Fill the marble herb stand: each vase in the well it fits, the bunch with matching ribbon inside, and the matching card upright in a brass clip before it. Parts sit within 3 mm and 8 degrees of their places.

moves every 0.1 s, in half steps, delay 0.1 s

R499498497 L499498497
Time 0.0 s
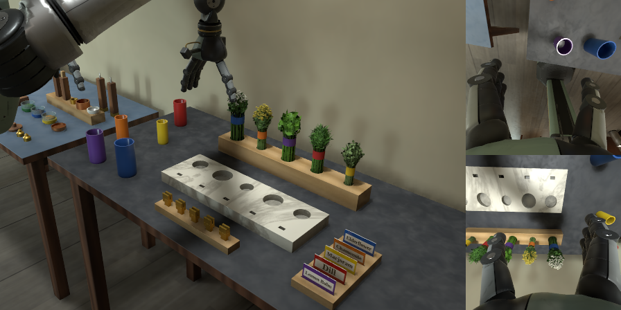C528 R485608545501600500420500560126t500425645i523574647m500574647r477574647e480516472 L380612570500600499580500440126t500576645i523426647m500426647r477426647e311515578

B504504500
B512513500
B519521500
B521522500
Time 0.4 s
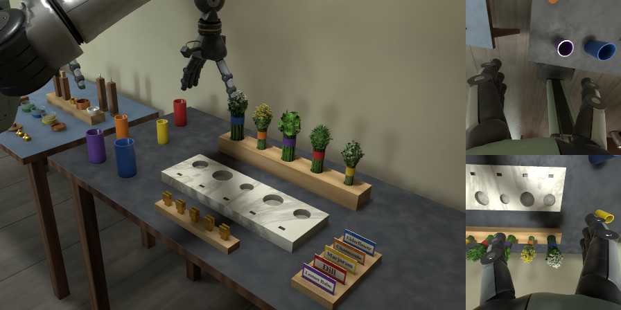C528 R485607550500600501420500560126t500425645i523574647m500574647r477574647e478517479 L379611575500600500580500440126t500576645i523426647m500426647r477426647e310515585

B514515500
hold
hold
hold
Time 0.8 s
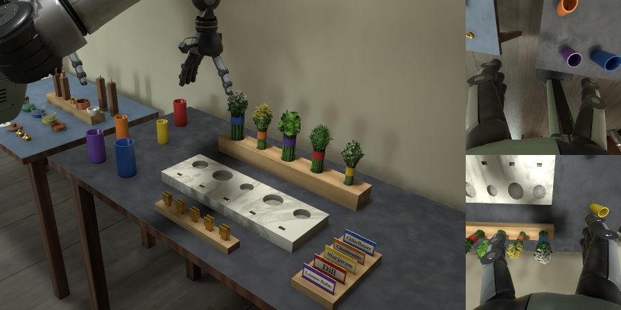C528 R483608558501600500420501560126t500425645i523574647m500574647r477574647e478516483 L377612582500600499580499440126t500576645i523426647m500426647r477426647e308515590

hold
hold
L498506512
hold
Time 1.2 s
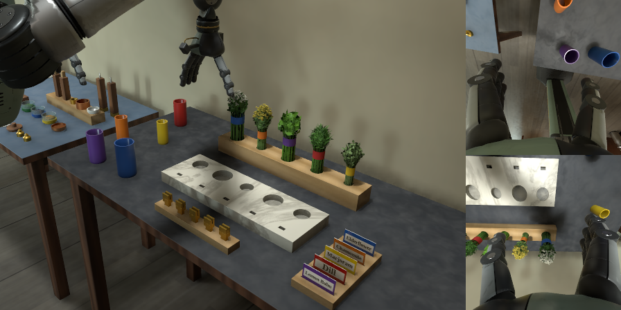C528 R484608557501600500420500560126t500425645i523574647m500574647r477574647e478517484 L378612581500600499580500440126t500576645i523426647m500426647r477426647e309515590

hold
hold
hold
R488510509503498499500t500503500i500497500m500497500r500497500
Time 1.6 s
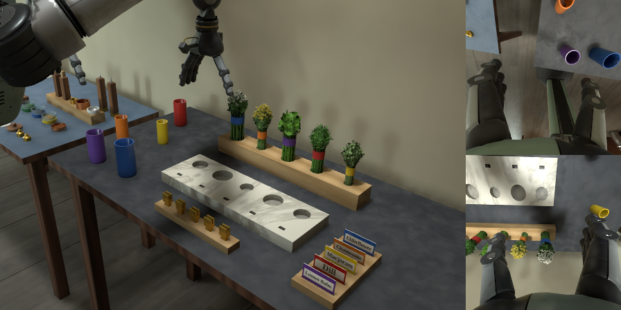C528 R483608556501600500420500560126t500425645i523574647m500574647r477574647e478516483 L378612581500600499580500440126t500576645i523426647m500426647r477426647e309515590

R474524526503494499500t500507500i500493500m500493500r500493500
R457538543504490498500t500510500i500490500m500490500r500490500
R444546553507490495500t500511500i500490500m500490500r500490500
R439552559509488496500t500509499i500490499m500490499r500490499
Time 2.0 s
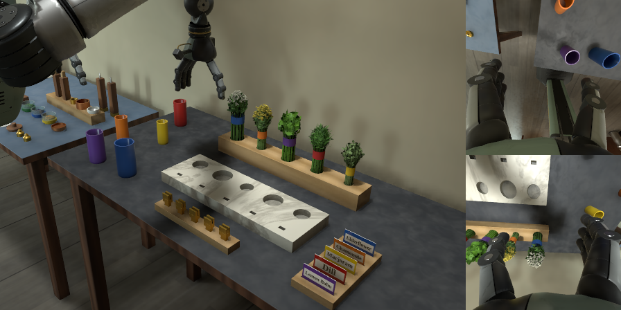C528 R475616566502600503416500555112t500434645i523564647m500564647r477564647e475521491 L378612581500600499580500440126t500576645i523426647m500426647r477426647e309515590

R440552558509486496500t500507500i500489500m500489500r500489500
R439552559509488496500t500506500i500489500m500489500r500489500e467534555
R440552558509488496500t500506500i500489500m500489500r500489500e462534554
R437554558509486496500t500507500i500489500m500489500r500489500e458538554
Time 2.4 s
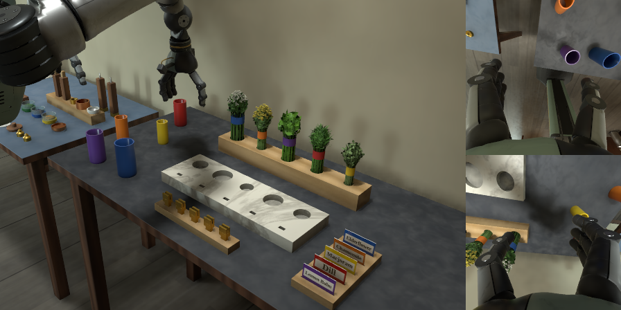C528 R463626578504600509412499548094t500441646i523553647m500553647r477553647e470527499 L378612581500600499580500440126t500576645i523426647m500426647r477426647e309515590

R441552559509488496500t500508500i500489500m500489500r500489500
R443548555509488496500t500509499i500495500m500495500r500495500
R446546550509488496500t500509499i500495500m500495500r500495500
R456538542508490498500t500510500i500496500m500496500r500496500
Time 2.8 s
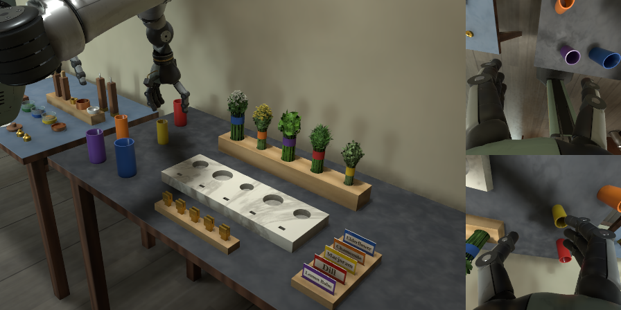C528 R449639592506599516407500538074t500450645i523542647m500542647r477542647e458537513 L378612582500600499580500440126t500576645i523426647m500426647r477426647e309515590

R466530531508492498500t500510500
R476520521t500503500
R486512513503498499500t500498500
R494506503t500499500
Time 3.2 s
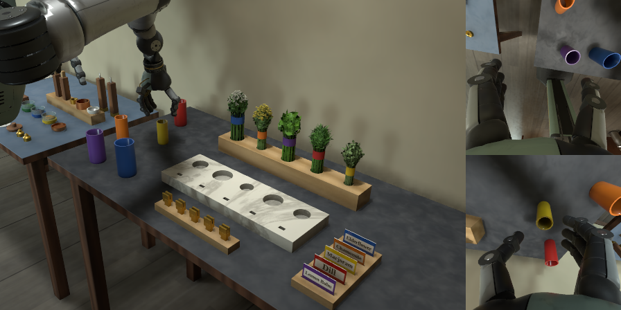C528 R443644598507598519406499534064t500457645i523539647m500539647r477539647e454541516 L378612581500600499580500440126t500576645i523426647m500426647r477426647e309515590

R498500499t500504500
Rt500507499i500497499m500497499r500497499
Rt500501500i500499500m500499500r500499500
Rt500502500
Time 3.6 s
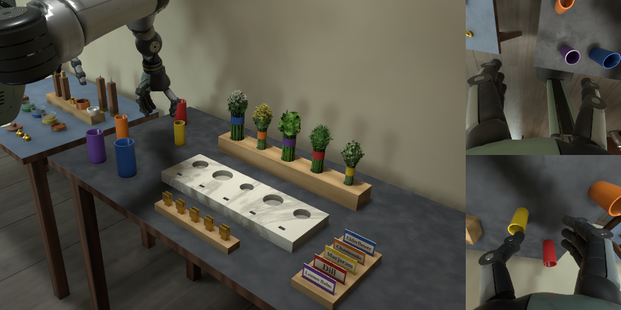C528 R443645599507598520406499534061t500459645i523538646m500538646r477538646e453543517 L378612581500600499580500440126t500576645i523426647m500426647r477426647e309515590

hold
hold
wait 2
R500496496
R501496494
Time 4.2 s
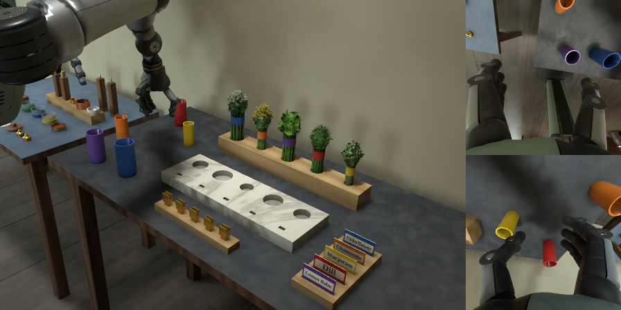C528 R443644598507598520406499534060t500460645i523538647m500538647r477538647e453542517 L378612581500600499580500440126t500576645i523426647m500426647r477426647e309515590

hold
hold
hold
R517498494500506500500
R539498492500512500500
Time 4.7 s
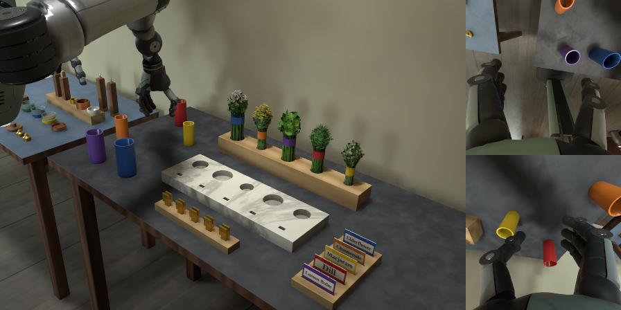C528 R443644598507598520406499534060t500460645i523538647m500538647r477538647e454542516 L378612581500600499580500440126t500576645i523426647m500426647r477426647e309515590

R560498488500520500500
R572500486501524498500e518504489
R567498487501524498500
R555496488500520500500
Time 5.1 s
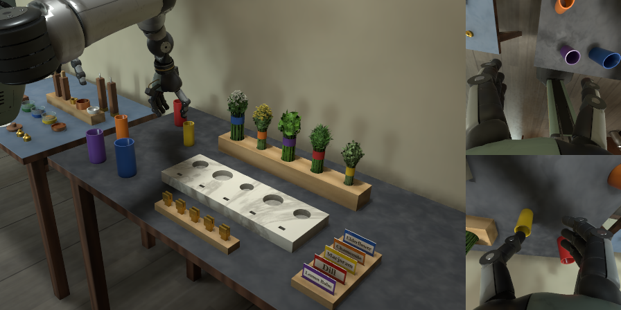C528 R457645596510598519413500549060t500460645i523538647m500538647r477538647e458543514 L378612581500600499580500440126t500576645i523426647m500426647r477426647e309515590

R535498490500514500500
R525500493500508500500
R512500495500504500500
R505498496
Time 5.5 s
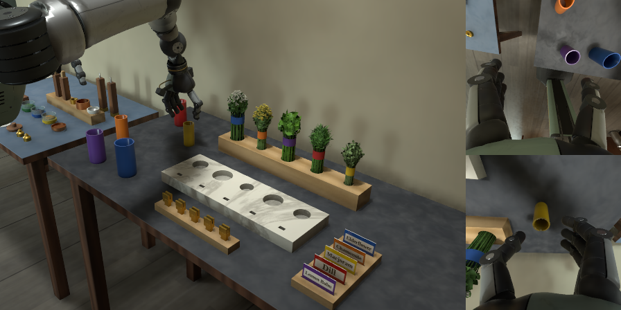C528 R464644595511598517418500557060t500460645i523538647m500538647r477538647e459544513 L378612581500600499580500440126t500576645i523426647m500426647r477426647e309515590

hold
hold
hold
R500516500t500503500i500496500m500496500r500496500
R499534502t500507500i500493500m500493500r500493500
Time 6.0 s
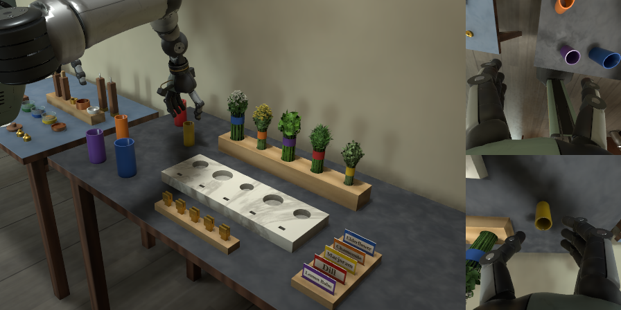C528 R465645595512598518418500557060t500460645i523538647m500538647r477538647e460544513 L378612581500600499580500440126t500576645i523426647m500426647r477426647e309515590

R500546500t500510500i500490500m500490500r500490500
R501546498t500512500i500489500m500489500r500489500e493548508
R500538496503500499500t500512500i500488500m500488500r500488500
R501524494t500512500i500488500m500488500r500488500
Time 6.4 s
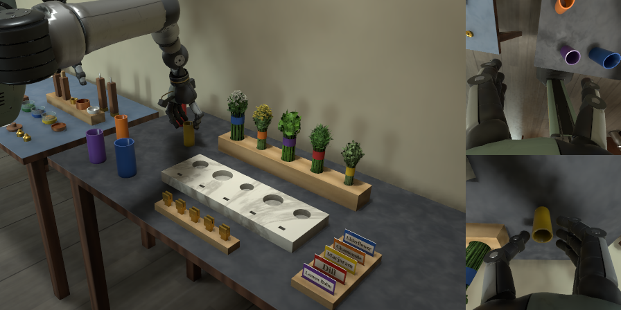C528 R465656596512598518418499557037t500471645i523526647m500526647r477526647e458553514 L378612582500600499580500440126t500576645i523426647m500426647r477426647e308516590

R500510496t500504500i500499500m500499500r500499500
Rt500506498i500499499m500497499r500499499
Rt500512495i500497498m500492497r500497498
Rt500518493i500492497m500488496r500492497
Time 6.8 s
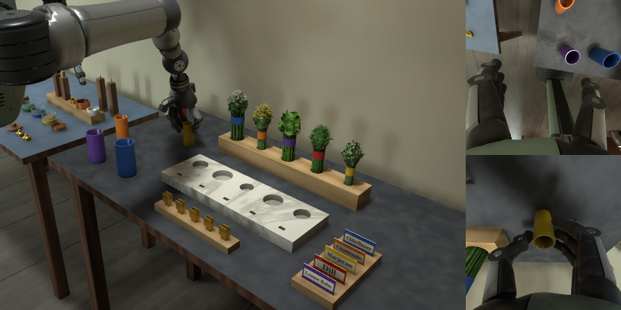C528 R465657596512598518418499557031t500476645i523521646m500525647r477521646e458554514 L378612581500600499580500440126t500576645i523426647m500426647r477426647e308515590

Rt500516494m500487496
Rt500515494i500493498m500484495r500493498
Rt500514495i500495499m500480494
Rm500479494
hold
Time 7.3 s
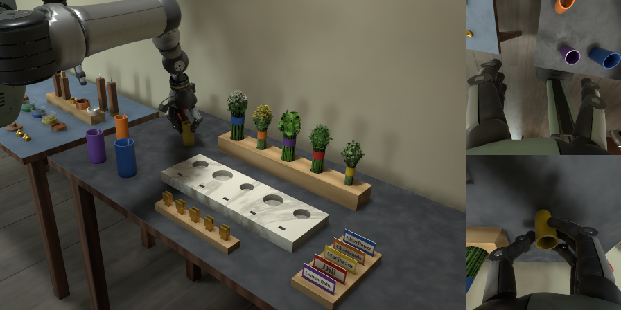C528 R465657596512598518418499557030t500480643i523514644m500527647r477514644e458554514 L378612581500600499580500440126t500576645i523426647m500426647r477426647e308516590

R499500497
hold
R499496497
R500480496
R504462493
R515458481
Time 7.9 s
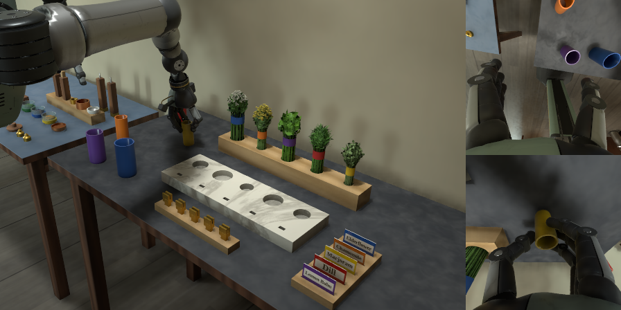C528 R465654596512598519418499557030t500479643i523513644m500527647r477513644e460551514 L378612582500600499580500440126t500576645i523426647m500426647r477426647e308515590

R528466463
R545474441
R562480423
R570484413e565476434
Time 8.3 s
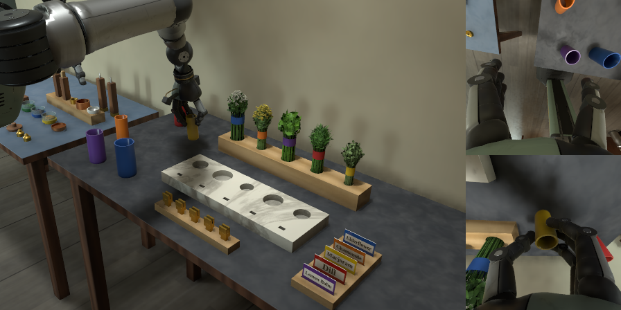C528 R470648589512597519418499557030t500479643i523513644m500527647r477513644e468547507 L378612582500600499580499440126t500576645i523426647m500426647r477426647e308515590

R568482412e558472430
R564484412e553478427
R561486408e550482420
R557486404
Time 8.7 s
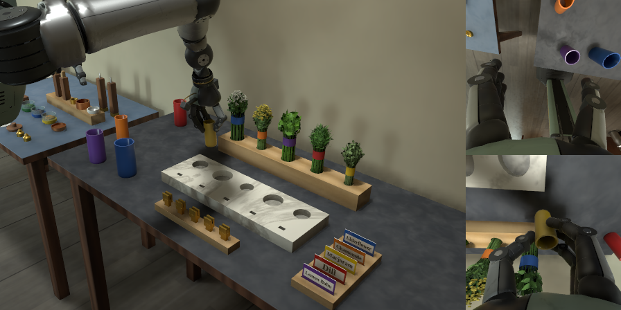C528 R487645568512597519418499557030t500479643i523513644m500527647r477513644e485539485 L378612581500600499580500440126t500576645i523426647m500426647r477426647e309515590

R552488401
R546490399e540506405
R539490398t500513496m500479493e534510404
R538492397e528516398
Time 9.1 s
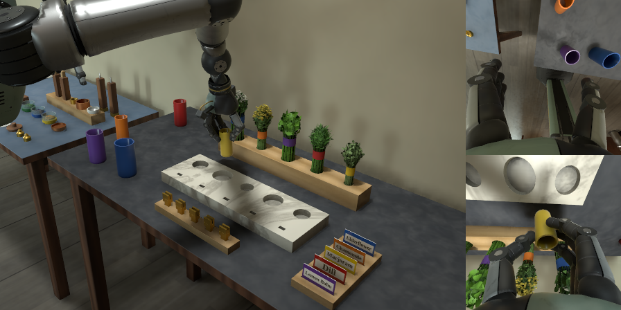C528 R499643546512598519418499557030t500479643i523513644m500527647r477513644e494539463 L378612581500600499580500440126t500576645i523426647m500426647r477426647e309515590

R538492397e521518399
R532494403e512516410
R528494419
R519508437
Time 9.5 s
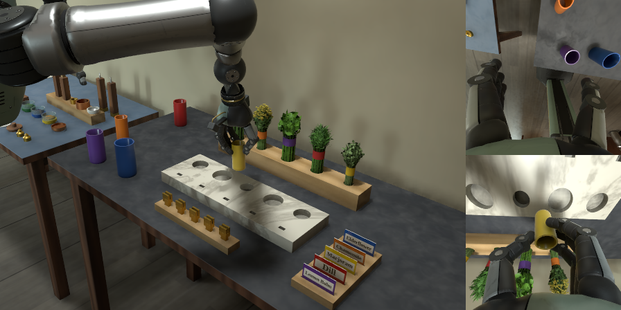C528 R507642525512598519418499557030t500479644i523513644m500526647r477513644e497542441 L378612581500600499580500440126t500576645i523426647m500426647r477426647e309515590

R513520457e502528464
R507524476
R503522490
R499512497
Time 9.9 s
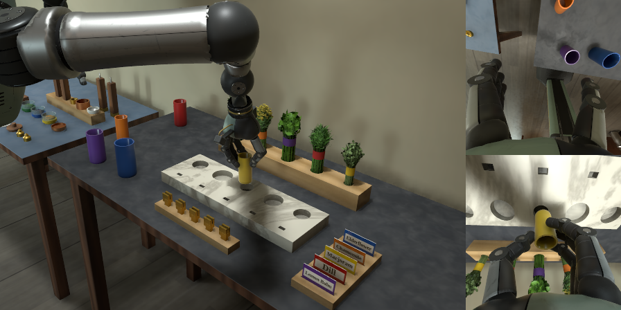C528 R510646517512598519418499557030t500479644i523513644m500526647r477513644e498546435 L378612581500600499580500440126t500576645i523426647m500426647r477426647e309515590

hold
hold
hold
hold
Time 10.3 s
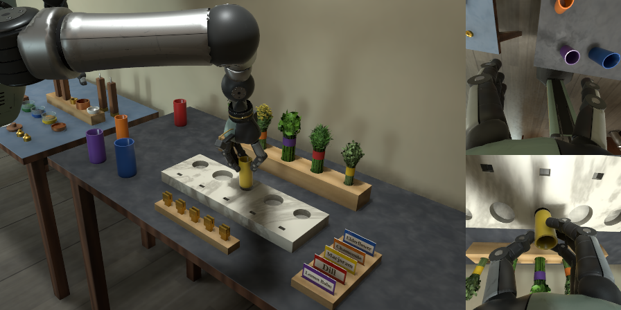C528 R510647517512598518418499557030t500479644i523513644m500526647r477513644e498547435 L378612581500600499580500440126t500576645i523426647m500426647r477426647e309515590

hold
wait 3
R496498502
hold
R496496500
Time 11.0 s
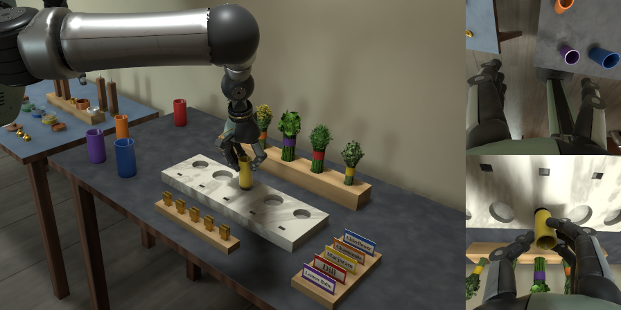C528 R510648517512598518418499557030t500479644i523513644m500526647r477513644e498547436 L378612581500600499580500440126t500576645i523426647m500426647r477426647e309515590

R496496500
hold
R498498499
R502500497501500503500
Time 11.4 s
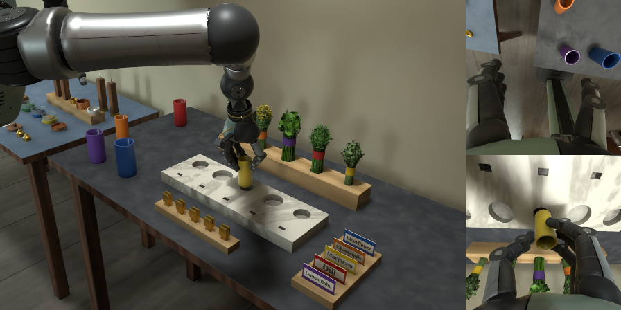C528 R510647517512598518418499557030t500479644i523513644m500526647r477513644e498547436 L378612581500600499580500440126t500576645i523426647m500426647r477426647e309515590

R505502496502500505500
R505504496501500507500
R504508498
R501514498501500503500
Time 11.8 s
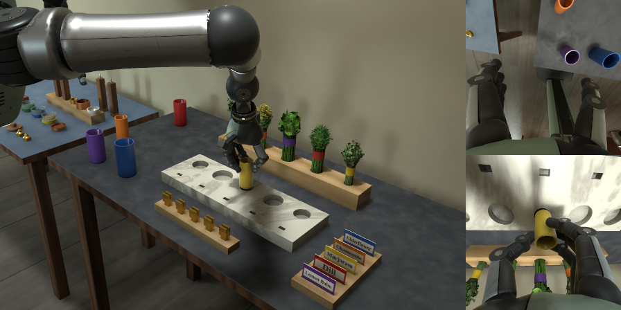C528 R511649517508598519418495557030t500479644i523513644m500526647r477513644e498548436 L378612581500600499580500440126t500576645i523426647m500426647r477426647e309515590

R498518499
R497518498t500514496m500478493r500497499
R497518498
R496516495
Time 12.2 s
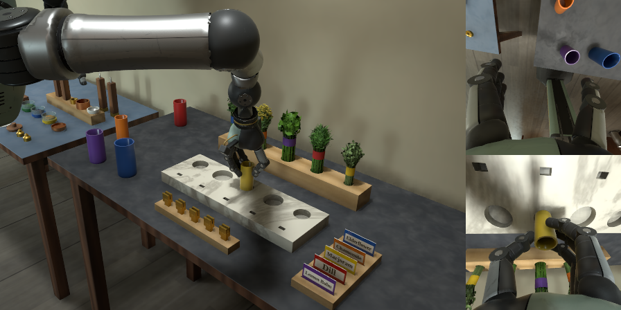C528 R511653517507598519418495557030t500478644i523512644m500526647r477512644e498549436 L378612581500600499580500440126t500576645i523426647m500426647r477426647e309515590

hold
R498500499
hold
hold
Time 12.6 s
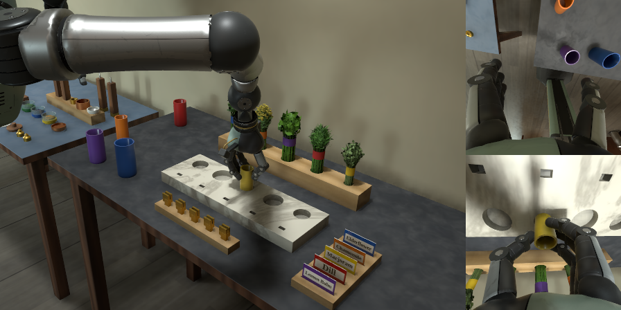C528 R511654517507598519418495557030t500478644i523512644m500526647r477512644e498550437 L378612581500600499580500440126t500576645i523426647m500426647r477426647e309515590

hold
hold
Rt500488500i500505499m500508500r500505499
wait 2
Rt500488500i500505499m500507500r500505499
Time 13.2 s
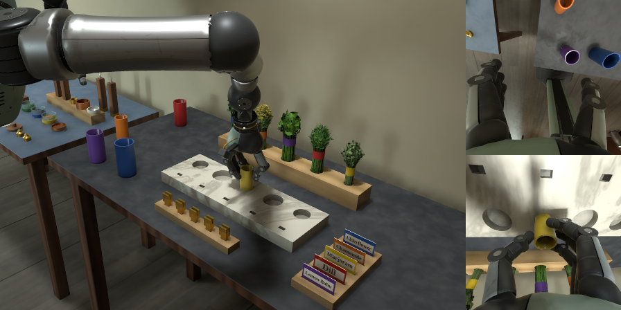C528 R511654517507598519418495557042t500471645i523515643m500531647r477516643e498550437 L378612581500600499580500440126t500576645i523426647m500426647r477426647e309515590

Rt500495500i500506500m500502500r500506500
Rt500499500i500507500m500499500r500507500
Ri500509502m500498500r500509502
Ri500511502r500511502
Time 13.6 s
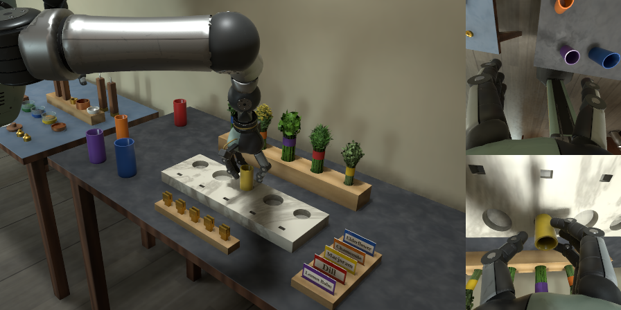C528 R511654517507598519418495557051t500465645i523522643m500533647r477522642e498550436 L378612581500600499580500440126t500576645i523426647m500426647r477426647e309515590

Ri500508502r500508502
Ri500506502r500505502
Ri500503502r500503502
hold
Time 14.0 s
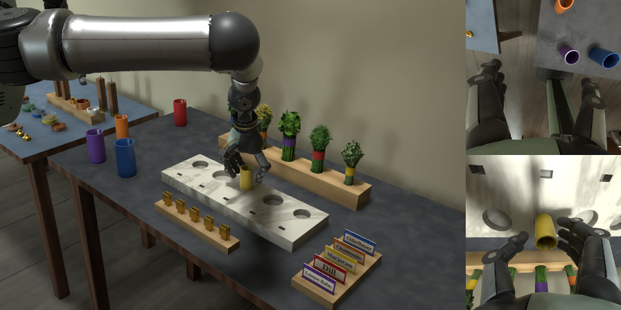C528 R511654517507598519418495557049t500466645i523532646m500533647r477531645e498550436 L378612581500600499580500440126t500576645i523426647m500426647r477426647e309515590

R498494499t500498500i500503501m500502500r500503501
R498478499t500494501i500506501m500506500r500506501
R497460501t500491500i500509500m500509500r500509500
R494452506t500491500i500509500m500509500r500509500
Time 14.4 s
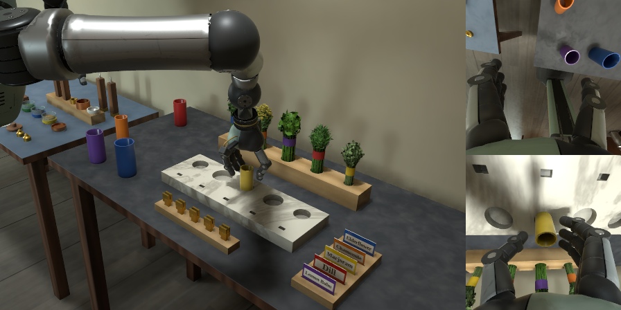C528 R511650517507598519418495557057t500462645i523537647m500537647r477537647e498548435 L378612581500600499580500440126t500576645i523426647m500426647r477426647e309515590

R490456513501498498500
R481470533504496498500
R471486555506494497500e501492542
R462496575507494495500e500490560
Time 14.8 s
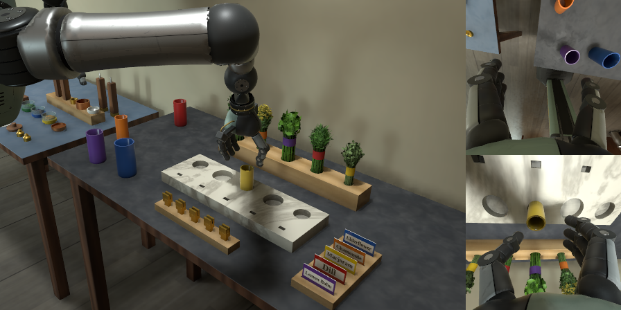C528 R508643522508597522417494555069t500456645i523543647m500542647r477542646e498546436 L378612581500600499580500440126t500576645i523426647m500426647r477426647e309515590

R455500587510492494500
R452500592511492493500
R452498592511492493500
R454496593513492494500
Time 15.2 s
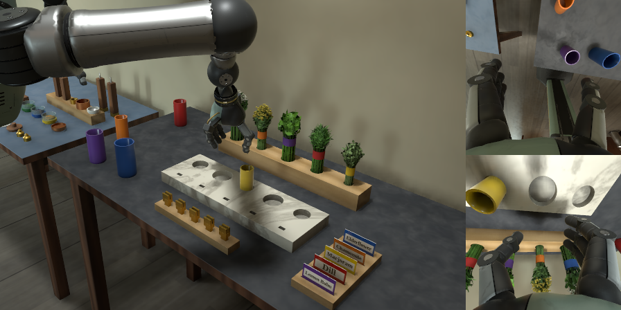C528 R498644544511595530413495549069t500456645i523543647m500543647r477543646e497546454 L378612581500600499580500440126t500576645i523426647m500426647r477426647e309515590

R454498593512492495500
R453500591510490494500e481502579
R453500591511490493500
R455498592513492494500
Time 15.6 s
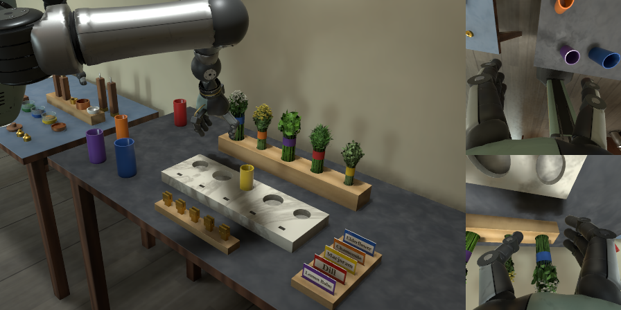C528 R488644565513592538410495542069t500456645i523543647m500543647r477543646e493547470 L378612581500600499580500440126t500576645i523426647m500426647r477426647e309515590

R455498592513492494500
R454498589511492493500
R453498591513492494500e463512573
R455500592512490495500
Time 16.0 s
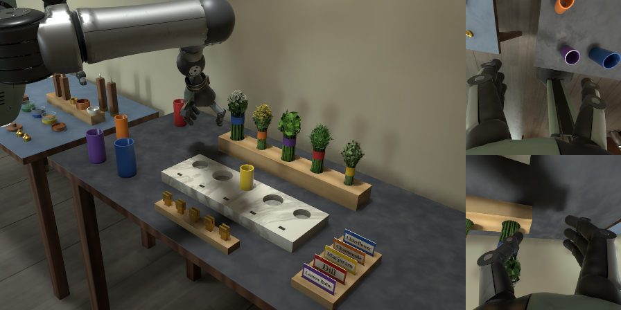C528 R477644586514587547407495537069t500456645i523543647m500543647r477543646e486550486 L378612581500600499580500440126t500576645i523426647m500426647r477426647e309515590

R456498590510490494500
R453500591511492493500
R455500592513492494500
R456498590513492494500
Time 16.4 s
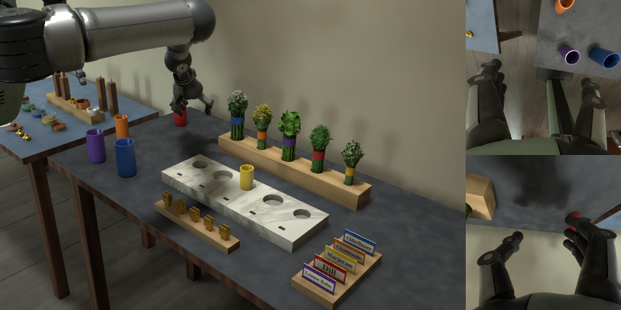C528 R467644607514583554405497530069t500456645i523543647m500543647r477543646e475555500 L378612581500600499580500440126t500576645i523426647m500426647r477426647e309515590

R456498590513492494500e434520564
R459498585510492494500
R460498579510492494500
R467498566510494494500
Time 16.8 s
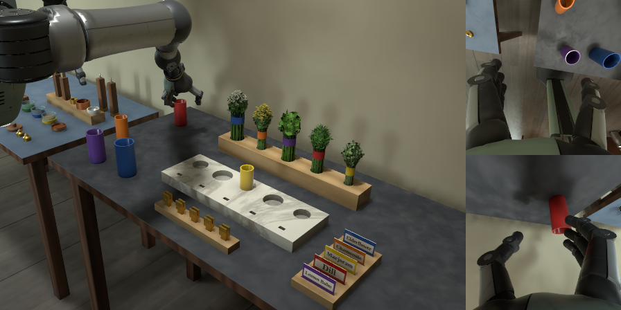C528 R458644627514578561403499524069t500456645i523543647m500543647r477543646e461559513 L378612581500600499580500440126t500576645i523426647m500426647r477426647e309515590

R474498550509496496500
R483498534506496497500
R491498520
R496498507
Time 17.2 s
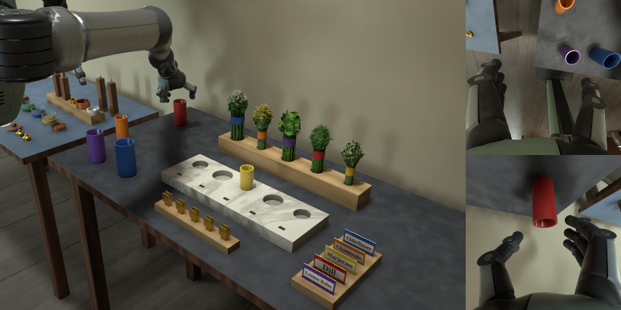C528 R454644636514575565402500521069t500456645i523543647m500543647r477543646e452563518 L378612581500600499580500440126t500576645i523426647m500426647r477426647e309515590

hold
hold
hold
hold
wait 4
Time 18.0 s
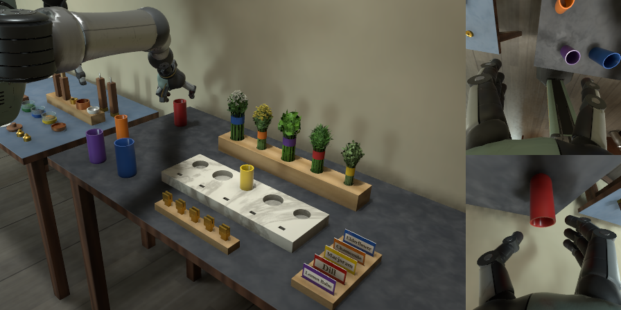C528 R453644636514575565402500521069t500456645i523543647m500543647r477543646e451563518 L378612581500600499580500440126t500576645i523426647m500426647r477426647e309515590

R502498492
hold
hold
hold
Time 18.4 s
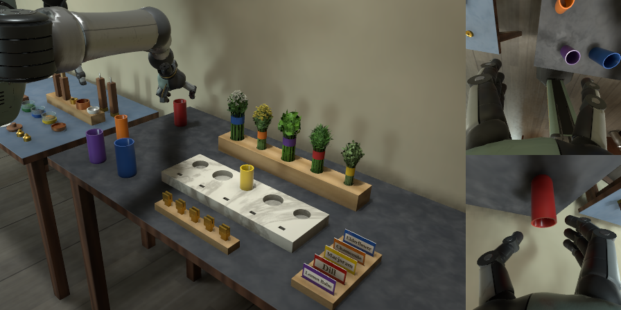C528 R454644636514575565402500521069t500456645i523543647m500543647r477543646e452563518 L378612581500600499580500440126t500576645i523426647m500426647r477426647e309515590

R498514496502500501500t500501500i500499500m500499500r500499500
R498532496t500505500i500495500m500495500r500495500
R498542495t500508500i500492500m500492500r500492500
R500542496t500511500i500489500m500489500r500489500
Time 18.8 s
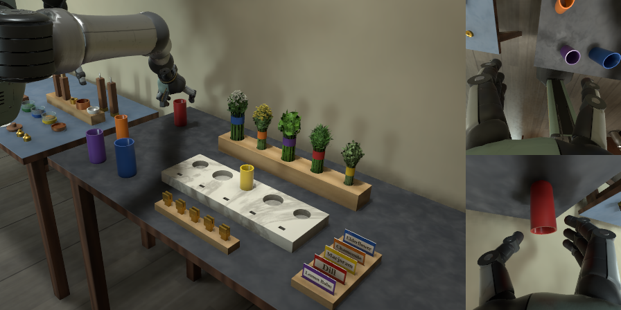C528 R453650636514574566402500521063t500459645i523539647m500539647r477539646e450567518 L378612581500600499580500440126t500576645i523426647m500426647r477426647e309515590

R500534496t500512500i500488500m500488500r500488500
R498522496t500512500i500488500m500488500r500488500
R500510496t500512500i500488500m500488500r500488500
Rt500502500i500499500m500499500r500500499
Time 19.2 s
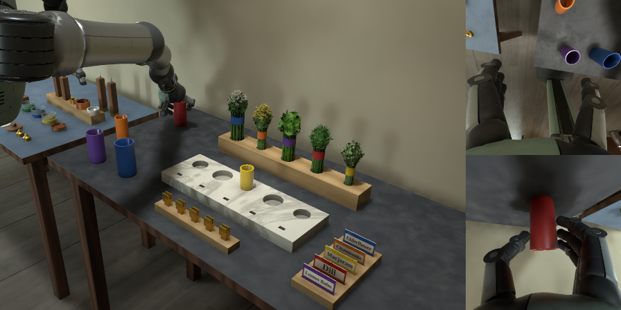C528 R453656636514574566402500521042t500470645i523526647m500529647r477526647e448572518 L378612581500600499580500440126t500576645i523426647m500426647r477426647e309515590

Rt500507498i500499499m500496498r500500499
R500500496t500515495i500497498m500491497r500497498
Rt500517494i500494498m500489497r500494499
Rt500519494i500491498m500485497r500491498
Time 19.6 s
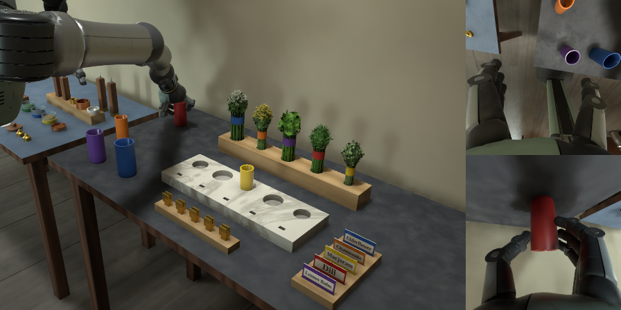C528 R453656636514574566402500521040t500472644i523525646m500530647r477526646e448572518 L378612581500600499580500440126t500576645i523426647m500426647r477426647e309515590

hold
hold
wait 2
R500498496500498500500
R500496496
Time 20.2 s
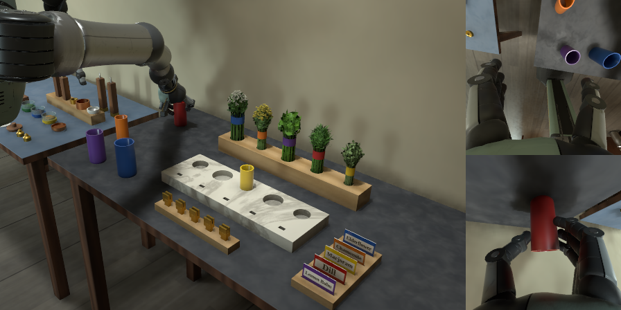C528 R453656636513574566402500520040t500472644i523524646m500529647r477525646e448572518 L378612581500600499580500440126t500576645i523426647m500426647r477426647e309515590

R500480496
R500462491
R507456476e537462487
R512466454e556460474 L500498496
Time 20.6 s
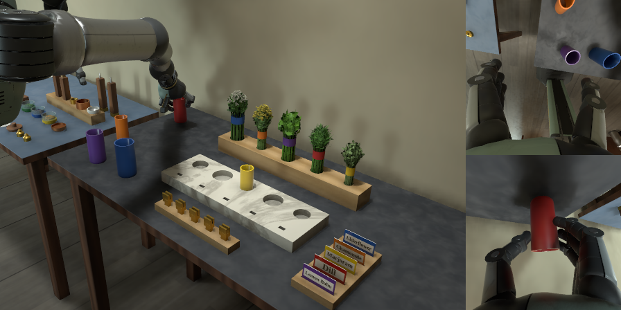C528 R453650634513574566402500520040t500472644i523524646m500530647r477525646e453566516 L378612582500600499580499440126t500576645i523426647m500426647r477426647e309515590

R521476427e576462456
R525482404
R525484395
R525488390
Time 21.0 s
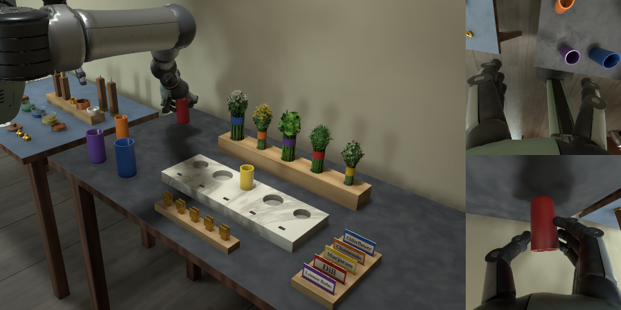C528 R458647618514574566402500520040t500472644i523524646m500530647r477525646e467560508 L378612581500600499580500440126t500576645i523426647m500426647r477426647e309515590

R527488391
R527486391e562474420
R527488391e554476418
R527488391e549484410
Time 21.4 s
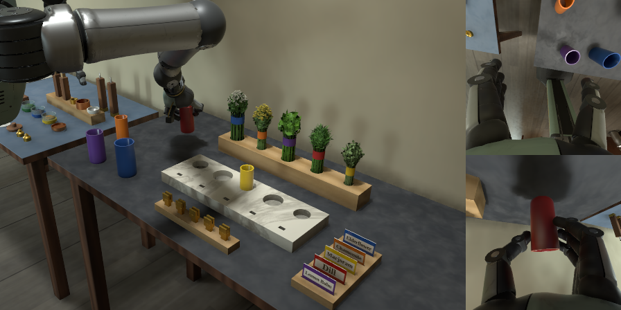C528 R465644591513574566402500520040t500472644i523524646m500530647r477525646e487553485 L378612581500600499580500440126t500576645i523426647m500426647r477426647e309515590

R529488392e543486407
R527488391e537486406
R528486394e530488398
R526490393e525494395
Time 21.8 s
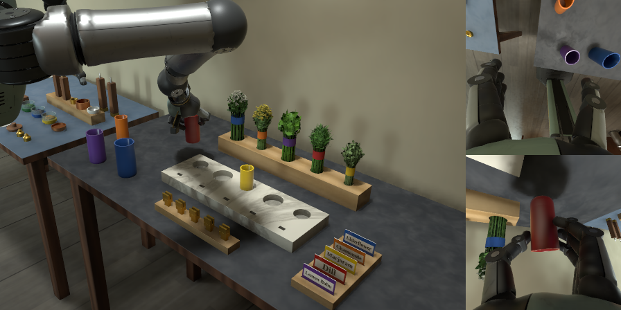C528 R471642568513574566402500520040t500472644i523524646m500530647r477525646e496550462 L378612581500600499580500440126t500576645i523426647m500426647r477426647e309515590

R525490404e519512394
R520494417e511522400
R516506435e505518427
R510518455e501512457
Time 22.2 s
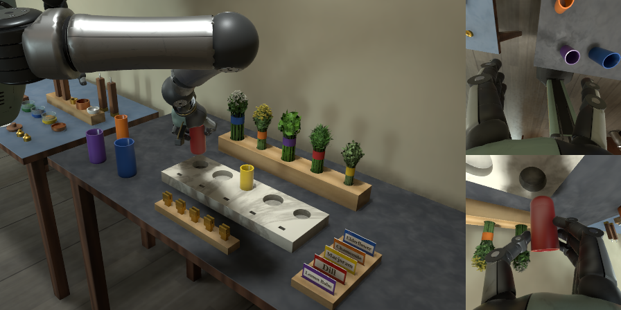C528 R476641550513574566402500520040t500472644i523524646m500530647r477525646e498552441 L378612581500600499580500440126t500576645i523426647m500426647r477426647e309515590

R503526474
R500522491
R499512497
hold
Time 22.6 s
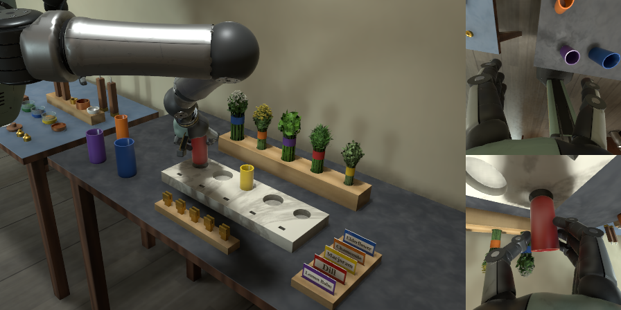C528 R477646547513574566402500520040t500472644i523524646m500530647r477525646e498555438 L378612581500600499580500440126t500576645i523426647m500426647r477426647e309515590

hold
hold
R498498499t500517495i500494499m500484496r500492498
hold
hold
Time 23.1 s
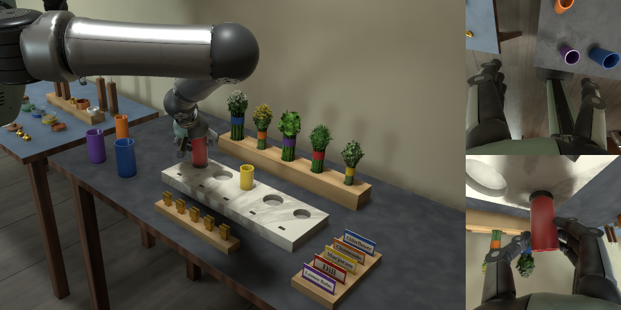C528 R477646547513574566402500520040t500472644i523524646m500529647r477525646e498555438 L378612581500600499580500440126t500576645i523426647m500426647r477426647e309515590

hold
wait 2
R495498502
hold
hold
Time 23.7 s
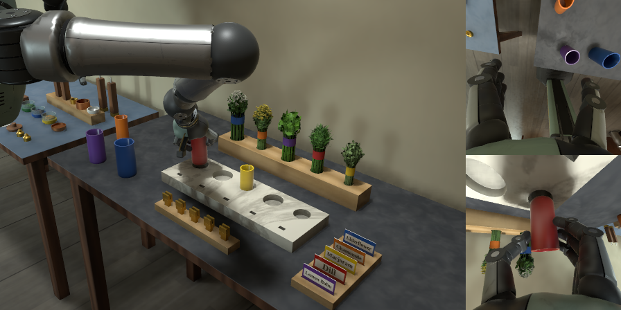C528 R477646547513574566402500520040t500472644i523524646m500529647r477525646e498555439 L378612581500600499580500440126t500576645i523426647m500426647r477426647e309515590

hold
R502498497499500502500
R504500498496500502500
R504506498495500502500
R503510499496500502500
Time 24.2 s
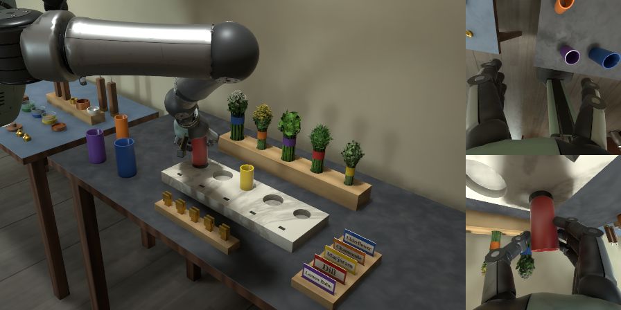C528 R477647547512576564402499520040t500472644i523524646m500529647r477525646e498554440 L378612581500600499580500440126t500576645i523426647m500426647r477426647e309515590

R500516500
R497520498
R498520496e500522500
R499516497e498522499
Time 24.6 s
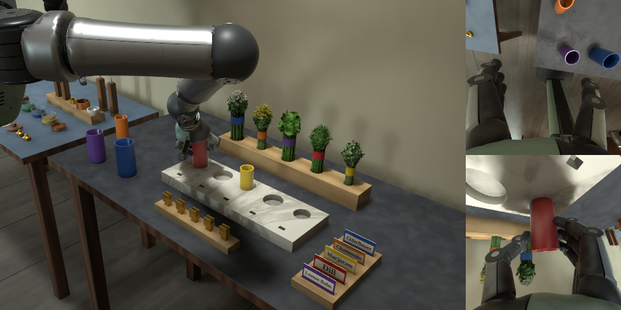C528 R478651547511577563402498520040t500472644i523524646m500529647r477525646e498557440 L378612581500600499580500440126t500576645i523426647m500426647r477426647e309515590

R499508497e497516501
R498500499e500506500
Re500500504
hold
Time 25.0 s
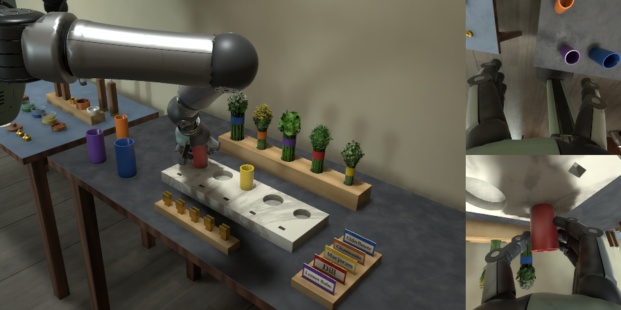C528 R478653547511576563402498520040t500472644i523524646m500529647r477525646e498559440 L378612581500600499580500440126t500576645i523426647m500426647r477426647e309515590

hold
hold
hold
Rt500487500i500508500m500509500r500508500
Rt500485500
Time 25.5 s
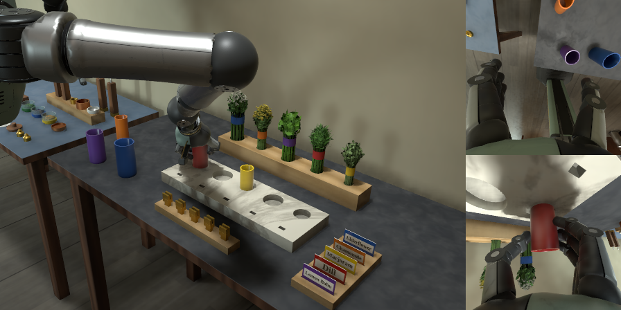C528 R478653547511577563402498520041t500471644i523524646m500530647r477525646e498559440 L378612581500600499580500440126t500576645i523426647m500426647r477426647e309515590

Rt500484501i500509501m500510501r500509501
Rt500489500i500509500m500509500r500509500
Rt500498500i500508500m500503499r500508500
Rt500502500i500505500m500499499r500505500
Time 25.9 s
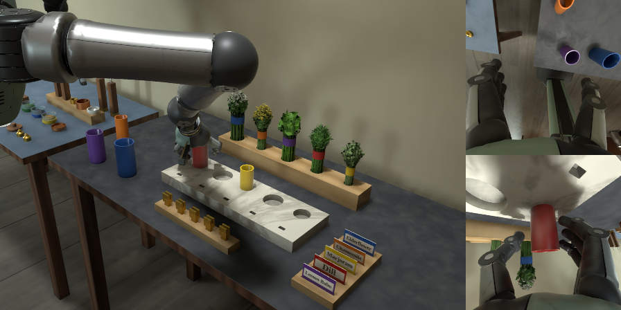C528 R478653547511577563402498520066t500457645i523535647m500541647r477536646e498559440 L378612581500600499580500440126t500576645i523426647m500426647r477426647e309515590

hold
Rr500500501
hold
Rt500501500
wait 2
R498478499t500498500i500503500m500502500r500502500 L481498512
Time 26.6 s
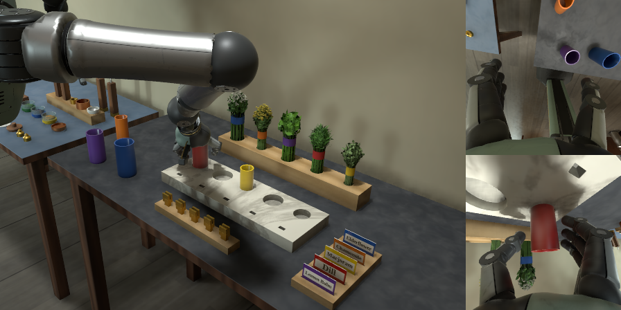C528 R478653547511577563402498520061t500460645i523538647m500538646r477538647e498559440 L378612581500600499580500440126t500576645i523426647m500426647r477426647e309515590

R497458501 L462498527
R491446504498500499500 L440498544
R481448512497498498500 L424500558
R462454531494494499500r500501500 L414500566
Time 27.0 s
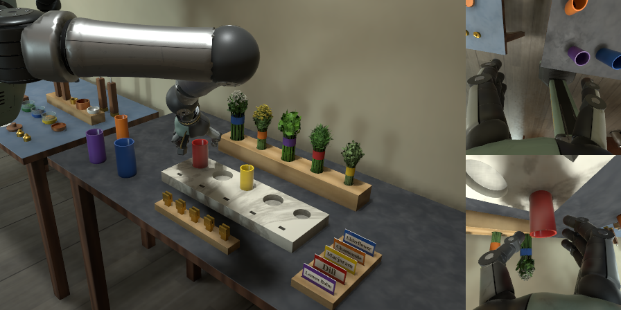C528 R476643548511577563402499519064t500459645i523540647m500540646r477540647e498554440 L366612590500600499580499440126t500576645i523426647m500426647r477426647e295519589

R443466548488492500500 L414500566e428522485
R429470561486490501500e488462615 L418500564
R424474565486490501500 L426498557
R419480566486490501500 L436498549
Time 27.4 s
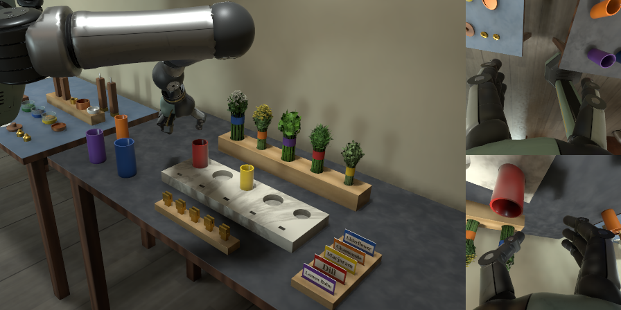C528 R461637560507583556401500512064t500458645i523540647m500540646r477540647e496547461 L349612605501600499580499440126t500576645i523426647m500426647r477426647e280525586

R419488566486488501500 L451498537
R418492568486488501500e448484620 L466498524
R419498566486488501500e440486613 L478496515
R419500566487488499500e433492607 L490496506
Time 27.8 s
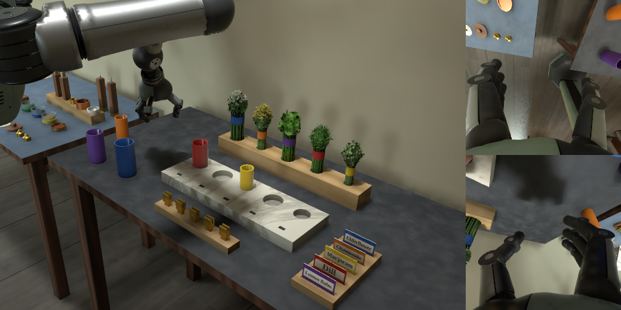C528 R443636575502588547400500503064t500458645i523540647m500540646r477540647e485544487 L340612611500600499580499440126t500576645i523426647m500426647r477426647e274528584

R420502565488490500500e430500596
R420506565490492501500 L500498496
R421512563492492502500
R422518561495494502500
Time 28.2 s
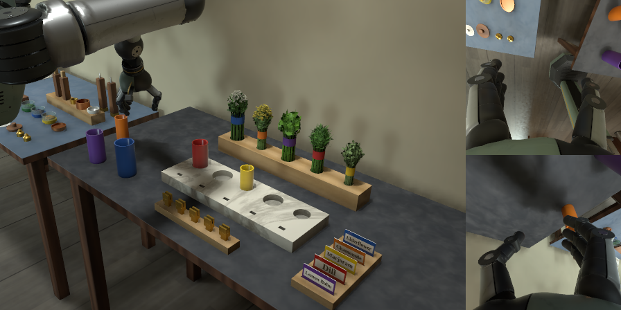C528 R425638590498592539400500496064t500458645i523540647m500540646r477540647e469545506 L340612612500600499580499440126t500576645i523426647m500426647r477426647e274528584

R429522556
R442520545500498500500
R453516533e442514538
R469512522
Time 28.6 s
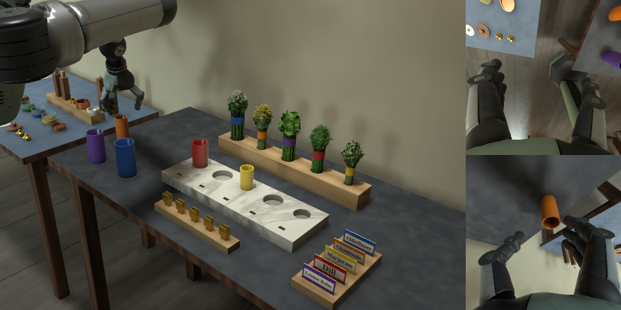C528 R411642601498593537400500495064t500458645i523540647m500540646r477540647e454549517 L340612612500600499580499440126t500576645i523426647m500426647r477426647e274528584

R480506514
R493502505
R498500499
hold
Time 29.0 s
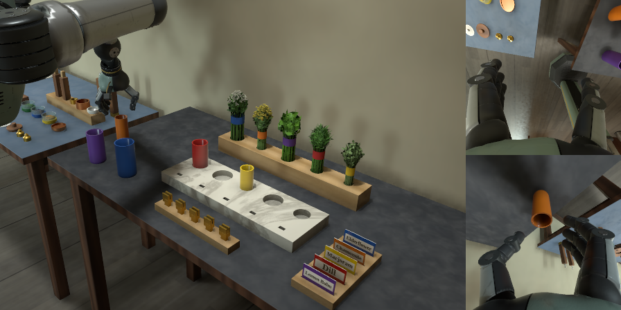C528 R408644603498593537400500495064t500458645i523540647m500540646r477540647e451551519 L340612611500600499580499440126t500576645i523426647m500426647r477426647e274528584

hold
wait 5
R503498495 L500496496
hold
hold
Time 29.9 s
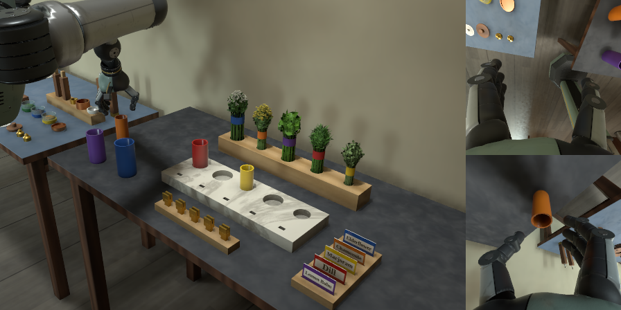C528 R409644603498593538400500495064t500458645i523540647m500540646r477540647e451551519 L340612611500600499580499440126t500576645i523426647m500426647r477426647e274528584

hold
R501514494t500504500i500497500m500496500r500497500
R502532492500502500500t500507500i500493500m500493500r500493500
R502544492t500510500i500490500m500490500r500490500
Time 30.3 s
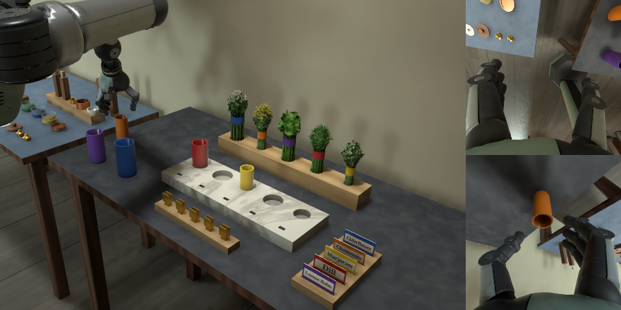C528 R409645603498593538400500495064t500459645i523540647m500540646r477540647e451551519 L340612611500600499580499440126t500576645i523426647m500426647r477426647e274528584

R500546496t500512500i500488500m500489500r500488500
R500536496t500512500i500488500m500488500r500488500
R500522496t500512500i500488500m500488500r500488500
R499510497t500502500i500499500m500499500r500499500 L500496496
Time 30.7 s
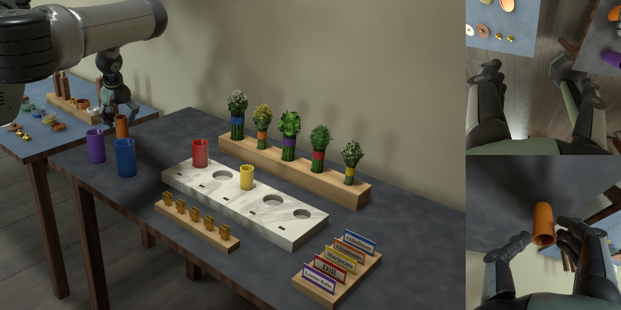C528 R409655602498593537400499496038t500471645i523526647m500527647r477526647e450558519 L340612611500600499580499440126t500576645i523426647m500426647r477426647e274528584

Rt500506498i500499499m500497499r500499499
Rt500513495i500497498m500493497r500497498
Rt500517494i500493498m500490497r500493498
Ri500494498m500489497r500494498
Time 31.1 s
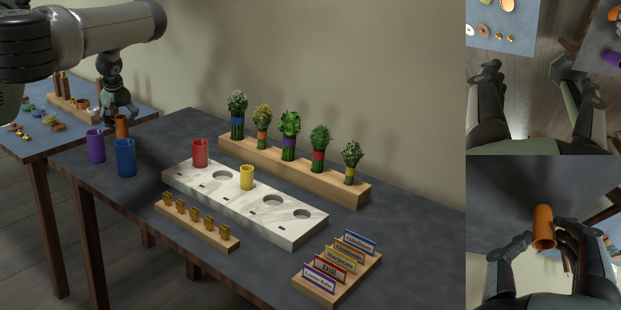C528 R409656602498593538400500496036t500474644i523524646m500528647r477523646e450559519 L340611611500600499580499440126t500576645i523426647m500426647r477426647e274528584

Rt500516495i500494498m500483496r500492498
Ri500495499
Rm500482496
hold
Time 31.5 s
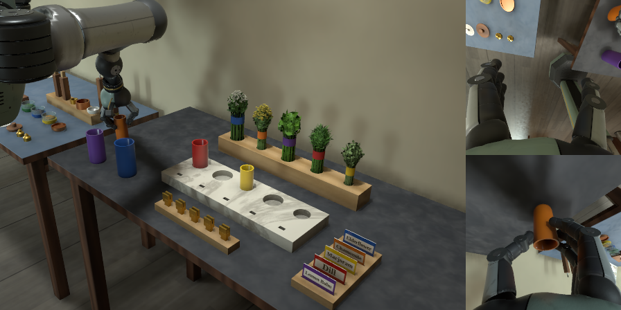C528 R409656602498593538400500496035t500476644i523517644m500529647r477520645e450558519 L340612611500600499580499440126t500576645i523426647m500426647r477426647e274528584

hold
R501500498
hold
hold
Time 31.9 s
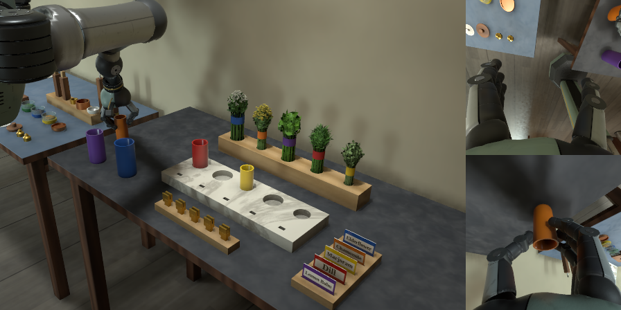C528 R409656602498593537400499496035t500476644i523517644m500528647r477520645e450559519 L340612611500600499580499440126t500576645i523426647m500426647r477426647e274528584

hold
R501496498
R502480497
R506464497
R520460493500504500500
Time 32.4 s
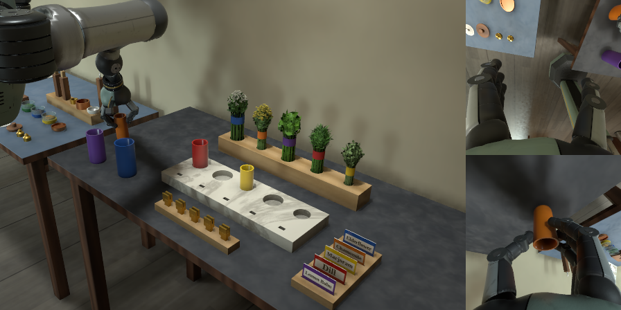C528 R409653602498593537400500495035t500476644i523516644m500528647r477520645e451558519 L340612611500600499580499440126t500576645i523426647m500426647r477426647e274528584

R538466485500506500500
R567478478498510499500e540482479
R592486472497516501500e547484469 Le505496503
R601492468497518501500e554490462
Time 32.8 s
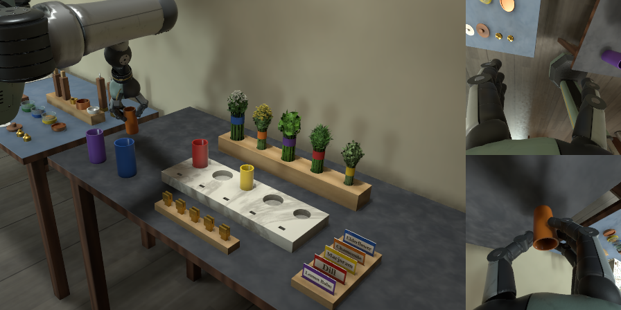C528 R423647598501593536400500503035t500476644i523516644m500528647r477520645e460552513 L340611611500600499580499440126t500576645i523426647m500426647r477426647e274527584

R605492465497518501500e551492458
R602488466497516501500e549490459 Le504502500
R604490467498516499500e544494458
R602486466500518500500e542490459 Le505494503
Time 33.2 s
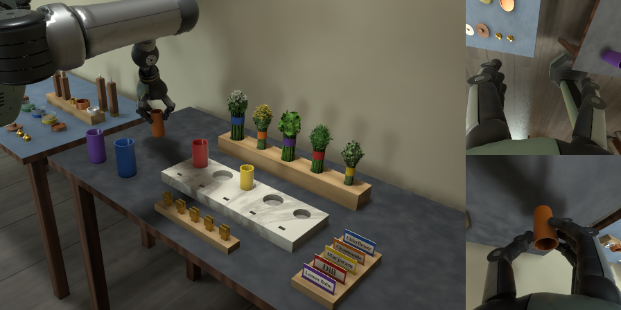C528 R446646592505594535401499516035t500476644i523516644m500528647r477520645e472550504 L340611611500600499580499440126t500576645i523426647m500426647r477426647e274528583

R602492459497518501500
R599490455498518499500
R595494446498518499500
R589490440500518500500
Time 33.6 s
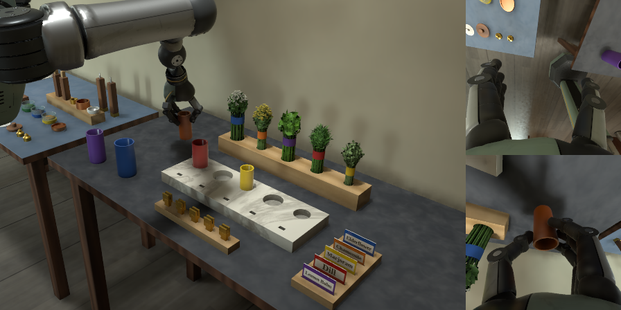C528 R466645584509594533404500529035t500476644i523516644m500528647r477520645e479549496 L340612611500600499580499440126t500576645i523426647m500426647r477426647e274528583

R584492433500518500500e538494441
R581492426500518500500e536492437
R577492424500516500500e532492435
R578492423500518500500e530494432
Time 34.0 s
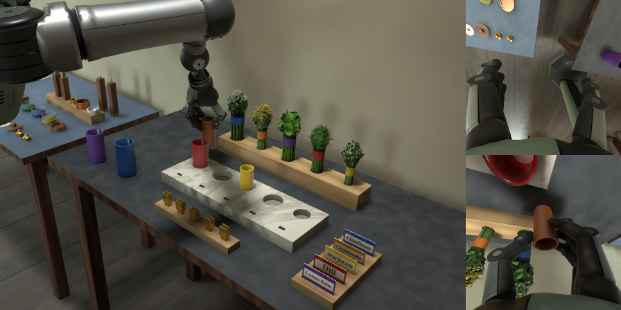C528 R487643567514594531410500543035t500476644i523516644m500528647r477520645e490547477 L340612611500600499580499440126t500576645i523426647m500426647r477426647e274528583

R577492424500518500500e525494431
R577492424498516499500
R577494424498516499500
R578494420501518498500
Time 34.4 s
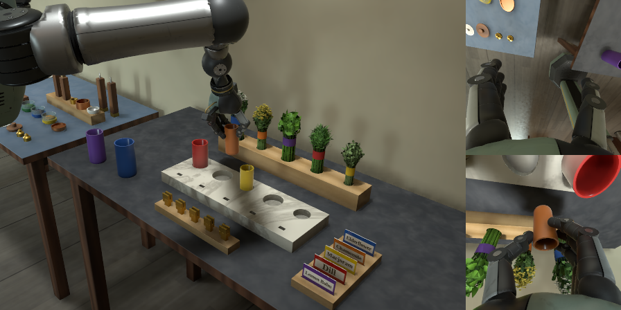C528 R505642551518594528416500554035t500476644i523516644m500528647r477520645e496546461 L340611611500600499580499440126t500576645i523426647m500426647r477426647e274528583

R571494419501518498500
R566494416501518498500t500515496i500498499m500482495e508496433
R561494413501518498500
R556494405501518498500
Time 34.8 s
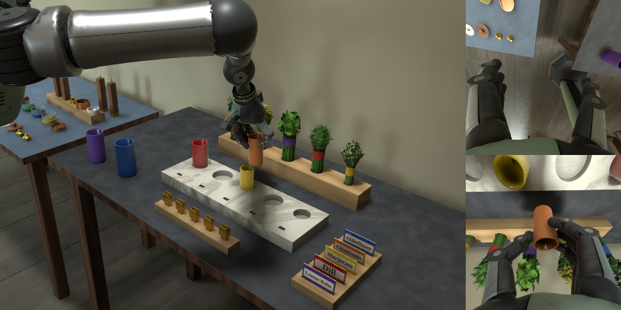C528 R520641533523594527424500565035t500476644i523515644m500528647r477520645e498546444 L340611611500600499580499440126t500576645i523426647m500426647r477426647e274528583

R549496401501518498500
R546494402501518498500
R544496403501518498500
R543496400501518498500
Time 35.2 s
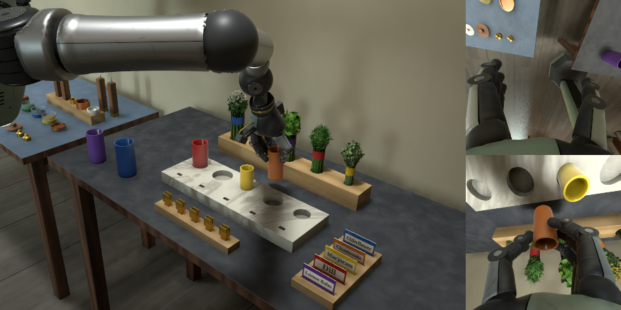C528 R531640512527593524434500575035t500476645i523515644m500528647r477520645e496548425 L340611611500600499580499440126t500576645i523426647m500426647r477426647e274528583

R542496402501516498500
R538496409501514498500
R533500422501514498500
R525510443501512498500 L498500499
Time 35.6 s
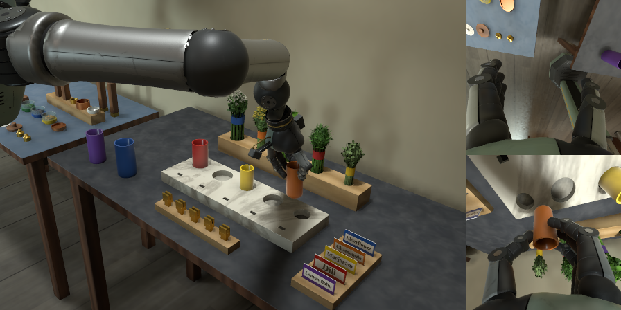C528 R540640492531593522443500582035t500476645i523515644m500528647r477520645e492552410 L340611611500600499580500440126t500576645i523426647m500426647r477426647e274528584

R517522459500508500500
R508526477
R502520492
R498510496
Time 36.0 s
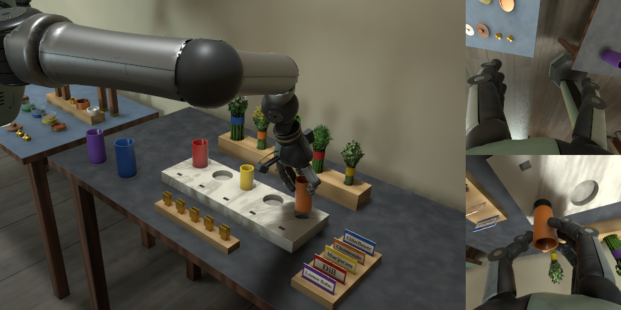C528 R543645486531593521446499584035t500476645i523515644m500528647r477520645e491553407 L340612611500600499580500440126t500576645i523426647m500426647r477426647e274528584

R497502498501500498500
hold
hold
hold
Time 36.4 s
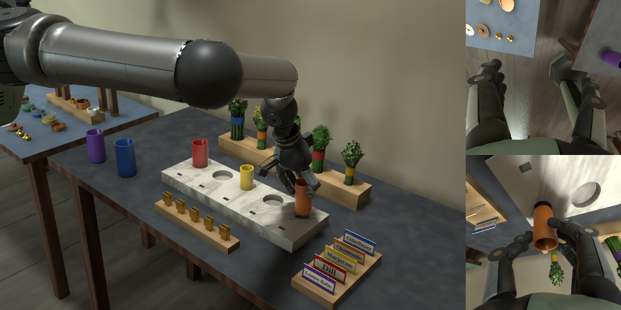C528 R543646486532592521446499584035t500476645i523515644m500528647r477520645e491553407 L340612611500600499580500440126t500576645i523426647m500426647r477426647e274528584

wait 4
R496496502
hold
hold
hold
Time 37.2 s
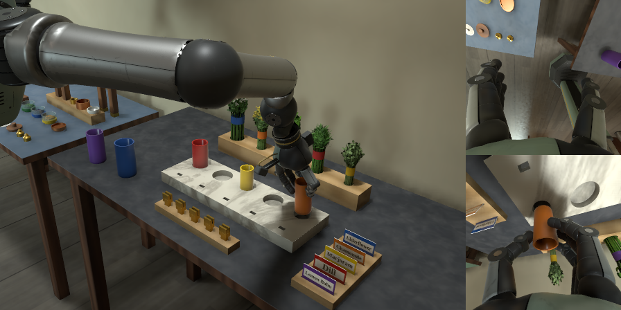C528 R543646487532592521446499584035t500476645i523515644m500528647r477520645e491553407 L340612611500600499580500440126t500576645i523426647m500426647r477426647e274528584

R499498497500500504500e505492512
R499498497499500506500
R499500497499500506500
R500502496498500508500
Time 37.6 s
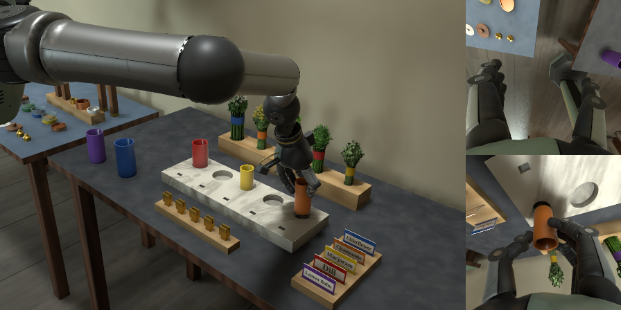C528 R543646486528594520446498584035t500476645i523515644m500528647r477520645e492552409 L340612611500600499580500440126t500576645i523426647m500426647r477426647e274527584

R502504497499500506500
R501508498
R498514499499500502500
R498516499
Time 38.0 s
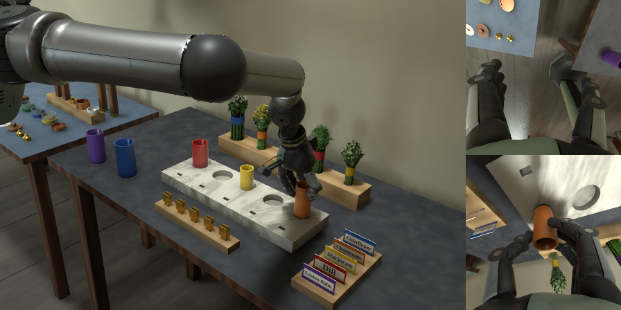C528 R543649486525595519446497584035t500476645i523515644m500528647r477520645e493552411 L340611611500600499580500440126t500576645i523426647m500426647r477426647e274527584

R499518497
R498518496
hold
hold
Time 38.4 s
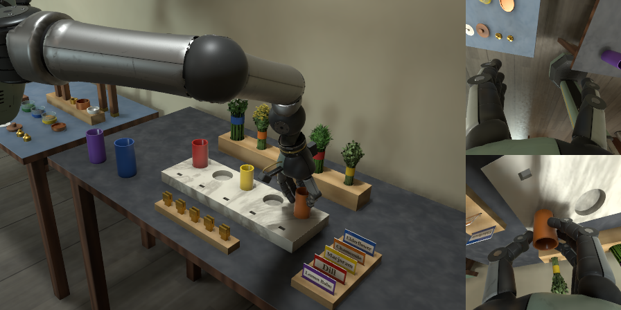C528 R543652486525595519446497584035t500476645i523515644m500528647r477520645e493553411 L340611611500600499580500440126t500576645i523426647m500426647r477426647e274527584

R498500499
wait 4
Rt500487500i500506499m500508500r500507500
Ri500505499r500506499
Rt500487500i500505499m500509500
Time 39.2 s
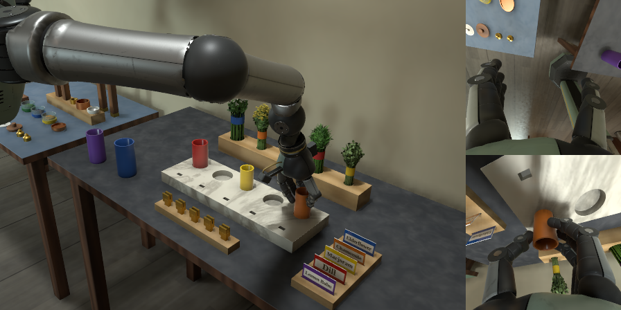C528 R543652486525595519446497584039t500473645i523517643m500530647r477522645e493553412 L340612611500600499580500440126t500576645i523426647m500426647r477426647e274527584

Rt500488500i500508501r500507500
Rt500496500i500511502m500501500r500510501
Rt500499500i500511502m500498500r500509502
Rt500502500i500509502
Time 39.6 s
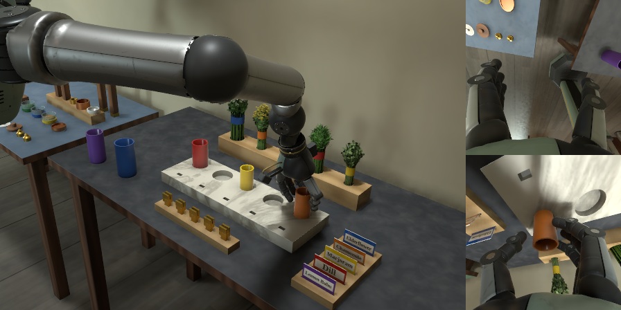C528 R543653486525595519446497584057t500462645i523526644m500537647r477531645e493553412 L340612611500600499580500440126t500576645i523426647m500426647r477426647e274527584

Ri500506502r500502501
hold
Ri500502501
hold
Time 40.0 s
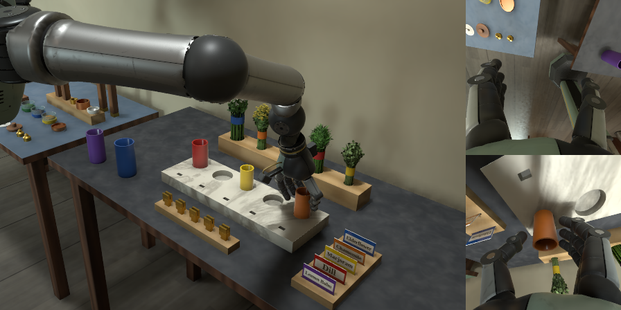C528 R543653486525595519446497584054t500463645i523534646m500535647r477534647e493553412 L340612611500600499580500440126t500576645i523426647m500426647r477426647e274527584

hold
R498478499t500497500i500504500m500504500r500504500
R497458501t500493500i500508500m500507500r500507500
R492450502t500490500i500511500m500510500r500511500
R483454506500498500500t500489500i500511500m500511500r500511500
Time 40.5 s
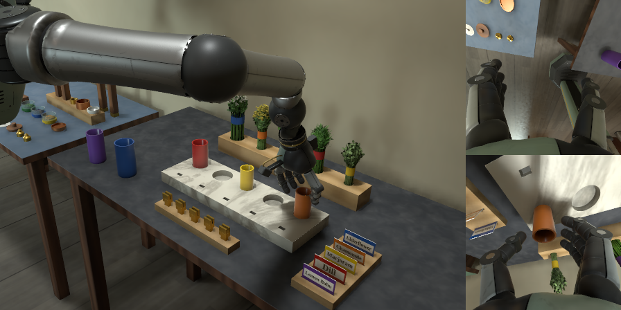C528 R543646486525595519446497584064t500458645i523540647m500540647r477540647e492552410 L340612611500600499580500440126t500576645i523426647m500426647r477426647e274527584

R464470519500496500500
R443486527499496502500
R423492539499494502500e505490519
R412494546497492501500e509486528
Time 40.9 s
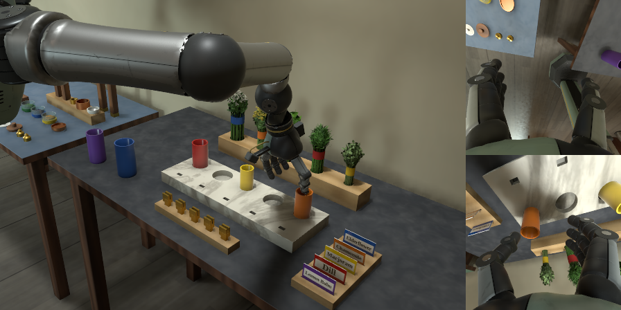C528 R531642492524595520443497582079t500451645i523547647m500548647r477548647e492551410 L340611611500600499580500440126t500576645i523426647m500426647r477426647e274527584

R405494550497490501500
R404496547498490503500
R404496547498490503500
R404496547499490502500
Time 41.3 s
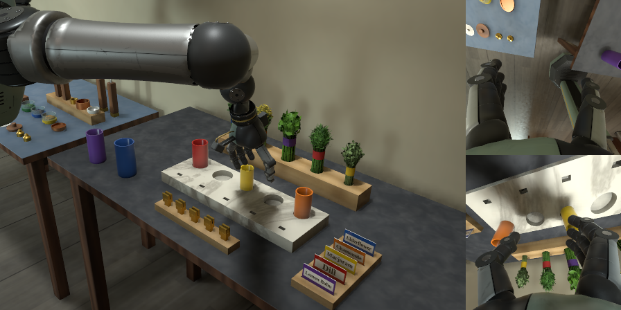C528 R513641501522596520438498578079t500451645i523547647m500548647r477548647e494549415 L340611611500600499580500440126t500576645i523426647m500426647r477426647e274528584

R405496550499492502500e514482568
R406496548496492502500
R405496550498490503500
R404496547499490502500
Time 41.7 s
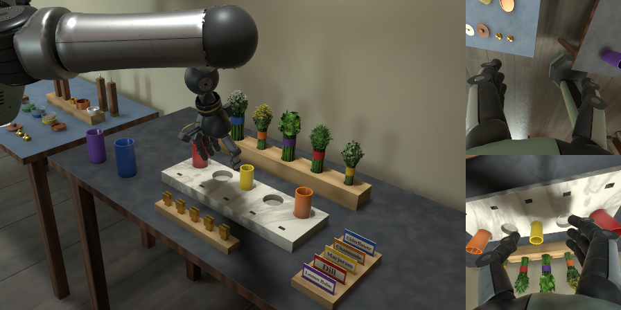C528 R489640514519596520432498573079t500451645i523547647m500548647r477548647e498546434 L340612611500600499580500440126t500576645i523426647m500426647r477426647e274528584

R405496545499490502500e501484592
R403496549499492502500
R405496550499492502500
R406496548498490503500
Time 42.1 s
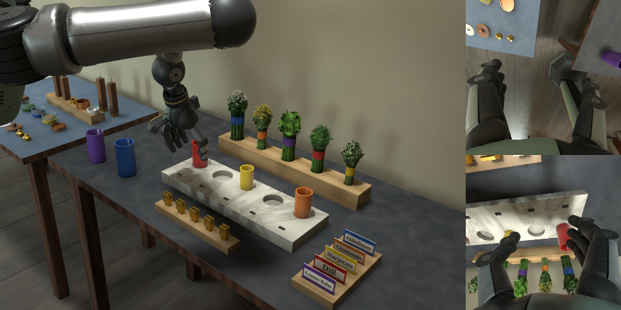C528 R469640524517597520427499569080t500451645i523547647m500548647r477548647e496543455 L340612611500600499580500440126t500576645i523426647m500426647r477426647e274528584

R404496547498490503500e473490604
R404494547497490501500e463486610
R404494547497490501500e456478606
R407496546499492502500e448472599
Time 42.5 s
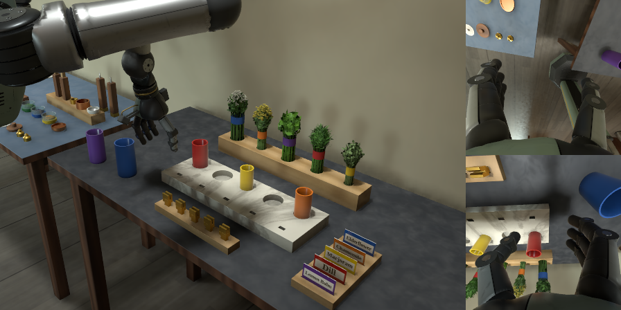C528 R447639535515597519423500563080t500451645i523547647m500548647r477548647e488540479 L340612611500600499580500440126t500576645i523426647m500426647r477426647e274528583

R411496544499492502500e443482592
R418496539498492503500e449496574
R433496533498494503500e455504559
R446496527501494503500e463504546
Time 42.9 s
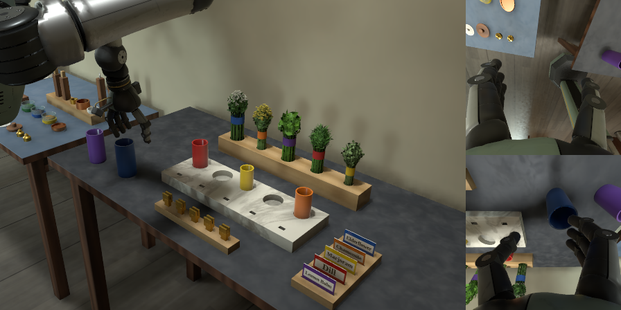C528 R429639544512598518419500559080t500451645i523547647m500548647r477548647e477537496 L340612611500600499580499440126t500576645i523426647m500426647r477426647e274528584

R463498516
R476498509500498500500
R488498505500498500500
hold
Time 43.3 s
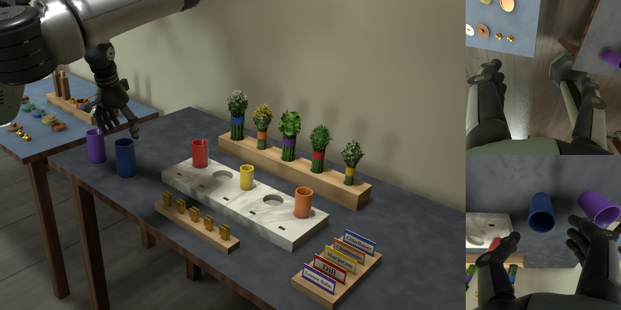C528 R423638547512598518418499557080t500451645i523547647m500548647r477548647e472537501 L340612611500600499580499440126t500576645i523426647m500426647r477426647e274528584

hold
hold
hold
hold
hold
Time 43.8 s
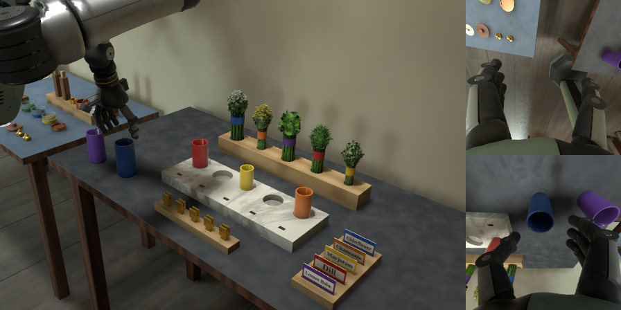C528 R423639547512598518418499557080t500451645i523547647m500548647r477548647e472537501 L340612611500600499580499440126t500576645i523426647m500426647r477426647e274528584

hold
R500498496
R503500495
hold
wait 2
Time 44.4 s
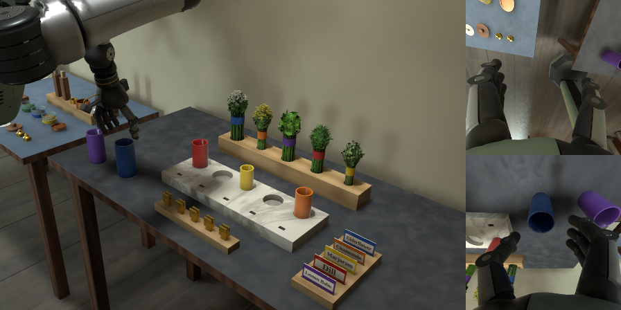C528 R424639547512598518418499557080t500451645i523547647m500548647r477548647e473538501 L340612611500600499580499440126t500576645i523426647m500426647r477426647e274528584

R501514494t500505500i500496500m500497500r500497500
R503532490t500508500i500493500m500494500r500493500
R502544492t500512500i500490500m500490500r500490500
R501546494500500500500t500510500i500489500m500489500r500488500
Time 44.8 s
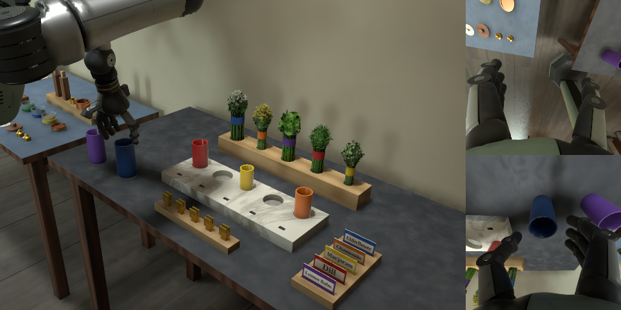C528 R424645546512598518418499557069t500457645i523542647m500543647r477542647e473542501 L340612611500600499580499440126t500576645i523426647m500426647r477426647e274528584

R500538496t500510500i500488500m500488500r500488500
R501524498t500510500i500488500m500488500r500488500
R499512497t500502500i500499500m500499500r500499500
Rt500506499i500499499m500497499r500499499
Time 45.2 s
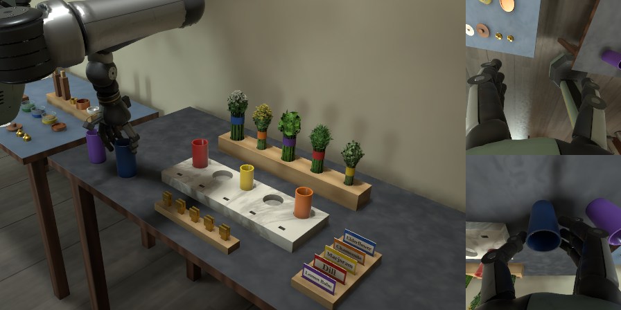C528 R424651546512598518418499557052t500465645i523530647m500534647r477530647e473546502 L340612611500600499580499440126t500576645i523426647m500426647r477426647e274528584

Rt500513497i500497499m500493498r500497499
R501500498t500518495i500493498m500490498r500493498
Rm500489498
Rt500518496i500492499m500483498r500491499
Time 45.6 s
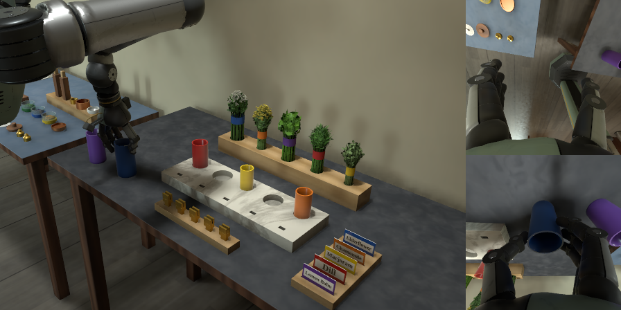C528 R424651546512598518418499557050t500469644i523527645m500536647r477529646e473547502 L340612611500600499580499440126t500576645i523426647m500426647r477426647e274528584

Rm500482497
Ri500494499
Rr500492498
Rt500519495
hold
R499496497
R501482498e498482499
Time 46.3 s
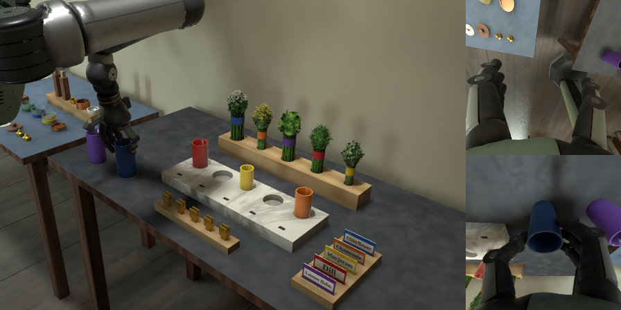C528 R424651546512598518418499557049t500468644i523526646m500535647r477528646e473546502 L340612611500600499580499440126t500576645i523426647m500426647r477426647e274528584

R505464498
R519458495
R536462493
R565470491
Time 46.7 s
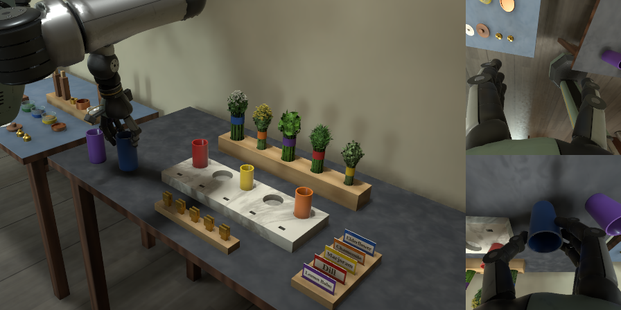C528 R427644546512598518418499557049t500468644i523526646m500535647r477528646e474542500 L340612611500600499580499440126t500576645i523426647m500426647r477426647e274528584

R588478488
R598480477
R596480465e548486415
R589480449e541484411
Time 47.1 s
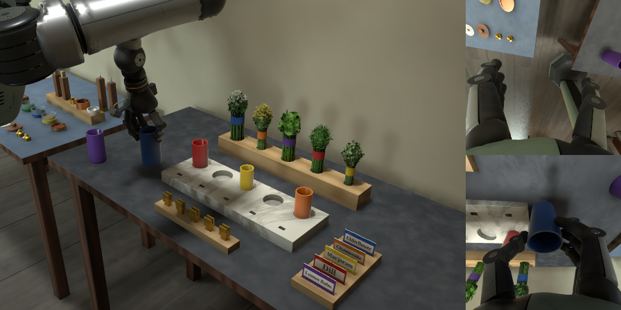C528 R448639542511598518418499557049t500468644i523526646m500535647r477528646e487538481 L340612611500600499580499440126t500576645i523426647m500426647r477426647e274528584

R585480440e539490403
R587484444e535500402
R594486457e525502411
R599492476e515506433
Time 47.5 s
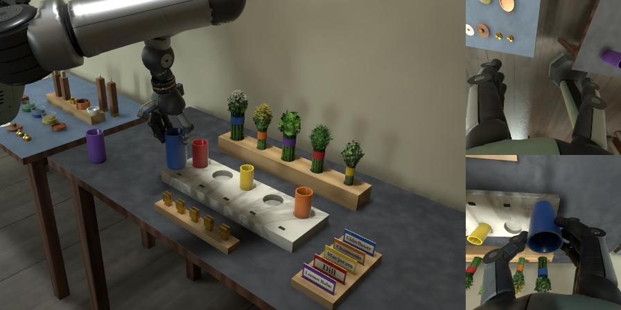C528 R468636531511598518418499557049t500468644i523526646m500535647r477528646e495536460 L340612611500600499580499440126t500576645i523426647m500426647r477426647e274528584

R599494496e509502452
R591494506
R578496508
R556508507
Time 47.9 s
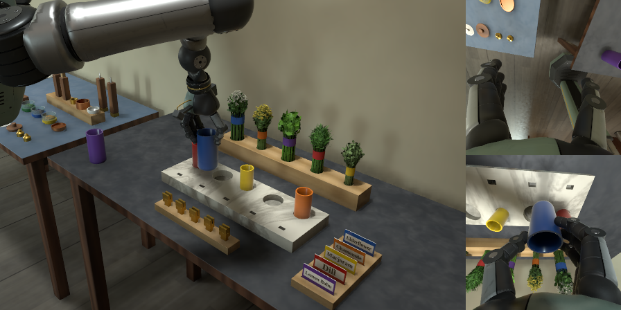C528 R486635531511598518418499557049t500468644i523526646m500535647r477528646e496537452 L340612611500600499580499440126t500576645i523426647m500426647r477426647e274528584

R537522503
R519526499
R505520498
R499510497
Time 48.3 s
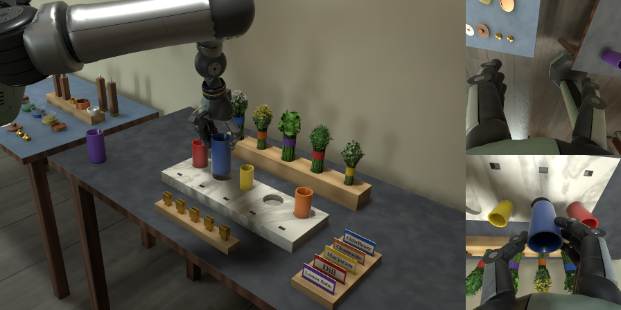C528 R494641532511598518418499557049t500468644i523526646m500535647r477528646e496540452 L340612611500600499580499440126t500576645i523426647m500426647r477426647e274528584

hold
hold
hold
hold
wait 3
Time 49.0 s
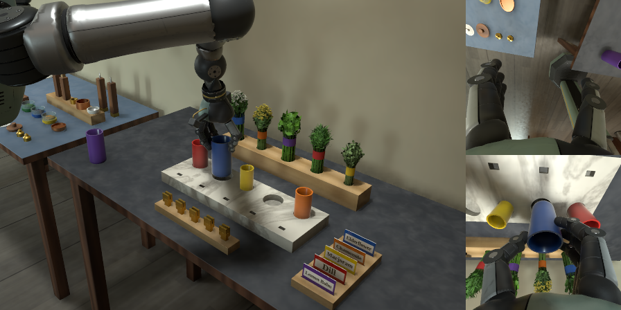C528 R493641532512598518418499557049t500468644i523526646m500535647r477528646e497541452 L340612611500600499580499440126t500576645i523426647m500426647r477426647e274528584

hold
R498498499
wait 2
R498496499
hold
R499498497
R503504495
R507510492501500503500
R504516493
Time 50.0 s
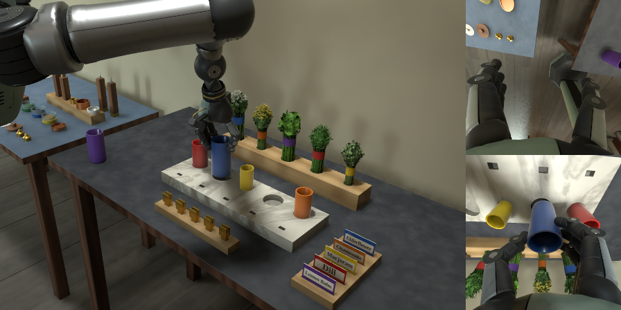C528 R494642532511598518418499557049t500468644i523526646m500535647r477528646e497541452 L340612611500600499580499440126t500576645i523426647m500426647r477426647e274528584

R500520496
R499520497
R498516499
R498510499
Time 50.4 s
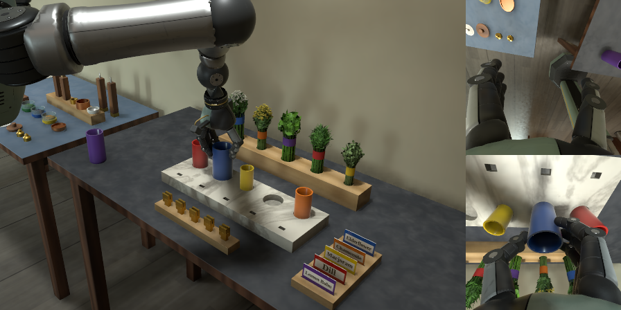C528 R494647532510598518418498557049t500468644i523526646m500535647r477528646e497544452 L340612611500600499580499440126t500576645i523426647m500426647r477426647e274528584

hold
hold
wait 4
Rt500484500i500510501m500510500r500510501
Rt500482500i500511501m500511500r500511501
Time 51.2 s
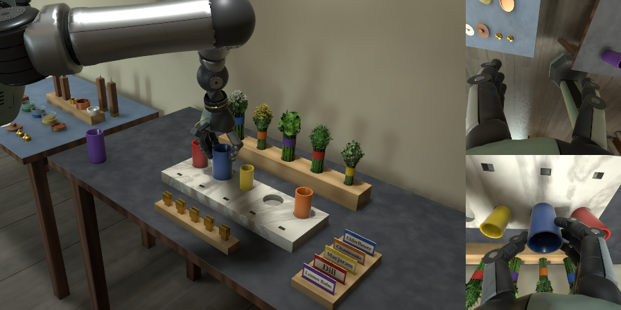C528 R494647532510598518418498557049t500468644i523526646m500535647r477528646e497544453 L340612611500600499580499440126t500576645i523426647m500426647r477426647e274528584

Rt500480500i500511501m500511500r500511501
Ri500510500m500507500r500510500
Rt500498500i500509500m500501500r500507500
Rt500504500i500506500m500498500r500504500
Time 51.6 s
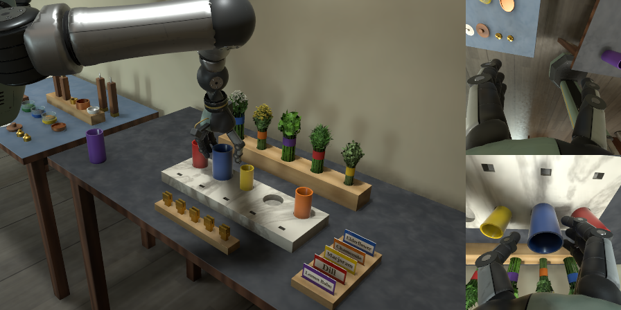C528 R494648532510598518418498557079t500450645i523540646m500546647r477542647e497544452 L340612611500600499580499440126t500576645i523426647m500426647r477426647e274528584

Rt500506500m500497500
hold
hold
hold
hold
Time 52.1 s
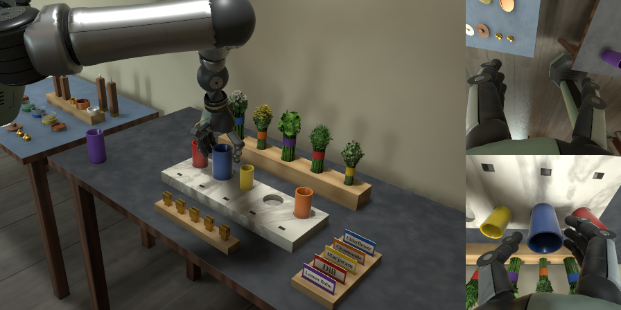C528 R494648532510598518418498557071t500455645i523543647m500543647r477543647e497544452 L340612611500600499580499440126t500576645i523426647m500426647r477426647e274528584

R499478497t500498500i500503500m500502499r500503499
R498458499e496476502
R492452502m500502500r500502500
R482456504
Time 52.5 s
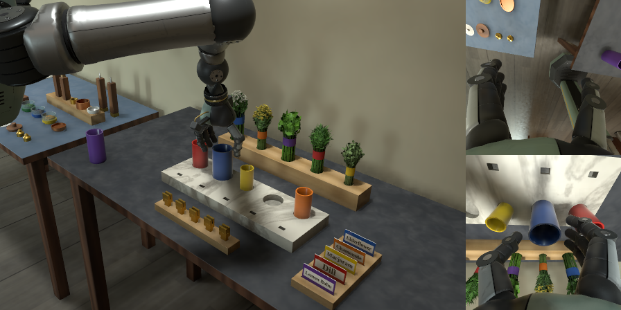C528 R494641532510598518418498557073t500454645i523545647m500545646r477545646e497540452 L340612611500600499580499440126t500576645i523426647m500426647r477426647e274528584

R459472511501496498500
R437490522503492499500
R417500529504490498500
R402502534504488498500e487496564
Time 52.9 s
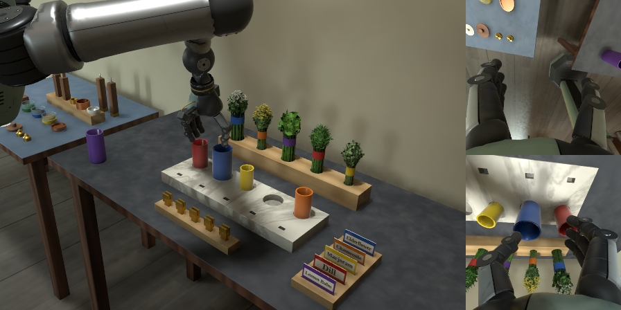C528 R481637537511597521415498553074t500453645i523545647m500545647r477545647e495539457 L340612611500600499580500440126t500576645i523426647m500426647r477426647e274528584

R395502535504488498500e484496569
R395502535505488498500e478496571
R396502533505488498500e474498575
R398502534506488497500e469500579
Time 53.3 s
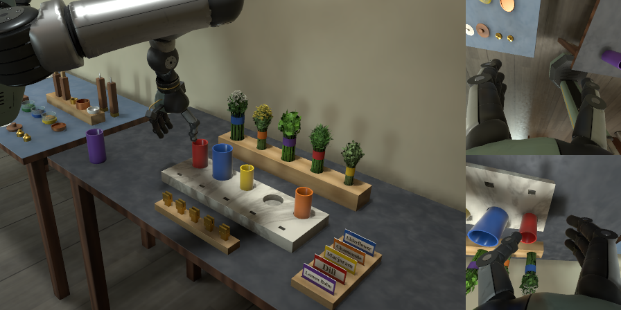C528 R461638544510596524411498546074t500453645i523545647m500545647r477545647e492538469 L340612611500600499580499440126t500576645i523426647m500426647r477426647e274528584

R398502534505488498500e463504582
R398504534505488498500e455504583
R398502534505488498500
R396502533505488498500
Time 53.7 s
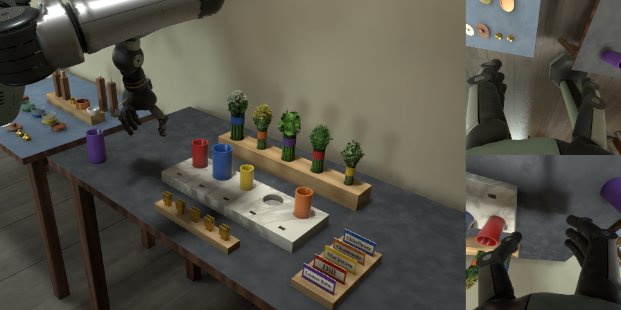C528 R435639553510595529407498536074t500453645i523545647m500545647r477545647e481538491 L340612611500600499580499440126t500576645i523426647m500426647r477426647e274528584

R399502532505488498500
R399502532505488498500
R403502533505488498500e429504568
R407502530505488498500
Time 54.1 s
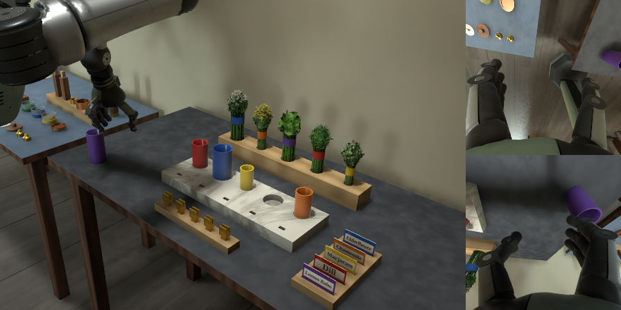C528 R413640560508594533404499528074t500453645i523545647m500545647r477545647e466540507 L340612611500600499580499440126t500576645i523426647m500426647r477426647e274528584

R423500526504490498500
R442500518504494498500
R459500511503496499500
R472500505502496501500
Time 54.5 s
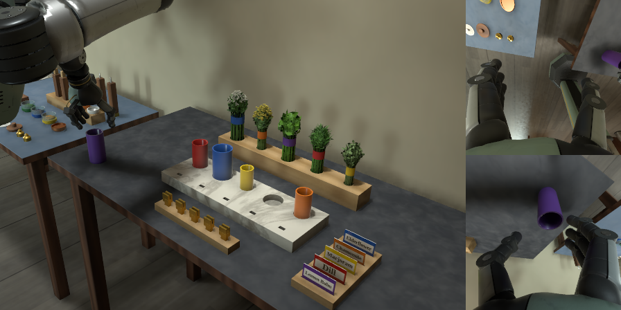C528 R399641565508593536403500522074t500453645i523545647m500545647r477545647e455541516 L340612611500600499580499440126t500576645i523426647m500426647r477426647e274528584

R487498502
hold
hold
hold
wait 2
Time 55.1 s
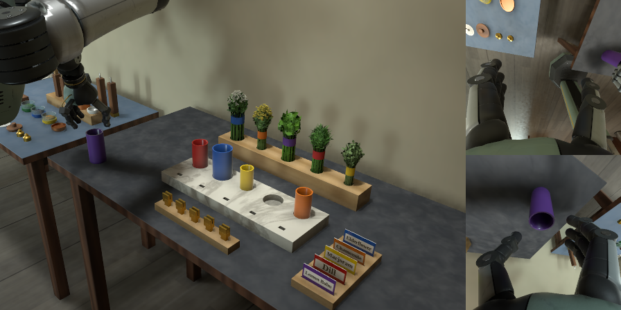C528 R397641566507593536402499521074t500453645i523545647m500545647r477545647e454541516 L340612611500600499580499440126t500576645i523426647m500426647r477426647e274528584

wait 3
R502500497
hold
R502498497
hold
hold
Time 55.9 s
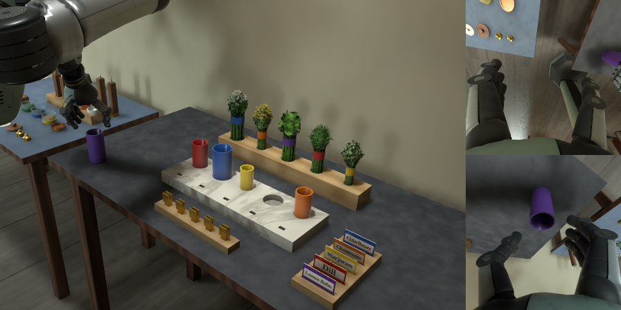C528 R397641566507593536402499521074t500453645i523545647m500545647r477545647e454542516 L340612611500600499580499440126t500576645i523426647m500426647r477426647e274528584

R499516497503500499500t500502500i500498500m500498500r500499500
R499534497t500506500i500495500m500495500r500495500
R500544496501498498500t500509500i500491500m500492500r500492500
R502544497t500512500i500489500m500489500r500489500e491526508
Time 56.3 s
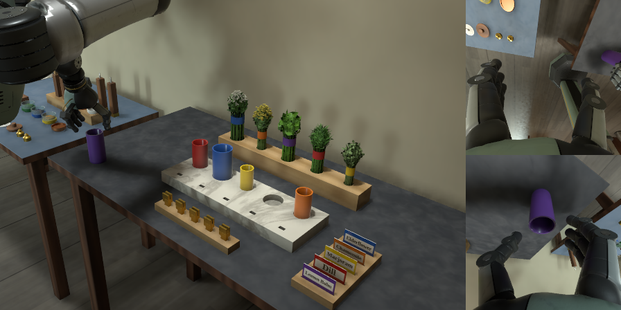C528 R397646566508592537402500521069t500456645i523543647m500543647r477543647e453546517 L340612611500600499580499440126t500576645i523426647m500426647r477426647e274528584

R500536496t500512500i500488500m500488500r500488500
R500524496t500512500i500488500m500488500r500488500
Rt500511500i500489500m500489500r500488500
R499502497t500504499i500499499m500498499r500499499
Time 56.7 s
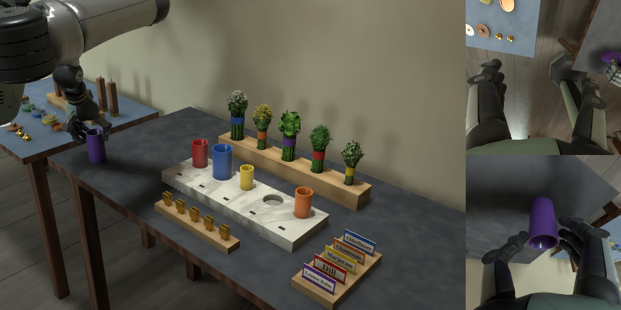C528 R397653565508592537402500521047t500467645i523530647m500531647r477530647e452549518 L340612611500600499580499440126t500576645i523426647m500426647r477426647e274528584

Rt500510497i500499499m500495498r500498499
Rt500517495i500496498m500490497r500497498
Rt500517495
Rt500518495i500492499m500484497r500492498
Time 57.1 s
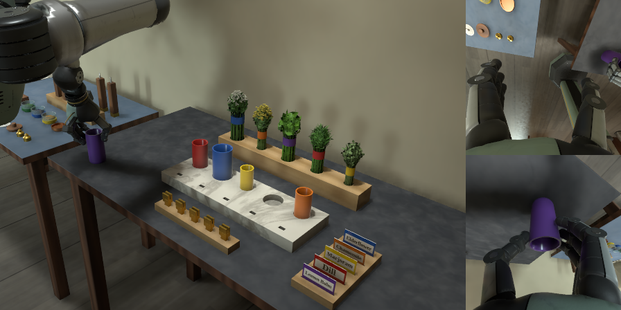C528 R397653565508592537402500521045t500471644i523526645m500533647r477527646e452549518 L340612611500600499580499440126t500576645i523426647m500426647r477426647e274528584

Rm500483497r500492498
Ri500494499
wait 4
R501496498
R501482498
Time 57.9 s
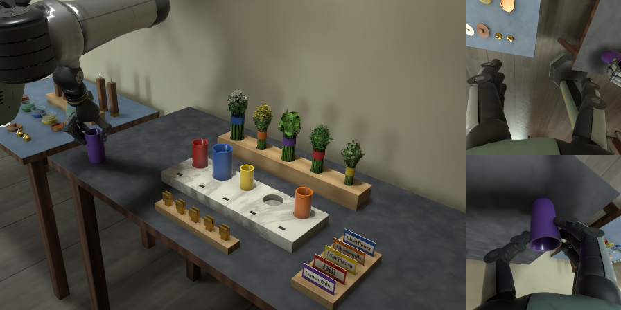C528 R397653565508592537402500520045t500471644i523524646m500533647r477526646e452549518 L340612611500600499580499440126t500576645i523426647m500426647r477426647e274528584

R505464498
R519460499500504500500
R537466500500506500500
R564474502500508500500
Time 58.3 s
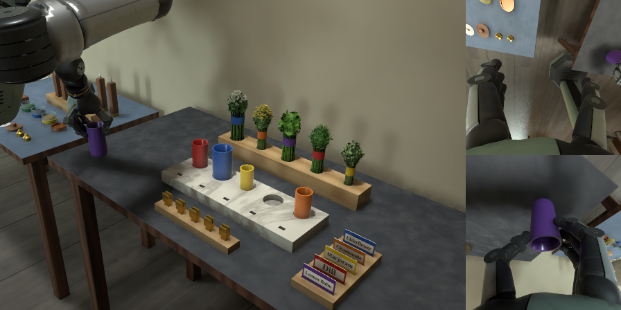C528 R401646566509592537403500523045t500471644i523524646m500533647r477526646e456545515 L340612611500600499580499440126t500576645i523426647m500426647r477426647e274528584

R587484501499510502500e555482460
R597488491499512502500
R600488478500512500500
R590488459500512500500
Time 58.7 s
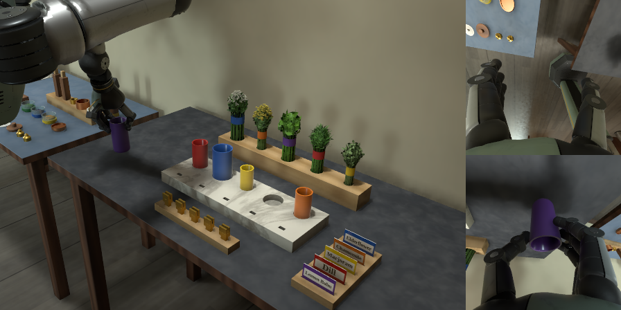C528 R422643565511593536405499531045t500471644i523524646m500533647r477526646e469541505 L340612611500600499580499440126t500576645i523426647m500426647r477426647e274528584

R586490441500514500500e561488433
R580492433500514500500e556488430
R575492428501512498500e554492425
R574492427501512498500e549494422
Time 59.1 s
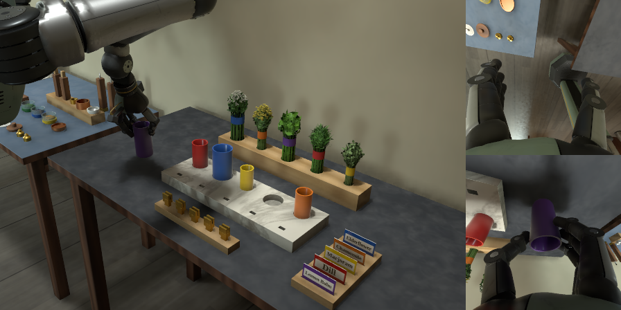C528 R440641551515593535408499540045t500471644i523524646m500533647r477526646e483539489 L340612611500600499580499440126t500576645i523426647m500426647r477426647e274528584

R574492430500512500500e547494414
R575492428497512501500e543498407
R575492428498512499500e537498406
R575494425500514500500e533502397
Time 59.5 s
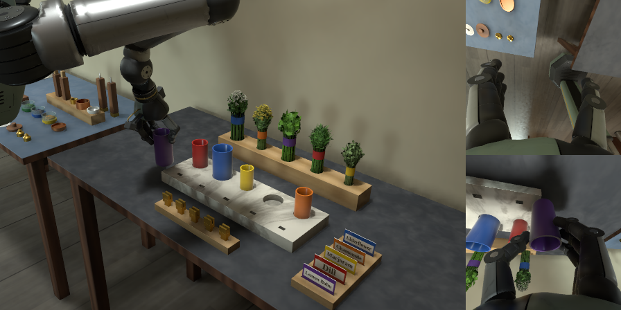C528 R457640536518593533413500548045t500471644i523524646m500533647r477526646e493538468 L340612611500600499580499440126t500576645i523426647m500426647r477426647e274528584

R574492427500514500500e526502389
R576492426500512500500e518508388
R575492428500512500500e512516382
R576492426500512500500e505534378
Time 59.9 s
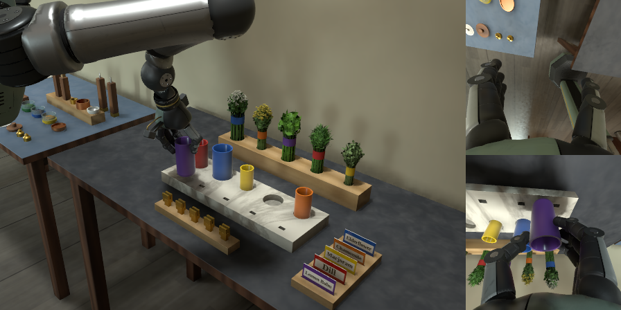C528 R474639520520593531418499557045t500471644i523524646m500533647r477526646e497540442 L340612611500600499580499440126t500576645i523426647m500426647r477426647e274528584

R574492427498512499500
R575492428499514497500
R578492432501514498500
R583494443500514500500
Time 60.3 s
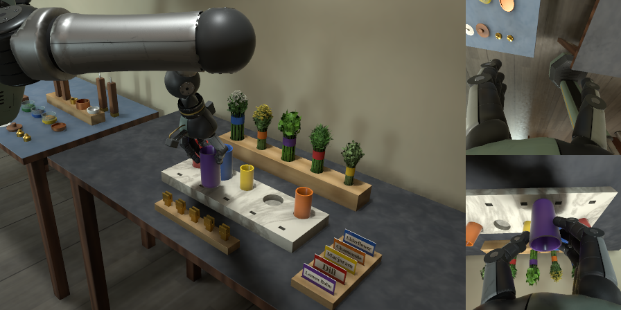C528 R491637505524593529424499565045t500471644i523524646m500533647r477526646e494547416 L340612611500600499580499440126t500576645i523426647m500426647r477426647e274528584

R589494456498514499500
R595494478499512497500
R597496495501512498500
R588498506501512498500
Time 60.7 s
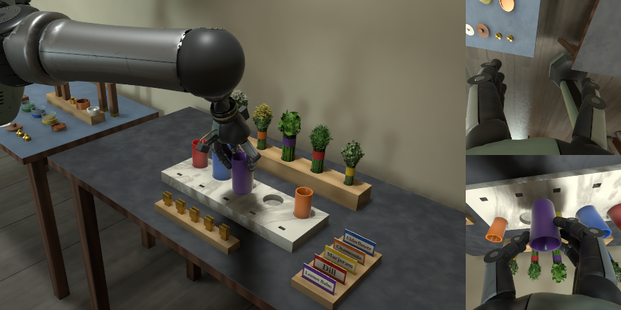C528 R512637499527593527430499572045t500471644i523524646m500533647r477526646e492550409 L340612611500600499580500440126t500576645i523426647m500426647r477426647e274528584

R576500511501510498500
R557512509501508498500e509490528
R536522505
R518522501501502498500
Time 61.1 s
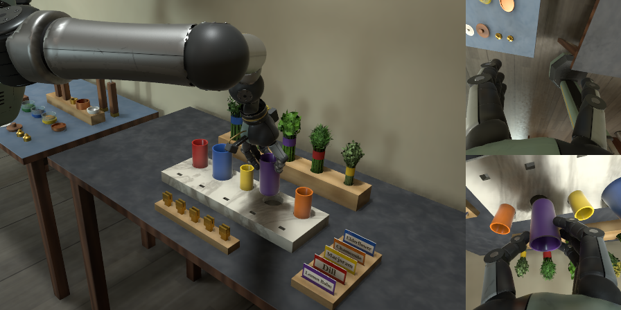C528 R526640502528592526434499575045t500471644i523524646m500533647r477526646e494549414 L340612611500600499580500440126t500576645i523426647m500426647r477426647e274528584

R503520499
R498512499
R498502499
hold
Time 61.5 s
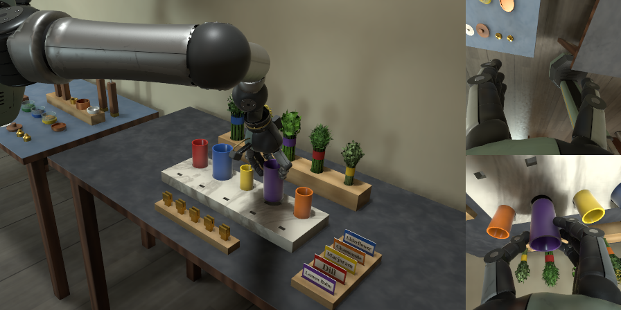C528 R526643502529592526435499576045t500471644i523524646m500533647r477526646e494549415 L340611611500600499580500440126t500576645i523426647m500426647r477426647e274528584

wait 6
R497496501
hold
hold
hold
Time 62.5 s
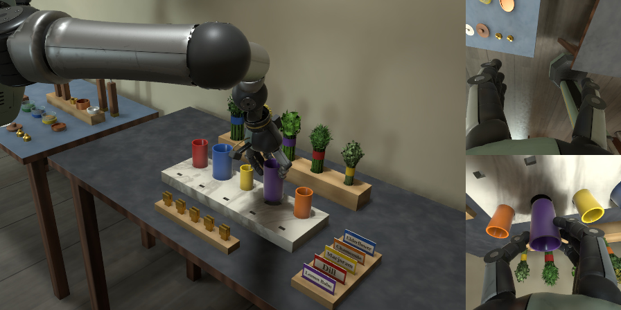C528 R526643502529592526435499576045t500471644i523524646m500533647r477526646e494549415 L340612611500600499580500440126t500576645i523426647m500426647r477426647e274528584

R499500497501500503500
R501502494499500506500
R503504495499500506500
R502508497498500503500
R500514496
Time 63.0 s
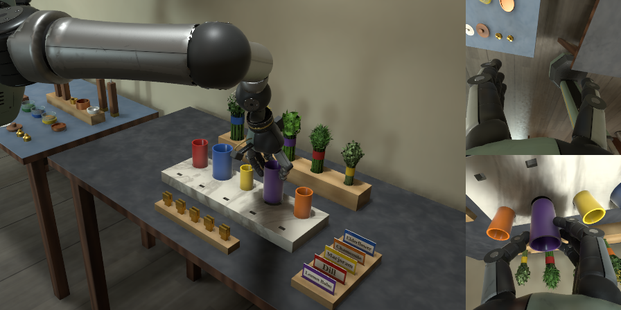C528 R527644502525593525435498576045t500471644i523524646m500533647r477526646e494549416 L340612611500600499580500440126t500576645i523426647m500426647r477426647e274528584

R498518496
R497520498t500517496i500494498m500482496r500494499
R498516499e503512506
R499510497e501510503
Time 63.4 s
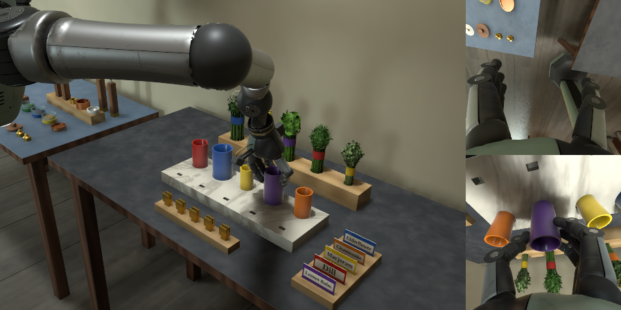C528 R527649501525594524435498576045t500471644i523524645m500533647r477526646e495551417 L340612611500600499580500440126t500576645i523426647m500426647r477426647e274528584

Re502506504
hold
hold
hold
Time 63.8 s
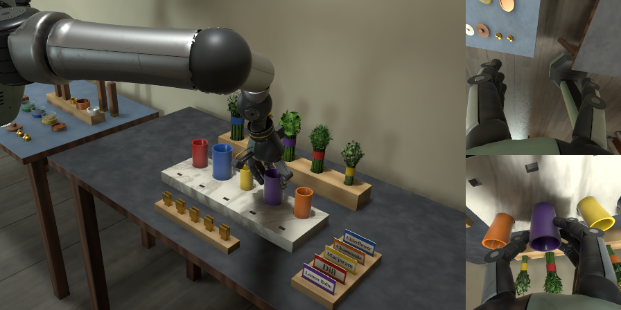C528 R527649501525594524435498576045t500471644i523524645m500533647r477526646e495552416 L340612611500600499580499440126t500576645i523426647m500426647r477426647e274528584

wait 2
Rt500487500i500509500m500509500r500509500
Rt500484500i500509501m500510500r500510501
Rt500483500i500510501m500511500r500510501
Rt500489500i500510501m500508500r500510500
Rt500498500i500509500m500501500
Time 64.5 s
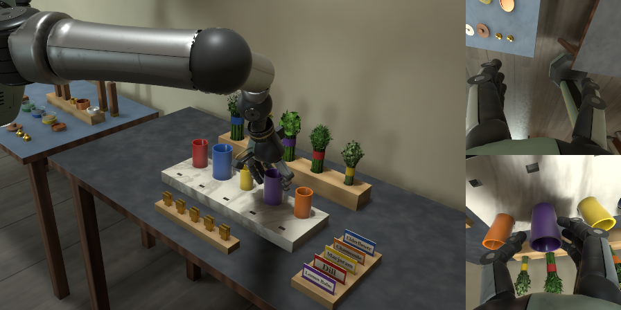C528 R527650501525594524435498576067t500457645i523533646m500542647r477535647e495552416 L340612611500600499580500440126t500576645i523426647m500426647r477426647e274528584

Rt500503500i500506500m500497500r500504500
Rr500501500
hold
hold
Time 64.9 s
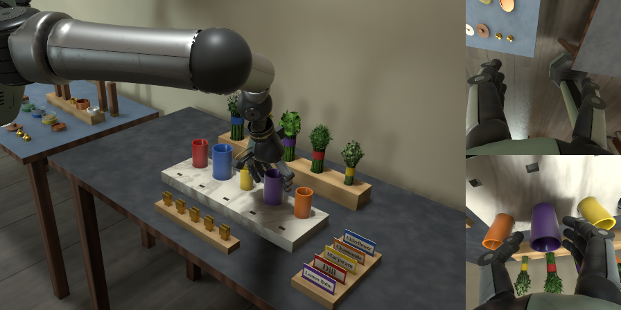C528 R527649501525594524435498576064t500458645i523539646m500540647r477540646e495552416 L340612611500600499580500440126t500576645i523426647m500426647r477426647e274528584

hold
R498478499t500496500i500504500m500503499r500503500
R500456500t500493500i500507500m500506499r500506500
R506442501503498499500m500506500
R518436505503496499500
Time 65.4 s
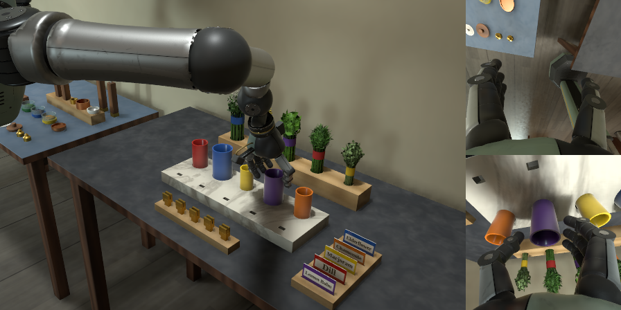C528 R528643502525594525435498576071t500455645i523543646m500544646r477543646e494550414 L340612611500600499580500440126t500576645i523426647m500426647r477426647e274528584

R541434512506490497500r500502500
R564440518508484493500
R580446520511482493500
R588454523512482491500
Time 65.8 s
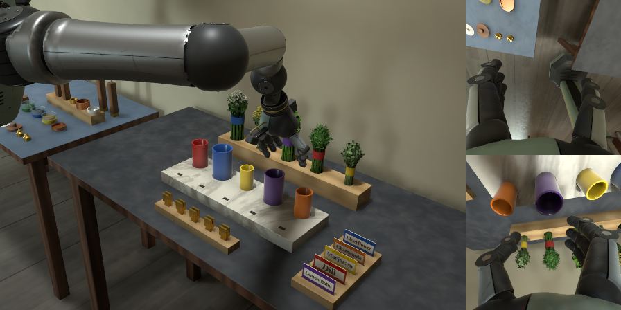C528 R538630505526591532428496569077t500452645i523546646m500546647r477546646e494548414 L340612611500600499580499440126t500576645i523426647m500426647r477426647e274528584

R593464523510482490500e509486533
R595474524510484490500e512488544
R594482526509486492500e514494556
R586496523506490494500e514500568
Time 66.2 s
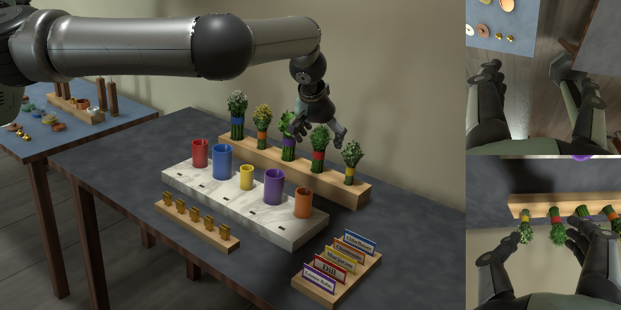C528 R557623510526587542420496560077t500452645i523546646m500546647r477546646e495546419 L340611611500600499580500440126t500576645i523426647m500426647r477426647e274528584

R572502520505494496500e512504569
R558506515e508502562
R539506508e505504551
R522502506
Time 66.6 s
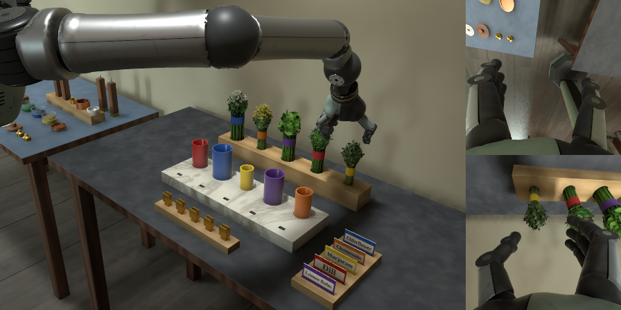C528 R575624515526585546416496555077t500452645i523546646m500546647r477546646e498547436 L340612611500600499580500440126t500576645i523426647m500426647r477426647e274528583

R508502502501500498500
hold
hold
hold
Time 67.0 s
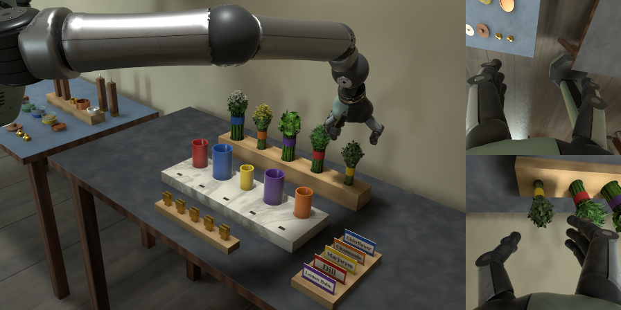C528 R577624516526585546416496555077t500452645i523546646m500546647r477546646e498547437 L340611611500600499580500440126t500576645i523426647m500426647r477426647e274528583

hold
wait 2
R499518497
R499542497499502497500
R497564498
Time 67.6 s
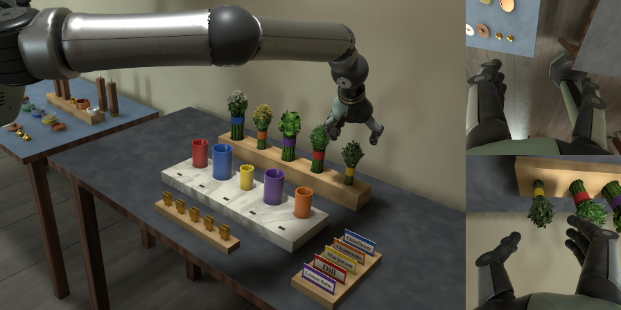C528 R577626516526585546417496555077t500452645i523546646m500546647r477546646e498548438 L340611611500600499580500440126t500576645i523426647m500426647r477426647e274528583

R496572500
R498570499
R498560499
R497544498
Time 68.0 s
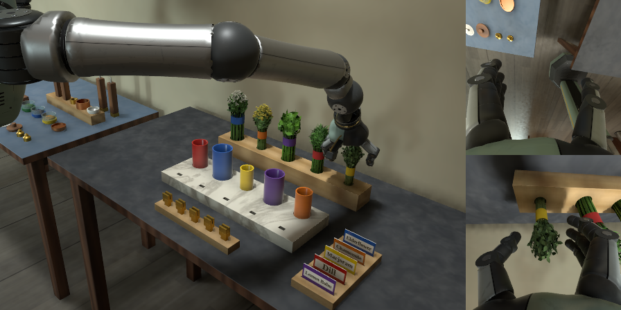C528 R577643516527585546417497556077t500452645i523546646m500546647r477546646e498557441 L340612611500600499580500440126t500576645i523426647m500426647r477426647e274528584

R498528496
R497510498
hold
hold
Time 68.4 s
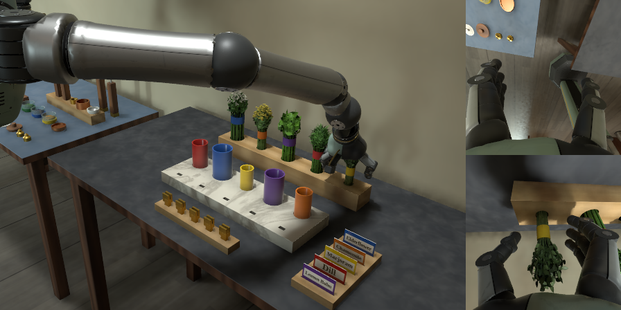C528 R577649516527584546417497556077t500452645i523546646m500546647r477546646e498559441 L340611611500600499580500440126t500576645i523426647m500426647r477426647e274528583

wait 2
Rt500502500i500498500m500498500r500498500
Rt500506500i500494500m500495500r500494500
Rt500509500i500491500m500492500r500491500
Rt500512500i500489500m500489500r500489500
Rt500512500i500488500m500488500r500488500
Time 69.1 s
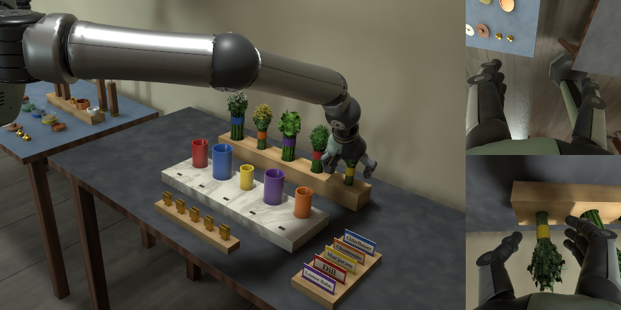C528 R577649516528584546417497556066t500457645i523540646m500541647r477540646e498559441 L340612611500600499580500440126t500576645i523426647m500426647r477426647e274528583

Rt500512500i500489500m500488500r500489500
Rt500503500i500499500m500499500r500499500
Rt500510498i500495499m500495499r500495499
Rt500501500i500498500m500498500r500498500
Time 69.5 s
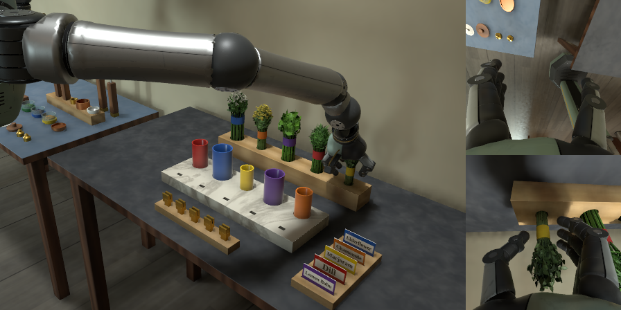C528 R577649516528584546417497556047t500467645i523531646m500531647r477531646e498559441 L340612611500600499580500440126t500576645i523426647m500426647r477426647e274528583

Rt500502500i500499500m500498500r500499500
Rt500508499i500496500m500495500r500495500
Rt500500501i500500501m500499500r500499500
Rt500502500i500499500m500498500r500499500
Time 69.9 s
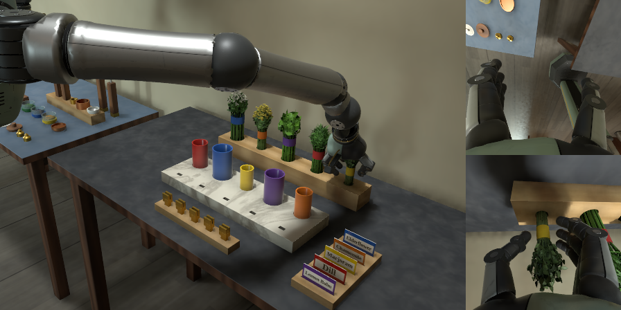C528 R577649516528584546417497556038t500472644i523528646m500528647r477527646e498559441 L340612611500600499580500440126t500576645i523426647m500426647r477426647e274528583

Rt500498501
Ri500499500
hold
Rt500499500
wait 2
Rt500509500i500502500m500495501r500502500
Rm500493501
hold
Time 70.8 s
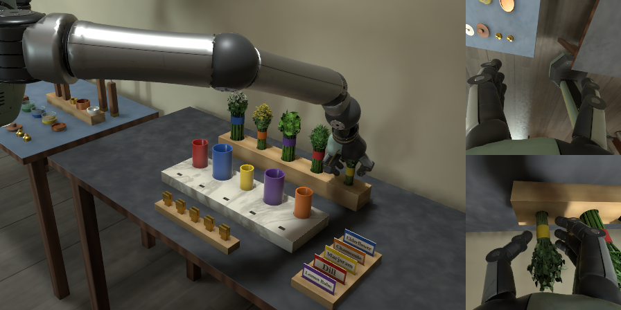C528 R577649516528584546417497556030t500476645i523528646m500524647r477528646e498559441 L340612611500600499580500440126t500576645i523426647m500426647r477426647e274528583

Rm500492499
Rm500491499
Rm500491498
Rm500491498
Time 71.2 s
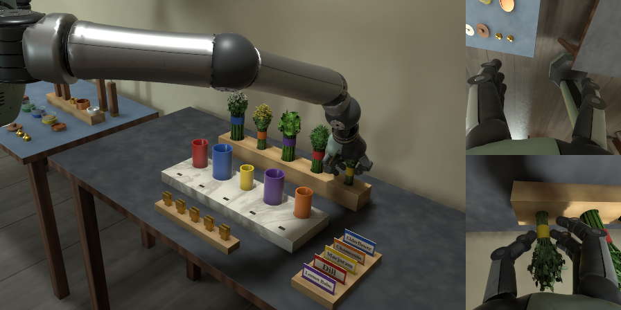C528 R577649516528584546417497556019t500479645i523529646m500516647r477529646e498559441 L340612611500600499580500440126t500576645i523426647m500426647r477426647e274528583

Rt500502500m500491498
R498498499t500503499
Rt500505499
Rt500507498
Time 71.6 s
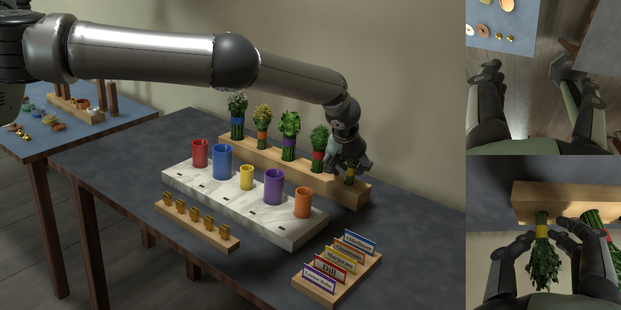C528 R577649516528584546417497556018t500479645i523529646m500514647r477529646e498559442 L340612611500600499580500440126t500576645i523426647m500426647r477426647e274528583

Rt500508498
Rt500509497
hold
R498496499
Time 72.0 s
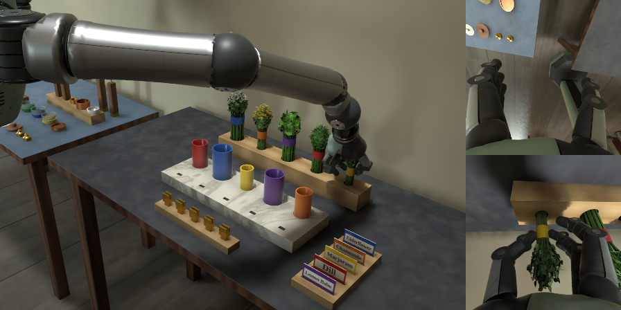C528 R577649516528584546417497556017t500481645i523529646m500515647r477529646e498559442 L340612611500600499580500440126t500576645i523426647m500426647r477426647e274528584

R498482499
R498464499
R497454498
R497450498
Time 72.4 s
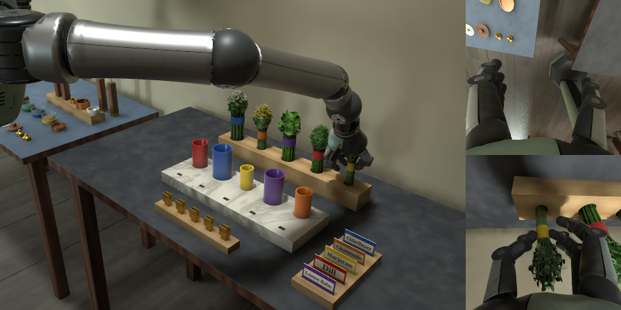C528 R577643516528584546417497555016t500481645i523529646m500515648r477529646e498556440 L340612611500600499580500440126t500576645i523426647m500426647r477426647e274528584

R497444498
R493440501
R477440501e496464482
R456448500
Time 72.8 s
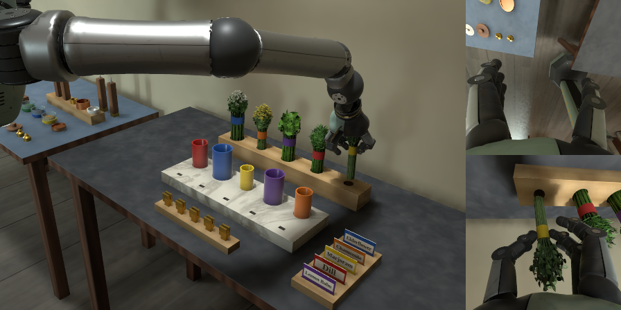C528 R575630516528584546417497556016t500482645i523529646m500516648r477529646e498550435 L340612611500600499580500440126t500576645i523426647m500426647r477426647e274528584

R430462502
R406476500
R396484501
R391486502499498502500
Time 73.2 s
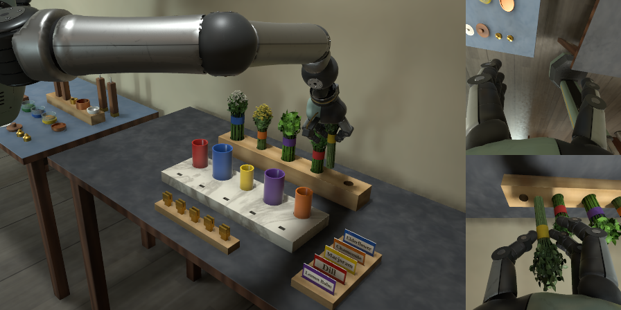C528 R557625516528584546417497556016t500482645i523529646m500516648r477529646e496548421 L340611611500600499580500440126t500576645i523426647m500426647r477426647e274528584

R390488504
R390488504
R391488502
R389488501
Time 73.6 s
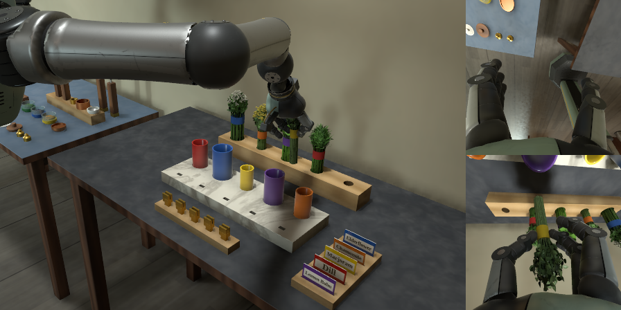C528 R535623517528585546417497555016t500482645i523529646m500516648r477529646e494548414 L340612611500600499580500440126t500576645i523426647m500426647r477426647e274528584

R401488501
R415492500e498492496
R433502501
R452512500
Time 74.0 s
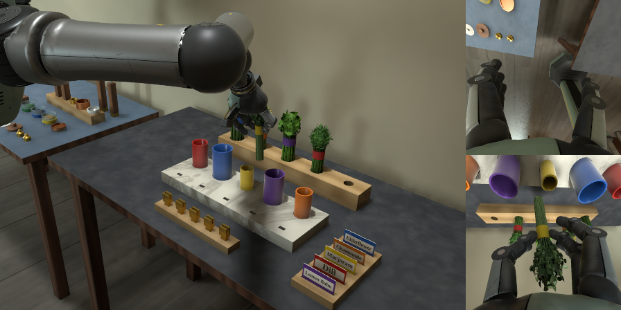C528 R513621517528584546417497555016t500482645i523529646m500516648r477529646e492548410 L340612611500600499580499440126t500576645i523426647m500426647r477426647e274528584

R473520499
R488520498
R495512497502498501500
hold
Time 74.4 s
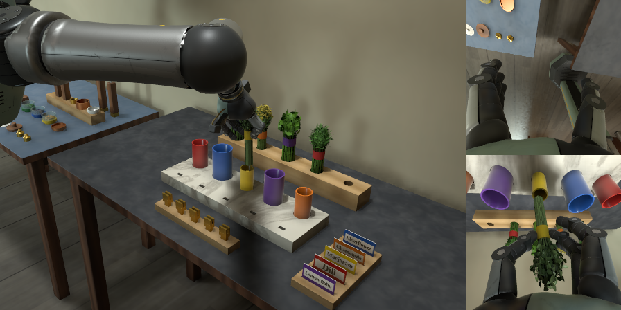C528 R510625517527585546416497555016t500482645i523529646m500516648r477529646e492549410 L340612611500600499580500440126t500576645i523426647m500426647r477426647e274528584

R498498499
hold
hold
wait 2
R500500496502500501500
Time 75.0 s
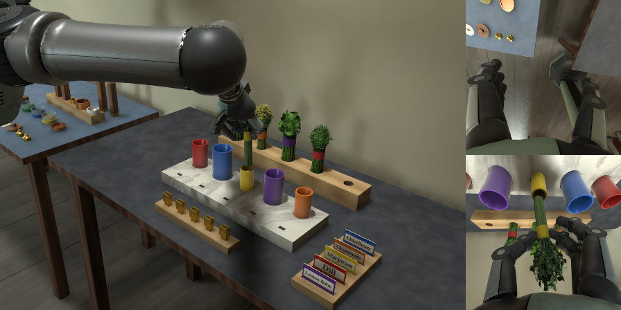C528 R510625517527585546416496555016t500482645i523529646m500516648r477529646e492549410 L340612611500600499580499440126t500576645i523426647m500426647r477426647e274528584

R500502496505500503500
R498508495507500504500
R498516495505500503500
R499532497
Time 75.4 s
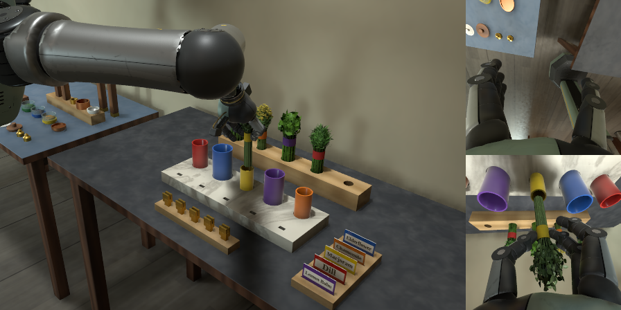C528 R510627516525584549416493554016t500482645i523529646m500516648r477529646e491551407 L340612611500600499580499440126t500576645i523426647m500426647r477426647e274528584

R499548497
R499556497
R498552499
R498538499
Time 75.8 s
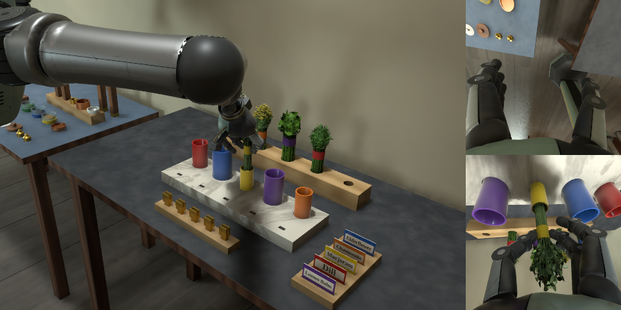C528 R510638516524584549416492554016t500482645i523529646m500516648r477529646e492553409 L340612611500600499580499440126t500576645i523426647m500426647r477426647e274528584

R498526496
R498512496
hold
hold
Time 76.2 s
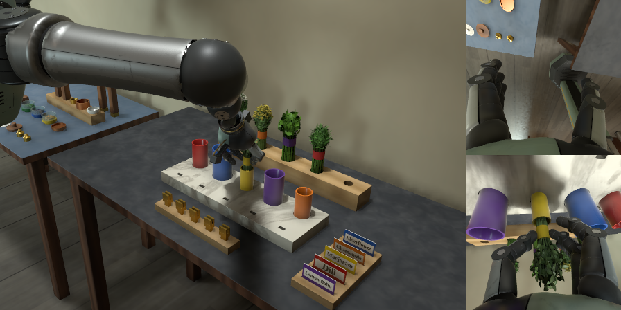C528 R510643516524583550416492554016t500482645i523529646m500516648r477529646e492554410 L340612611500600499580499440126t500576645i523426647m500426647r477426647e274528584

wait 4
R498502499
R498508499
R498510499501500503500
R498508499
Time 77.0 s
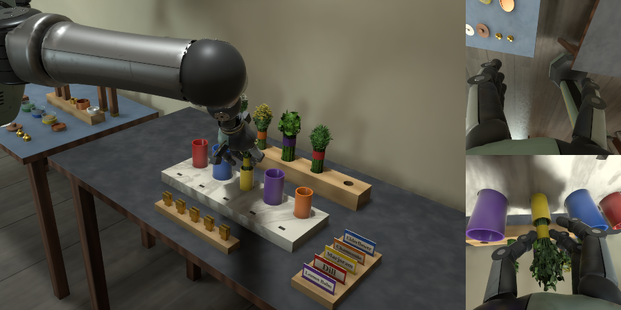C528 R510644516524583550416492554016t500482645i523529646m500516648r477529646e492554410 L340612611500600499580499440126t500576645i523426647m500426647r477426647e274528584

R499504497500500500500
R499500497
hold
hold
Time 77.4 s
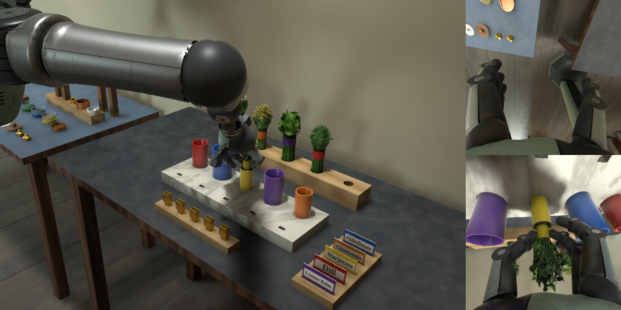C528 R510645516523584550416491554016t500482645i523529646m500516648r477529646e492555410 L340612611500600499580500440126t500576645i523426647m500426647r477426647e274528584

Rt500486501i500510501m500508501r500511501
Rt500485501i500510500
Rt500485501i500510500m500508500r500510500
R498498499t500485500m500507500
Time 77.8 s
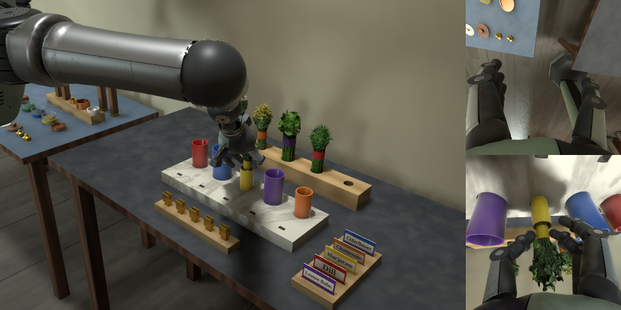C528 R510645516523584550416491554031t500472645i523537647m500521648r477538647e492555410 L340612611500600499580499440126t500576645i523426647m500426647r477426647e274528584

Rt500485499m500507499
Rt500489499i500502500m500507499
Rt500494499m500507499r500501500
Rt500498500m500508499
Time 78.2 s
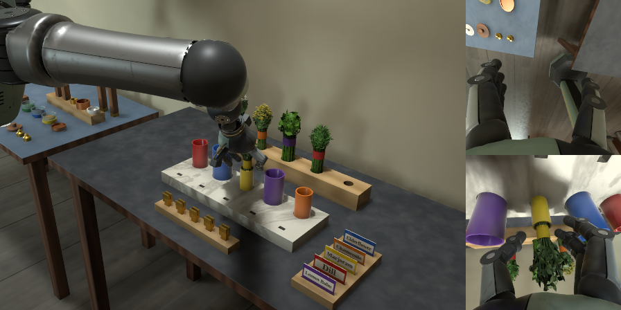C528 R510645516523584550416491554053t500458645i523540647m500529648r477540647e492555410 L340612611500600499580499440126t500576645i523426647m500426647r477426647e274528584

Rm500509500
Rm500509499
hold
hold
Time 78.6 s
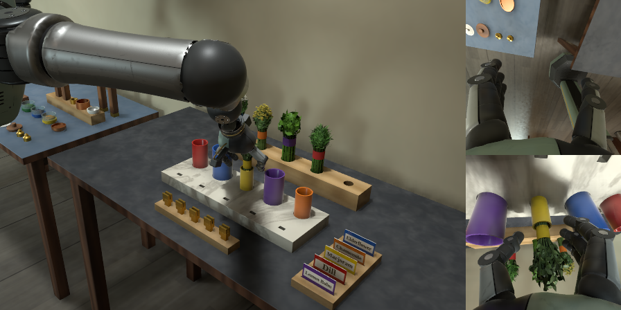C528 R510645516523584550416491554063t500457645i523541647m500538647r477541647e492555410 L340612611500600499580500440126t500576645i523426647m500426647r477426647e274528584

R498478499t500499500i500501500m500503500r500501500
R498454499t500495500i500505500m500506500r500505500
R498430499i500506500m500506500r500506500
R498416499
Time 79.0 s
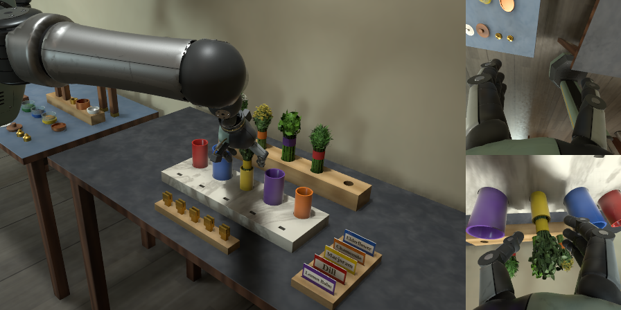C528 R510639516523584550416491554070t500456645i523543647m500543647r477543647e492553408 L340612611500600499580500440126t500576645i523426647m500426647r477426647e274528584

R501420507500502500500e500476504
R503434520i500501500r500501500
R511444545498504499500t500499500
R517454567497508498500
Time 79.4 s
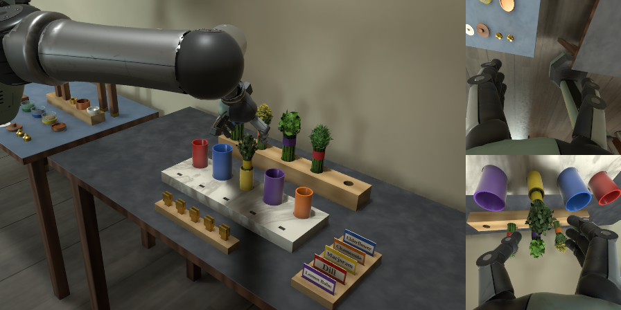C528 R510622519524583550417491555076t500453645i523546647m500546646r477546647e493548412 L340611611500600499580500440126t500576645i523426647m500426647r477426647e274527584

R520464587495510497500e526460609
R521474597496510495500e520460619
R522488600498510496500e512472622
R522498600498510496500e503478621
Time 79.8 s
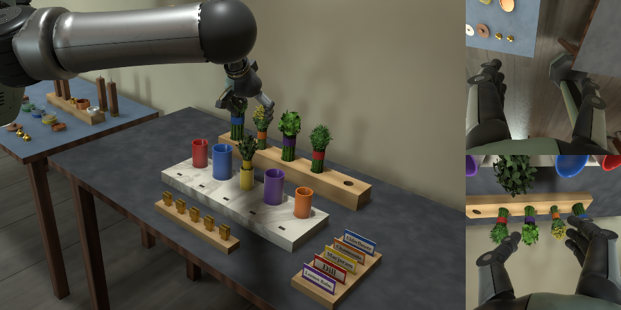C528 R515616539529584545421495561076t500452645i523546647m500546646r477546647e497540436 L340612611500600499580500440126t500576645i523426647m500426647r477426647e274528584

R521510592498508496500
R519518584499506497500
R516522569
R514522552
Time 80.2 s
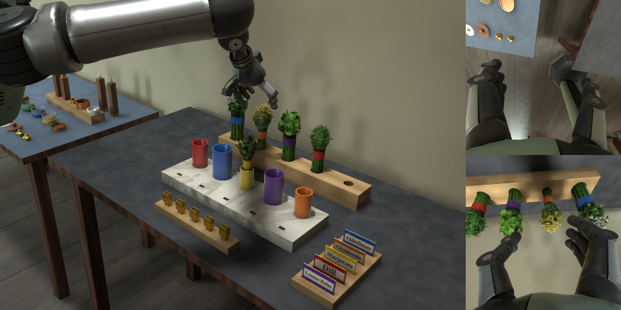C528 R520619560533585542425497566076t500452645i523546647m500546646r477546647e495540458 L340612611500600499580499440126t500576645i523426647m500426647r477426647e274528584

R511516534
R506510522
R502506508
hold
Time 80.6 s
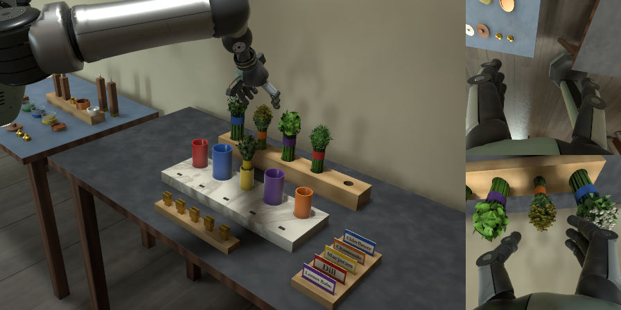C528 R522622567533585542425497566076t500452645i523546647m500546646r477546647e494542464 L340612611500600499580499440126t500576645i523426647m500426647r477426647e274528583

hold
hold
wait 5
R500498496
hold
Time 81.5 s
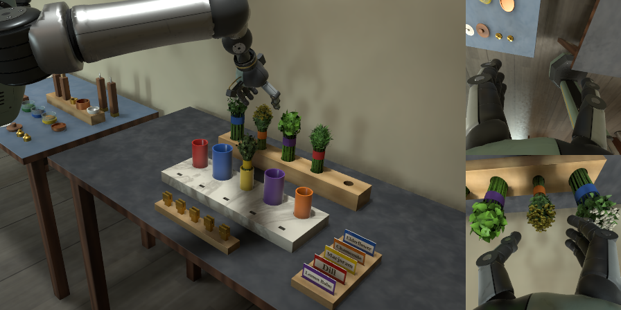C528 R522622567533584542424497565076t500452645i523546647m500546646r477546647e494542464 L340612611500600499580499440126t500576645i523426647m500426647r477426647e274528583

hold
hold
R498514496500502500500
R498530496
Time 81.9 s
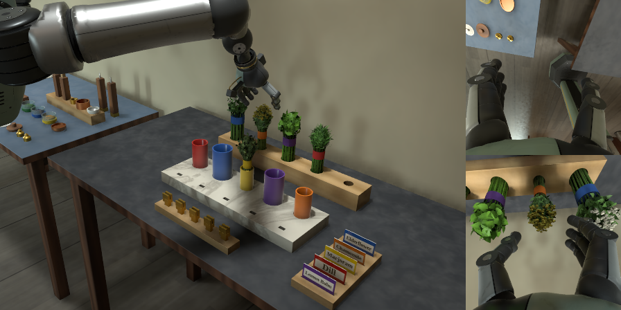C528 R522623567534584542425497566076t500452645i523546647m500546646r477546647e494543464 L340612611500600499580499440126t500576645i523426647m500426647r477426647e274528583

R498548495
R500560496e499526513
R499562497e497524517
R498560499
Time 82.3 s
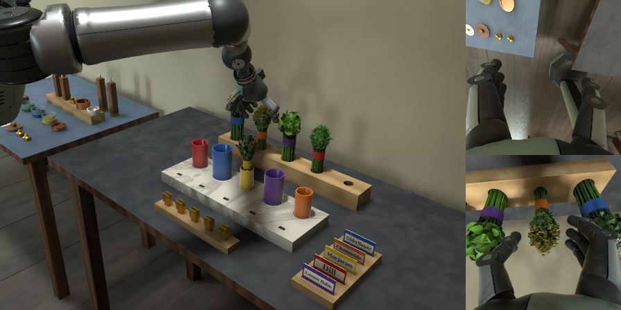C528 R522636567534584542425497566076t500452645i523546647m500546646r477546647e494548466 L340612611500600499580499440126t500576645i523426647m500426647r477426647e274528584

R498552496
R498542496
R498530496
R499518497
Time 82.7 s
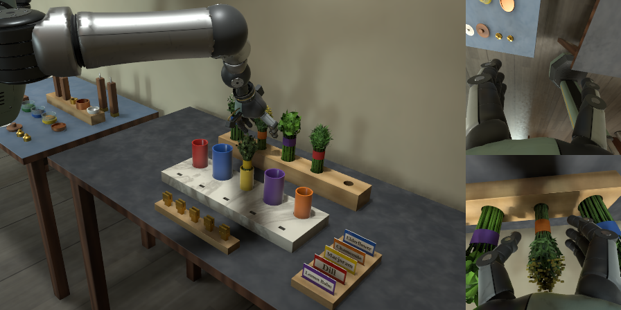C528 R521646567533584542425497566076t500452645i523546647m500546646r477546647e494553467 L340612611500600499580499440126t500576645i523426647m500426647r477426647e274528583

R501508498
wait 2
Rt500501500i500499500m500498500r500498500
Rt500505500i500495500m500494500r500495500
Rt500508500i500492500m500491500r500491500
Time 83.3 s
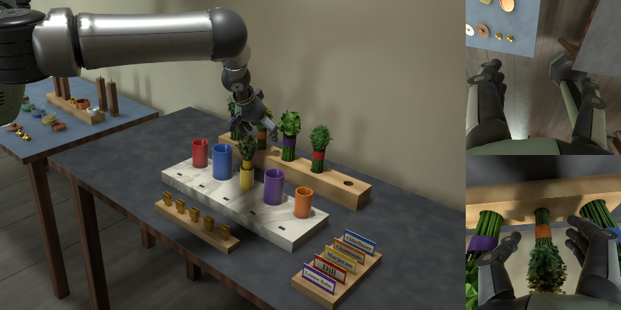C528 R522647567534584542425497566074t500453645i523545647m500544646r477545647e494554468 L340612611500600499580499440126t500576645i523426647m500426647r477426647e274528583

Rt500511500i500489500m500489500r500489500
Rt500511500i500488500m500488500r500488500
Rt500501500i500499500m500499500r500499500
Rt500506499i500497500m500497500r500497500
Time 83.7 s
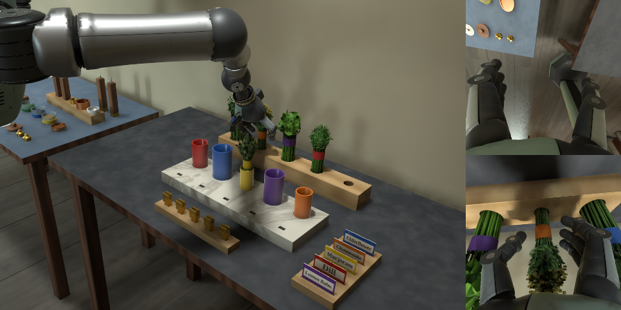C528 R522647567534584542425497566052t500463645i523534647m500533646r477534647e494554468 L340612611500600499580499440126t500576645i523426647m500426647r477426647e274528583

Rt500501500i500498500
Rt500505500i500495500m500495500r500495500
Rt500501500i500499500m500499500r500499500
Rt500510498i500495499m500495499r500495499
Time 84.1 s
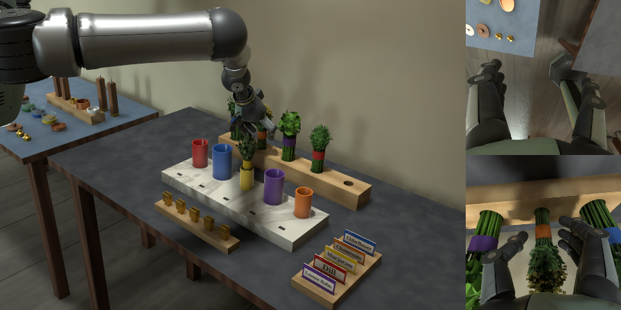C528 R522647567534584542425497566049t500465645i523532647m500532646r477532647e494554468 L340612611500600499580499440126t500576645i523426647m500426647r477426647e274528583

Rt500501500i500498500m500499500r500498500
Rt500502500m500499500
Rt500508498i500495499m500495499r500495499
Rt500500501i500499500m500500501r500499500
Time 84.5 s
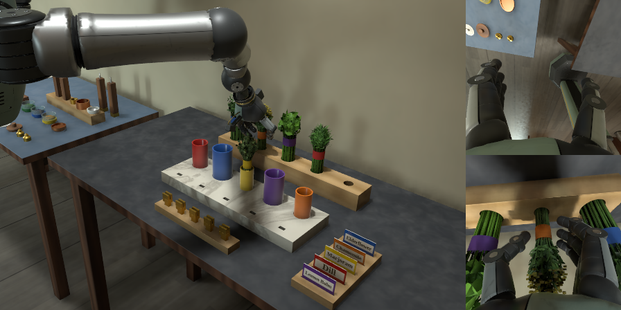C528 R522647567534584542425497566042t500470644i523530647m500529646r477529647e494554468 L340612611500600499580499440126t500576645i523426647m500426647r477426647e274528583

Rr500501500
Rm500502501r500502501
hold
Ri500501500
Rt500499500
hold
Rt500508500i500502500m500492500r500501500
Rm500495502
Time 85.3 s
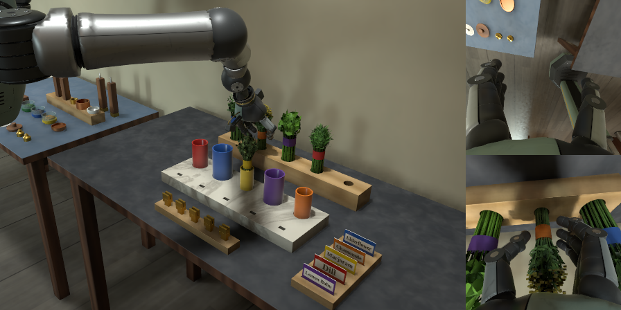C528 R522647567534584542425497566041t500470645i523530647m500529647r477530647e494554468 L340612611500600499580499440126t500576645i523426647m500426647r477426647e274528583

Rm500495502
Rm500495501
Rm500492500
Rm500492499
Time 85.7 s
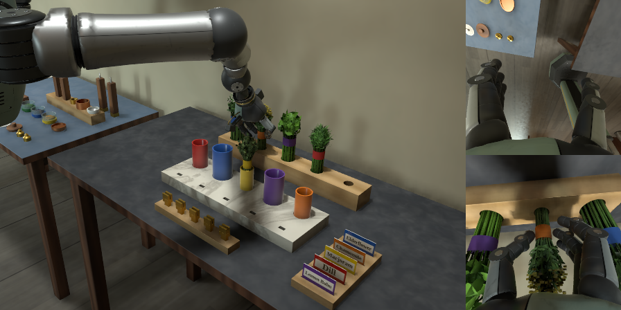C528 R522647567534584542425497566027t500477645i523531647m500521649r477531647e494554468 L340612611500600499580499440126t500576645i523426647m500426647r477426647e274528583

Rm500492499
Rm500491499
Rt500501499
Rt500503499
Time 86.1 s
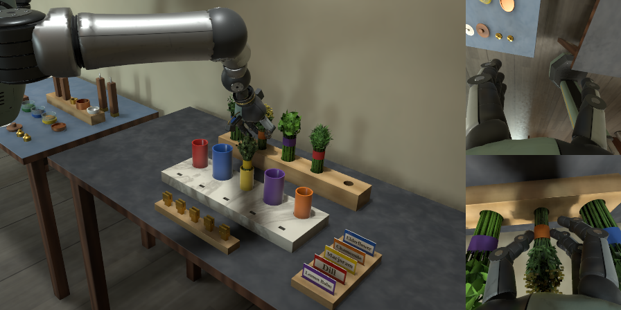C528 R522647567534584542425497566024t500475646i523531647m500517649r477531647e494554468 L340612611500600499580499440126t500576645i523426647m500426647r477426647e274528583

Rt500505498
Rt500507497m500494498
Rt500508497
hold
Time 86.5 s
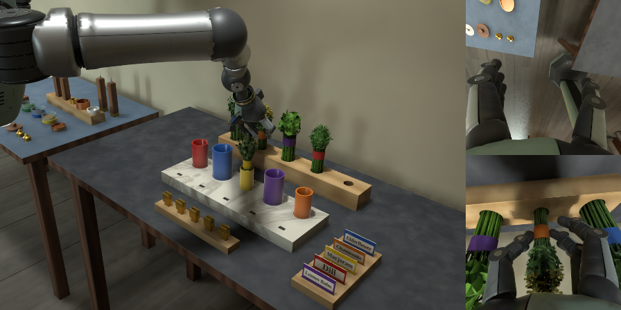C528 R522647567533584542425497566022t500477644i523531647m500517649r477531647e494554468 L340612611500600499580499440126t500576645i523426647m500426647r477426647e274528583

hold
R499496497
R499482497
R499466497
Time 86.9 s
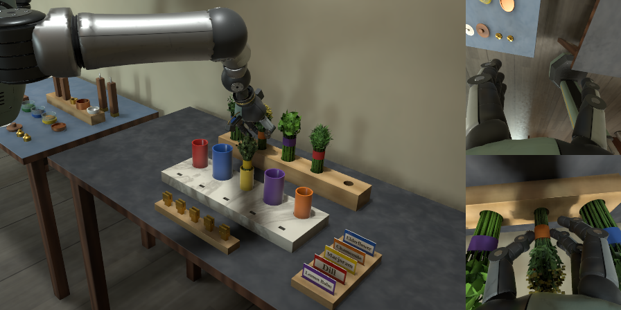C528 R522646567533584542425497566022t500477644i523531647m500517649r477531647e494553467 L340612611500600499580499440126t500576645i523426647m500426647r477426647e274528583

R499456497
R499452497
R499448497
R500446496
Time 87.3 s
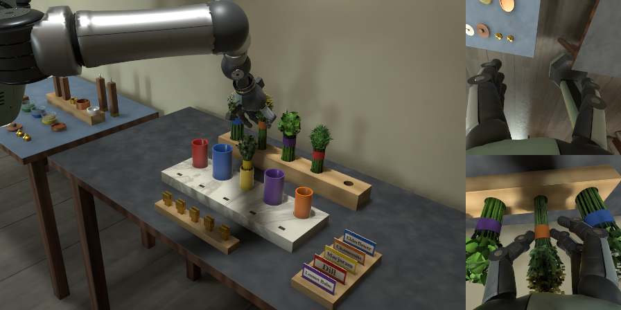C528 R522636566534584542425497566022t500478644i523531647m500517649r477531647e495549465 L340612611500600499580499440126t500576645i523426647m500426647r477426647e274528583

R500442484e501466487
R498442467
R500454440
R503472414
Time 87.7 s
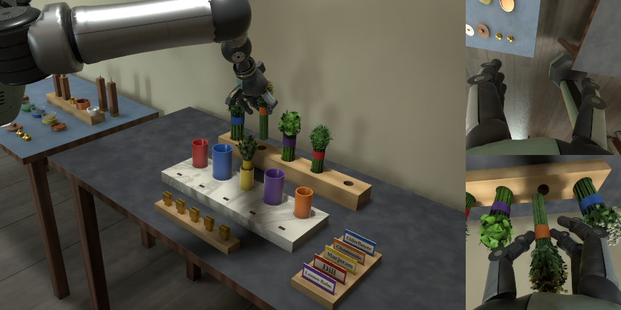C528 R522625559534584542425497566022t500478644i523531647m500517649r477531647e496543456 L340612611500600499580499440126t500576645i523426647m500426647r477426647e274528583

R507480403
R512484399
R528484398
R543484405e493502415
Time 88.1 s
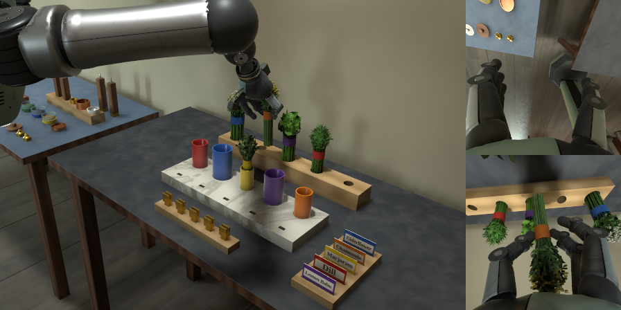C528 R525621537534584542425497566022t500478644i523531647m500517649r477531647e497543434 L340612611500600499580499440126t500576645i523426647m500426647r477426647e274528583

R557486413
R563488418
R558490414
R547490405498500499500
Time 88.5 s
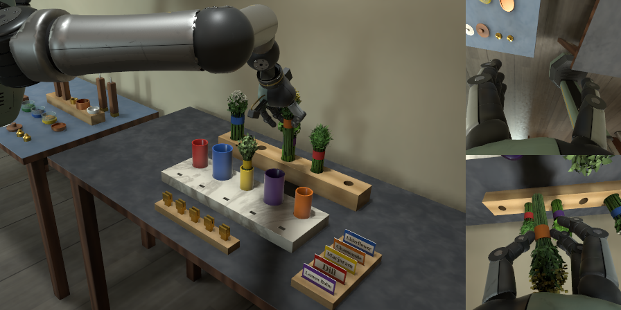C528 R539619519533584542425497566022t500478644i523531647m500517649r477531647e494546417 L340612611500600499580499440126t500576645i523426647m500426647r477426647e274528584

R528490398
R512492399
R501496404
R497496420
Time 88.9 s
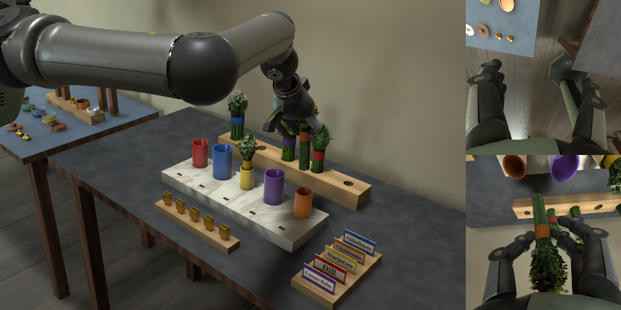C528 R543617497534584542425498566022t500478644i523531647m500517649r477531647e487552399 L340611611500600499580499440126t500576645i523426647m500426647r477426647e274528584

R497504436
R498516455
R499520474
R497520489
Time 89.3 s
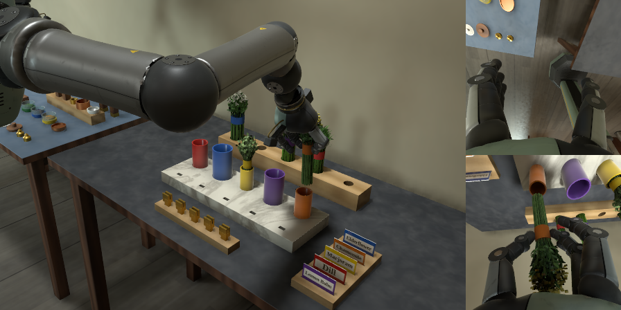C528 R543620487534584542425498566022t500478644i523531647m500517649r477531647e482556391 L340611611500600499580500440126t500576645i523426647m500426647r477426647e274528584

hold
R498502499
R498498499
hold
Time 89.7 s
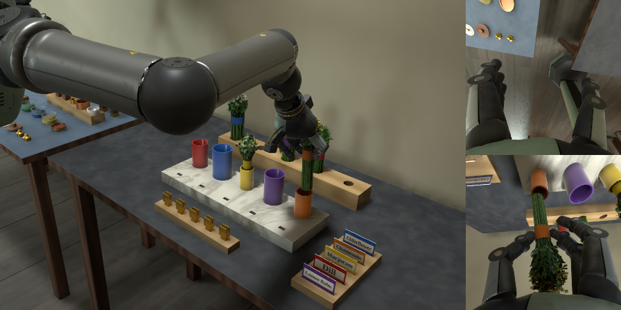C528 R543622486534584541425498566022t500478644i523531647m500517649r477531647e482556391 L340611611500600499580500440126t500576645i523426647m500426647r477426647e274528584

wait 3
R498498499500498500500
hold
R498498499503500502500
R497498498505500503500
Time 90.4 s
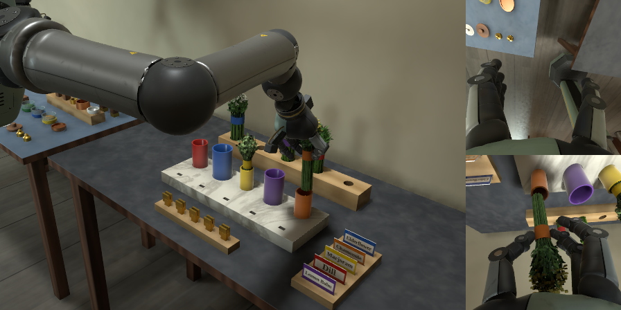C528 R543622487533584542424497565022t500478644i523531647m500517649r477531647e482556391 L340612611500600499580500440126t500576645i523426647m500426647r477426647e274528584

R498500496507500504500
R498504496509500505500
R498514496
R498526499
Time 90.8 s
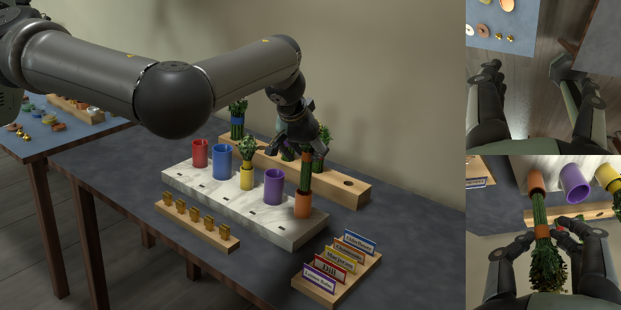C528 R543624486530583546425491565022t500478644i523531647m500517649r477531647e481557389 L340611611500600499580500440126t500576645i523426647m500426647r477426647e274528584

R498544499502500501500
R498554499
R498556496
R497548498
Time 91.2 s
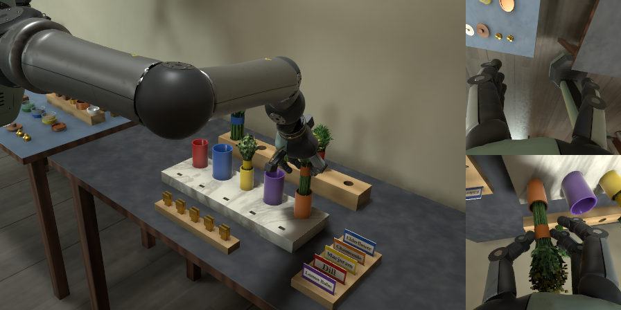C528 R543634486530583547425490565022t500478644i523531647m500517649r477531647e481557390 L340612611500600499580500440126t500576645i523426647m500426647r477426647e274528584

R497534498
R498522499
R498510499
hold
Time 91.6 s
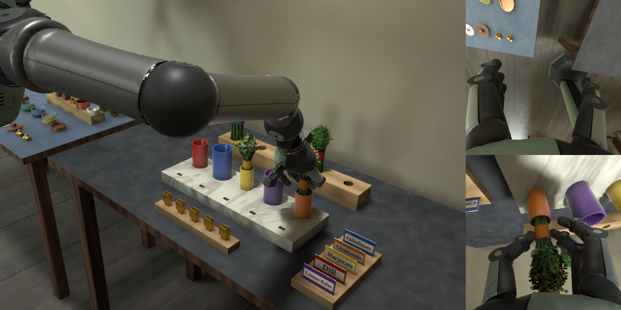C528 R543641486530583547425490565022t500478644i523531647m500517649r477531647e483557392 L340611611500600499580500440126t500576645i523426647m500426647r477426647e274528584

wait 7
R497498501
hold
hold
hold
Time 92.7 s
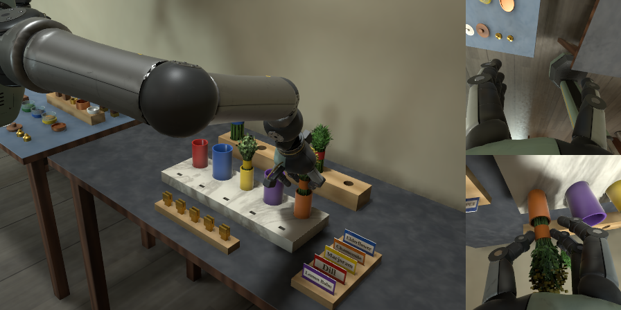C528 R543641486530583547425490565022t500478644i523531647m500517649r477531647e483557392 L340612611500600499580500440126t500576645i523426647m500426647r477426647e274528584

R498502499498500499500
R498506499
R498508499
R498508499
hold
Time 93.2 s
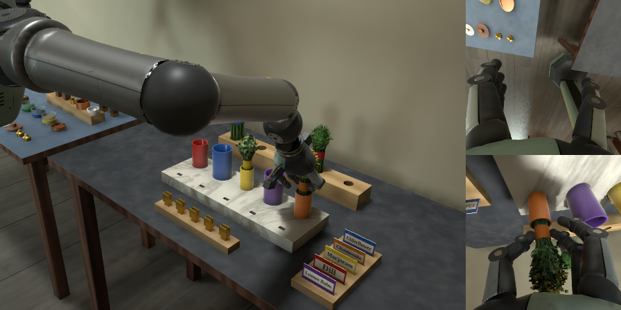C528 R543643486530583546425491565022t500478644i523531647m500517649r477531647e483557392 L340612611500600499580500440126t500576645i523426647m500426647r477426647e274528584

R497500498
hold
hold
Rt500489500i500510500m500508500r500509500
Rt500484501m500509501
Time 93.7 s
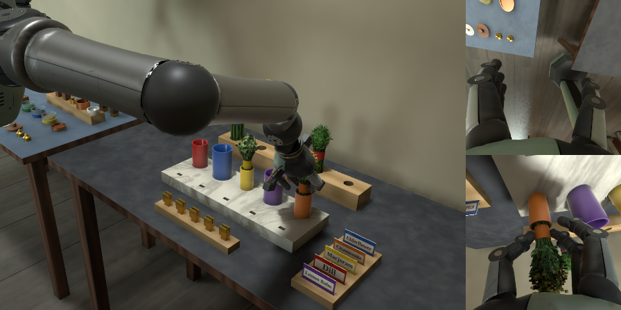C528 R543644486530583546425491565022t500478644i523531647m500517649r477531647e483557392 L340611611500600499580500440126t500576645i523426647m500426647r477426647e274528584

Rt500482502m500510501r500509500
Rt500483501m500508500
Rt500489500m500505499
Rt500495499m500505498
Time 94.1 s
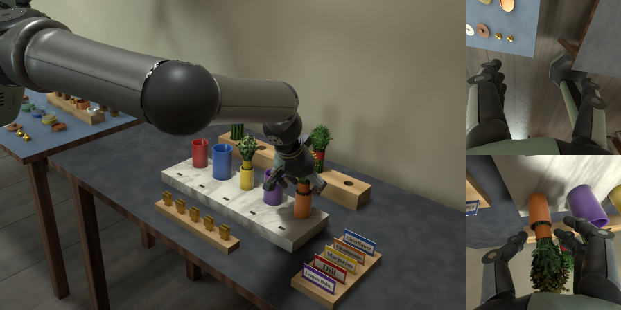C528 R543644486530583546425491565050t500460645i523540647m500528650r477540647e483557392 L340611611500600499580500440126t500576645i523426647m500426647r477426647e274528584

Rm500505498
Rm500506499
Rm500507499
Rm500508499
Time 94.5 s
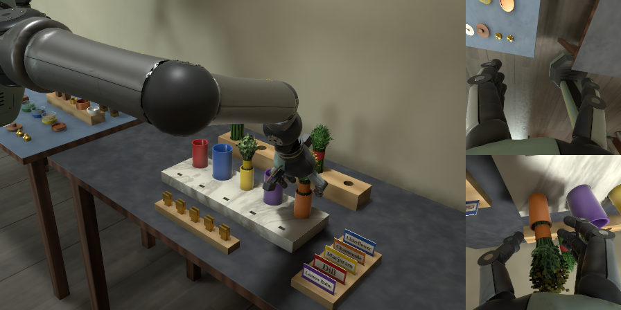C528 R543644486530583546425491565058t500457645i523541647m500532648r477540647e483557392 L340612611500600499580500440126t500576645i523426647m500426647r477426647e274528584

Rm500507499
hold
R498496499t500499500i500501500m500503499r500502499
R498478499t500496501i500505500m500505500r500505500
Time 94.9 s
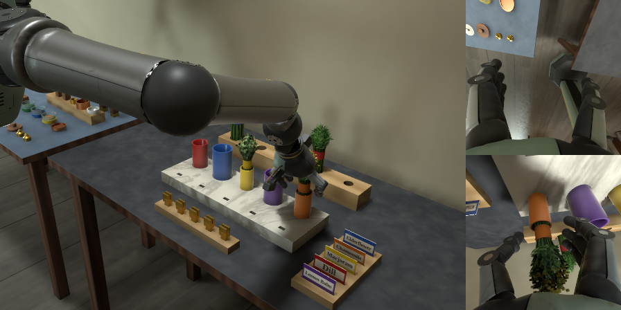C528 R543644486530583546425491565066t500457645i523541647m500540647r477540647e483557392 L340612611500600499580500440126t500576645i523426647m500426647r477426647e274528584

R497456501t500495500i500506500m500506500r500506500
R497430501
R500412500t500497500
R501410507500498500500i500501500
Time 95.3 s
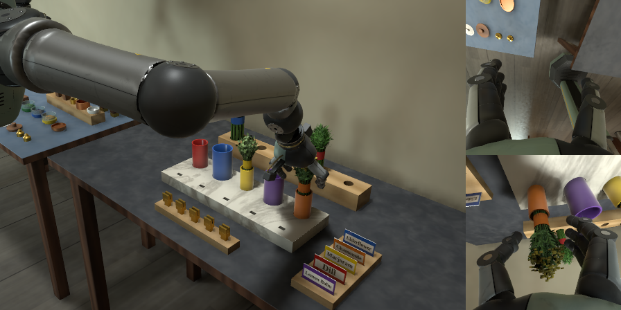C528 R543632486530583546425491565075t500453645i523546647m500546647r477546647e481557390 L340611611500600499580500440126t500576645i523426647m500426647r477426647e274528584

R505424516497496501500
R513446535495492502500
R519466552493488501500
R525486574490482501500e546464586
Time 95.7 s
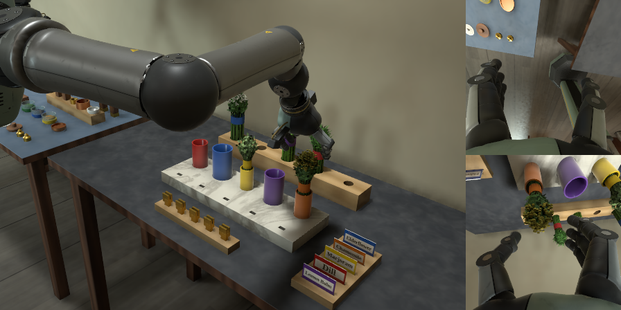C528 R545618492528584546422492562077t500452645i523546647m500546647r477546647e486553397 L340611611500600499580500440126t500576645i523426647m500426647r477426647e274528584

R532500589489478503500e551456612
R537504597489478503500
R534506595487478502500
R528504592488478500500
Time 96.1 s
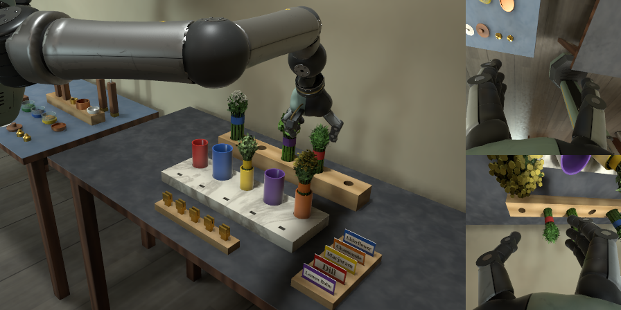C528 R552619511519589542413495549077t500452645i523546647m500546647r477546647e496545424 L340612611500600499580500440126t500576645i523426647m500426647r477426647e274528584

R527504582491480500500
R523504568493484501500
R519504552493488501500
R513502537496490500500
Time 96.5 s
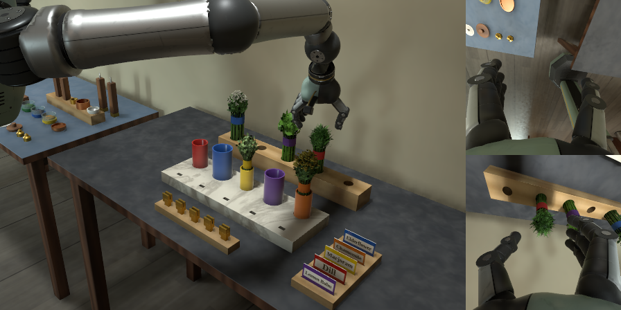C528 R557620527513591538407497537077t500452645i523546647m500546647r477546647e497543444 L340612611500600499580500440126t500576645i523426647m500426647r477426647e274528583

R507498525498494499500
R504498509498498499500
R500498500
hold
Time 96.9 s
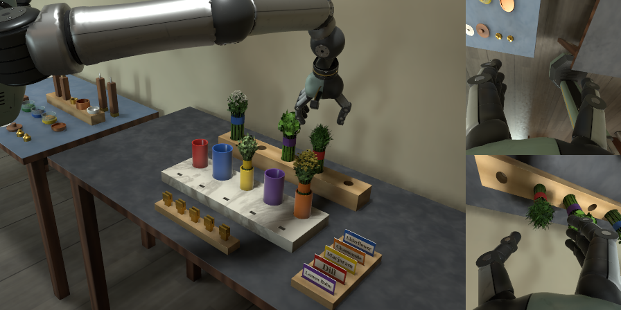C528 R559620533510593536405498533077t500452645i523546647m500546647r477546647e496543456 L340612611500600499580499440126t500576645i523426647m500426647r477426647e274528583

hold
hold
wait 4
R498500496
hold
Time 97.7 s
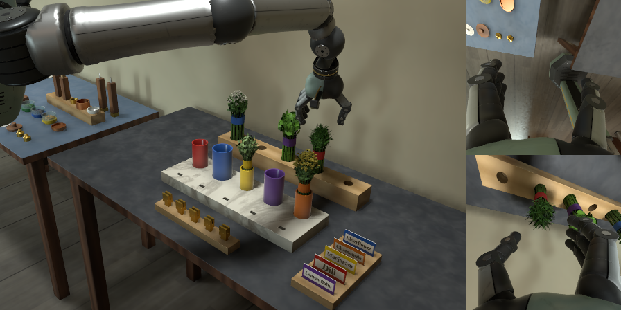C528 R559620533511593536406498533077t500452645i523546647m500546647r477546647e496543456 L340612611500600499580500440126t500576645i523426647m500426647r477426647e274528583

hold
hold
R496512495502500501500
R494530494
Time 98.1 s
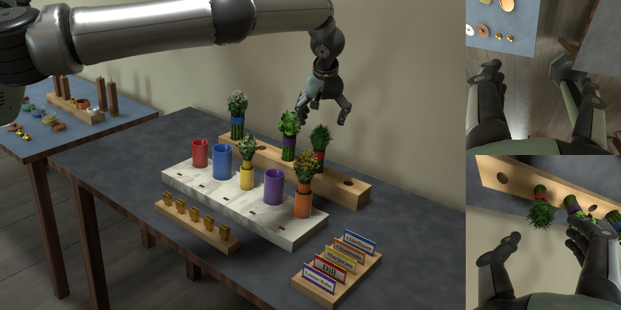C528 R559622533510592537406498533077t500452645i523546647m500546647r477546647e496544455 L340612611500600499580499440126t500576645i523426647m500426647r477426647e274528583

R497548494
R499558497
R498562499
R498560499
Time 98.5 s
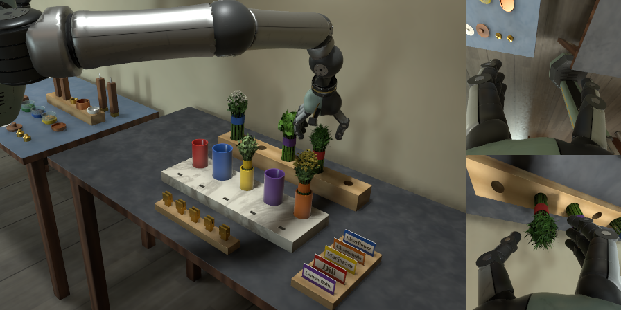C528 R559634533510592537406497533077t500452645i523546647m500546647r477546647e497550456 L340612611500600499580499440126t500576645i523426647m500426647r477426647e274528583

R497552498
R497542498
R498528496
R498518496
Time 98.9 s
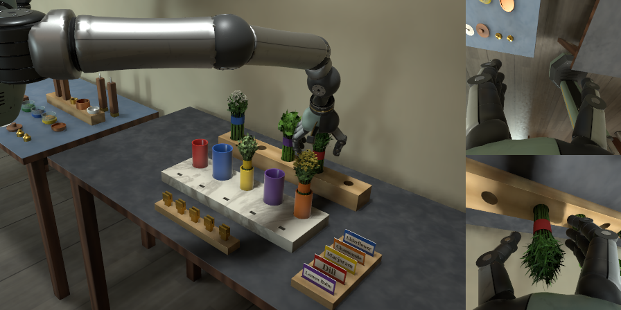C528 R559644533510592537406497533077t500452645i523546647m500546647r477546647e497555457 L340612611500600499580500440126t500576645i523426647m500426647r477426647e274528583

R497508498
R498502499
hold
hold
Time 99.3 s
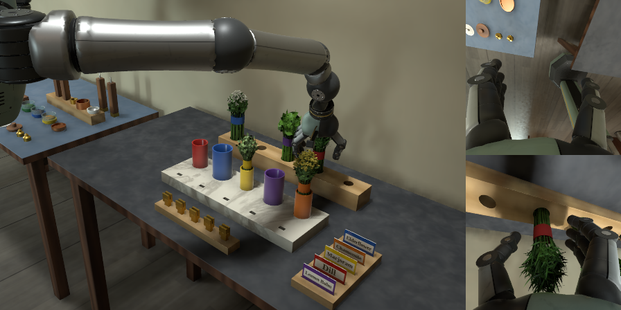C528 R559646533510592537406497533077t500452645i523546647m500546647r477546647e497556457 L340612611500600499580499440126t500576645i523426647m500426647r477426647e274528583

Rt500502500i500498500m500499500r500499500
Rt500505500i500495500m500495500r500495500
Rt500509500i500491500m500492500r500492500
Rt500511500i500489500m500489500r500489500
Rt500503500i500499500m500499500r500499500
Rt500506500i500497500m500497500r500497500
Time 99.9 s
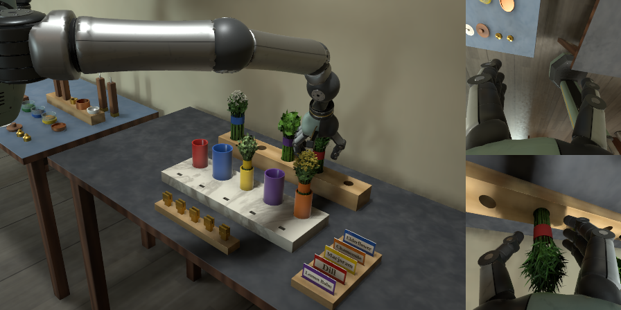C528 R559646533510592537406497533061t500460645i523537647m500538647r477538647e497556457 L340612611500600499580499440126t500576645i523426647m500426647r477426647e274528583

Rt500501500
Rt500504500i500495500m500495500r500495500
Rt500504500i500495500m500495500r500495500
Rt500503500i500499500m500499500r500499500
Rt500511498i500495499m500495499r500495499
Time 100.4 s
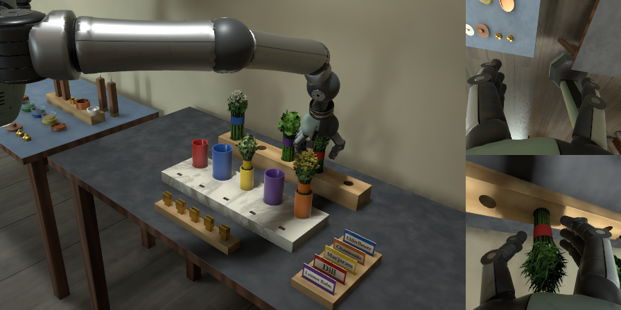C528 R559646533510592537406497533053t500464645i523534647m500535647r477535647e497556457 L340612611500600499580500440126t500576645i523426647m500426647r477426647e274528583

Rt500501500i500498500m500498500r500498500
Rt500505499i500497499m500497499r500497499
Rt500497500i500500501m500499500r500499500
Rt500498500r500500501
Rr500501500
hold
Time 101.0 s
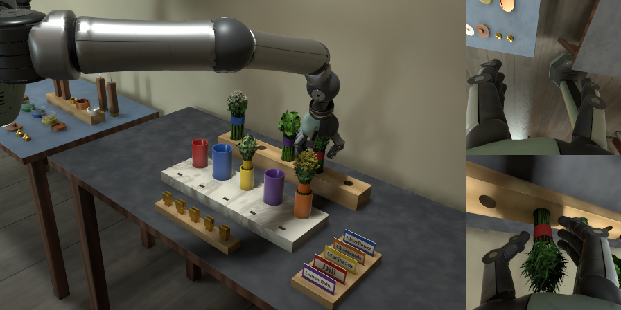C528 R559646533510592537406497533048t500467644i523532647m500532646r477532646e497556457 L340612611500600499580499440126t500576645i523426647m500426647r477426647e274528583

hold
Rt500509501i500502500m500495502r500502500
hold
Rt500508500
Rm500493501
Rm500492500
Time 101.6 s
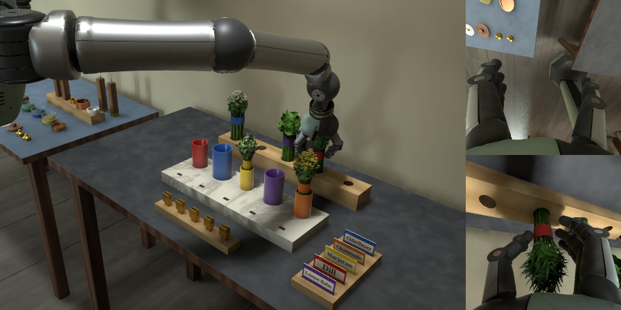C528 R559646533510592537406497533035t500475645i523534647m500527648r477534647e497556457 L340612611500600499580499440126t500576645i523426647m500426647r477426647e274528583

Rt500501500m500492500
Rm500491499
Rt500501500m500491499
Rt500502500m500491498
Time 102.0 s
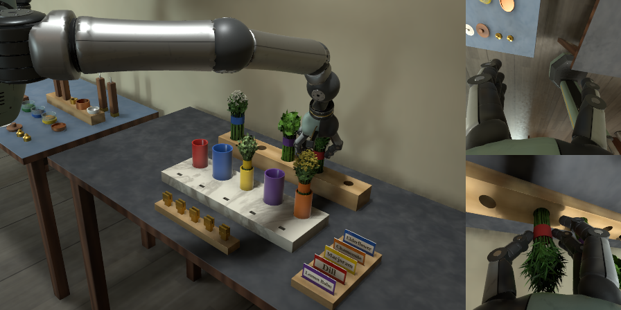C528 R559646533510592537406497533028t500474645i523534647m500520649r477534647e497556457 L340612611500600499580499440126t500576645i523426647m500426647r477426647e274528583

Rt500504499
Rt500505499
Rt500507499
Rt500508498
hold
R497494498
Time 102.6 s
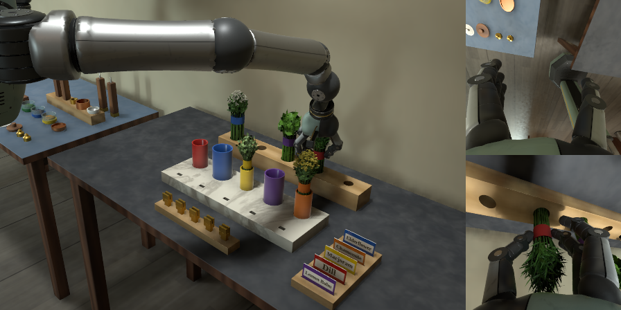C528 R559646533510592537406497533026t500476645i523534647m500520649r477534647e497556457 L340612611500600499580499440126t500576645i523426647m500426647r477426647e274528583

R497482498
R498466499
R498456499
R497452498e502472501
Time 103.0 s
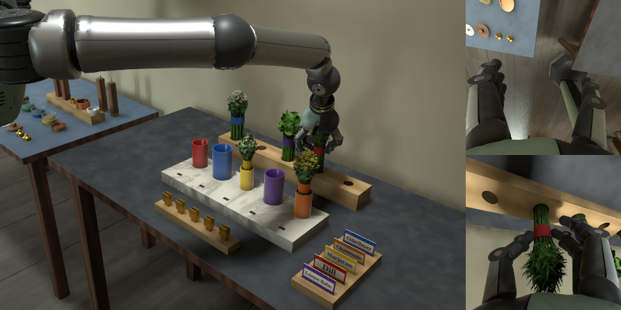C528 R559640533510592537406497533026t500476645i523534647m500520649r477534647e497553456 L340612611500600499580500440126t500576645i523426647m500426647r477426647e274528583

R497448498e496468502
R494444499
R483440497
R466440499
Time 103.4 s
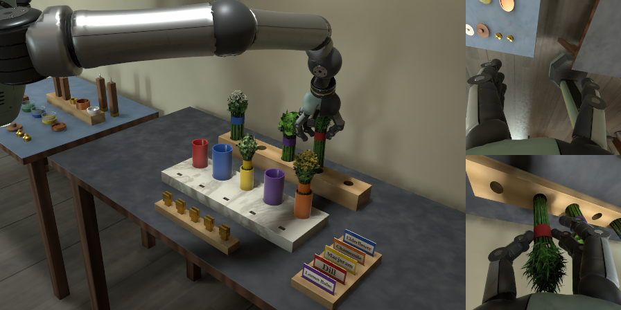C528 R557628533510592537406497533026t500476645i523534647m500520649r477534647e497546453 L340612611500600499580499440126t500576645i523426647m500426647r477426647e274528583

R440452496
R416468494
R403476498
R398480506
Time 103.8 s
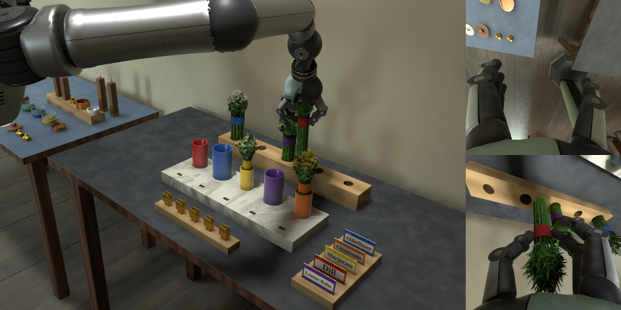C528 R541620532511592537406498533026t500476645i523534647m500520649r477534647e497543440 L340611611500600499580499440126t500576645i523426647m500426647r477426647e274528583

R396482521
R403482537e499486511
R409482552
R413484561
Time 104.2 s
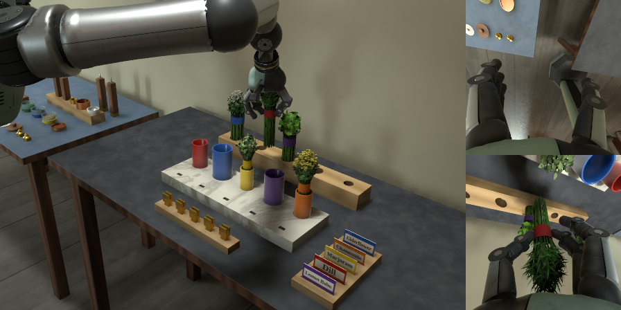C528 R519616540511592537406498533026t500476645i523534647m500520649r477534647e497540440 L340611611500600499580500440126t500576645i523426647m500426647r477426647e274528584

R410486553
R404488540
R397490520e495486534
R394492504
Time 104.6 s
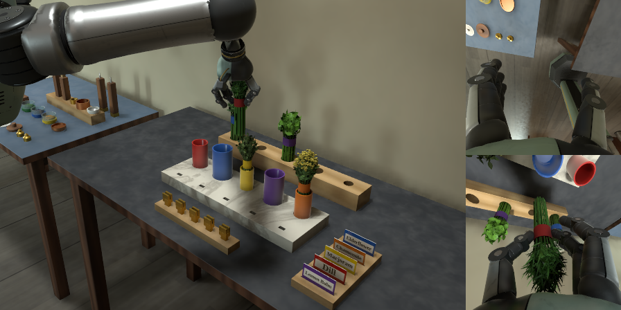C528 R498614549511592537406498533026t500476645i523534647m500520649r477534647e496538449 L340612611500600499580499440126t500576645i523426647m500426647r477426647e274528584

R405492497
R418496495499498502500
R437506494
R455516495
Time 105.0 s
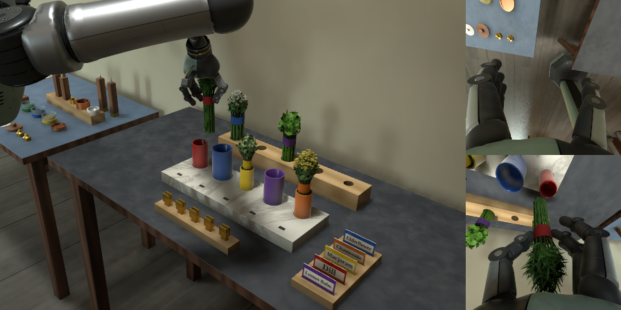C528 R480614548510593537405498532026t500476645i523534647m500520649r477534647e496537452 L340612611500600499580499440126t500576645i523426647m500426647r477426647e274528584

R475520495
R489520496
R498512496
hold
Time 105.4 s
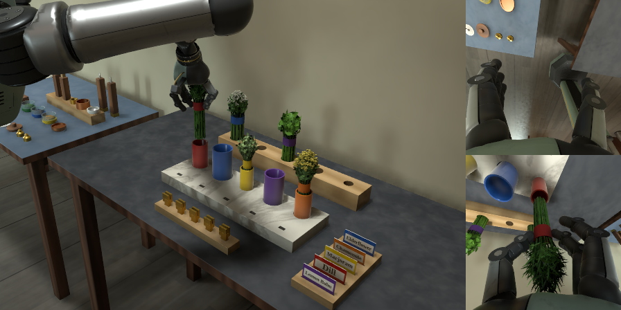C528 R477618548510593536405497532026t500476645i523534647m500520649r477534647e496539454 L340612611500600499580499440126t500576645i523426647m500426647r477426647e274528584

R499498497
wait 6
R501498498
hold
hold
hold
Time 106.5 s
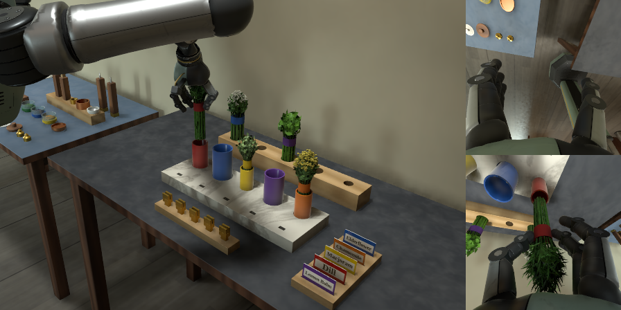C528 R477618548510593536405497532026t500476645i523534647m500520649r477534647e496539453 L340612611500600499580499440126t500576645i523426647m500426647r477426647e274528584

R502500492504500500500
R502504488506502501500
R500516488505500503500
R499528493
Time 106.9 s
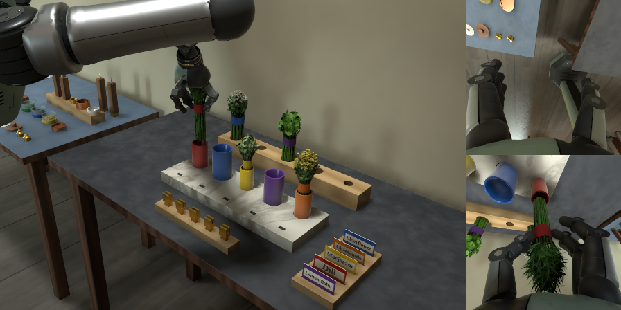C528 R477620546509592539405495532026t500476645i523534647m500520649r477534647e497541450 L340612611500600499580499440126t500576645i523426647m500426647r477426647e274528584

R500546496e502520504
R499560497e502522508
R499564497
R499558497
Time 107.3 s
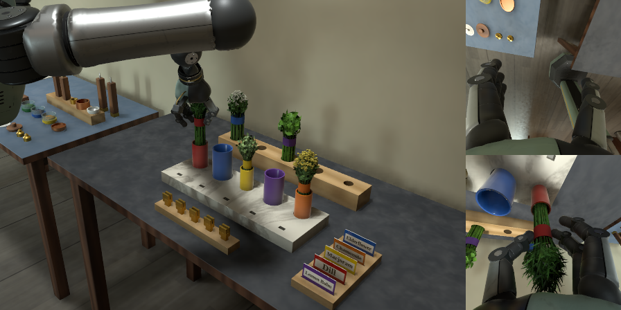C528 R477633546508592539405495532026t500476645i523534647m500520649r477534647e497546451 L340612611500600499580499440126t500576645i523426647m500426647r477426647e274528584

R499544497
R499528497
R499512497
R499502497
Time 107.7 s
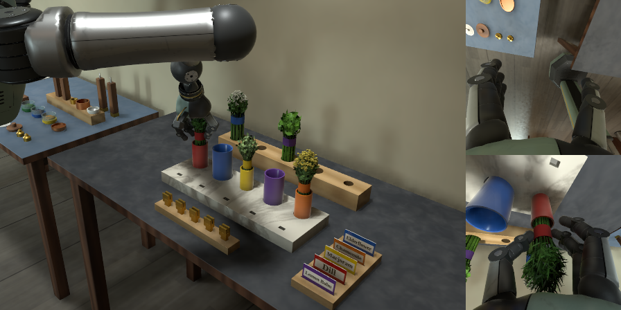C528 R477640546508591540405495532026t500476645i523534647m500520649r477534647e497550452 L340612611500600499580499440126t500576645i523426647m500426647r477426647e274528584

hold
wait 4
R498502499
R497506501
R497508501
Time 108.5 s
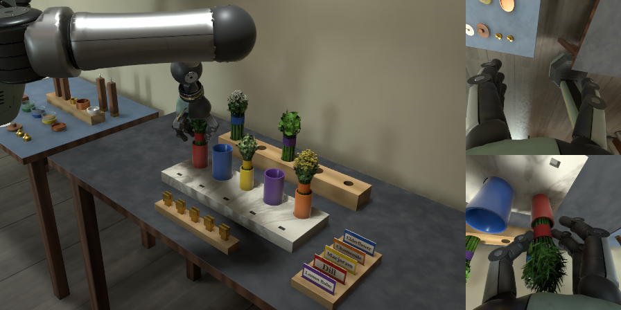C528 R477640546508591540405495532026t500476645i523534647m500520649r477534647e497550452 L340612611500600499580499440126t500576645i523426647m500426647r477426647e274528584

R498508499
hold
R499500497
hold
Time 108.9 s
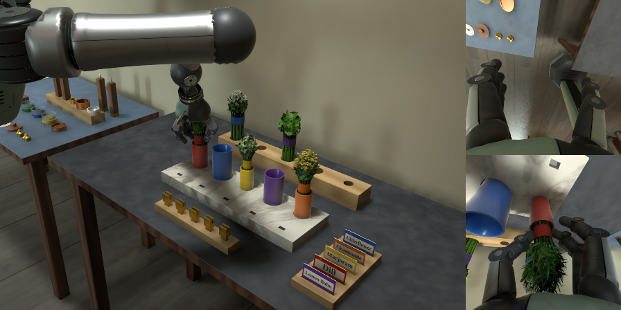C528 R477642546508591540405495532026t500476645i523534647m500520649r477534647e497551452 L340612611500600499580499440126t500576645i523426647m500426647r477426647e274528584

hold
Rt500484501i500507500m500509501r500507500
Rt500483501m500510501
Rt500482501m500510501
Rt500485499m500507499
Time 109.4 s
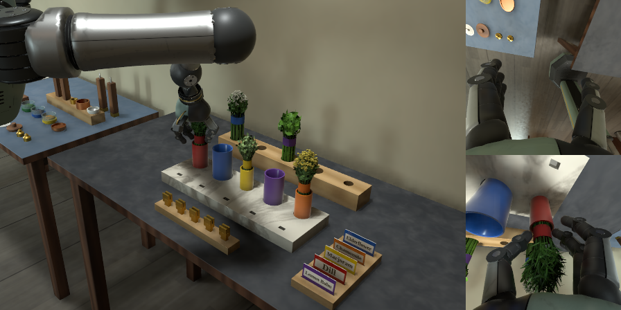C528 R477642546508591540405495532043t500465646i523539647m500526650r477539647e497551452 L340612611500600499580499440126t500576645i523426647m500426647r477426647e274528584

Rt500492499m500505498
Rt500497499m500505498
Rm500506498
Rt500501500m500507499
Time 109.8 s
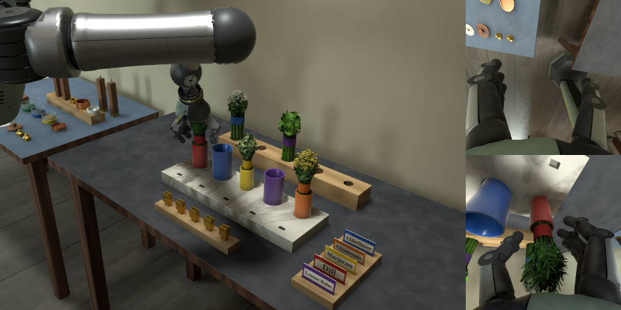C528 R477642546508591540405495532059t500456645i523540647m500533648r477541647e497551452 L340612611500600499580499440126t500576645i523426647m500426647r477426647e274528584

Rt500501500m500508499
hold
hold
hold
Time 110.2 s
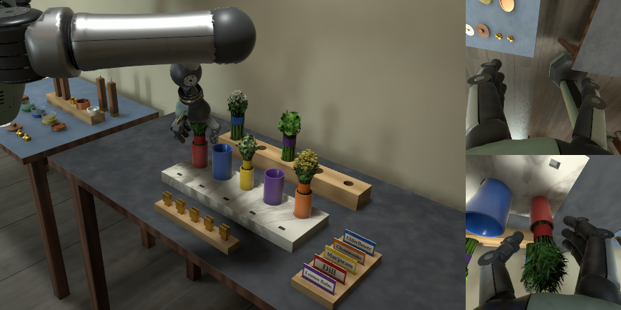C528 R477642546508591540405495532066t500457645i523540647m500540647r477541647e497551452 L340612611500600499580499440126t500576645i523426647m500426647r477426647e274528584

R499480497t500497500i500504500m500504500r500504500
R499458497t500495500i500506500m500505500r500506500
R498434499m500505500e498464495
R500416500
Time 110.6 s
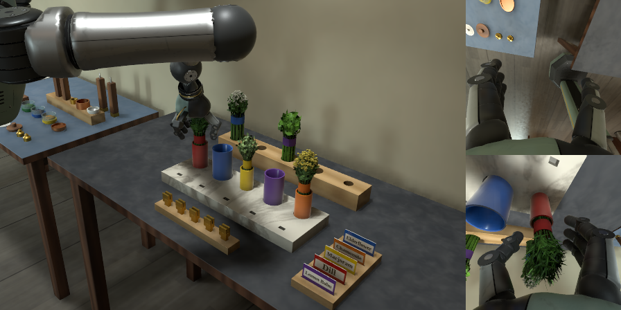C528 R477636546508591540405495532072t500454645i523544647m500544647r477544647e497547451 L340612611500600499580499440126t500576645i523426647m500426647r477426647e274528584

R502414504500500500500
R507426508500498500500
R519442523500492500500
R529464537498488499500
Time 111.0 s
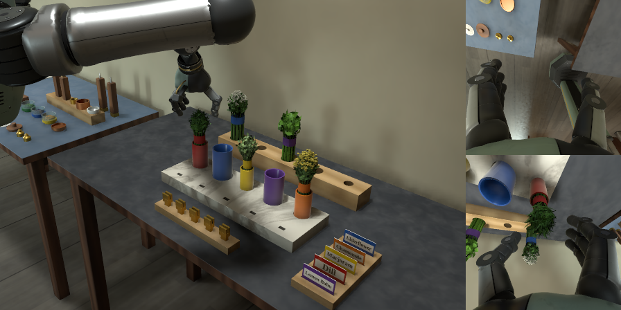C528 R478619548508591540405495530076t500452645i523546647m500546647r477546647e497540451 L340612611500600499580499440126t500576645i523426647m500426647r477426647e274528584

R544482557498484499500e491484543
R552496571499480497500
R559502575499478497500
R559506575498476499500
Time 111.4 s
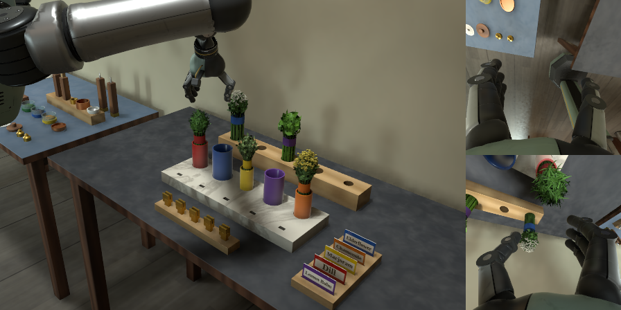C528 R488616562503592539402496517076t500452645i523546647m500546647r477546647e494538462 L340612611500600499580500440126t500576645i523426647m500426647r477426647e274528584

R555504570499478497500
R549504564499480497500
R541502553499484497500
R534502542499488497500
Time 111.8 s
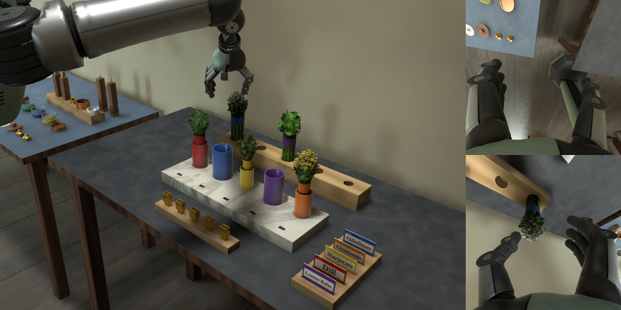C528 R499617578498592538400497501076t500452645i523546647m500546647r477546647e489539478 L340612611500600499580499440126t500576645i523426647m500426647r477426647e274528583

R524502527501492498500
R515500518501494498500
hold
hold
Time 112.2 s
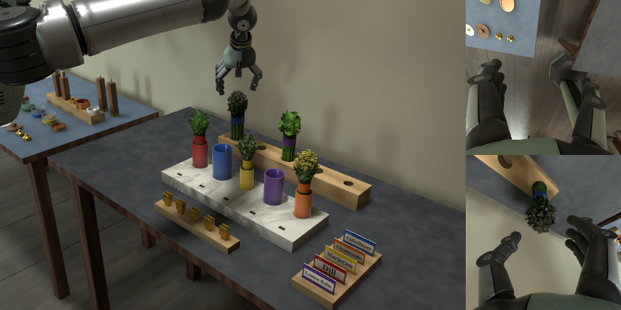C528 R504617584496593537400498495076t500452645i523546647m500546647r477546647e485539484 L340612611500600499580499440126t500576645i523426647m500426647r477426647e274528583

hold
hold
hold
R501498498
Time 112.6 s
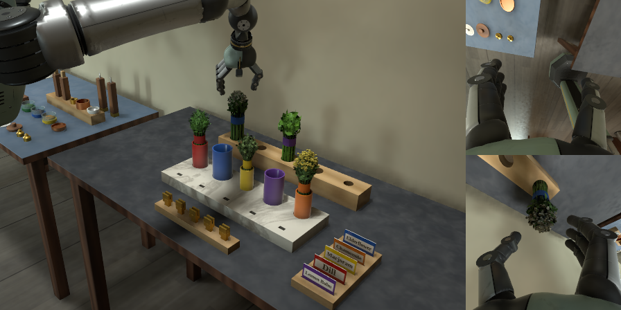C528 R504617584497593537400498495076t500452645i523546647m500546647r477546647e485539485 L340612611500600499580499440126t500576645i523426647m500426647r477426647e274528583

hold
hold
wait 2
R499514493
R498530492502498501500
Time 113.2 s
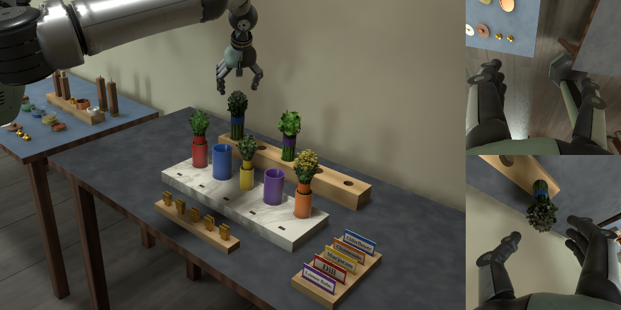C528 R504617584497593538400498495076t500452645i523546647m500546647r477546647e485540485 L340612611500600499580499440126t500576645i523426647m500426647r477426647e274528583

R498548492
R498558495
R500562496e495528513
R499562497e495530513
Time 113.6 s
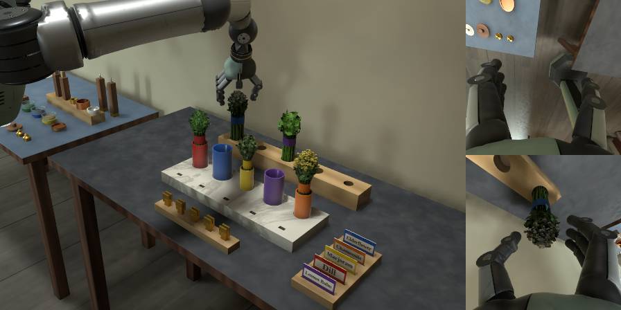C528 R504629583496592538400498494076t500452645i523546647m500546647r477546647e486546485 L340612611500600499580499440126t500576645i523426647m500426647r477426647e274528583

R499552497
R498542495
R500530496
R499518497
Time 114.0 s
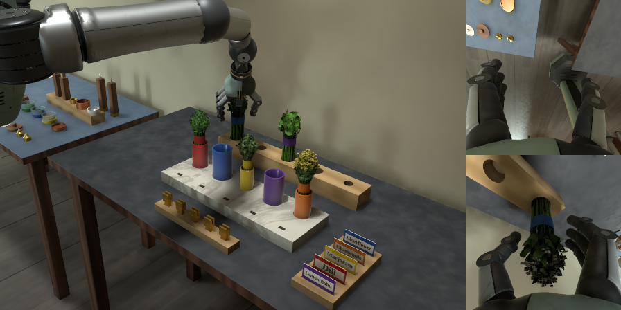C528 R504640583496592538400498494076t500452645i523546647m500546647r477546647e486552486 L340612611500600499580499440126t500576645i523426647m500426647r477426647e274528583

R499508497
R499502497
hold
hold
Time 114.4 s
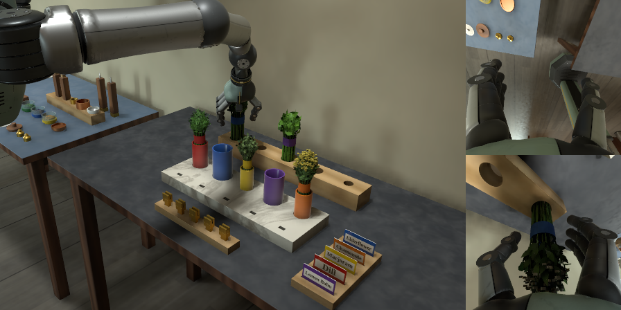C528 R504642583496592538400498494076t500452645i523546647m500546647r477546647e486552486 L340612611500600499580499440126t500576645i523426647m500426647r477426647e274528583

Rt500502500i500499500m500498500r500498500
Rt500505500i500496500m500495500r500495500
hold
Rt500505500i500496500m500495500r500495500
Rt500504500i500496500m500495500r500495500
Rt500504500i500495500
Rt500500499i500500499m500499500r500499500
Rt500506500i500497500m500497500r500497500
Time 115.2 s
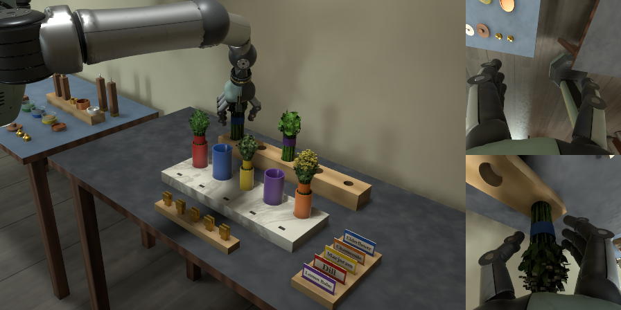C528 R504642583496592538400498494059t500461645i523538647m500537647r477538647e486552486 L340612611500600499580499440126t500576645i523426647m500426647r477426647e274528583

Rt500501500i500499500m500499500r500499500
Rt500504500i500498500m500498500r500498500
Rt500501500i500498500
Rt500501500
Rt500499500i500499500
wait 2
Rt500509500i500502500m500492501r500502500
Rm500493501
Rm500493501
Rm500492500
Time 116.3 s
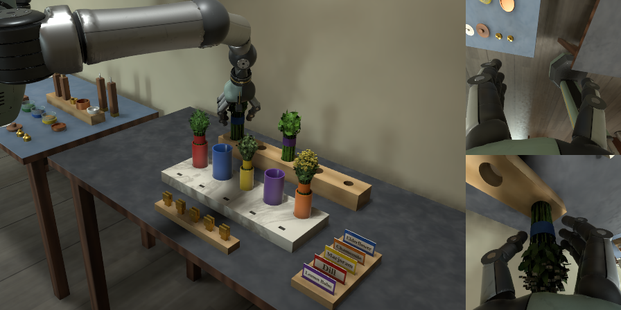C528 R504642583496592538400498494047t500467645i523539647m500531648r477538647e486552486 L340612611500600499580499440126t500576645i523426647m500426647r477426647e274528583

Rm500492500
Rm500492500
Rm500492500
Rt500503500m500491499
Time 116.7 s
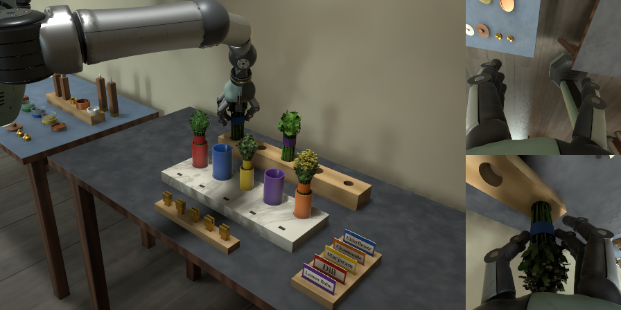C528 R504642583496592538400498494038t500469645i523539647m500525648r477539647e486552486 L340612611500600499580499440126t500576645i523426647m500426647r477426647e274528583

Rt500504500
Rt500506500
Rt500507499
Rt500509499
Rt500509498
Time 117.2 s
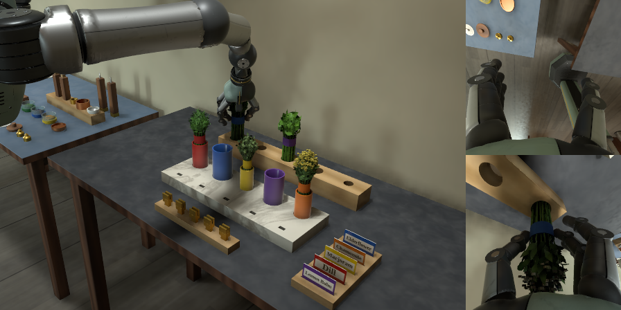C528 R504642583496592538400498494036t500470646i523539647m500524648r477539647e486552486 L340612611500600499580499440126t500576645i523426647m500426647r477426647e274528583

hold
R499496497
R499482497
R499466497
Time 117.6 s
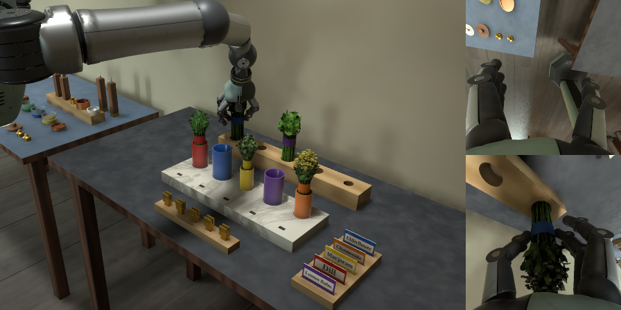C528 R504641583496592538400498494035t500472645i523539647m500525649r477539647e486552486 L340612611500600499580499440126t500576645i523426647m500426647r477426647e274528583

R499456497
R498450496
R500444496
R499440493
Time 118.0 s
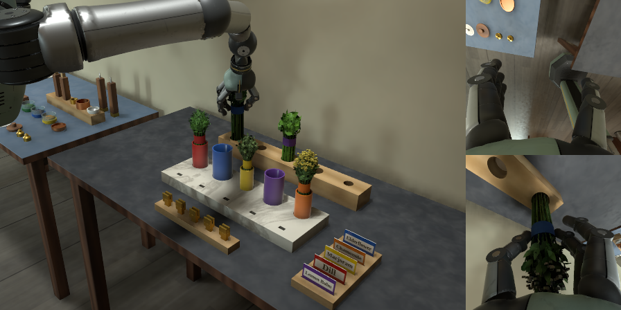C528 R504630583496592538400498494035t500472645i523539647m500525649r477539647e486546484 L340612611500600499580499440126t500576645i523426647m500426647r477426647e274528583

R496438479
R490440460
R486448432
R482462410498500499500e529474417
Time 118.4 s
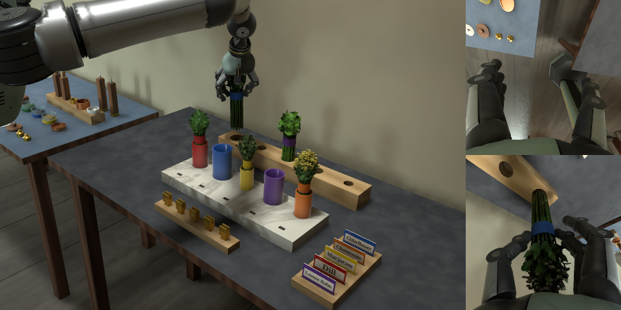C528 R502618575496592538400498494035t500472645i523539647m500525649r477539647e491539474 L340612611500600499580499440126t500576645i523426647m500426647r477426647e274528583

R480470397e527478405
R479472396
R479474396
R478472398
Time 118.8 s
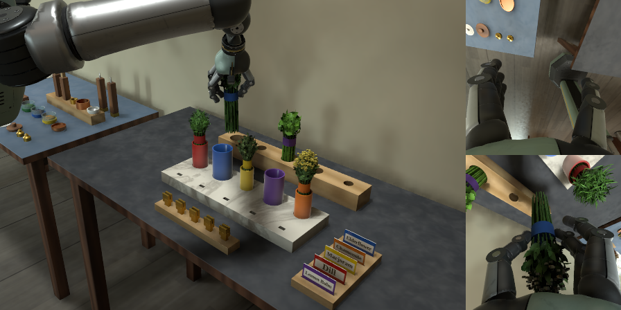C528 R498613555497593538400499494035t500472645i523539647m500525649r477539647e495536457 L340612611500600499580499440126t500576645i523426647m500426647r477426647e274528583

R480476406
R484480419
R487492438
R490506457
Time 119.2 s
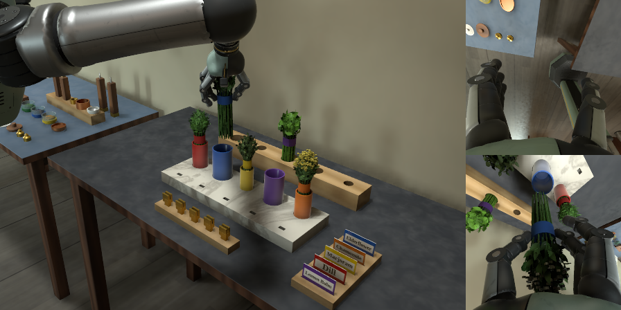C528 R495608537497592538400499494035t500472645i523539647m500525649r477539647e496537436 L340611611500600499580499440126t500576645i523426647m500426647r477426647e274528584

R493516475
R497518489e499498497
R498512495e499496506
hold
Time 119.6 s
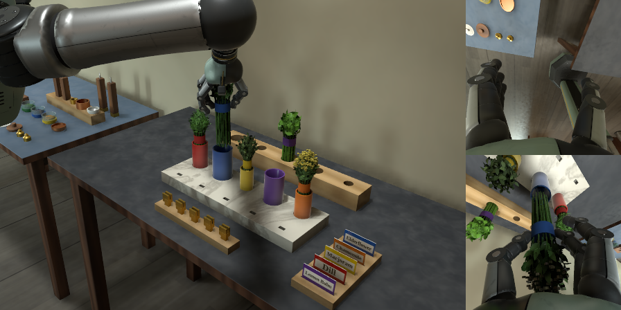C528 R494612532497593537400499494035t500472645i523539647m500525649r477539647e496538431 L340612611500600499580499440126t500576645i523426647m500426647r477426647e274528584

hold
R499496497500500500500
hold
R498498499
hold
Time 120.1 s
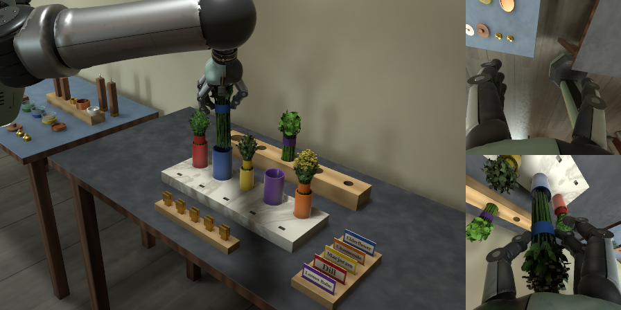C528 R494612532497593537400499494035t500472645i523539647m500525649r477539647e496538431 L340612611500600499580499440126t500576645i523426647m500426647r477426647e274528584

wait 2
R500500496501500503500
R501504494504500505500
R501510494504500505500
R500518496502500504500
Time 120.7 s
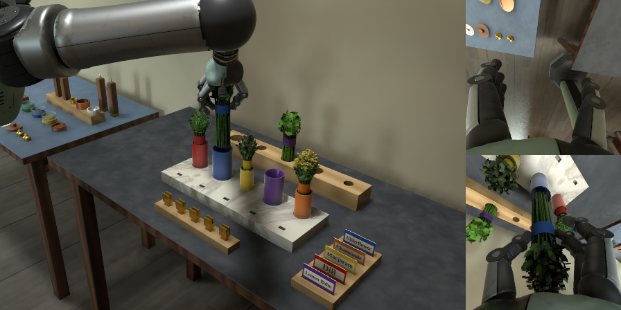C528 R494613531495592539400497494035t500472645i523539647m500525649r477539647e496540429 L340612611500600499580499440126t500576645i523426647m500426647r477426647e274528584

R499532497
R499546497
R499558497
R498564496
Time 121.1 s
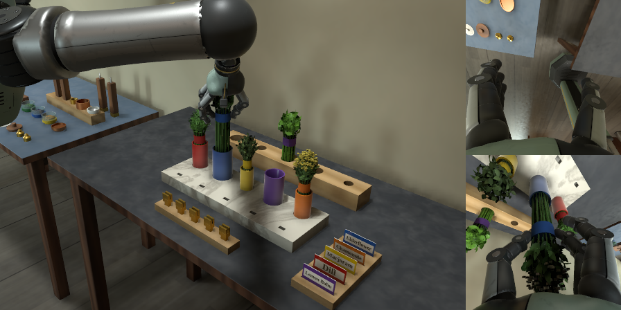C528 R494622531493592539400495494035t500472645i523539647m500525649r477539647e497544429 L340612611500600499580499440126t500576645i523426647m500426647r477426647e274528584

R498558496
R499550497
R499536497
R498524496
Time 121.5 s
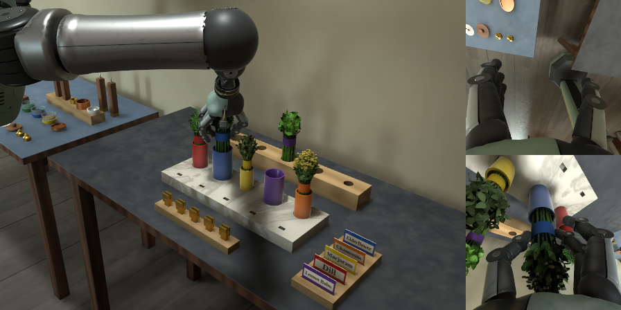C528 R494633531493592539400495494035t500472645i523539647m500525649r477539647e497547430 L340612611500600499580500440126t500576645i523426647m500426647r477426647e274528584

R498510499
hold
hold
hold
hold
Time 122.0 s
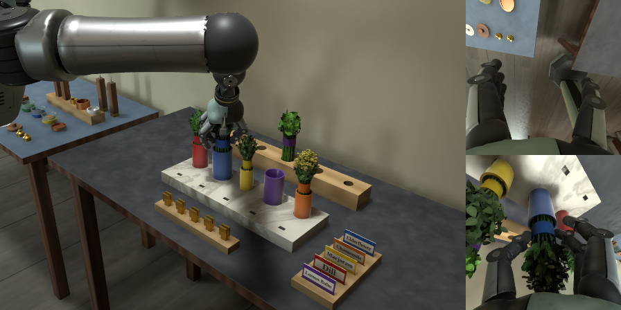C528 R494636531493592539400495494035t500472645i523539647m500525649r477539647e497549431 L340612611500600499580499440126t500576645i523426647m500426647r477426647e274528584

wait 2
R498502499
R498506499
R499508497
R499506497
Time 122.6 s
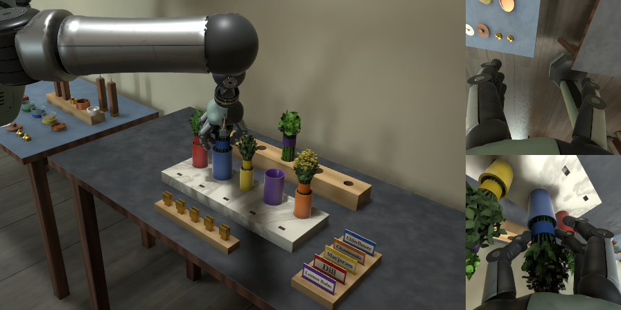C528 R494638531493592539400495494035t500472645i523539647m500525649r477539647e497549431 L340612611500600499580499440126t500576645i523426647m500426647r477426647e274528584

hold
hold
R498498499
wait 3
Rt500484500i500502500m500510501r500502500
Rt500482500m500511501
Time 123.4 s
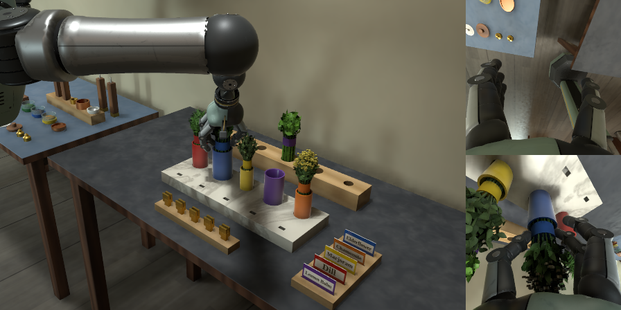C528 R494638531493592539400495494037t500471645i523539647m500525649r477539647e497549431 L340612611500600499580499440126t500576645i523426647m500426647r477426647e274528584

Rt500481501m500512501
Rt500486499m500508499
Rt500496499m500505498
Rt500502499m500505498
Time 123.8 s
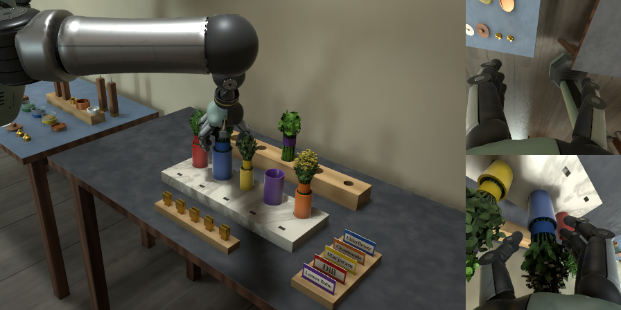C528 R494638531493592539400495494065t500454645i523541647m500536649r477540647e497549431 L340612611500600499580499440126t500576645i523426647m500426647r477426647e274528584

Rm500504498
hold
hold
R499478497t500499500i500502500m500503499r500503500e499484502
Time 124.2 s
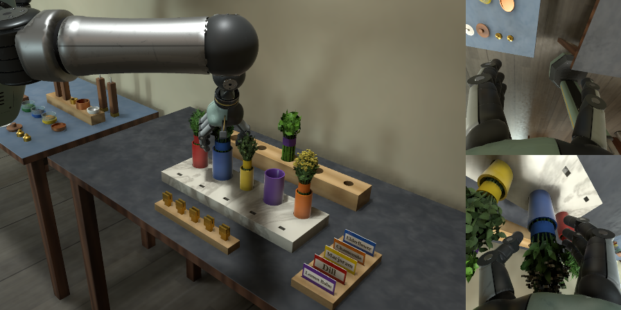C528 R494638531493592539400495494067t500456645i523541647m500541647r477540647e497549431 L340612611500600499580499440126t500576645i523426647m500426647r477426647e274528584

R498452499t500495500i500506500m500506499r500506500
R498422499
R500406500t500496500m500504500
R504402500
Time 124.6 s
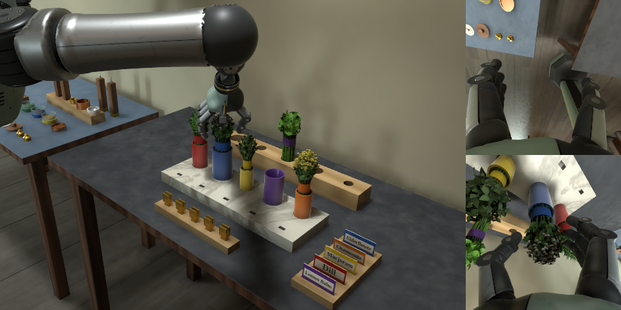C528 R494623531494592540400496494076t500453645i523546647m500546646r477546647e497544429 L340612611500600499580499440126t500576645i523426647m500426647r477426647e274528584

R512416502500498500500
R534432513500496500500
R556450523498494499500
R579472531498492499500e501472556
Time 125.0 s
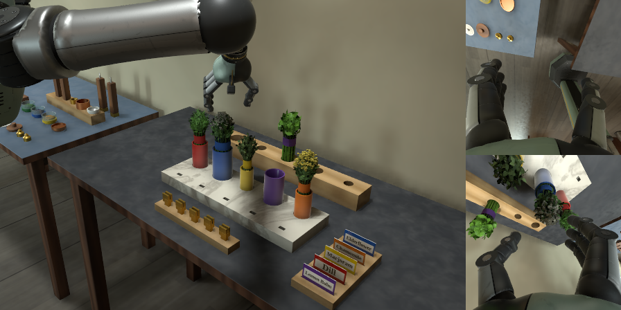C528 R501608534493592539400496491077t500452645i523546647m500547647r477546647e496539432 L340611611500600499580499440126t500576645i523426647m500426647r477426647e274528584

R594492537499490497500
R598506537499490497500
R598518535498490496500
R588528532
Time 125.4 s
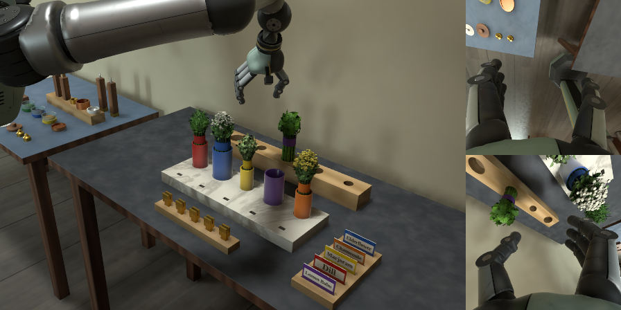C528 R523609543491592537401496483077t500452645i523546647m500547647r477546647e496536448 L340612611500600499580500440126t500576645i523426647m500426647r477426647e274528584

R580534529500496496500
R566536521
R553534516
R535526511
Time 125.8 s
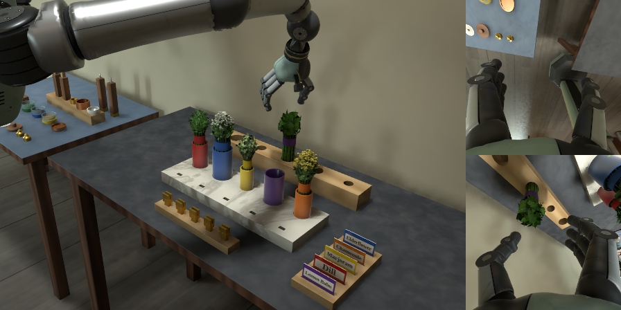C528 R537615548491593537402498481077t500452645i523546647m500547647r477546647e494538462 L340612611500600499580499440126t500576645i523426647m500426647r477426647e274528583

R521516507
R509506500
R502502497500500500500
hold
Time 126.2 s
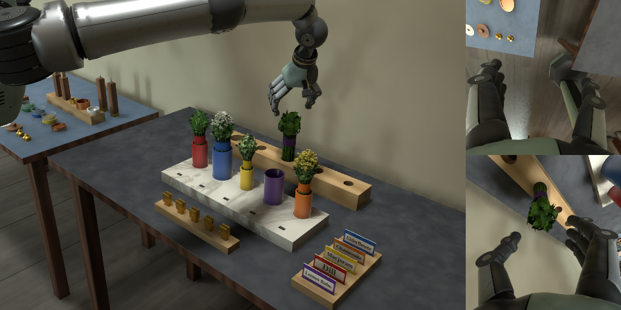C528 R541619550491593537402498481077t500452645i523546647m500547647r477546647e492541470 L340612611500600499580499440126t500576645i523426647m500426647r477426647e274528583

hold
hold
R497498498
hold
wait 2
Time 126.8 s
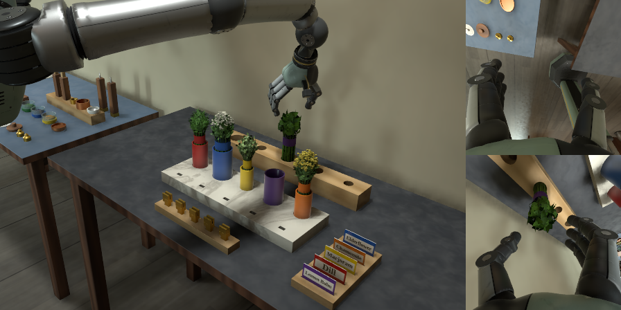C528 R541619550491593537402498481077t500452645i523546647m500547647r477546646e492541470 L340612611500600499580499440126t500576645i523426647m500426647r477426647e274528583

hold
hold
hold
R495498497
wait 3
R498514496
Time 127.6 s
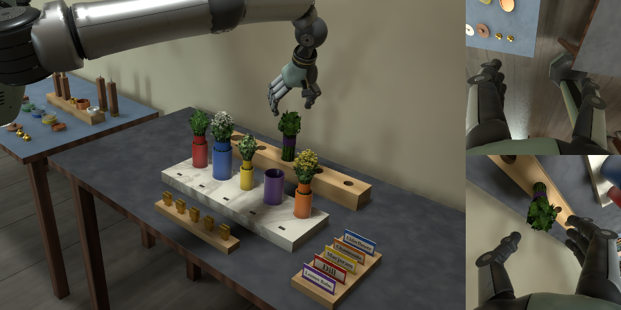C528 R541619550491593537402498481077t500452645i523546647m500547647r477546646e492541470 L340612611500600499580499440126t500576645i523426647m500426647r477426647e274528583

R497532494501500498500
R497548494
R498558495
R499562497
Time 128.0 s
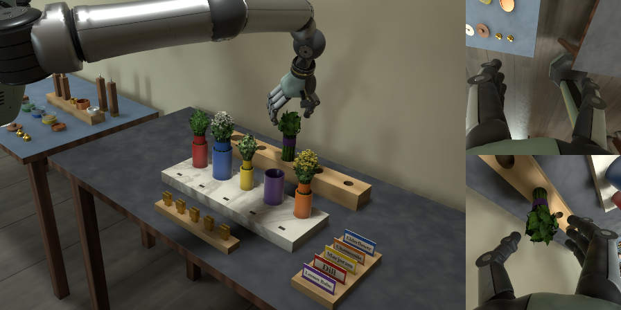C528 R540627550492593537402498481077t500452645i523546647m500547647r477546646e493545468 L340612611500600499580499440126t500576645i523426647m500426647r477426647e274528583

R499560497
R498552496
R498542496
R498530496
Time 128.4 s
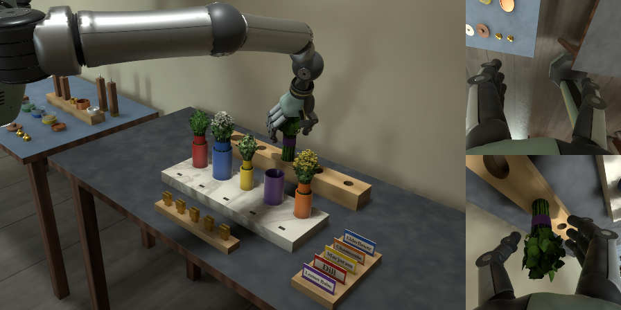C528 R541640550491593537402498481077t500452645i523546647m500547647r477546647e493552470 L340612611500600499580499440126t500576645i523426647m500426647r477426647e274528583

R497518498
R497508498
hold
hold
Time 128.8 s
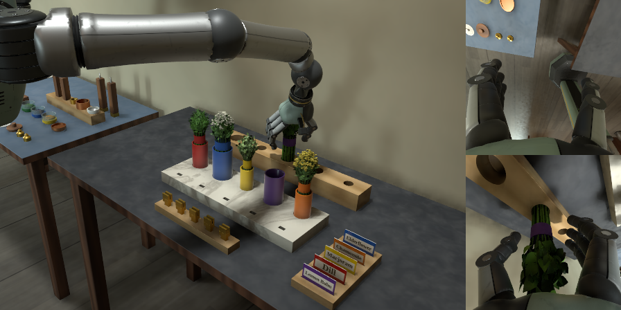C528 R540644550492592537402499481077t500452645i523546647m500547647r477546646e493555471 L340612611500600499580499440126t500576645i523426647m500426647r477426647e274528583

hold
Rt500504500i500497500m500496500r500496500
Rt500508500i500493500m500493500r500493500
Rt500511500i500490500m500490500r500490500
Rt500505500i500495500m500495500r500495500
Rt500505500i500495500m500495500r500495500
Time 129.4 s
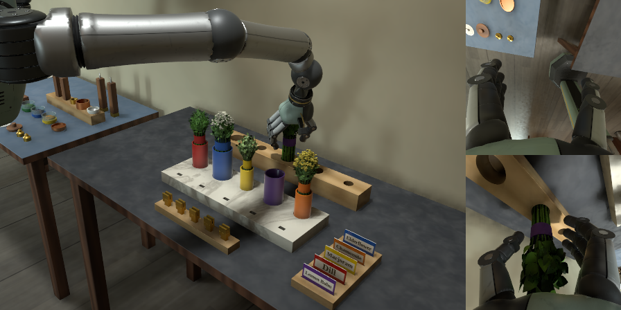C528 R540644550492592537402499481061t500460645i523539647m500539647r477538647e493555470 L340612611500600499580499440126t500576645i523426647m500426647r477426647e274528583

Rt500502500i500499500m500499500r500499500
Rt500509499i500495499m500495499r500495499
Rt500502500i500498500m500498500r500498500
Rt500506500i500496500m500496500r500496500
Rt500499500i500499500m500499500r500500501
hold
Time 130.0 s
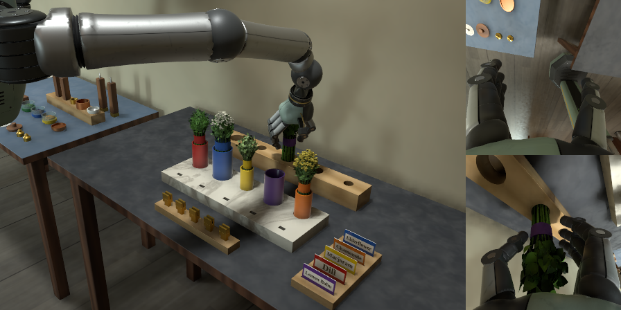C528 R541644550492592537402499481052t500465645i523534646m500534646r477535647e493555470 L340612611500600499580499440126t500576645i523426647m500426647r477426647e274528583

Rt500498500r500501500
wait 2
Rt500508500i500502500m500495502r500501500
hold
Rm500495501
Rm500492500r500501500
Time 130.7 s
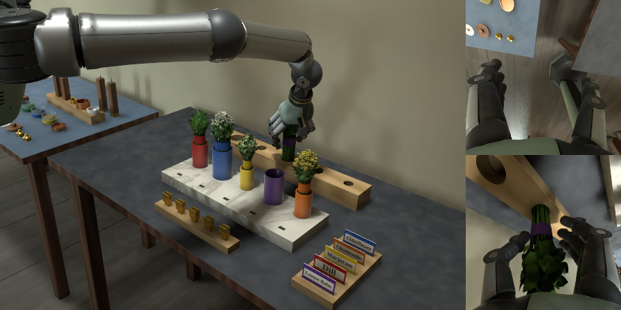C528 R540644550492592537402499481043t500470645i523536646m500530648r477535647e493555470 L340612611500600499580499440126t500576645i523426647m500426647r477426647e274528583

Rm500492500
Rm500492500
Rm500492500
Rm500492499
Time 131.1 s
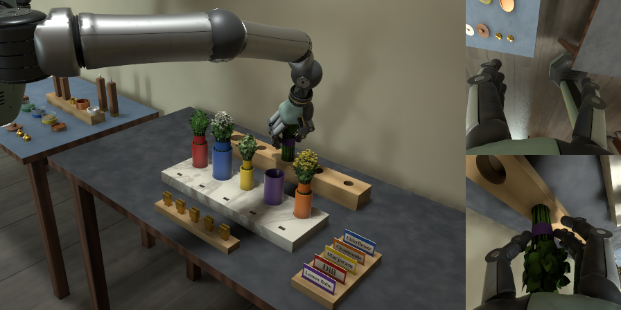C528 R540644550492592537402499481034t500471645i523536646m500523648r477536647e493555470 L340612611500600499580499440126t500576645i523426647m500426647r477426647e274528583

Rt500502501m500491499
Rt500503501
Rt500505500
Rt500507499
Rt500509498
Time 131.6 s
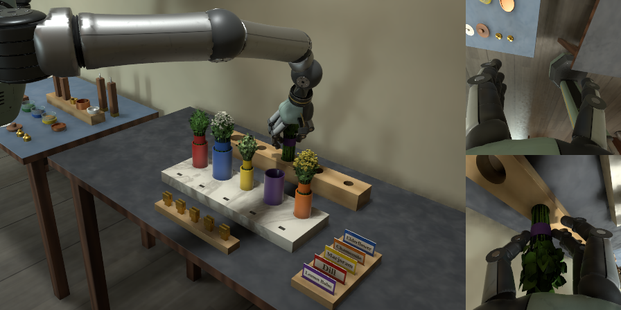C528 R540644550492592537402499481032t500471646i523536646m500520648r477536647e493555470 L340612611500600499580499440126t500576645i523426647m500426647r477426647e274528583

hold
R499496497
R499482497
R498466499
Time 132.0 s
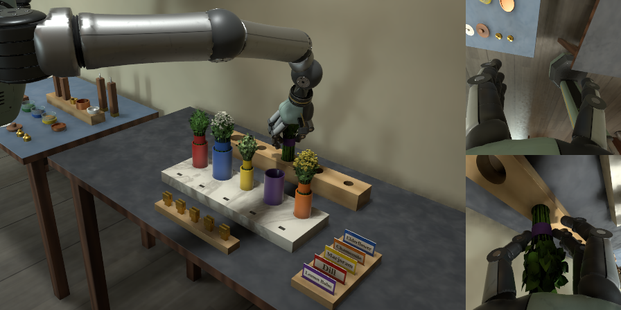C528 R541643549491593537402498481031t500473645i523536646m500522649r477536647e493554470 L340612611500600499580499440126t500576645i523426647m500426647r477426647e274528583

R497456498
R497452498
R498448496
R497446494
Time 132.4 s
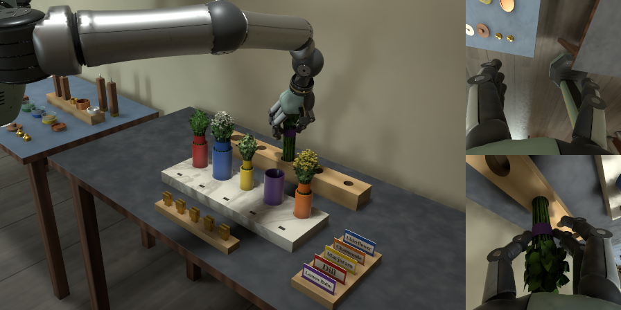C528 R541634550492592537402499481031t500473645i523536646m500522649r477536647e494549469 L340612611500600499580499440126t500576645i523426647m500426647r477426647e274528583

R494440483
R489438466e506458462
R481448441
R474462416
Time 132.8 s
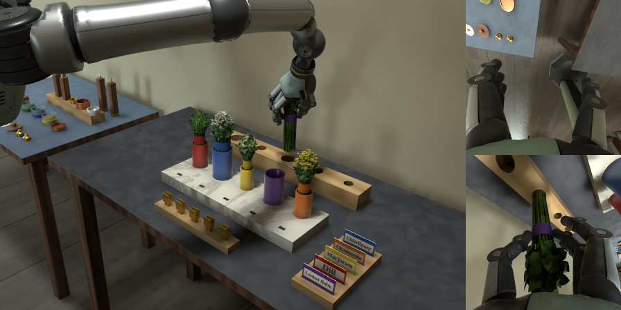C528 R540623546492593537402499481031t500473645i523536646m500522649r477536647e495542463 L340612611500600499580499440126t500576645i523426647m500426647r477426647e274528583

R470472403
R470474398499498502500
R470476403
R470476407
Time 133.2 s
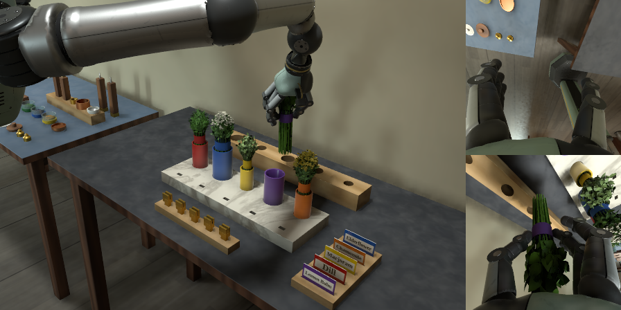C528 R533615524492593537402499481031t500473645i523536646m500522649r477536647e497540432 L340611611500600499580499440126t500576645i523426647m500426647r477426647e274528583

R471478413
R476482424
R481494441
R488506461
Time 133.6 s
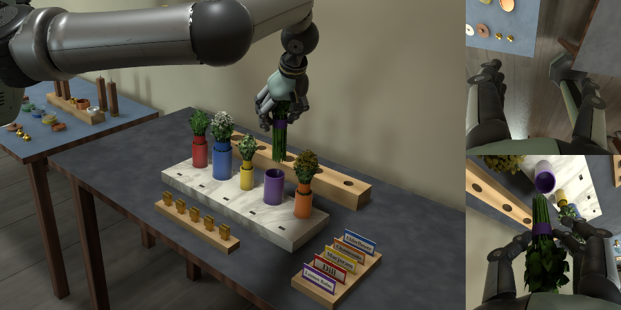C528 R529612507492593537402499481031t500473645i523536646m500522649r477536647e494542418 L340611611500600499580499440126t500576645i523426647m500426647r477426647e274528584

R492514477
R496518491
R498512496497500501500
hold
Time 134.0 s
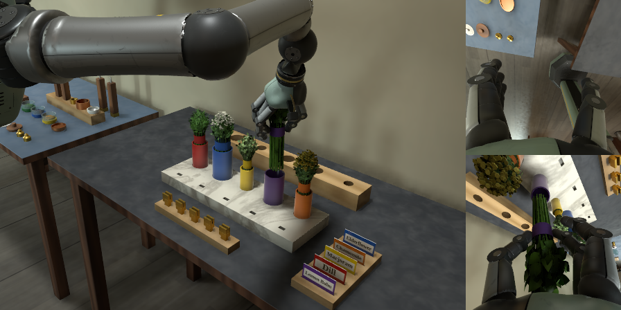C528 R527615501491593536402498481031t500473645i523536646m500522649r477536647e493544413 L340612611500600499580500440126t500576645i523426647m500426647r477426647e274528584

hold
hold
hold
hold
hold
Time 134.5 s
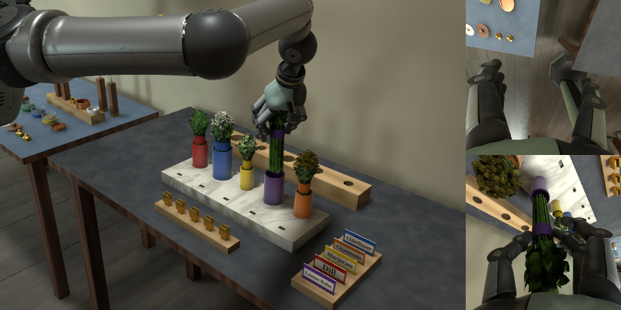C528 R527615501491593536402498481031t500473645i523536646m500522649r477536647e493544413 L340611611500600499580500440126t500576645i523426647m500426647r477426647e274528584

hold
hold
R497498501
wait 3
R500500496503500502500
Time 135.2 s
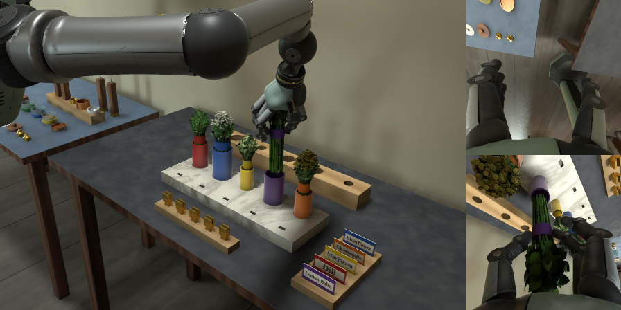C528 R527615502491593536402498481031t500473645i523536646m500522649r477536647e493544413 L340612611500600499580500440126t500576645i523426647m500426647r477426647e274528584

R501502494505500503500
R499506493505500503500
R498514495505500503500
R498528496e500502500
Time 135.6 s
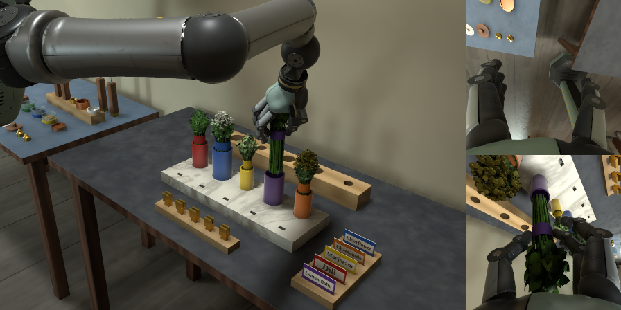C528 R527617501489591539402496481031t500473645i523536646m500522649r477536647e493546411 L340611611500600499580500440126t500576645i523426647m500426647r477426647e274528584

R498542499
R498554499500500500500
R498560496
R498554496
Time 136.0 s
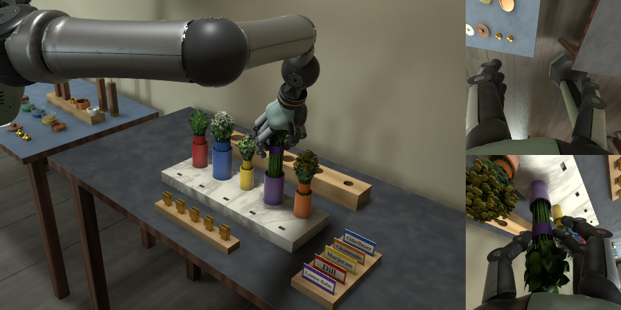C528 R527629501488591539402495481031t500473645i523536646m500522649r477536647e493548412 L340612611500600499580500440126t500576645i523426647m500426647r477426647e274528584

R498546499
R498534499
R498520499
R497508498
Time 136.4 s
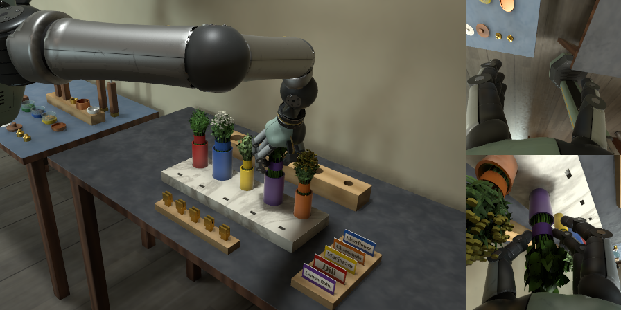C528 R527637501488591539402496481031t500473645i523536646m500522649r477536647e493550413 L340612611500600499580500440126t500576645i523426647m500426647r477426647e274528584

hold
hold
R499498497
hold
hold
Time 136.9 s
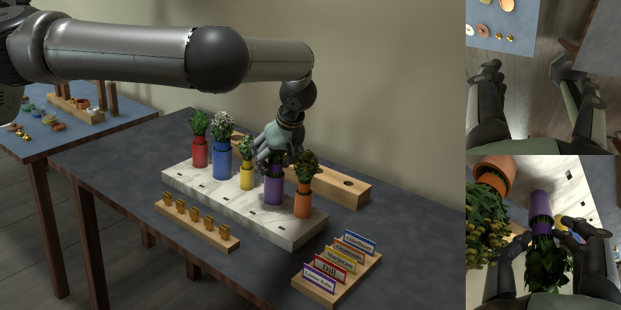C528 R527638501488591539402496481031t500473645i523536646m500522649r477536647e493550413 L340611611500600499580500440126t500576645i523426647m500426647r477426647e274528584

hold
R498502499
R497506501498500499500
R497508501
R498508499
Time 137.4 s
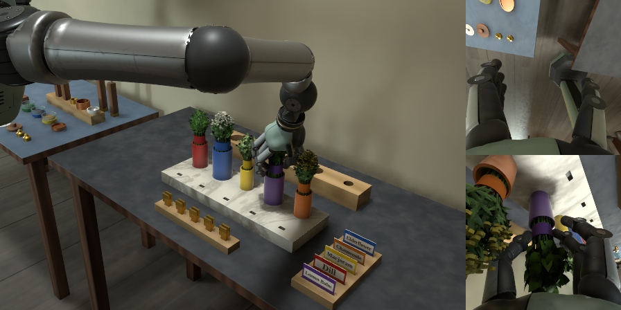C528 R527639501488591539402496481031t500473645i523536646m500522649r477536647e494550414 L340611611500600499580500440126t500576645i523426647m500426647r477426647e274528584

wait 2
R498498499
hold
Rt500488500i500505500m500509500r500505500
Rt500483500m500510501
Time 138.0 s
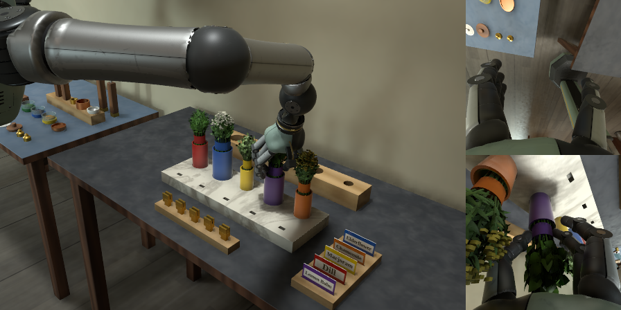C528 R527640501489592539402496481031t500473645i523536646m500522649r477536647e494550414 L340612611500600499580500440126t500576645i523426647m500426647r477426647e274528584

Rt500482500m500512501
Rt500484499m500509500
Rt500493499m500506498
Rt500499499m500505498
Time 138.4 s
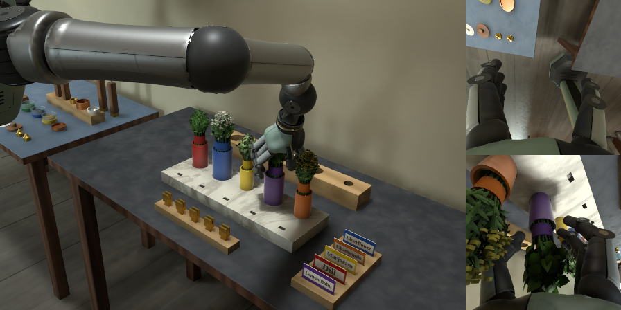C528 R527640501489592539402496481058t500457645i523541646m500533650r477540647e494550414 L340612611500600499580500440126t500576645i523426647m500426647r477426647e274528584

Rt500502500m500505498
Rt500503500m500506498
hold
hold
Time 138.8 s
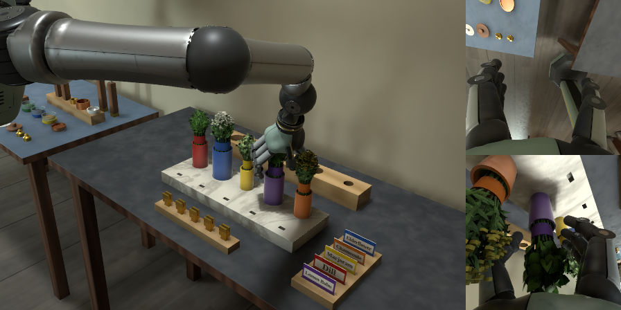C528 R527640501489592539402496481065t500456645i523541646m500539647r477540647e494550414 L340612611500600499580500440126t500576645i523426647m500426647r477426647e274528584

R498478499t500498500i500503500m500504500r500504500
R498454499
R497430498r500503500
R498414499
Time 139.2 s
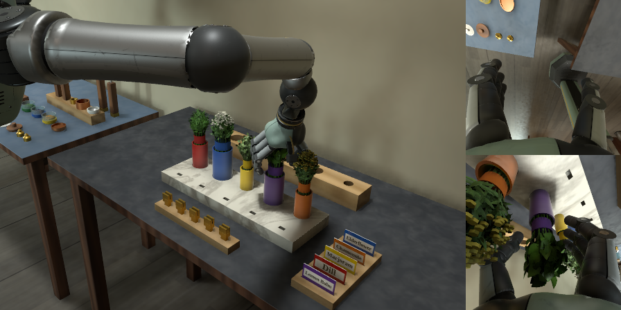C528 R527634501489592539402496481070t500456645i523543646m500543647r477543647e493549412 L340612611500600499580500440126t500576645i523426647m500426647r477426647e274528584

R497420501e498472503
R497434501499500502500e501476507
R498452499
R498470499
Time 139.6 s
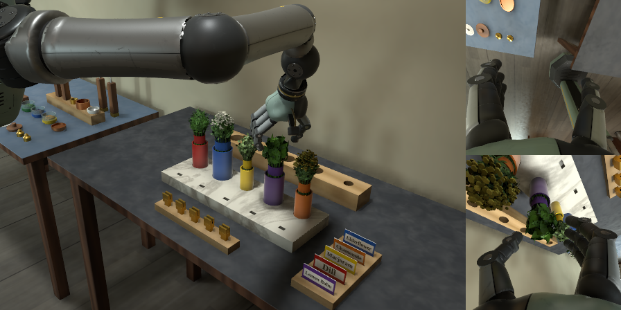C528 R527618501489592539402496481071t500455645i523543646m500543647r477544647e493545412 L340611611500600499580499440126t500576645i523426647m500426647r477426647e274528584

R498484499
hold
hold
hold
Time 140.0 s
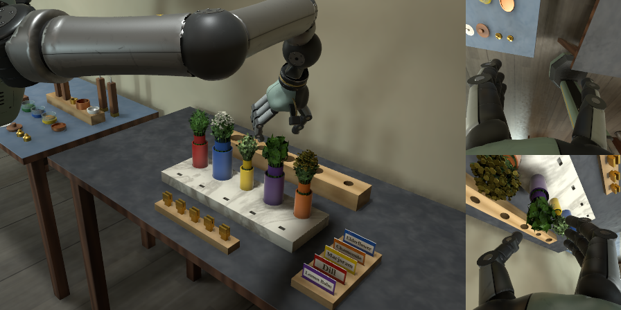C528 R527615501488592538402495481071t500455645i523543646m500543647r477544647e493544412 L340612611500600499580500440126t500576645i523426647m500426647r477426647e274528584

R480490498t500504500i500496500m500497500r500496500
R458482497t500507500i500493500m500493500r500493500
R433474496499498497500t500510500i500490500m500490500r500490500
R418472495498496496500t500512500i500488500m500488500r500489500
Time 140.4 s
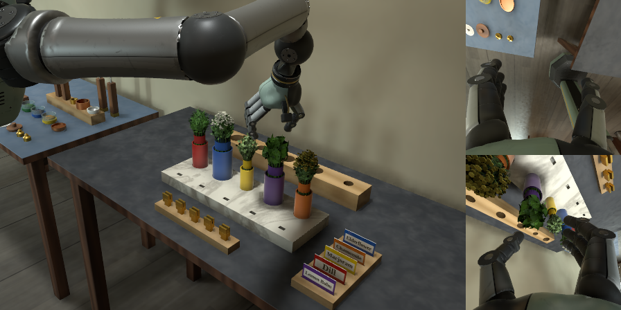C528 R519612500489592538402496481061t500460645i523538646m500538647r477538647e491545408 L340612611500600499580500440126t500576645i523426647m500426647r477426647e274528584

R418484495493490492500t500512500i500488500m500488500r500488500
R426500497490482485500t500512500i500488500m500488500r500488500
R434512499488478481500t500505500i500497500m500497500r500496500
R444522498484478479500t500505499i500498500m500497499r500498499
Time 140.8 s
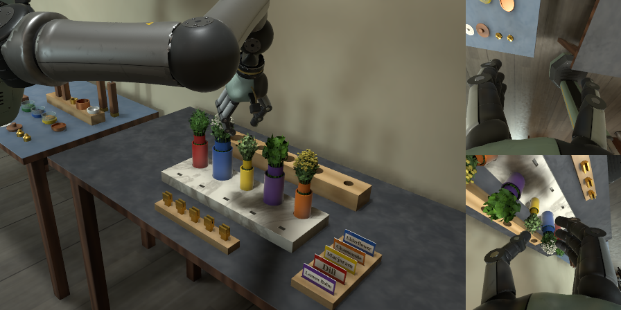C528 R505611500494594532404503472038t500471645i523526646m500526647r477526647e490546405 L340611611500600499580500440126t500576645i523426647m500426647r477426647e274528584

R445526499484476479500t500501500i500499500m500498500r500499500
R446526497484476479500t500504500i500495500m500495500r500495500e512478532
R446526497485476478500t500504500r500496500
R446524497485476478500t500501500i500500501m500499500r500500501
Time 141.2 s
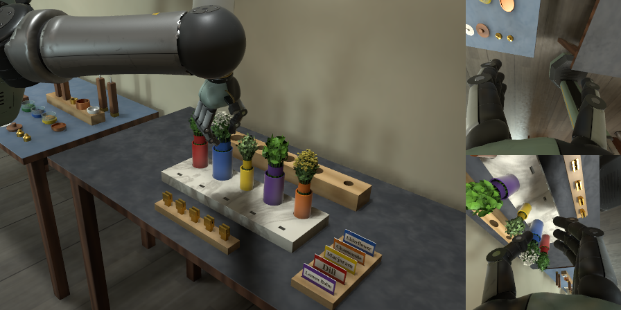C528 R492618499507598519414516452031t500475645i523523646m500523647r477523646e492542412 L340612611500600499580500440126t500576645i523426647m500426647r477426647e274528584

R445530496485476478500t500507498i500497499m500497499r500497499
R441536499485476478500t500501500i500499500m500499500r500499500e515468575
R435546497484476479500t500502500m500498500e513460599
R431554495486478480500t500506498i500496499m500496499r500496499e509470618
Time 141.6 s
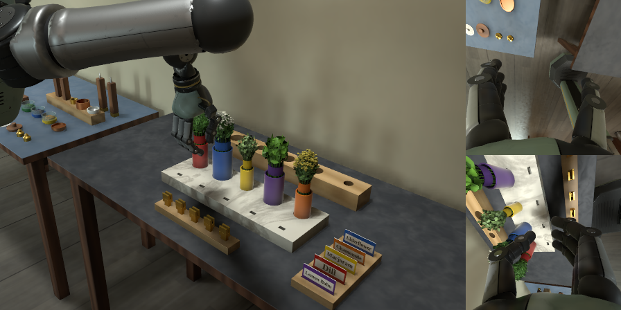C528 R479626498521597510427523435026t500477644i523521646m500521646r477522646e495535429 L340611611500600499580500440126t500576645i523426647m500426647r477426647e274528584

R430566494488482484500t500500501i500499500m500499500r500499500
R432572494491486488500m500501500
R439576493495492493500i500501501
R447572495
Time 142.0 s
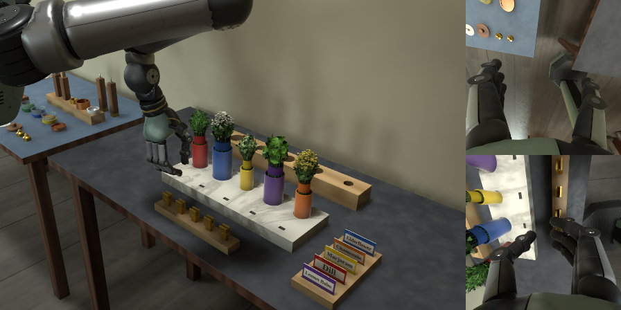C528 R465642497530595506437525426025t500478645i523520646m500520646r477520646e495538457 L340612611500600499580499440126t500576645i523426647m500426647r477426647e274528584

R457564494i500501500
R468550496
R475534495e491526536
R484522496e492516526
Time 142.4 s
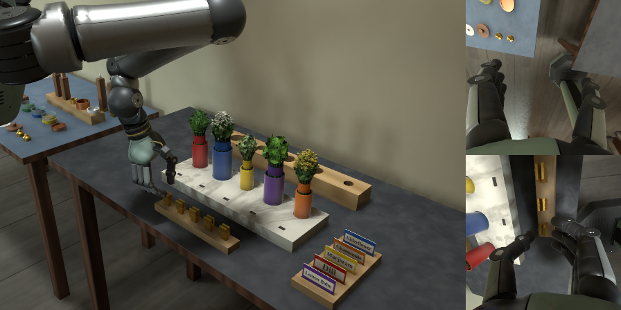C528 R458654497530595506437525426026t500477645i523521646m500521646r477521646e493547470 L340612611500600499580499440126t500576645i523426647m500426647r477426647e274528584

R492510498
hold
hold
hold
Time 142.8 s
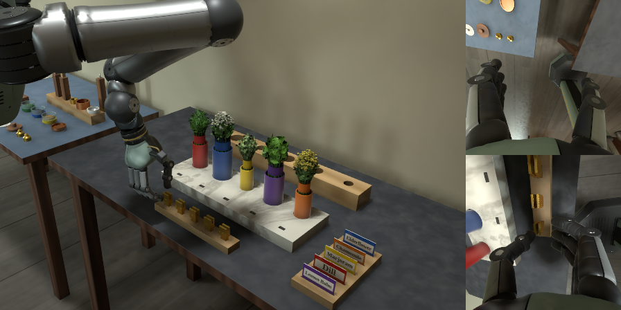C528 R457655497530595506437525426026t500477645i523521646m500521646r477521646e492548472 L340612611500600499580499440126t500576645i523426647m500426647r477426647e274528584

hold
hold
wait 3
R502500497
hold
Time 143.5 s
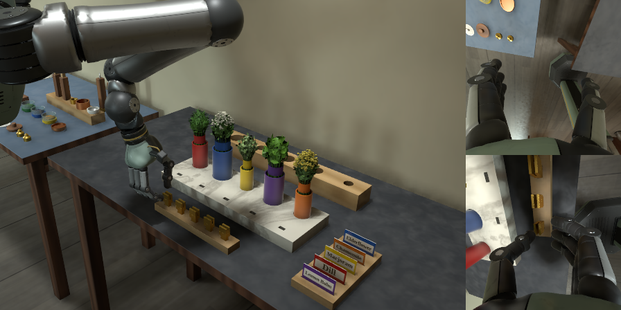C528 R457655497530595506437525426026t500477645i523521646m500521646r477521646e493548471 L340612611500600499580499440126t500576645i523426647m500426647r477426647e274528584

R500500496
hold
hold
Rt500491500i500505500m500496501r500506500
hold
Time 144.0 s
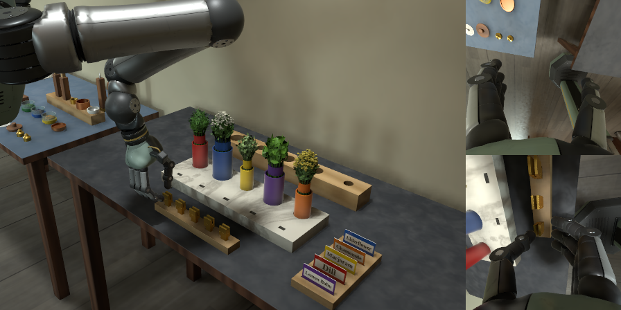C528 R457655497530595506437525426027t500477645i523522646m500521646r477521646e493548471 L340612611500600499580499440126t500576645i523426647m500426647r477426647e274528584

Rt500491500m500495500
Rt500493499m500494499
Rm500493498
Rt500497500m500494499
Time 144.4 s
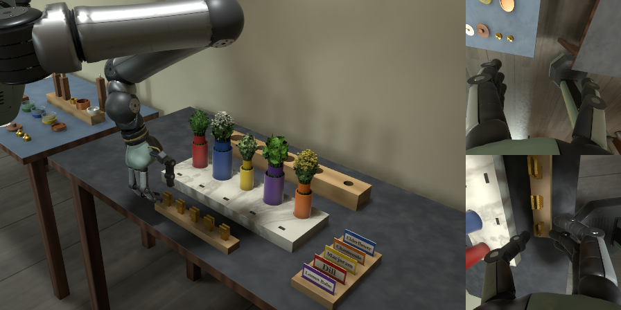C528 R457655497530595506437525426029t500467645i523526646m500514646r477526646e493548471 L340612611500600499580499440126t500576645i523426647m500426647r477426647e274528584

Rm500494499
Rm500494499
Rm500494499
Rm500495499
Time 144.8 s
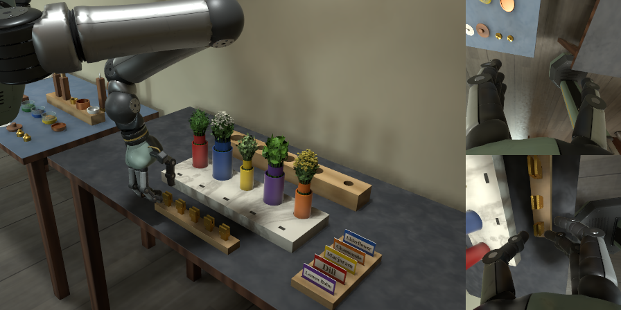C528 R457655497530595506437525426024t500466645i523526646m500507645r477526646e493548471 L340612611500600499580499440126t500576645i523426647m500426647r477426647e274528584

hold
hold
R503510495500498500500
R506522494502498501500
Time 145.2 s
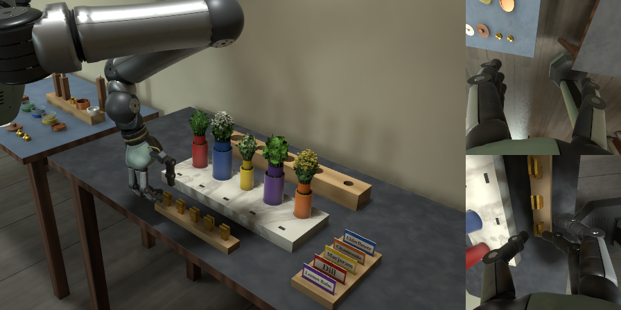C528 R457656497530595507438525426021t500466645i523526646m500504644r477526646e493549471 L340612611500600499580499440126t500576645i523426647m500426647r477426647e274528584

R504530493
R503532495
R499526497
R498516499
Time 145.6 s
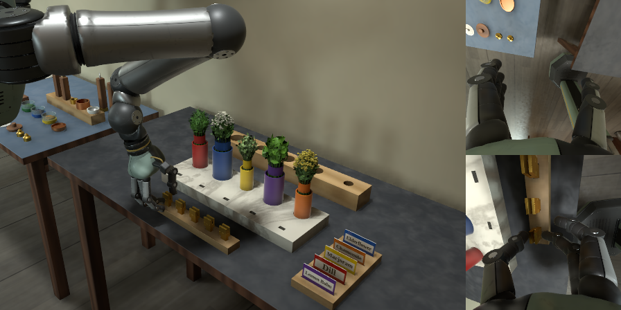C528 R458663496529595507438525426021t500466645i523526646m500504644r477526646e494554469 L340612611500600499580499440126t500576645i523426647m500426647r477426647e274528584

hold
R499502497
hold
hold
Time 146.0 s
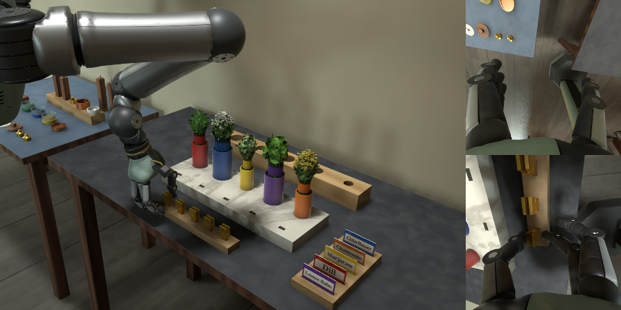C528 R458664496529595507438525426021t500466645i523526646m500504644r477526646e494555469 L340612611500600499580499440126t500576645i523426647m500426647r477426647e274528584

Rt500507500m500495497
hold
Rt500506500m500495497
Rm500496497
Rt500503499m500496497
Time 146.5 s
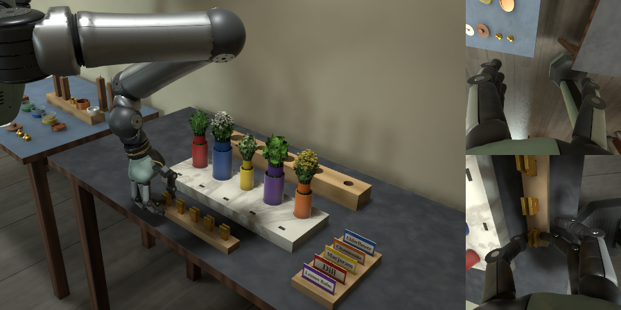C528 R458664496529595507438525426012t500471645i523526646m500500642r477526646e494555469 L340612611500600499580499440126t500576645i523426647m500426647r477426647e274528584

Rt500504499m500495496
Rt500505499m500494496
Rt500506499m500493495
Rm500492495
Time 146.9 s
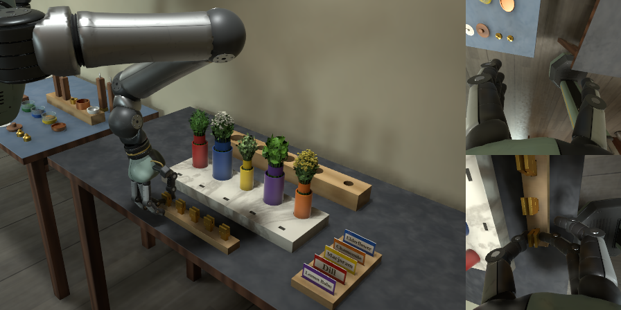C528 R458664496529595507438525426010t500471645i523526646m500499640r477526646e494555469 L340612611500600499580499440126t500576645i523426647m500426647r477426647e274528584

Rt500507498
hold
hold
R499482497
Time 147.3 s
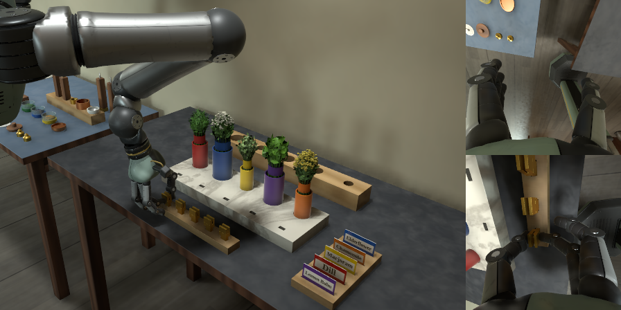C528 R458664496529595507438525426009t500472645i523526646m500499640r477526646e494555469 L340612611500600499580499440126t500576645i523426647m500426647r477426647e274528584

R498466499
R501458503
R503460511
R504470534e492470518
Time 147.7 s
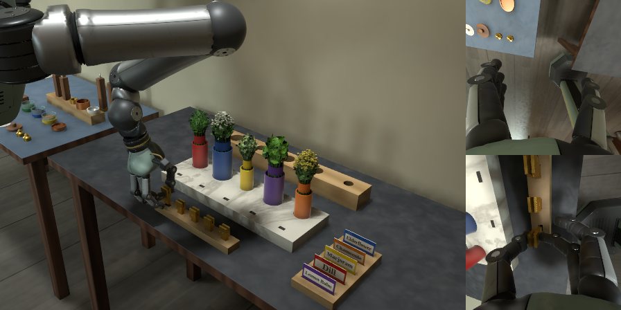C528 R458657497529595507438525426009t500472645i523526646m500499640r477526646e494549468 L340612611500600499580499440126t500576645i523426647m500426647r477426647e274528584

R506484559497500501500e487480532
R510490579e484486539
R512492592497500501500e483488543
R512492592499500502500e480490544
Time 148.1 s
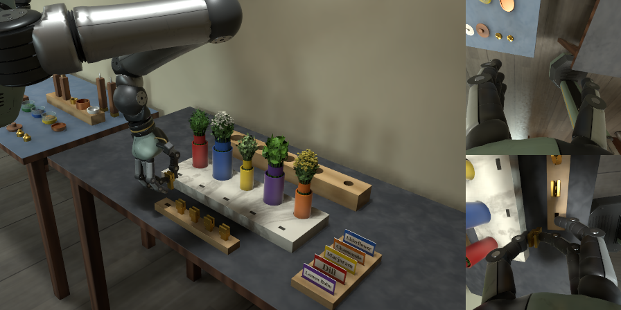C528 R460653511529596506438523425009t500472645i523526646m500499640r477526646e490545477 L340611611500600499580499440126t500576645i523426647m500426647r477426647e274527584

R508494578499500502500
R506494566
R505502544499500502500
R505508524
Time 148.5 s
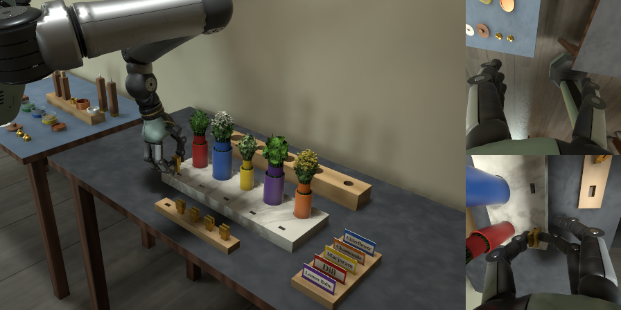C528 R461653528528596504437522425009t500472645i523526646m500499640r477526646e486545484 L340612611500600499580499440126t500576645i523426647m500426647r477426647e274528584

R503514511
R502510501
R499502497
hold
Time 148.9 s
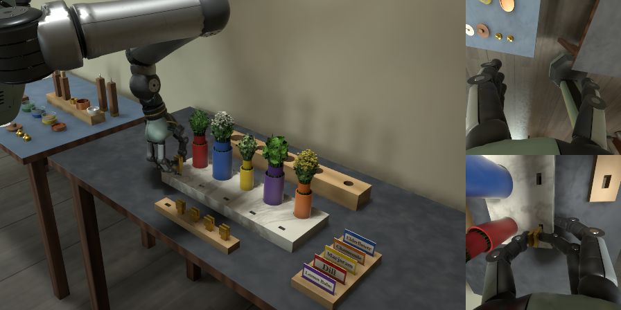C528 R462655531527596504437521425009t500472645i523526646m500499640r477526646e486546485 L340612611500600499580499440126t500576645i523426647m500426647r477426647e274528584

hold
hold
hold
hold
R502502497503500502500
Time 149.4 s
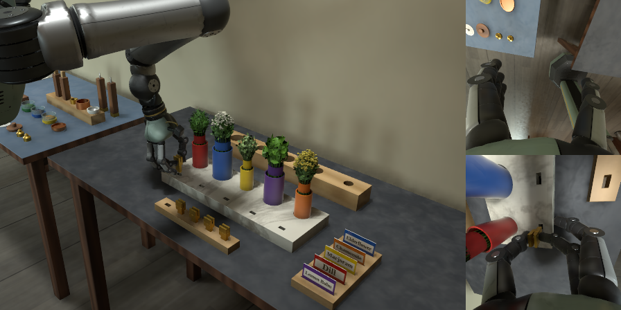C528 R461655531527596504437521425009t500472645i523526646m500499640r477526646e486546485 L340612611500600499580499440126t500576645i523426647m500426647r477426647e274528584

R505504496504500505500
R506506494
R502508497
R499508497
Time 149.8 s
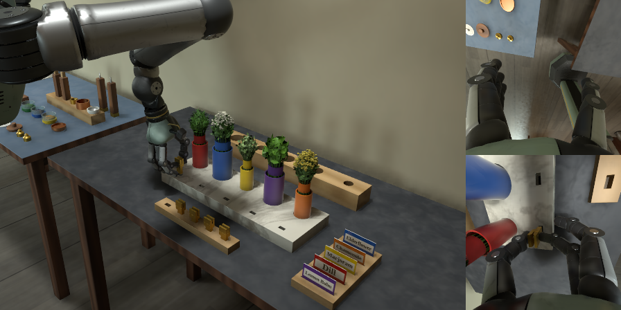C528 R462657530525597506437521425009t500472645i523526646m500499640r477526646e487548483 L340612611500600499580499440126t500576645i523426647m500426647r477426647e274528584

R499508497
hold
hold
hold
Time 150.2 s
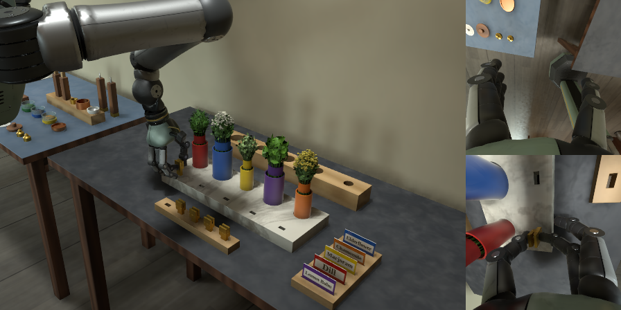C528 R462658530525597506437521425009t500472645i523526646m500499640r477526646e487548483 L340612611500600499580499440126t500576645i523426647m500426647r477426647e274528584

hold
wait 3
R501508498
R499516497
R499516497
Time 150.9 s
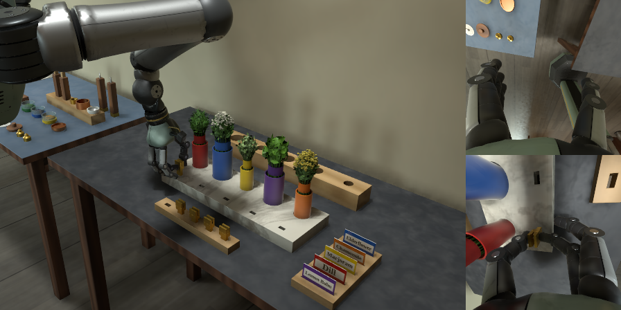C528 R462660530525597506437521425009t500472645i523526646m500499640r477526646e487550483 L340612611500600499580499440126t500576645i523426647m500426647r477426647e274528584

R499512497
R499506497
hold
hold
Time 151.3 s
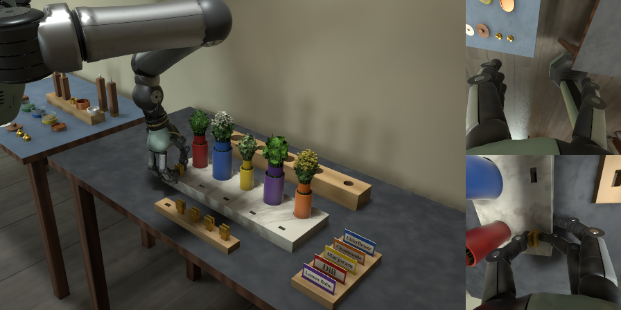C528 R462662530525597506437521425009t500472645i523526646m500499640r477526646e487551484 L340612611500600499580499440126t500576645i523426647m500426647r477426647e274528584

Rt500490499m500505503
R501500498t500490500m500507504
Rt500489500m500508504
Rt500494500m500506503
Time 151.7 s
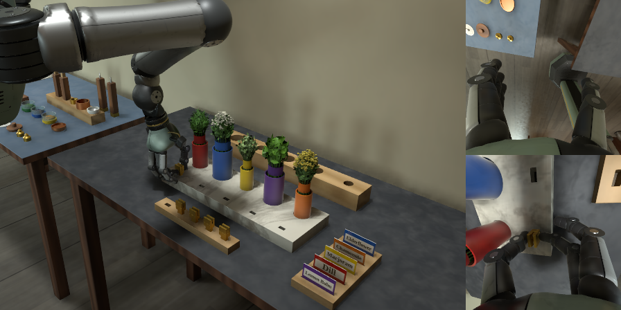C528 R462662530525597506437521425017t500467644i523526646m500501642r477526646e487551484 L340612611500600499580499440126t500576645i523426647m500426647r477426647e274528584

Rt500499500m500502502
Rt500503500m500499500
Rm500498500
Rm500496500
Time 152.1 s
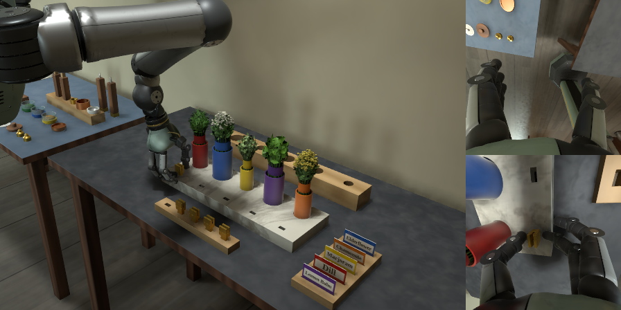C528 R462662530525597506437521425024t500464645i523526646m500505644r477526646e487551484 L340612611500600499580499440126t500576645i523426647m500426647r477426647e274528584

Rm500498500
Rm500499500
Rt500501500m500501500
hold
R500496496
R500480496
R501464498
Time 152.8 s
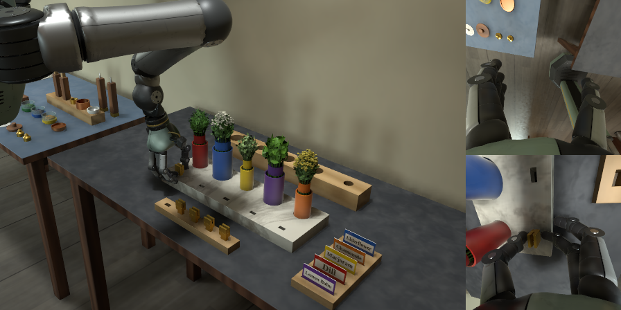C528 R462661530525597506437521425021t500465645i523526646m500504644r477526646e487550483 L340612611500600499580499440126t500576645i523426647m500426647r477426647e274528584

R500458491
R501460482502500504500
R504472461506500506500e524478445
R509484436511500509500e532486415
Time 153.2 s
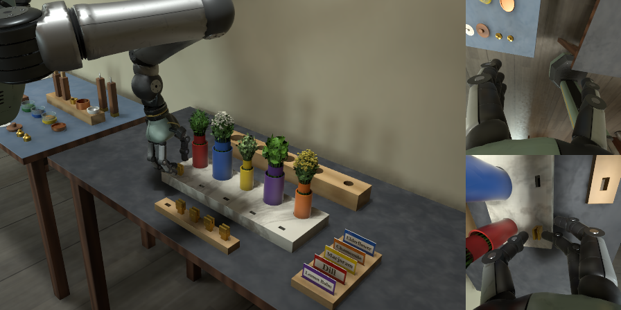C528 R462653528524597507437521426021t500465645i523526646m500504644r477526646e490545476 L340612611500600499580499440126t500576645i523426647m500426647r477426647e274528584

R510492414514500512500e540500378
R511494400515500513500e539514338
R511496400517500514500e524522325
R510498402515500513500e502528310
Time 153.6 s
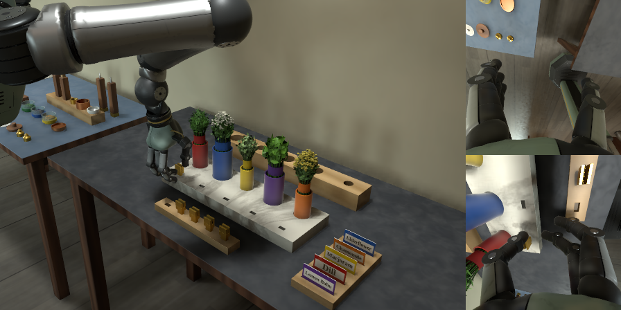C528 R464651509515597517435523428021t500465645i523526646m500504644r477526646e498547443 L340612611500600499580499440126t500576645i523426647m500426647r477426647e274528584

R506496416514500512500e483540320
R505498427512500511500e461544333
R508506442509502508500e457534372
R506516457507502504500e464526413
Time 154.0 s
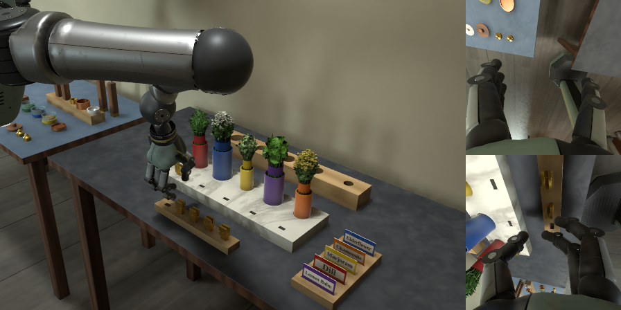C528 R466651492506596527432524430021t500465645i523526646m500504644r477526646e491555407 L340611611500600499580499440126t500576645i523426647m500426647r477426647e274528584

R503520474503500502500
R502520488
R499512497
hold
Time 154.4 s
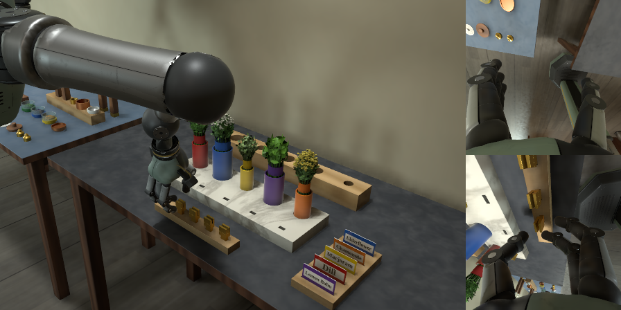C528 R467655488505595530432525431021t500465645i523526646m500504644r477526646e489557402 L340612611500600499580499440126t500576645i523426647m500426647r477426647e274528584

hold
hold
hold
hold
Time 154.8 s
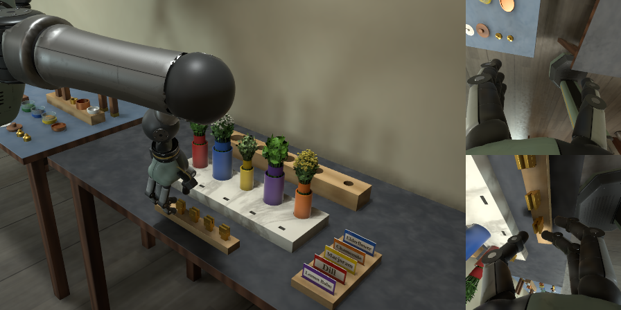C528 R467656487505595530432525431021t500465645i523526646m500504644r477526646e489557402 L340612611500600499580499440126t500576645i523426647m500426647r477426647e274528584

hold
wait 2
R497498501
hold
hold
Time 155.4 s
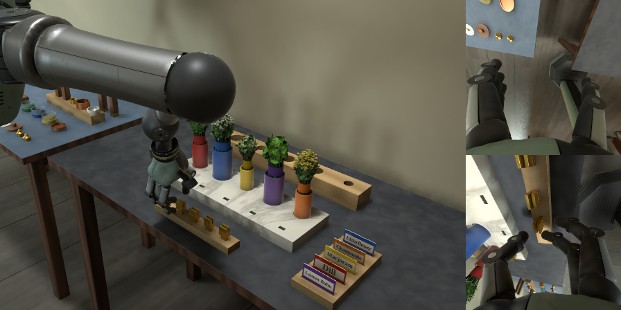C528 R466656488505595530432525431021t500465645i523526646m500504644r477526646e489557402 L340612611500600499580499440126t500576645i523426647m500426647r477426647e274528584

hold
R498510499502500501500
R500524500
R500530500
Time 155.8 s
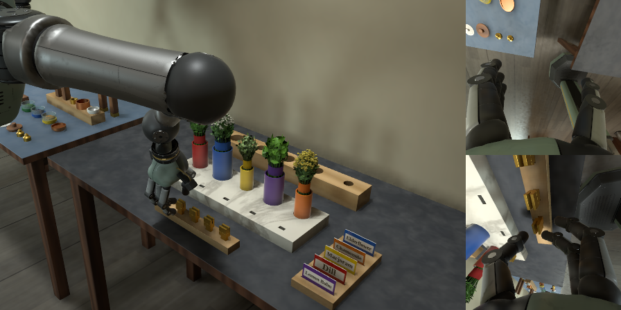C528 R466658488504595530432525431021t500465645i523526646m500504644r477526646e489558403 L340612611500600499580499440126t500576645i523426647m500426647r477426647e274528584

R501528498
R499522497
R498516496
R498508499
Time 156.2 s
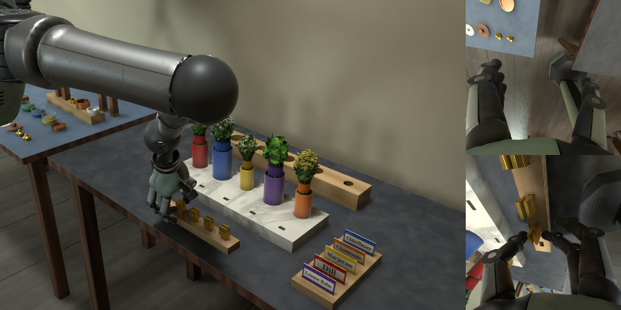C528 R467664488504595530432525431021t500465645i523526646m500504644r477526646e490559404 L340612611500600499580499440126t500576645i523426647m500426647r477426647e274528584

hold
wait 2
Rt500507500m500495497
hold
Rm500495497
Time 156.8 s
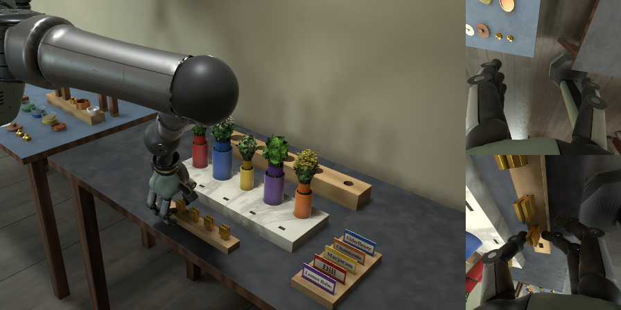C528 R467664488504595530432525431017t500467645i523526646m500502643r477526646e490559404 L340612611500600499580499440126t500576645i523426647m500426647r477426647e274528584

Rm500496497
Rt500503500m500496497
Rt500504500m500495496
Rt500506500m500494496
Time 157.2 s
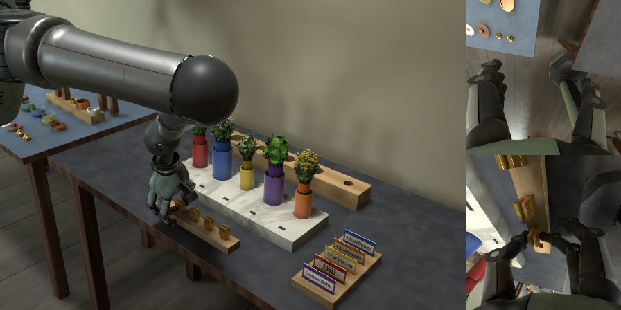C528 R467664488504595530432525431011t500471645i523526646m500499641r477526646e490559404 L340612611500600499580499440126t500576645i523426647m500426647r477426647e274528584

Rt500507499m500493495
Rt500508499m500492495
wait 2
R498484496
R498468499
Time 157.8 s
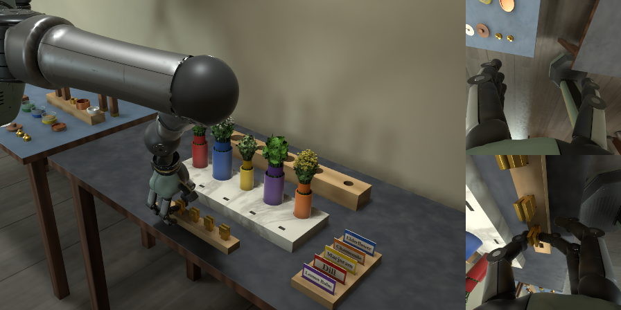C528 R467664488504595530432525431009t500472646i523526646m500499640r477526646e490559404 L340612611500600499580500440126t500576645i523426647m500426647r477426647e274528584

R499460502
R502460508
R509472524499500502500
R519482543
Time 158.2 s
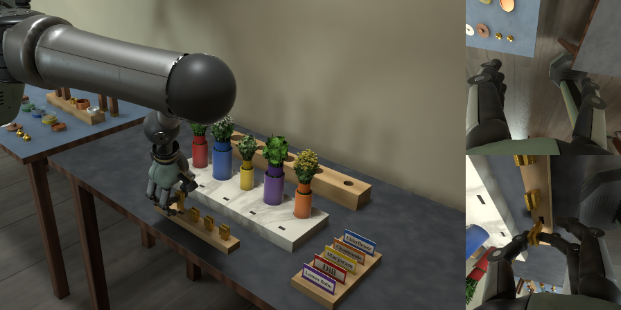C528 R467656490504595530432525431009t500472646i523526646m500499640r477526646e490557404 L340611611500600499580499440126t500576645i523426647m500426647r477426647e274528584

R529488562497500501500
R534490577496500502500
R533492576
R528492564499498502500
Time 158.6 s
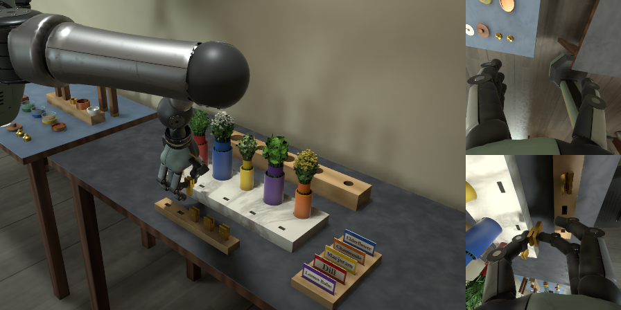C528 R474653504502596528431522431009t500472646i523526646m500499640r477526646e496556420 L340612611500600499580500440126t500576645i523426647m500426647r477426647e274528584

R521494549
R514500536500500500500
R509510521
R505514507500500500500
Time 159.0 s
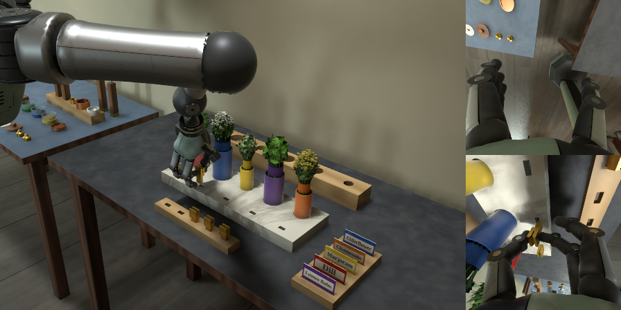C528 R478653515501596528432521430009t500472646i523526646m500499640r477526646e497556429 L340612611500600499580499440126t500576645i523426647m500426647r477426647e274528584

R502510501
hold
hold
hold
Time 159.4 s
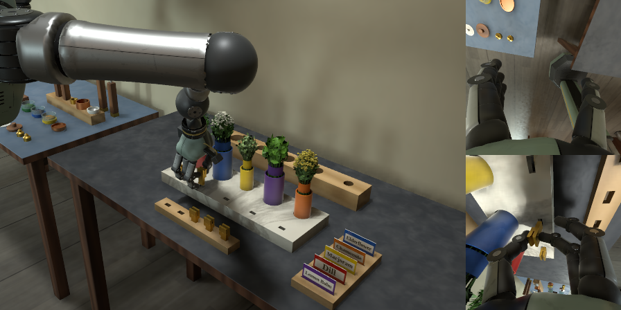C528 R478655515501596527432521430009t500472646i523526646m500499640r477526646e497556430 L340612611500600499580499440126t500576645i523426647m500426647r477426647e274528584

hold
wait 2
R499500497502500497500
R498502499503502495500
R497504498505502496500
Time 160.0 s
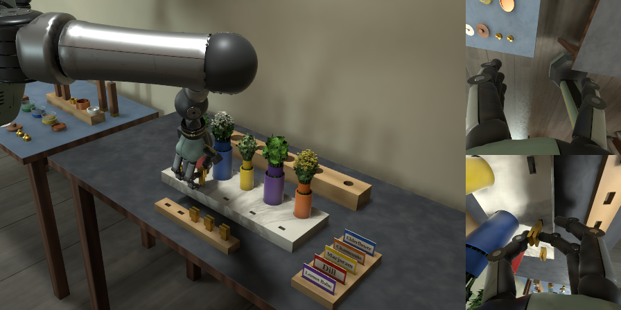C528 R478656515503596528432523431009t500472646i523526646m500499640r477526646e497557430 L340612611500600499580499440126t500576645i523426647m500426647r477426647e274528584

R498506499505502496500
R499508497
R498508499
hold
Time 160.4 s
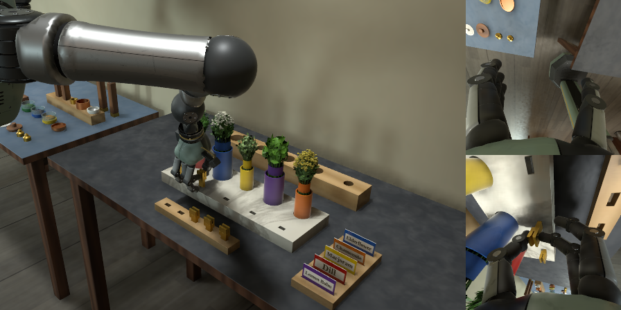C528 R478658515505595530431525432009t500472646i523526646m500499640r477526646e497558429 L340612611500600499580499440126t500576645i523426647m500426647r477426647e274528584

hold
hold
R499498497
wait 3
R499508497
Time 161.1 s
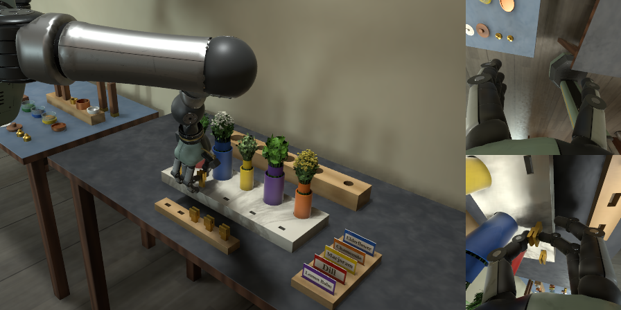C528 R478658515505595530431525432009t500472646i523526646m500499640r477526646e497558429 L340612611500600499580499440126t500576645i523426647m500426647r477426647e274528584

R499516497
R499516497
R500512500
hold
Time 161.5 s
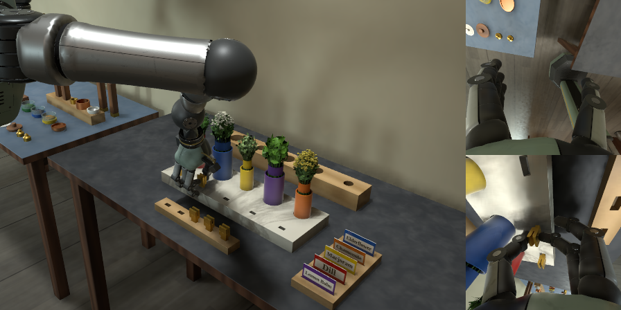C528 R478661515505595530431525432009t500472646i523526646m500499640r477526646e497559430 L340612611500600499580499440126t500576645i523426647m500426647r477426647e274528584

hold
R499500497t500500499m500496497
Rt500500498m500495496
Rt500501497m500493495
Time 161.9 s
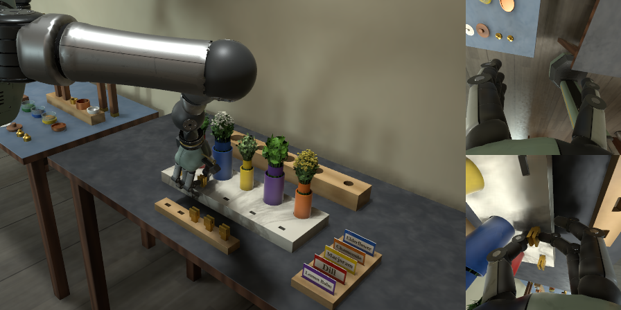C528 R478662515505595530431525432010t500471645i523526646m500498639r477526646e497560430 L340612611500600499580499440126t500576645i523426647m500426647r477426647e274528584

Rt500503497m500492495
Rt500505497
Rt500507498m500493495
hold
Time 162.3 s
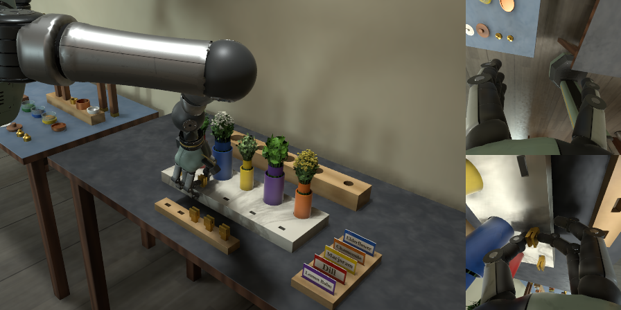C528 R478662515505595530431525432010t500470644i523526646m500497638r477526646e497560430 L340612611500600499580499440126t500576645i523426647m500426647r477426647e274528584

hold
Rt500497500m500505503
Rt500495500m500507504
R499498497t500493500m500507504
Rt500496500m500505503
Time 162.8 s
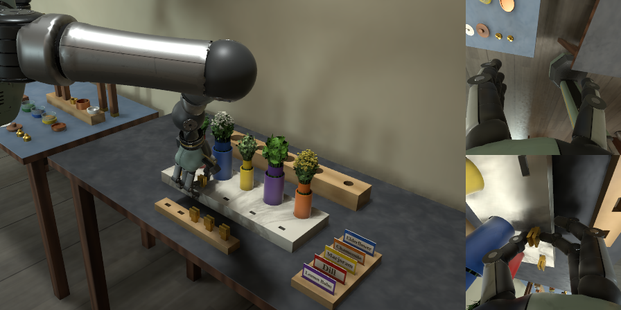C528 R478662515505595530431525432018t500467644i523526646m500503641r477526646e497560430 L340612611500600499580499440126t500576645i523426647m500426647r477426647e274528584

Rt500499501m500501502
hold
Rm500499501
Rm500500501
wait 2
R498480499
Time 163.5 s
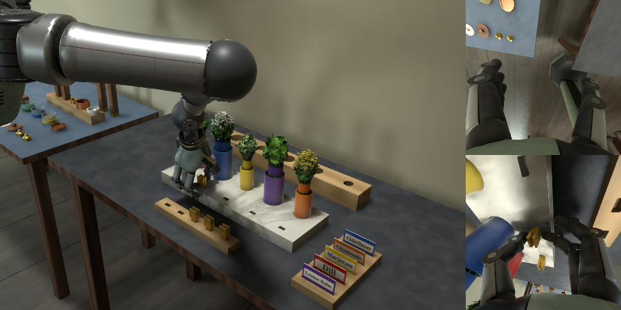C528 R478662515505595530431525432021t500466644i523526646m500505644r477526646e497560430 L340612611500600499580499440126t500576645i523426647m500426647r477426647e274528584

R499460497
R499454490
R498458478498500499500e497476485
R494472453494500494500e497484473
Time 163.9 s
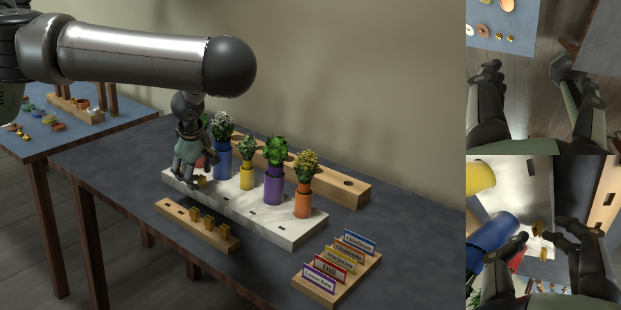C528 R478653513506595530431525432021t500466644i523526646m500505644r477526646e497556426 L340612611500600499580499440126t500576645i523426647m500426647r477426647e274528584

R494486430492500493500e489496455
R490494412491500492500e485502441
R490494400490500490500e481502432
R492496406492500491500e475500435
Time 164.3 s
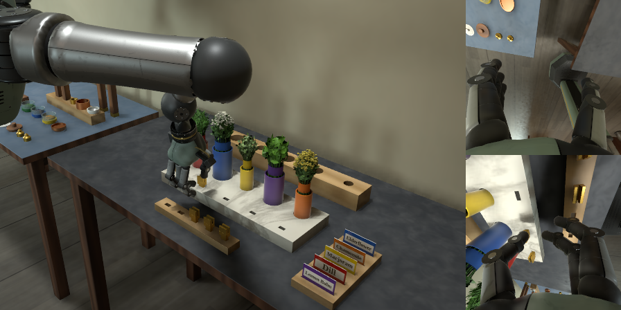C528 R477651495512596524433525430021t500466644i523526646m500505644r477526646e493555413 L340612611500600499580499440126t500576645i523426647m500426647r477426647e274527584

R493498420492500493500
R493506439492500493500
R495516456
R497520473497500498500
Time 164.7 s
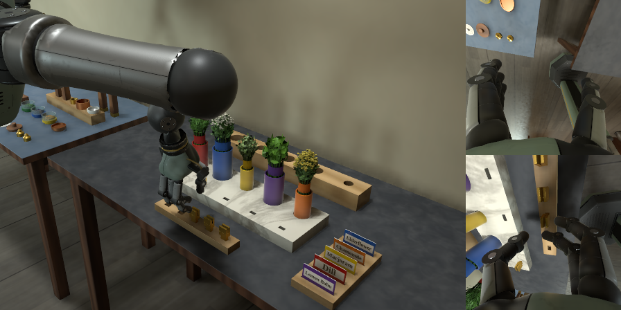C528 R476653481516597519434525429021t500466644i523526646m500505644r477526646e489556402 L340611611500600499580499440126t500576645i523426647m500426647r477426647e274528584

R498520487
R499512497
hold
hold
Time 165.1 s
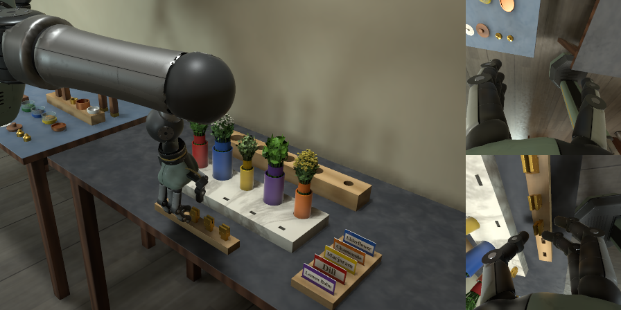C528 R476656479517597518434525429021t500466644i523526646m500505644r477526646e489557402 L340612611500600499580499440126t500576645i523426647m500426647r477426647e274528584

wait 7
R497498501
hold
hold
hold
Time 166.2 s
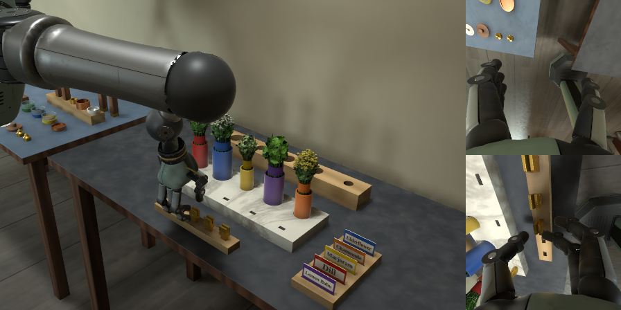C528 R476656480517597518434525429021t500466644i523526646m500505644r477526646e489557402 L340612611500600499580499440126t500576645i523426647m500426647r477426647e274528584

R499512497501498498500
R499524497
R498528499
R498528499
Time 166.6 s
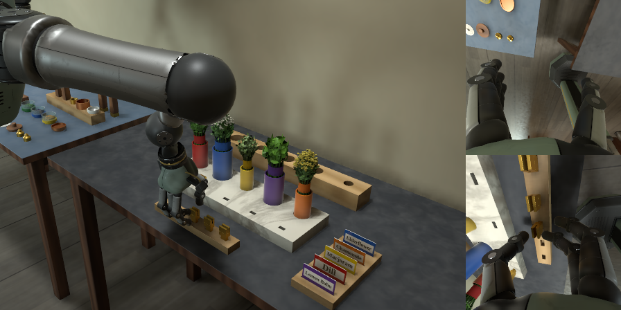C528 R476660480517597519435525428021t500466644i523526646m500505644r477526646e489558403 L340612611500600499580500440126t500576645i523426647m500426647r477426647e274528584

R501524498
R499516497
hold
R498500499
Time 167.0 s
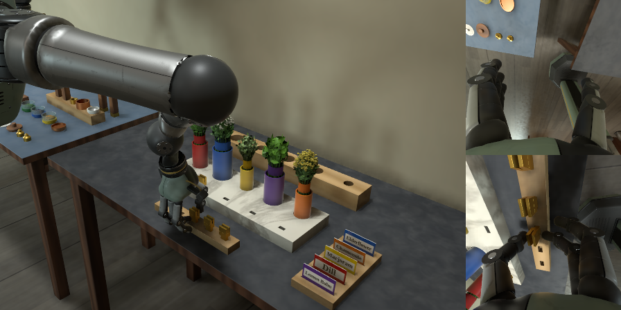C528 R476664480517597519435525428021t500466644i523526646m500505644r477526646e490559404 L340612611500600499580500440126t500576645i523426647m500426647r477426647e274528584

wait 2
Rt500506500m500494496
Rm500493496
hold
Rm500495497
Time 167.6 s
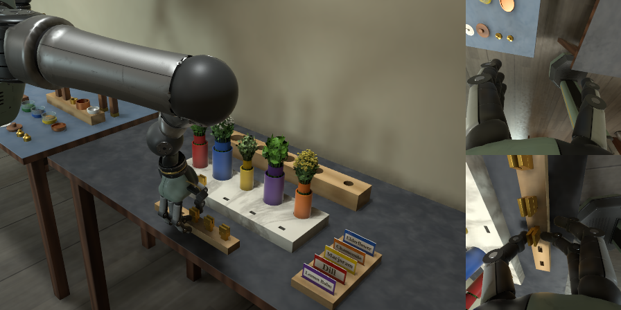C528 R476664480517597519435526428014t500469645i523526646m500501641r477526646e490559404 L340612611500600499580499440126t500576645i523426647m500426647r477426647e274528584

Rt500504500m500495496
Rt500505501m500494496
Rt500507501m500492495
Rt500508500
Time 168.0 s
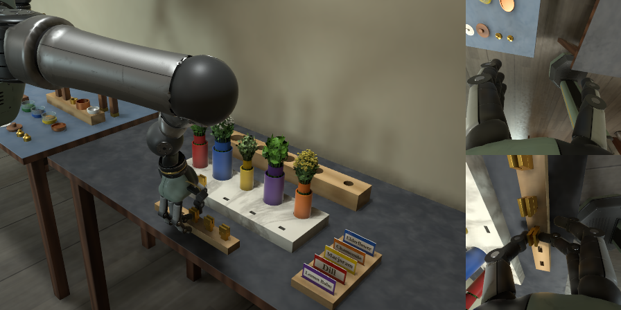C528 R476664480517597519435526428010t500471645i523526646m500498640r477526646e490559404 L340612611500600499580499440126t500576645i523426647m500426647r477426647e274528584

Rt500509499
Rt500509498
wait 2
R499486497
R499470497
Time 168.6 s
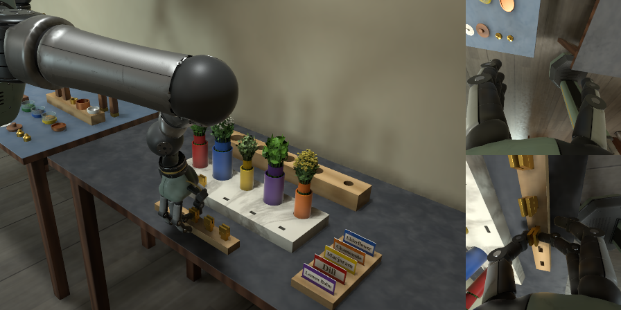C528 R476663480517597519435526428009t500472646i523526646m500498640r477526646e489559404 L340612611500600499580500440126t500576645i523426647m500426647r477426647e274528584

R499460502
R503460506
R515470518
R531482531
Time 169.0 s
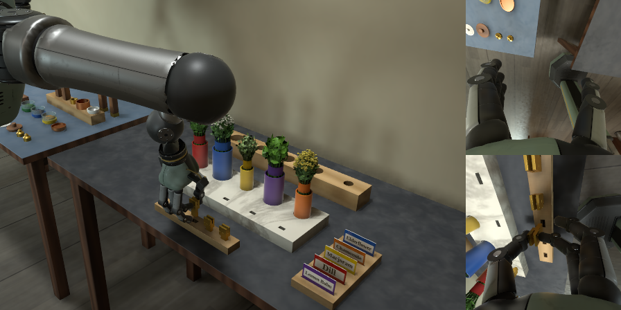C528 R477655481517597519435526428009t500472646i523526646m500499640r477526646e489557403 L340611611500600499580499440126t500576645i523426647m500426647r477426647e274528584

R547488547499500502500
R555490557497500501500
R554490558497500501500e524488562
R546492549e519486552
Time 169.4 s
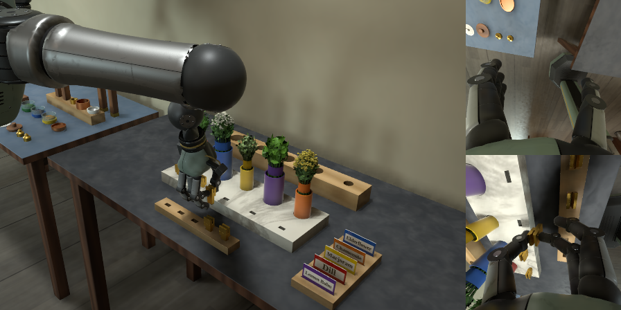C528 R489653493516597517435524428009t500472646i523526646m500499640r477526646e494555414 L340612611500600499580500440126t500576645i523426647m500426647r477426647e274528584

R535496536
R525502525500500500500
R514510515
R506514506
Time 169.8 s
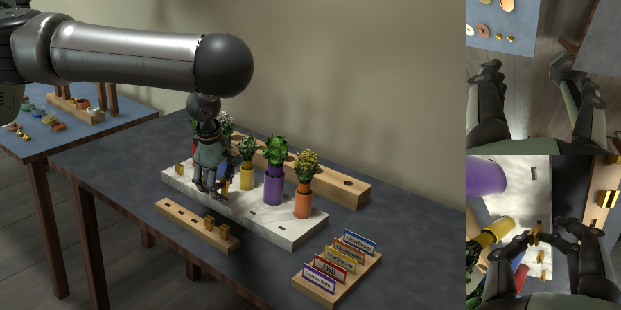C528 R494654500516597517435523428009t500472646i523526646m500499640r477526646e496554420 L340611611500600499580499440126t500576645i523426647m500426647r477426647e274528584

R502508501
hold
hold
hold
hold
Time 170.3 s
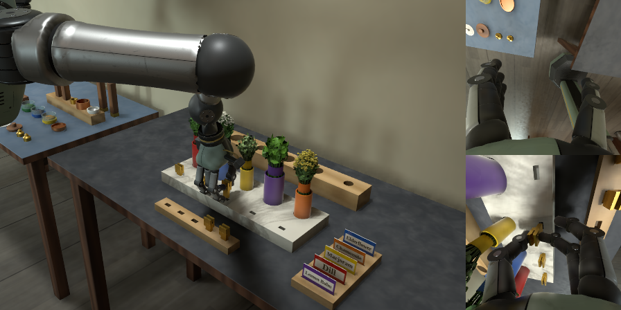C528 R495655500516597517435523428009t500472646i523526646m500499640r477526646e496555421 L340612611500600499580499440126t500576645i523426647m500426647r477426647e274528584

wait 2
R498504499503500499500
R498508499504500498500
R498508499
R498508499
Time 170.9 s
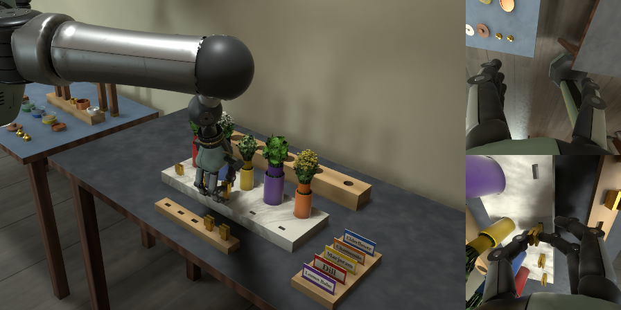C528 R495657500517597518435525428009t500472646i523526646m500499640r477526646e496556420 L340612611500600499580499440126t500576645i523426647m500426647r477426647e274528584

hold
hold
hold
hold
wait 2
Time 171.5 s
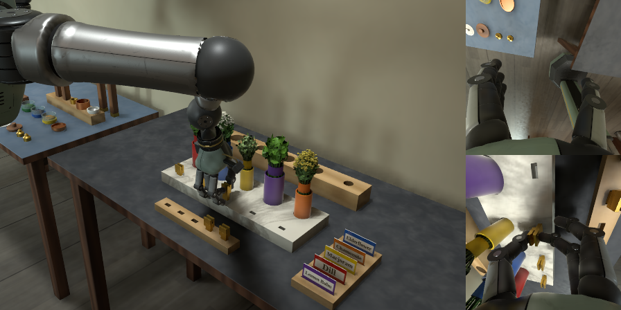C528 R495658500517597519435525428009t500472646i523526646m500499640r477526646e496556421 L340612611500600499580499440126t500576645i523426647m500426647r477426647e274528584

hold
R499508497
R499516497
R499516497
R498512499
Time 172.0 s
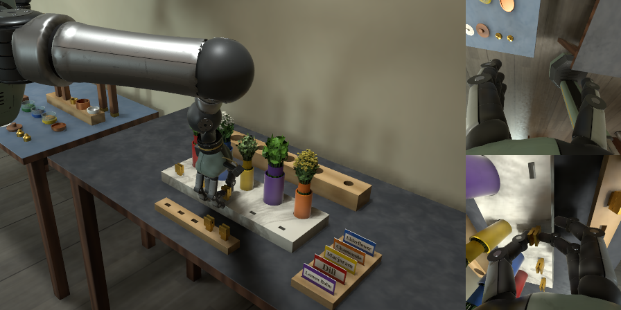C528 R495661500517597518435525428009t500472646i523526646m500499640r477526646e496557421 L340612611500600499580499440126t500576645i523426647m500426647r477426647e274528584

hold
hold
hold
Rt500490499m500504503
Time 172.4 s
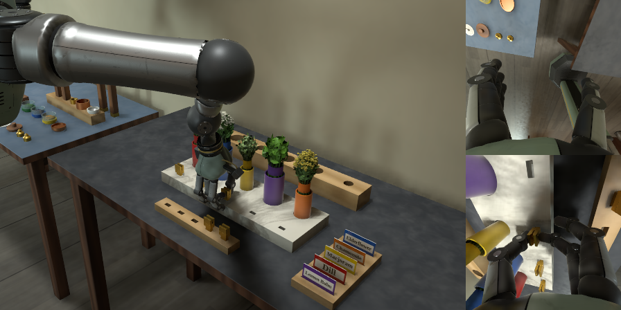C528 R495661500517597519435525428009t500472646i523526646m500498640r477526646e496557421 L340612611500600499580499440126t500576645i523426647m500426647r477426647e274528584

Rm500506503
Rt500490499m500507504
Rt500490499m500506503
Rt500498500m500502502
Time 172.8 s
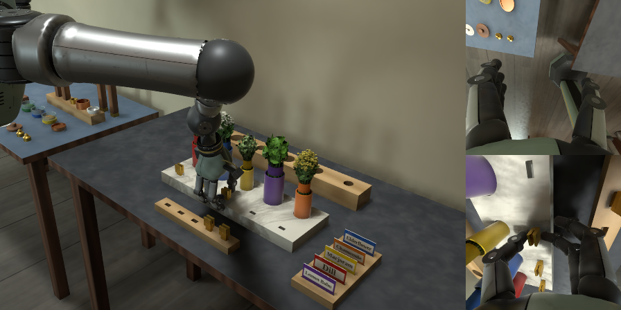C528 R495661500517597519435525428025t500462645i523526646m500505643r477526646e496557421 L340612611500600499580499440126t500576645i523426647m500426647r477426647e274528584

Rt500502500
Rt500504500
Rt500504500m500499500
hold
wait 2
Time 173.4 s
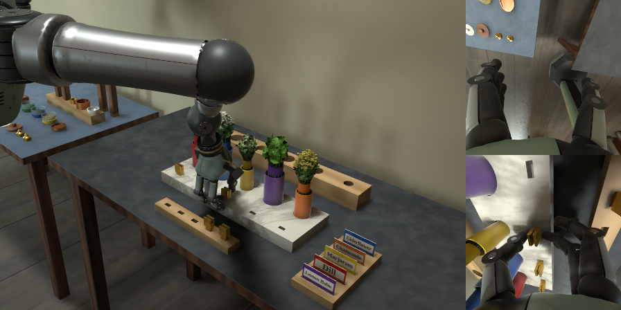C528 R495661500517597519435525428022t500465645i523526646m500505644r477526646e496557421 L340612611500600499580499440126t500576645i523426647m500426647r477426647e274528584

R500482500
R499464497
R496456491
R493458484
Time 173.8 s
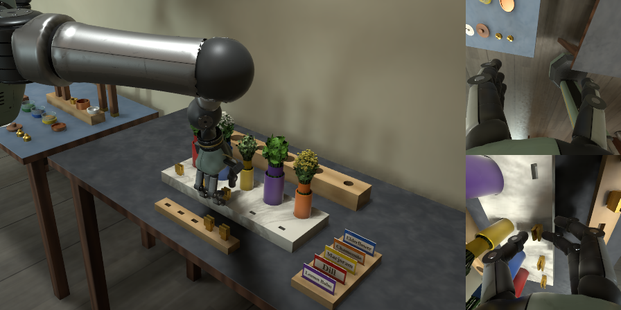C528 R495655500517597519435525428022t500465645i523526646m500504644r477526646e495556419 L340612611500600499580499440126t500576645i523426647m500426647r477426647e274528584

R487472465
R480486445
R473494425
R469496413
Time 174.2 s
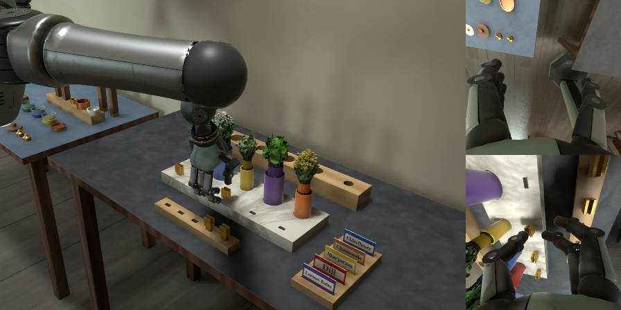C528 R491651489517597519435525428022t500465645i523526646m500504644r477526646e491556407 L340612611500600499580499440126t500576645i523426647m500426647r477426647e274528584

R470496419
R476498433
R482506451
R487516465500500500500
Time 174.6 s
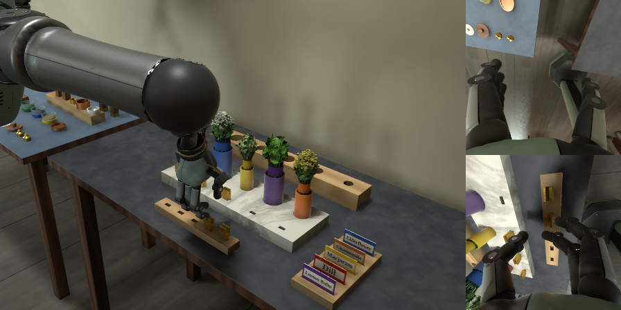C528 R486652474517597519435525428022t500465645i523526646m500504644r477526646e482557391 L340611611500600499580499440126t500576645i523426647m500426647r477426647e274528584

R491522479
R497520489
R498510496
R498502499
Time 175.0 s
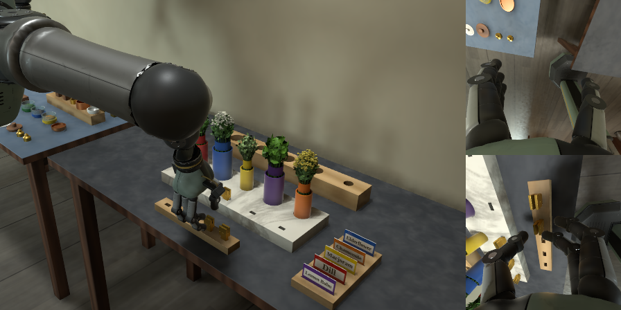C528 R485656471517597519435525428022t500465645i523526646m500504644r477526646e480557389 L340612611500600499580500440126t500576645i523426647m500426647r477426647e274528584

hold
hold
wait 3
R500510500
R500522500
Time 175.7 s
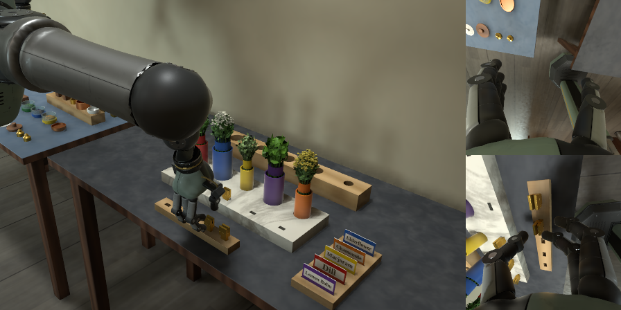C528 R485656471517597519435525428022t500465645i523526646m500504644r477526646e480557389 L340612611500600499580500440126t500576645i523426647m500426647r477426647e274528584

R499528497
R499528497
R498522499
R498514499
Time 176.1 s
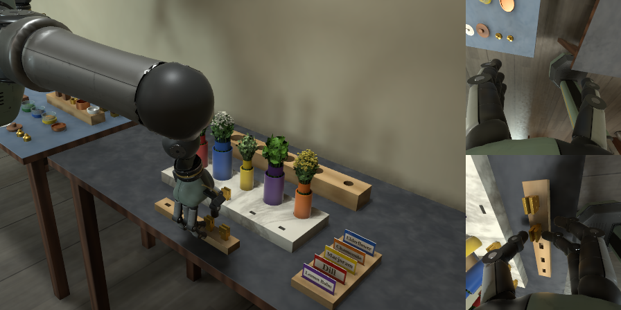C528 R485662471517597519435525428022t500465645i523526646m500504644r477526646e482558391 L340612611500600499580500440126t500576645i523426647m500426647r477426647e274528584

R498506499
hold
hold
Rt500507500m500494497
hold
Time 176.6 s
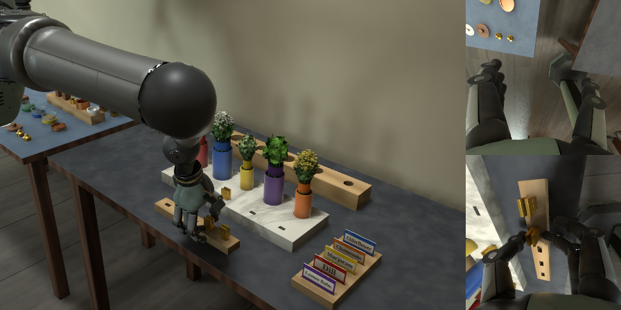C528 R485664471517597519435525428022t500465645i523526646m500504644r477526646e482558391 L340612611500600499580500440126t500576645i523426647m500426647r477426647e274528584

hold
Rm500496497
Rt500504499
Rt500505499m500496497
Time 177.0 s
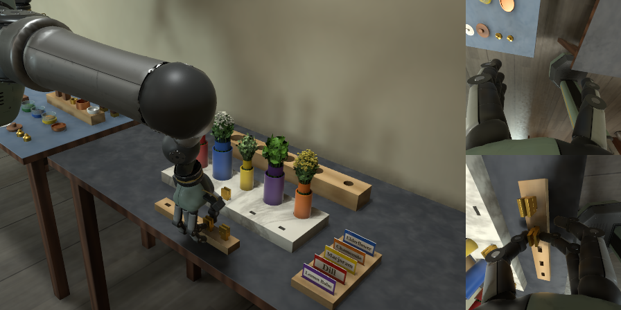C528 R485664471517597519435525428011t500470645i523526646m500499641r477526646e482558391 L340612611500600499580499440126t500576645i523426647m500426647r477426647e274528584

Rt500506498m500495496
Rt500507498m500494496
Rt500508498m500493495
Rm500492495
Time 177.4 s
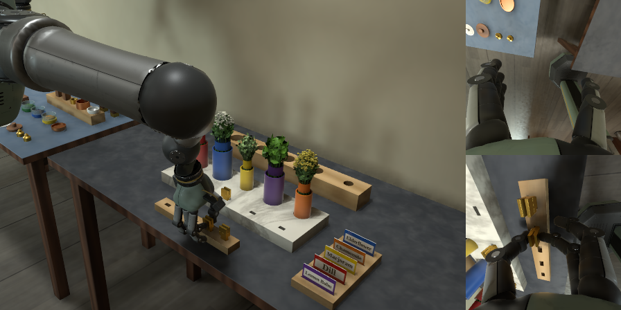C528 R485664471517597519435525428010t500472645i523526646m500499640r477526646e482558391 L340612611500600499580500440126t500576645i523426647m500426647r477426647e274528584

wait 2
R499484497
R498468499
R502454501
R507450504
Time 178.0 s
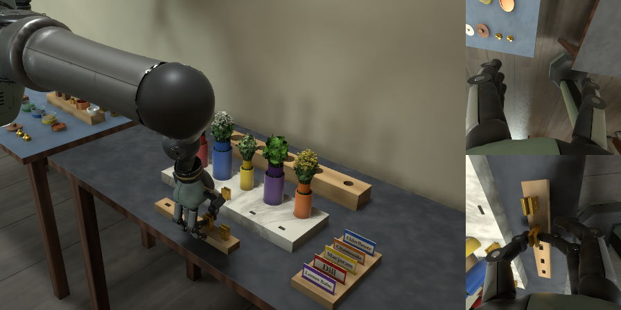C528 R485660471517597519435525428009t500472645i523526646m500499640r477526646e481557389 L340612611500600499580500440126t500576645i523426647m500426647r477426647e274528584

R522458510500502500500
R538472519
R558488528500500500500
R573498537
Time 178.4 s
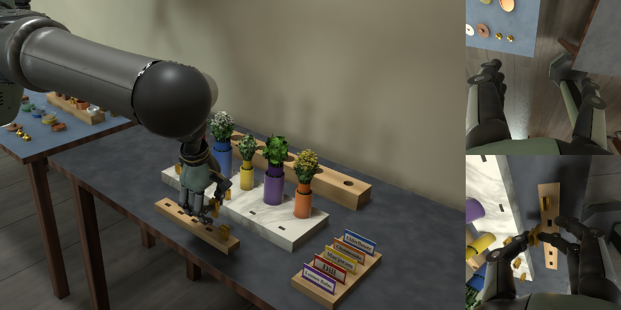C528 R491652475517597519434526429009t500472645i523526646m500499640r477526646e483556392 L340612611500600499580499440126t500576645i523426647m500426647r477426647e274528584

R573500537
R566500533
R551502524e523496536
R538506519e518494529
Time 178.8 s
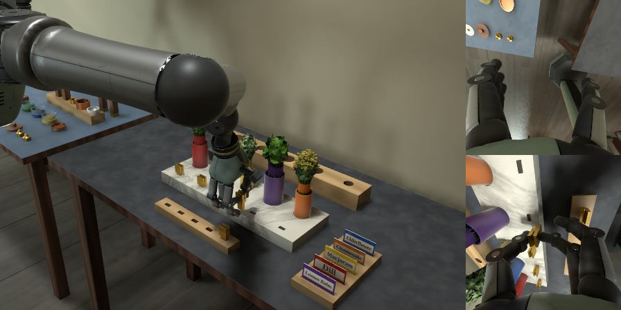C528 R507653482516597519435525429009t500472645i523526646m500499640r477526646e488556400 L340612611500600499580500440126t500576645i523426647m500426647r477426647e274528584

R524510511e512496523
R508514502
R502508501
hold
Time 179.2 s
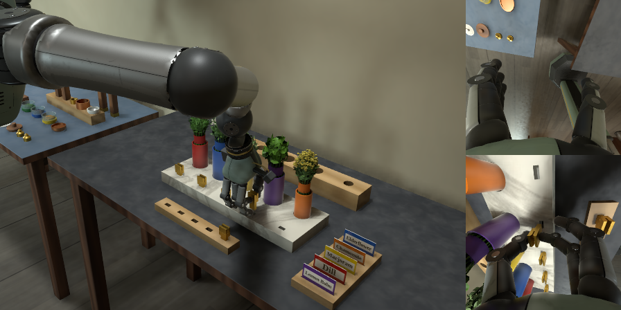C528 R511655485517597519435525429009t500472645i523526646m500499640r477526646e489556403 L340612611500600499580500440126t500576645i523426647m500426647r477426647e274528584

hold
hold
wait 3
R498498499499500502500
R498500499496500502500
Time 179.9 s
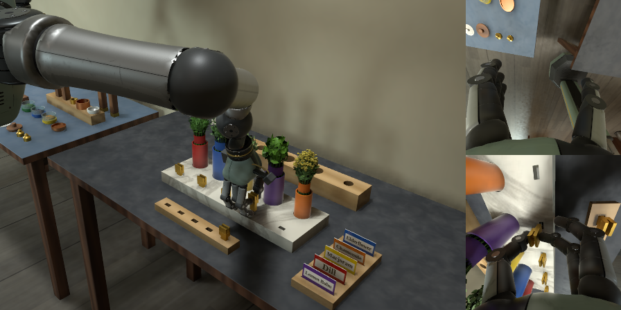C528 R511655485517597519435525429009t500472645i523526646m500499640r477526646e490556404 L340612611500600499580500440126t500576645i523426647m500426647r477426647e274528584

R499500502495500504500
R499500502495500504500
R499504502
R498506499499500502500
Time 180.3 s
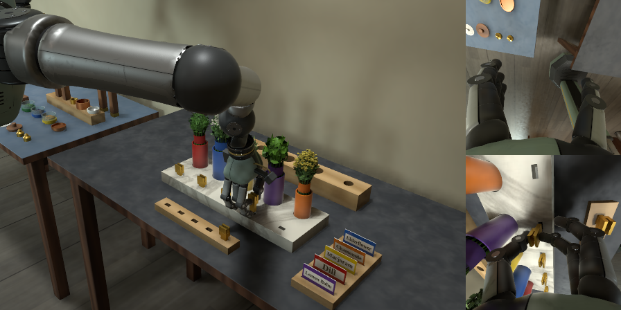C528 R511656485514598516434521428009t500472645i523526646m500499640r477526646e491555406 L340612611500600499580500440126t500576645i523426647m500426647r477426647e274528584

R498508496
R498506499
hold
R498500499
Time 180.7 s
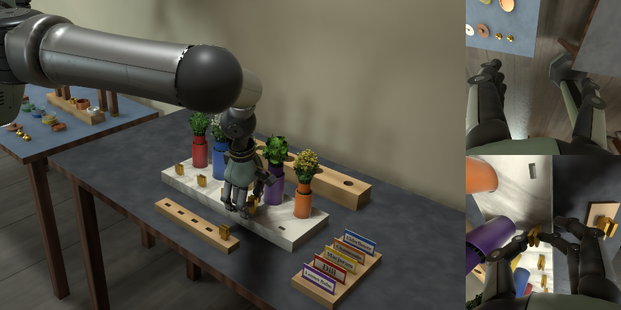C528 R511658485513598515434520428009t500472645i523526646m500499640r477526646e491556407 L340611611500600499580500440126t500576645i523426647m500426647r477426647e274528584

hold
hold
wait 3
R499506497
R499514497
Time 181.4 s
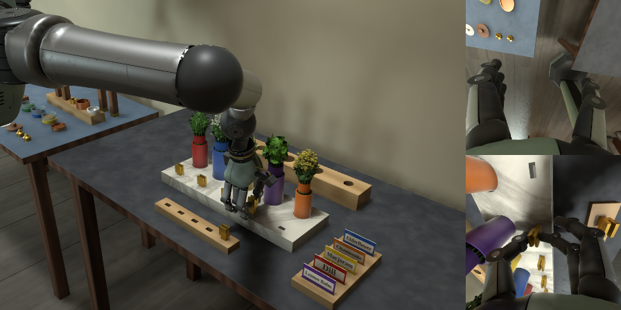C528 R511658485513598516434520428009t500472645i523526646m500499640r477526646e491556407 L340612611500600499580500440126t500576645i523426647m500426647r477426647e274528584

R498516499
R498512499
hold
R498500499
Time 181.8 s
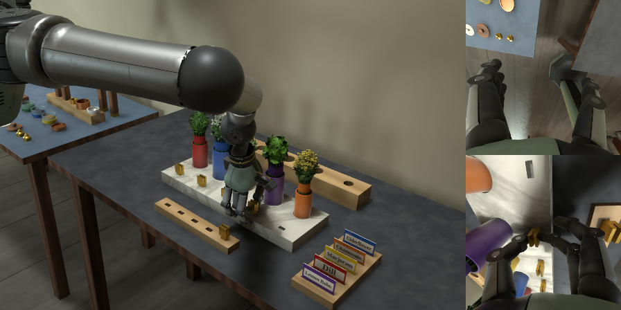C528 R511662485513598515434520428009t500472645i523526646m500499640r477526646e492556408 L340612611500600499580500440126t500576645i523426647m500426647r477426647e274528584

hold
hold
Rt500492500m500504503
Rt500490500m500506503
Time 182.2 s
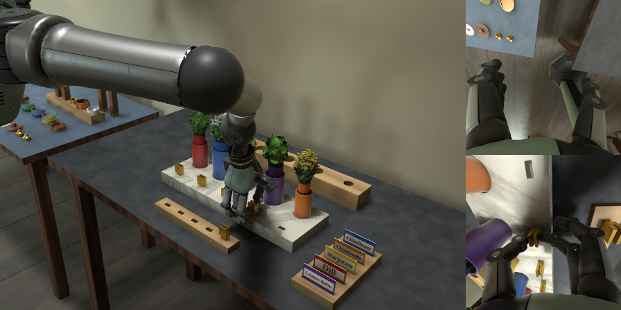C528 R511662485513598515434520428010t500472645i523526646m500499640r477526646e492556408 L340612611500600499580500440126t500576645i523426647m500426647r477426647e274528584

Rt500490500m500507504
Rt500492499m500506503
Rt500499500m500502502
Rt500502500m500500501
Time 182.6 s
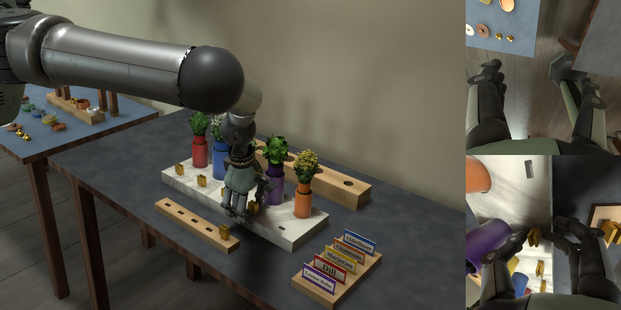C528 R511662485513598515434520428025t500463644i523526646m500506645r477526646e492556408 L340612611500600499580500440126t500576645i523426647m500426647r477426647e274528584

Rm500498500
hold
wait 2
R498482499
R497464498
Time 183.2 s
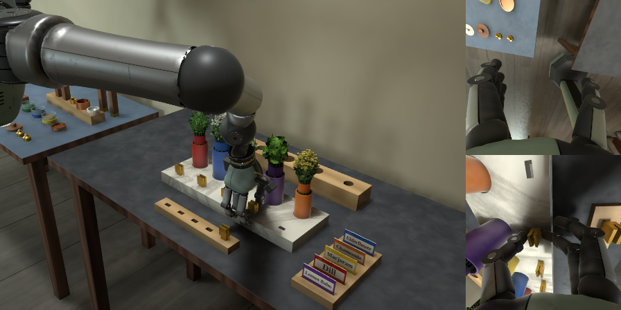C528 R511660485513598516434520428022t500465645i523526646m500504644r477526646e491556408 L340612611500600499580500440126t500576645i523426647m500426647r477426647e274528584

R494456494
R491458488
R478472474501498498500
R468482459
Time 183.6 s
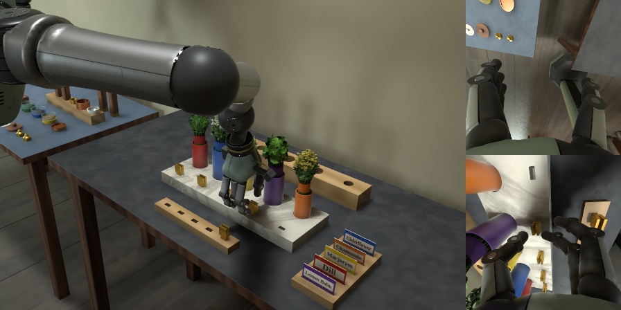C528 R510653483514598516434521428022t500465645i523526646m500504644r477526646e490555404 L340612611500600499580500440126t500576645i523426647m500426647r477426647e274528584

R456492440502500497500
R448494434502500497500
R449494436502500497500
R459498447504500498500e449512444
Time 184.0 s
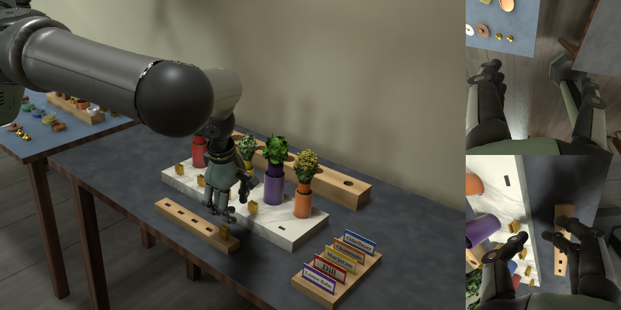C528 R499651469517597518435524428022t500465645i523526646m500504644r477526646e479557387 L340611611500600499580499440126t500576645i523426647m500426647r477426647e274528584

R468508459
R478516474
R487522486
R495520493
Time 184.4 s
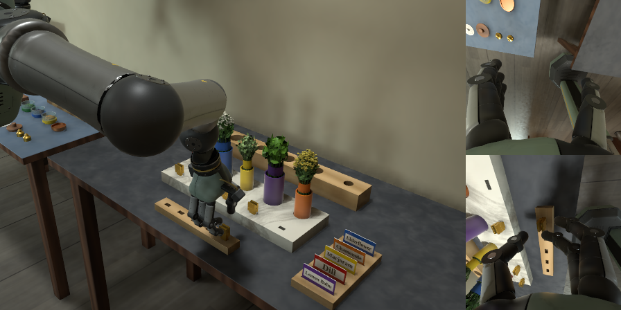C528 R494653463517597519435525428022t500465645i523526646m500504644r477526646e473558380 L340611611500600499580499440126t500576645i523426647m500426647r477426647e274528584

R498510496
R498502499501500498500
hold
hold
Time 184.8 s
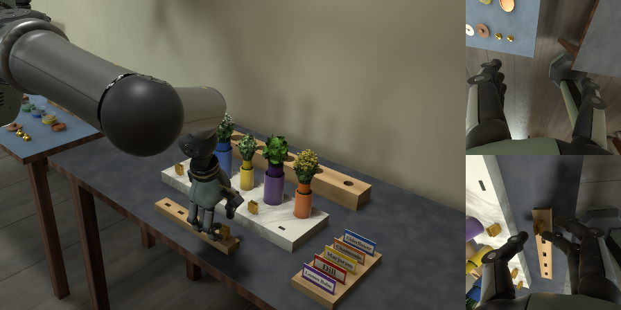C528 R494656463517597519435526428022t500465645i523526646m500504644r477526646e473558380 L340612611500600499580500440126t500576645i523426647m500426647r477426647e274528584

hold
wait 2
R498510499
R498522499
R498528499
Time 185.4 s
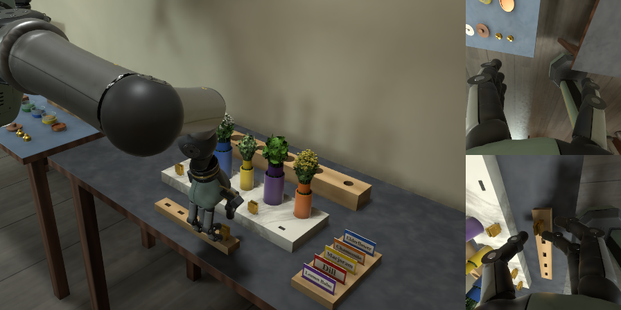C528 R494658463517597519435526428022t500465645i523526646m500504644r477526646e474558381 L340612611500600499580500440126t500576645i523426647m500426647r477426647e274528584

R501528498
R499522497
R498514499
hold
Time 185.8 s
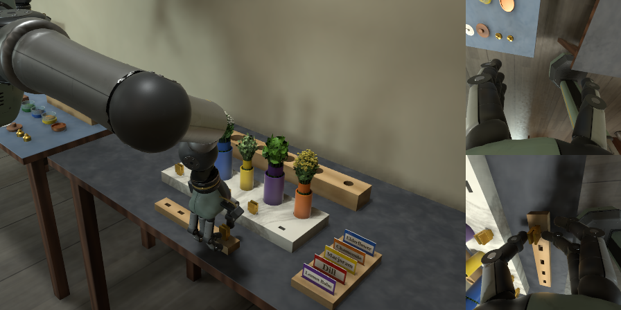C528 R494663463517597519435526428022t500465645i523526646m500504644r477526646e475558383 L340612611500600499580500440126t500576645i523426647m500426647r477426647e274528584

hold
hold
Rt500507500m500494497
hold
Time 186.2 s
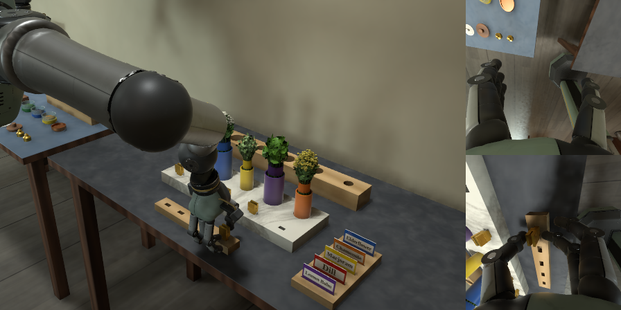C528 R494664463517597519435526428022t500465645i523526646m500504644r477526646e475558383 L340612611500600499580500440126t500576645i523426647m500426647r477426647e274528584

Rm500495497
Rm500497497
Rt500504500
Rt500506500m500496497
Rt500507500m500495496
Rt500508500m500493496
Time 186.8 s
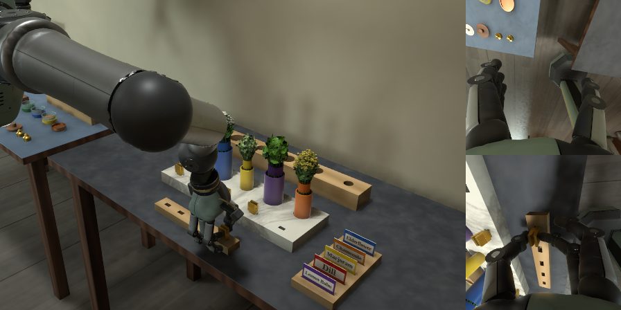C528 R494664463517597519435526428009t500472646i523526646m500499640r477526646e475558383 L340612611500600499580500440126t500576645i523426647m500426647r477426647e274528584

Rm500492495
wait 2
R497484498
R498468499
R503460499
R511460501
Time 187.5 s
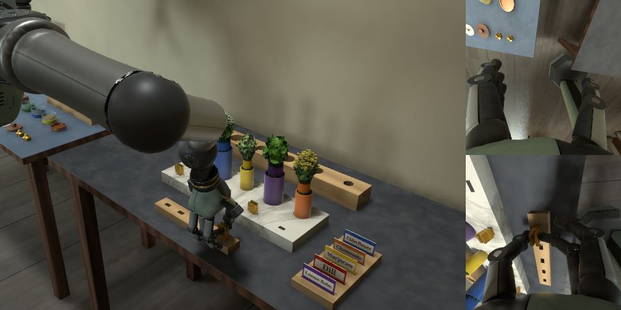C528 R494659463517597519435526428009t500473646i523526646m500499640r477526646e474558381 L340612611500600499580500440126t500576645i523426647m500426647r477426647e274528584

R533472507499500502500
R558482512
R581490516499500502500
R593492518497500501500
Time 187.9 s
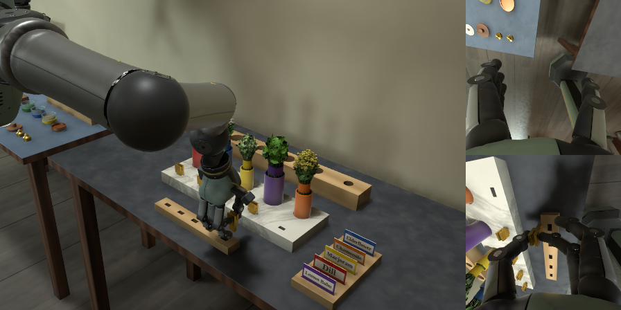C528 R504654465516597518435525428009t500473646i523526646m500499640r477526646e477557385 L340612611500600499580499440126t500576645i523426647m500426647r477426647e274528584

R589490518
R576492516
R559494510500500500500
R544500507
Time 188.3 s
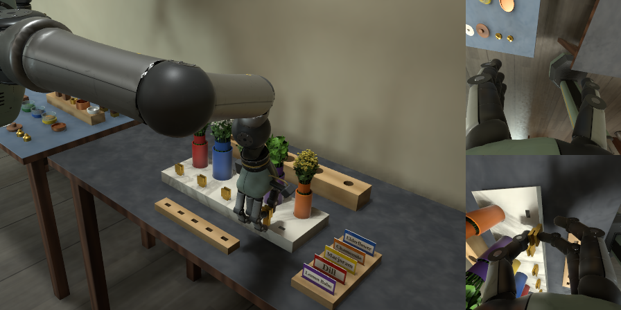C528 R523653469516597517435523428009t500473646i523526646m500499640r477526646e484556393 L340612611500600499580500440126t500576645i523426647m500426647r477426647e274528584

R526508503
R512514500
R503508499
hold
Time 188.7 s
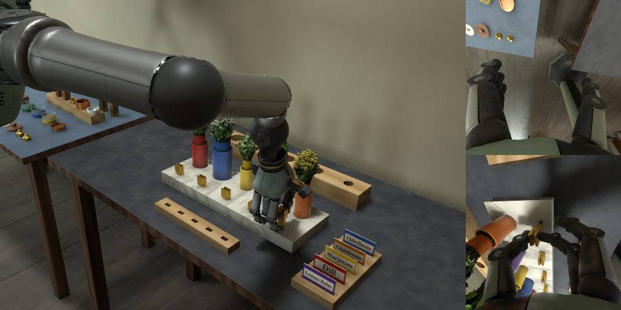C528 R528655469515597517435523428009t500473646i523526646m500499640r477526646e485556396 L340611611500600499580500440126t500576645i523426647m500426647r477426647e274528584

hold
hold
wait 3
R497504501
R499510502
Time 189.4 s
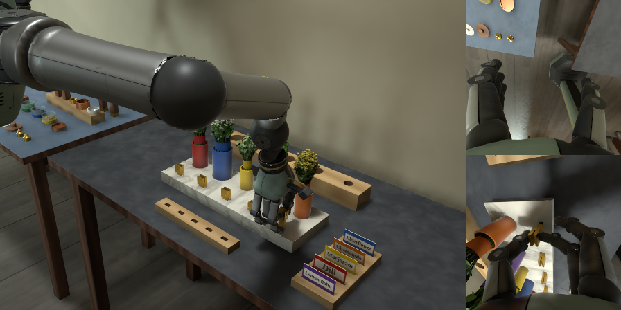C528 R528656470516597517435523428009t500473646i523526646m500499640r477526646e485556396 L340611611500600499580500440126t500576645i523426647m500426647r477426647e274528584

R500510500
R500506500
R498502499
hold
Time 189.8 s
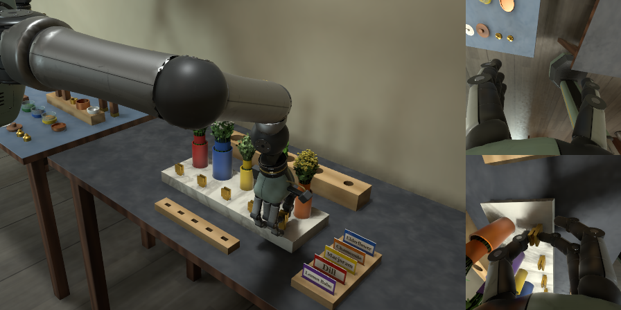C528 R528658470515597517435523428009t500473646i523526646m500499640r477526646e486557397 L340612611500600499580500440126t500576645i523426647m500426647r477426647e274528584

hold
hold
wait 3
R498506499
R498514499
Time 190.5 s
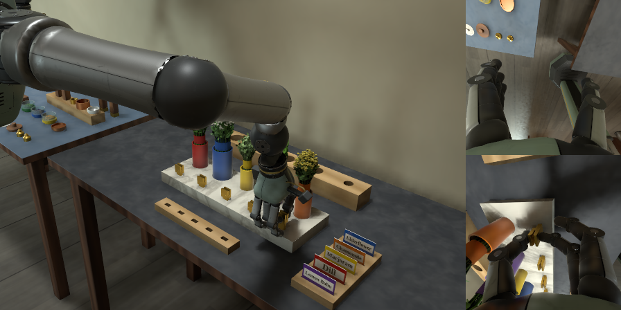C528 R528658470516597517435523428009t500473646i523526646m500499640r477526646e486557397 L340611611500600499580500440126t500576645i523426647m500426647r477426647e274528584

R498516499
R498512499
hold
hold
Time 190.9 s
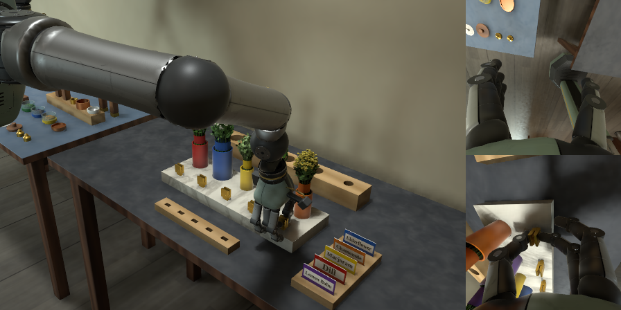C528 R528661470516597517435523428009t500472646i523526646m500499640r477526646e487557398 L340611611500600499580500440126t500576645i523426647m500426647r477426647e274528584

hold
hold
Rt500490499m500505503
Rm500507503
Rt500490499m500508504
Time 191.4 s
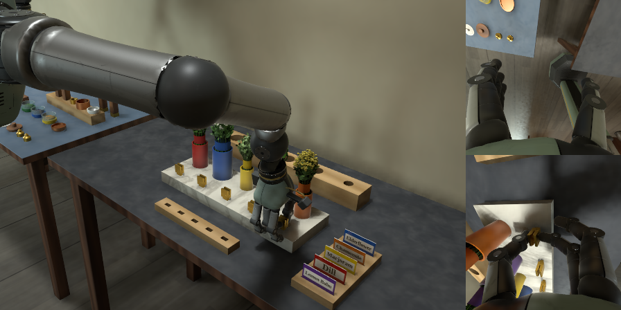C528 R528661470516597517435523428016t500468646i523526646m500501641r477526646e486557398 L340612611500600499580500440126t500576645i523426647m500426647r477426647e274528584

Rt500491499m500505503
Rt500498499m500501501
Rt500502500m500499501
Rt500504500
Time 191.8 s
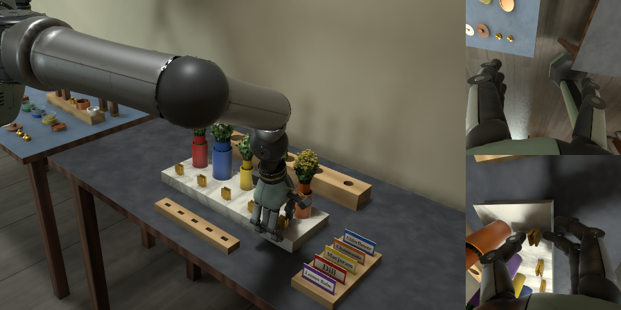C528 R528661470516597517435523428026t500462645i523526646m500506644r477526646e486557398 L340612611500600499580500440126t500576645i523426647m500426647r477426647e274528584

hold
Rm500499500
hold
Rt500501500
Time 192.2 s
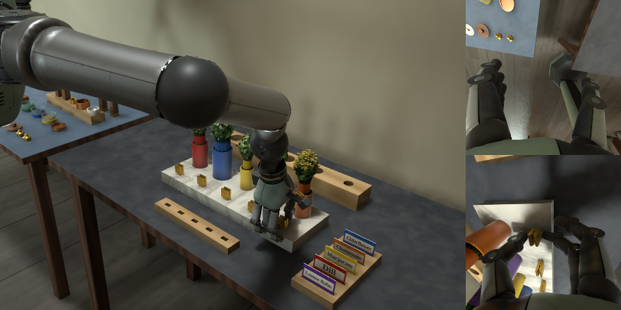C528 R528661470516597517435523428022t500465645i523526646m500504644r477526646e486557398 L340612611500600499580500440126t500576645i523426647m500426647r477426647e274528584

hold
R498496499
R498480499
R498462499
R500456491
R504458481
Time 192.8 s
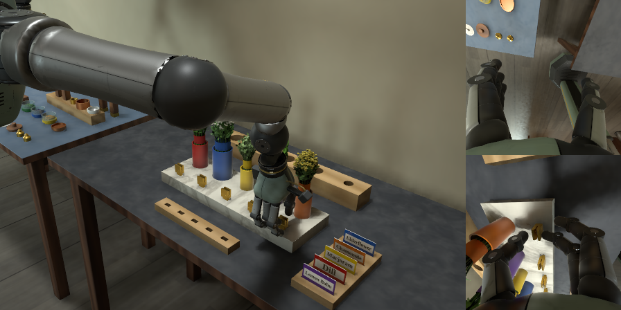C528 R528655469516597517435523428022t500465645i523526646m500504644r477526646e485556395 L340612611500600499580500440126t500576645i523426647m500426647r477426647e274528584

R511472460
R519486437
R527492416502500501500
R529492404
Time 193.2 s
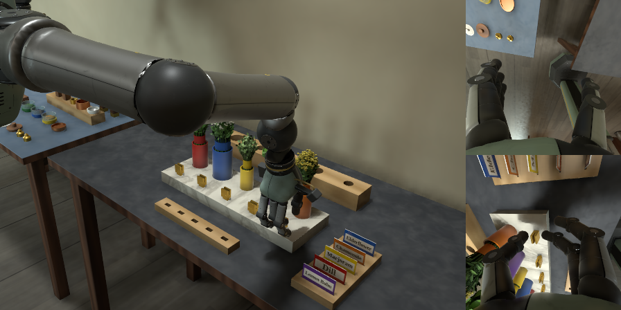C528 R533651457515597518435524428022t500465645i523526646m500504644r477526646e480556388 L340612611500600499580499440126t500576645i523426647m500426647r477426647e274528584

R528492401
R531492405e471504470
R527494416e474506476
R523496428
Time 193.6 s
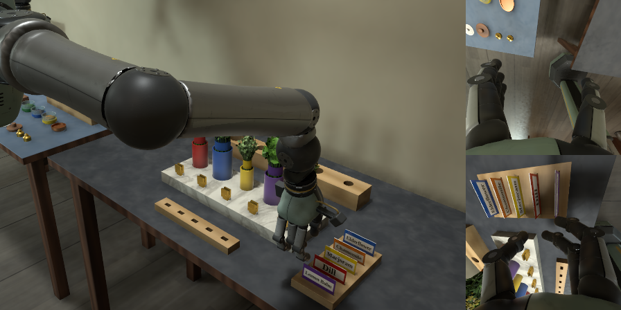C528 R540650436515597518435524428022t500465645i523526646m500504644r477526646e473557380 L340611611500600499580500440126t500576645i523426647m500426647r477426647e274528584

R516504443
R509514459
R506518478
R500518491
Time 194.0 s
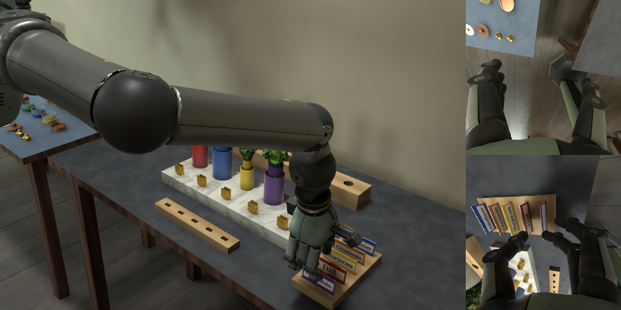C528 R543653427515597518435524428022t500465645i523526646m500504644r477526646e472556379 L340611611500600499580500440126t500576645i523426647m500426647r477426647e274528584

R498510499
R498502499
hold
hold
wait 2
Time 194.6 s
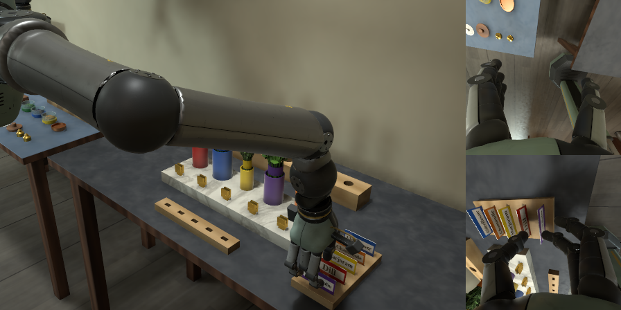C528 R543654427515597518435524428022t500465645i523526646m500504644r477526646e472556379 L340611611500600499580500440126t500576645i523426647m500426647r477426647e274528584

hold
Rt500509500i500497501m500503502r500497501
hold
Rt500509500i500497501m500503502r500497501
Rt500507500i500497501r500497501
Ri500497501r500497501
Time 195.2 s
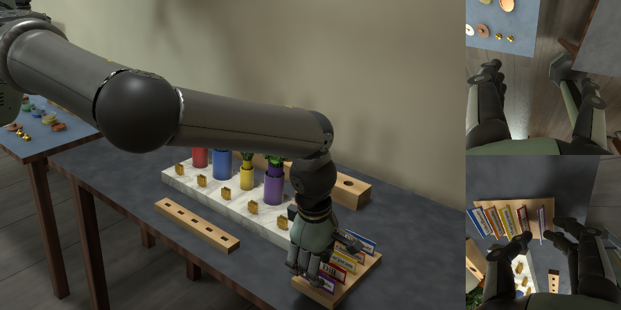C528 R543654427515597518435524428016t500474645i523523648m500507646r477524647e472556379 L340611611500600499580500440126t500576645i523426647m500426647r477426647e274528584

Ri500497501r500497501
Ri500496500r500496500
Ri500495500r500496500
Ri500495500r500495500
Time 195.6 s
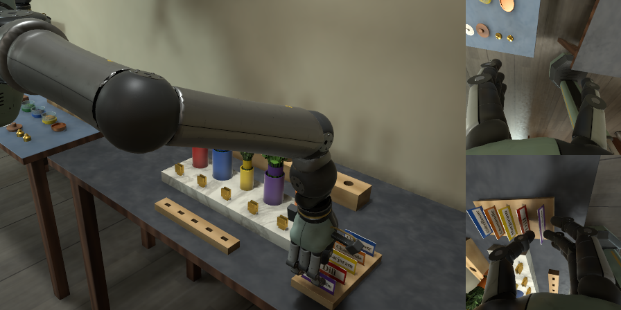C528 R543654427515597518435524428013t500476645i523519648m500507646r477520648e472556379 L340611611500600499580500440126t500576645i523426647m500426647r477426647e274528584

Ri500495500r500495500
Ri500494499r500495499
Ri500494499r500494499
R498500499i500494499r500494499
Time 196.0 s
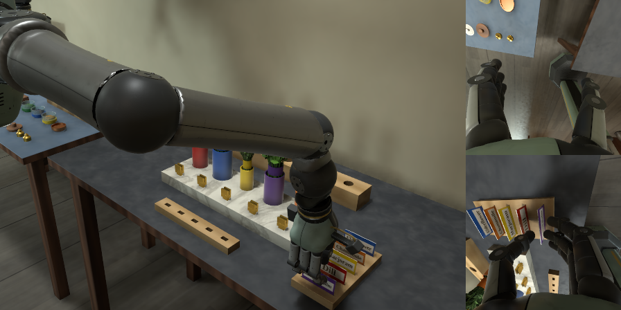C528 R543654427515597518435524428013t500477645i523513648m500507646r477514648e472556379 L340611611500600499580500440126t500576645i523426647m500426647r477426647e274528584

R499510502501502498500i500495499r500495499
R499522502499502497500r500496499
R499530502
R498530499
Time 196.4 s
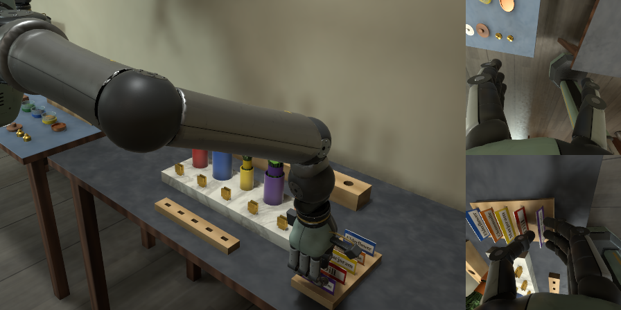C528 R543659427516597517434524428013t500477645i523508647m500507646r477509647e473556380 L340611611500600499580500440126t500576645i523426647m500426647r477426647e274528584

R498524499
R498516499
R498506499
hold
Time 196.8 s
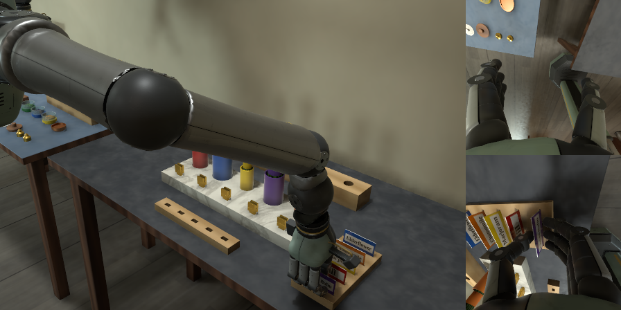C528 R543663427516597518434524428013t500477645i523508647m500507646r477509646e474557381 L340611611500600499580500440126t500576645i523426647m500426647r477426647e274528584

hold
Rt500507500i500495498m500495498r500494497
hold
Rt500508500i500496498m500496498
Ri500497498m500497498r500496498
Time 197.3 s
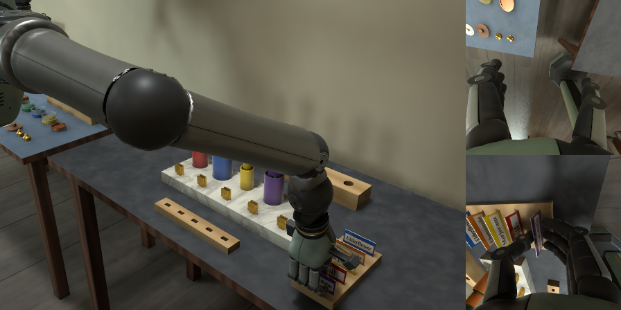C528 R543663427516597518434524428005t500481645i523505645m500504645r477504644e474557381 L340611611500600499580500440126t500576645i523426647m500426647r477426647e274528584

Rr500497497
Ri500498498m500498498r500497498
Rt500501499i500498498r500498498
Rt500502499m500498498r500497498
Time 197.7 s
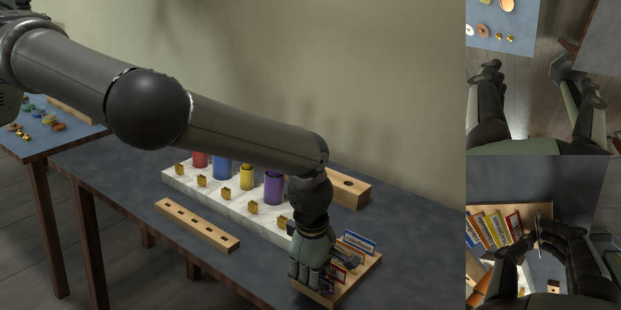C528 R543663427516597518434524428000t500484646i523502643m500502643r477501642e474557381 L340611611500600499580500440126t500576645i523426647m500426647r477426647e274528584

Rt500503498i500498498m500498498r500496497
Rt500504498i500498498r500496497
Ri500497498m500498498r500495497
Rt500505498i500497498m500497498r500495497
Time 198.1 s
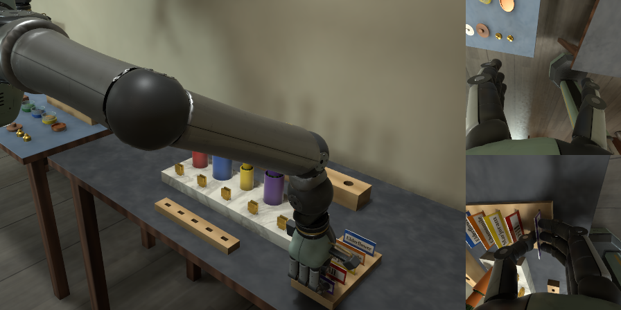C528 R543663427516597518434524428000t500485645i523501642m500501642r477500640e474557381 L340611611500600499580500440126t500576645i523426647m500426647r477426647e274528584

R497496501t500506498i500496497
R497482501t500506499m500496497
R497468501t500507499i500495497r500495498
R493460505
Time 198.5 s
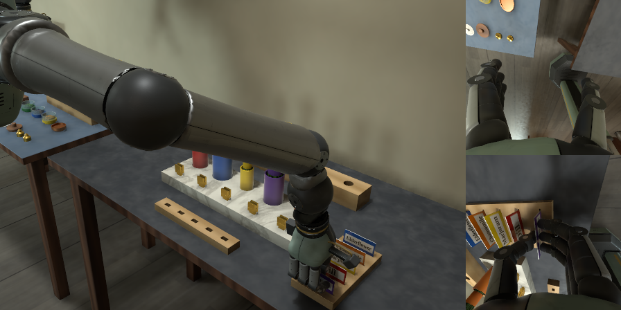C528 R543662427516597517434524428000t500485645i523500641m500500641r477499640e474556381 L340611611500600499580500440126t500576645i523426647m500426647r477426647e274528584

R486460513
R472468533e489506491
R458476550501500498500
R446478566
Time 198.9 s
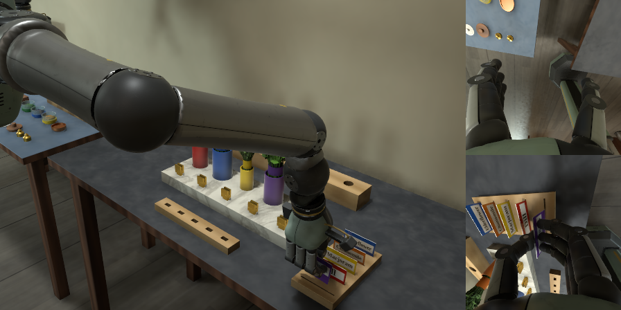C528 R540654431517597518434524429000t500485646i523499640m500499640r477498640e471556378 L340611611500600499580500440126t500576645i523426647m500426647r477426647e274528584

R441478572
R441480579503500499500
R445482584
R451484587
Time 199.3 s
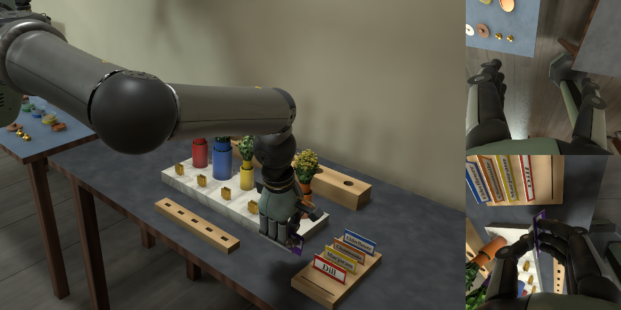C528 R528650447518597519435526429000t500485646i523499640m500499640r477498640e471556378 L340611611500600499580500440126t500576645i523426647m500426647r477426647e274528584

R458486591
R464488592
R468490590503500499500
R471490583
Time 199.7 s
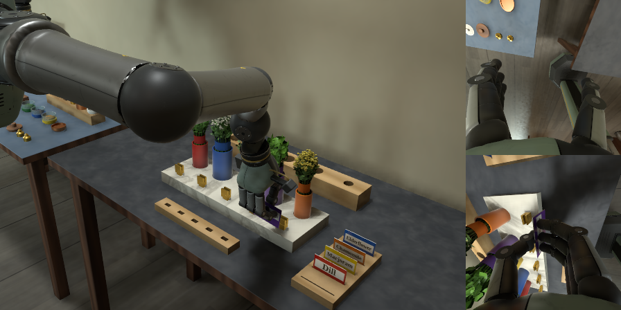C528 R518647469518596519435526429000t500485646i523499640m500499640r477498640e481556390 L340612611500600499580500440126t500576645i523426647m500426647r477426647e274528584

R477492570
R482496556
R485502542e525496542
R491508525e516496528
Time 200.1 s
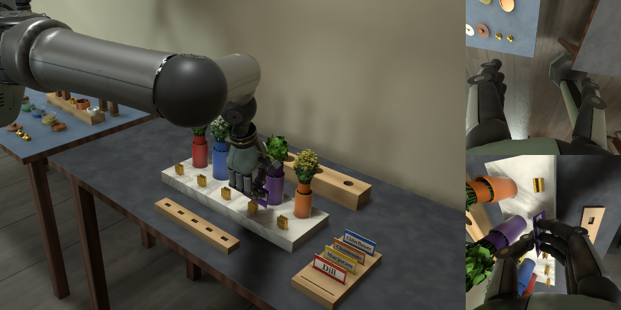C528 R513646484518596520435527429000t500485646i523499640m500499640r477498640e488556400 L340612611500600499580500440126t500576645i523426647m500426647r477426647e274528584

R494512510501498498500e508500514
R497510501e504502505
Re502498504
hold
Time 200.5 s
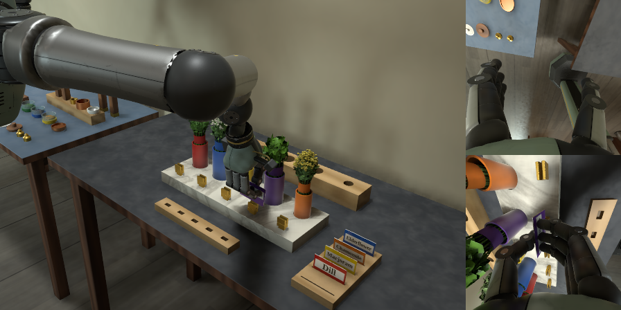C528 R512648486519596520435527429000t500485646i523499640m500499640r477498640e489556402 L340612611500600499580500440126t500576645i523426647m500426647r477426647e274528584

hold
hold
hold
hold
R498500499502500497500
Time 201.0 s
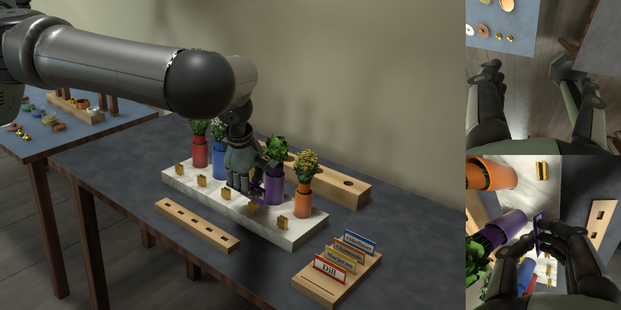C528 R512648486519596520436528429000t500485646i523499640m500499640r477498640e489555402 L340612611500600499580500440126t500576645i523426647m500426647r477426647e274528584

R498500499503500495500
R498500496504498493500
R499500497505498491500
R498502499505498491500
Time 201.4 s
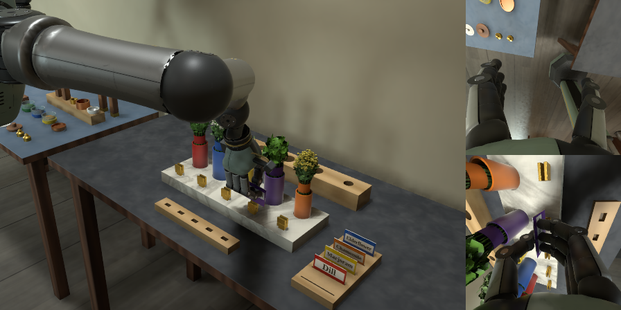C528 R512648486523594523438533429000t500485646i523499640m500499640r477498640e487556399 L340612611500600499580500440126t500576645i523426647m500426647r477426647e274528584

R498504499504500493500
R498510496503500495500
R499514497
R499518497
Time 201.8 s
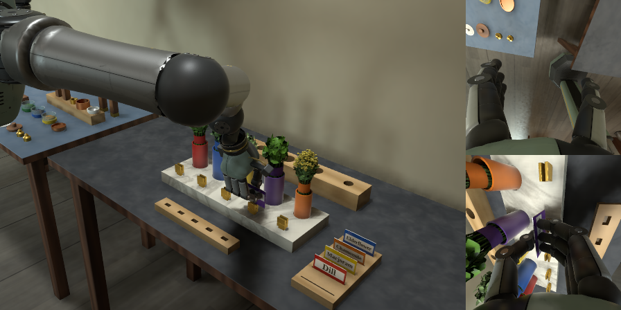C528 R512651486527593525439537430000t500485646i523499640m500499640r477498640e487556398 L340612611500600499580499440126t500576645i523426647m500426647r477426647e274528584

R498518499
R498512499
hold
hold
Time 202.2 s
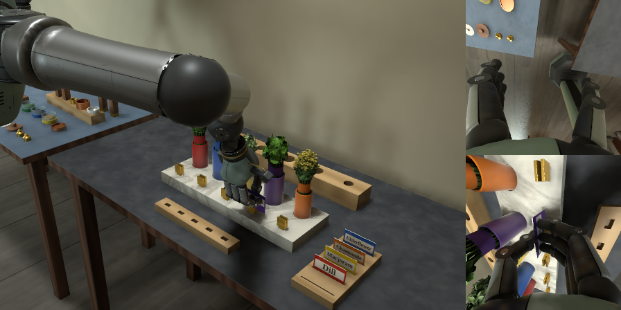C528 R512654486527593525439537430000t500485646i523499640m500499640r477498640e487557399 L340612611500600499580500440126t500576645i523426647m500426647r477426647e274528584

hold
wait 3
Rt500495498i500506503m500506503r500506503
Ri500507504m500507504r500507504
hold
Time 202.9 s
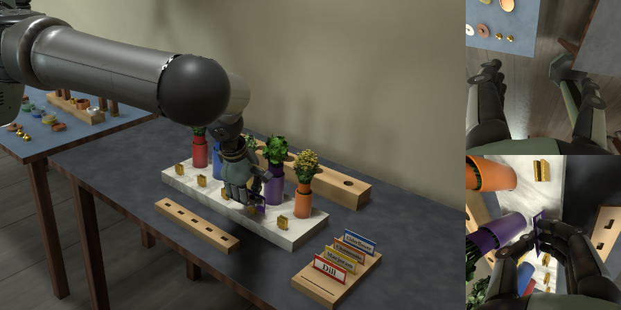C528 R512654486527593525439537430000t500483645i523501641m500501641r477500641e487557399 L340612611500600499580500440126t500576645i523426647m500426647r477426647e274528584

Rt500494500i500505503m500504503r500506503
Rt500494501i500502502r500503502
Rt500496501
Ri500501501m500501501r500501501
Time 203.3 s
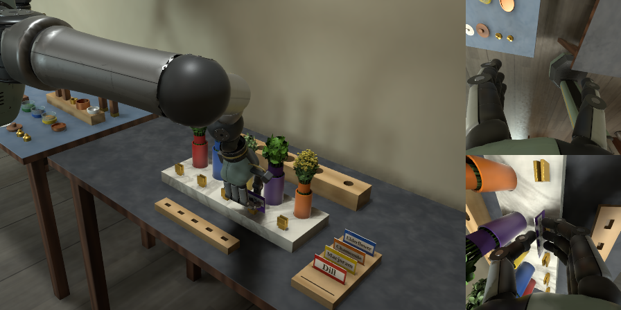C528 R512654486527593525439537430011t500478645i523507645m500506644r477506645e487557399 L340612611500600499580500440126t500576645i523426647m500426647r477426647e274528584

Rt500500501i500501501m500501501r500501501
Rt500501500m500501501r500501501
Rt500501500m500501501
Rm500501501
hold
R498496499
R498478499
R498460499
R501456494
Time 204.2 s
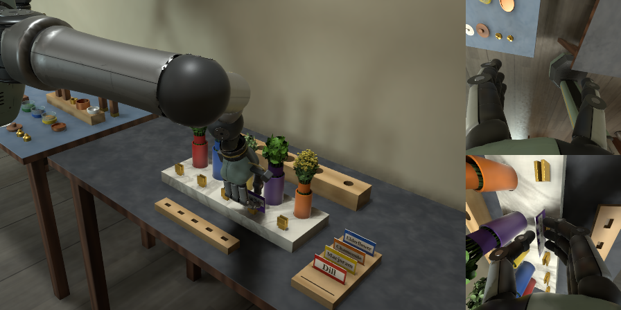C528 R513651486527593525439537430014t500477645i523508646m500508646r477508646e486556397 L340612611500600499580500440126t500576645i523426647m500426647r477426647e274528584

R508462486497500501500
R522478469
R537498447498500503500
R548512428497500505500
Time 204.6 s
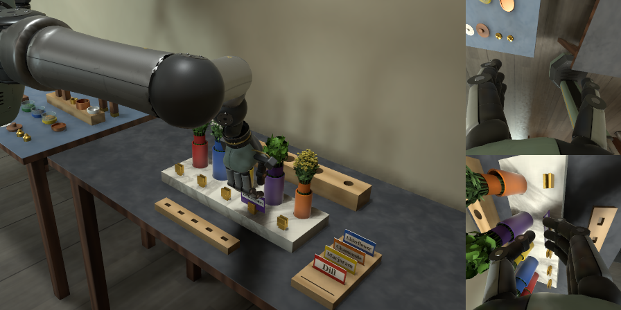C528 R516645481526593524439536429014t500477645i523508646m500508646r477508646e483556392 L340612611500600499580499440126t500576645i523426647m500426647r477426647e274528584

R555516419497500505500
R561516413497500505500e476504473
R560516414497502505500e481506480
R560516414495502504500e488508489
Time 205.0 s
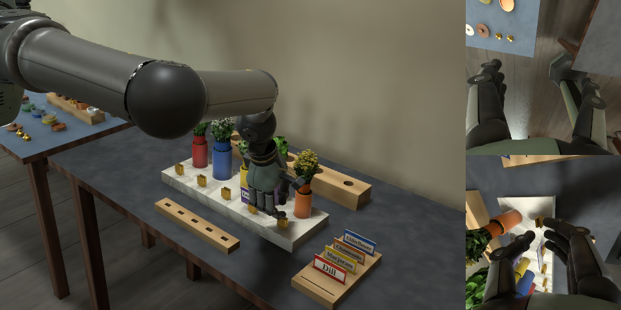C528 R527648466523595522438532428014t500477645i523508646m500508646r477508646e479556387 L340611611500600499580499440126t500576645i523426647m500426647r477426647e274528584

R560516414495500504500e495500493
R556516417497500505500e500498500
R550514425497502505500e506498506
R543510437496502502500e508500509
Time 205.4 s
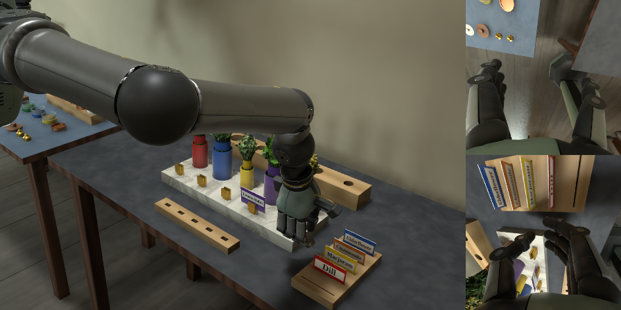C528 R541652447518596520436527428014t500477645i523508646m500508646r477508646e477556384 L340611611500600499580500440126t500576645i523426647m500426647r477426647e274528584

R534508448496500502500e507500511
R525506464
R514504476
R506500490
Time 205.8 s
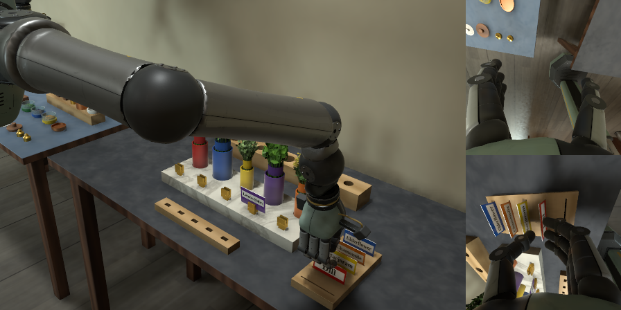C528 R550655435516597518435524428014t500477645i523508646m500508646r477508646e479556386 L340611611500600499580500440126t500576645i523426647m500426647r477426647e274528584

hold
hold
hold
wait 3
R497508498
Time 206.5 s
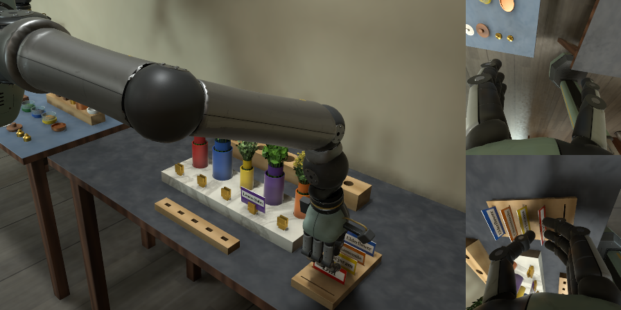C528 R550655435516597517435524428014t500477645i523508646m500508646r477508646e479556386 L340611611500600499580500440126t500576645i523426647m500426647r477426647e274528584

R497522498500502500500
R498528499
R498528499
R497522501
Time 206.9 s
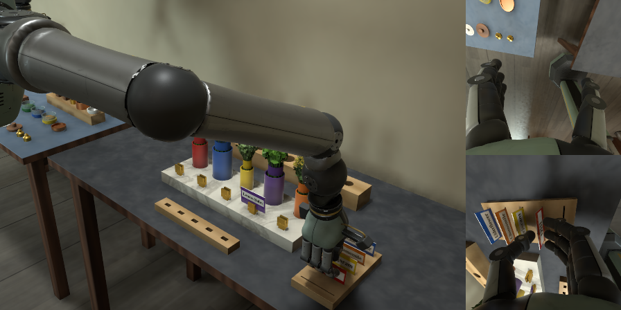C528 R550660435516597517434524428014t500477645i523508646m500508646r477508646e480557388 L340611611500600499580500440126t500576645i523426647m500426647r477426647e274528584

R497514501
hold
R498500499
hold
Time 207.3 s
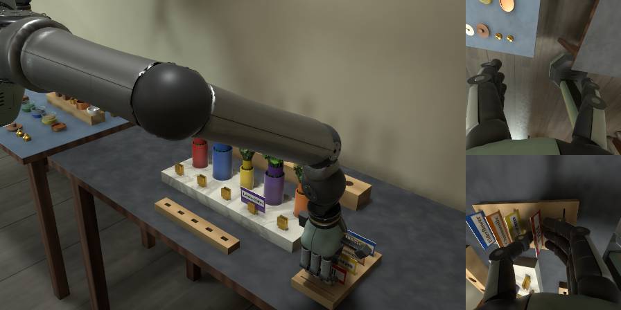C528 R550663435516597517434524428014t500477645i523508646m500508646r477508646e481557389 L340611611500600499580500440126t500576645i523426647m500426647r477426647e274528584

hold
Rt500507500i500494497m500494497r500494497
hold
Rt500507500m500494497
Ri500496498m500496498r500497498
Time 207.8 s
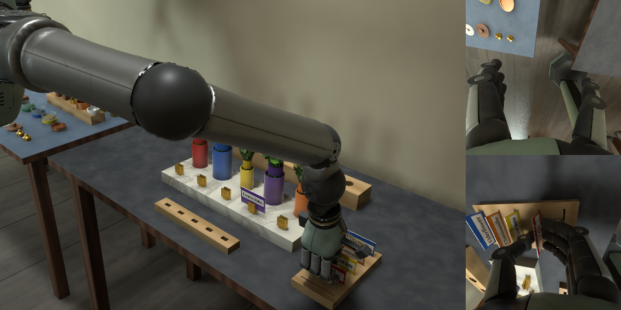C528 R550663435516597517434524428003t500483645i523503644m500503644r477503644e481557389 L340611611500600499580500440126t500576645i523426647m500426647r477426647e274528584

Rt500503500i500497498m500497498r500497498
hold
Ri500498498m500498498r500498498
Rt500503499m500498498r500498498
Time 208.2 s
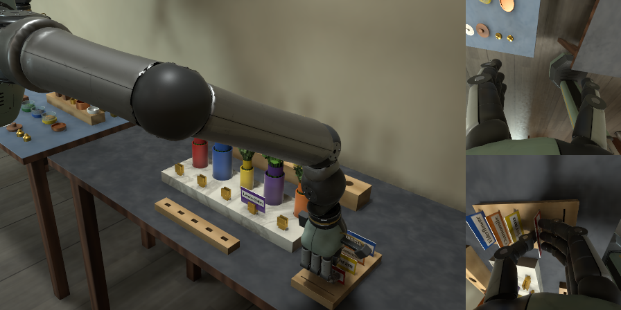C528 R550663435516597517434524428000t500484645i523501642m500501642r477501642e481557389 L340611611500600499580500440126t500576645i523426647m500426647r477426647e274528584

Rt500504498i500498498m500497498r500498498
Rt500505498i500498498m500497498r500497498
Rt500506498m500496498r500497498
Rt500506497i500497497m500496497r500496497
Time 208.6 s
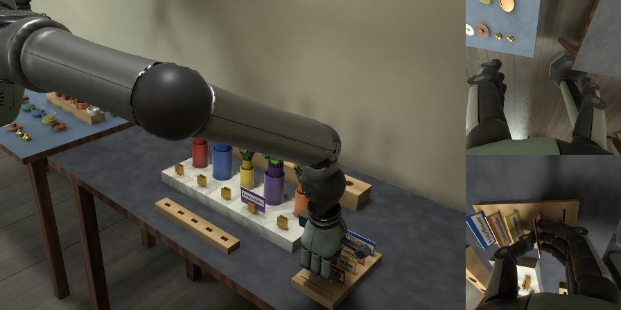C528 R550663435516597517434524428000t500485645i523500641m500500641r477500641e481557389 L340611611500600499580500440126t500576645i523426647m500426647r477426647e274528584

R498494499t500507497i500496497
R498480499m500496497r500495497
R496466500i500496498
R490462506
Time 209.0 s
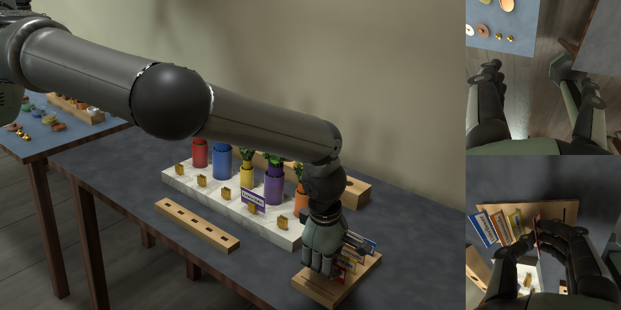C528 R550660435516597517434524428000t500485645i523499640m500499640r477499640e480556387 L340611611500600499580500440126t500576645i523426647m500426647r477426647e274528584

R484464516
R467472534502500501500
R447482553
R434486564501500498500
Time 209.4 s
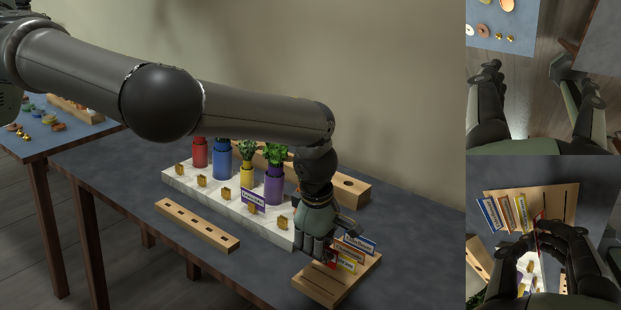C528 R543654442516597518434524429000t500485645i523499640m500499640r477499640e477556385 L340611611500600499580500440126t500576645i523426647m500426647r477426647e274528584

R427486571e493504496
R424484577e501508503
R424484577503500499500
R425488572
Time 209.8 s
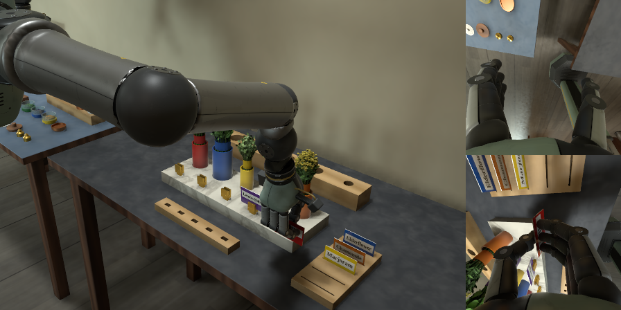C528 R527651458518597519435526429000t500485645i523499640m500499640r477499640e477557384 L340611611500600499580500440126t500576645i523426647m500426647r477426647e274528584

R423490571
R422490573501498498500
R422488573
R420490572503500499500
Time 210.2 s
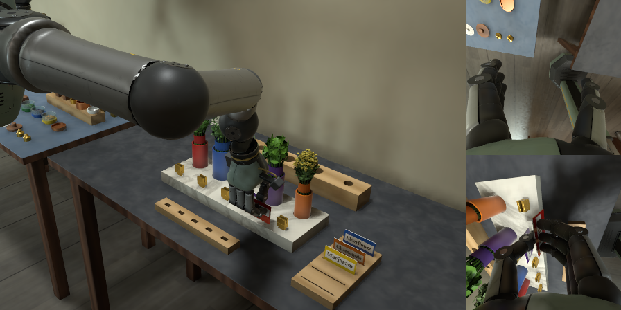C528 R510649474519596520435527429000t500485645i523499640m500499640r477499640e482556391 L340612611500600499580500440126t500576645i523426647m500426647r477426647e274528584

R421492570
R424490569
R425490572503500499500e541496581
R425492575e542492595
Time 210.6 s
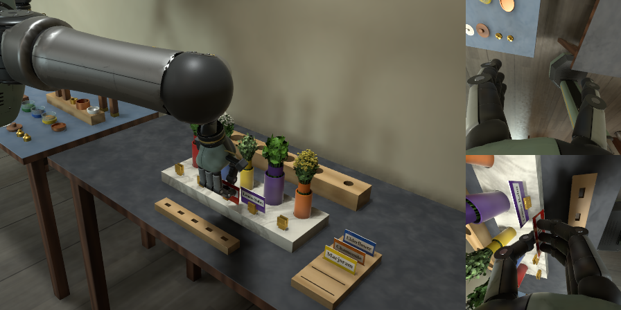C528 R493647489519596521435528429000t500485645i523499640m500499640r477499640e490556405 L340611611500600499580500440126t500576645i523426647m500426647r477426647e274528584

R430492580
R431494581501498498500
R436494584
R437496586
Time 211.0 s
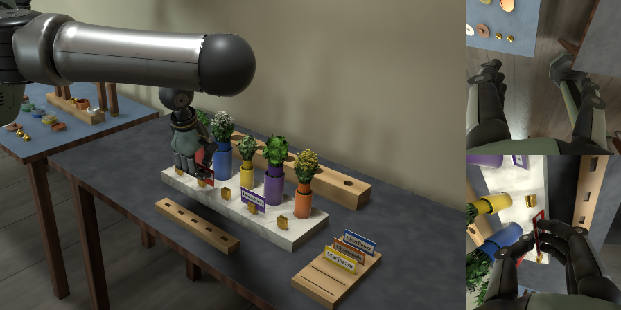C528 R478646508520595522436530429000t500485645i523499640m500499640r477499640e498555431 L340612611500600499580500440126t500576645i523426647m500426647r477426647e274528584

R443496585503500499500e507488630
R449496577e497476623
R454494568e488476610
R462498554e486488586
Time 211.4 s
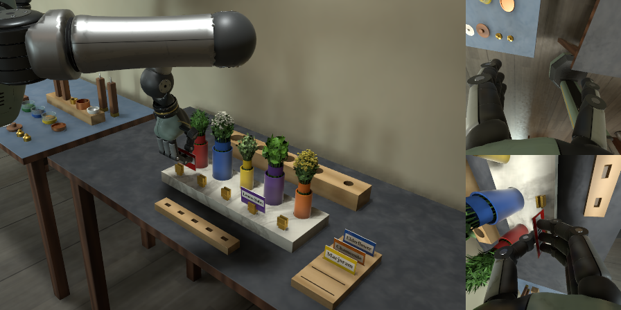C528 R466645525521595523436531429000t500485645i523499640m500499640r477499640e497551457 L340612611500600499580499440126t500576645i523426647m500426647r477426647e274528584

R473504540e485488563
R485510522503500499500e490492538
R495514509e494498522
R497510501
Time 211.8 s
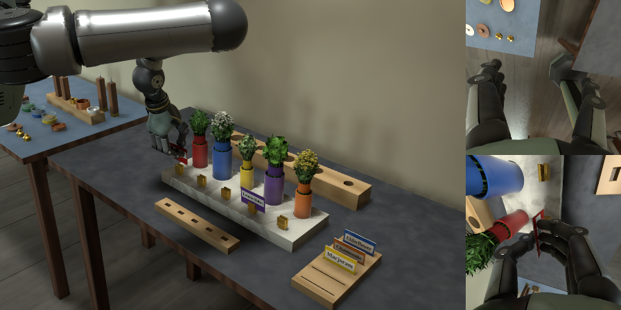C528 R462647531522595523436532430000t500485645i523499640m500499640r477499640e494549467 L340612611500600499580499440126t500576645i523426647m500426647r477426647e274528584

hold
hold
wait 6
R502498497
hold
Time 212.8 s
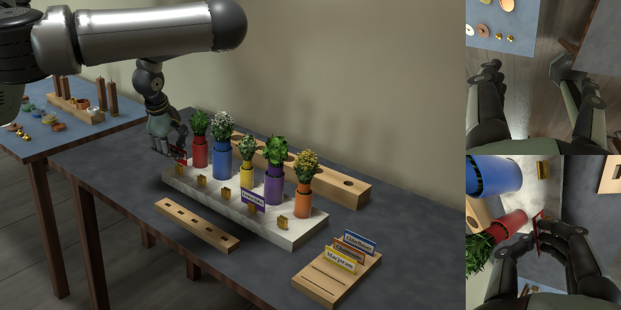C528 R462648532521595524436532430000t500485645i523499640m500499640r477499640e494549467 L340612611500600499580499440126t500576645i523426647m500426647r477426647e274528584

R500498496
hold
hold
R503506499
R503514499498500499500
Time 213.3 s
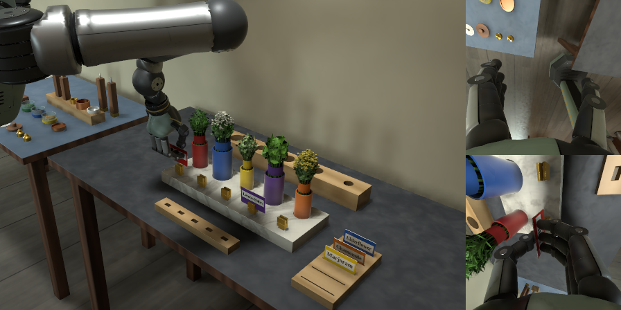C528 R463648531521595524436532430000t500485645i523499640m500499640r477499640e494550467 L340612611500600499580499440126t500576645i523426647m500426647r477426647e274528584

R501518498
R501518498
R501516498
R499516497
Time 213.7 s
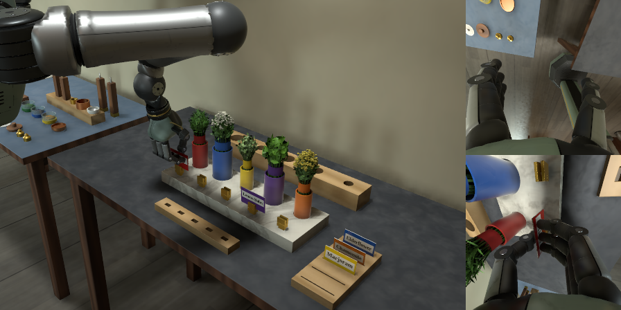C528 R463652531522595523437531429000t500485645i523499640m500499640r477499640e494552468 L340612611500600499580499440126t500576645i523426647m500426647r477426647e274528584

hold
R499502497
hold
hold
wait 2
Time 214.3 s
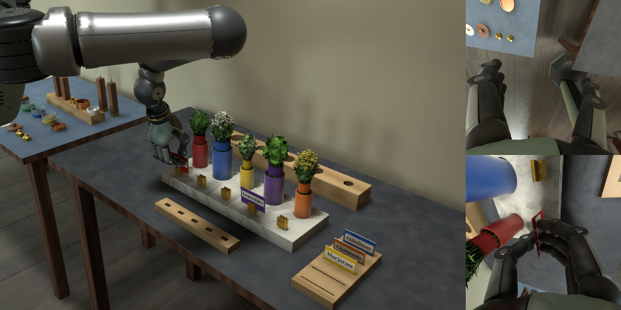C528 R463654531522595523436531429000t500485645i523499640m500499639r477498639e494553468 L340612611500600499580499440126t500576645i523426647m500426647r477426647e274528584

hold
Rt500494499i500506503m500506503r500506503
Rt500495499i500507504m500507504r500507504
Rt500496498
Rt500494500i500505503m500504503r500505503
Rt500496501i500502502r500502502
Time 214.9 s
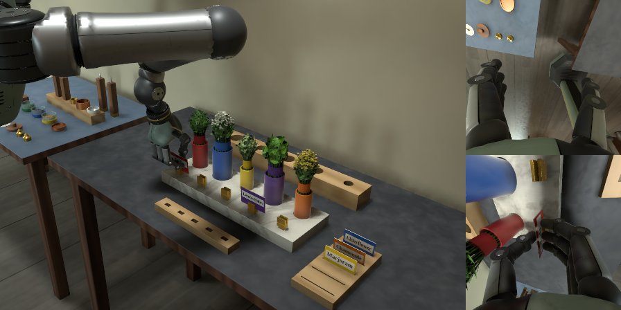C528 R463654531522595523436531429008t500480643i523505643m500505643r477505643e494553468 L340612611500600499580499440126t500576645i523426647m500426647r477426647e274528584

hold
Ri500500501m500501501r500501501
Ri500500501r500501501
Ri500501501m500501501r500501501
Ri500501501m500500501r500501501
Ri500501501m500500501r500501501
Rm500501501
R499496497
R501480498
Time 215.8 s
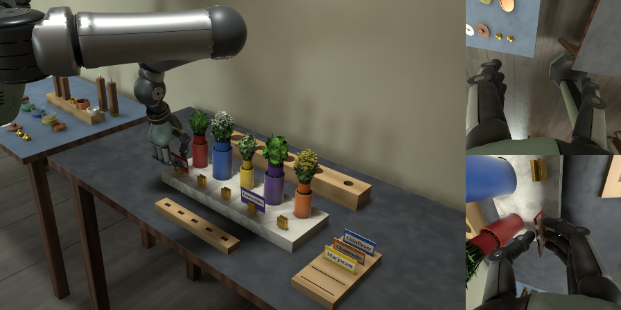C528 R463654531522595523437531429013t500477645i523508646m500508646r477508646e494553468 L340612611500600499580499440126t500576645i523426647m500426647r477426647e274528584

R501462498
R502456492
R509460484
R521478466
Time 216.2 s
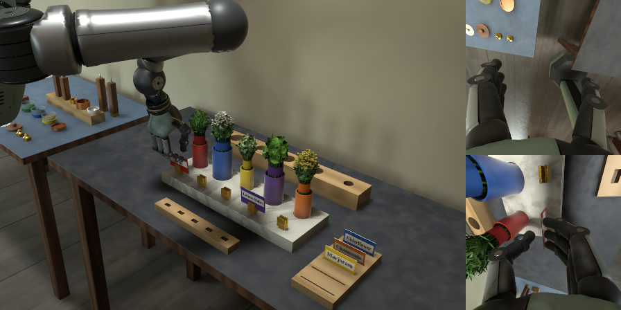C528 R464645530522595523437532429014t500477645i523508646m500508646r477508646e495548465 L340612611500600499580499440126t500576645i523426647m500426647r477426647e274528584

R536494449499500502500e514496434
R548506431e515502409
R556510417498500503500e511506387
R561510413498500503500
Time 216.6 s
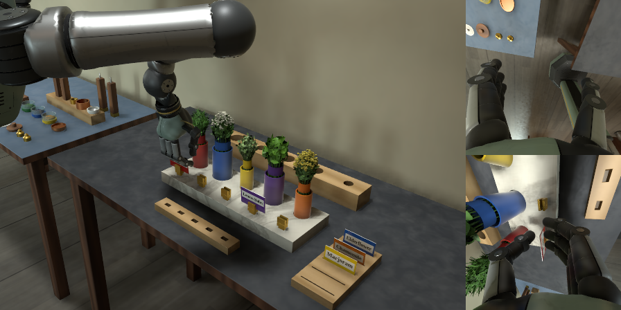C528 R472646519521595522436530429014t500477645i523508646m500508646r477508646e497548452 L340612611500600499580499440126t500576645i523426647m500426647r477426647e274528583

R561510413498500503500
R559512412
R559512412496500502500
R560512414
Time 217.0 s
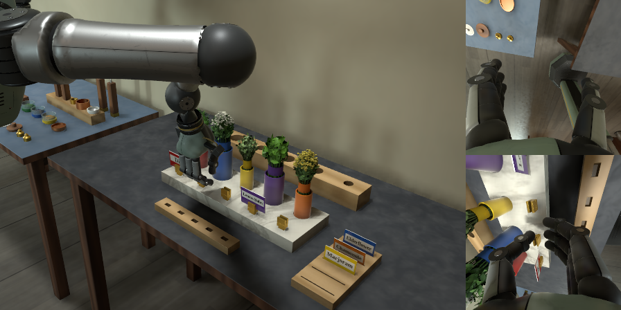C528 R486648500518596521436528429014t500477645i523508646m500508646r477508646e496552423 L340612611500600499580499440126t500576645i523426647m500426647r477426647e274528583

R561510417499500502500
R564510416498500503500
R568508421
R573508429
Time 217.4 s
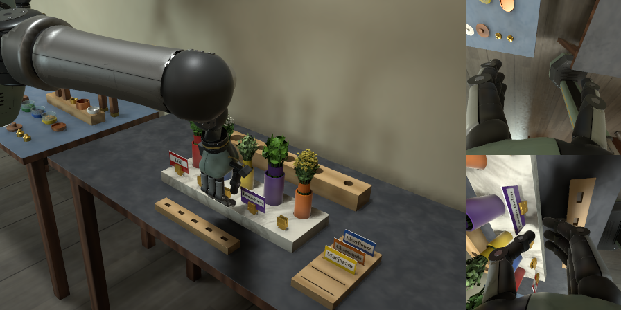C528 R502651480516597519435525428014t500477645i523508646m500508646r477508646e486556396 L340611611500600499580499440126t500576645i523426647m500426647r477426647e274528584

R578506432498502499500
R580504435
R583504439
R584504442
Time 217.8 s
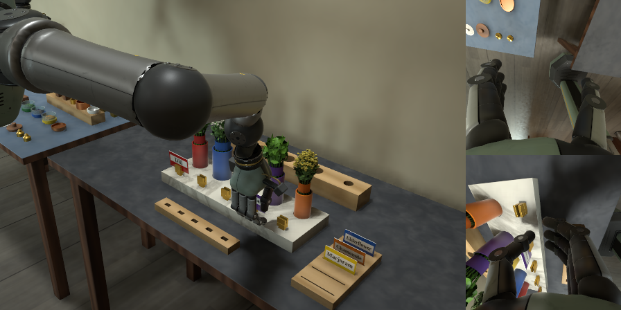C528 R520653466516597518434524428014t500477645i523508646m500508646r477508646e480557389 L340612611500600499580499440126t500576645i523426647m500426647r477426647e274528584

R585504440
R585504440
R584504442
R579504446
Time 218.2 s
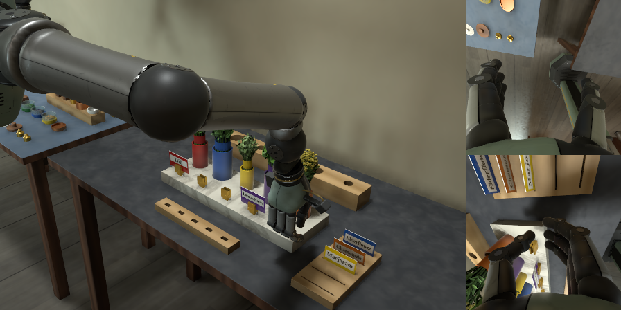C528 R539654453516597519434524429014t500477645i523508646m500508646r477508646e481557389 L340611611500600499580500440126t500576645i523426647m500426647r477426647e274528584

R575502448
R561500457
R547500467
R532500477
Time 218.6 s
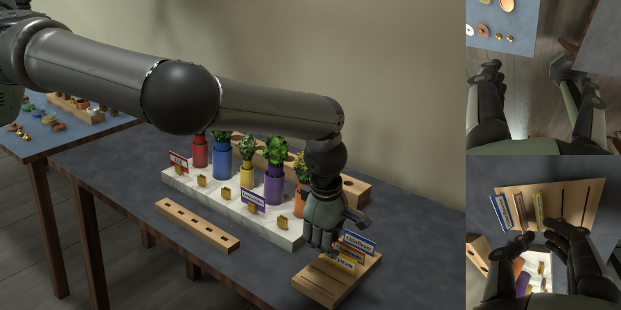C528 R554655444516597518434524429014t500477645i523508646m500508646r477508646e484557393 L340611611500600499580500440126t500576645i523426647m500426647r477426647e274528584

R520498486
R509498492
hold
hold
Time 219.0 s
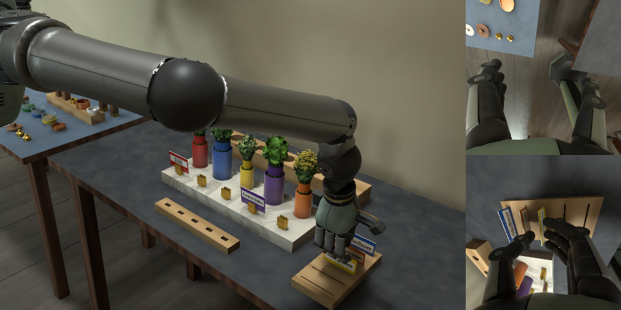C528 R557655442516597518434524429014t500477645i523508646m500508646r477508646e485557395 L340611611500600499580500440126t500576645i523426647m500426647r477426647e274528584

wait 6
R496496500
hold
hold
hold
R497508501500498500500
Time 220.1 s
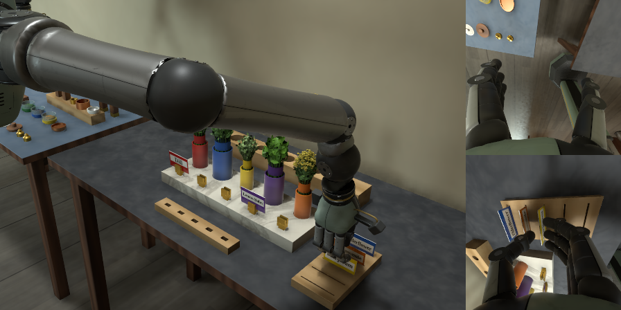C528 R557655442516597518434524429014t500477645i523508646m500508646r477508646e484557394 L340611611500600499580500440126t500576645i523426647m500426647r477426647e274528584

R497520501
R497526501
R498526499
R497522498
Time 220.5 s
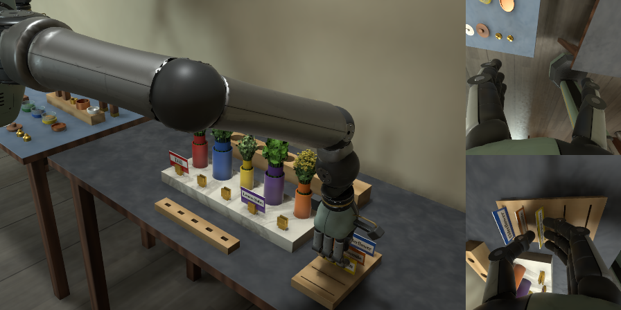C528 R557660442516597518435524428014t500477645i523508646m500508646r477508646e486557396 L340611611500600499580500440126t500576645i523426647m500426647r477426647e274528584

R497514498
R498504499500500500500
hold
R497498501
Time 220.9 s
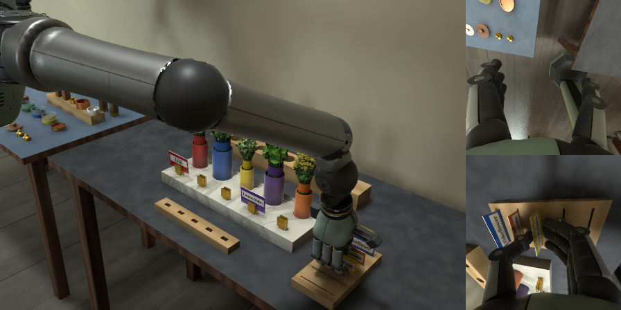C528 R557663442516597518435524428014t500477645i523508646m500508646r477508646e486558397 L340611611500600499580500440126t500576645i523426647m500426647r477426647e274528584

hold
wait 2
Rt500506500i500494497m500494497r500494497
hold
Rt500506500
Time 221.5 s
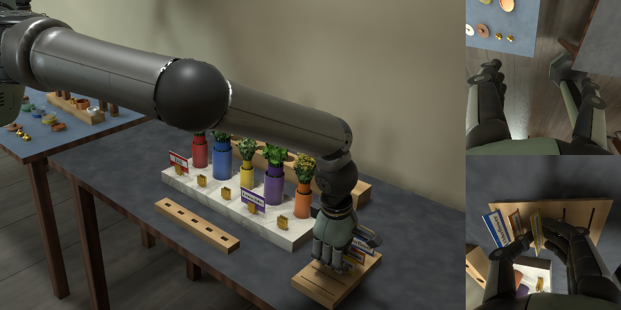C528 R557663442516597518435524428010t500479645i523506645m500506645r477506645e486558397 L340611611500600499580500440126t500576645i523426647m500426647r477426647e274528584

Rt500505501i500497498m500496498r500496498
Rt500504500i500497498m500497498r500497498
hold
Ri500498498m500498498r500498498
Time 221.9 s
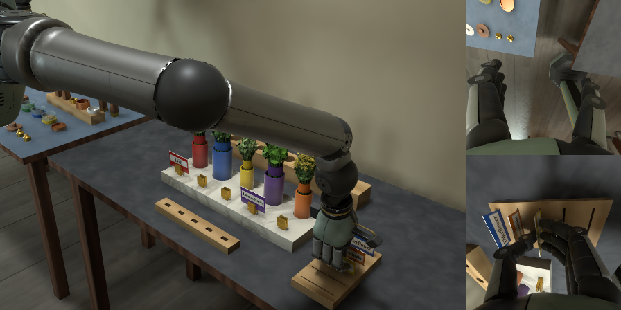C528 R557663442516597518435524428000t500484645i523501643m500501642r477501642e486558397 L340611611500600499580500440126t500576645i523426647m500426647r477426647e274528584

Rt500503499i500498498
Rt500504499m500498498r500498498
Rt500505499i500498498m500498498
Rt500506499i500497498m500497498r500498498
Rt500507498i500496497m500497497
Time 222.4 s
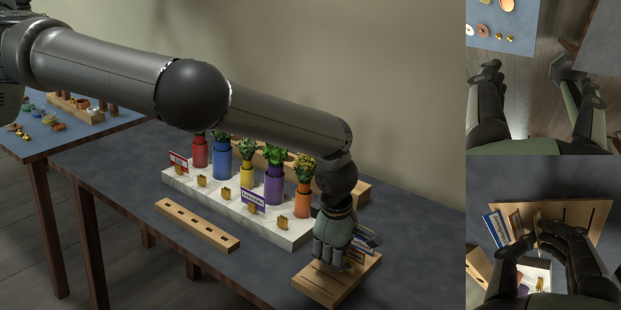C528 R557663442516597518435524428000t500485645i523500641m500500641r477500641e486558397 L340611611500600499580500440126t500576645i523426647m500426647r477426647e274528584

R498494499i500495497m500496497r500497497
R498482499m500495497r500496497
R497468498i500494497r500495498
R491460492
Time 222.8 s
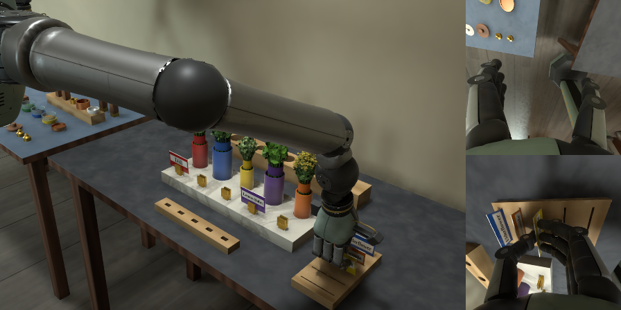C528 R557659442516597518435524428000t500485645i523499640m500499640r477499640e485557396 L340611611500600499580500440126t500576645i523426647m500426647r477426647e274528584

R485460487
R474470481
R463482479
R455488498501500498500
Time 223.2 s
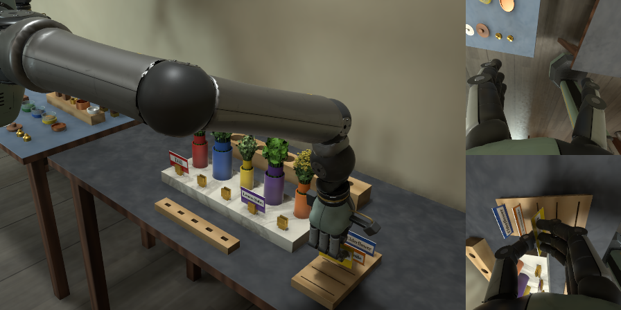C528 R551653438516597518435524428000t500485645i523498640m500499640r477499640e480556388 L340611611500600499580500440126t500576645i523426647m500426647r477426647e274528584

R449488524
R438490548503500499500
R429490563503500499500
R424488569503500499500e492504493
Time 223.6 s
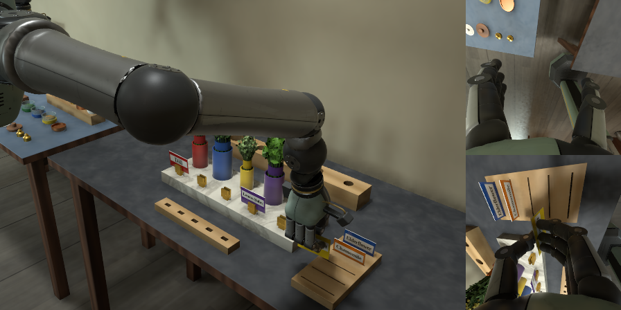C528 R539651448517596520435526428000t500485645i523498640m500499640r477499640e476556384 L340611611500600499580500440126t500576645i523426647m500426647r477426647e274528584

R421488570504500498500e497508498
R425490568
R424490569503500499500
R421490570503500499500
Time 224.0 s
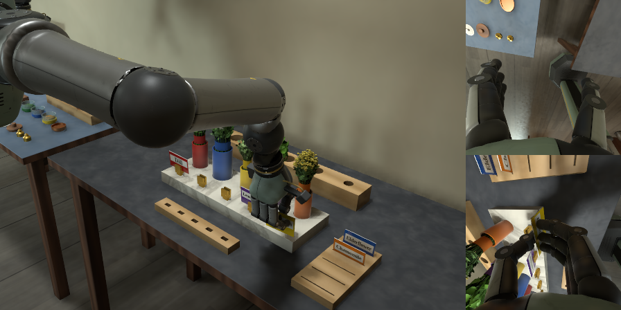C528 R524649461519596521436528429000t500485645i523498640m500499640r477499640e476557383 L340611611500600499580500440126t500576645i523426647m500426647r477426647e274528584

R424488569504500498500
R424490569
R423490567
R426490566503498499500
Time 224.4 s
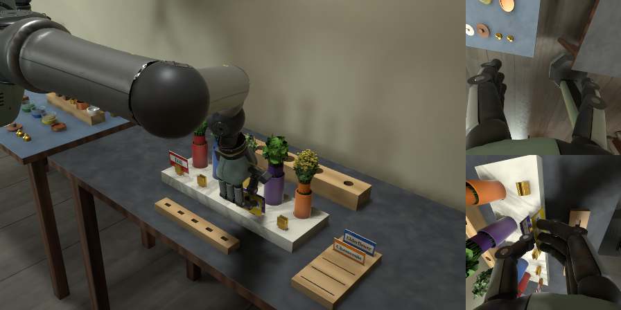C528 R505647478520595523436530430000t500485645i523498640m500499640r477499640e482556391 L340612611500600499580500440126t500576645i523426647m500426647r477426647e274528584

R430490566504498498500
R438492557
R452492549
R476494546503500499500e527492557
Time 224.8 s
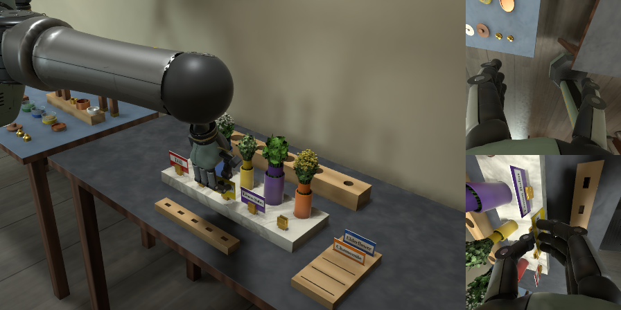C528 R492646491521595524437532430000t500485645i523498640m500499640r477499640e490556403 L340612611500600499580500440126t500576645i523426647m500426647r477426647e274528584

R502496545
R518500540501500498500
R524506530
R518510517
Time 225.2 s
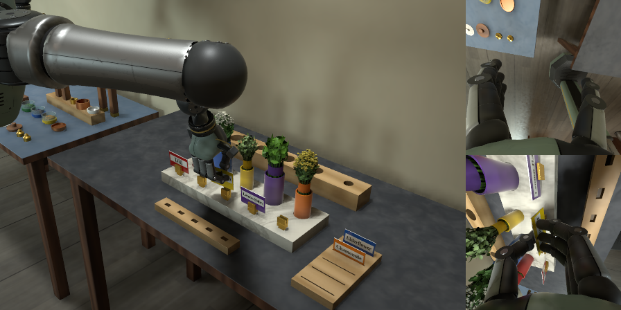C528 R494646499522594525437533430000t500485646i523498640m500499640r477499640e493555411 L340612611500600499580500440126t500576645i523426647m500426647r477426647e274528584

R508514507
R502510501
hold
R499498497501500498500
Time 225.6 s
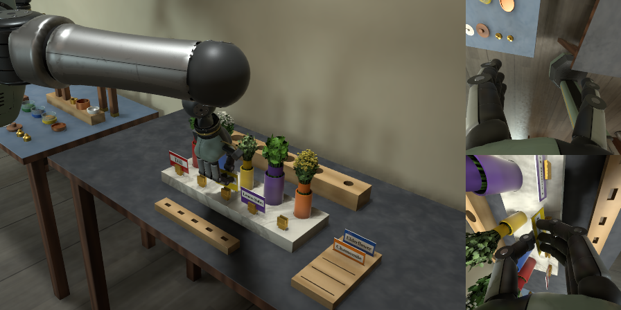C528 R496648501522594525437534430000t500485646i523498640m500499640r477499640e494556414 L340611611500600499580499440126t500576645i523426647m500426647r477426647e274528583

hold
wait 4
R498500499
hold
hold
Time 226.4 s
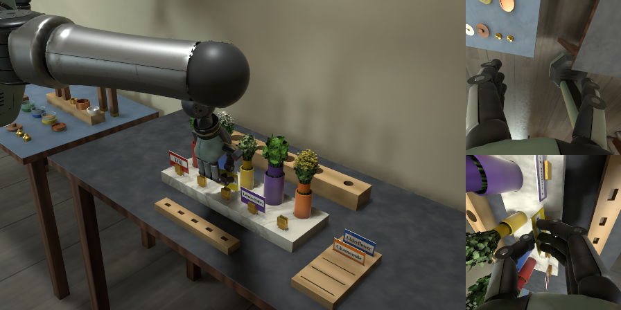C528 R496648501523594525437534430000t500485646i523498640m500499640r477499640e494556414 L340612611500600499580499440126t500576645i523426647m500426647r477426647e274528584

hold
R499500497503500502500
R499500497505502503500
R499500497505502503500
R498500499507502504500
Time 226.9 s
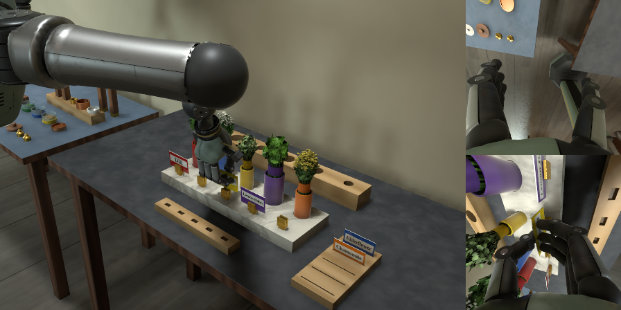C528 R496649501522594527436535431000t500485646i523498640m500499640r477499640e493556412 L340612611500600499580499440126t500576645i523426647m500426647r477426647e274528584

R500502500507502504500
R501504498505500503500
R499510497
R497516498
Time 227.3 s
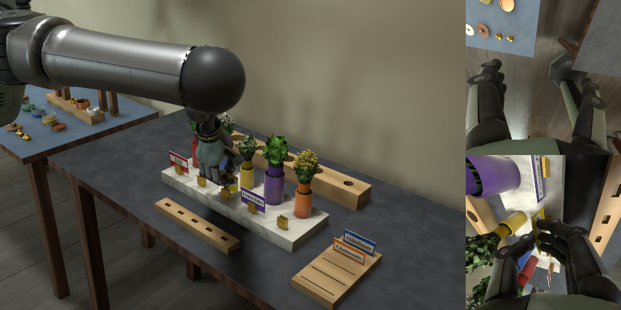C528 R496650501519593531435536433000t500485646i523498640m500499640r477499640e492557409 L340612611500600499580499440126t500576645i523426647m500426647r477426647e274528584

R498518499
R498516499
hold
hold
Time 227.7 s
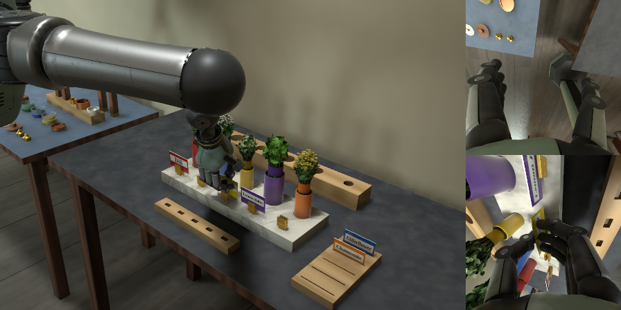C528 R496653501519593531435536433000t500485646i523498640m500499640r477499640e492558410 L340612611500600499580499440126t500576645i523426647m500426647r477426647e274528584

R499500497
hold
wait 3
Rt500494499i500506503m500506503r500507503
Rt500496499i500507504m500507504
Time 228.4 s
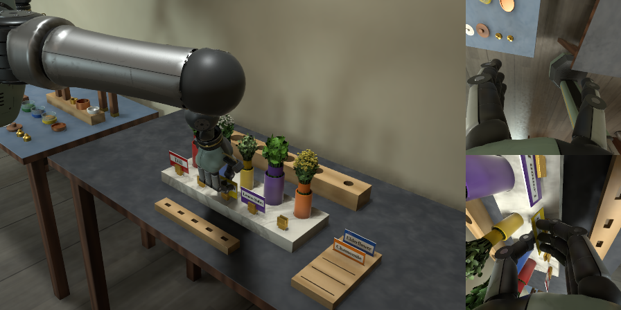C528 R496653501519593531435536433000t500484646i523499640m500499640r477499640e492558410 L340612611500600499580499440126t500576645i523426647m500426647r477426647e274528584

Rt500496499r500507504
Rt500494500i500505503m500505503
Rm500502502
Ri500502502r500501502
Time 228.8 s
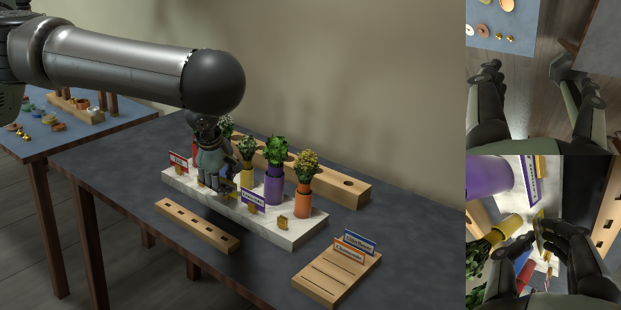C528 R496654501519593531435536433010t500478645i523506644m500506644r477506644e492558410 L340612611500600499580500440126t500576645i523426647m500426647r477426647e274528584

Rt500499500m500501501
Ri500501501m500501501r500501501
Ri500501501m500501501r500501501
Rm500501501
Ri500501501m500501501r500501501
hold
R499494497
R498480499
R499464497
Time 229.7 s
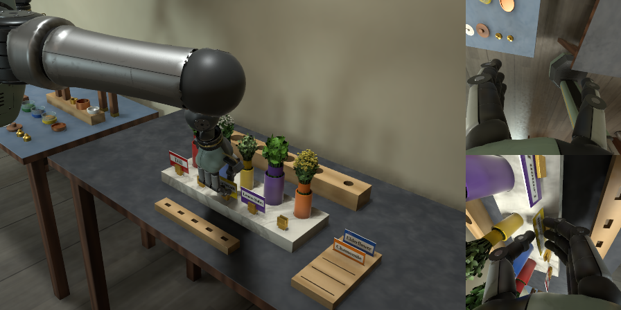C528 R496653501519593531435536433014t500477645i523508647m500508646r477508647e492557409 L340612611500600499580499440126t500576645i523426647m500426647r477426647e274528584

R501456494
R505458487499502502500
R516476468
R529492450497500501500
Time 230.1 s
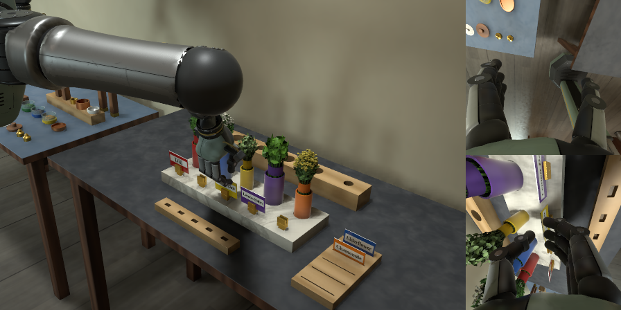C528 R497644499519593531434535433014t500477645i523508647m500508646r477508647e490556404 L340612611500600499580499440126t500576645i523426647m500426647r477426647e274528584

R541504427
R547508414497500501500
R550508409495500502500
R552508412495498502500
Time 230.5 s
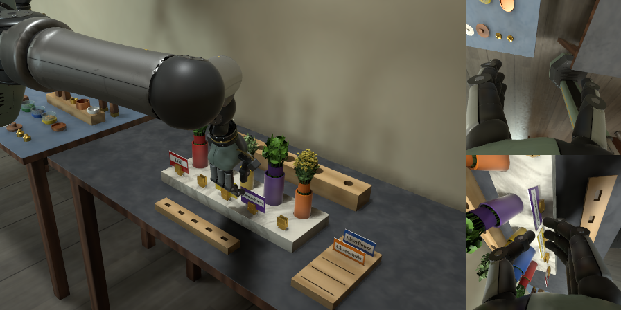C528 R506645483518594528434533433014t500477645i523508647m500508646r477508647e482556390 L340611611500600499580499440126t500576645i523426647m500426647r477426647e274528584

R558508418495498502500
R566508425496500500500e475504475
R575506432496500500500e490506490
R584504442495500502500
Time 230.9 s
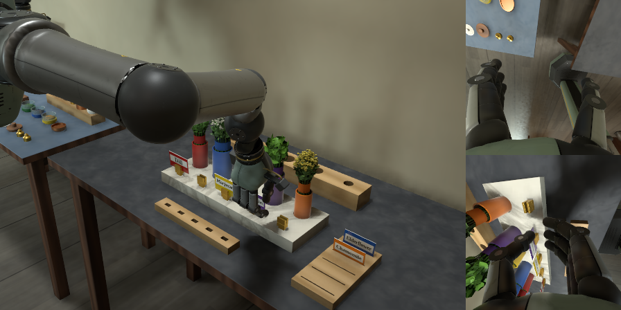C528 R520648465517595525434530431014t500477645i523508647m500508646r477508647e476557384 L340612611500600499580499440126t500576645i523426647m500426647r477426647e274528584

R589504452495500502500
R595504462496500500500
R597504467496500500500
R593502470494500499500
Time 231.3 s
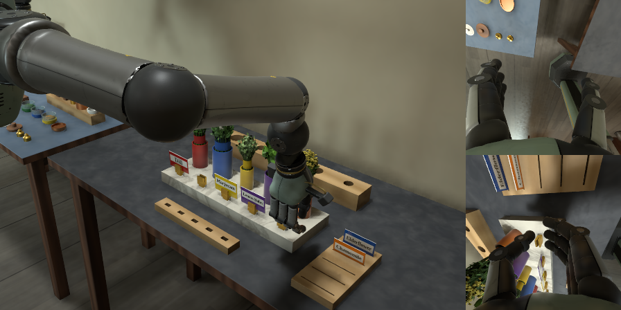C528 R541649456516596522434527430014t500477645i523508647m500508646r477508647e482556390 L340612611500600499580500440126t500576645i523426647m500426647r477426647e274528584

R585502472
R573502477496500500500
R555508480
R539516488
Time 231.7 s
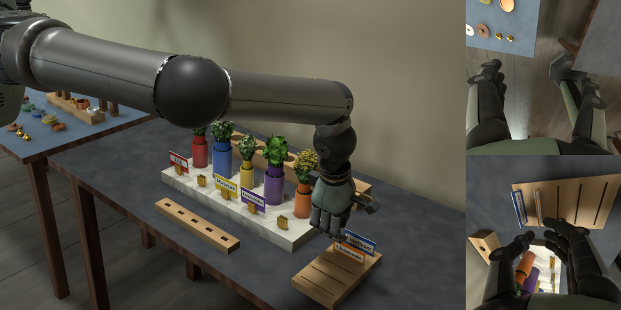C528 R559650451515597519434524428014t500477645i523508647m500508646r477508647e488557401 L340611611500600499580500440126t500576645i523426647m500426647r477426647e274528584

R520520493
R505518496
R499510497
hold
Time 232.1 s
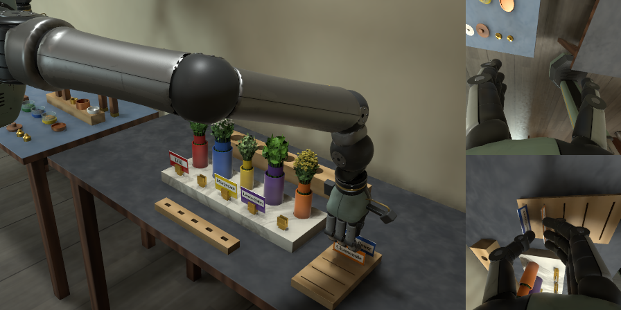C528 R564655449515597518434524428014t500477645i523508647m500508646r477508647e490558404 L340611611500600499580500440126t500576645i523426647m500426647r477426647e274528584

hold
R498498499
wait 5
R497496501
hold
hold
hold
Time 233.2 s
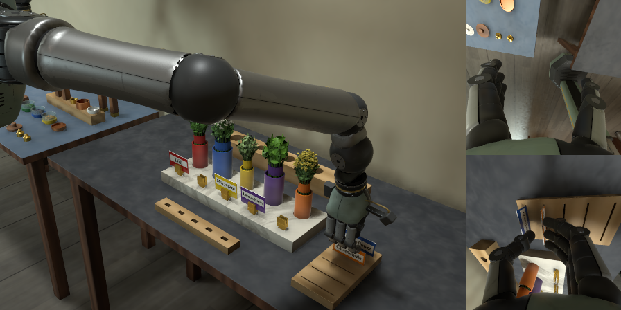C528 R564655449516597518434524428014t500477645i523508647m500508646r477508647e490558404 L340611611500600499580500440126t500576645i523426647m500426647r477426647e274528584

R497508501498500499500
R497520501
R497528501
R497528501
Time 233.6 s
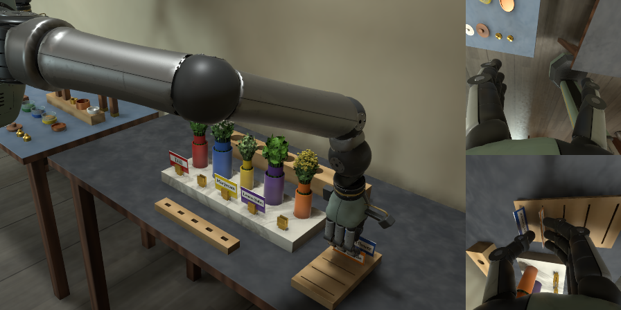C528 R564659450516597518434524428014t500477645i523508647m500508646r477508647e490559405 L340611611500600499580500440126t500576645i523426647m500426647r477426647e274528584

R497522498
R498512499
R498506499
R497500501
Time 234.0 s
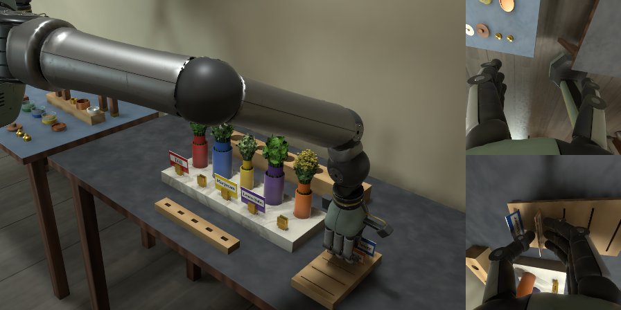C528 R564663450516597518434524428014t500477645i523508647m500508646r477508647e491560407 L340611611500600499580500440126t500576645i523426647m500426647r477426647e274528584

hold
hold
Rt500507500i500495497m500494497r500495497
hold
Rt500507500i500495497
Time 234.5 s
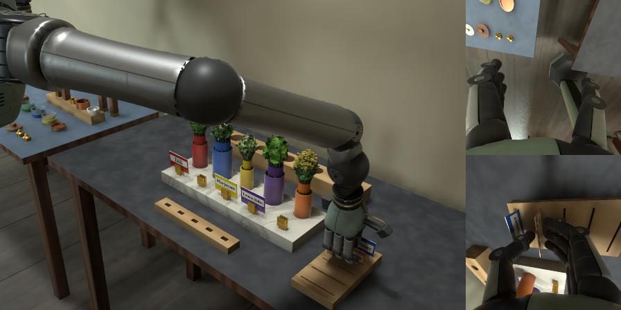C528 R563663450516597518434524428009t500479645i523506645m500506645r477506645e491560407 L340611611500600499580500440126t500576645i523426647m500426647r477426647e274528584

Rt500505500i500496498m500496498r500496498
Ri500496498m500497498r500497498
Ri500497498r500497498
Ri500498498m500498498r500498498
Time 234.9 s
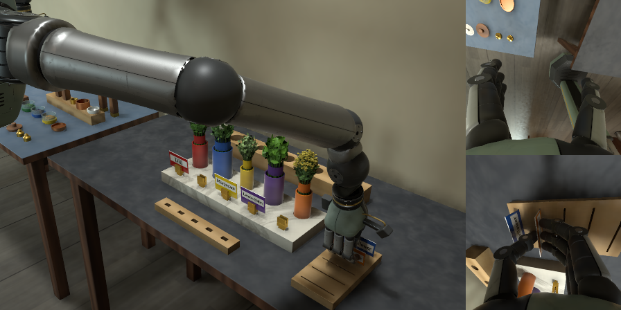C528 R563663450516597518434524428000t500484645i523502643m500501643r477502643e491560407 L340611611500600499580500440126t500576645i523426647m500426647r477426647e274528584

Rt500503500i500498498m500498498r500498498
Rt500504499i500498498r500498498
Rt500505499i500498498m500498498r500497498
Rt500506498i500497498m500497498r500497498
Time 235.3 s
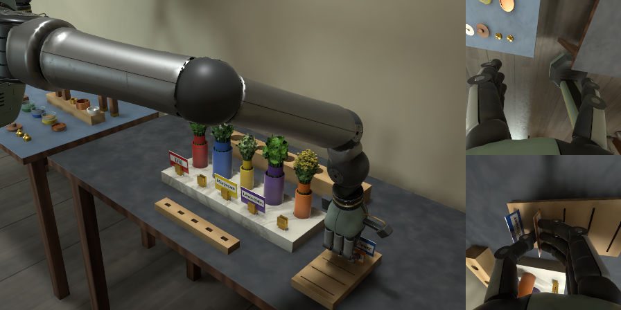C528 R563663450516597518434524428000t500485645i523500641m500500641r477500641e491560407 L340611611500600499580500440126t500576645i523426647m500426647r477426647e274528584

Rt500506497i500496497m500497497r500496497
R498494499m500496497
R498482499i500495497m500495497r500495497
R496468500t500506497
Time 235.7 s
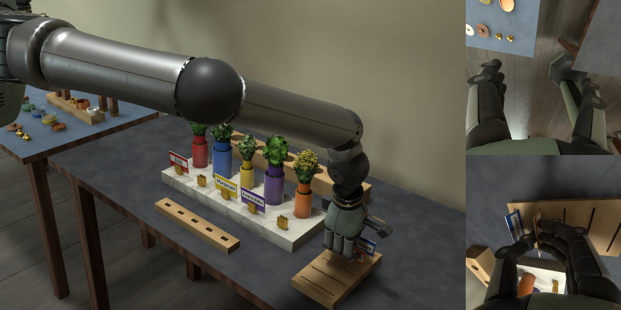C528 R564662450516597518434524428000t500485645i523500640m500500640r477499640e491559406 L340611611500600499580500440126t500576645i523426647m500426647r477426647e274528584

R489458503
R481458510501500498500
R461462524502500497500
R442468534505500496500
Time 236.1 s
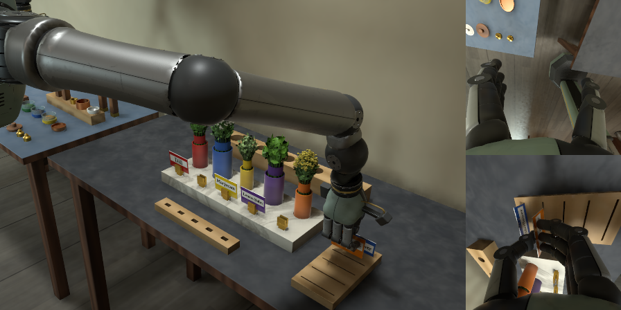C528 R561654451517597518435525429000t500485645i523499640m500499640r477499640e488557400 L340611611500600499580500440126t500576645i523426647m500426647r477426647e274528584

R427468544505500496500
R418466548505500496500
R418466548507500495500
R423468546507500495500
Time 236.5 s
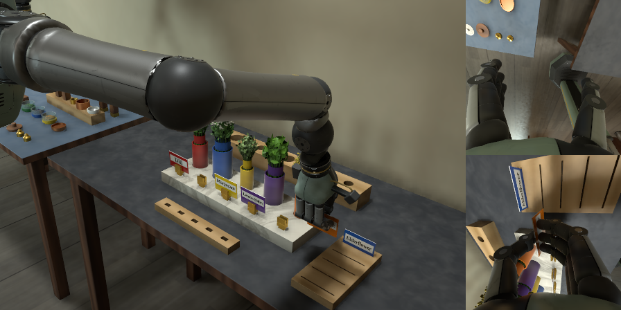C528 R547648460520596521436529429000t500485645i523499640m500499640r477499640e483556393 L340611611500600499580500440126t500576645i523426647m500426647r477426647e274528584

R433476540505500496500e487506483 Le505500503
R447486532504500498500
R460502526
R469522514503498499500
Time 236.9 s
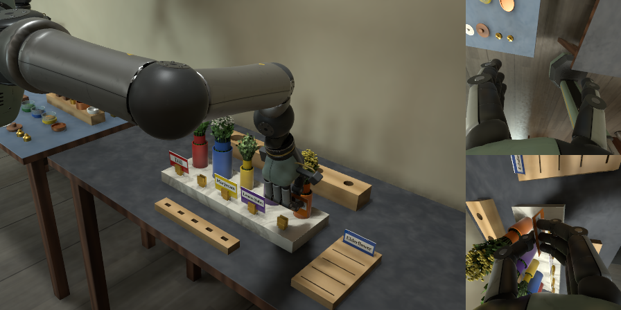C528 R531643469524594525437535431000t500485645i523499640m500499640r477499640e480556388 L340612611500600499580500440126t500576645i523426647m500426647r477426647e274528584

R484524507
R494520499
R498510499
hold
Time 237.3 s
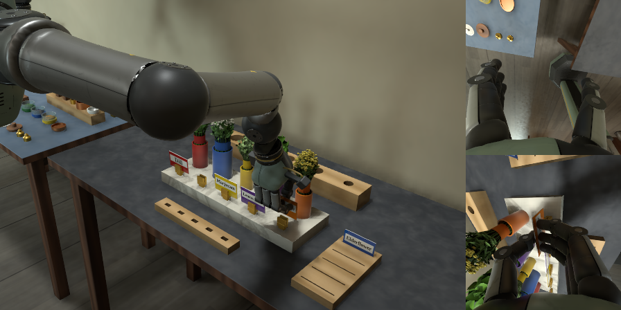C528 R529648471524594526437535431000t500485645i523499640m500499640r477499640e480556388 L340611611500600499580500440126t500576645i523426647m500426647r477426647e274528584

hold
hold
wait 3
R500500500499502502500
R500502500497502505500
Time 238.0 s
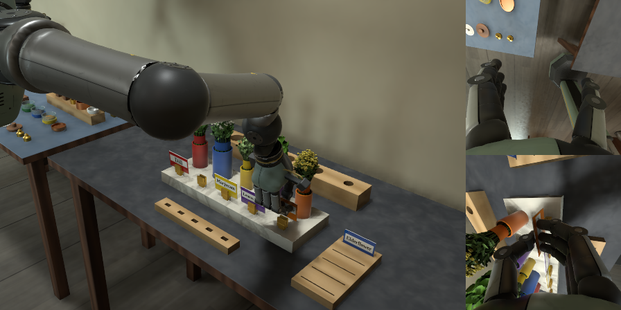C528 R529648471524594526437535431000t500485645i523499640m500499640r477499640e480556389 L340611611500600499580500440126t500576645i523426647m500426647r477426647e274528584

R500504500497500505500
R499508502498500503500
R498512499
R498516499
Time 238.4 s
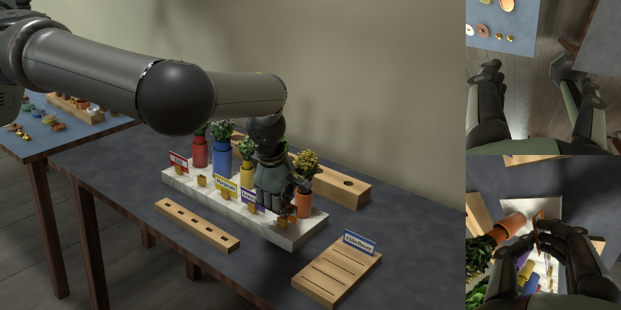C528 R529650471521595524435532431000t500485645i523499640m500499640r477499640e482556391 L340612611500600499580500440126t500576645i523426647m500426647r477426647e274528584

R498516499
R498514499
hold
hold
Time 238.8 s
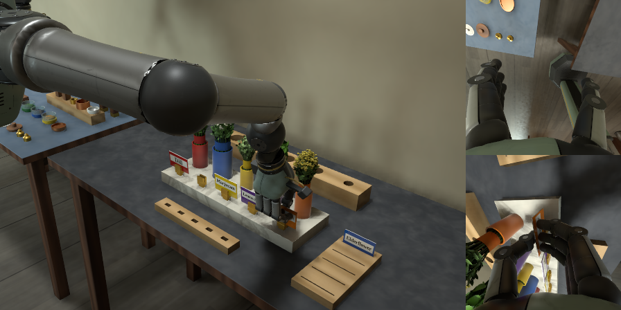C528 R529653471521595524435532431000t500484645i523499640m500498639r477498640e483557392 L340611611500600499580500440126t500576645i523426647m500426647r477426647e274528584

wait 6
R498500499
hold
R499502497
hold
hold
R498500499t500493500i500505503m500505503r500505503
Rt500494499i500507504m500507504r500507504
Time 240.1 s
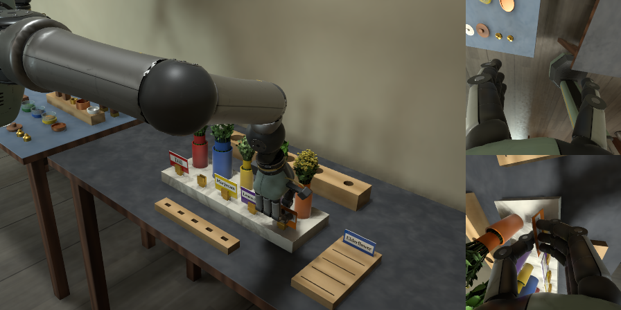C528 R529654471521595524436532431000t500484645i523498639m500498639r477498639e483557392 L340612611500600499580499440126t500576645i523426647m500426647r477426647e274528584

hold
Rt500494499i500505503m500505503r500505503
Rt500497501
hold
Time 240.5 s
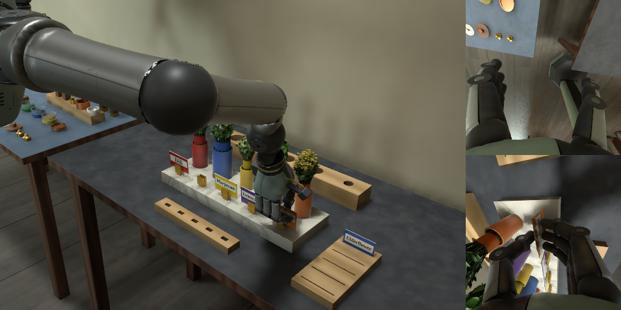C528 R529654471521595524435532431010t500478644i523505644m500505643r477505644e483557392 L340612611500600499580500440126t500576645i523426647m500426647r477426647e274528584

Rt500500501i500501501m500501501r500501501
Ri500501501m500501501r500501501
Ri500501501m500501501r500501501
Ri500501501m500501501r500501501
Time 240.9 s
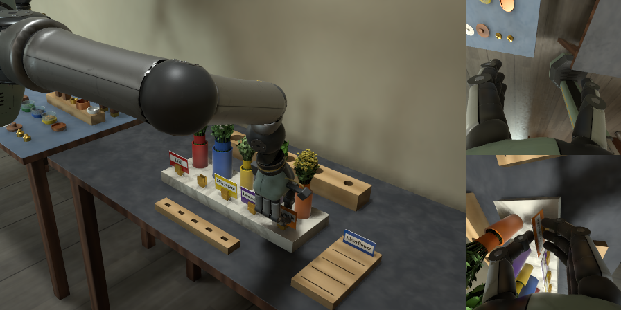C528 R529654471521595524435532431013t500477645i523508646m500507646r477507646e483557392 L340611611500600499580500440126t500576645i523426647m500426647r477426647e274528584

Ri500501501m500501501r500501501
Ri500501501m500501501r500501501
R498496499m500501501r500501501
R498480499i500500501
R498462499
R504452498
R513448494499500502500
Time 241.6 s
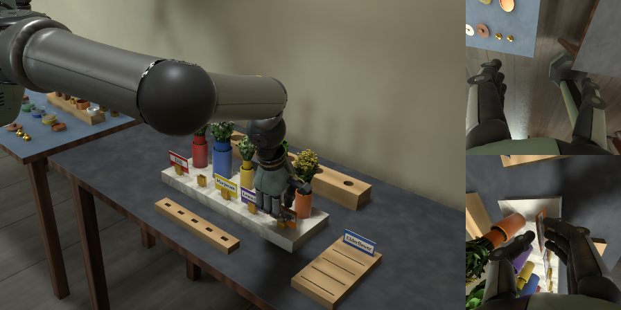C528 R529649471521595524435532431014t500477645i523508647m500508646r477508646e481556390 L340612611500600499580500440126t500576645i523426647m500426647r477426647e274528584

R535456487496500502500
R557468481496498502500
R572486474495498504500
R582502469495500504500
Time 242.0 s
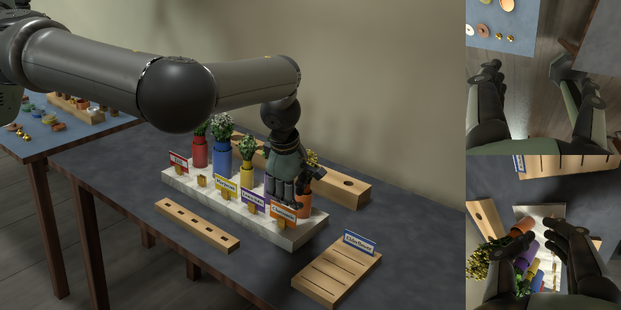C528 R537641468520595523435530430014t500477645i523508647m500508646r477508646e483555392 L340612611500600499580499440126t500576645i523426647m500426647r477426647e274528584

R587516469495500504500
R582528469494500503500
R576534472
R565538475
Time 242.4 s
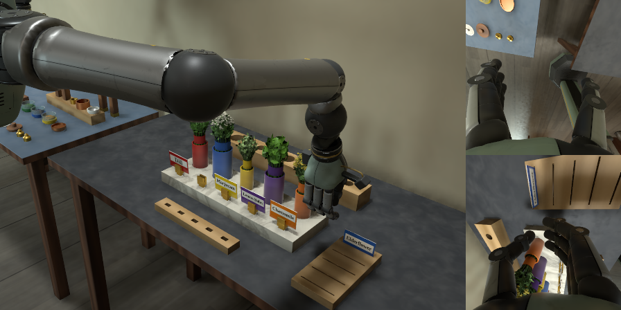C528 R558645461515597519435524428014t500477645i523508647m500508646r477508646e490556405 L340611611500600499580500440126t500576645i523426647m500426647r477426647e274528584

R551536479498500499500
R538530482
R524522491e509504533
R516514493
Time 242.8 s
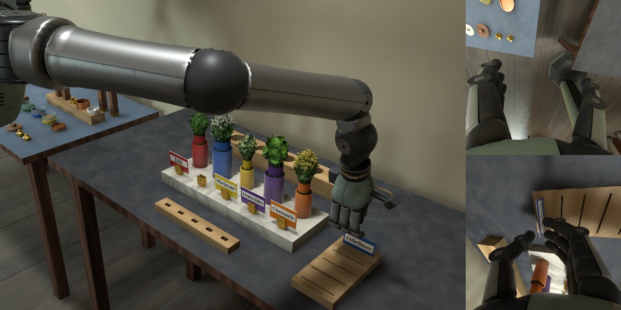C528 R569653457515597518435523428014t500477645i523508647m500508646r477508646e494558414 L340611611500600499580500440126t500576645i523426647m500426647r477426647e274528584

R506504497
hold
hold
hold
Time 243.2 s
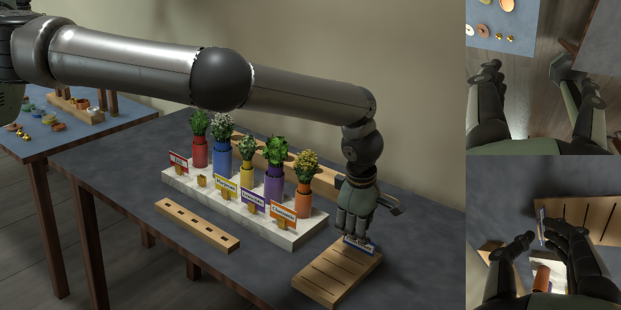C528 R570655457515597518435524428014t500477645i523508647m500508646r477508646e494558415 L340611611500600499580500440126t500576645i523426647m500426647r477426647e274528584

hold
hold
hold
R498508499
R498520499
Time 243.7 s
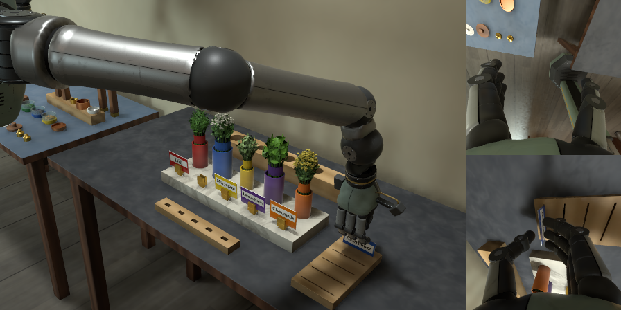C528 R570656457516597518435524428014t500477645i523508647m500508646r477508646e494559416 L340611611500600499580500440126t500576645i523426647m500426647r477426647e274528584

R498526499
R498528499
R498520499
R498512499
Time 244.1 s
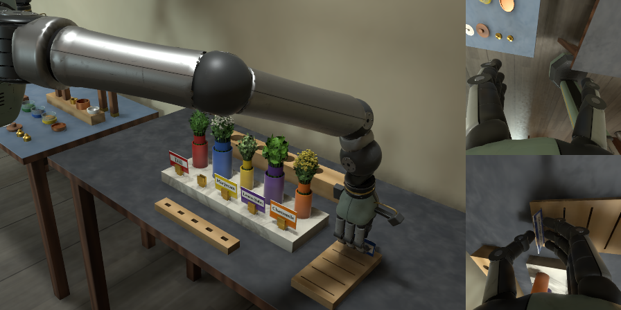C528 R570662457515597518435523428014t500477645i523508647m500508646r477508646e495561418 L340611611500600499580500440126t500576645i523426647m500426647r477426647e274528584

R498504499
hold
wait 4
R496496500
hold
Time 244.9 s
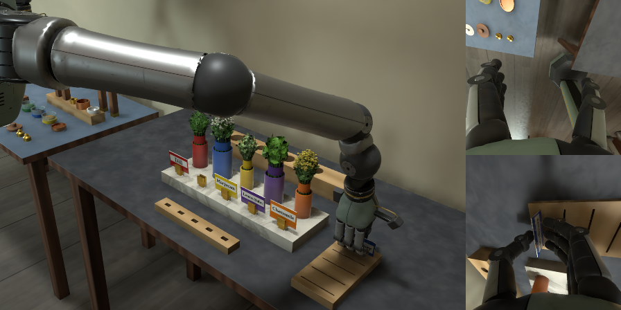C528 R570663457516597518435524428014t500477645i523508647m500508646r477508646e495561418 L340611611500600499580500440126t500576645i523426647m500426647r477426647e274528584

hold
hold
Rt500506500i500495497m500494497r500494497
hold
Rt500506500
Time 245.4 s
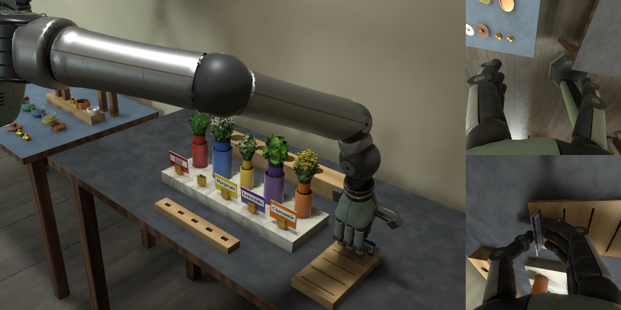C528 R570663457516597518435524428010t500479645i523506646m500506645r477506645e495561418 L340611611500600499580500440126t500576645i523426647m500426647r477426647e274528584

Rt500505500i500497498m500496498r500496498
Ri500497498m500497498r500497498
Ri500497498
Rt500502500i500498498m500498498r500498498
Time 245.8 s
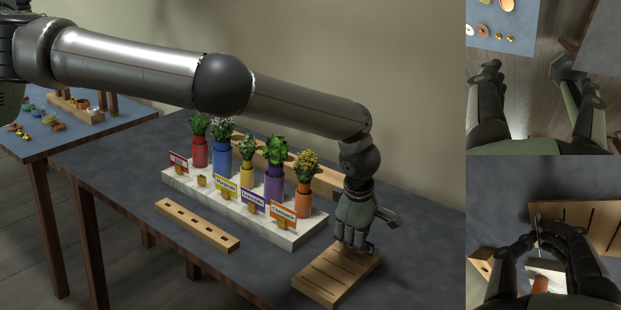C528 R570663457516597518435524428000t500484645i523502643m500501642r477501643e495561418 L340611611500600499580500440126t500576645i523426647m500426647r477426647e274528584

Rt500503500i500498498m500498498
Rt500504500i500498498r500498498
Rt500505499i500497498m500498498
Rt500506499i500497498m500497498r500498498
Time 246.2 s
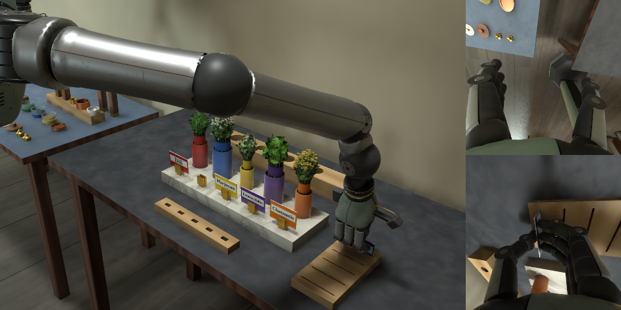C528 R570663457516597518435524428000t500485646i523500641m500500641r477500641e495561418 L340611611500600499580500440126t500576645i523426647m500426647r477426647e274528584

Rt500506498i500496497m500496497
R498494499t500507497i500495497r500497497
R498480499i500495497m500495497r500496498
R497466498t500506497i500494497m500495497r500495497
R486458497
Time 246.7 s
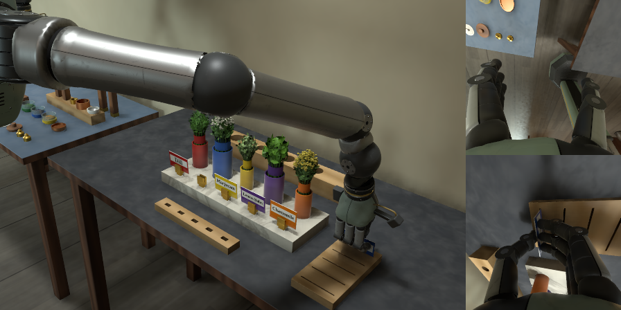C528 R570661457516597518435524428000t500485645i523500640m500500640r477500640e495561417 L340612611500600499580500440126t500576645i523426647m500426647r477426647e274528584

R473460491501502498500
R448466478
R422474467501500498500
R406476467
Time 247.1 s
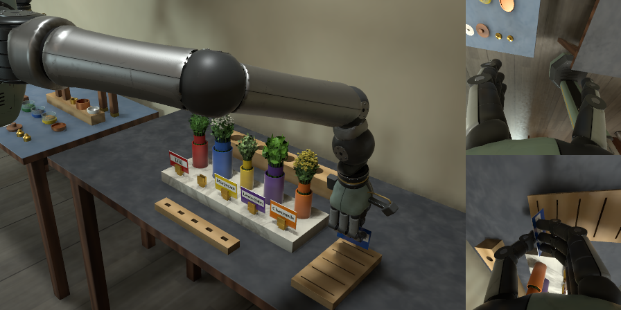C528 R562653453517597518434525429000t500485645i523498640m500499639r477499640e488557401 L340612611500600499580500440126t500576645i523426647m500426647r477426647e274528584

R396474476503500499500
R395476498
R397476520503498499500e455504449
R401478545503498499500
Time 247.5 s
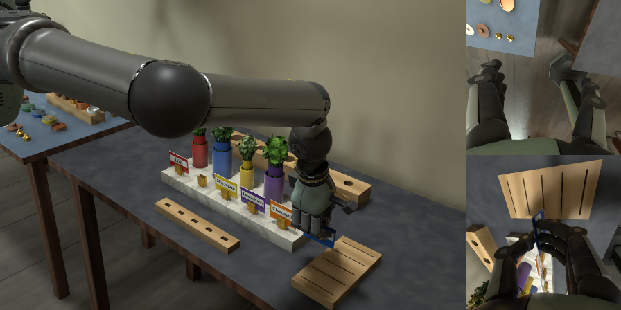C528 R540648450518596519435527429000t500485645i523498640m500499639r477499640e477556384 L340611611500600499580500440126t500576645i523426647m500426647r477426647e274528584

R412478563503500499500
R414480571
R419480574503500499500
R420482572
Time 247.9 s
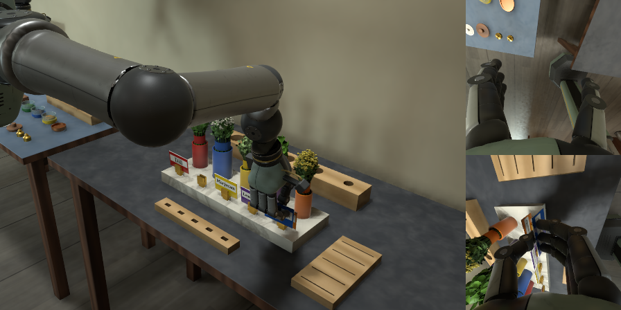C528 R521643464520596521435528429000t500485645i523498640m500498639r477499640e477556384 L340612611500600499580500440126t500576645i523426647m500426647r477426647e274528584

R419480574
R420482572503500499500
R420482572
R416480574503498499500
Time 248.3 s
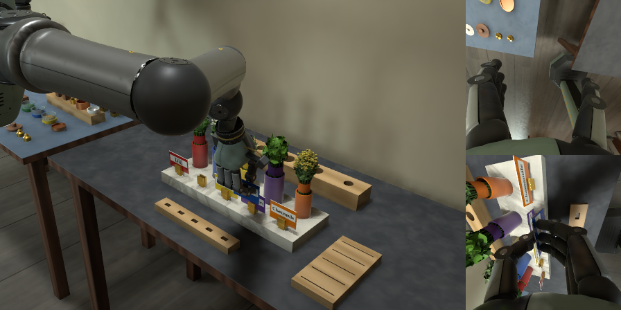C528 R503639480521595522435530430000t500485645i523498640m500498639r477499640e484555394 L340612611500600499580500440126t500576645i523426647m500426647r477426647e274528584

R421480575e548492585
R425482575501500498500e548486601 Le504494500
R431484578
R447488585503500499500
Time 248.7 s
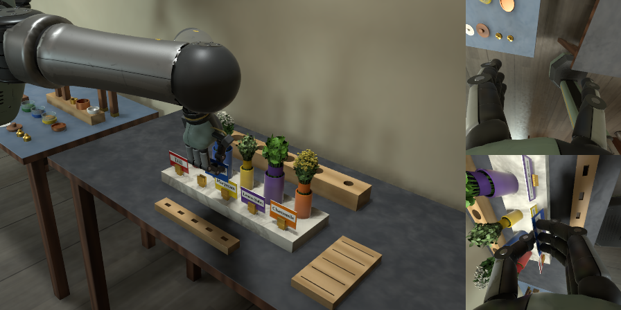C528 R486635496522595523436532430000t500485645i523498640m500498639r477499640e494553415 L340612611500600499580500440126t500576645i523426647m500426647r477426647e274528584

R464496588e526478616
R481514570e515482598
R490530550501500498500
R494546527
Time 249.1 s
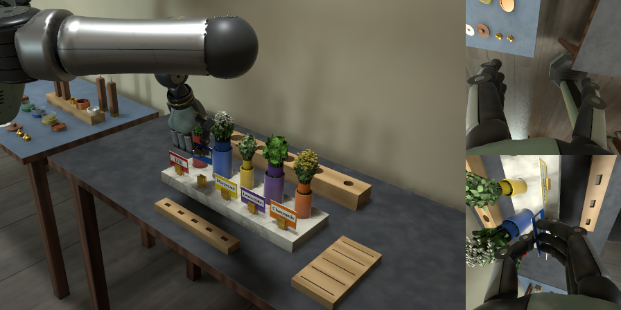C528 R479637513522594524436533430000t500485645i523498640m500498639r477499640e498551436 L340612611500600499580499440126t500576645i523426647m500426647r477426647e274528583

R499552511
R500542500
R499528497
R499514497
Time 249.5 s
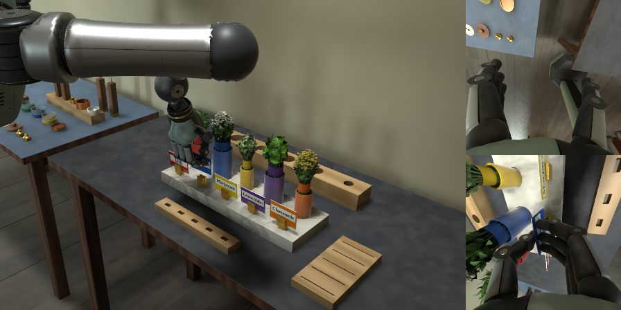C528 R479647516523594524437533430000t500485645i523498640m500498639r477499640e498555439 L340612611500600499580499440126t500576645i523426647m500426647r477426647e274528583

hold
hold
hold
hold
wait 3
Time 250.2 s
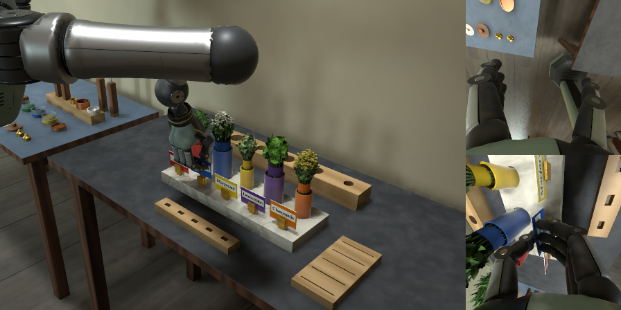C528 R479648516523594525437533430000t500485645i523498640m500498639r477499640e498556439 L340612611500600499580499440126t500576645i523426647m500426647r477426647e274528583

hold
R499500497
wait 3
R501500498502502501500
R501502498506504501500
R501504498
R500508496503502502500
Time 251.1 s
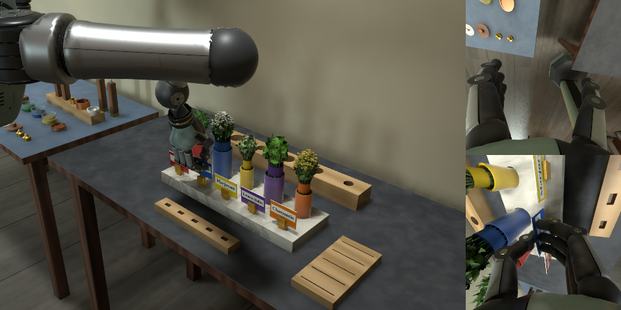C528 R479649516523594527435535432000t500485645i523498640m500498639r477499640e498556437 L340612611500600499580499440126t500576645i523426647m500426647r477426647e274528583

R499512497
R498514499
R498516499
R499514497
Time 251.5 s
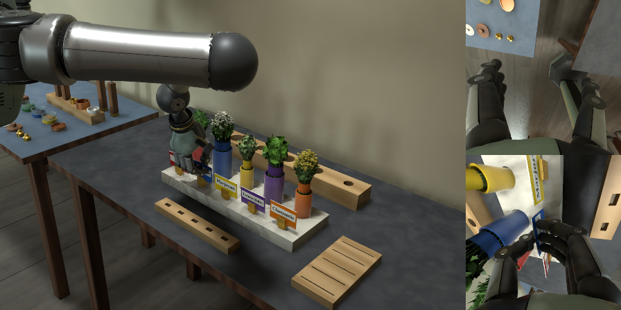C528 R479652516522594527434535433000t500485645i523498640m500498639r477499640e498558436 L340612611500600499580499440126t500576645i523426647m500426647r477426647e274528583

R499508497
hold
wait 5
Rt500494499i500506503m500506503r500506503
Rt500496499i500507504m500507504r500507504
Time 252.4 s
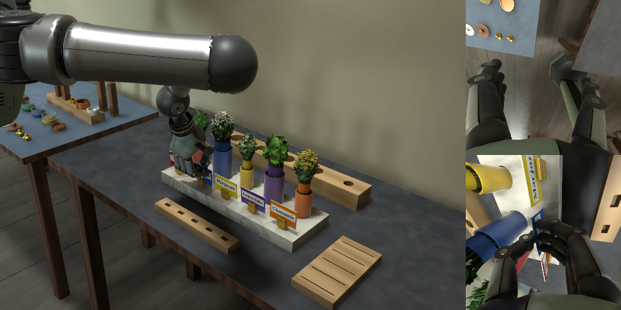C528 R479653516522594527434535433000t500484645i523498640m500498639r477499639e498559436 L340612611500600499580499440126t500576645i523426647m500426647r477426647e274528583

Rt500496499
Rt500494500i500505503m500505503r500505503
Ri500503502m500502502r500502502
Rt500497501i500502502
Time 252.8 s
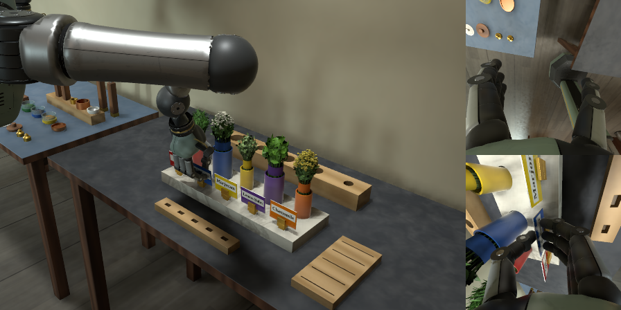C528 R479653516522594527434535433009t500479644i523505644m500505643r477506644e498559436 L340612611500600499580499440126t500576645i523426647m500426647r477426647e274528583

Rm500501501r500500501
Ri500502501m500501501r500501501
Ri500502501m500501501r500501501
Rm500501501r500501501
Ri500501501m500501501r500501501
Rm500501501
R499496497t500505500i500509501m500509501r500509501
R499478497t500501499i500512500m500512500r500512500
R498460499t500497500i500515500m500515500r500515500
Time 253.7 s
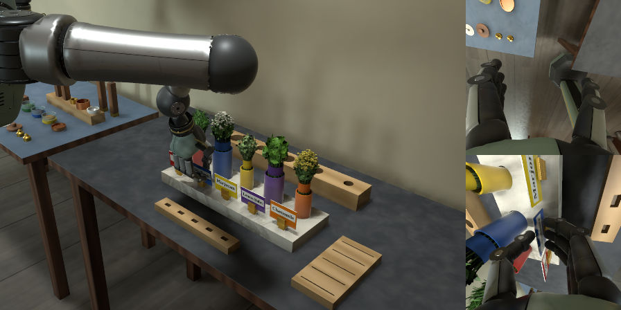C528 R479653516522594527434535433015t500478645i523511647m500511646r477511647e498558436 L340612611500600499580499440126t500576645i523426647m500426647r477426647e274528583

R492448493499500502500t500492500i500514500m500514500r500514500
R485442482494500506500t500489500i500513500m500513500r500513500e503466499
R469442466485498510500t500489500i500511500m500511500r500511500e498458503
R453444453480496514500e499448506
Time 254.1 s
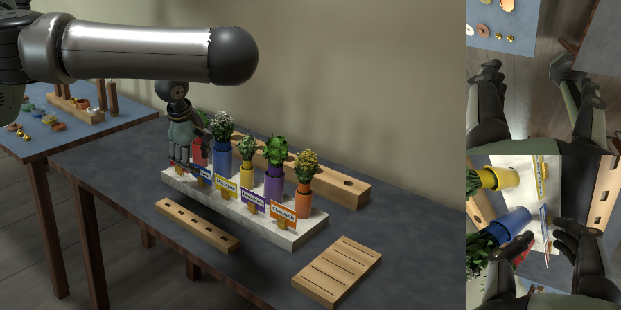C528 R477641513519595525434531432038t500471645i523527647m500527646r477527647e498551435 L340612611500600499580499440126t500576645i523426647m500426647r477426647e274528583

R447450447478498518500e495436509
R448450445476498518500e492428509
R454456451479498516500e489434507
R464466461483498513500e491454504
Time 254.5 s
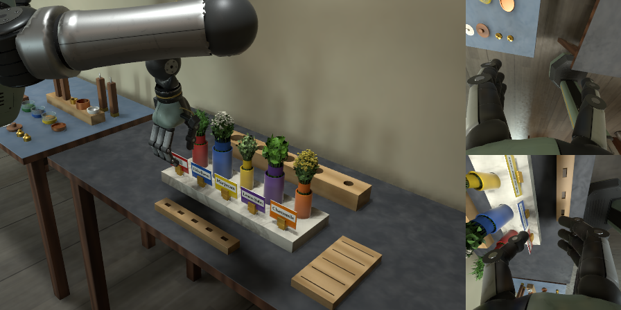C528 R466630502507599509433512427049t500466645i523533647m500532646r477533646e496537435 L340612611500600499580499440126t500576645i523426647m500426647r477426647e274528583

R475476472488498509500e494478506
R483484481492498507500e498488503
R490492490
hold
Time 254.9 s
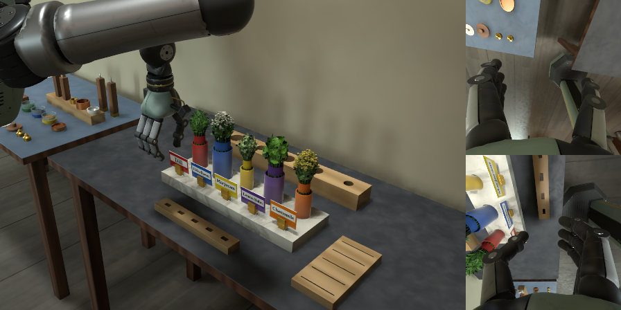C528 R461626496501600502433502426050t500465645i523533647m500533646r477533646e496533435 L340612611500600499580499440126t500576645i523426647m500426647r477426647e274528584

hold
hold
hold
hold
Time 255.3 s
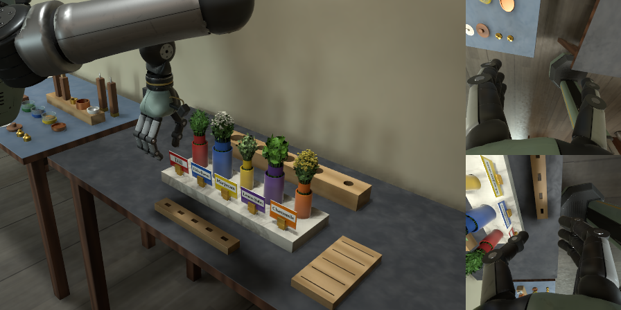C528 R461626496501600501433502426050t500465645i523533647m500533646r477533646e496533435 L340612611500600499580499440126t500576645i523426647m500426647r477426647e274528583

hold
hold
hold
hold
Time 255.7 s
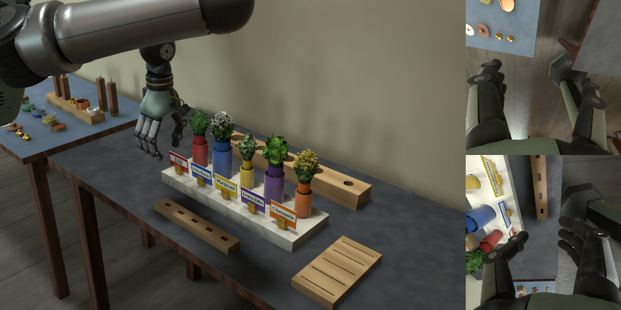C528 R461626496501600501433502426050t500465645i523533647m500533646r477533646e496533435 L340612611500600499580499440126t500576645i523426647m500426647r477426647e274528583

done
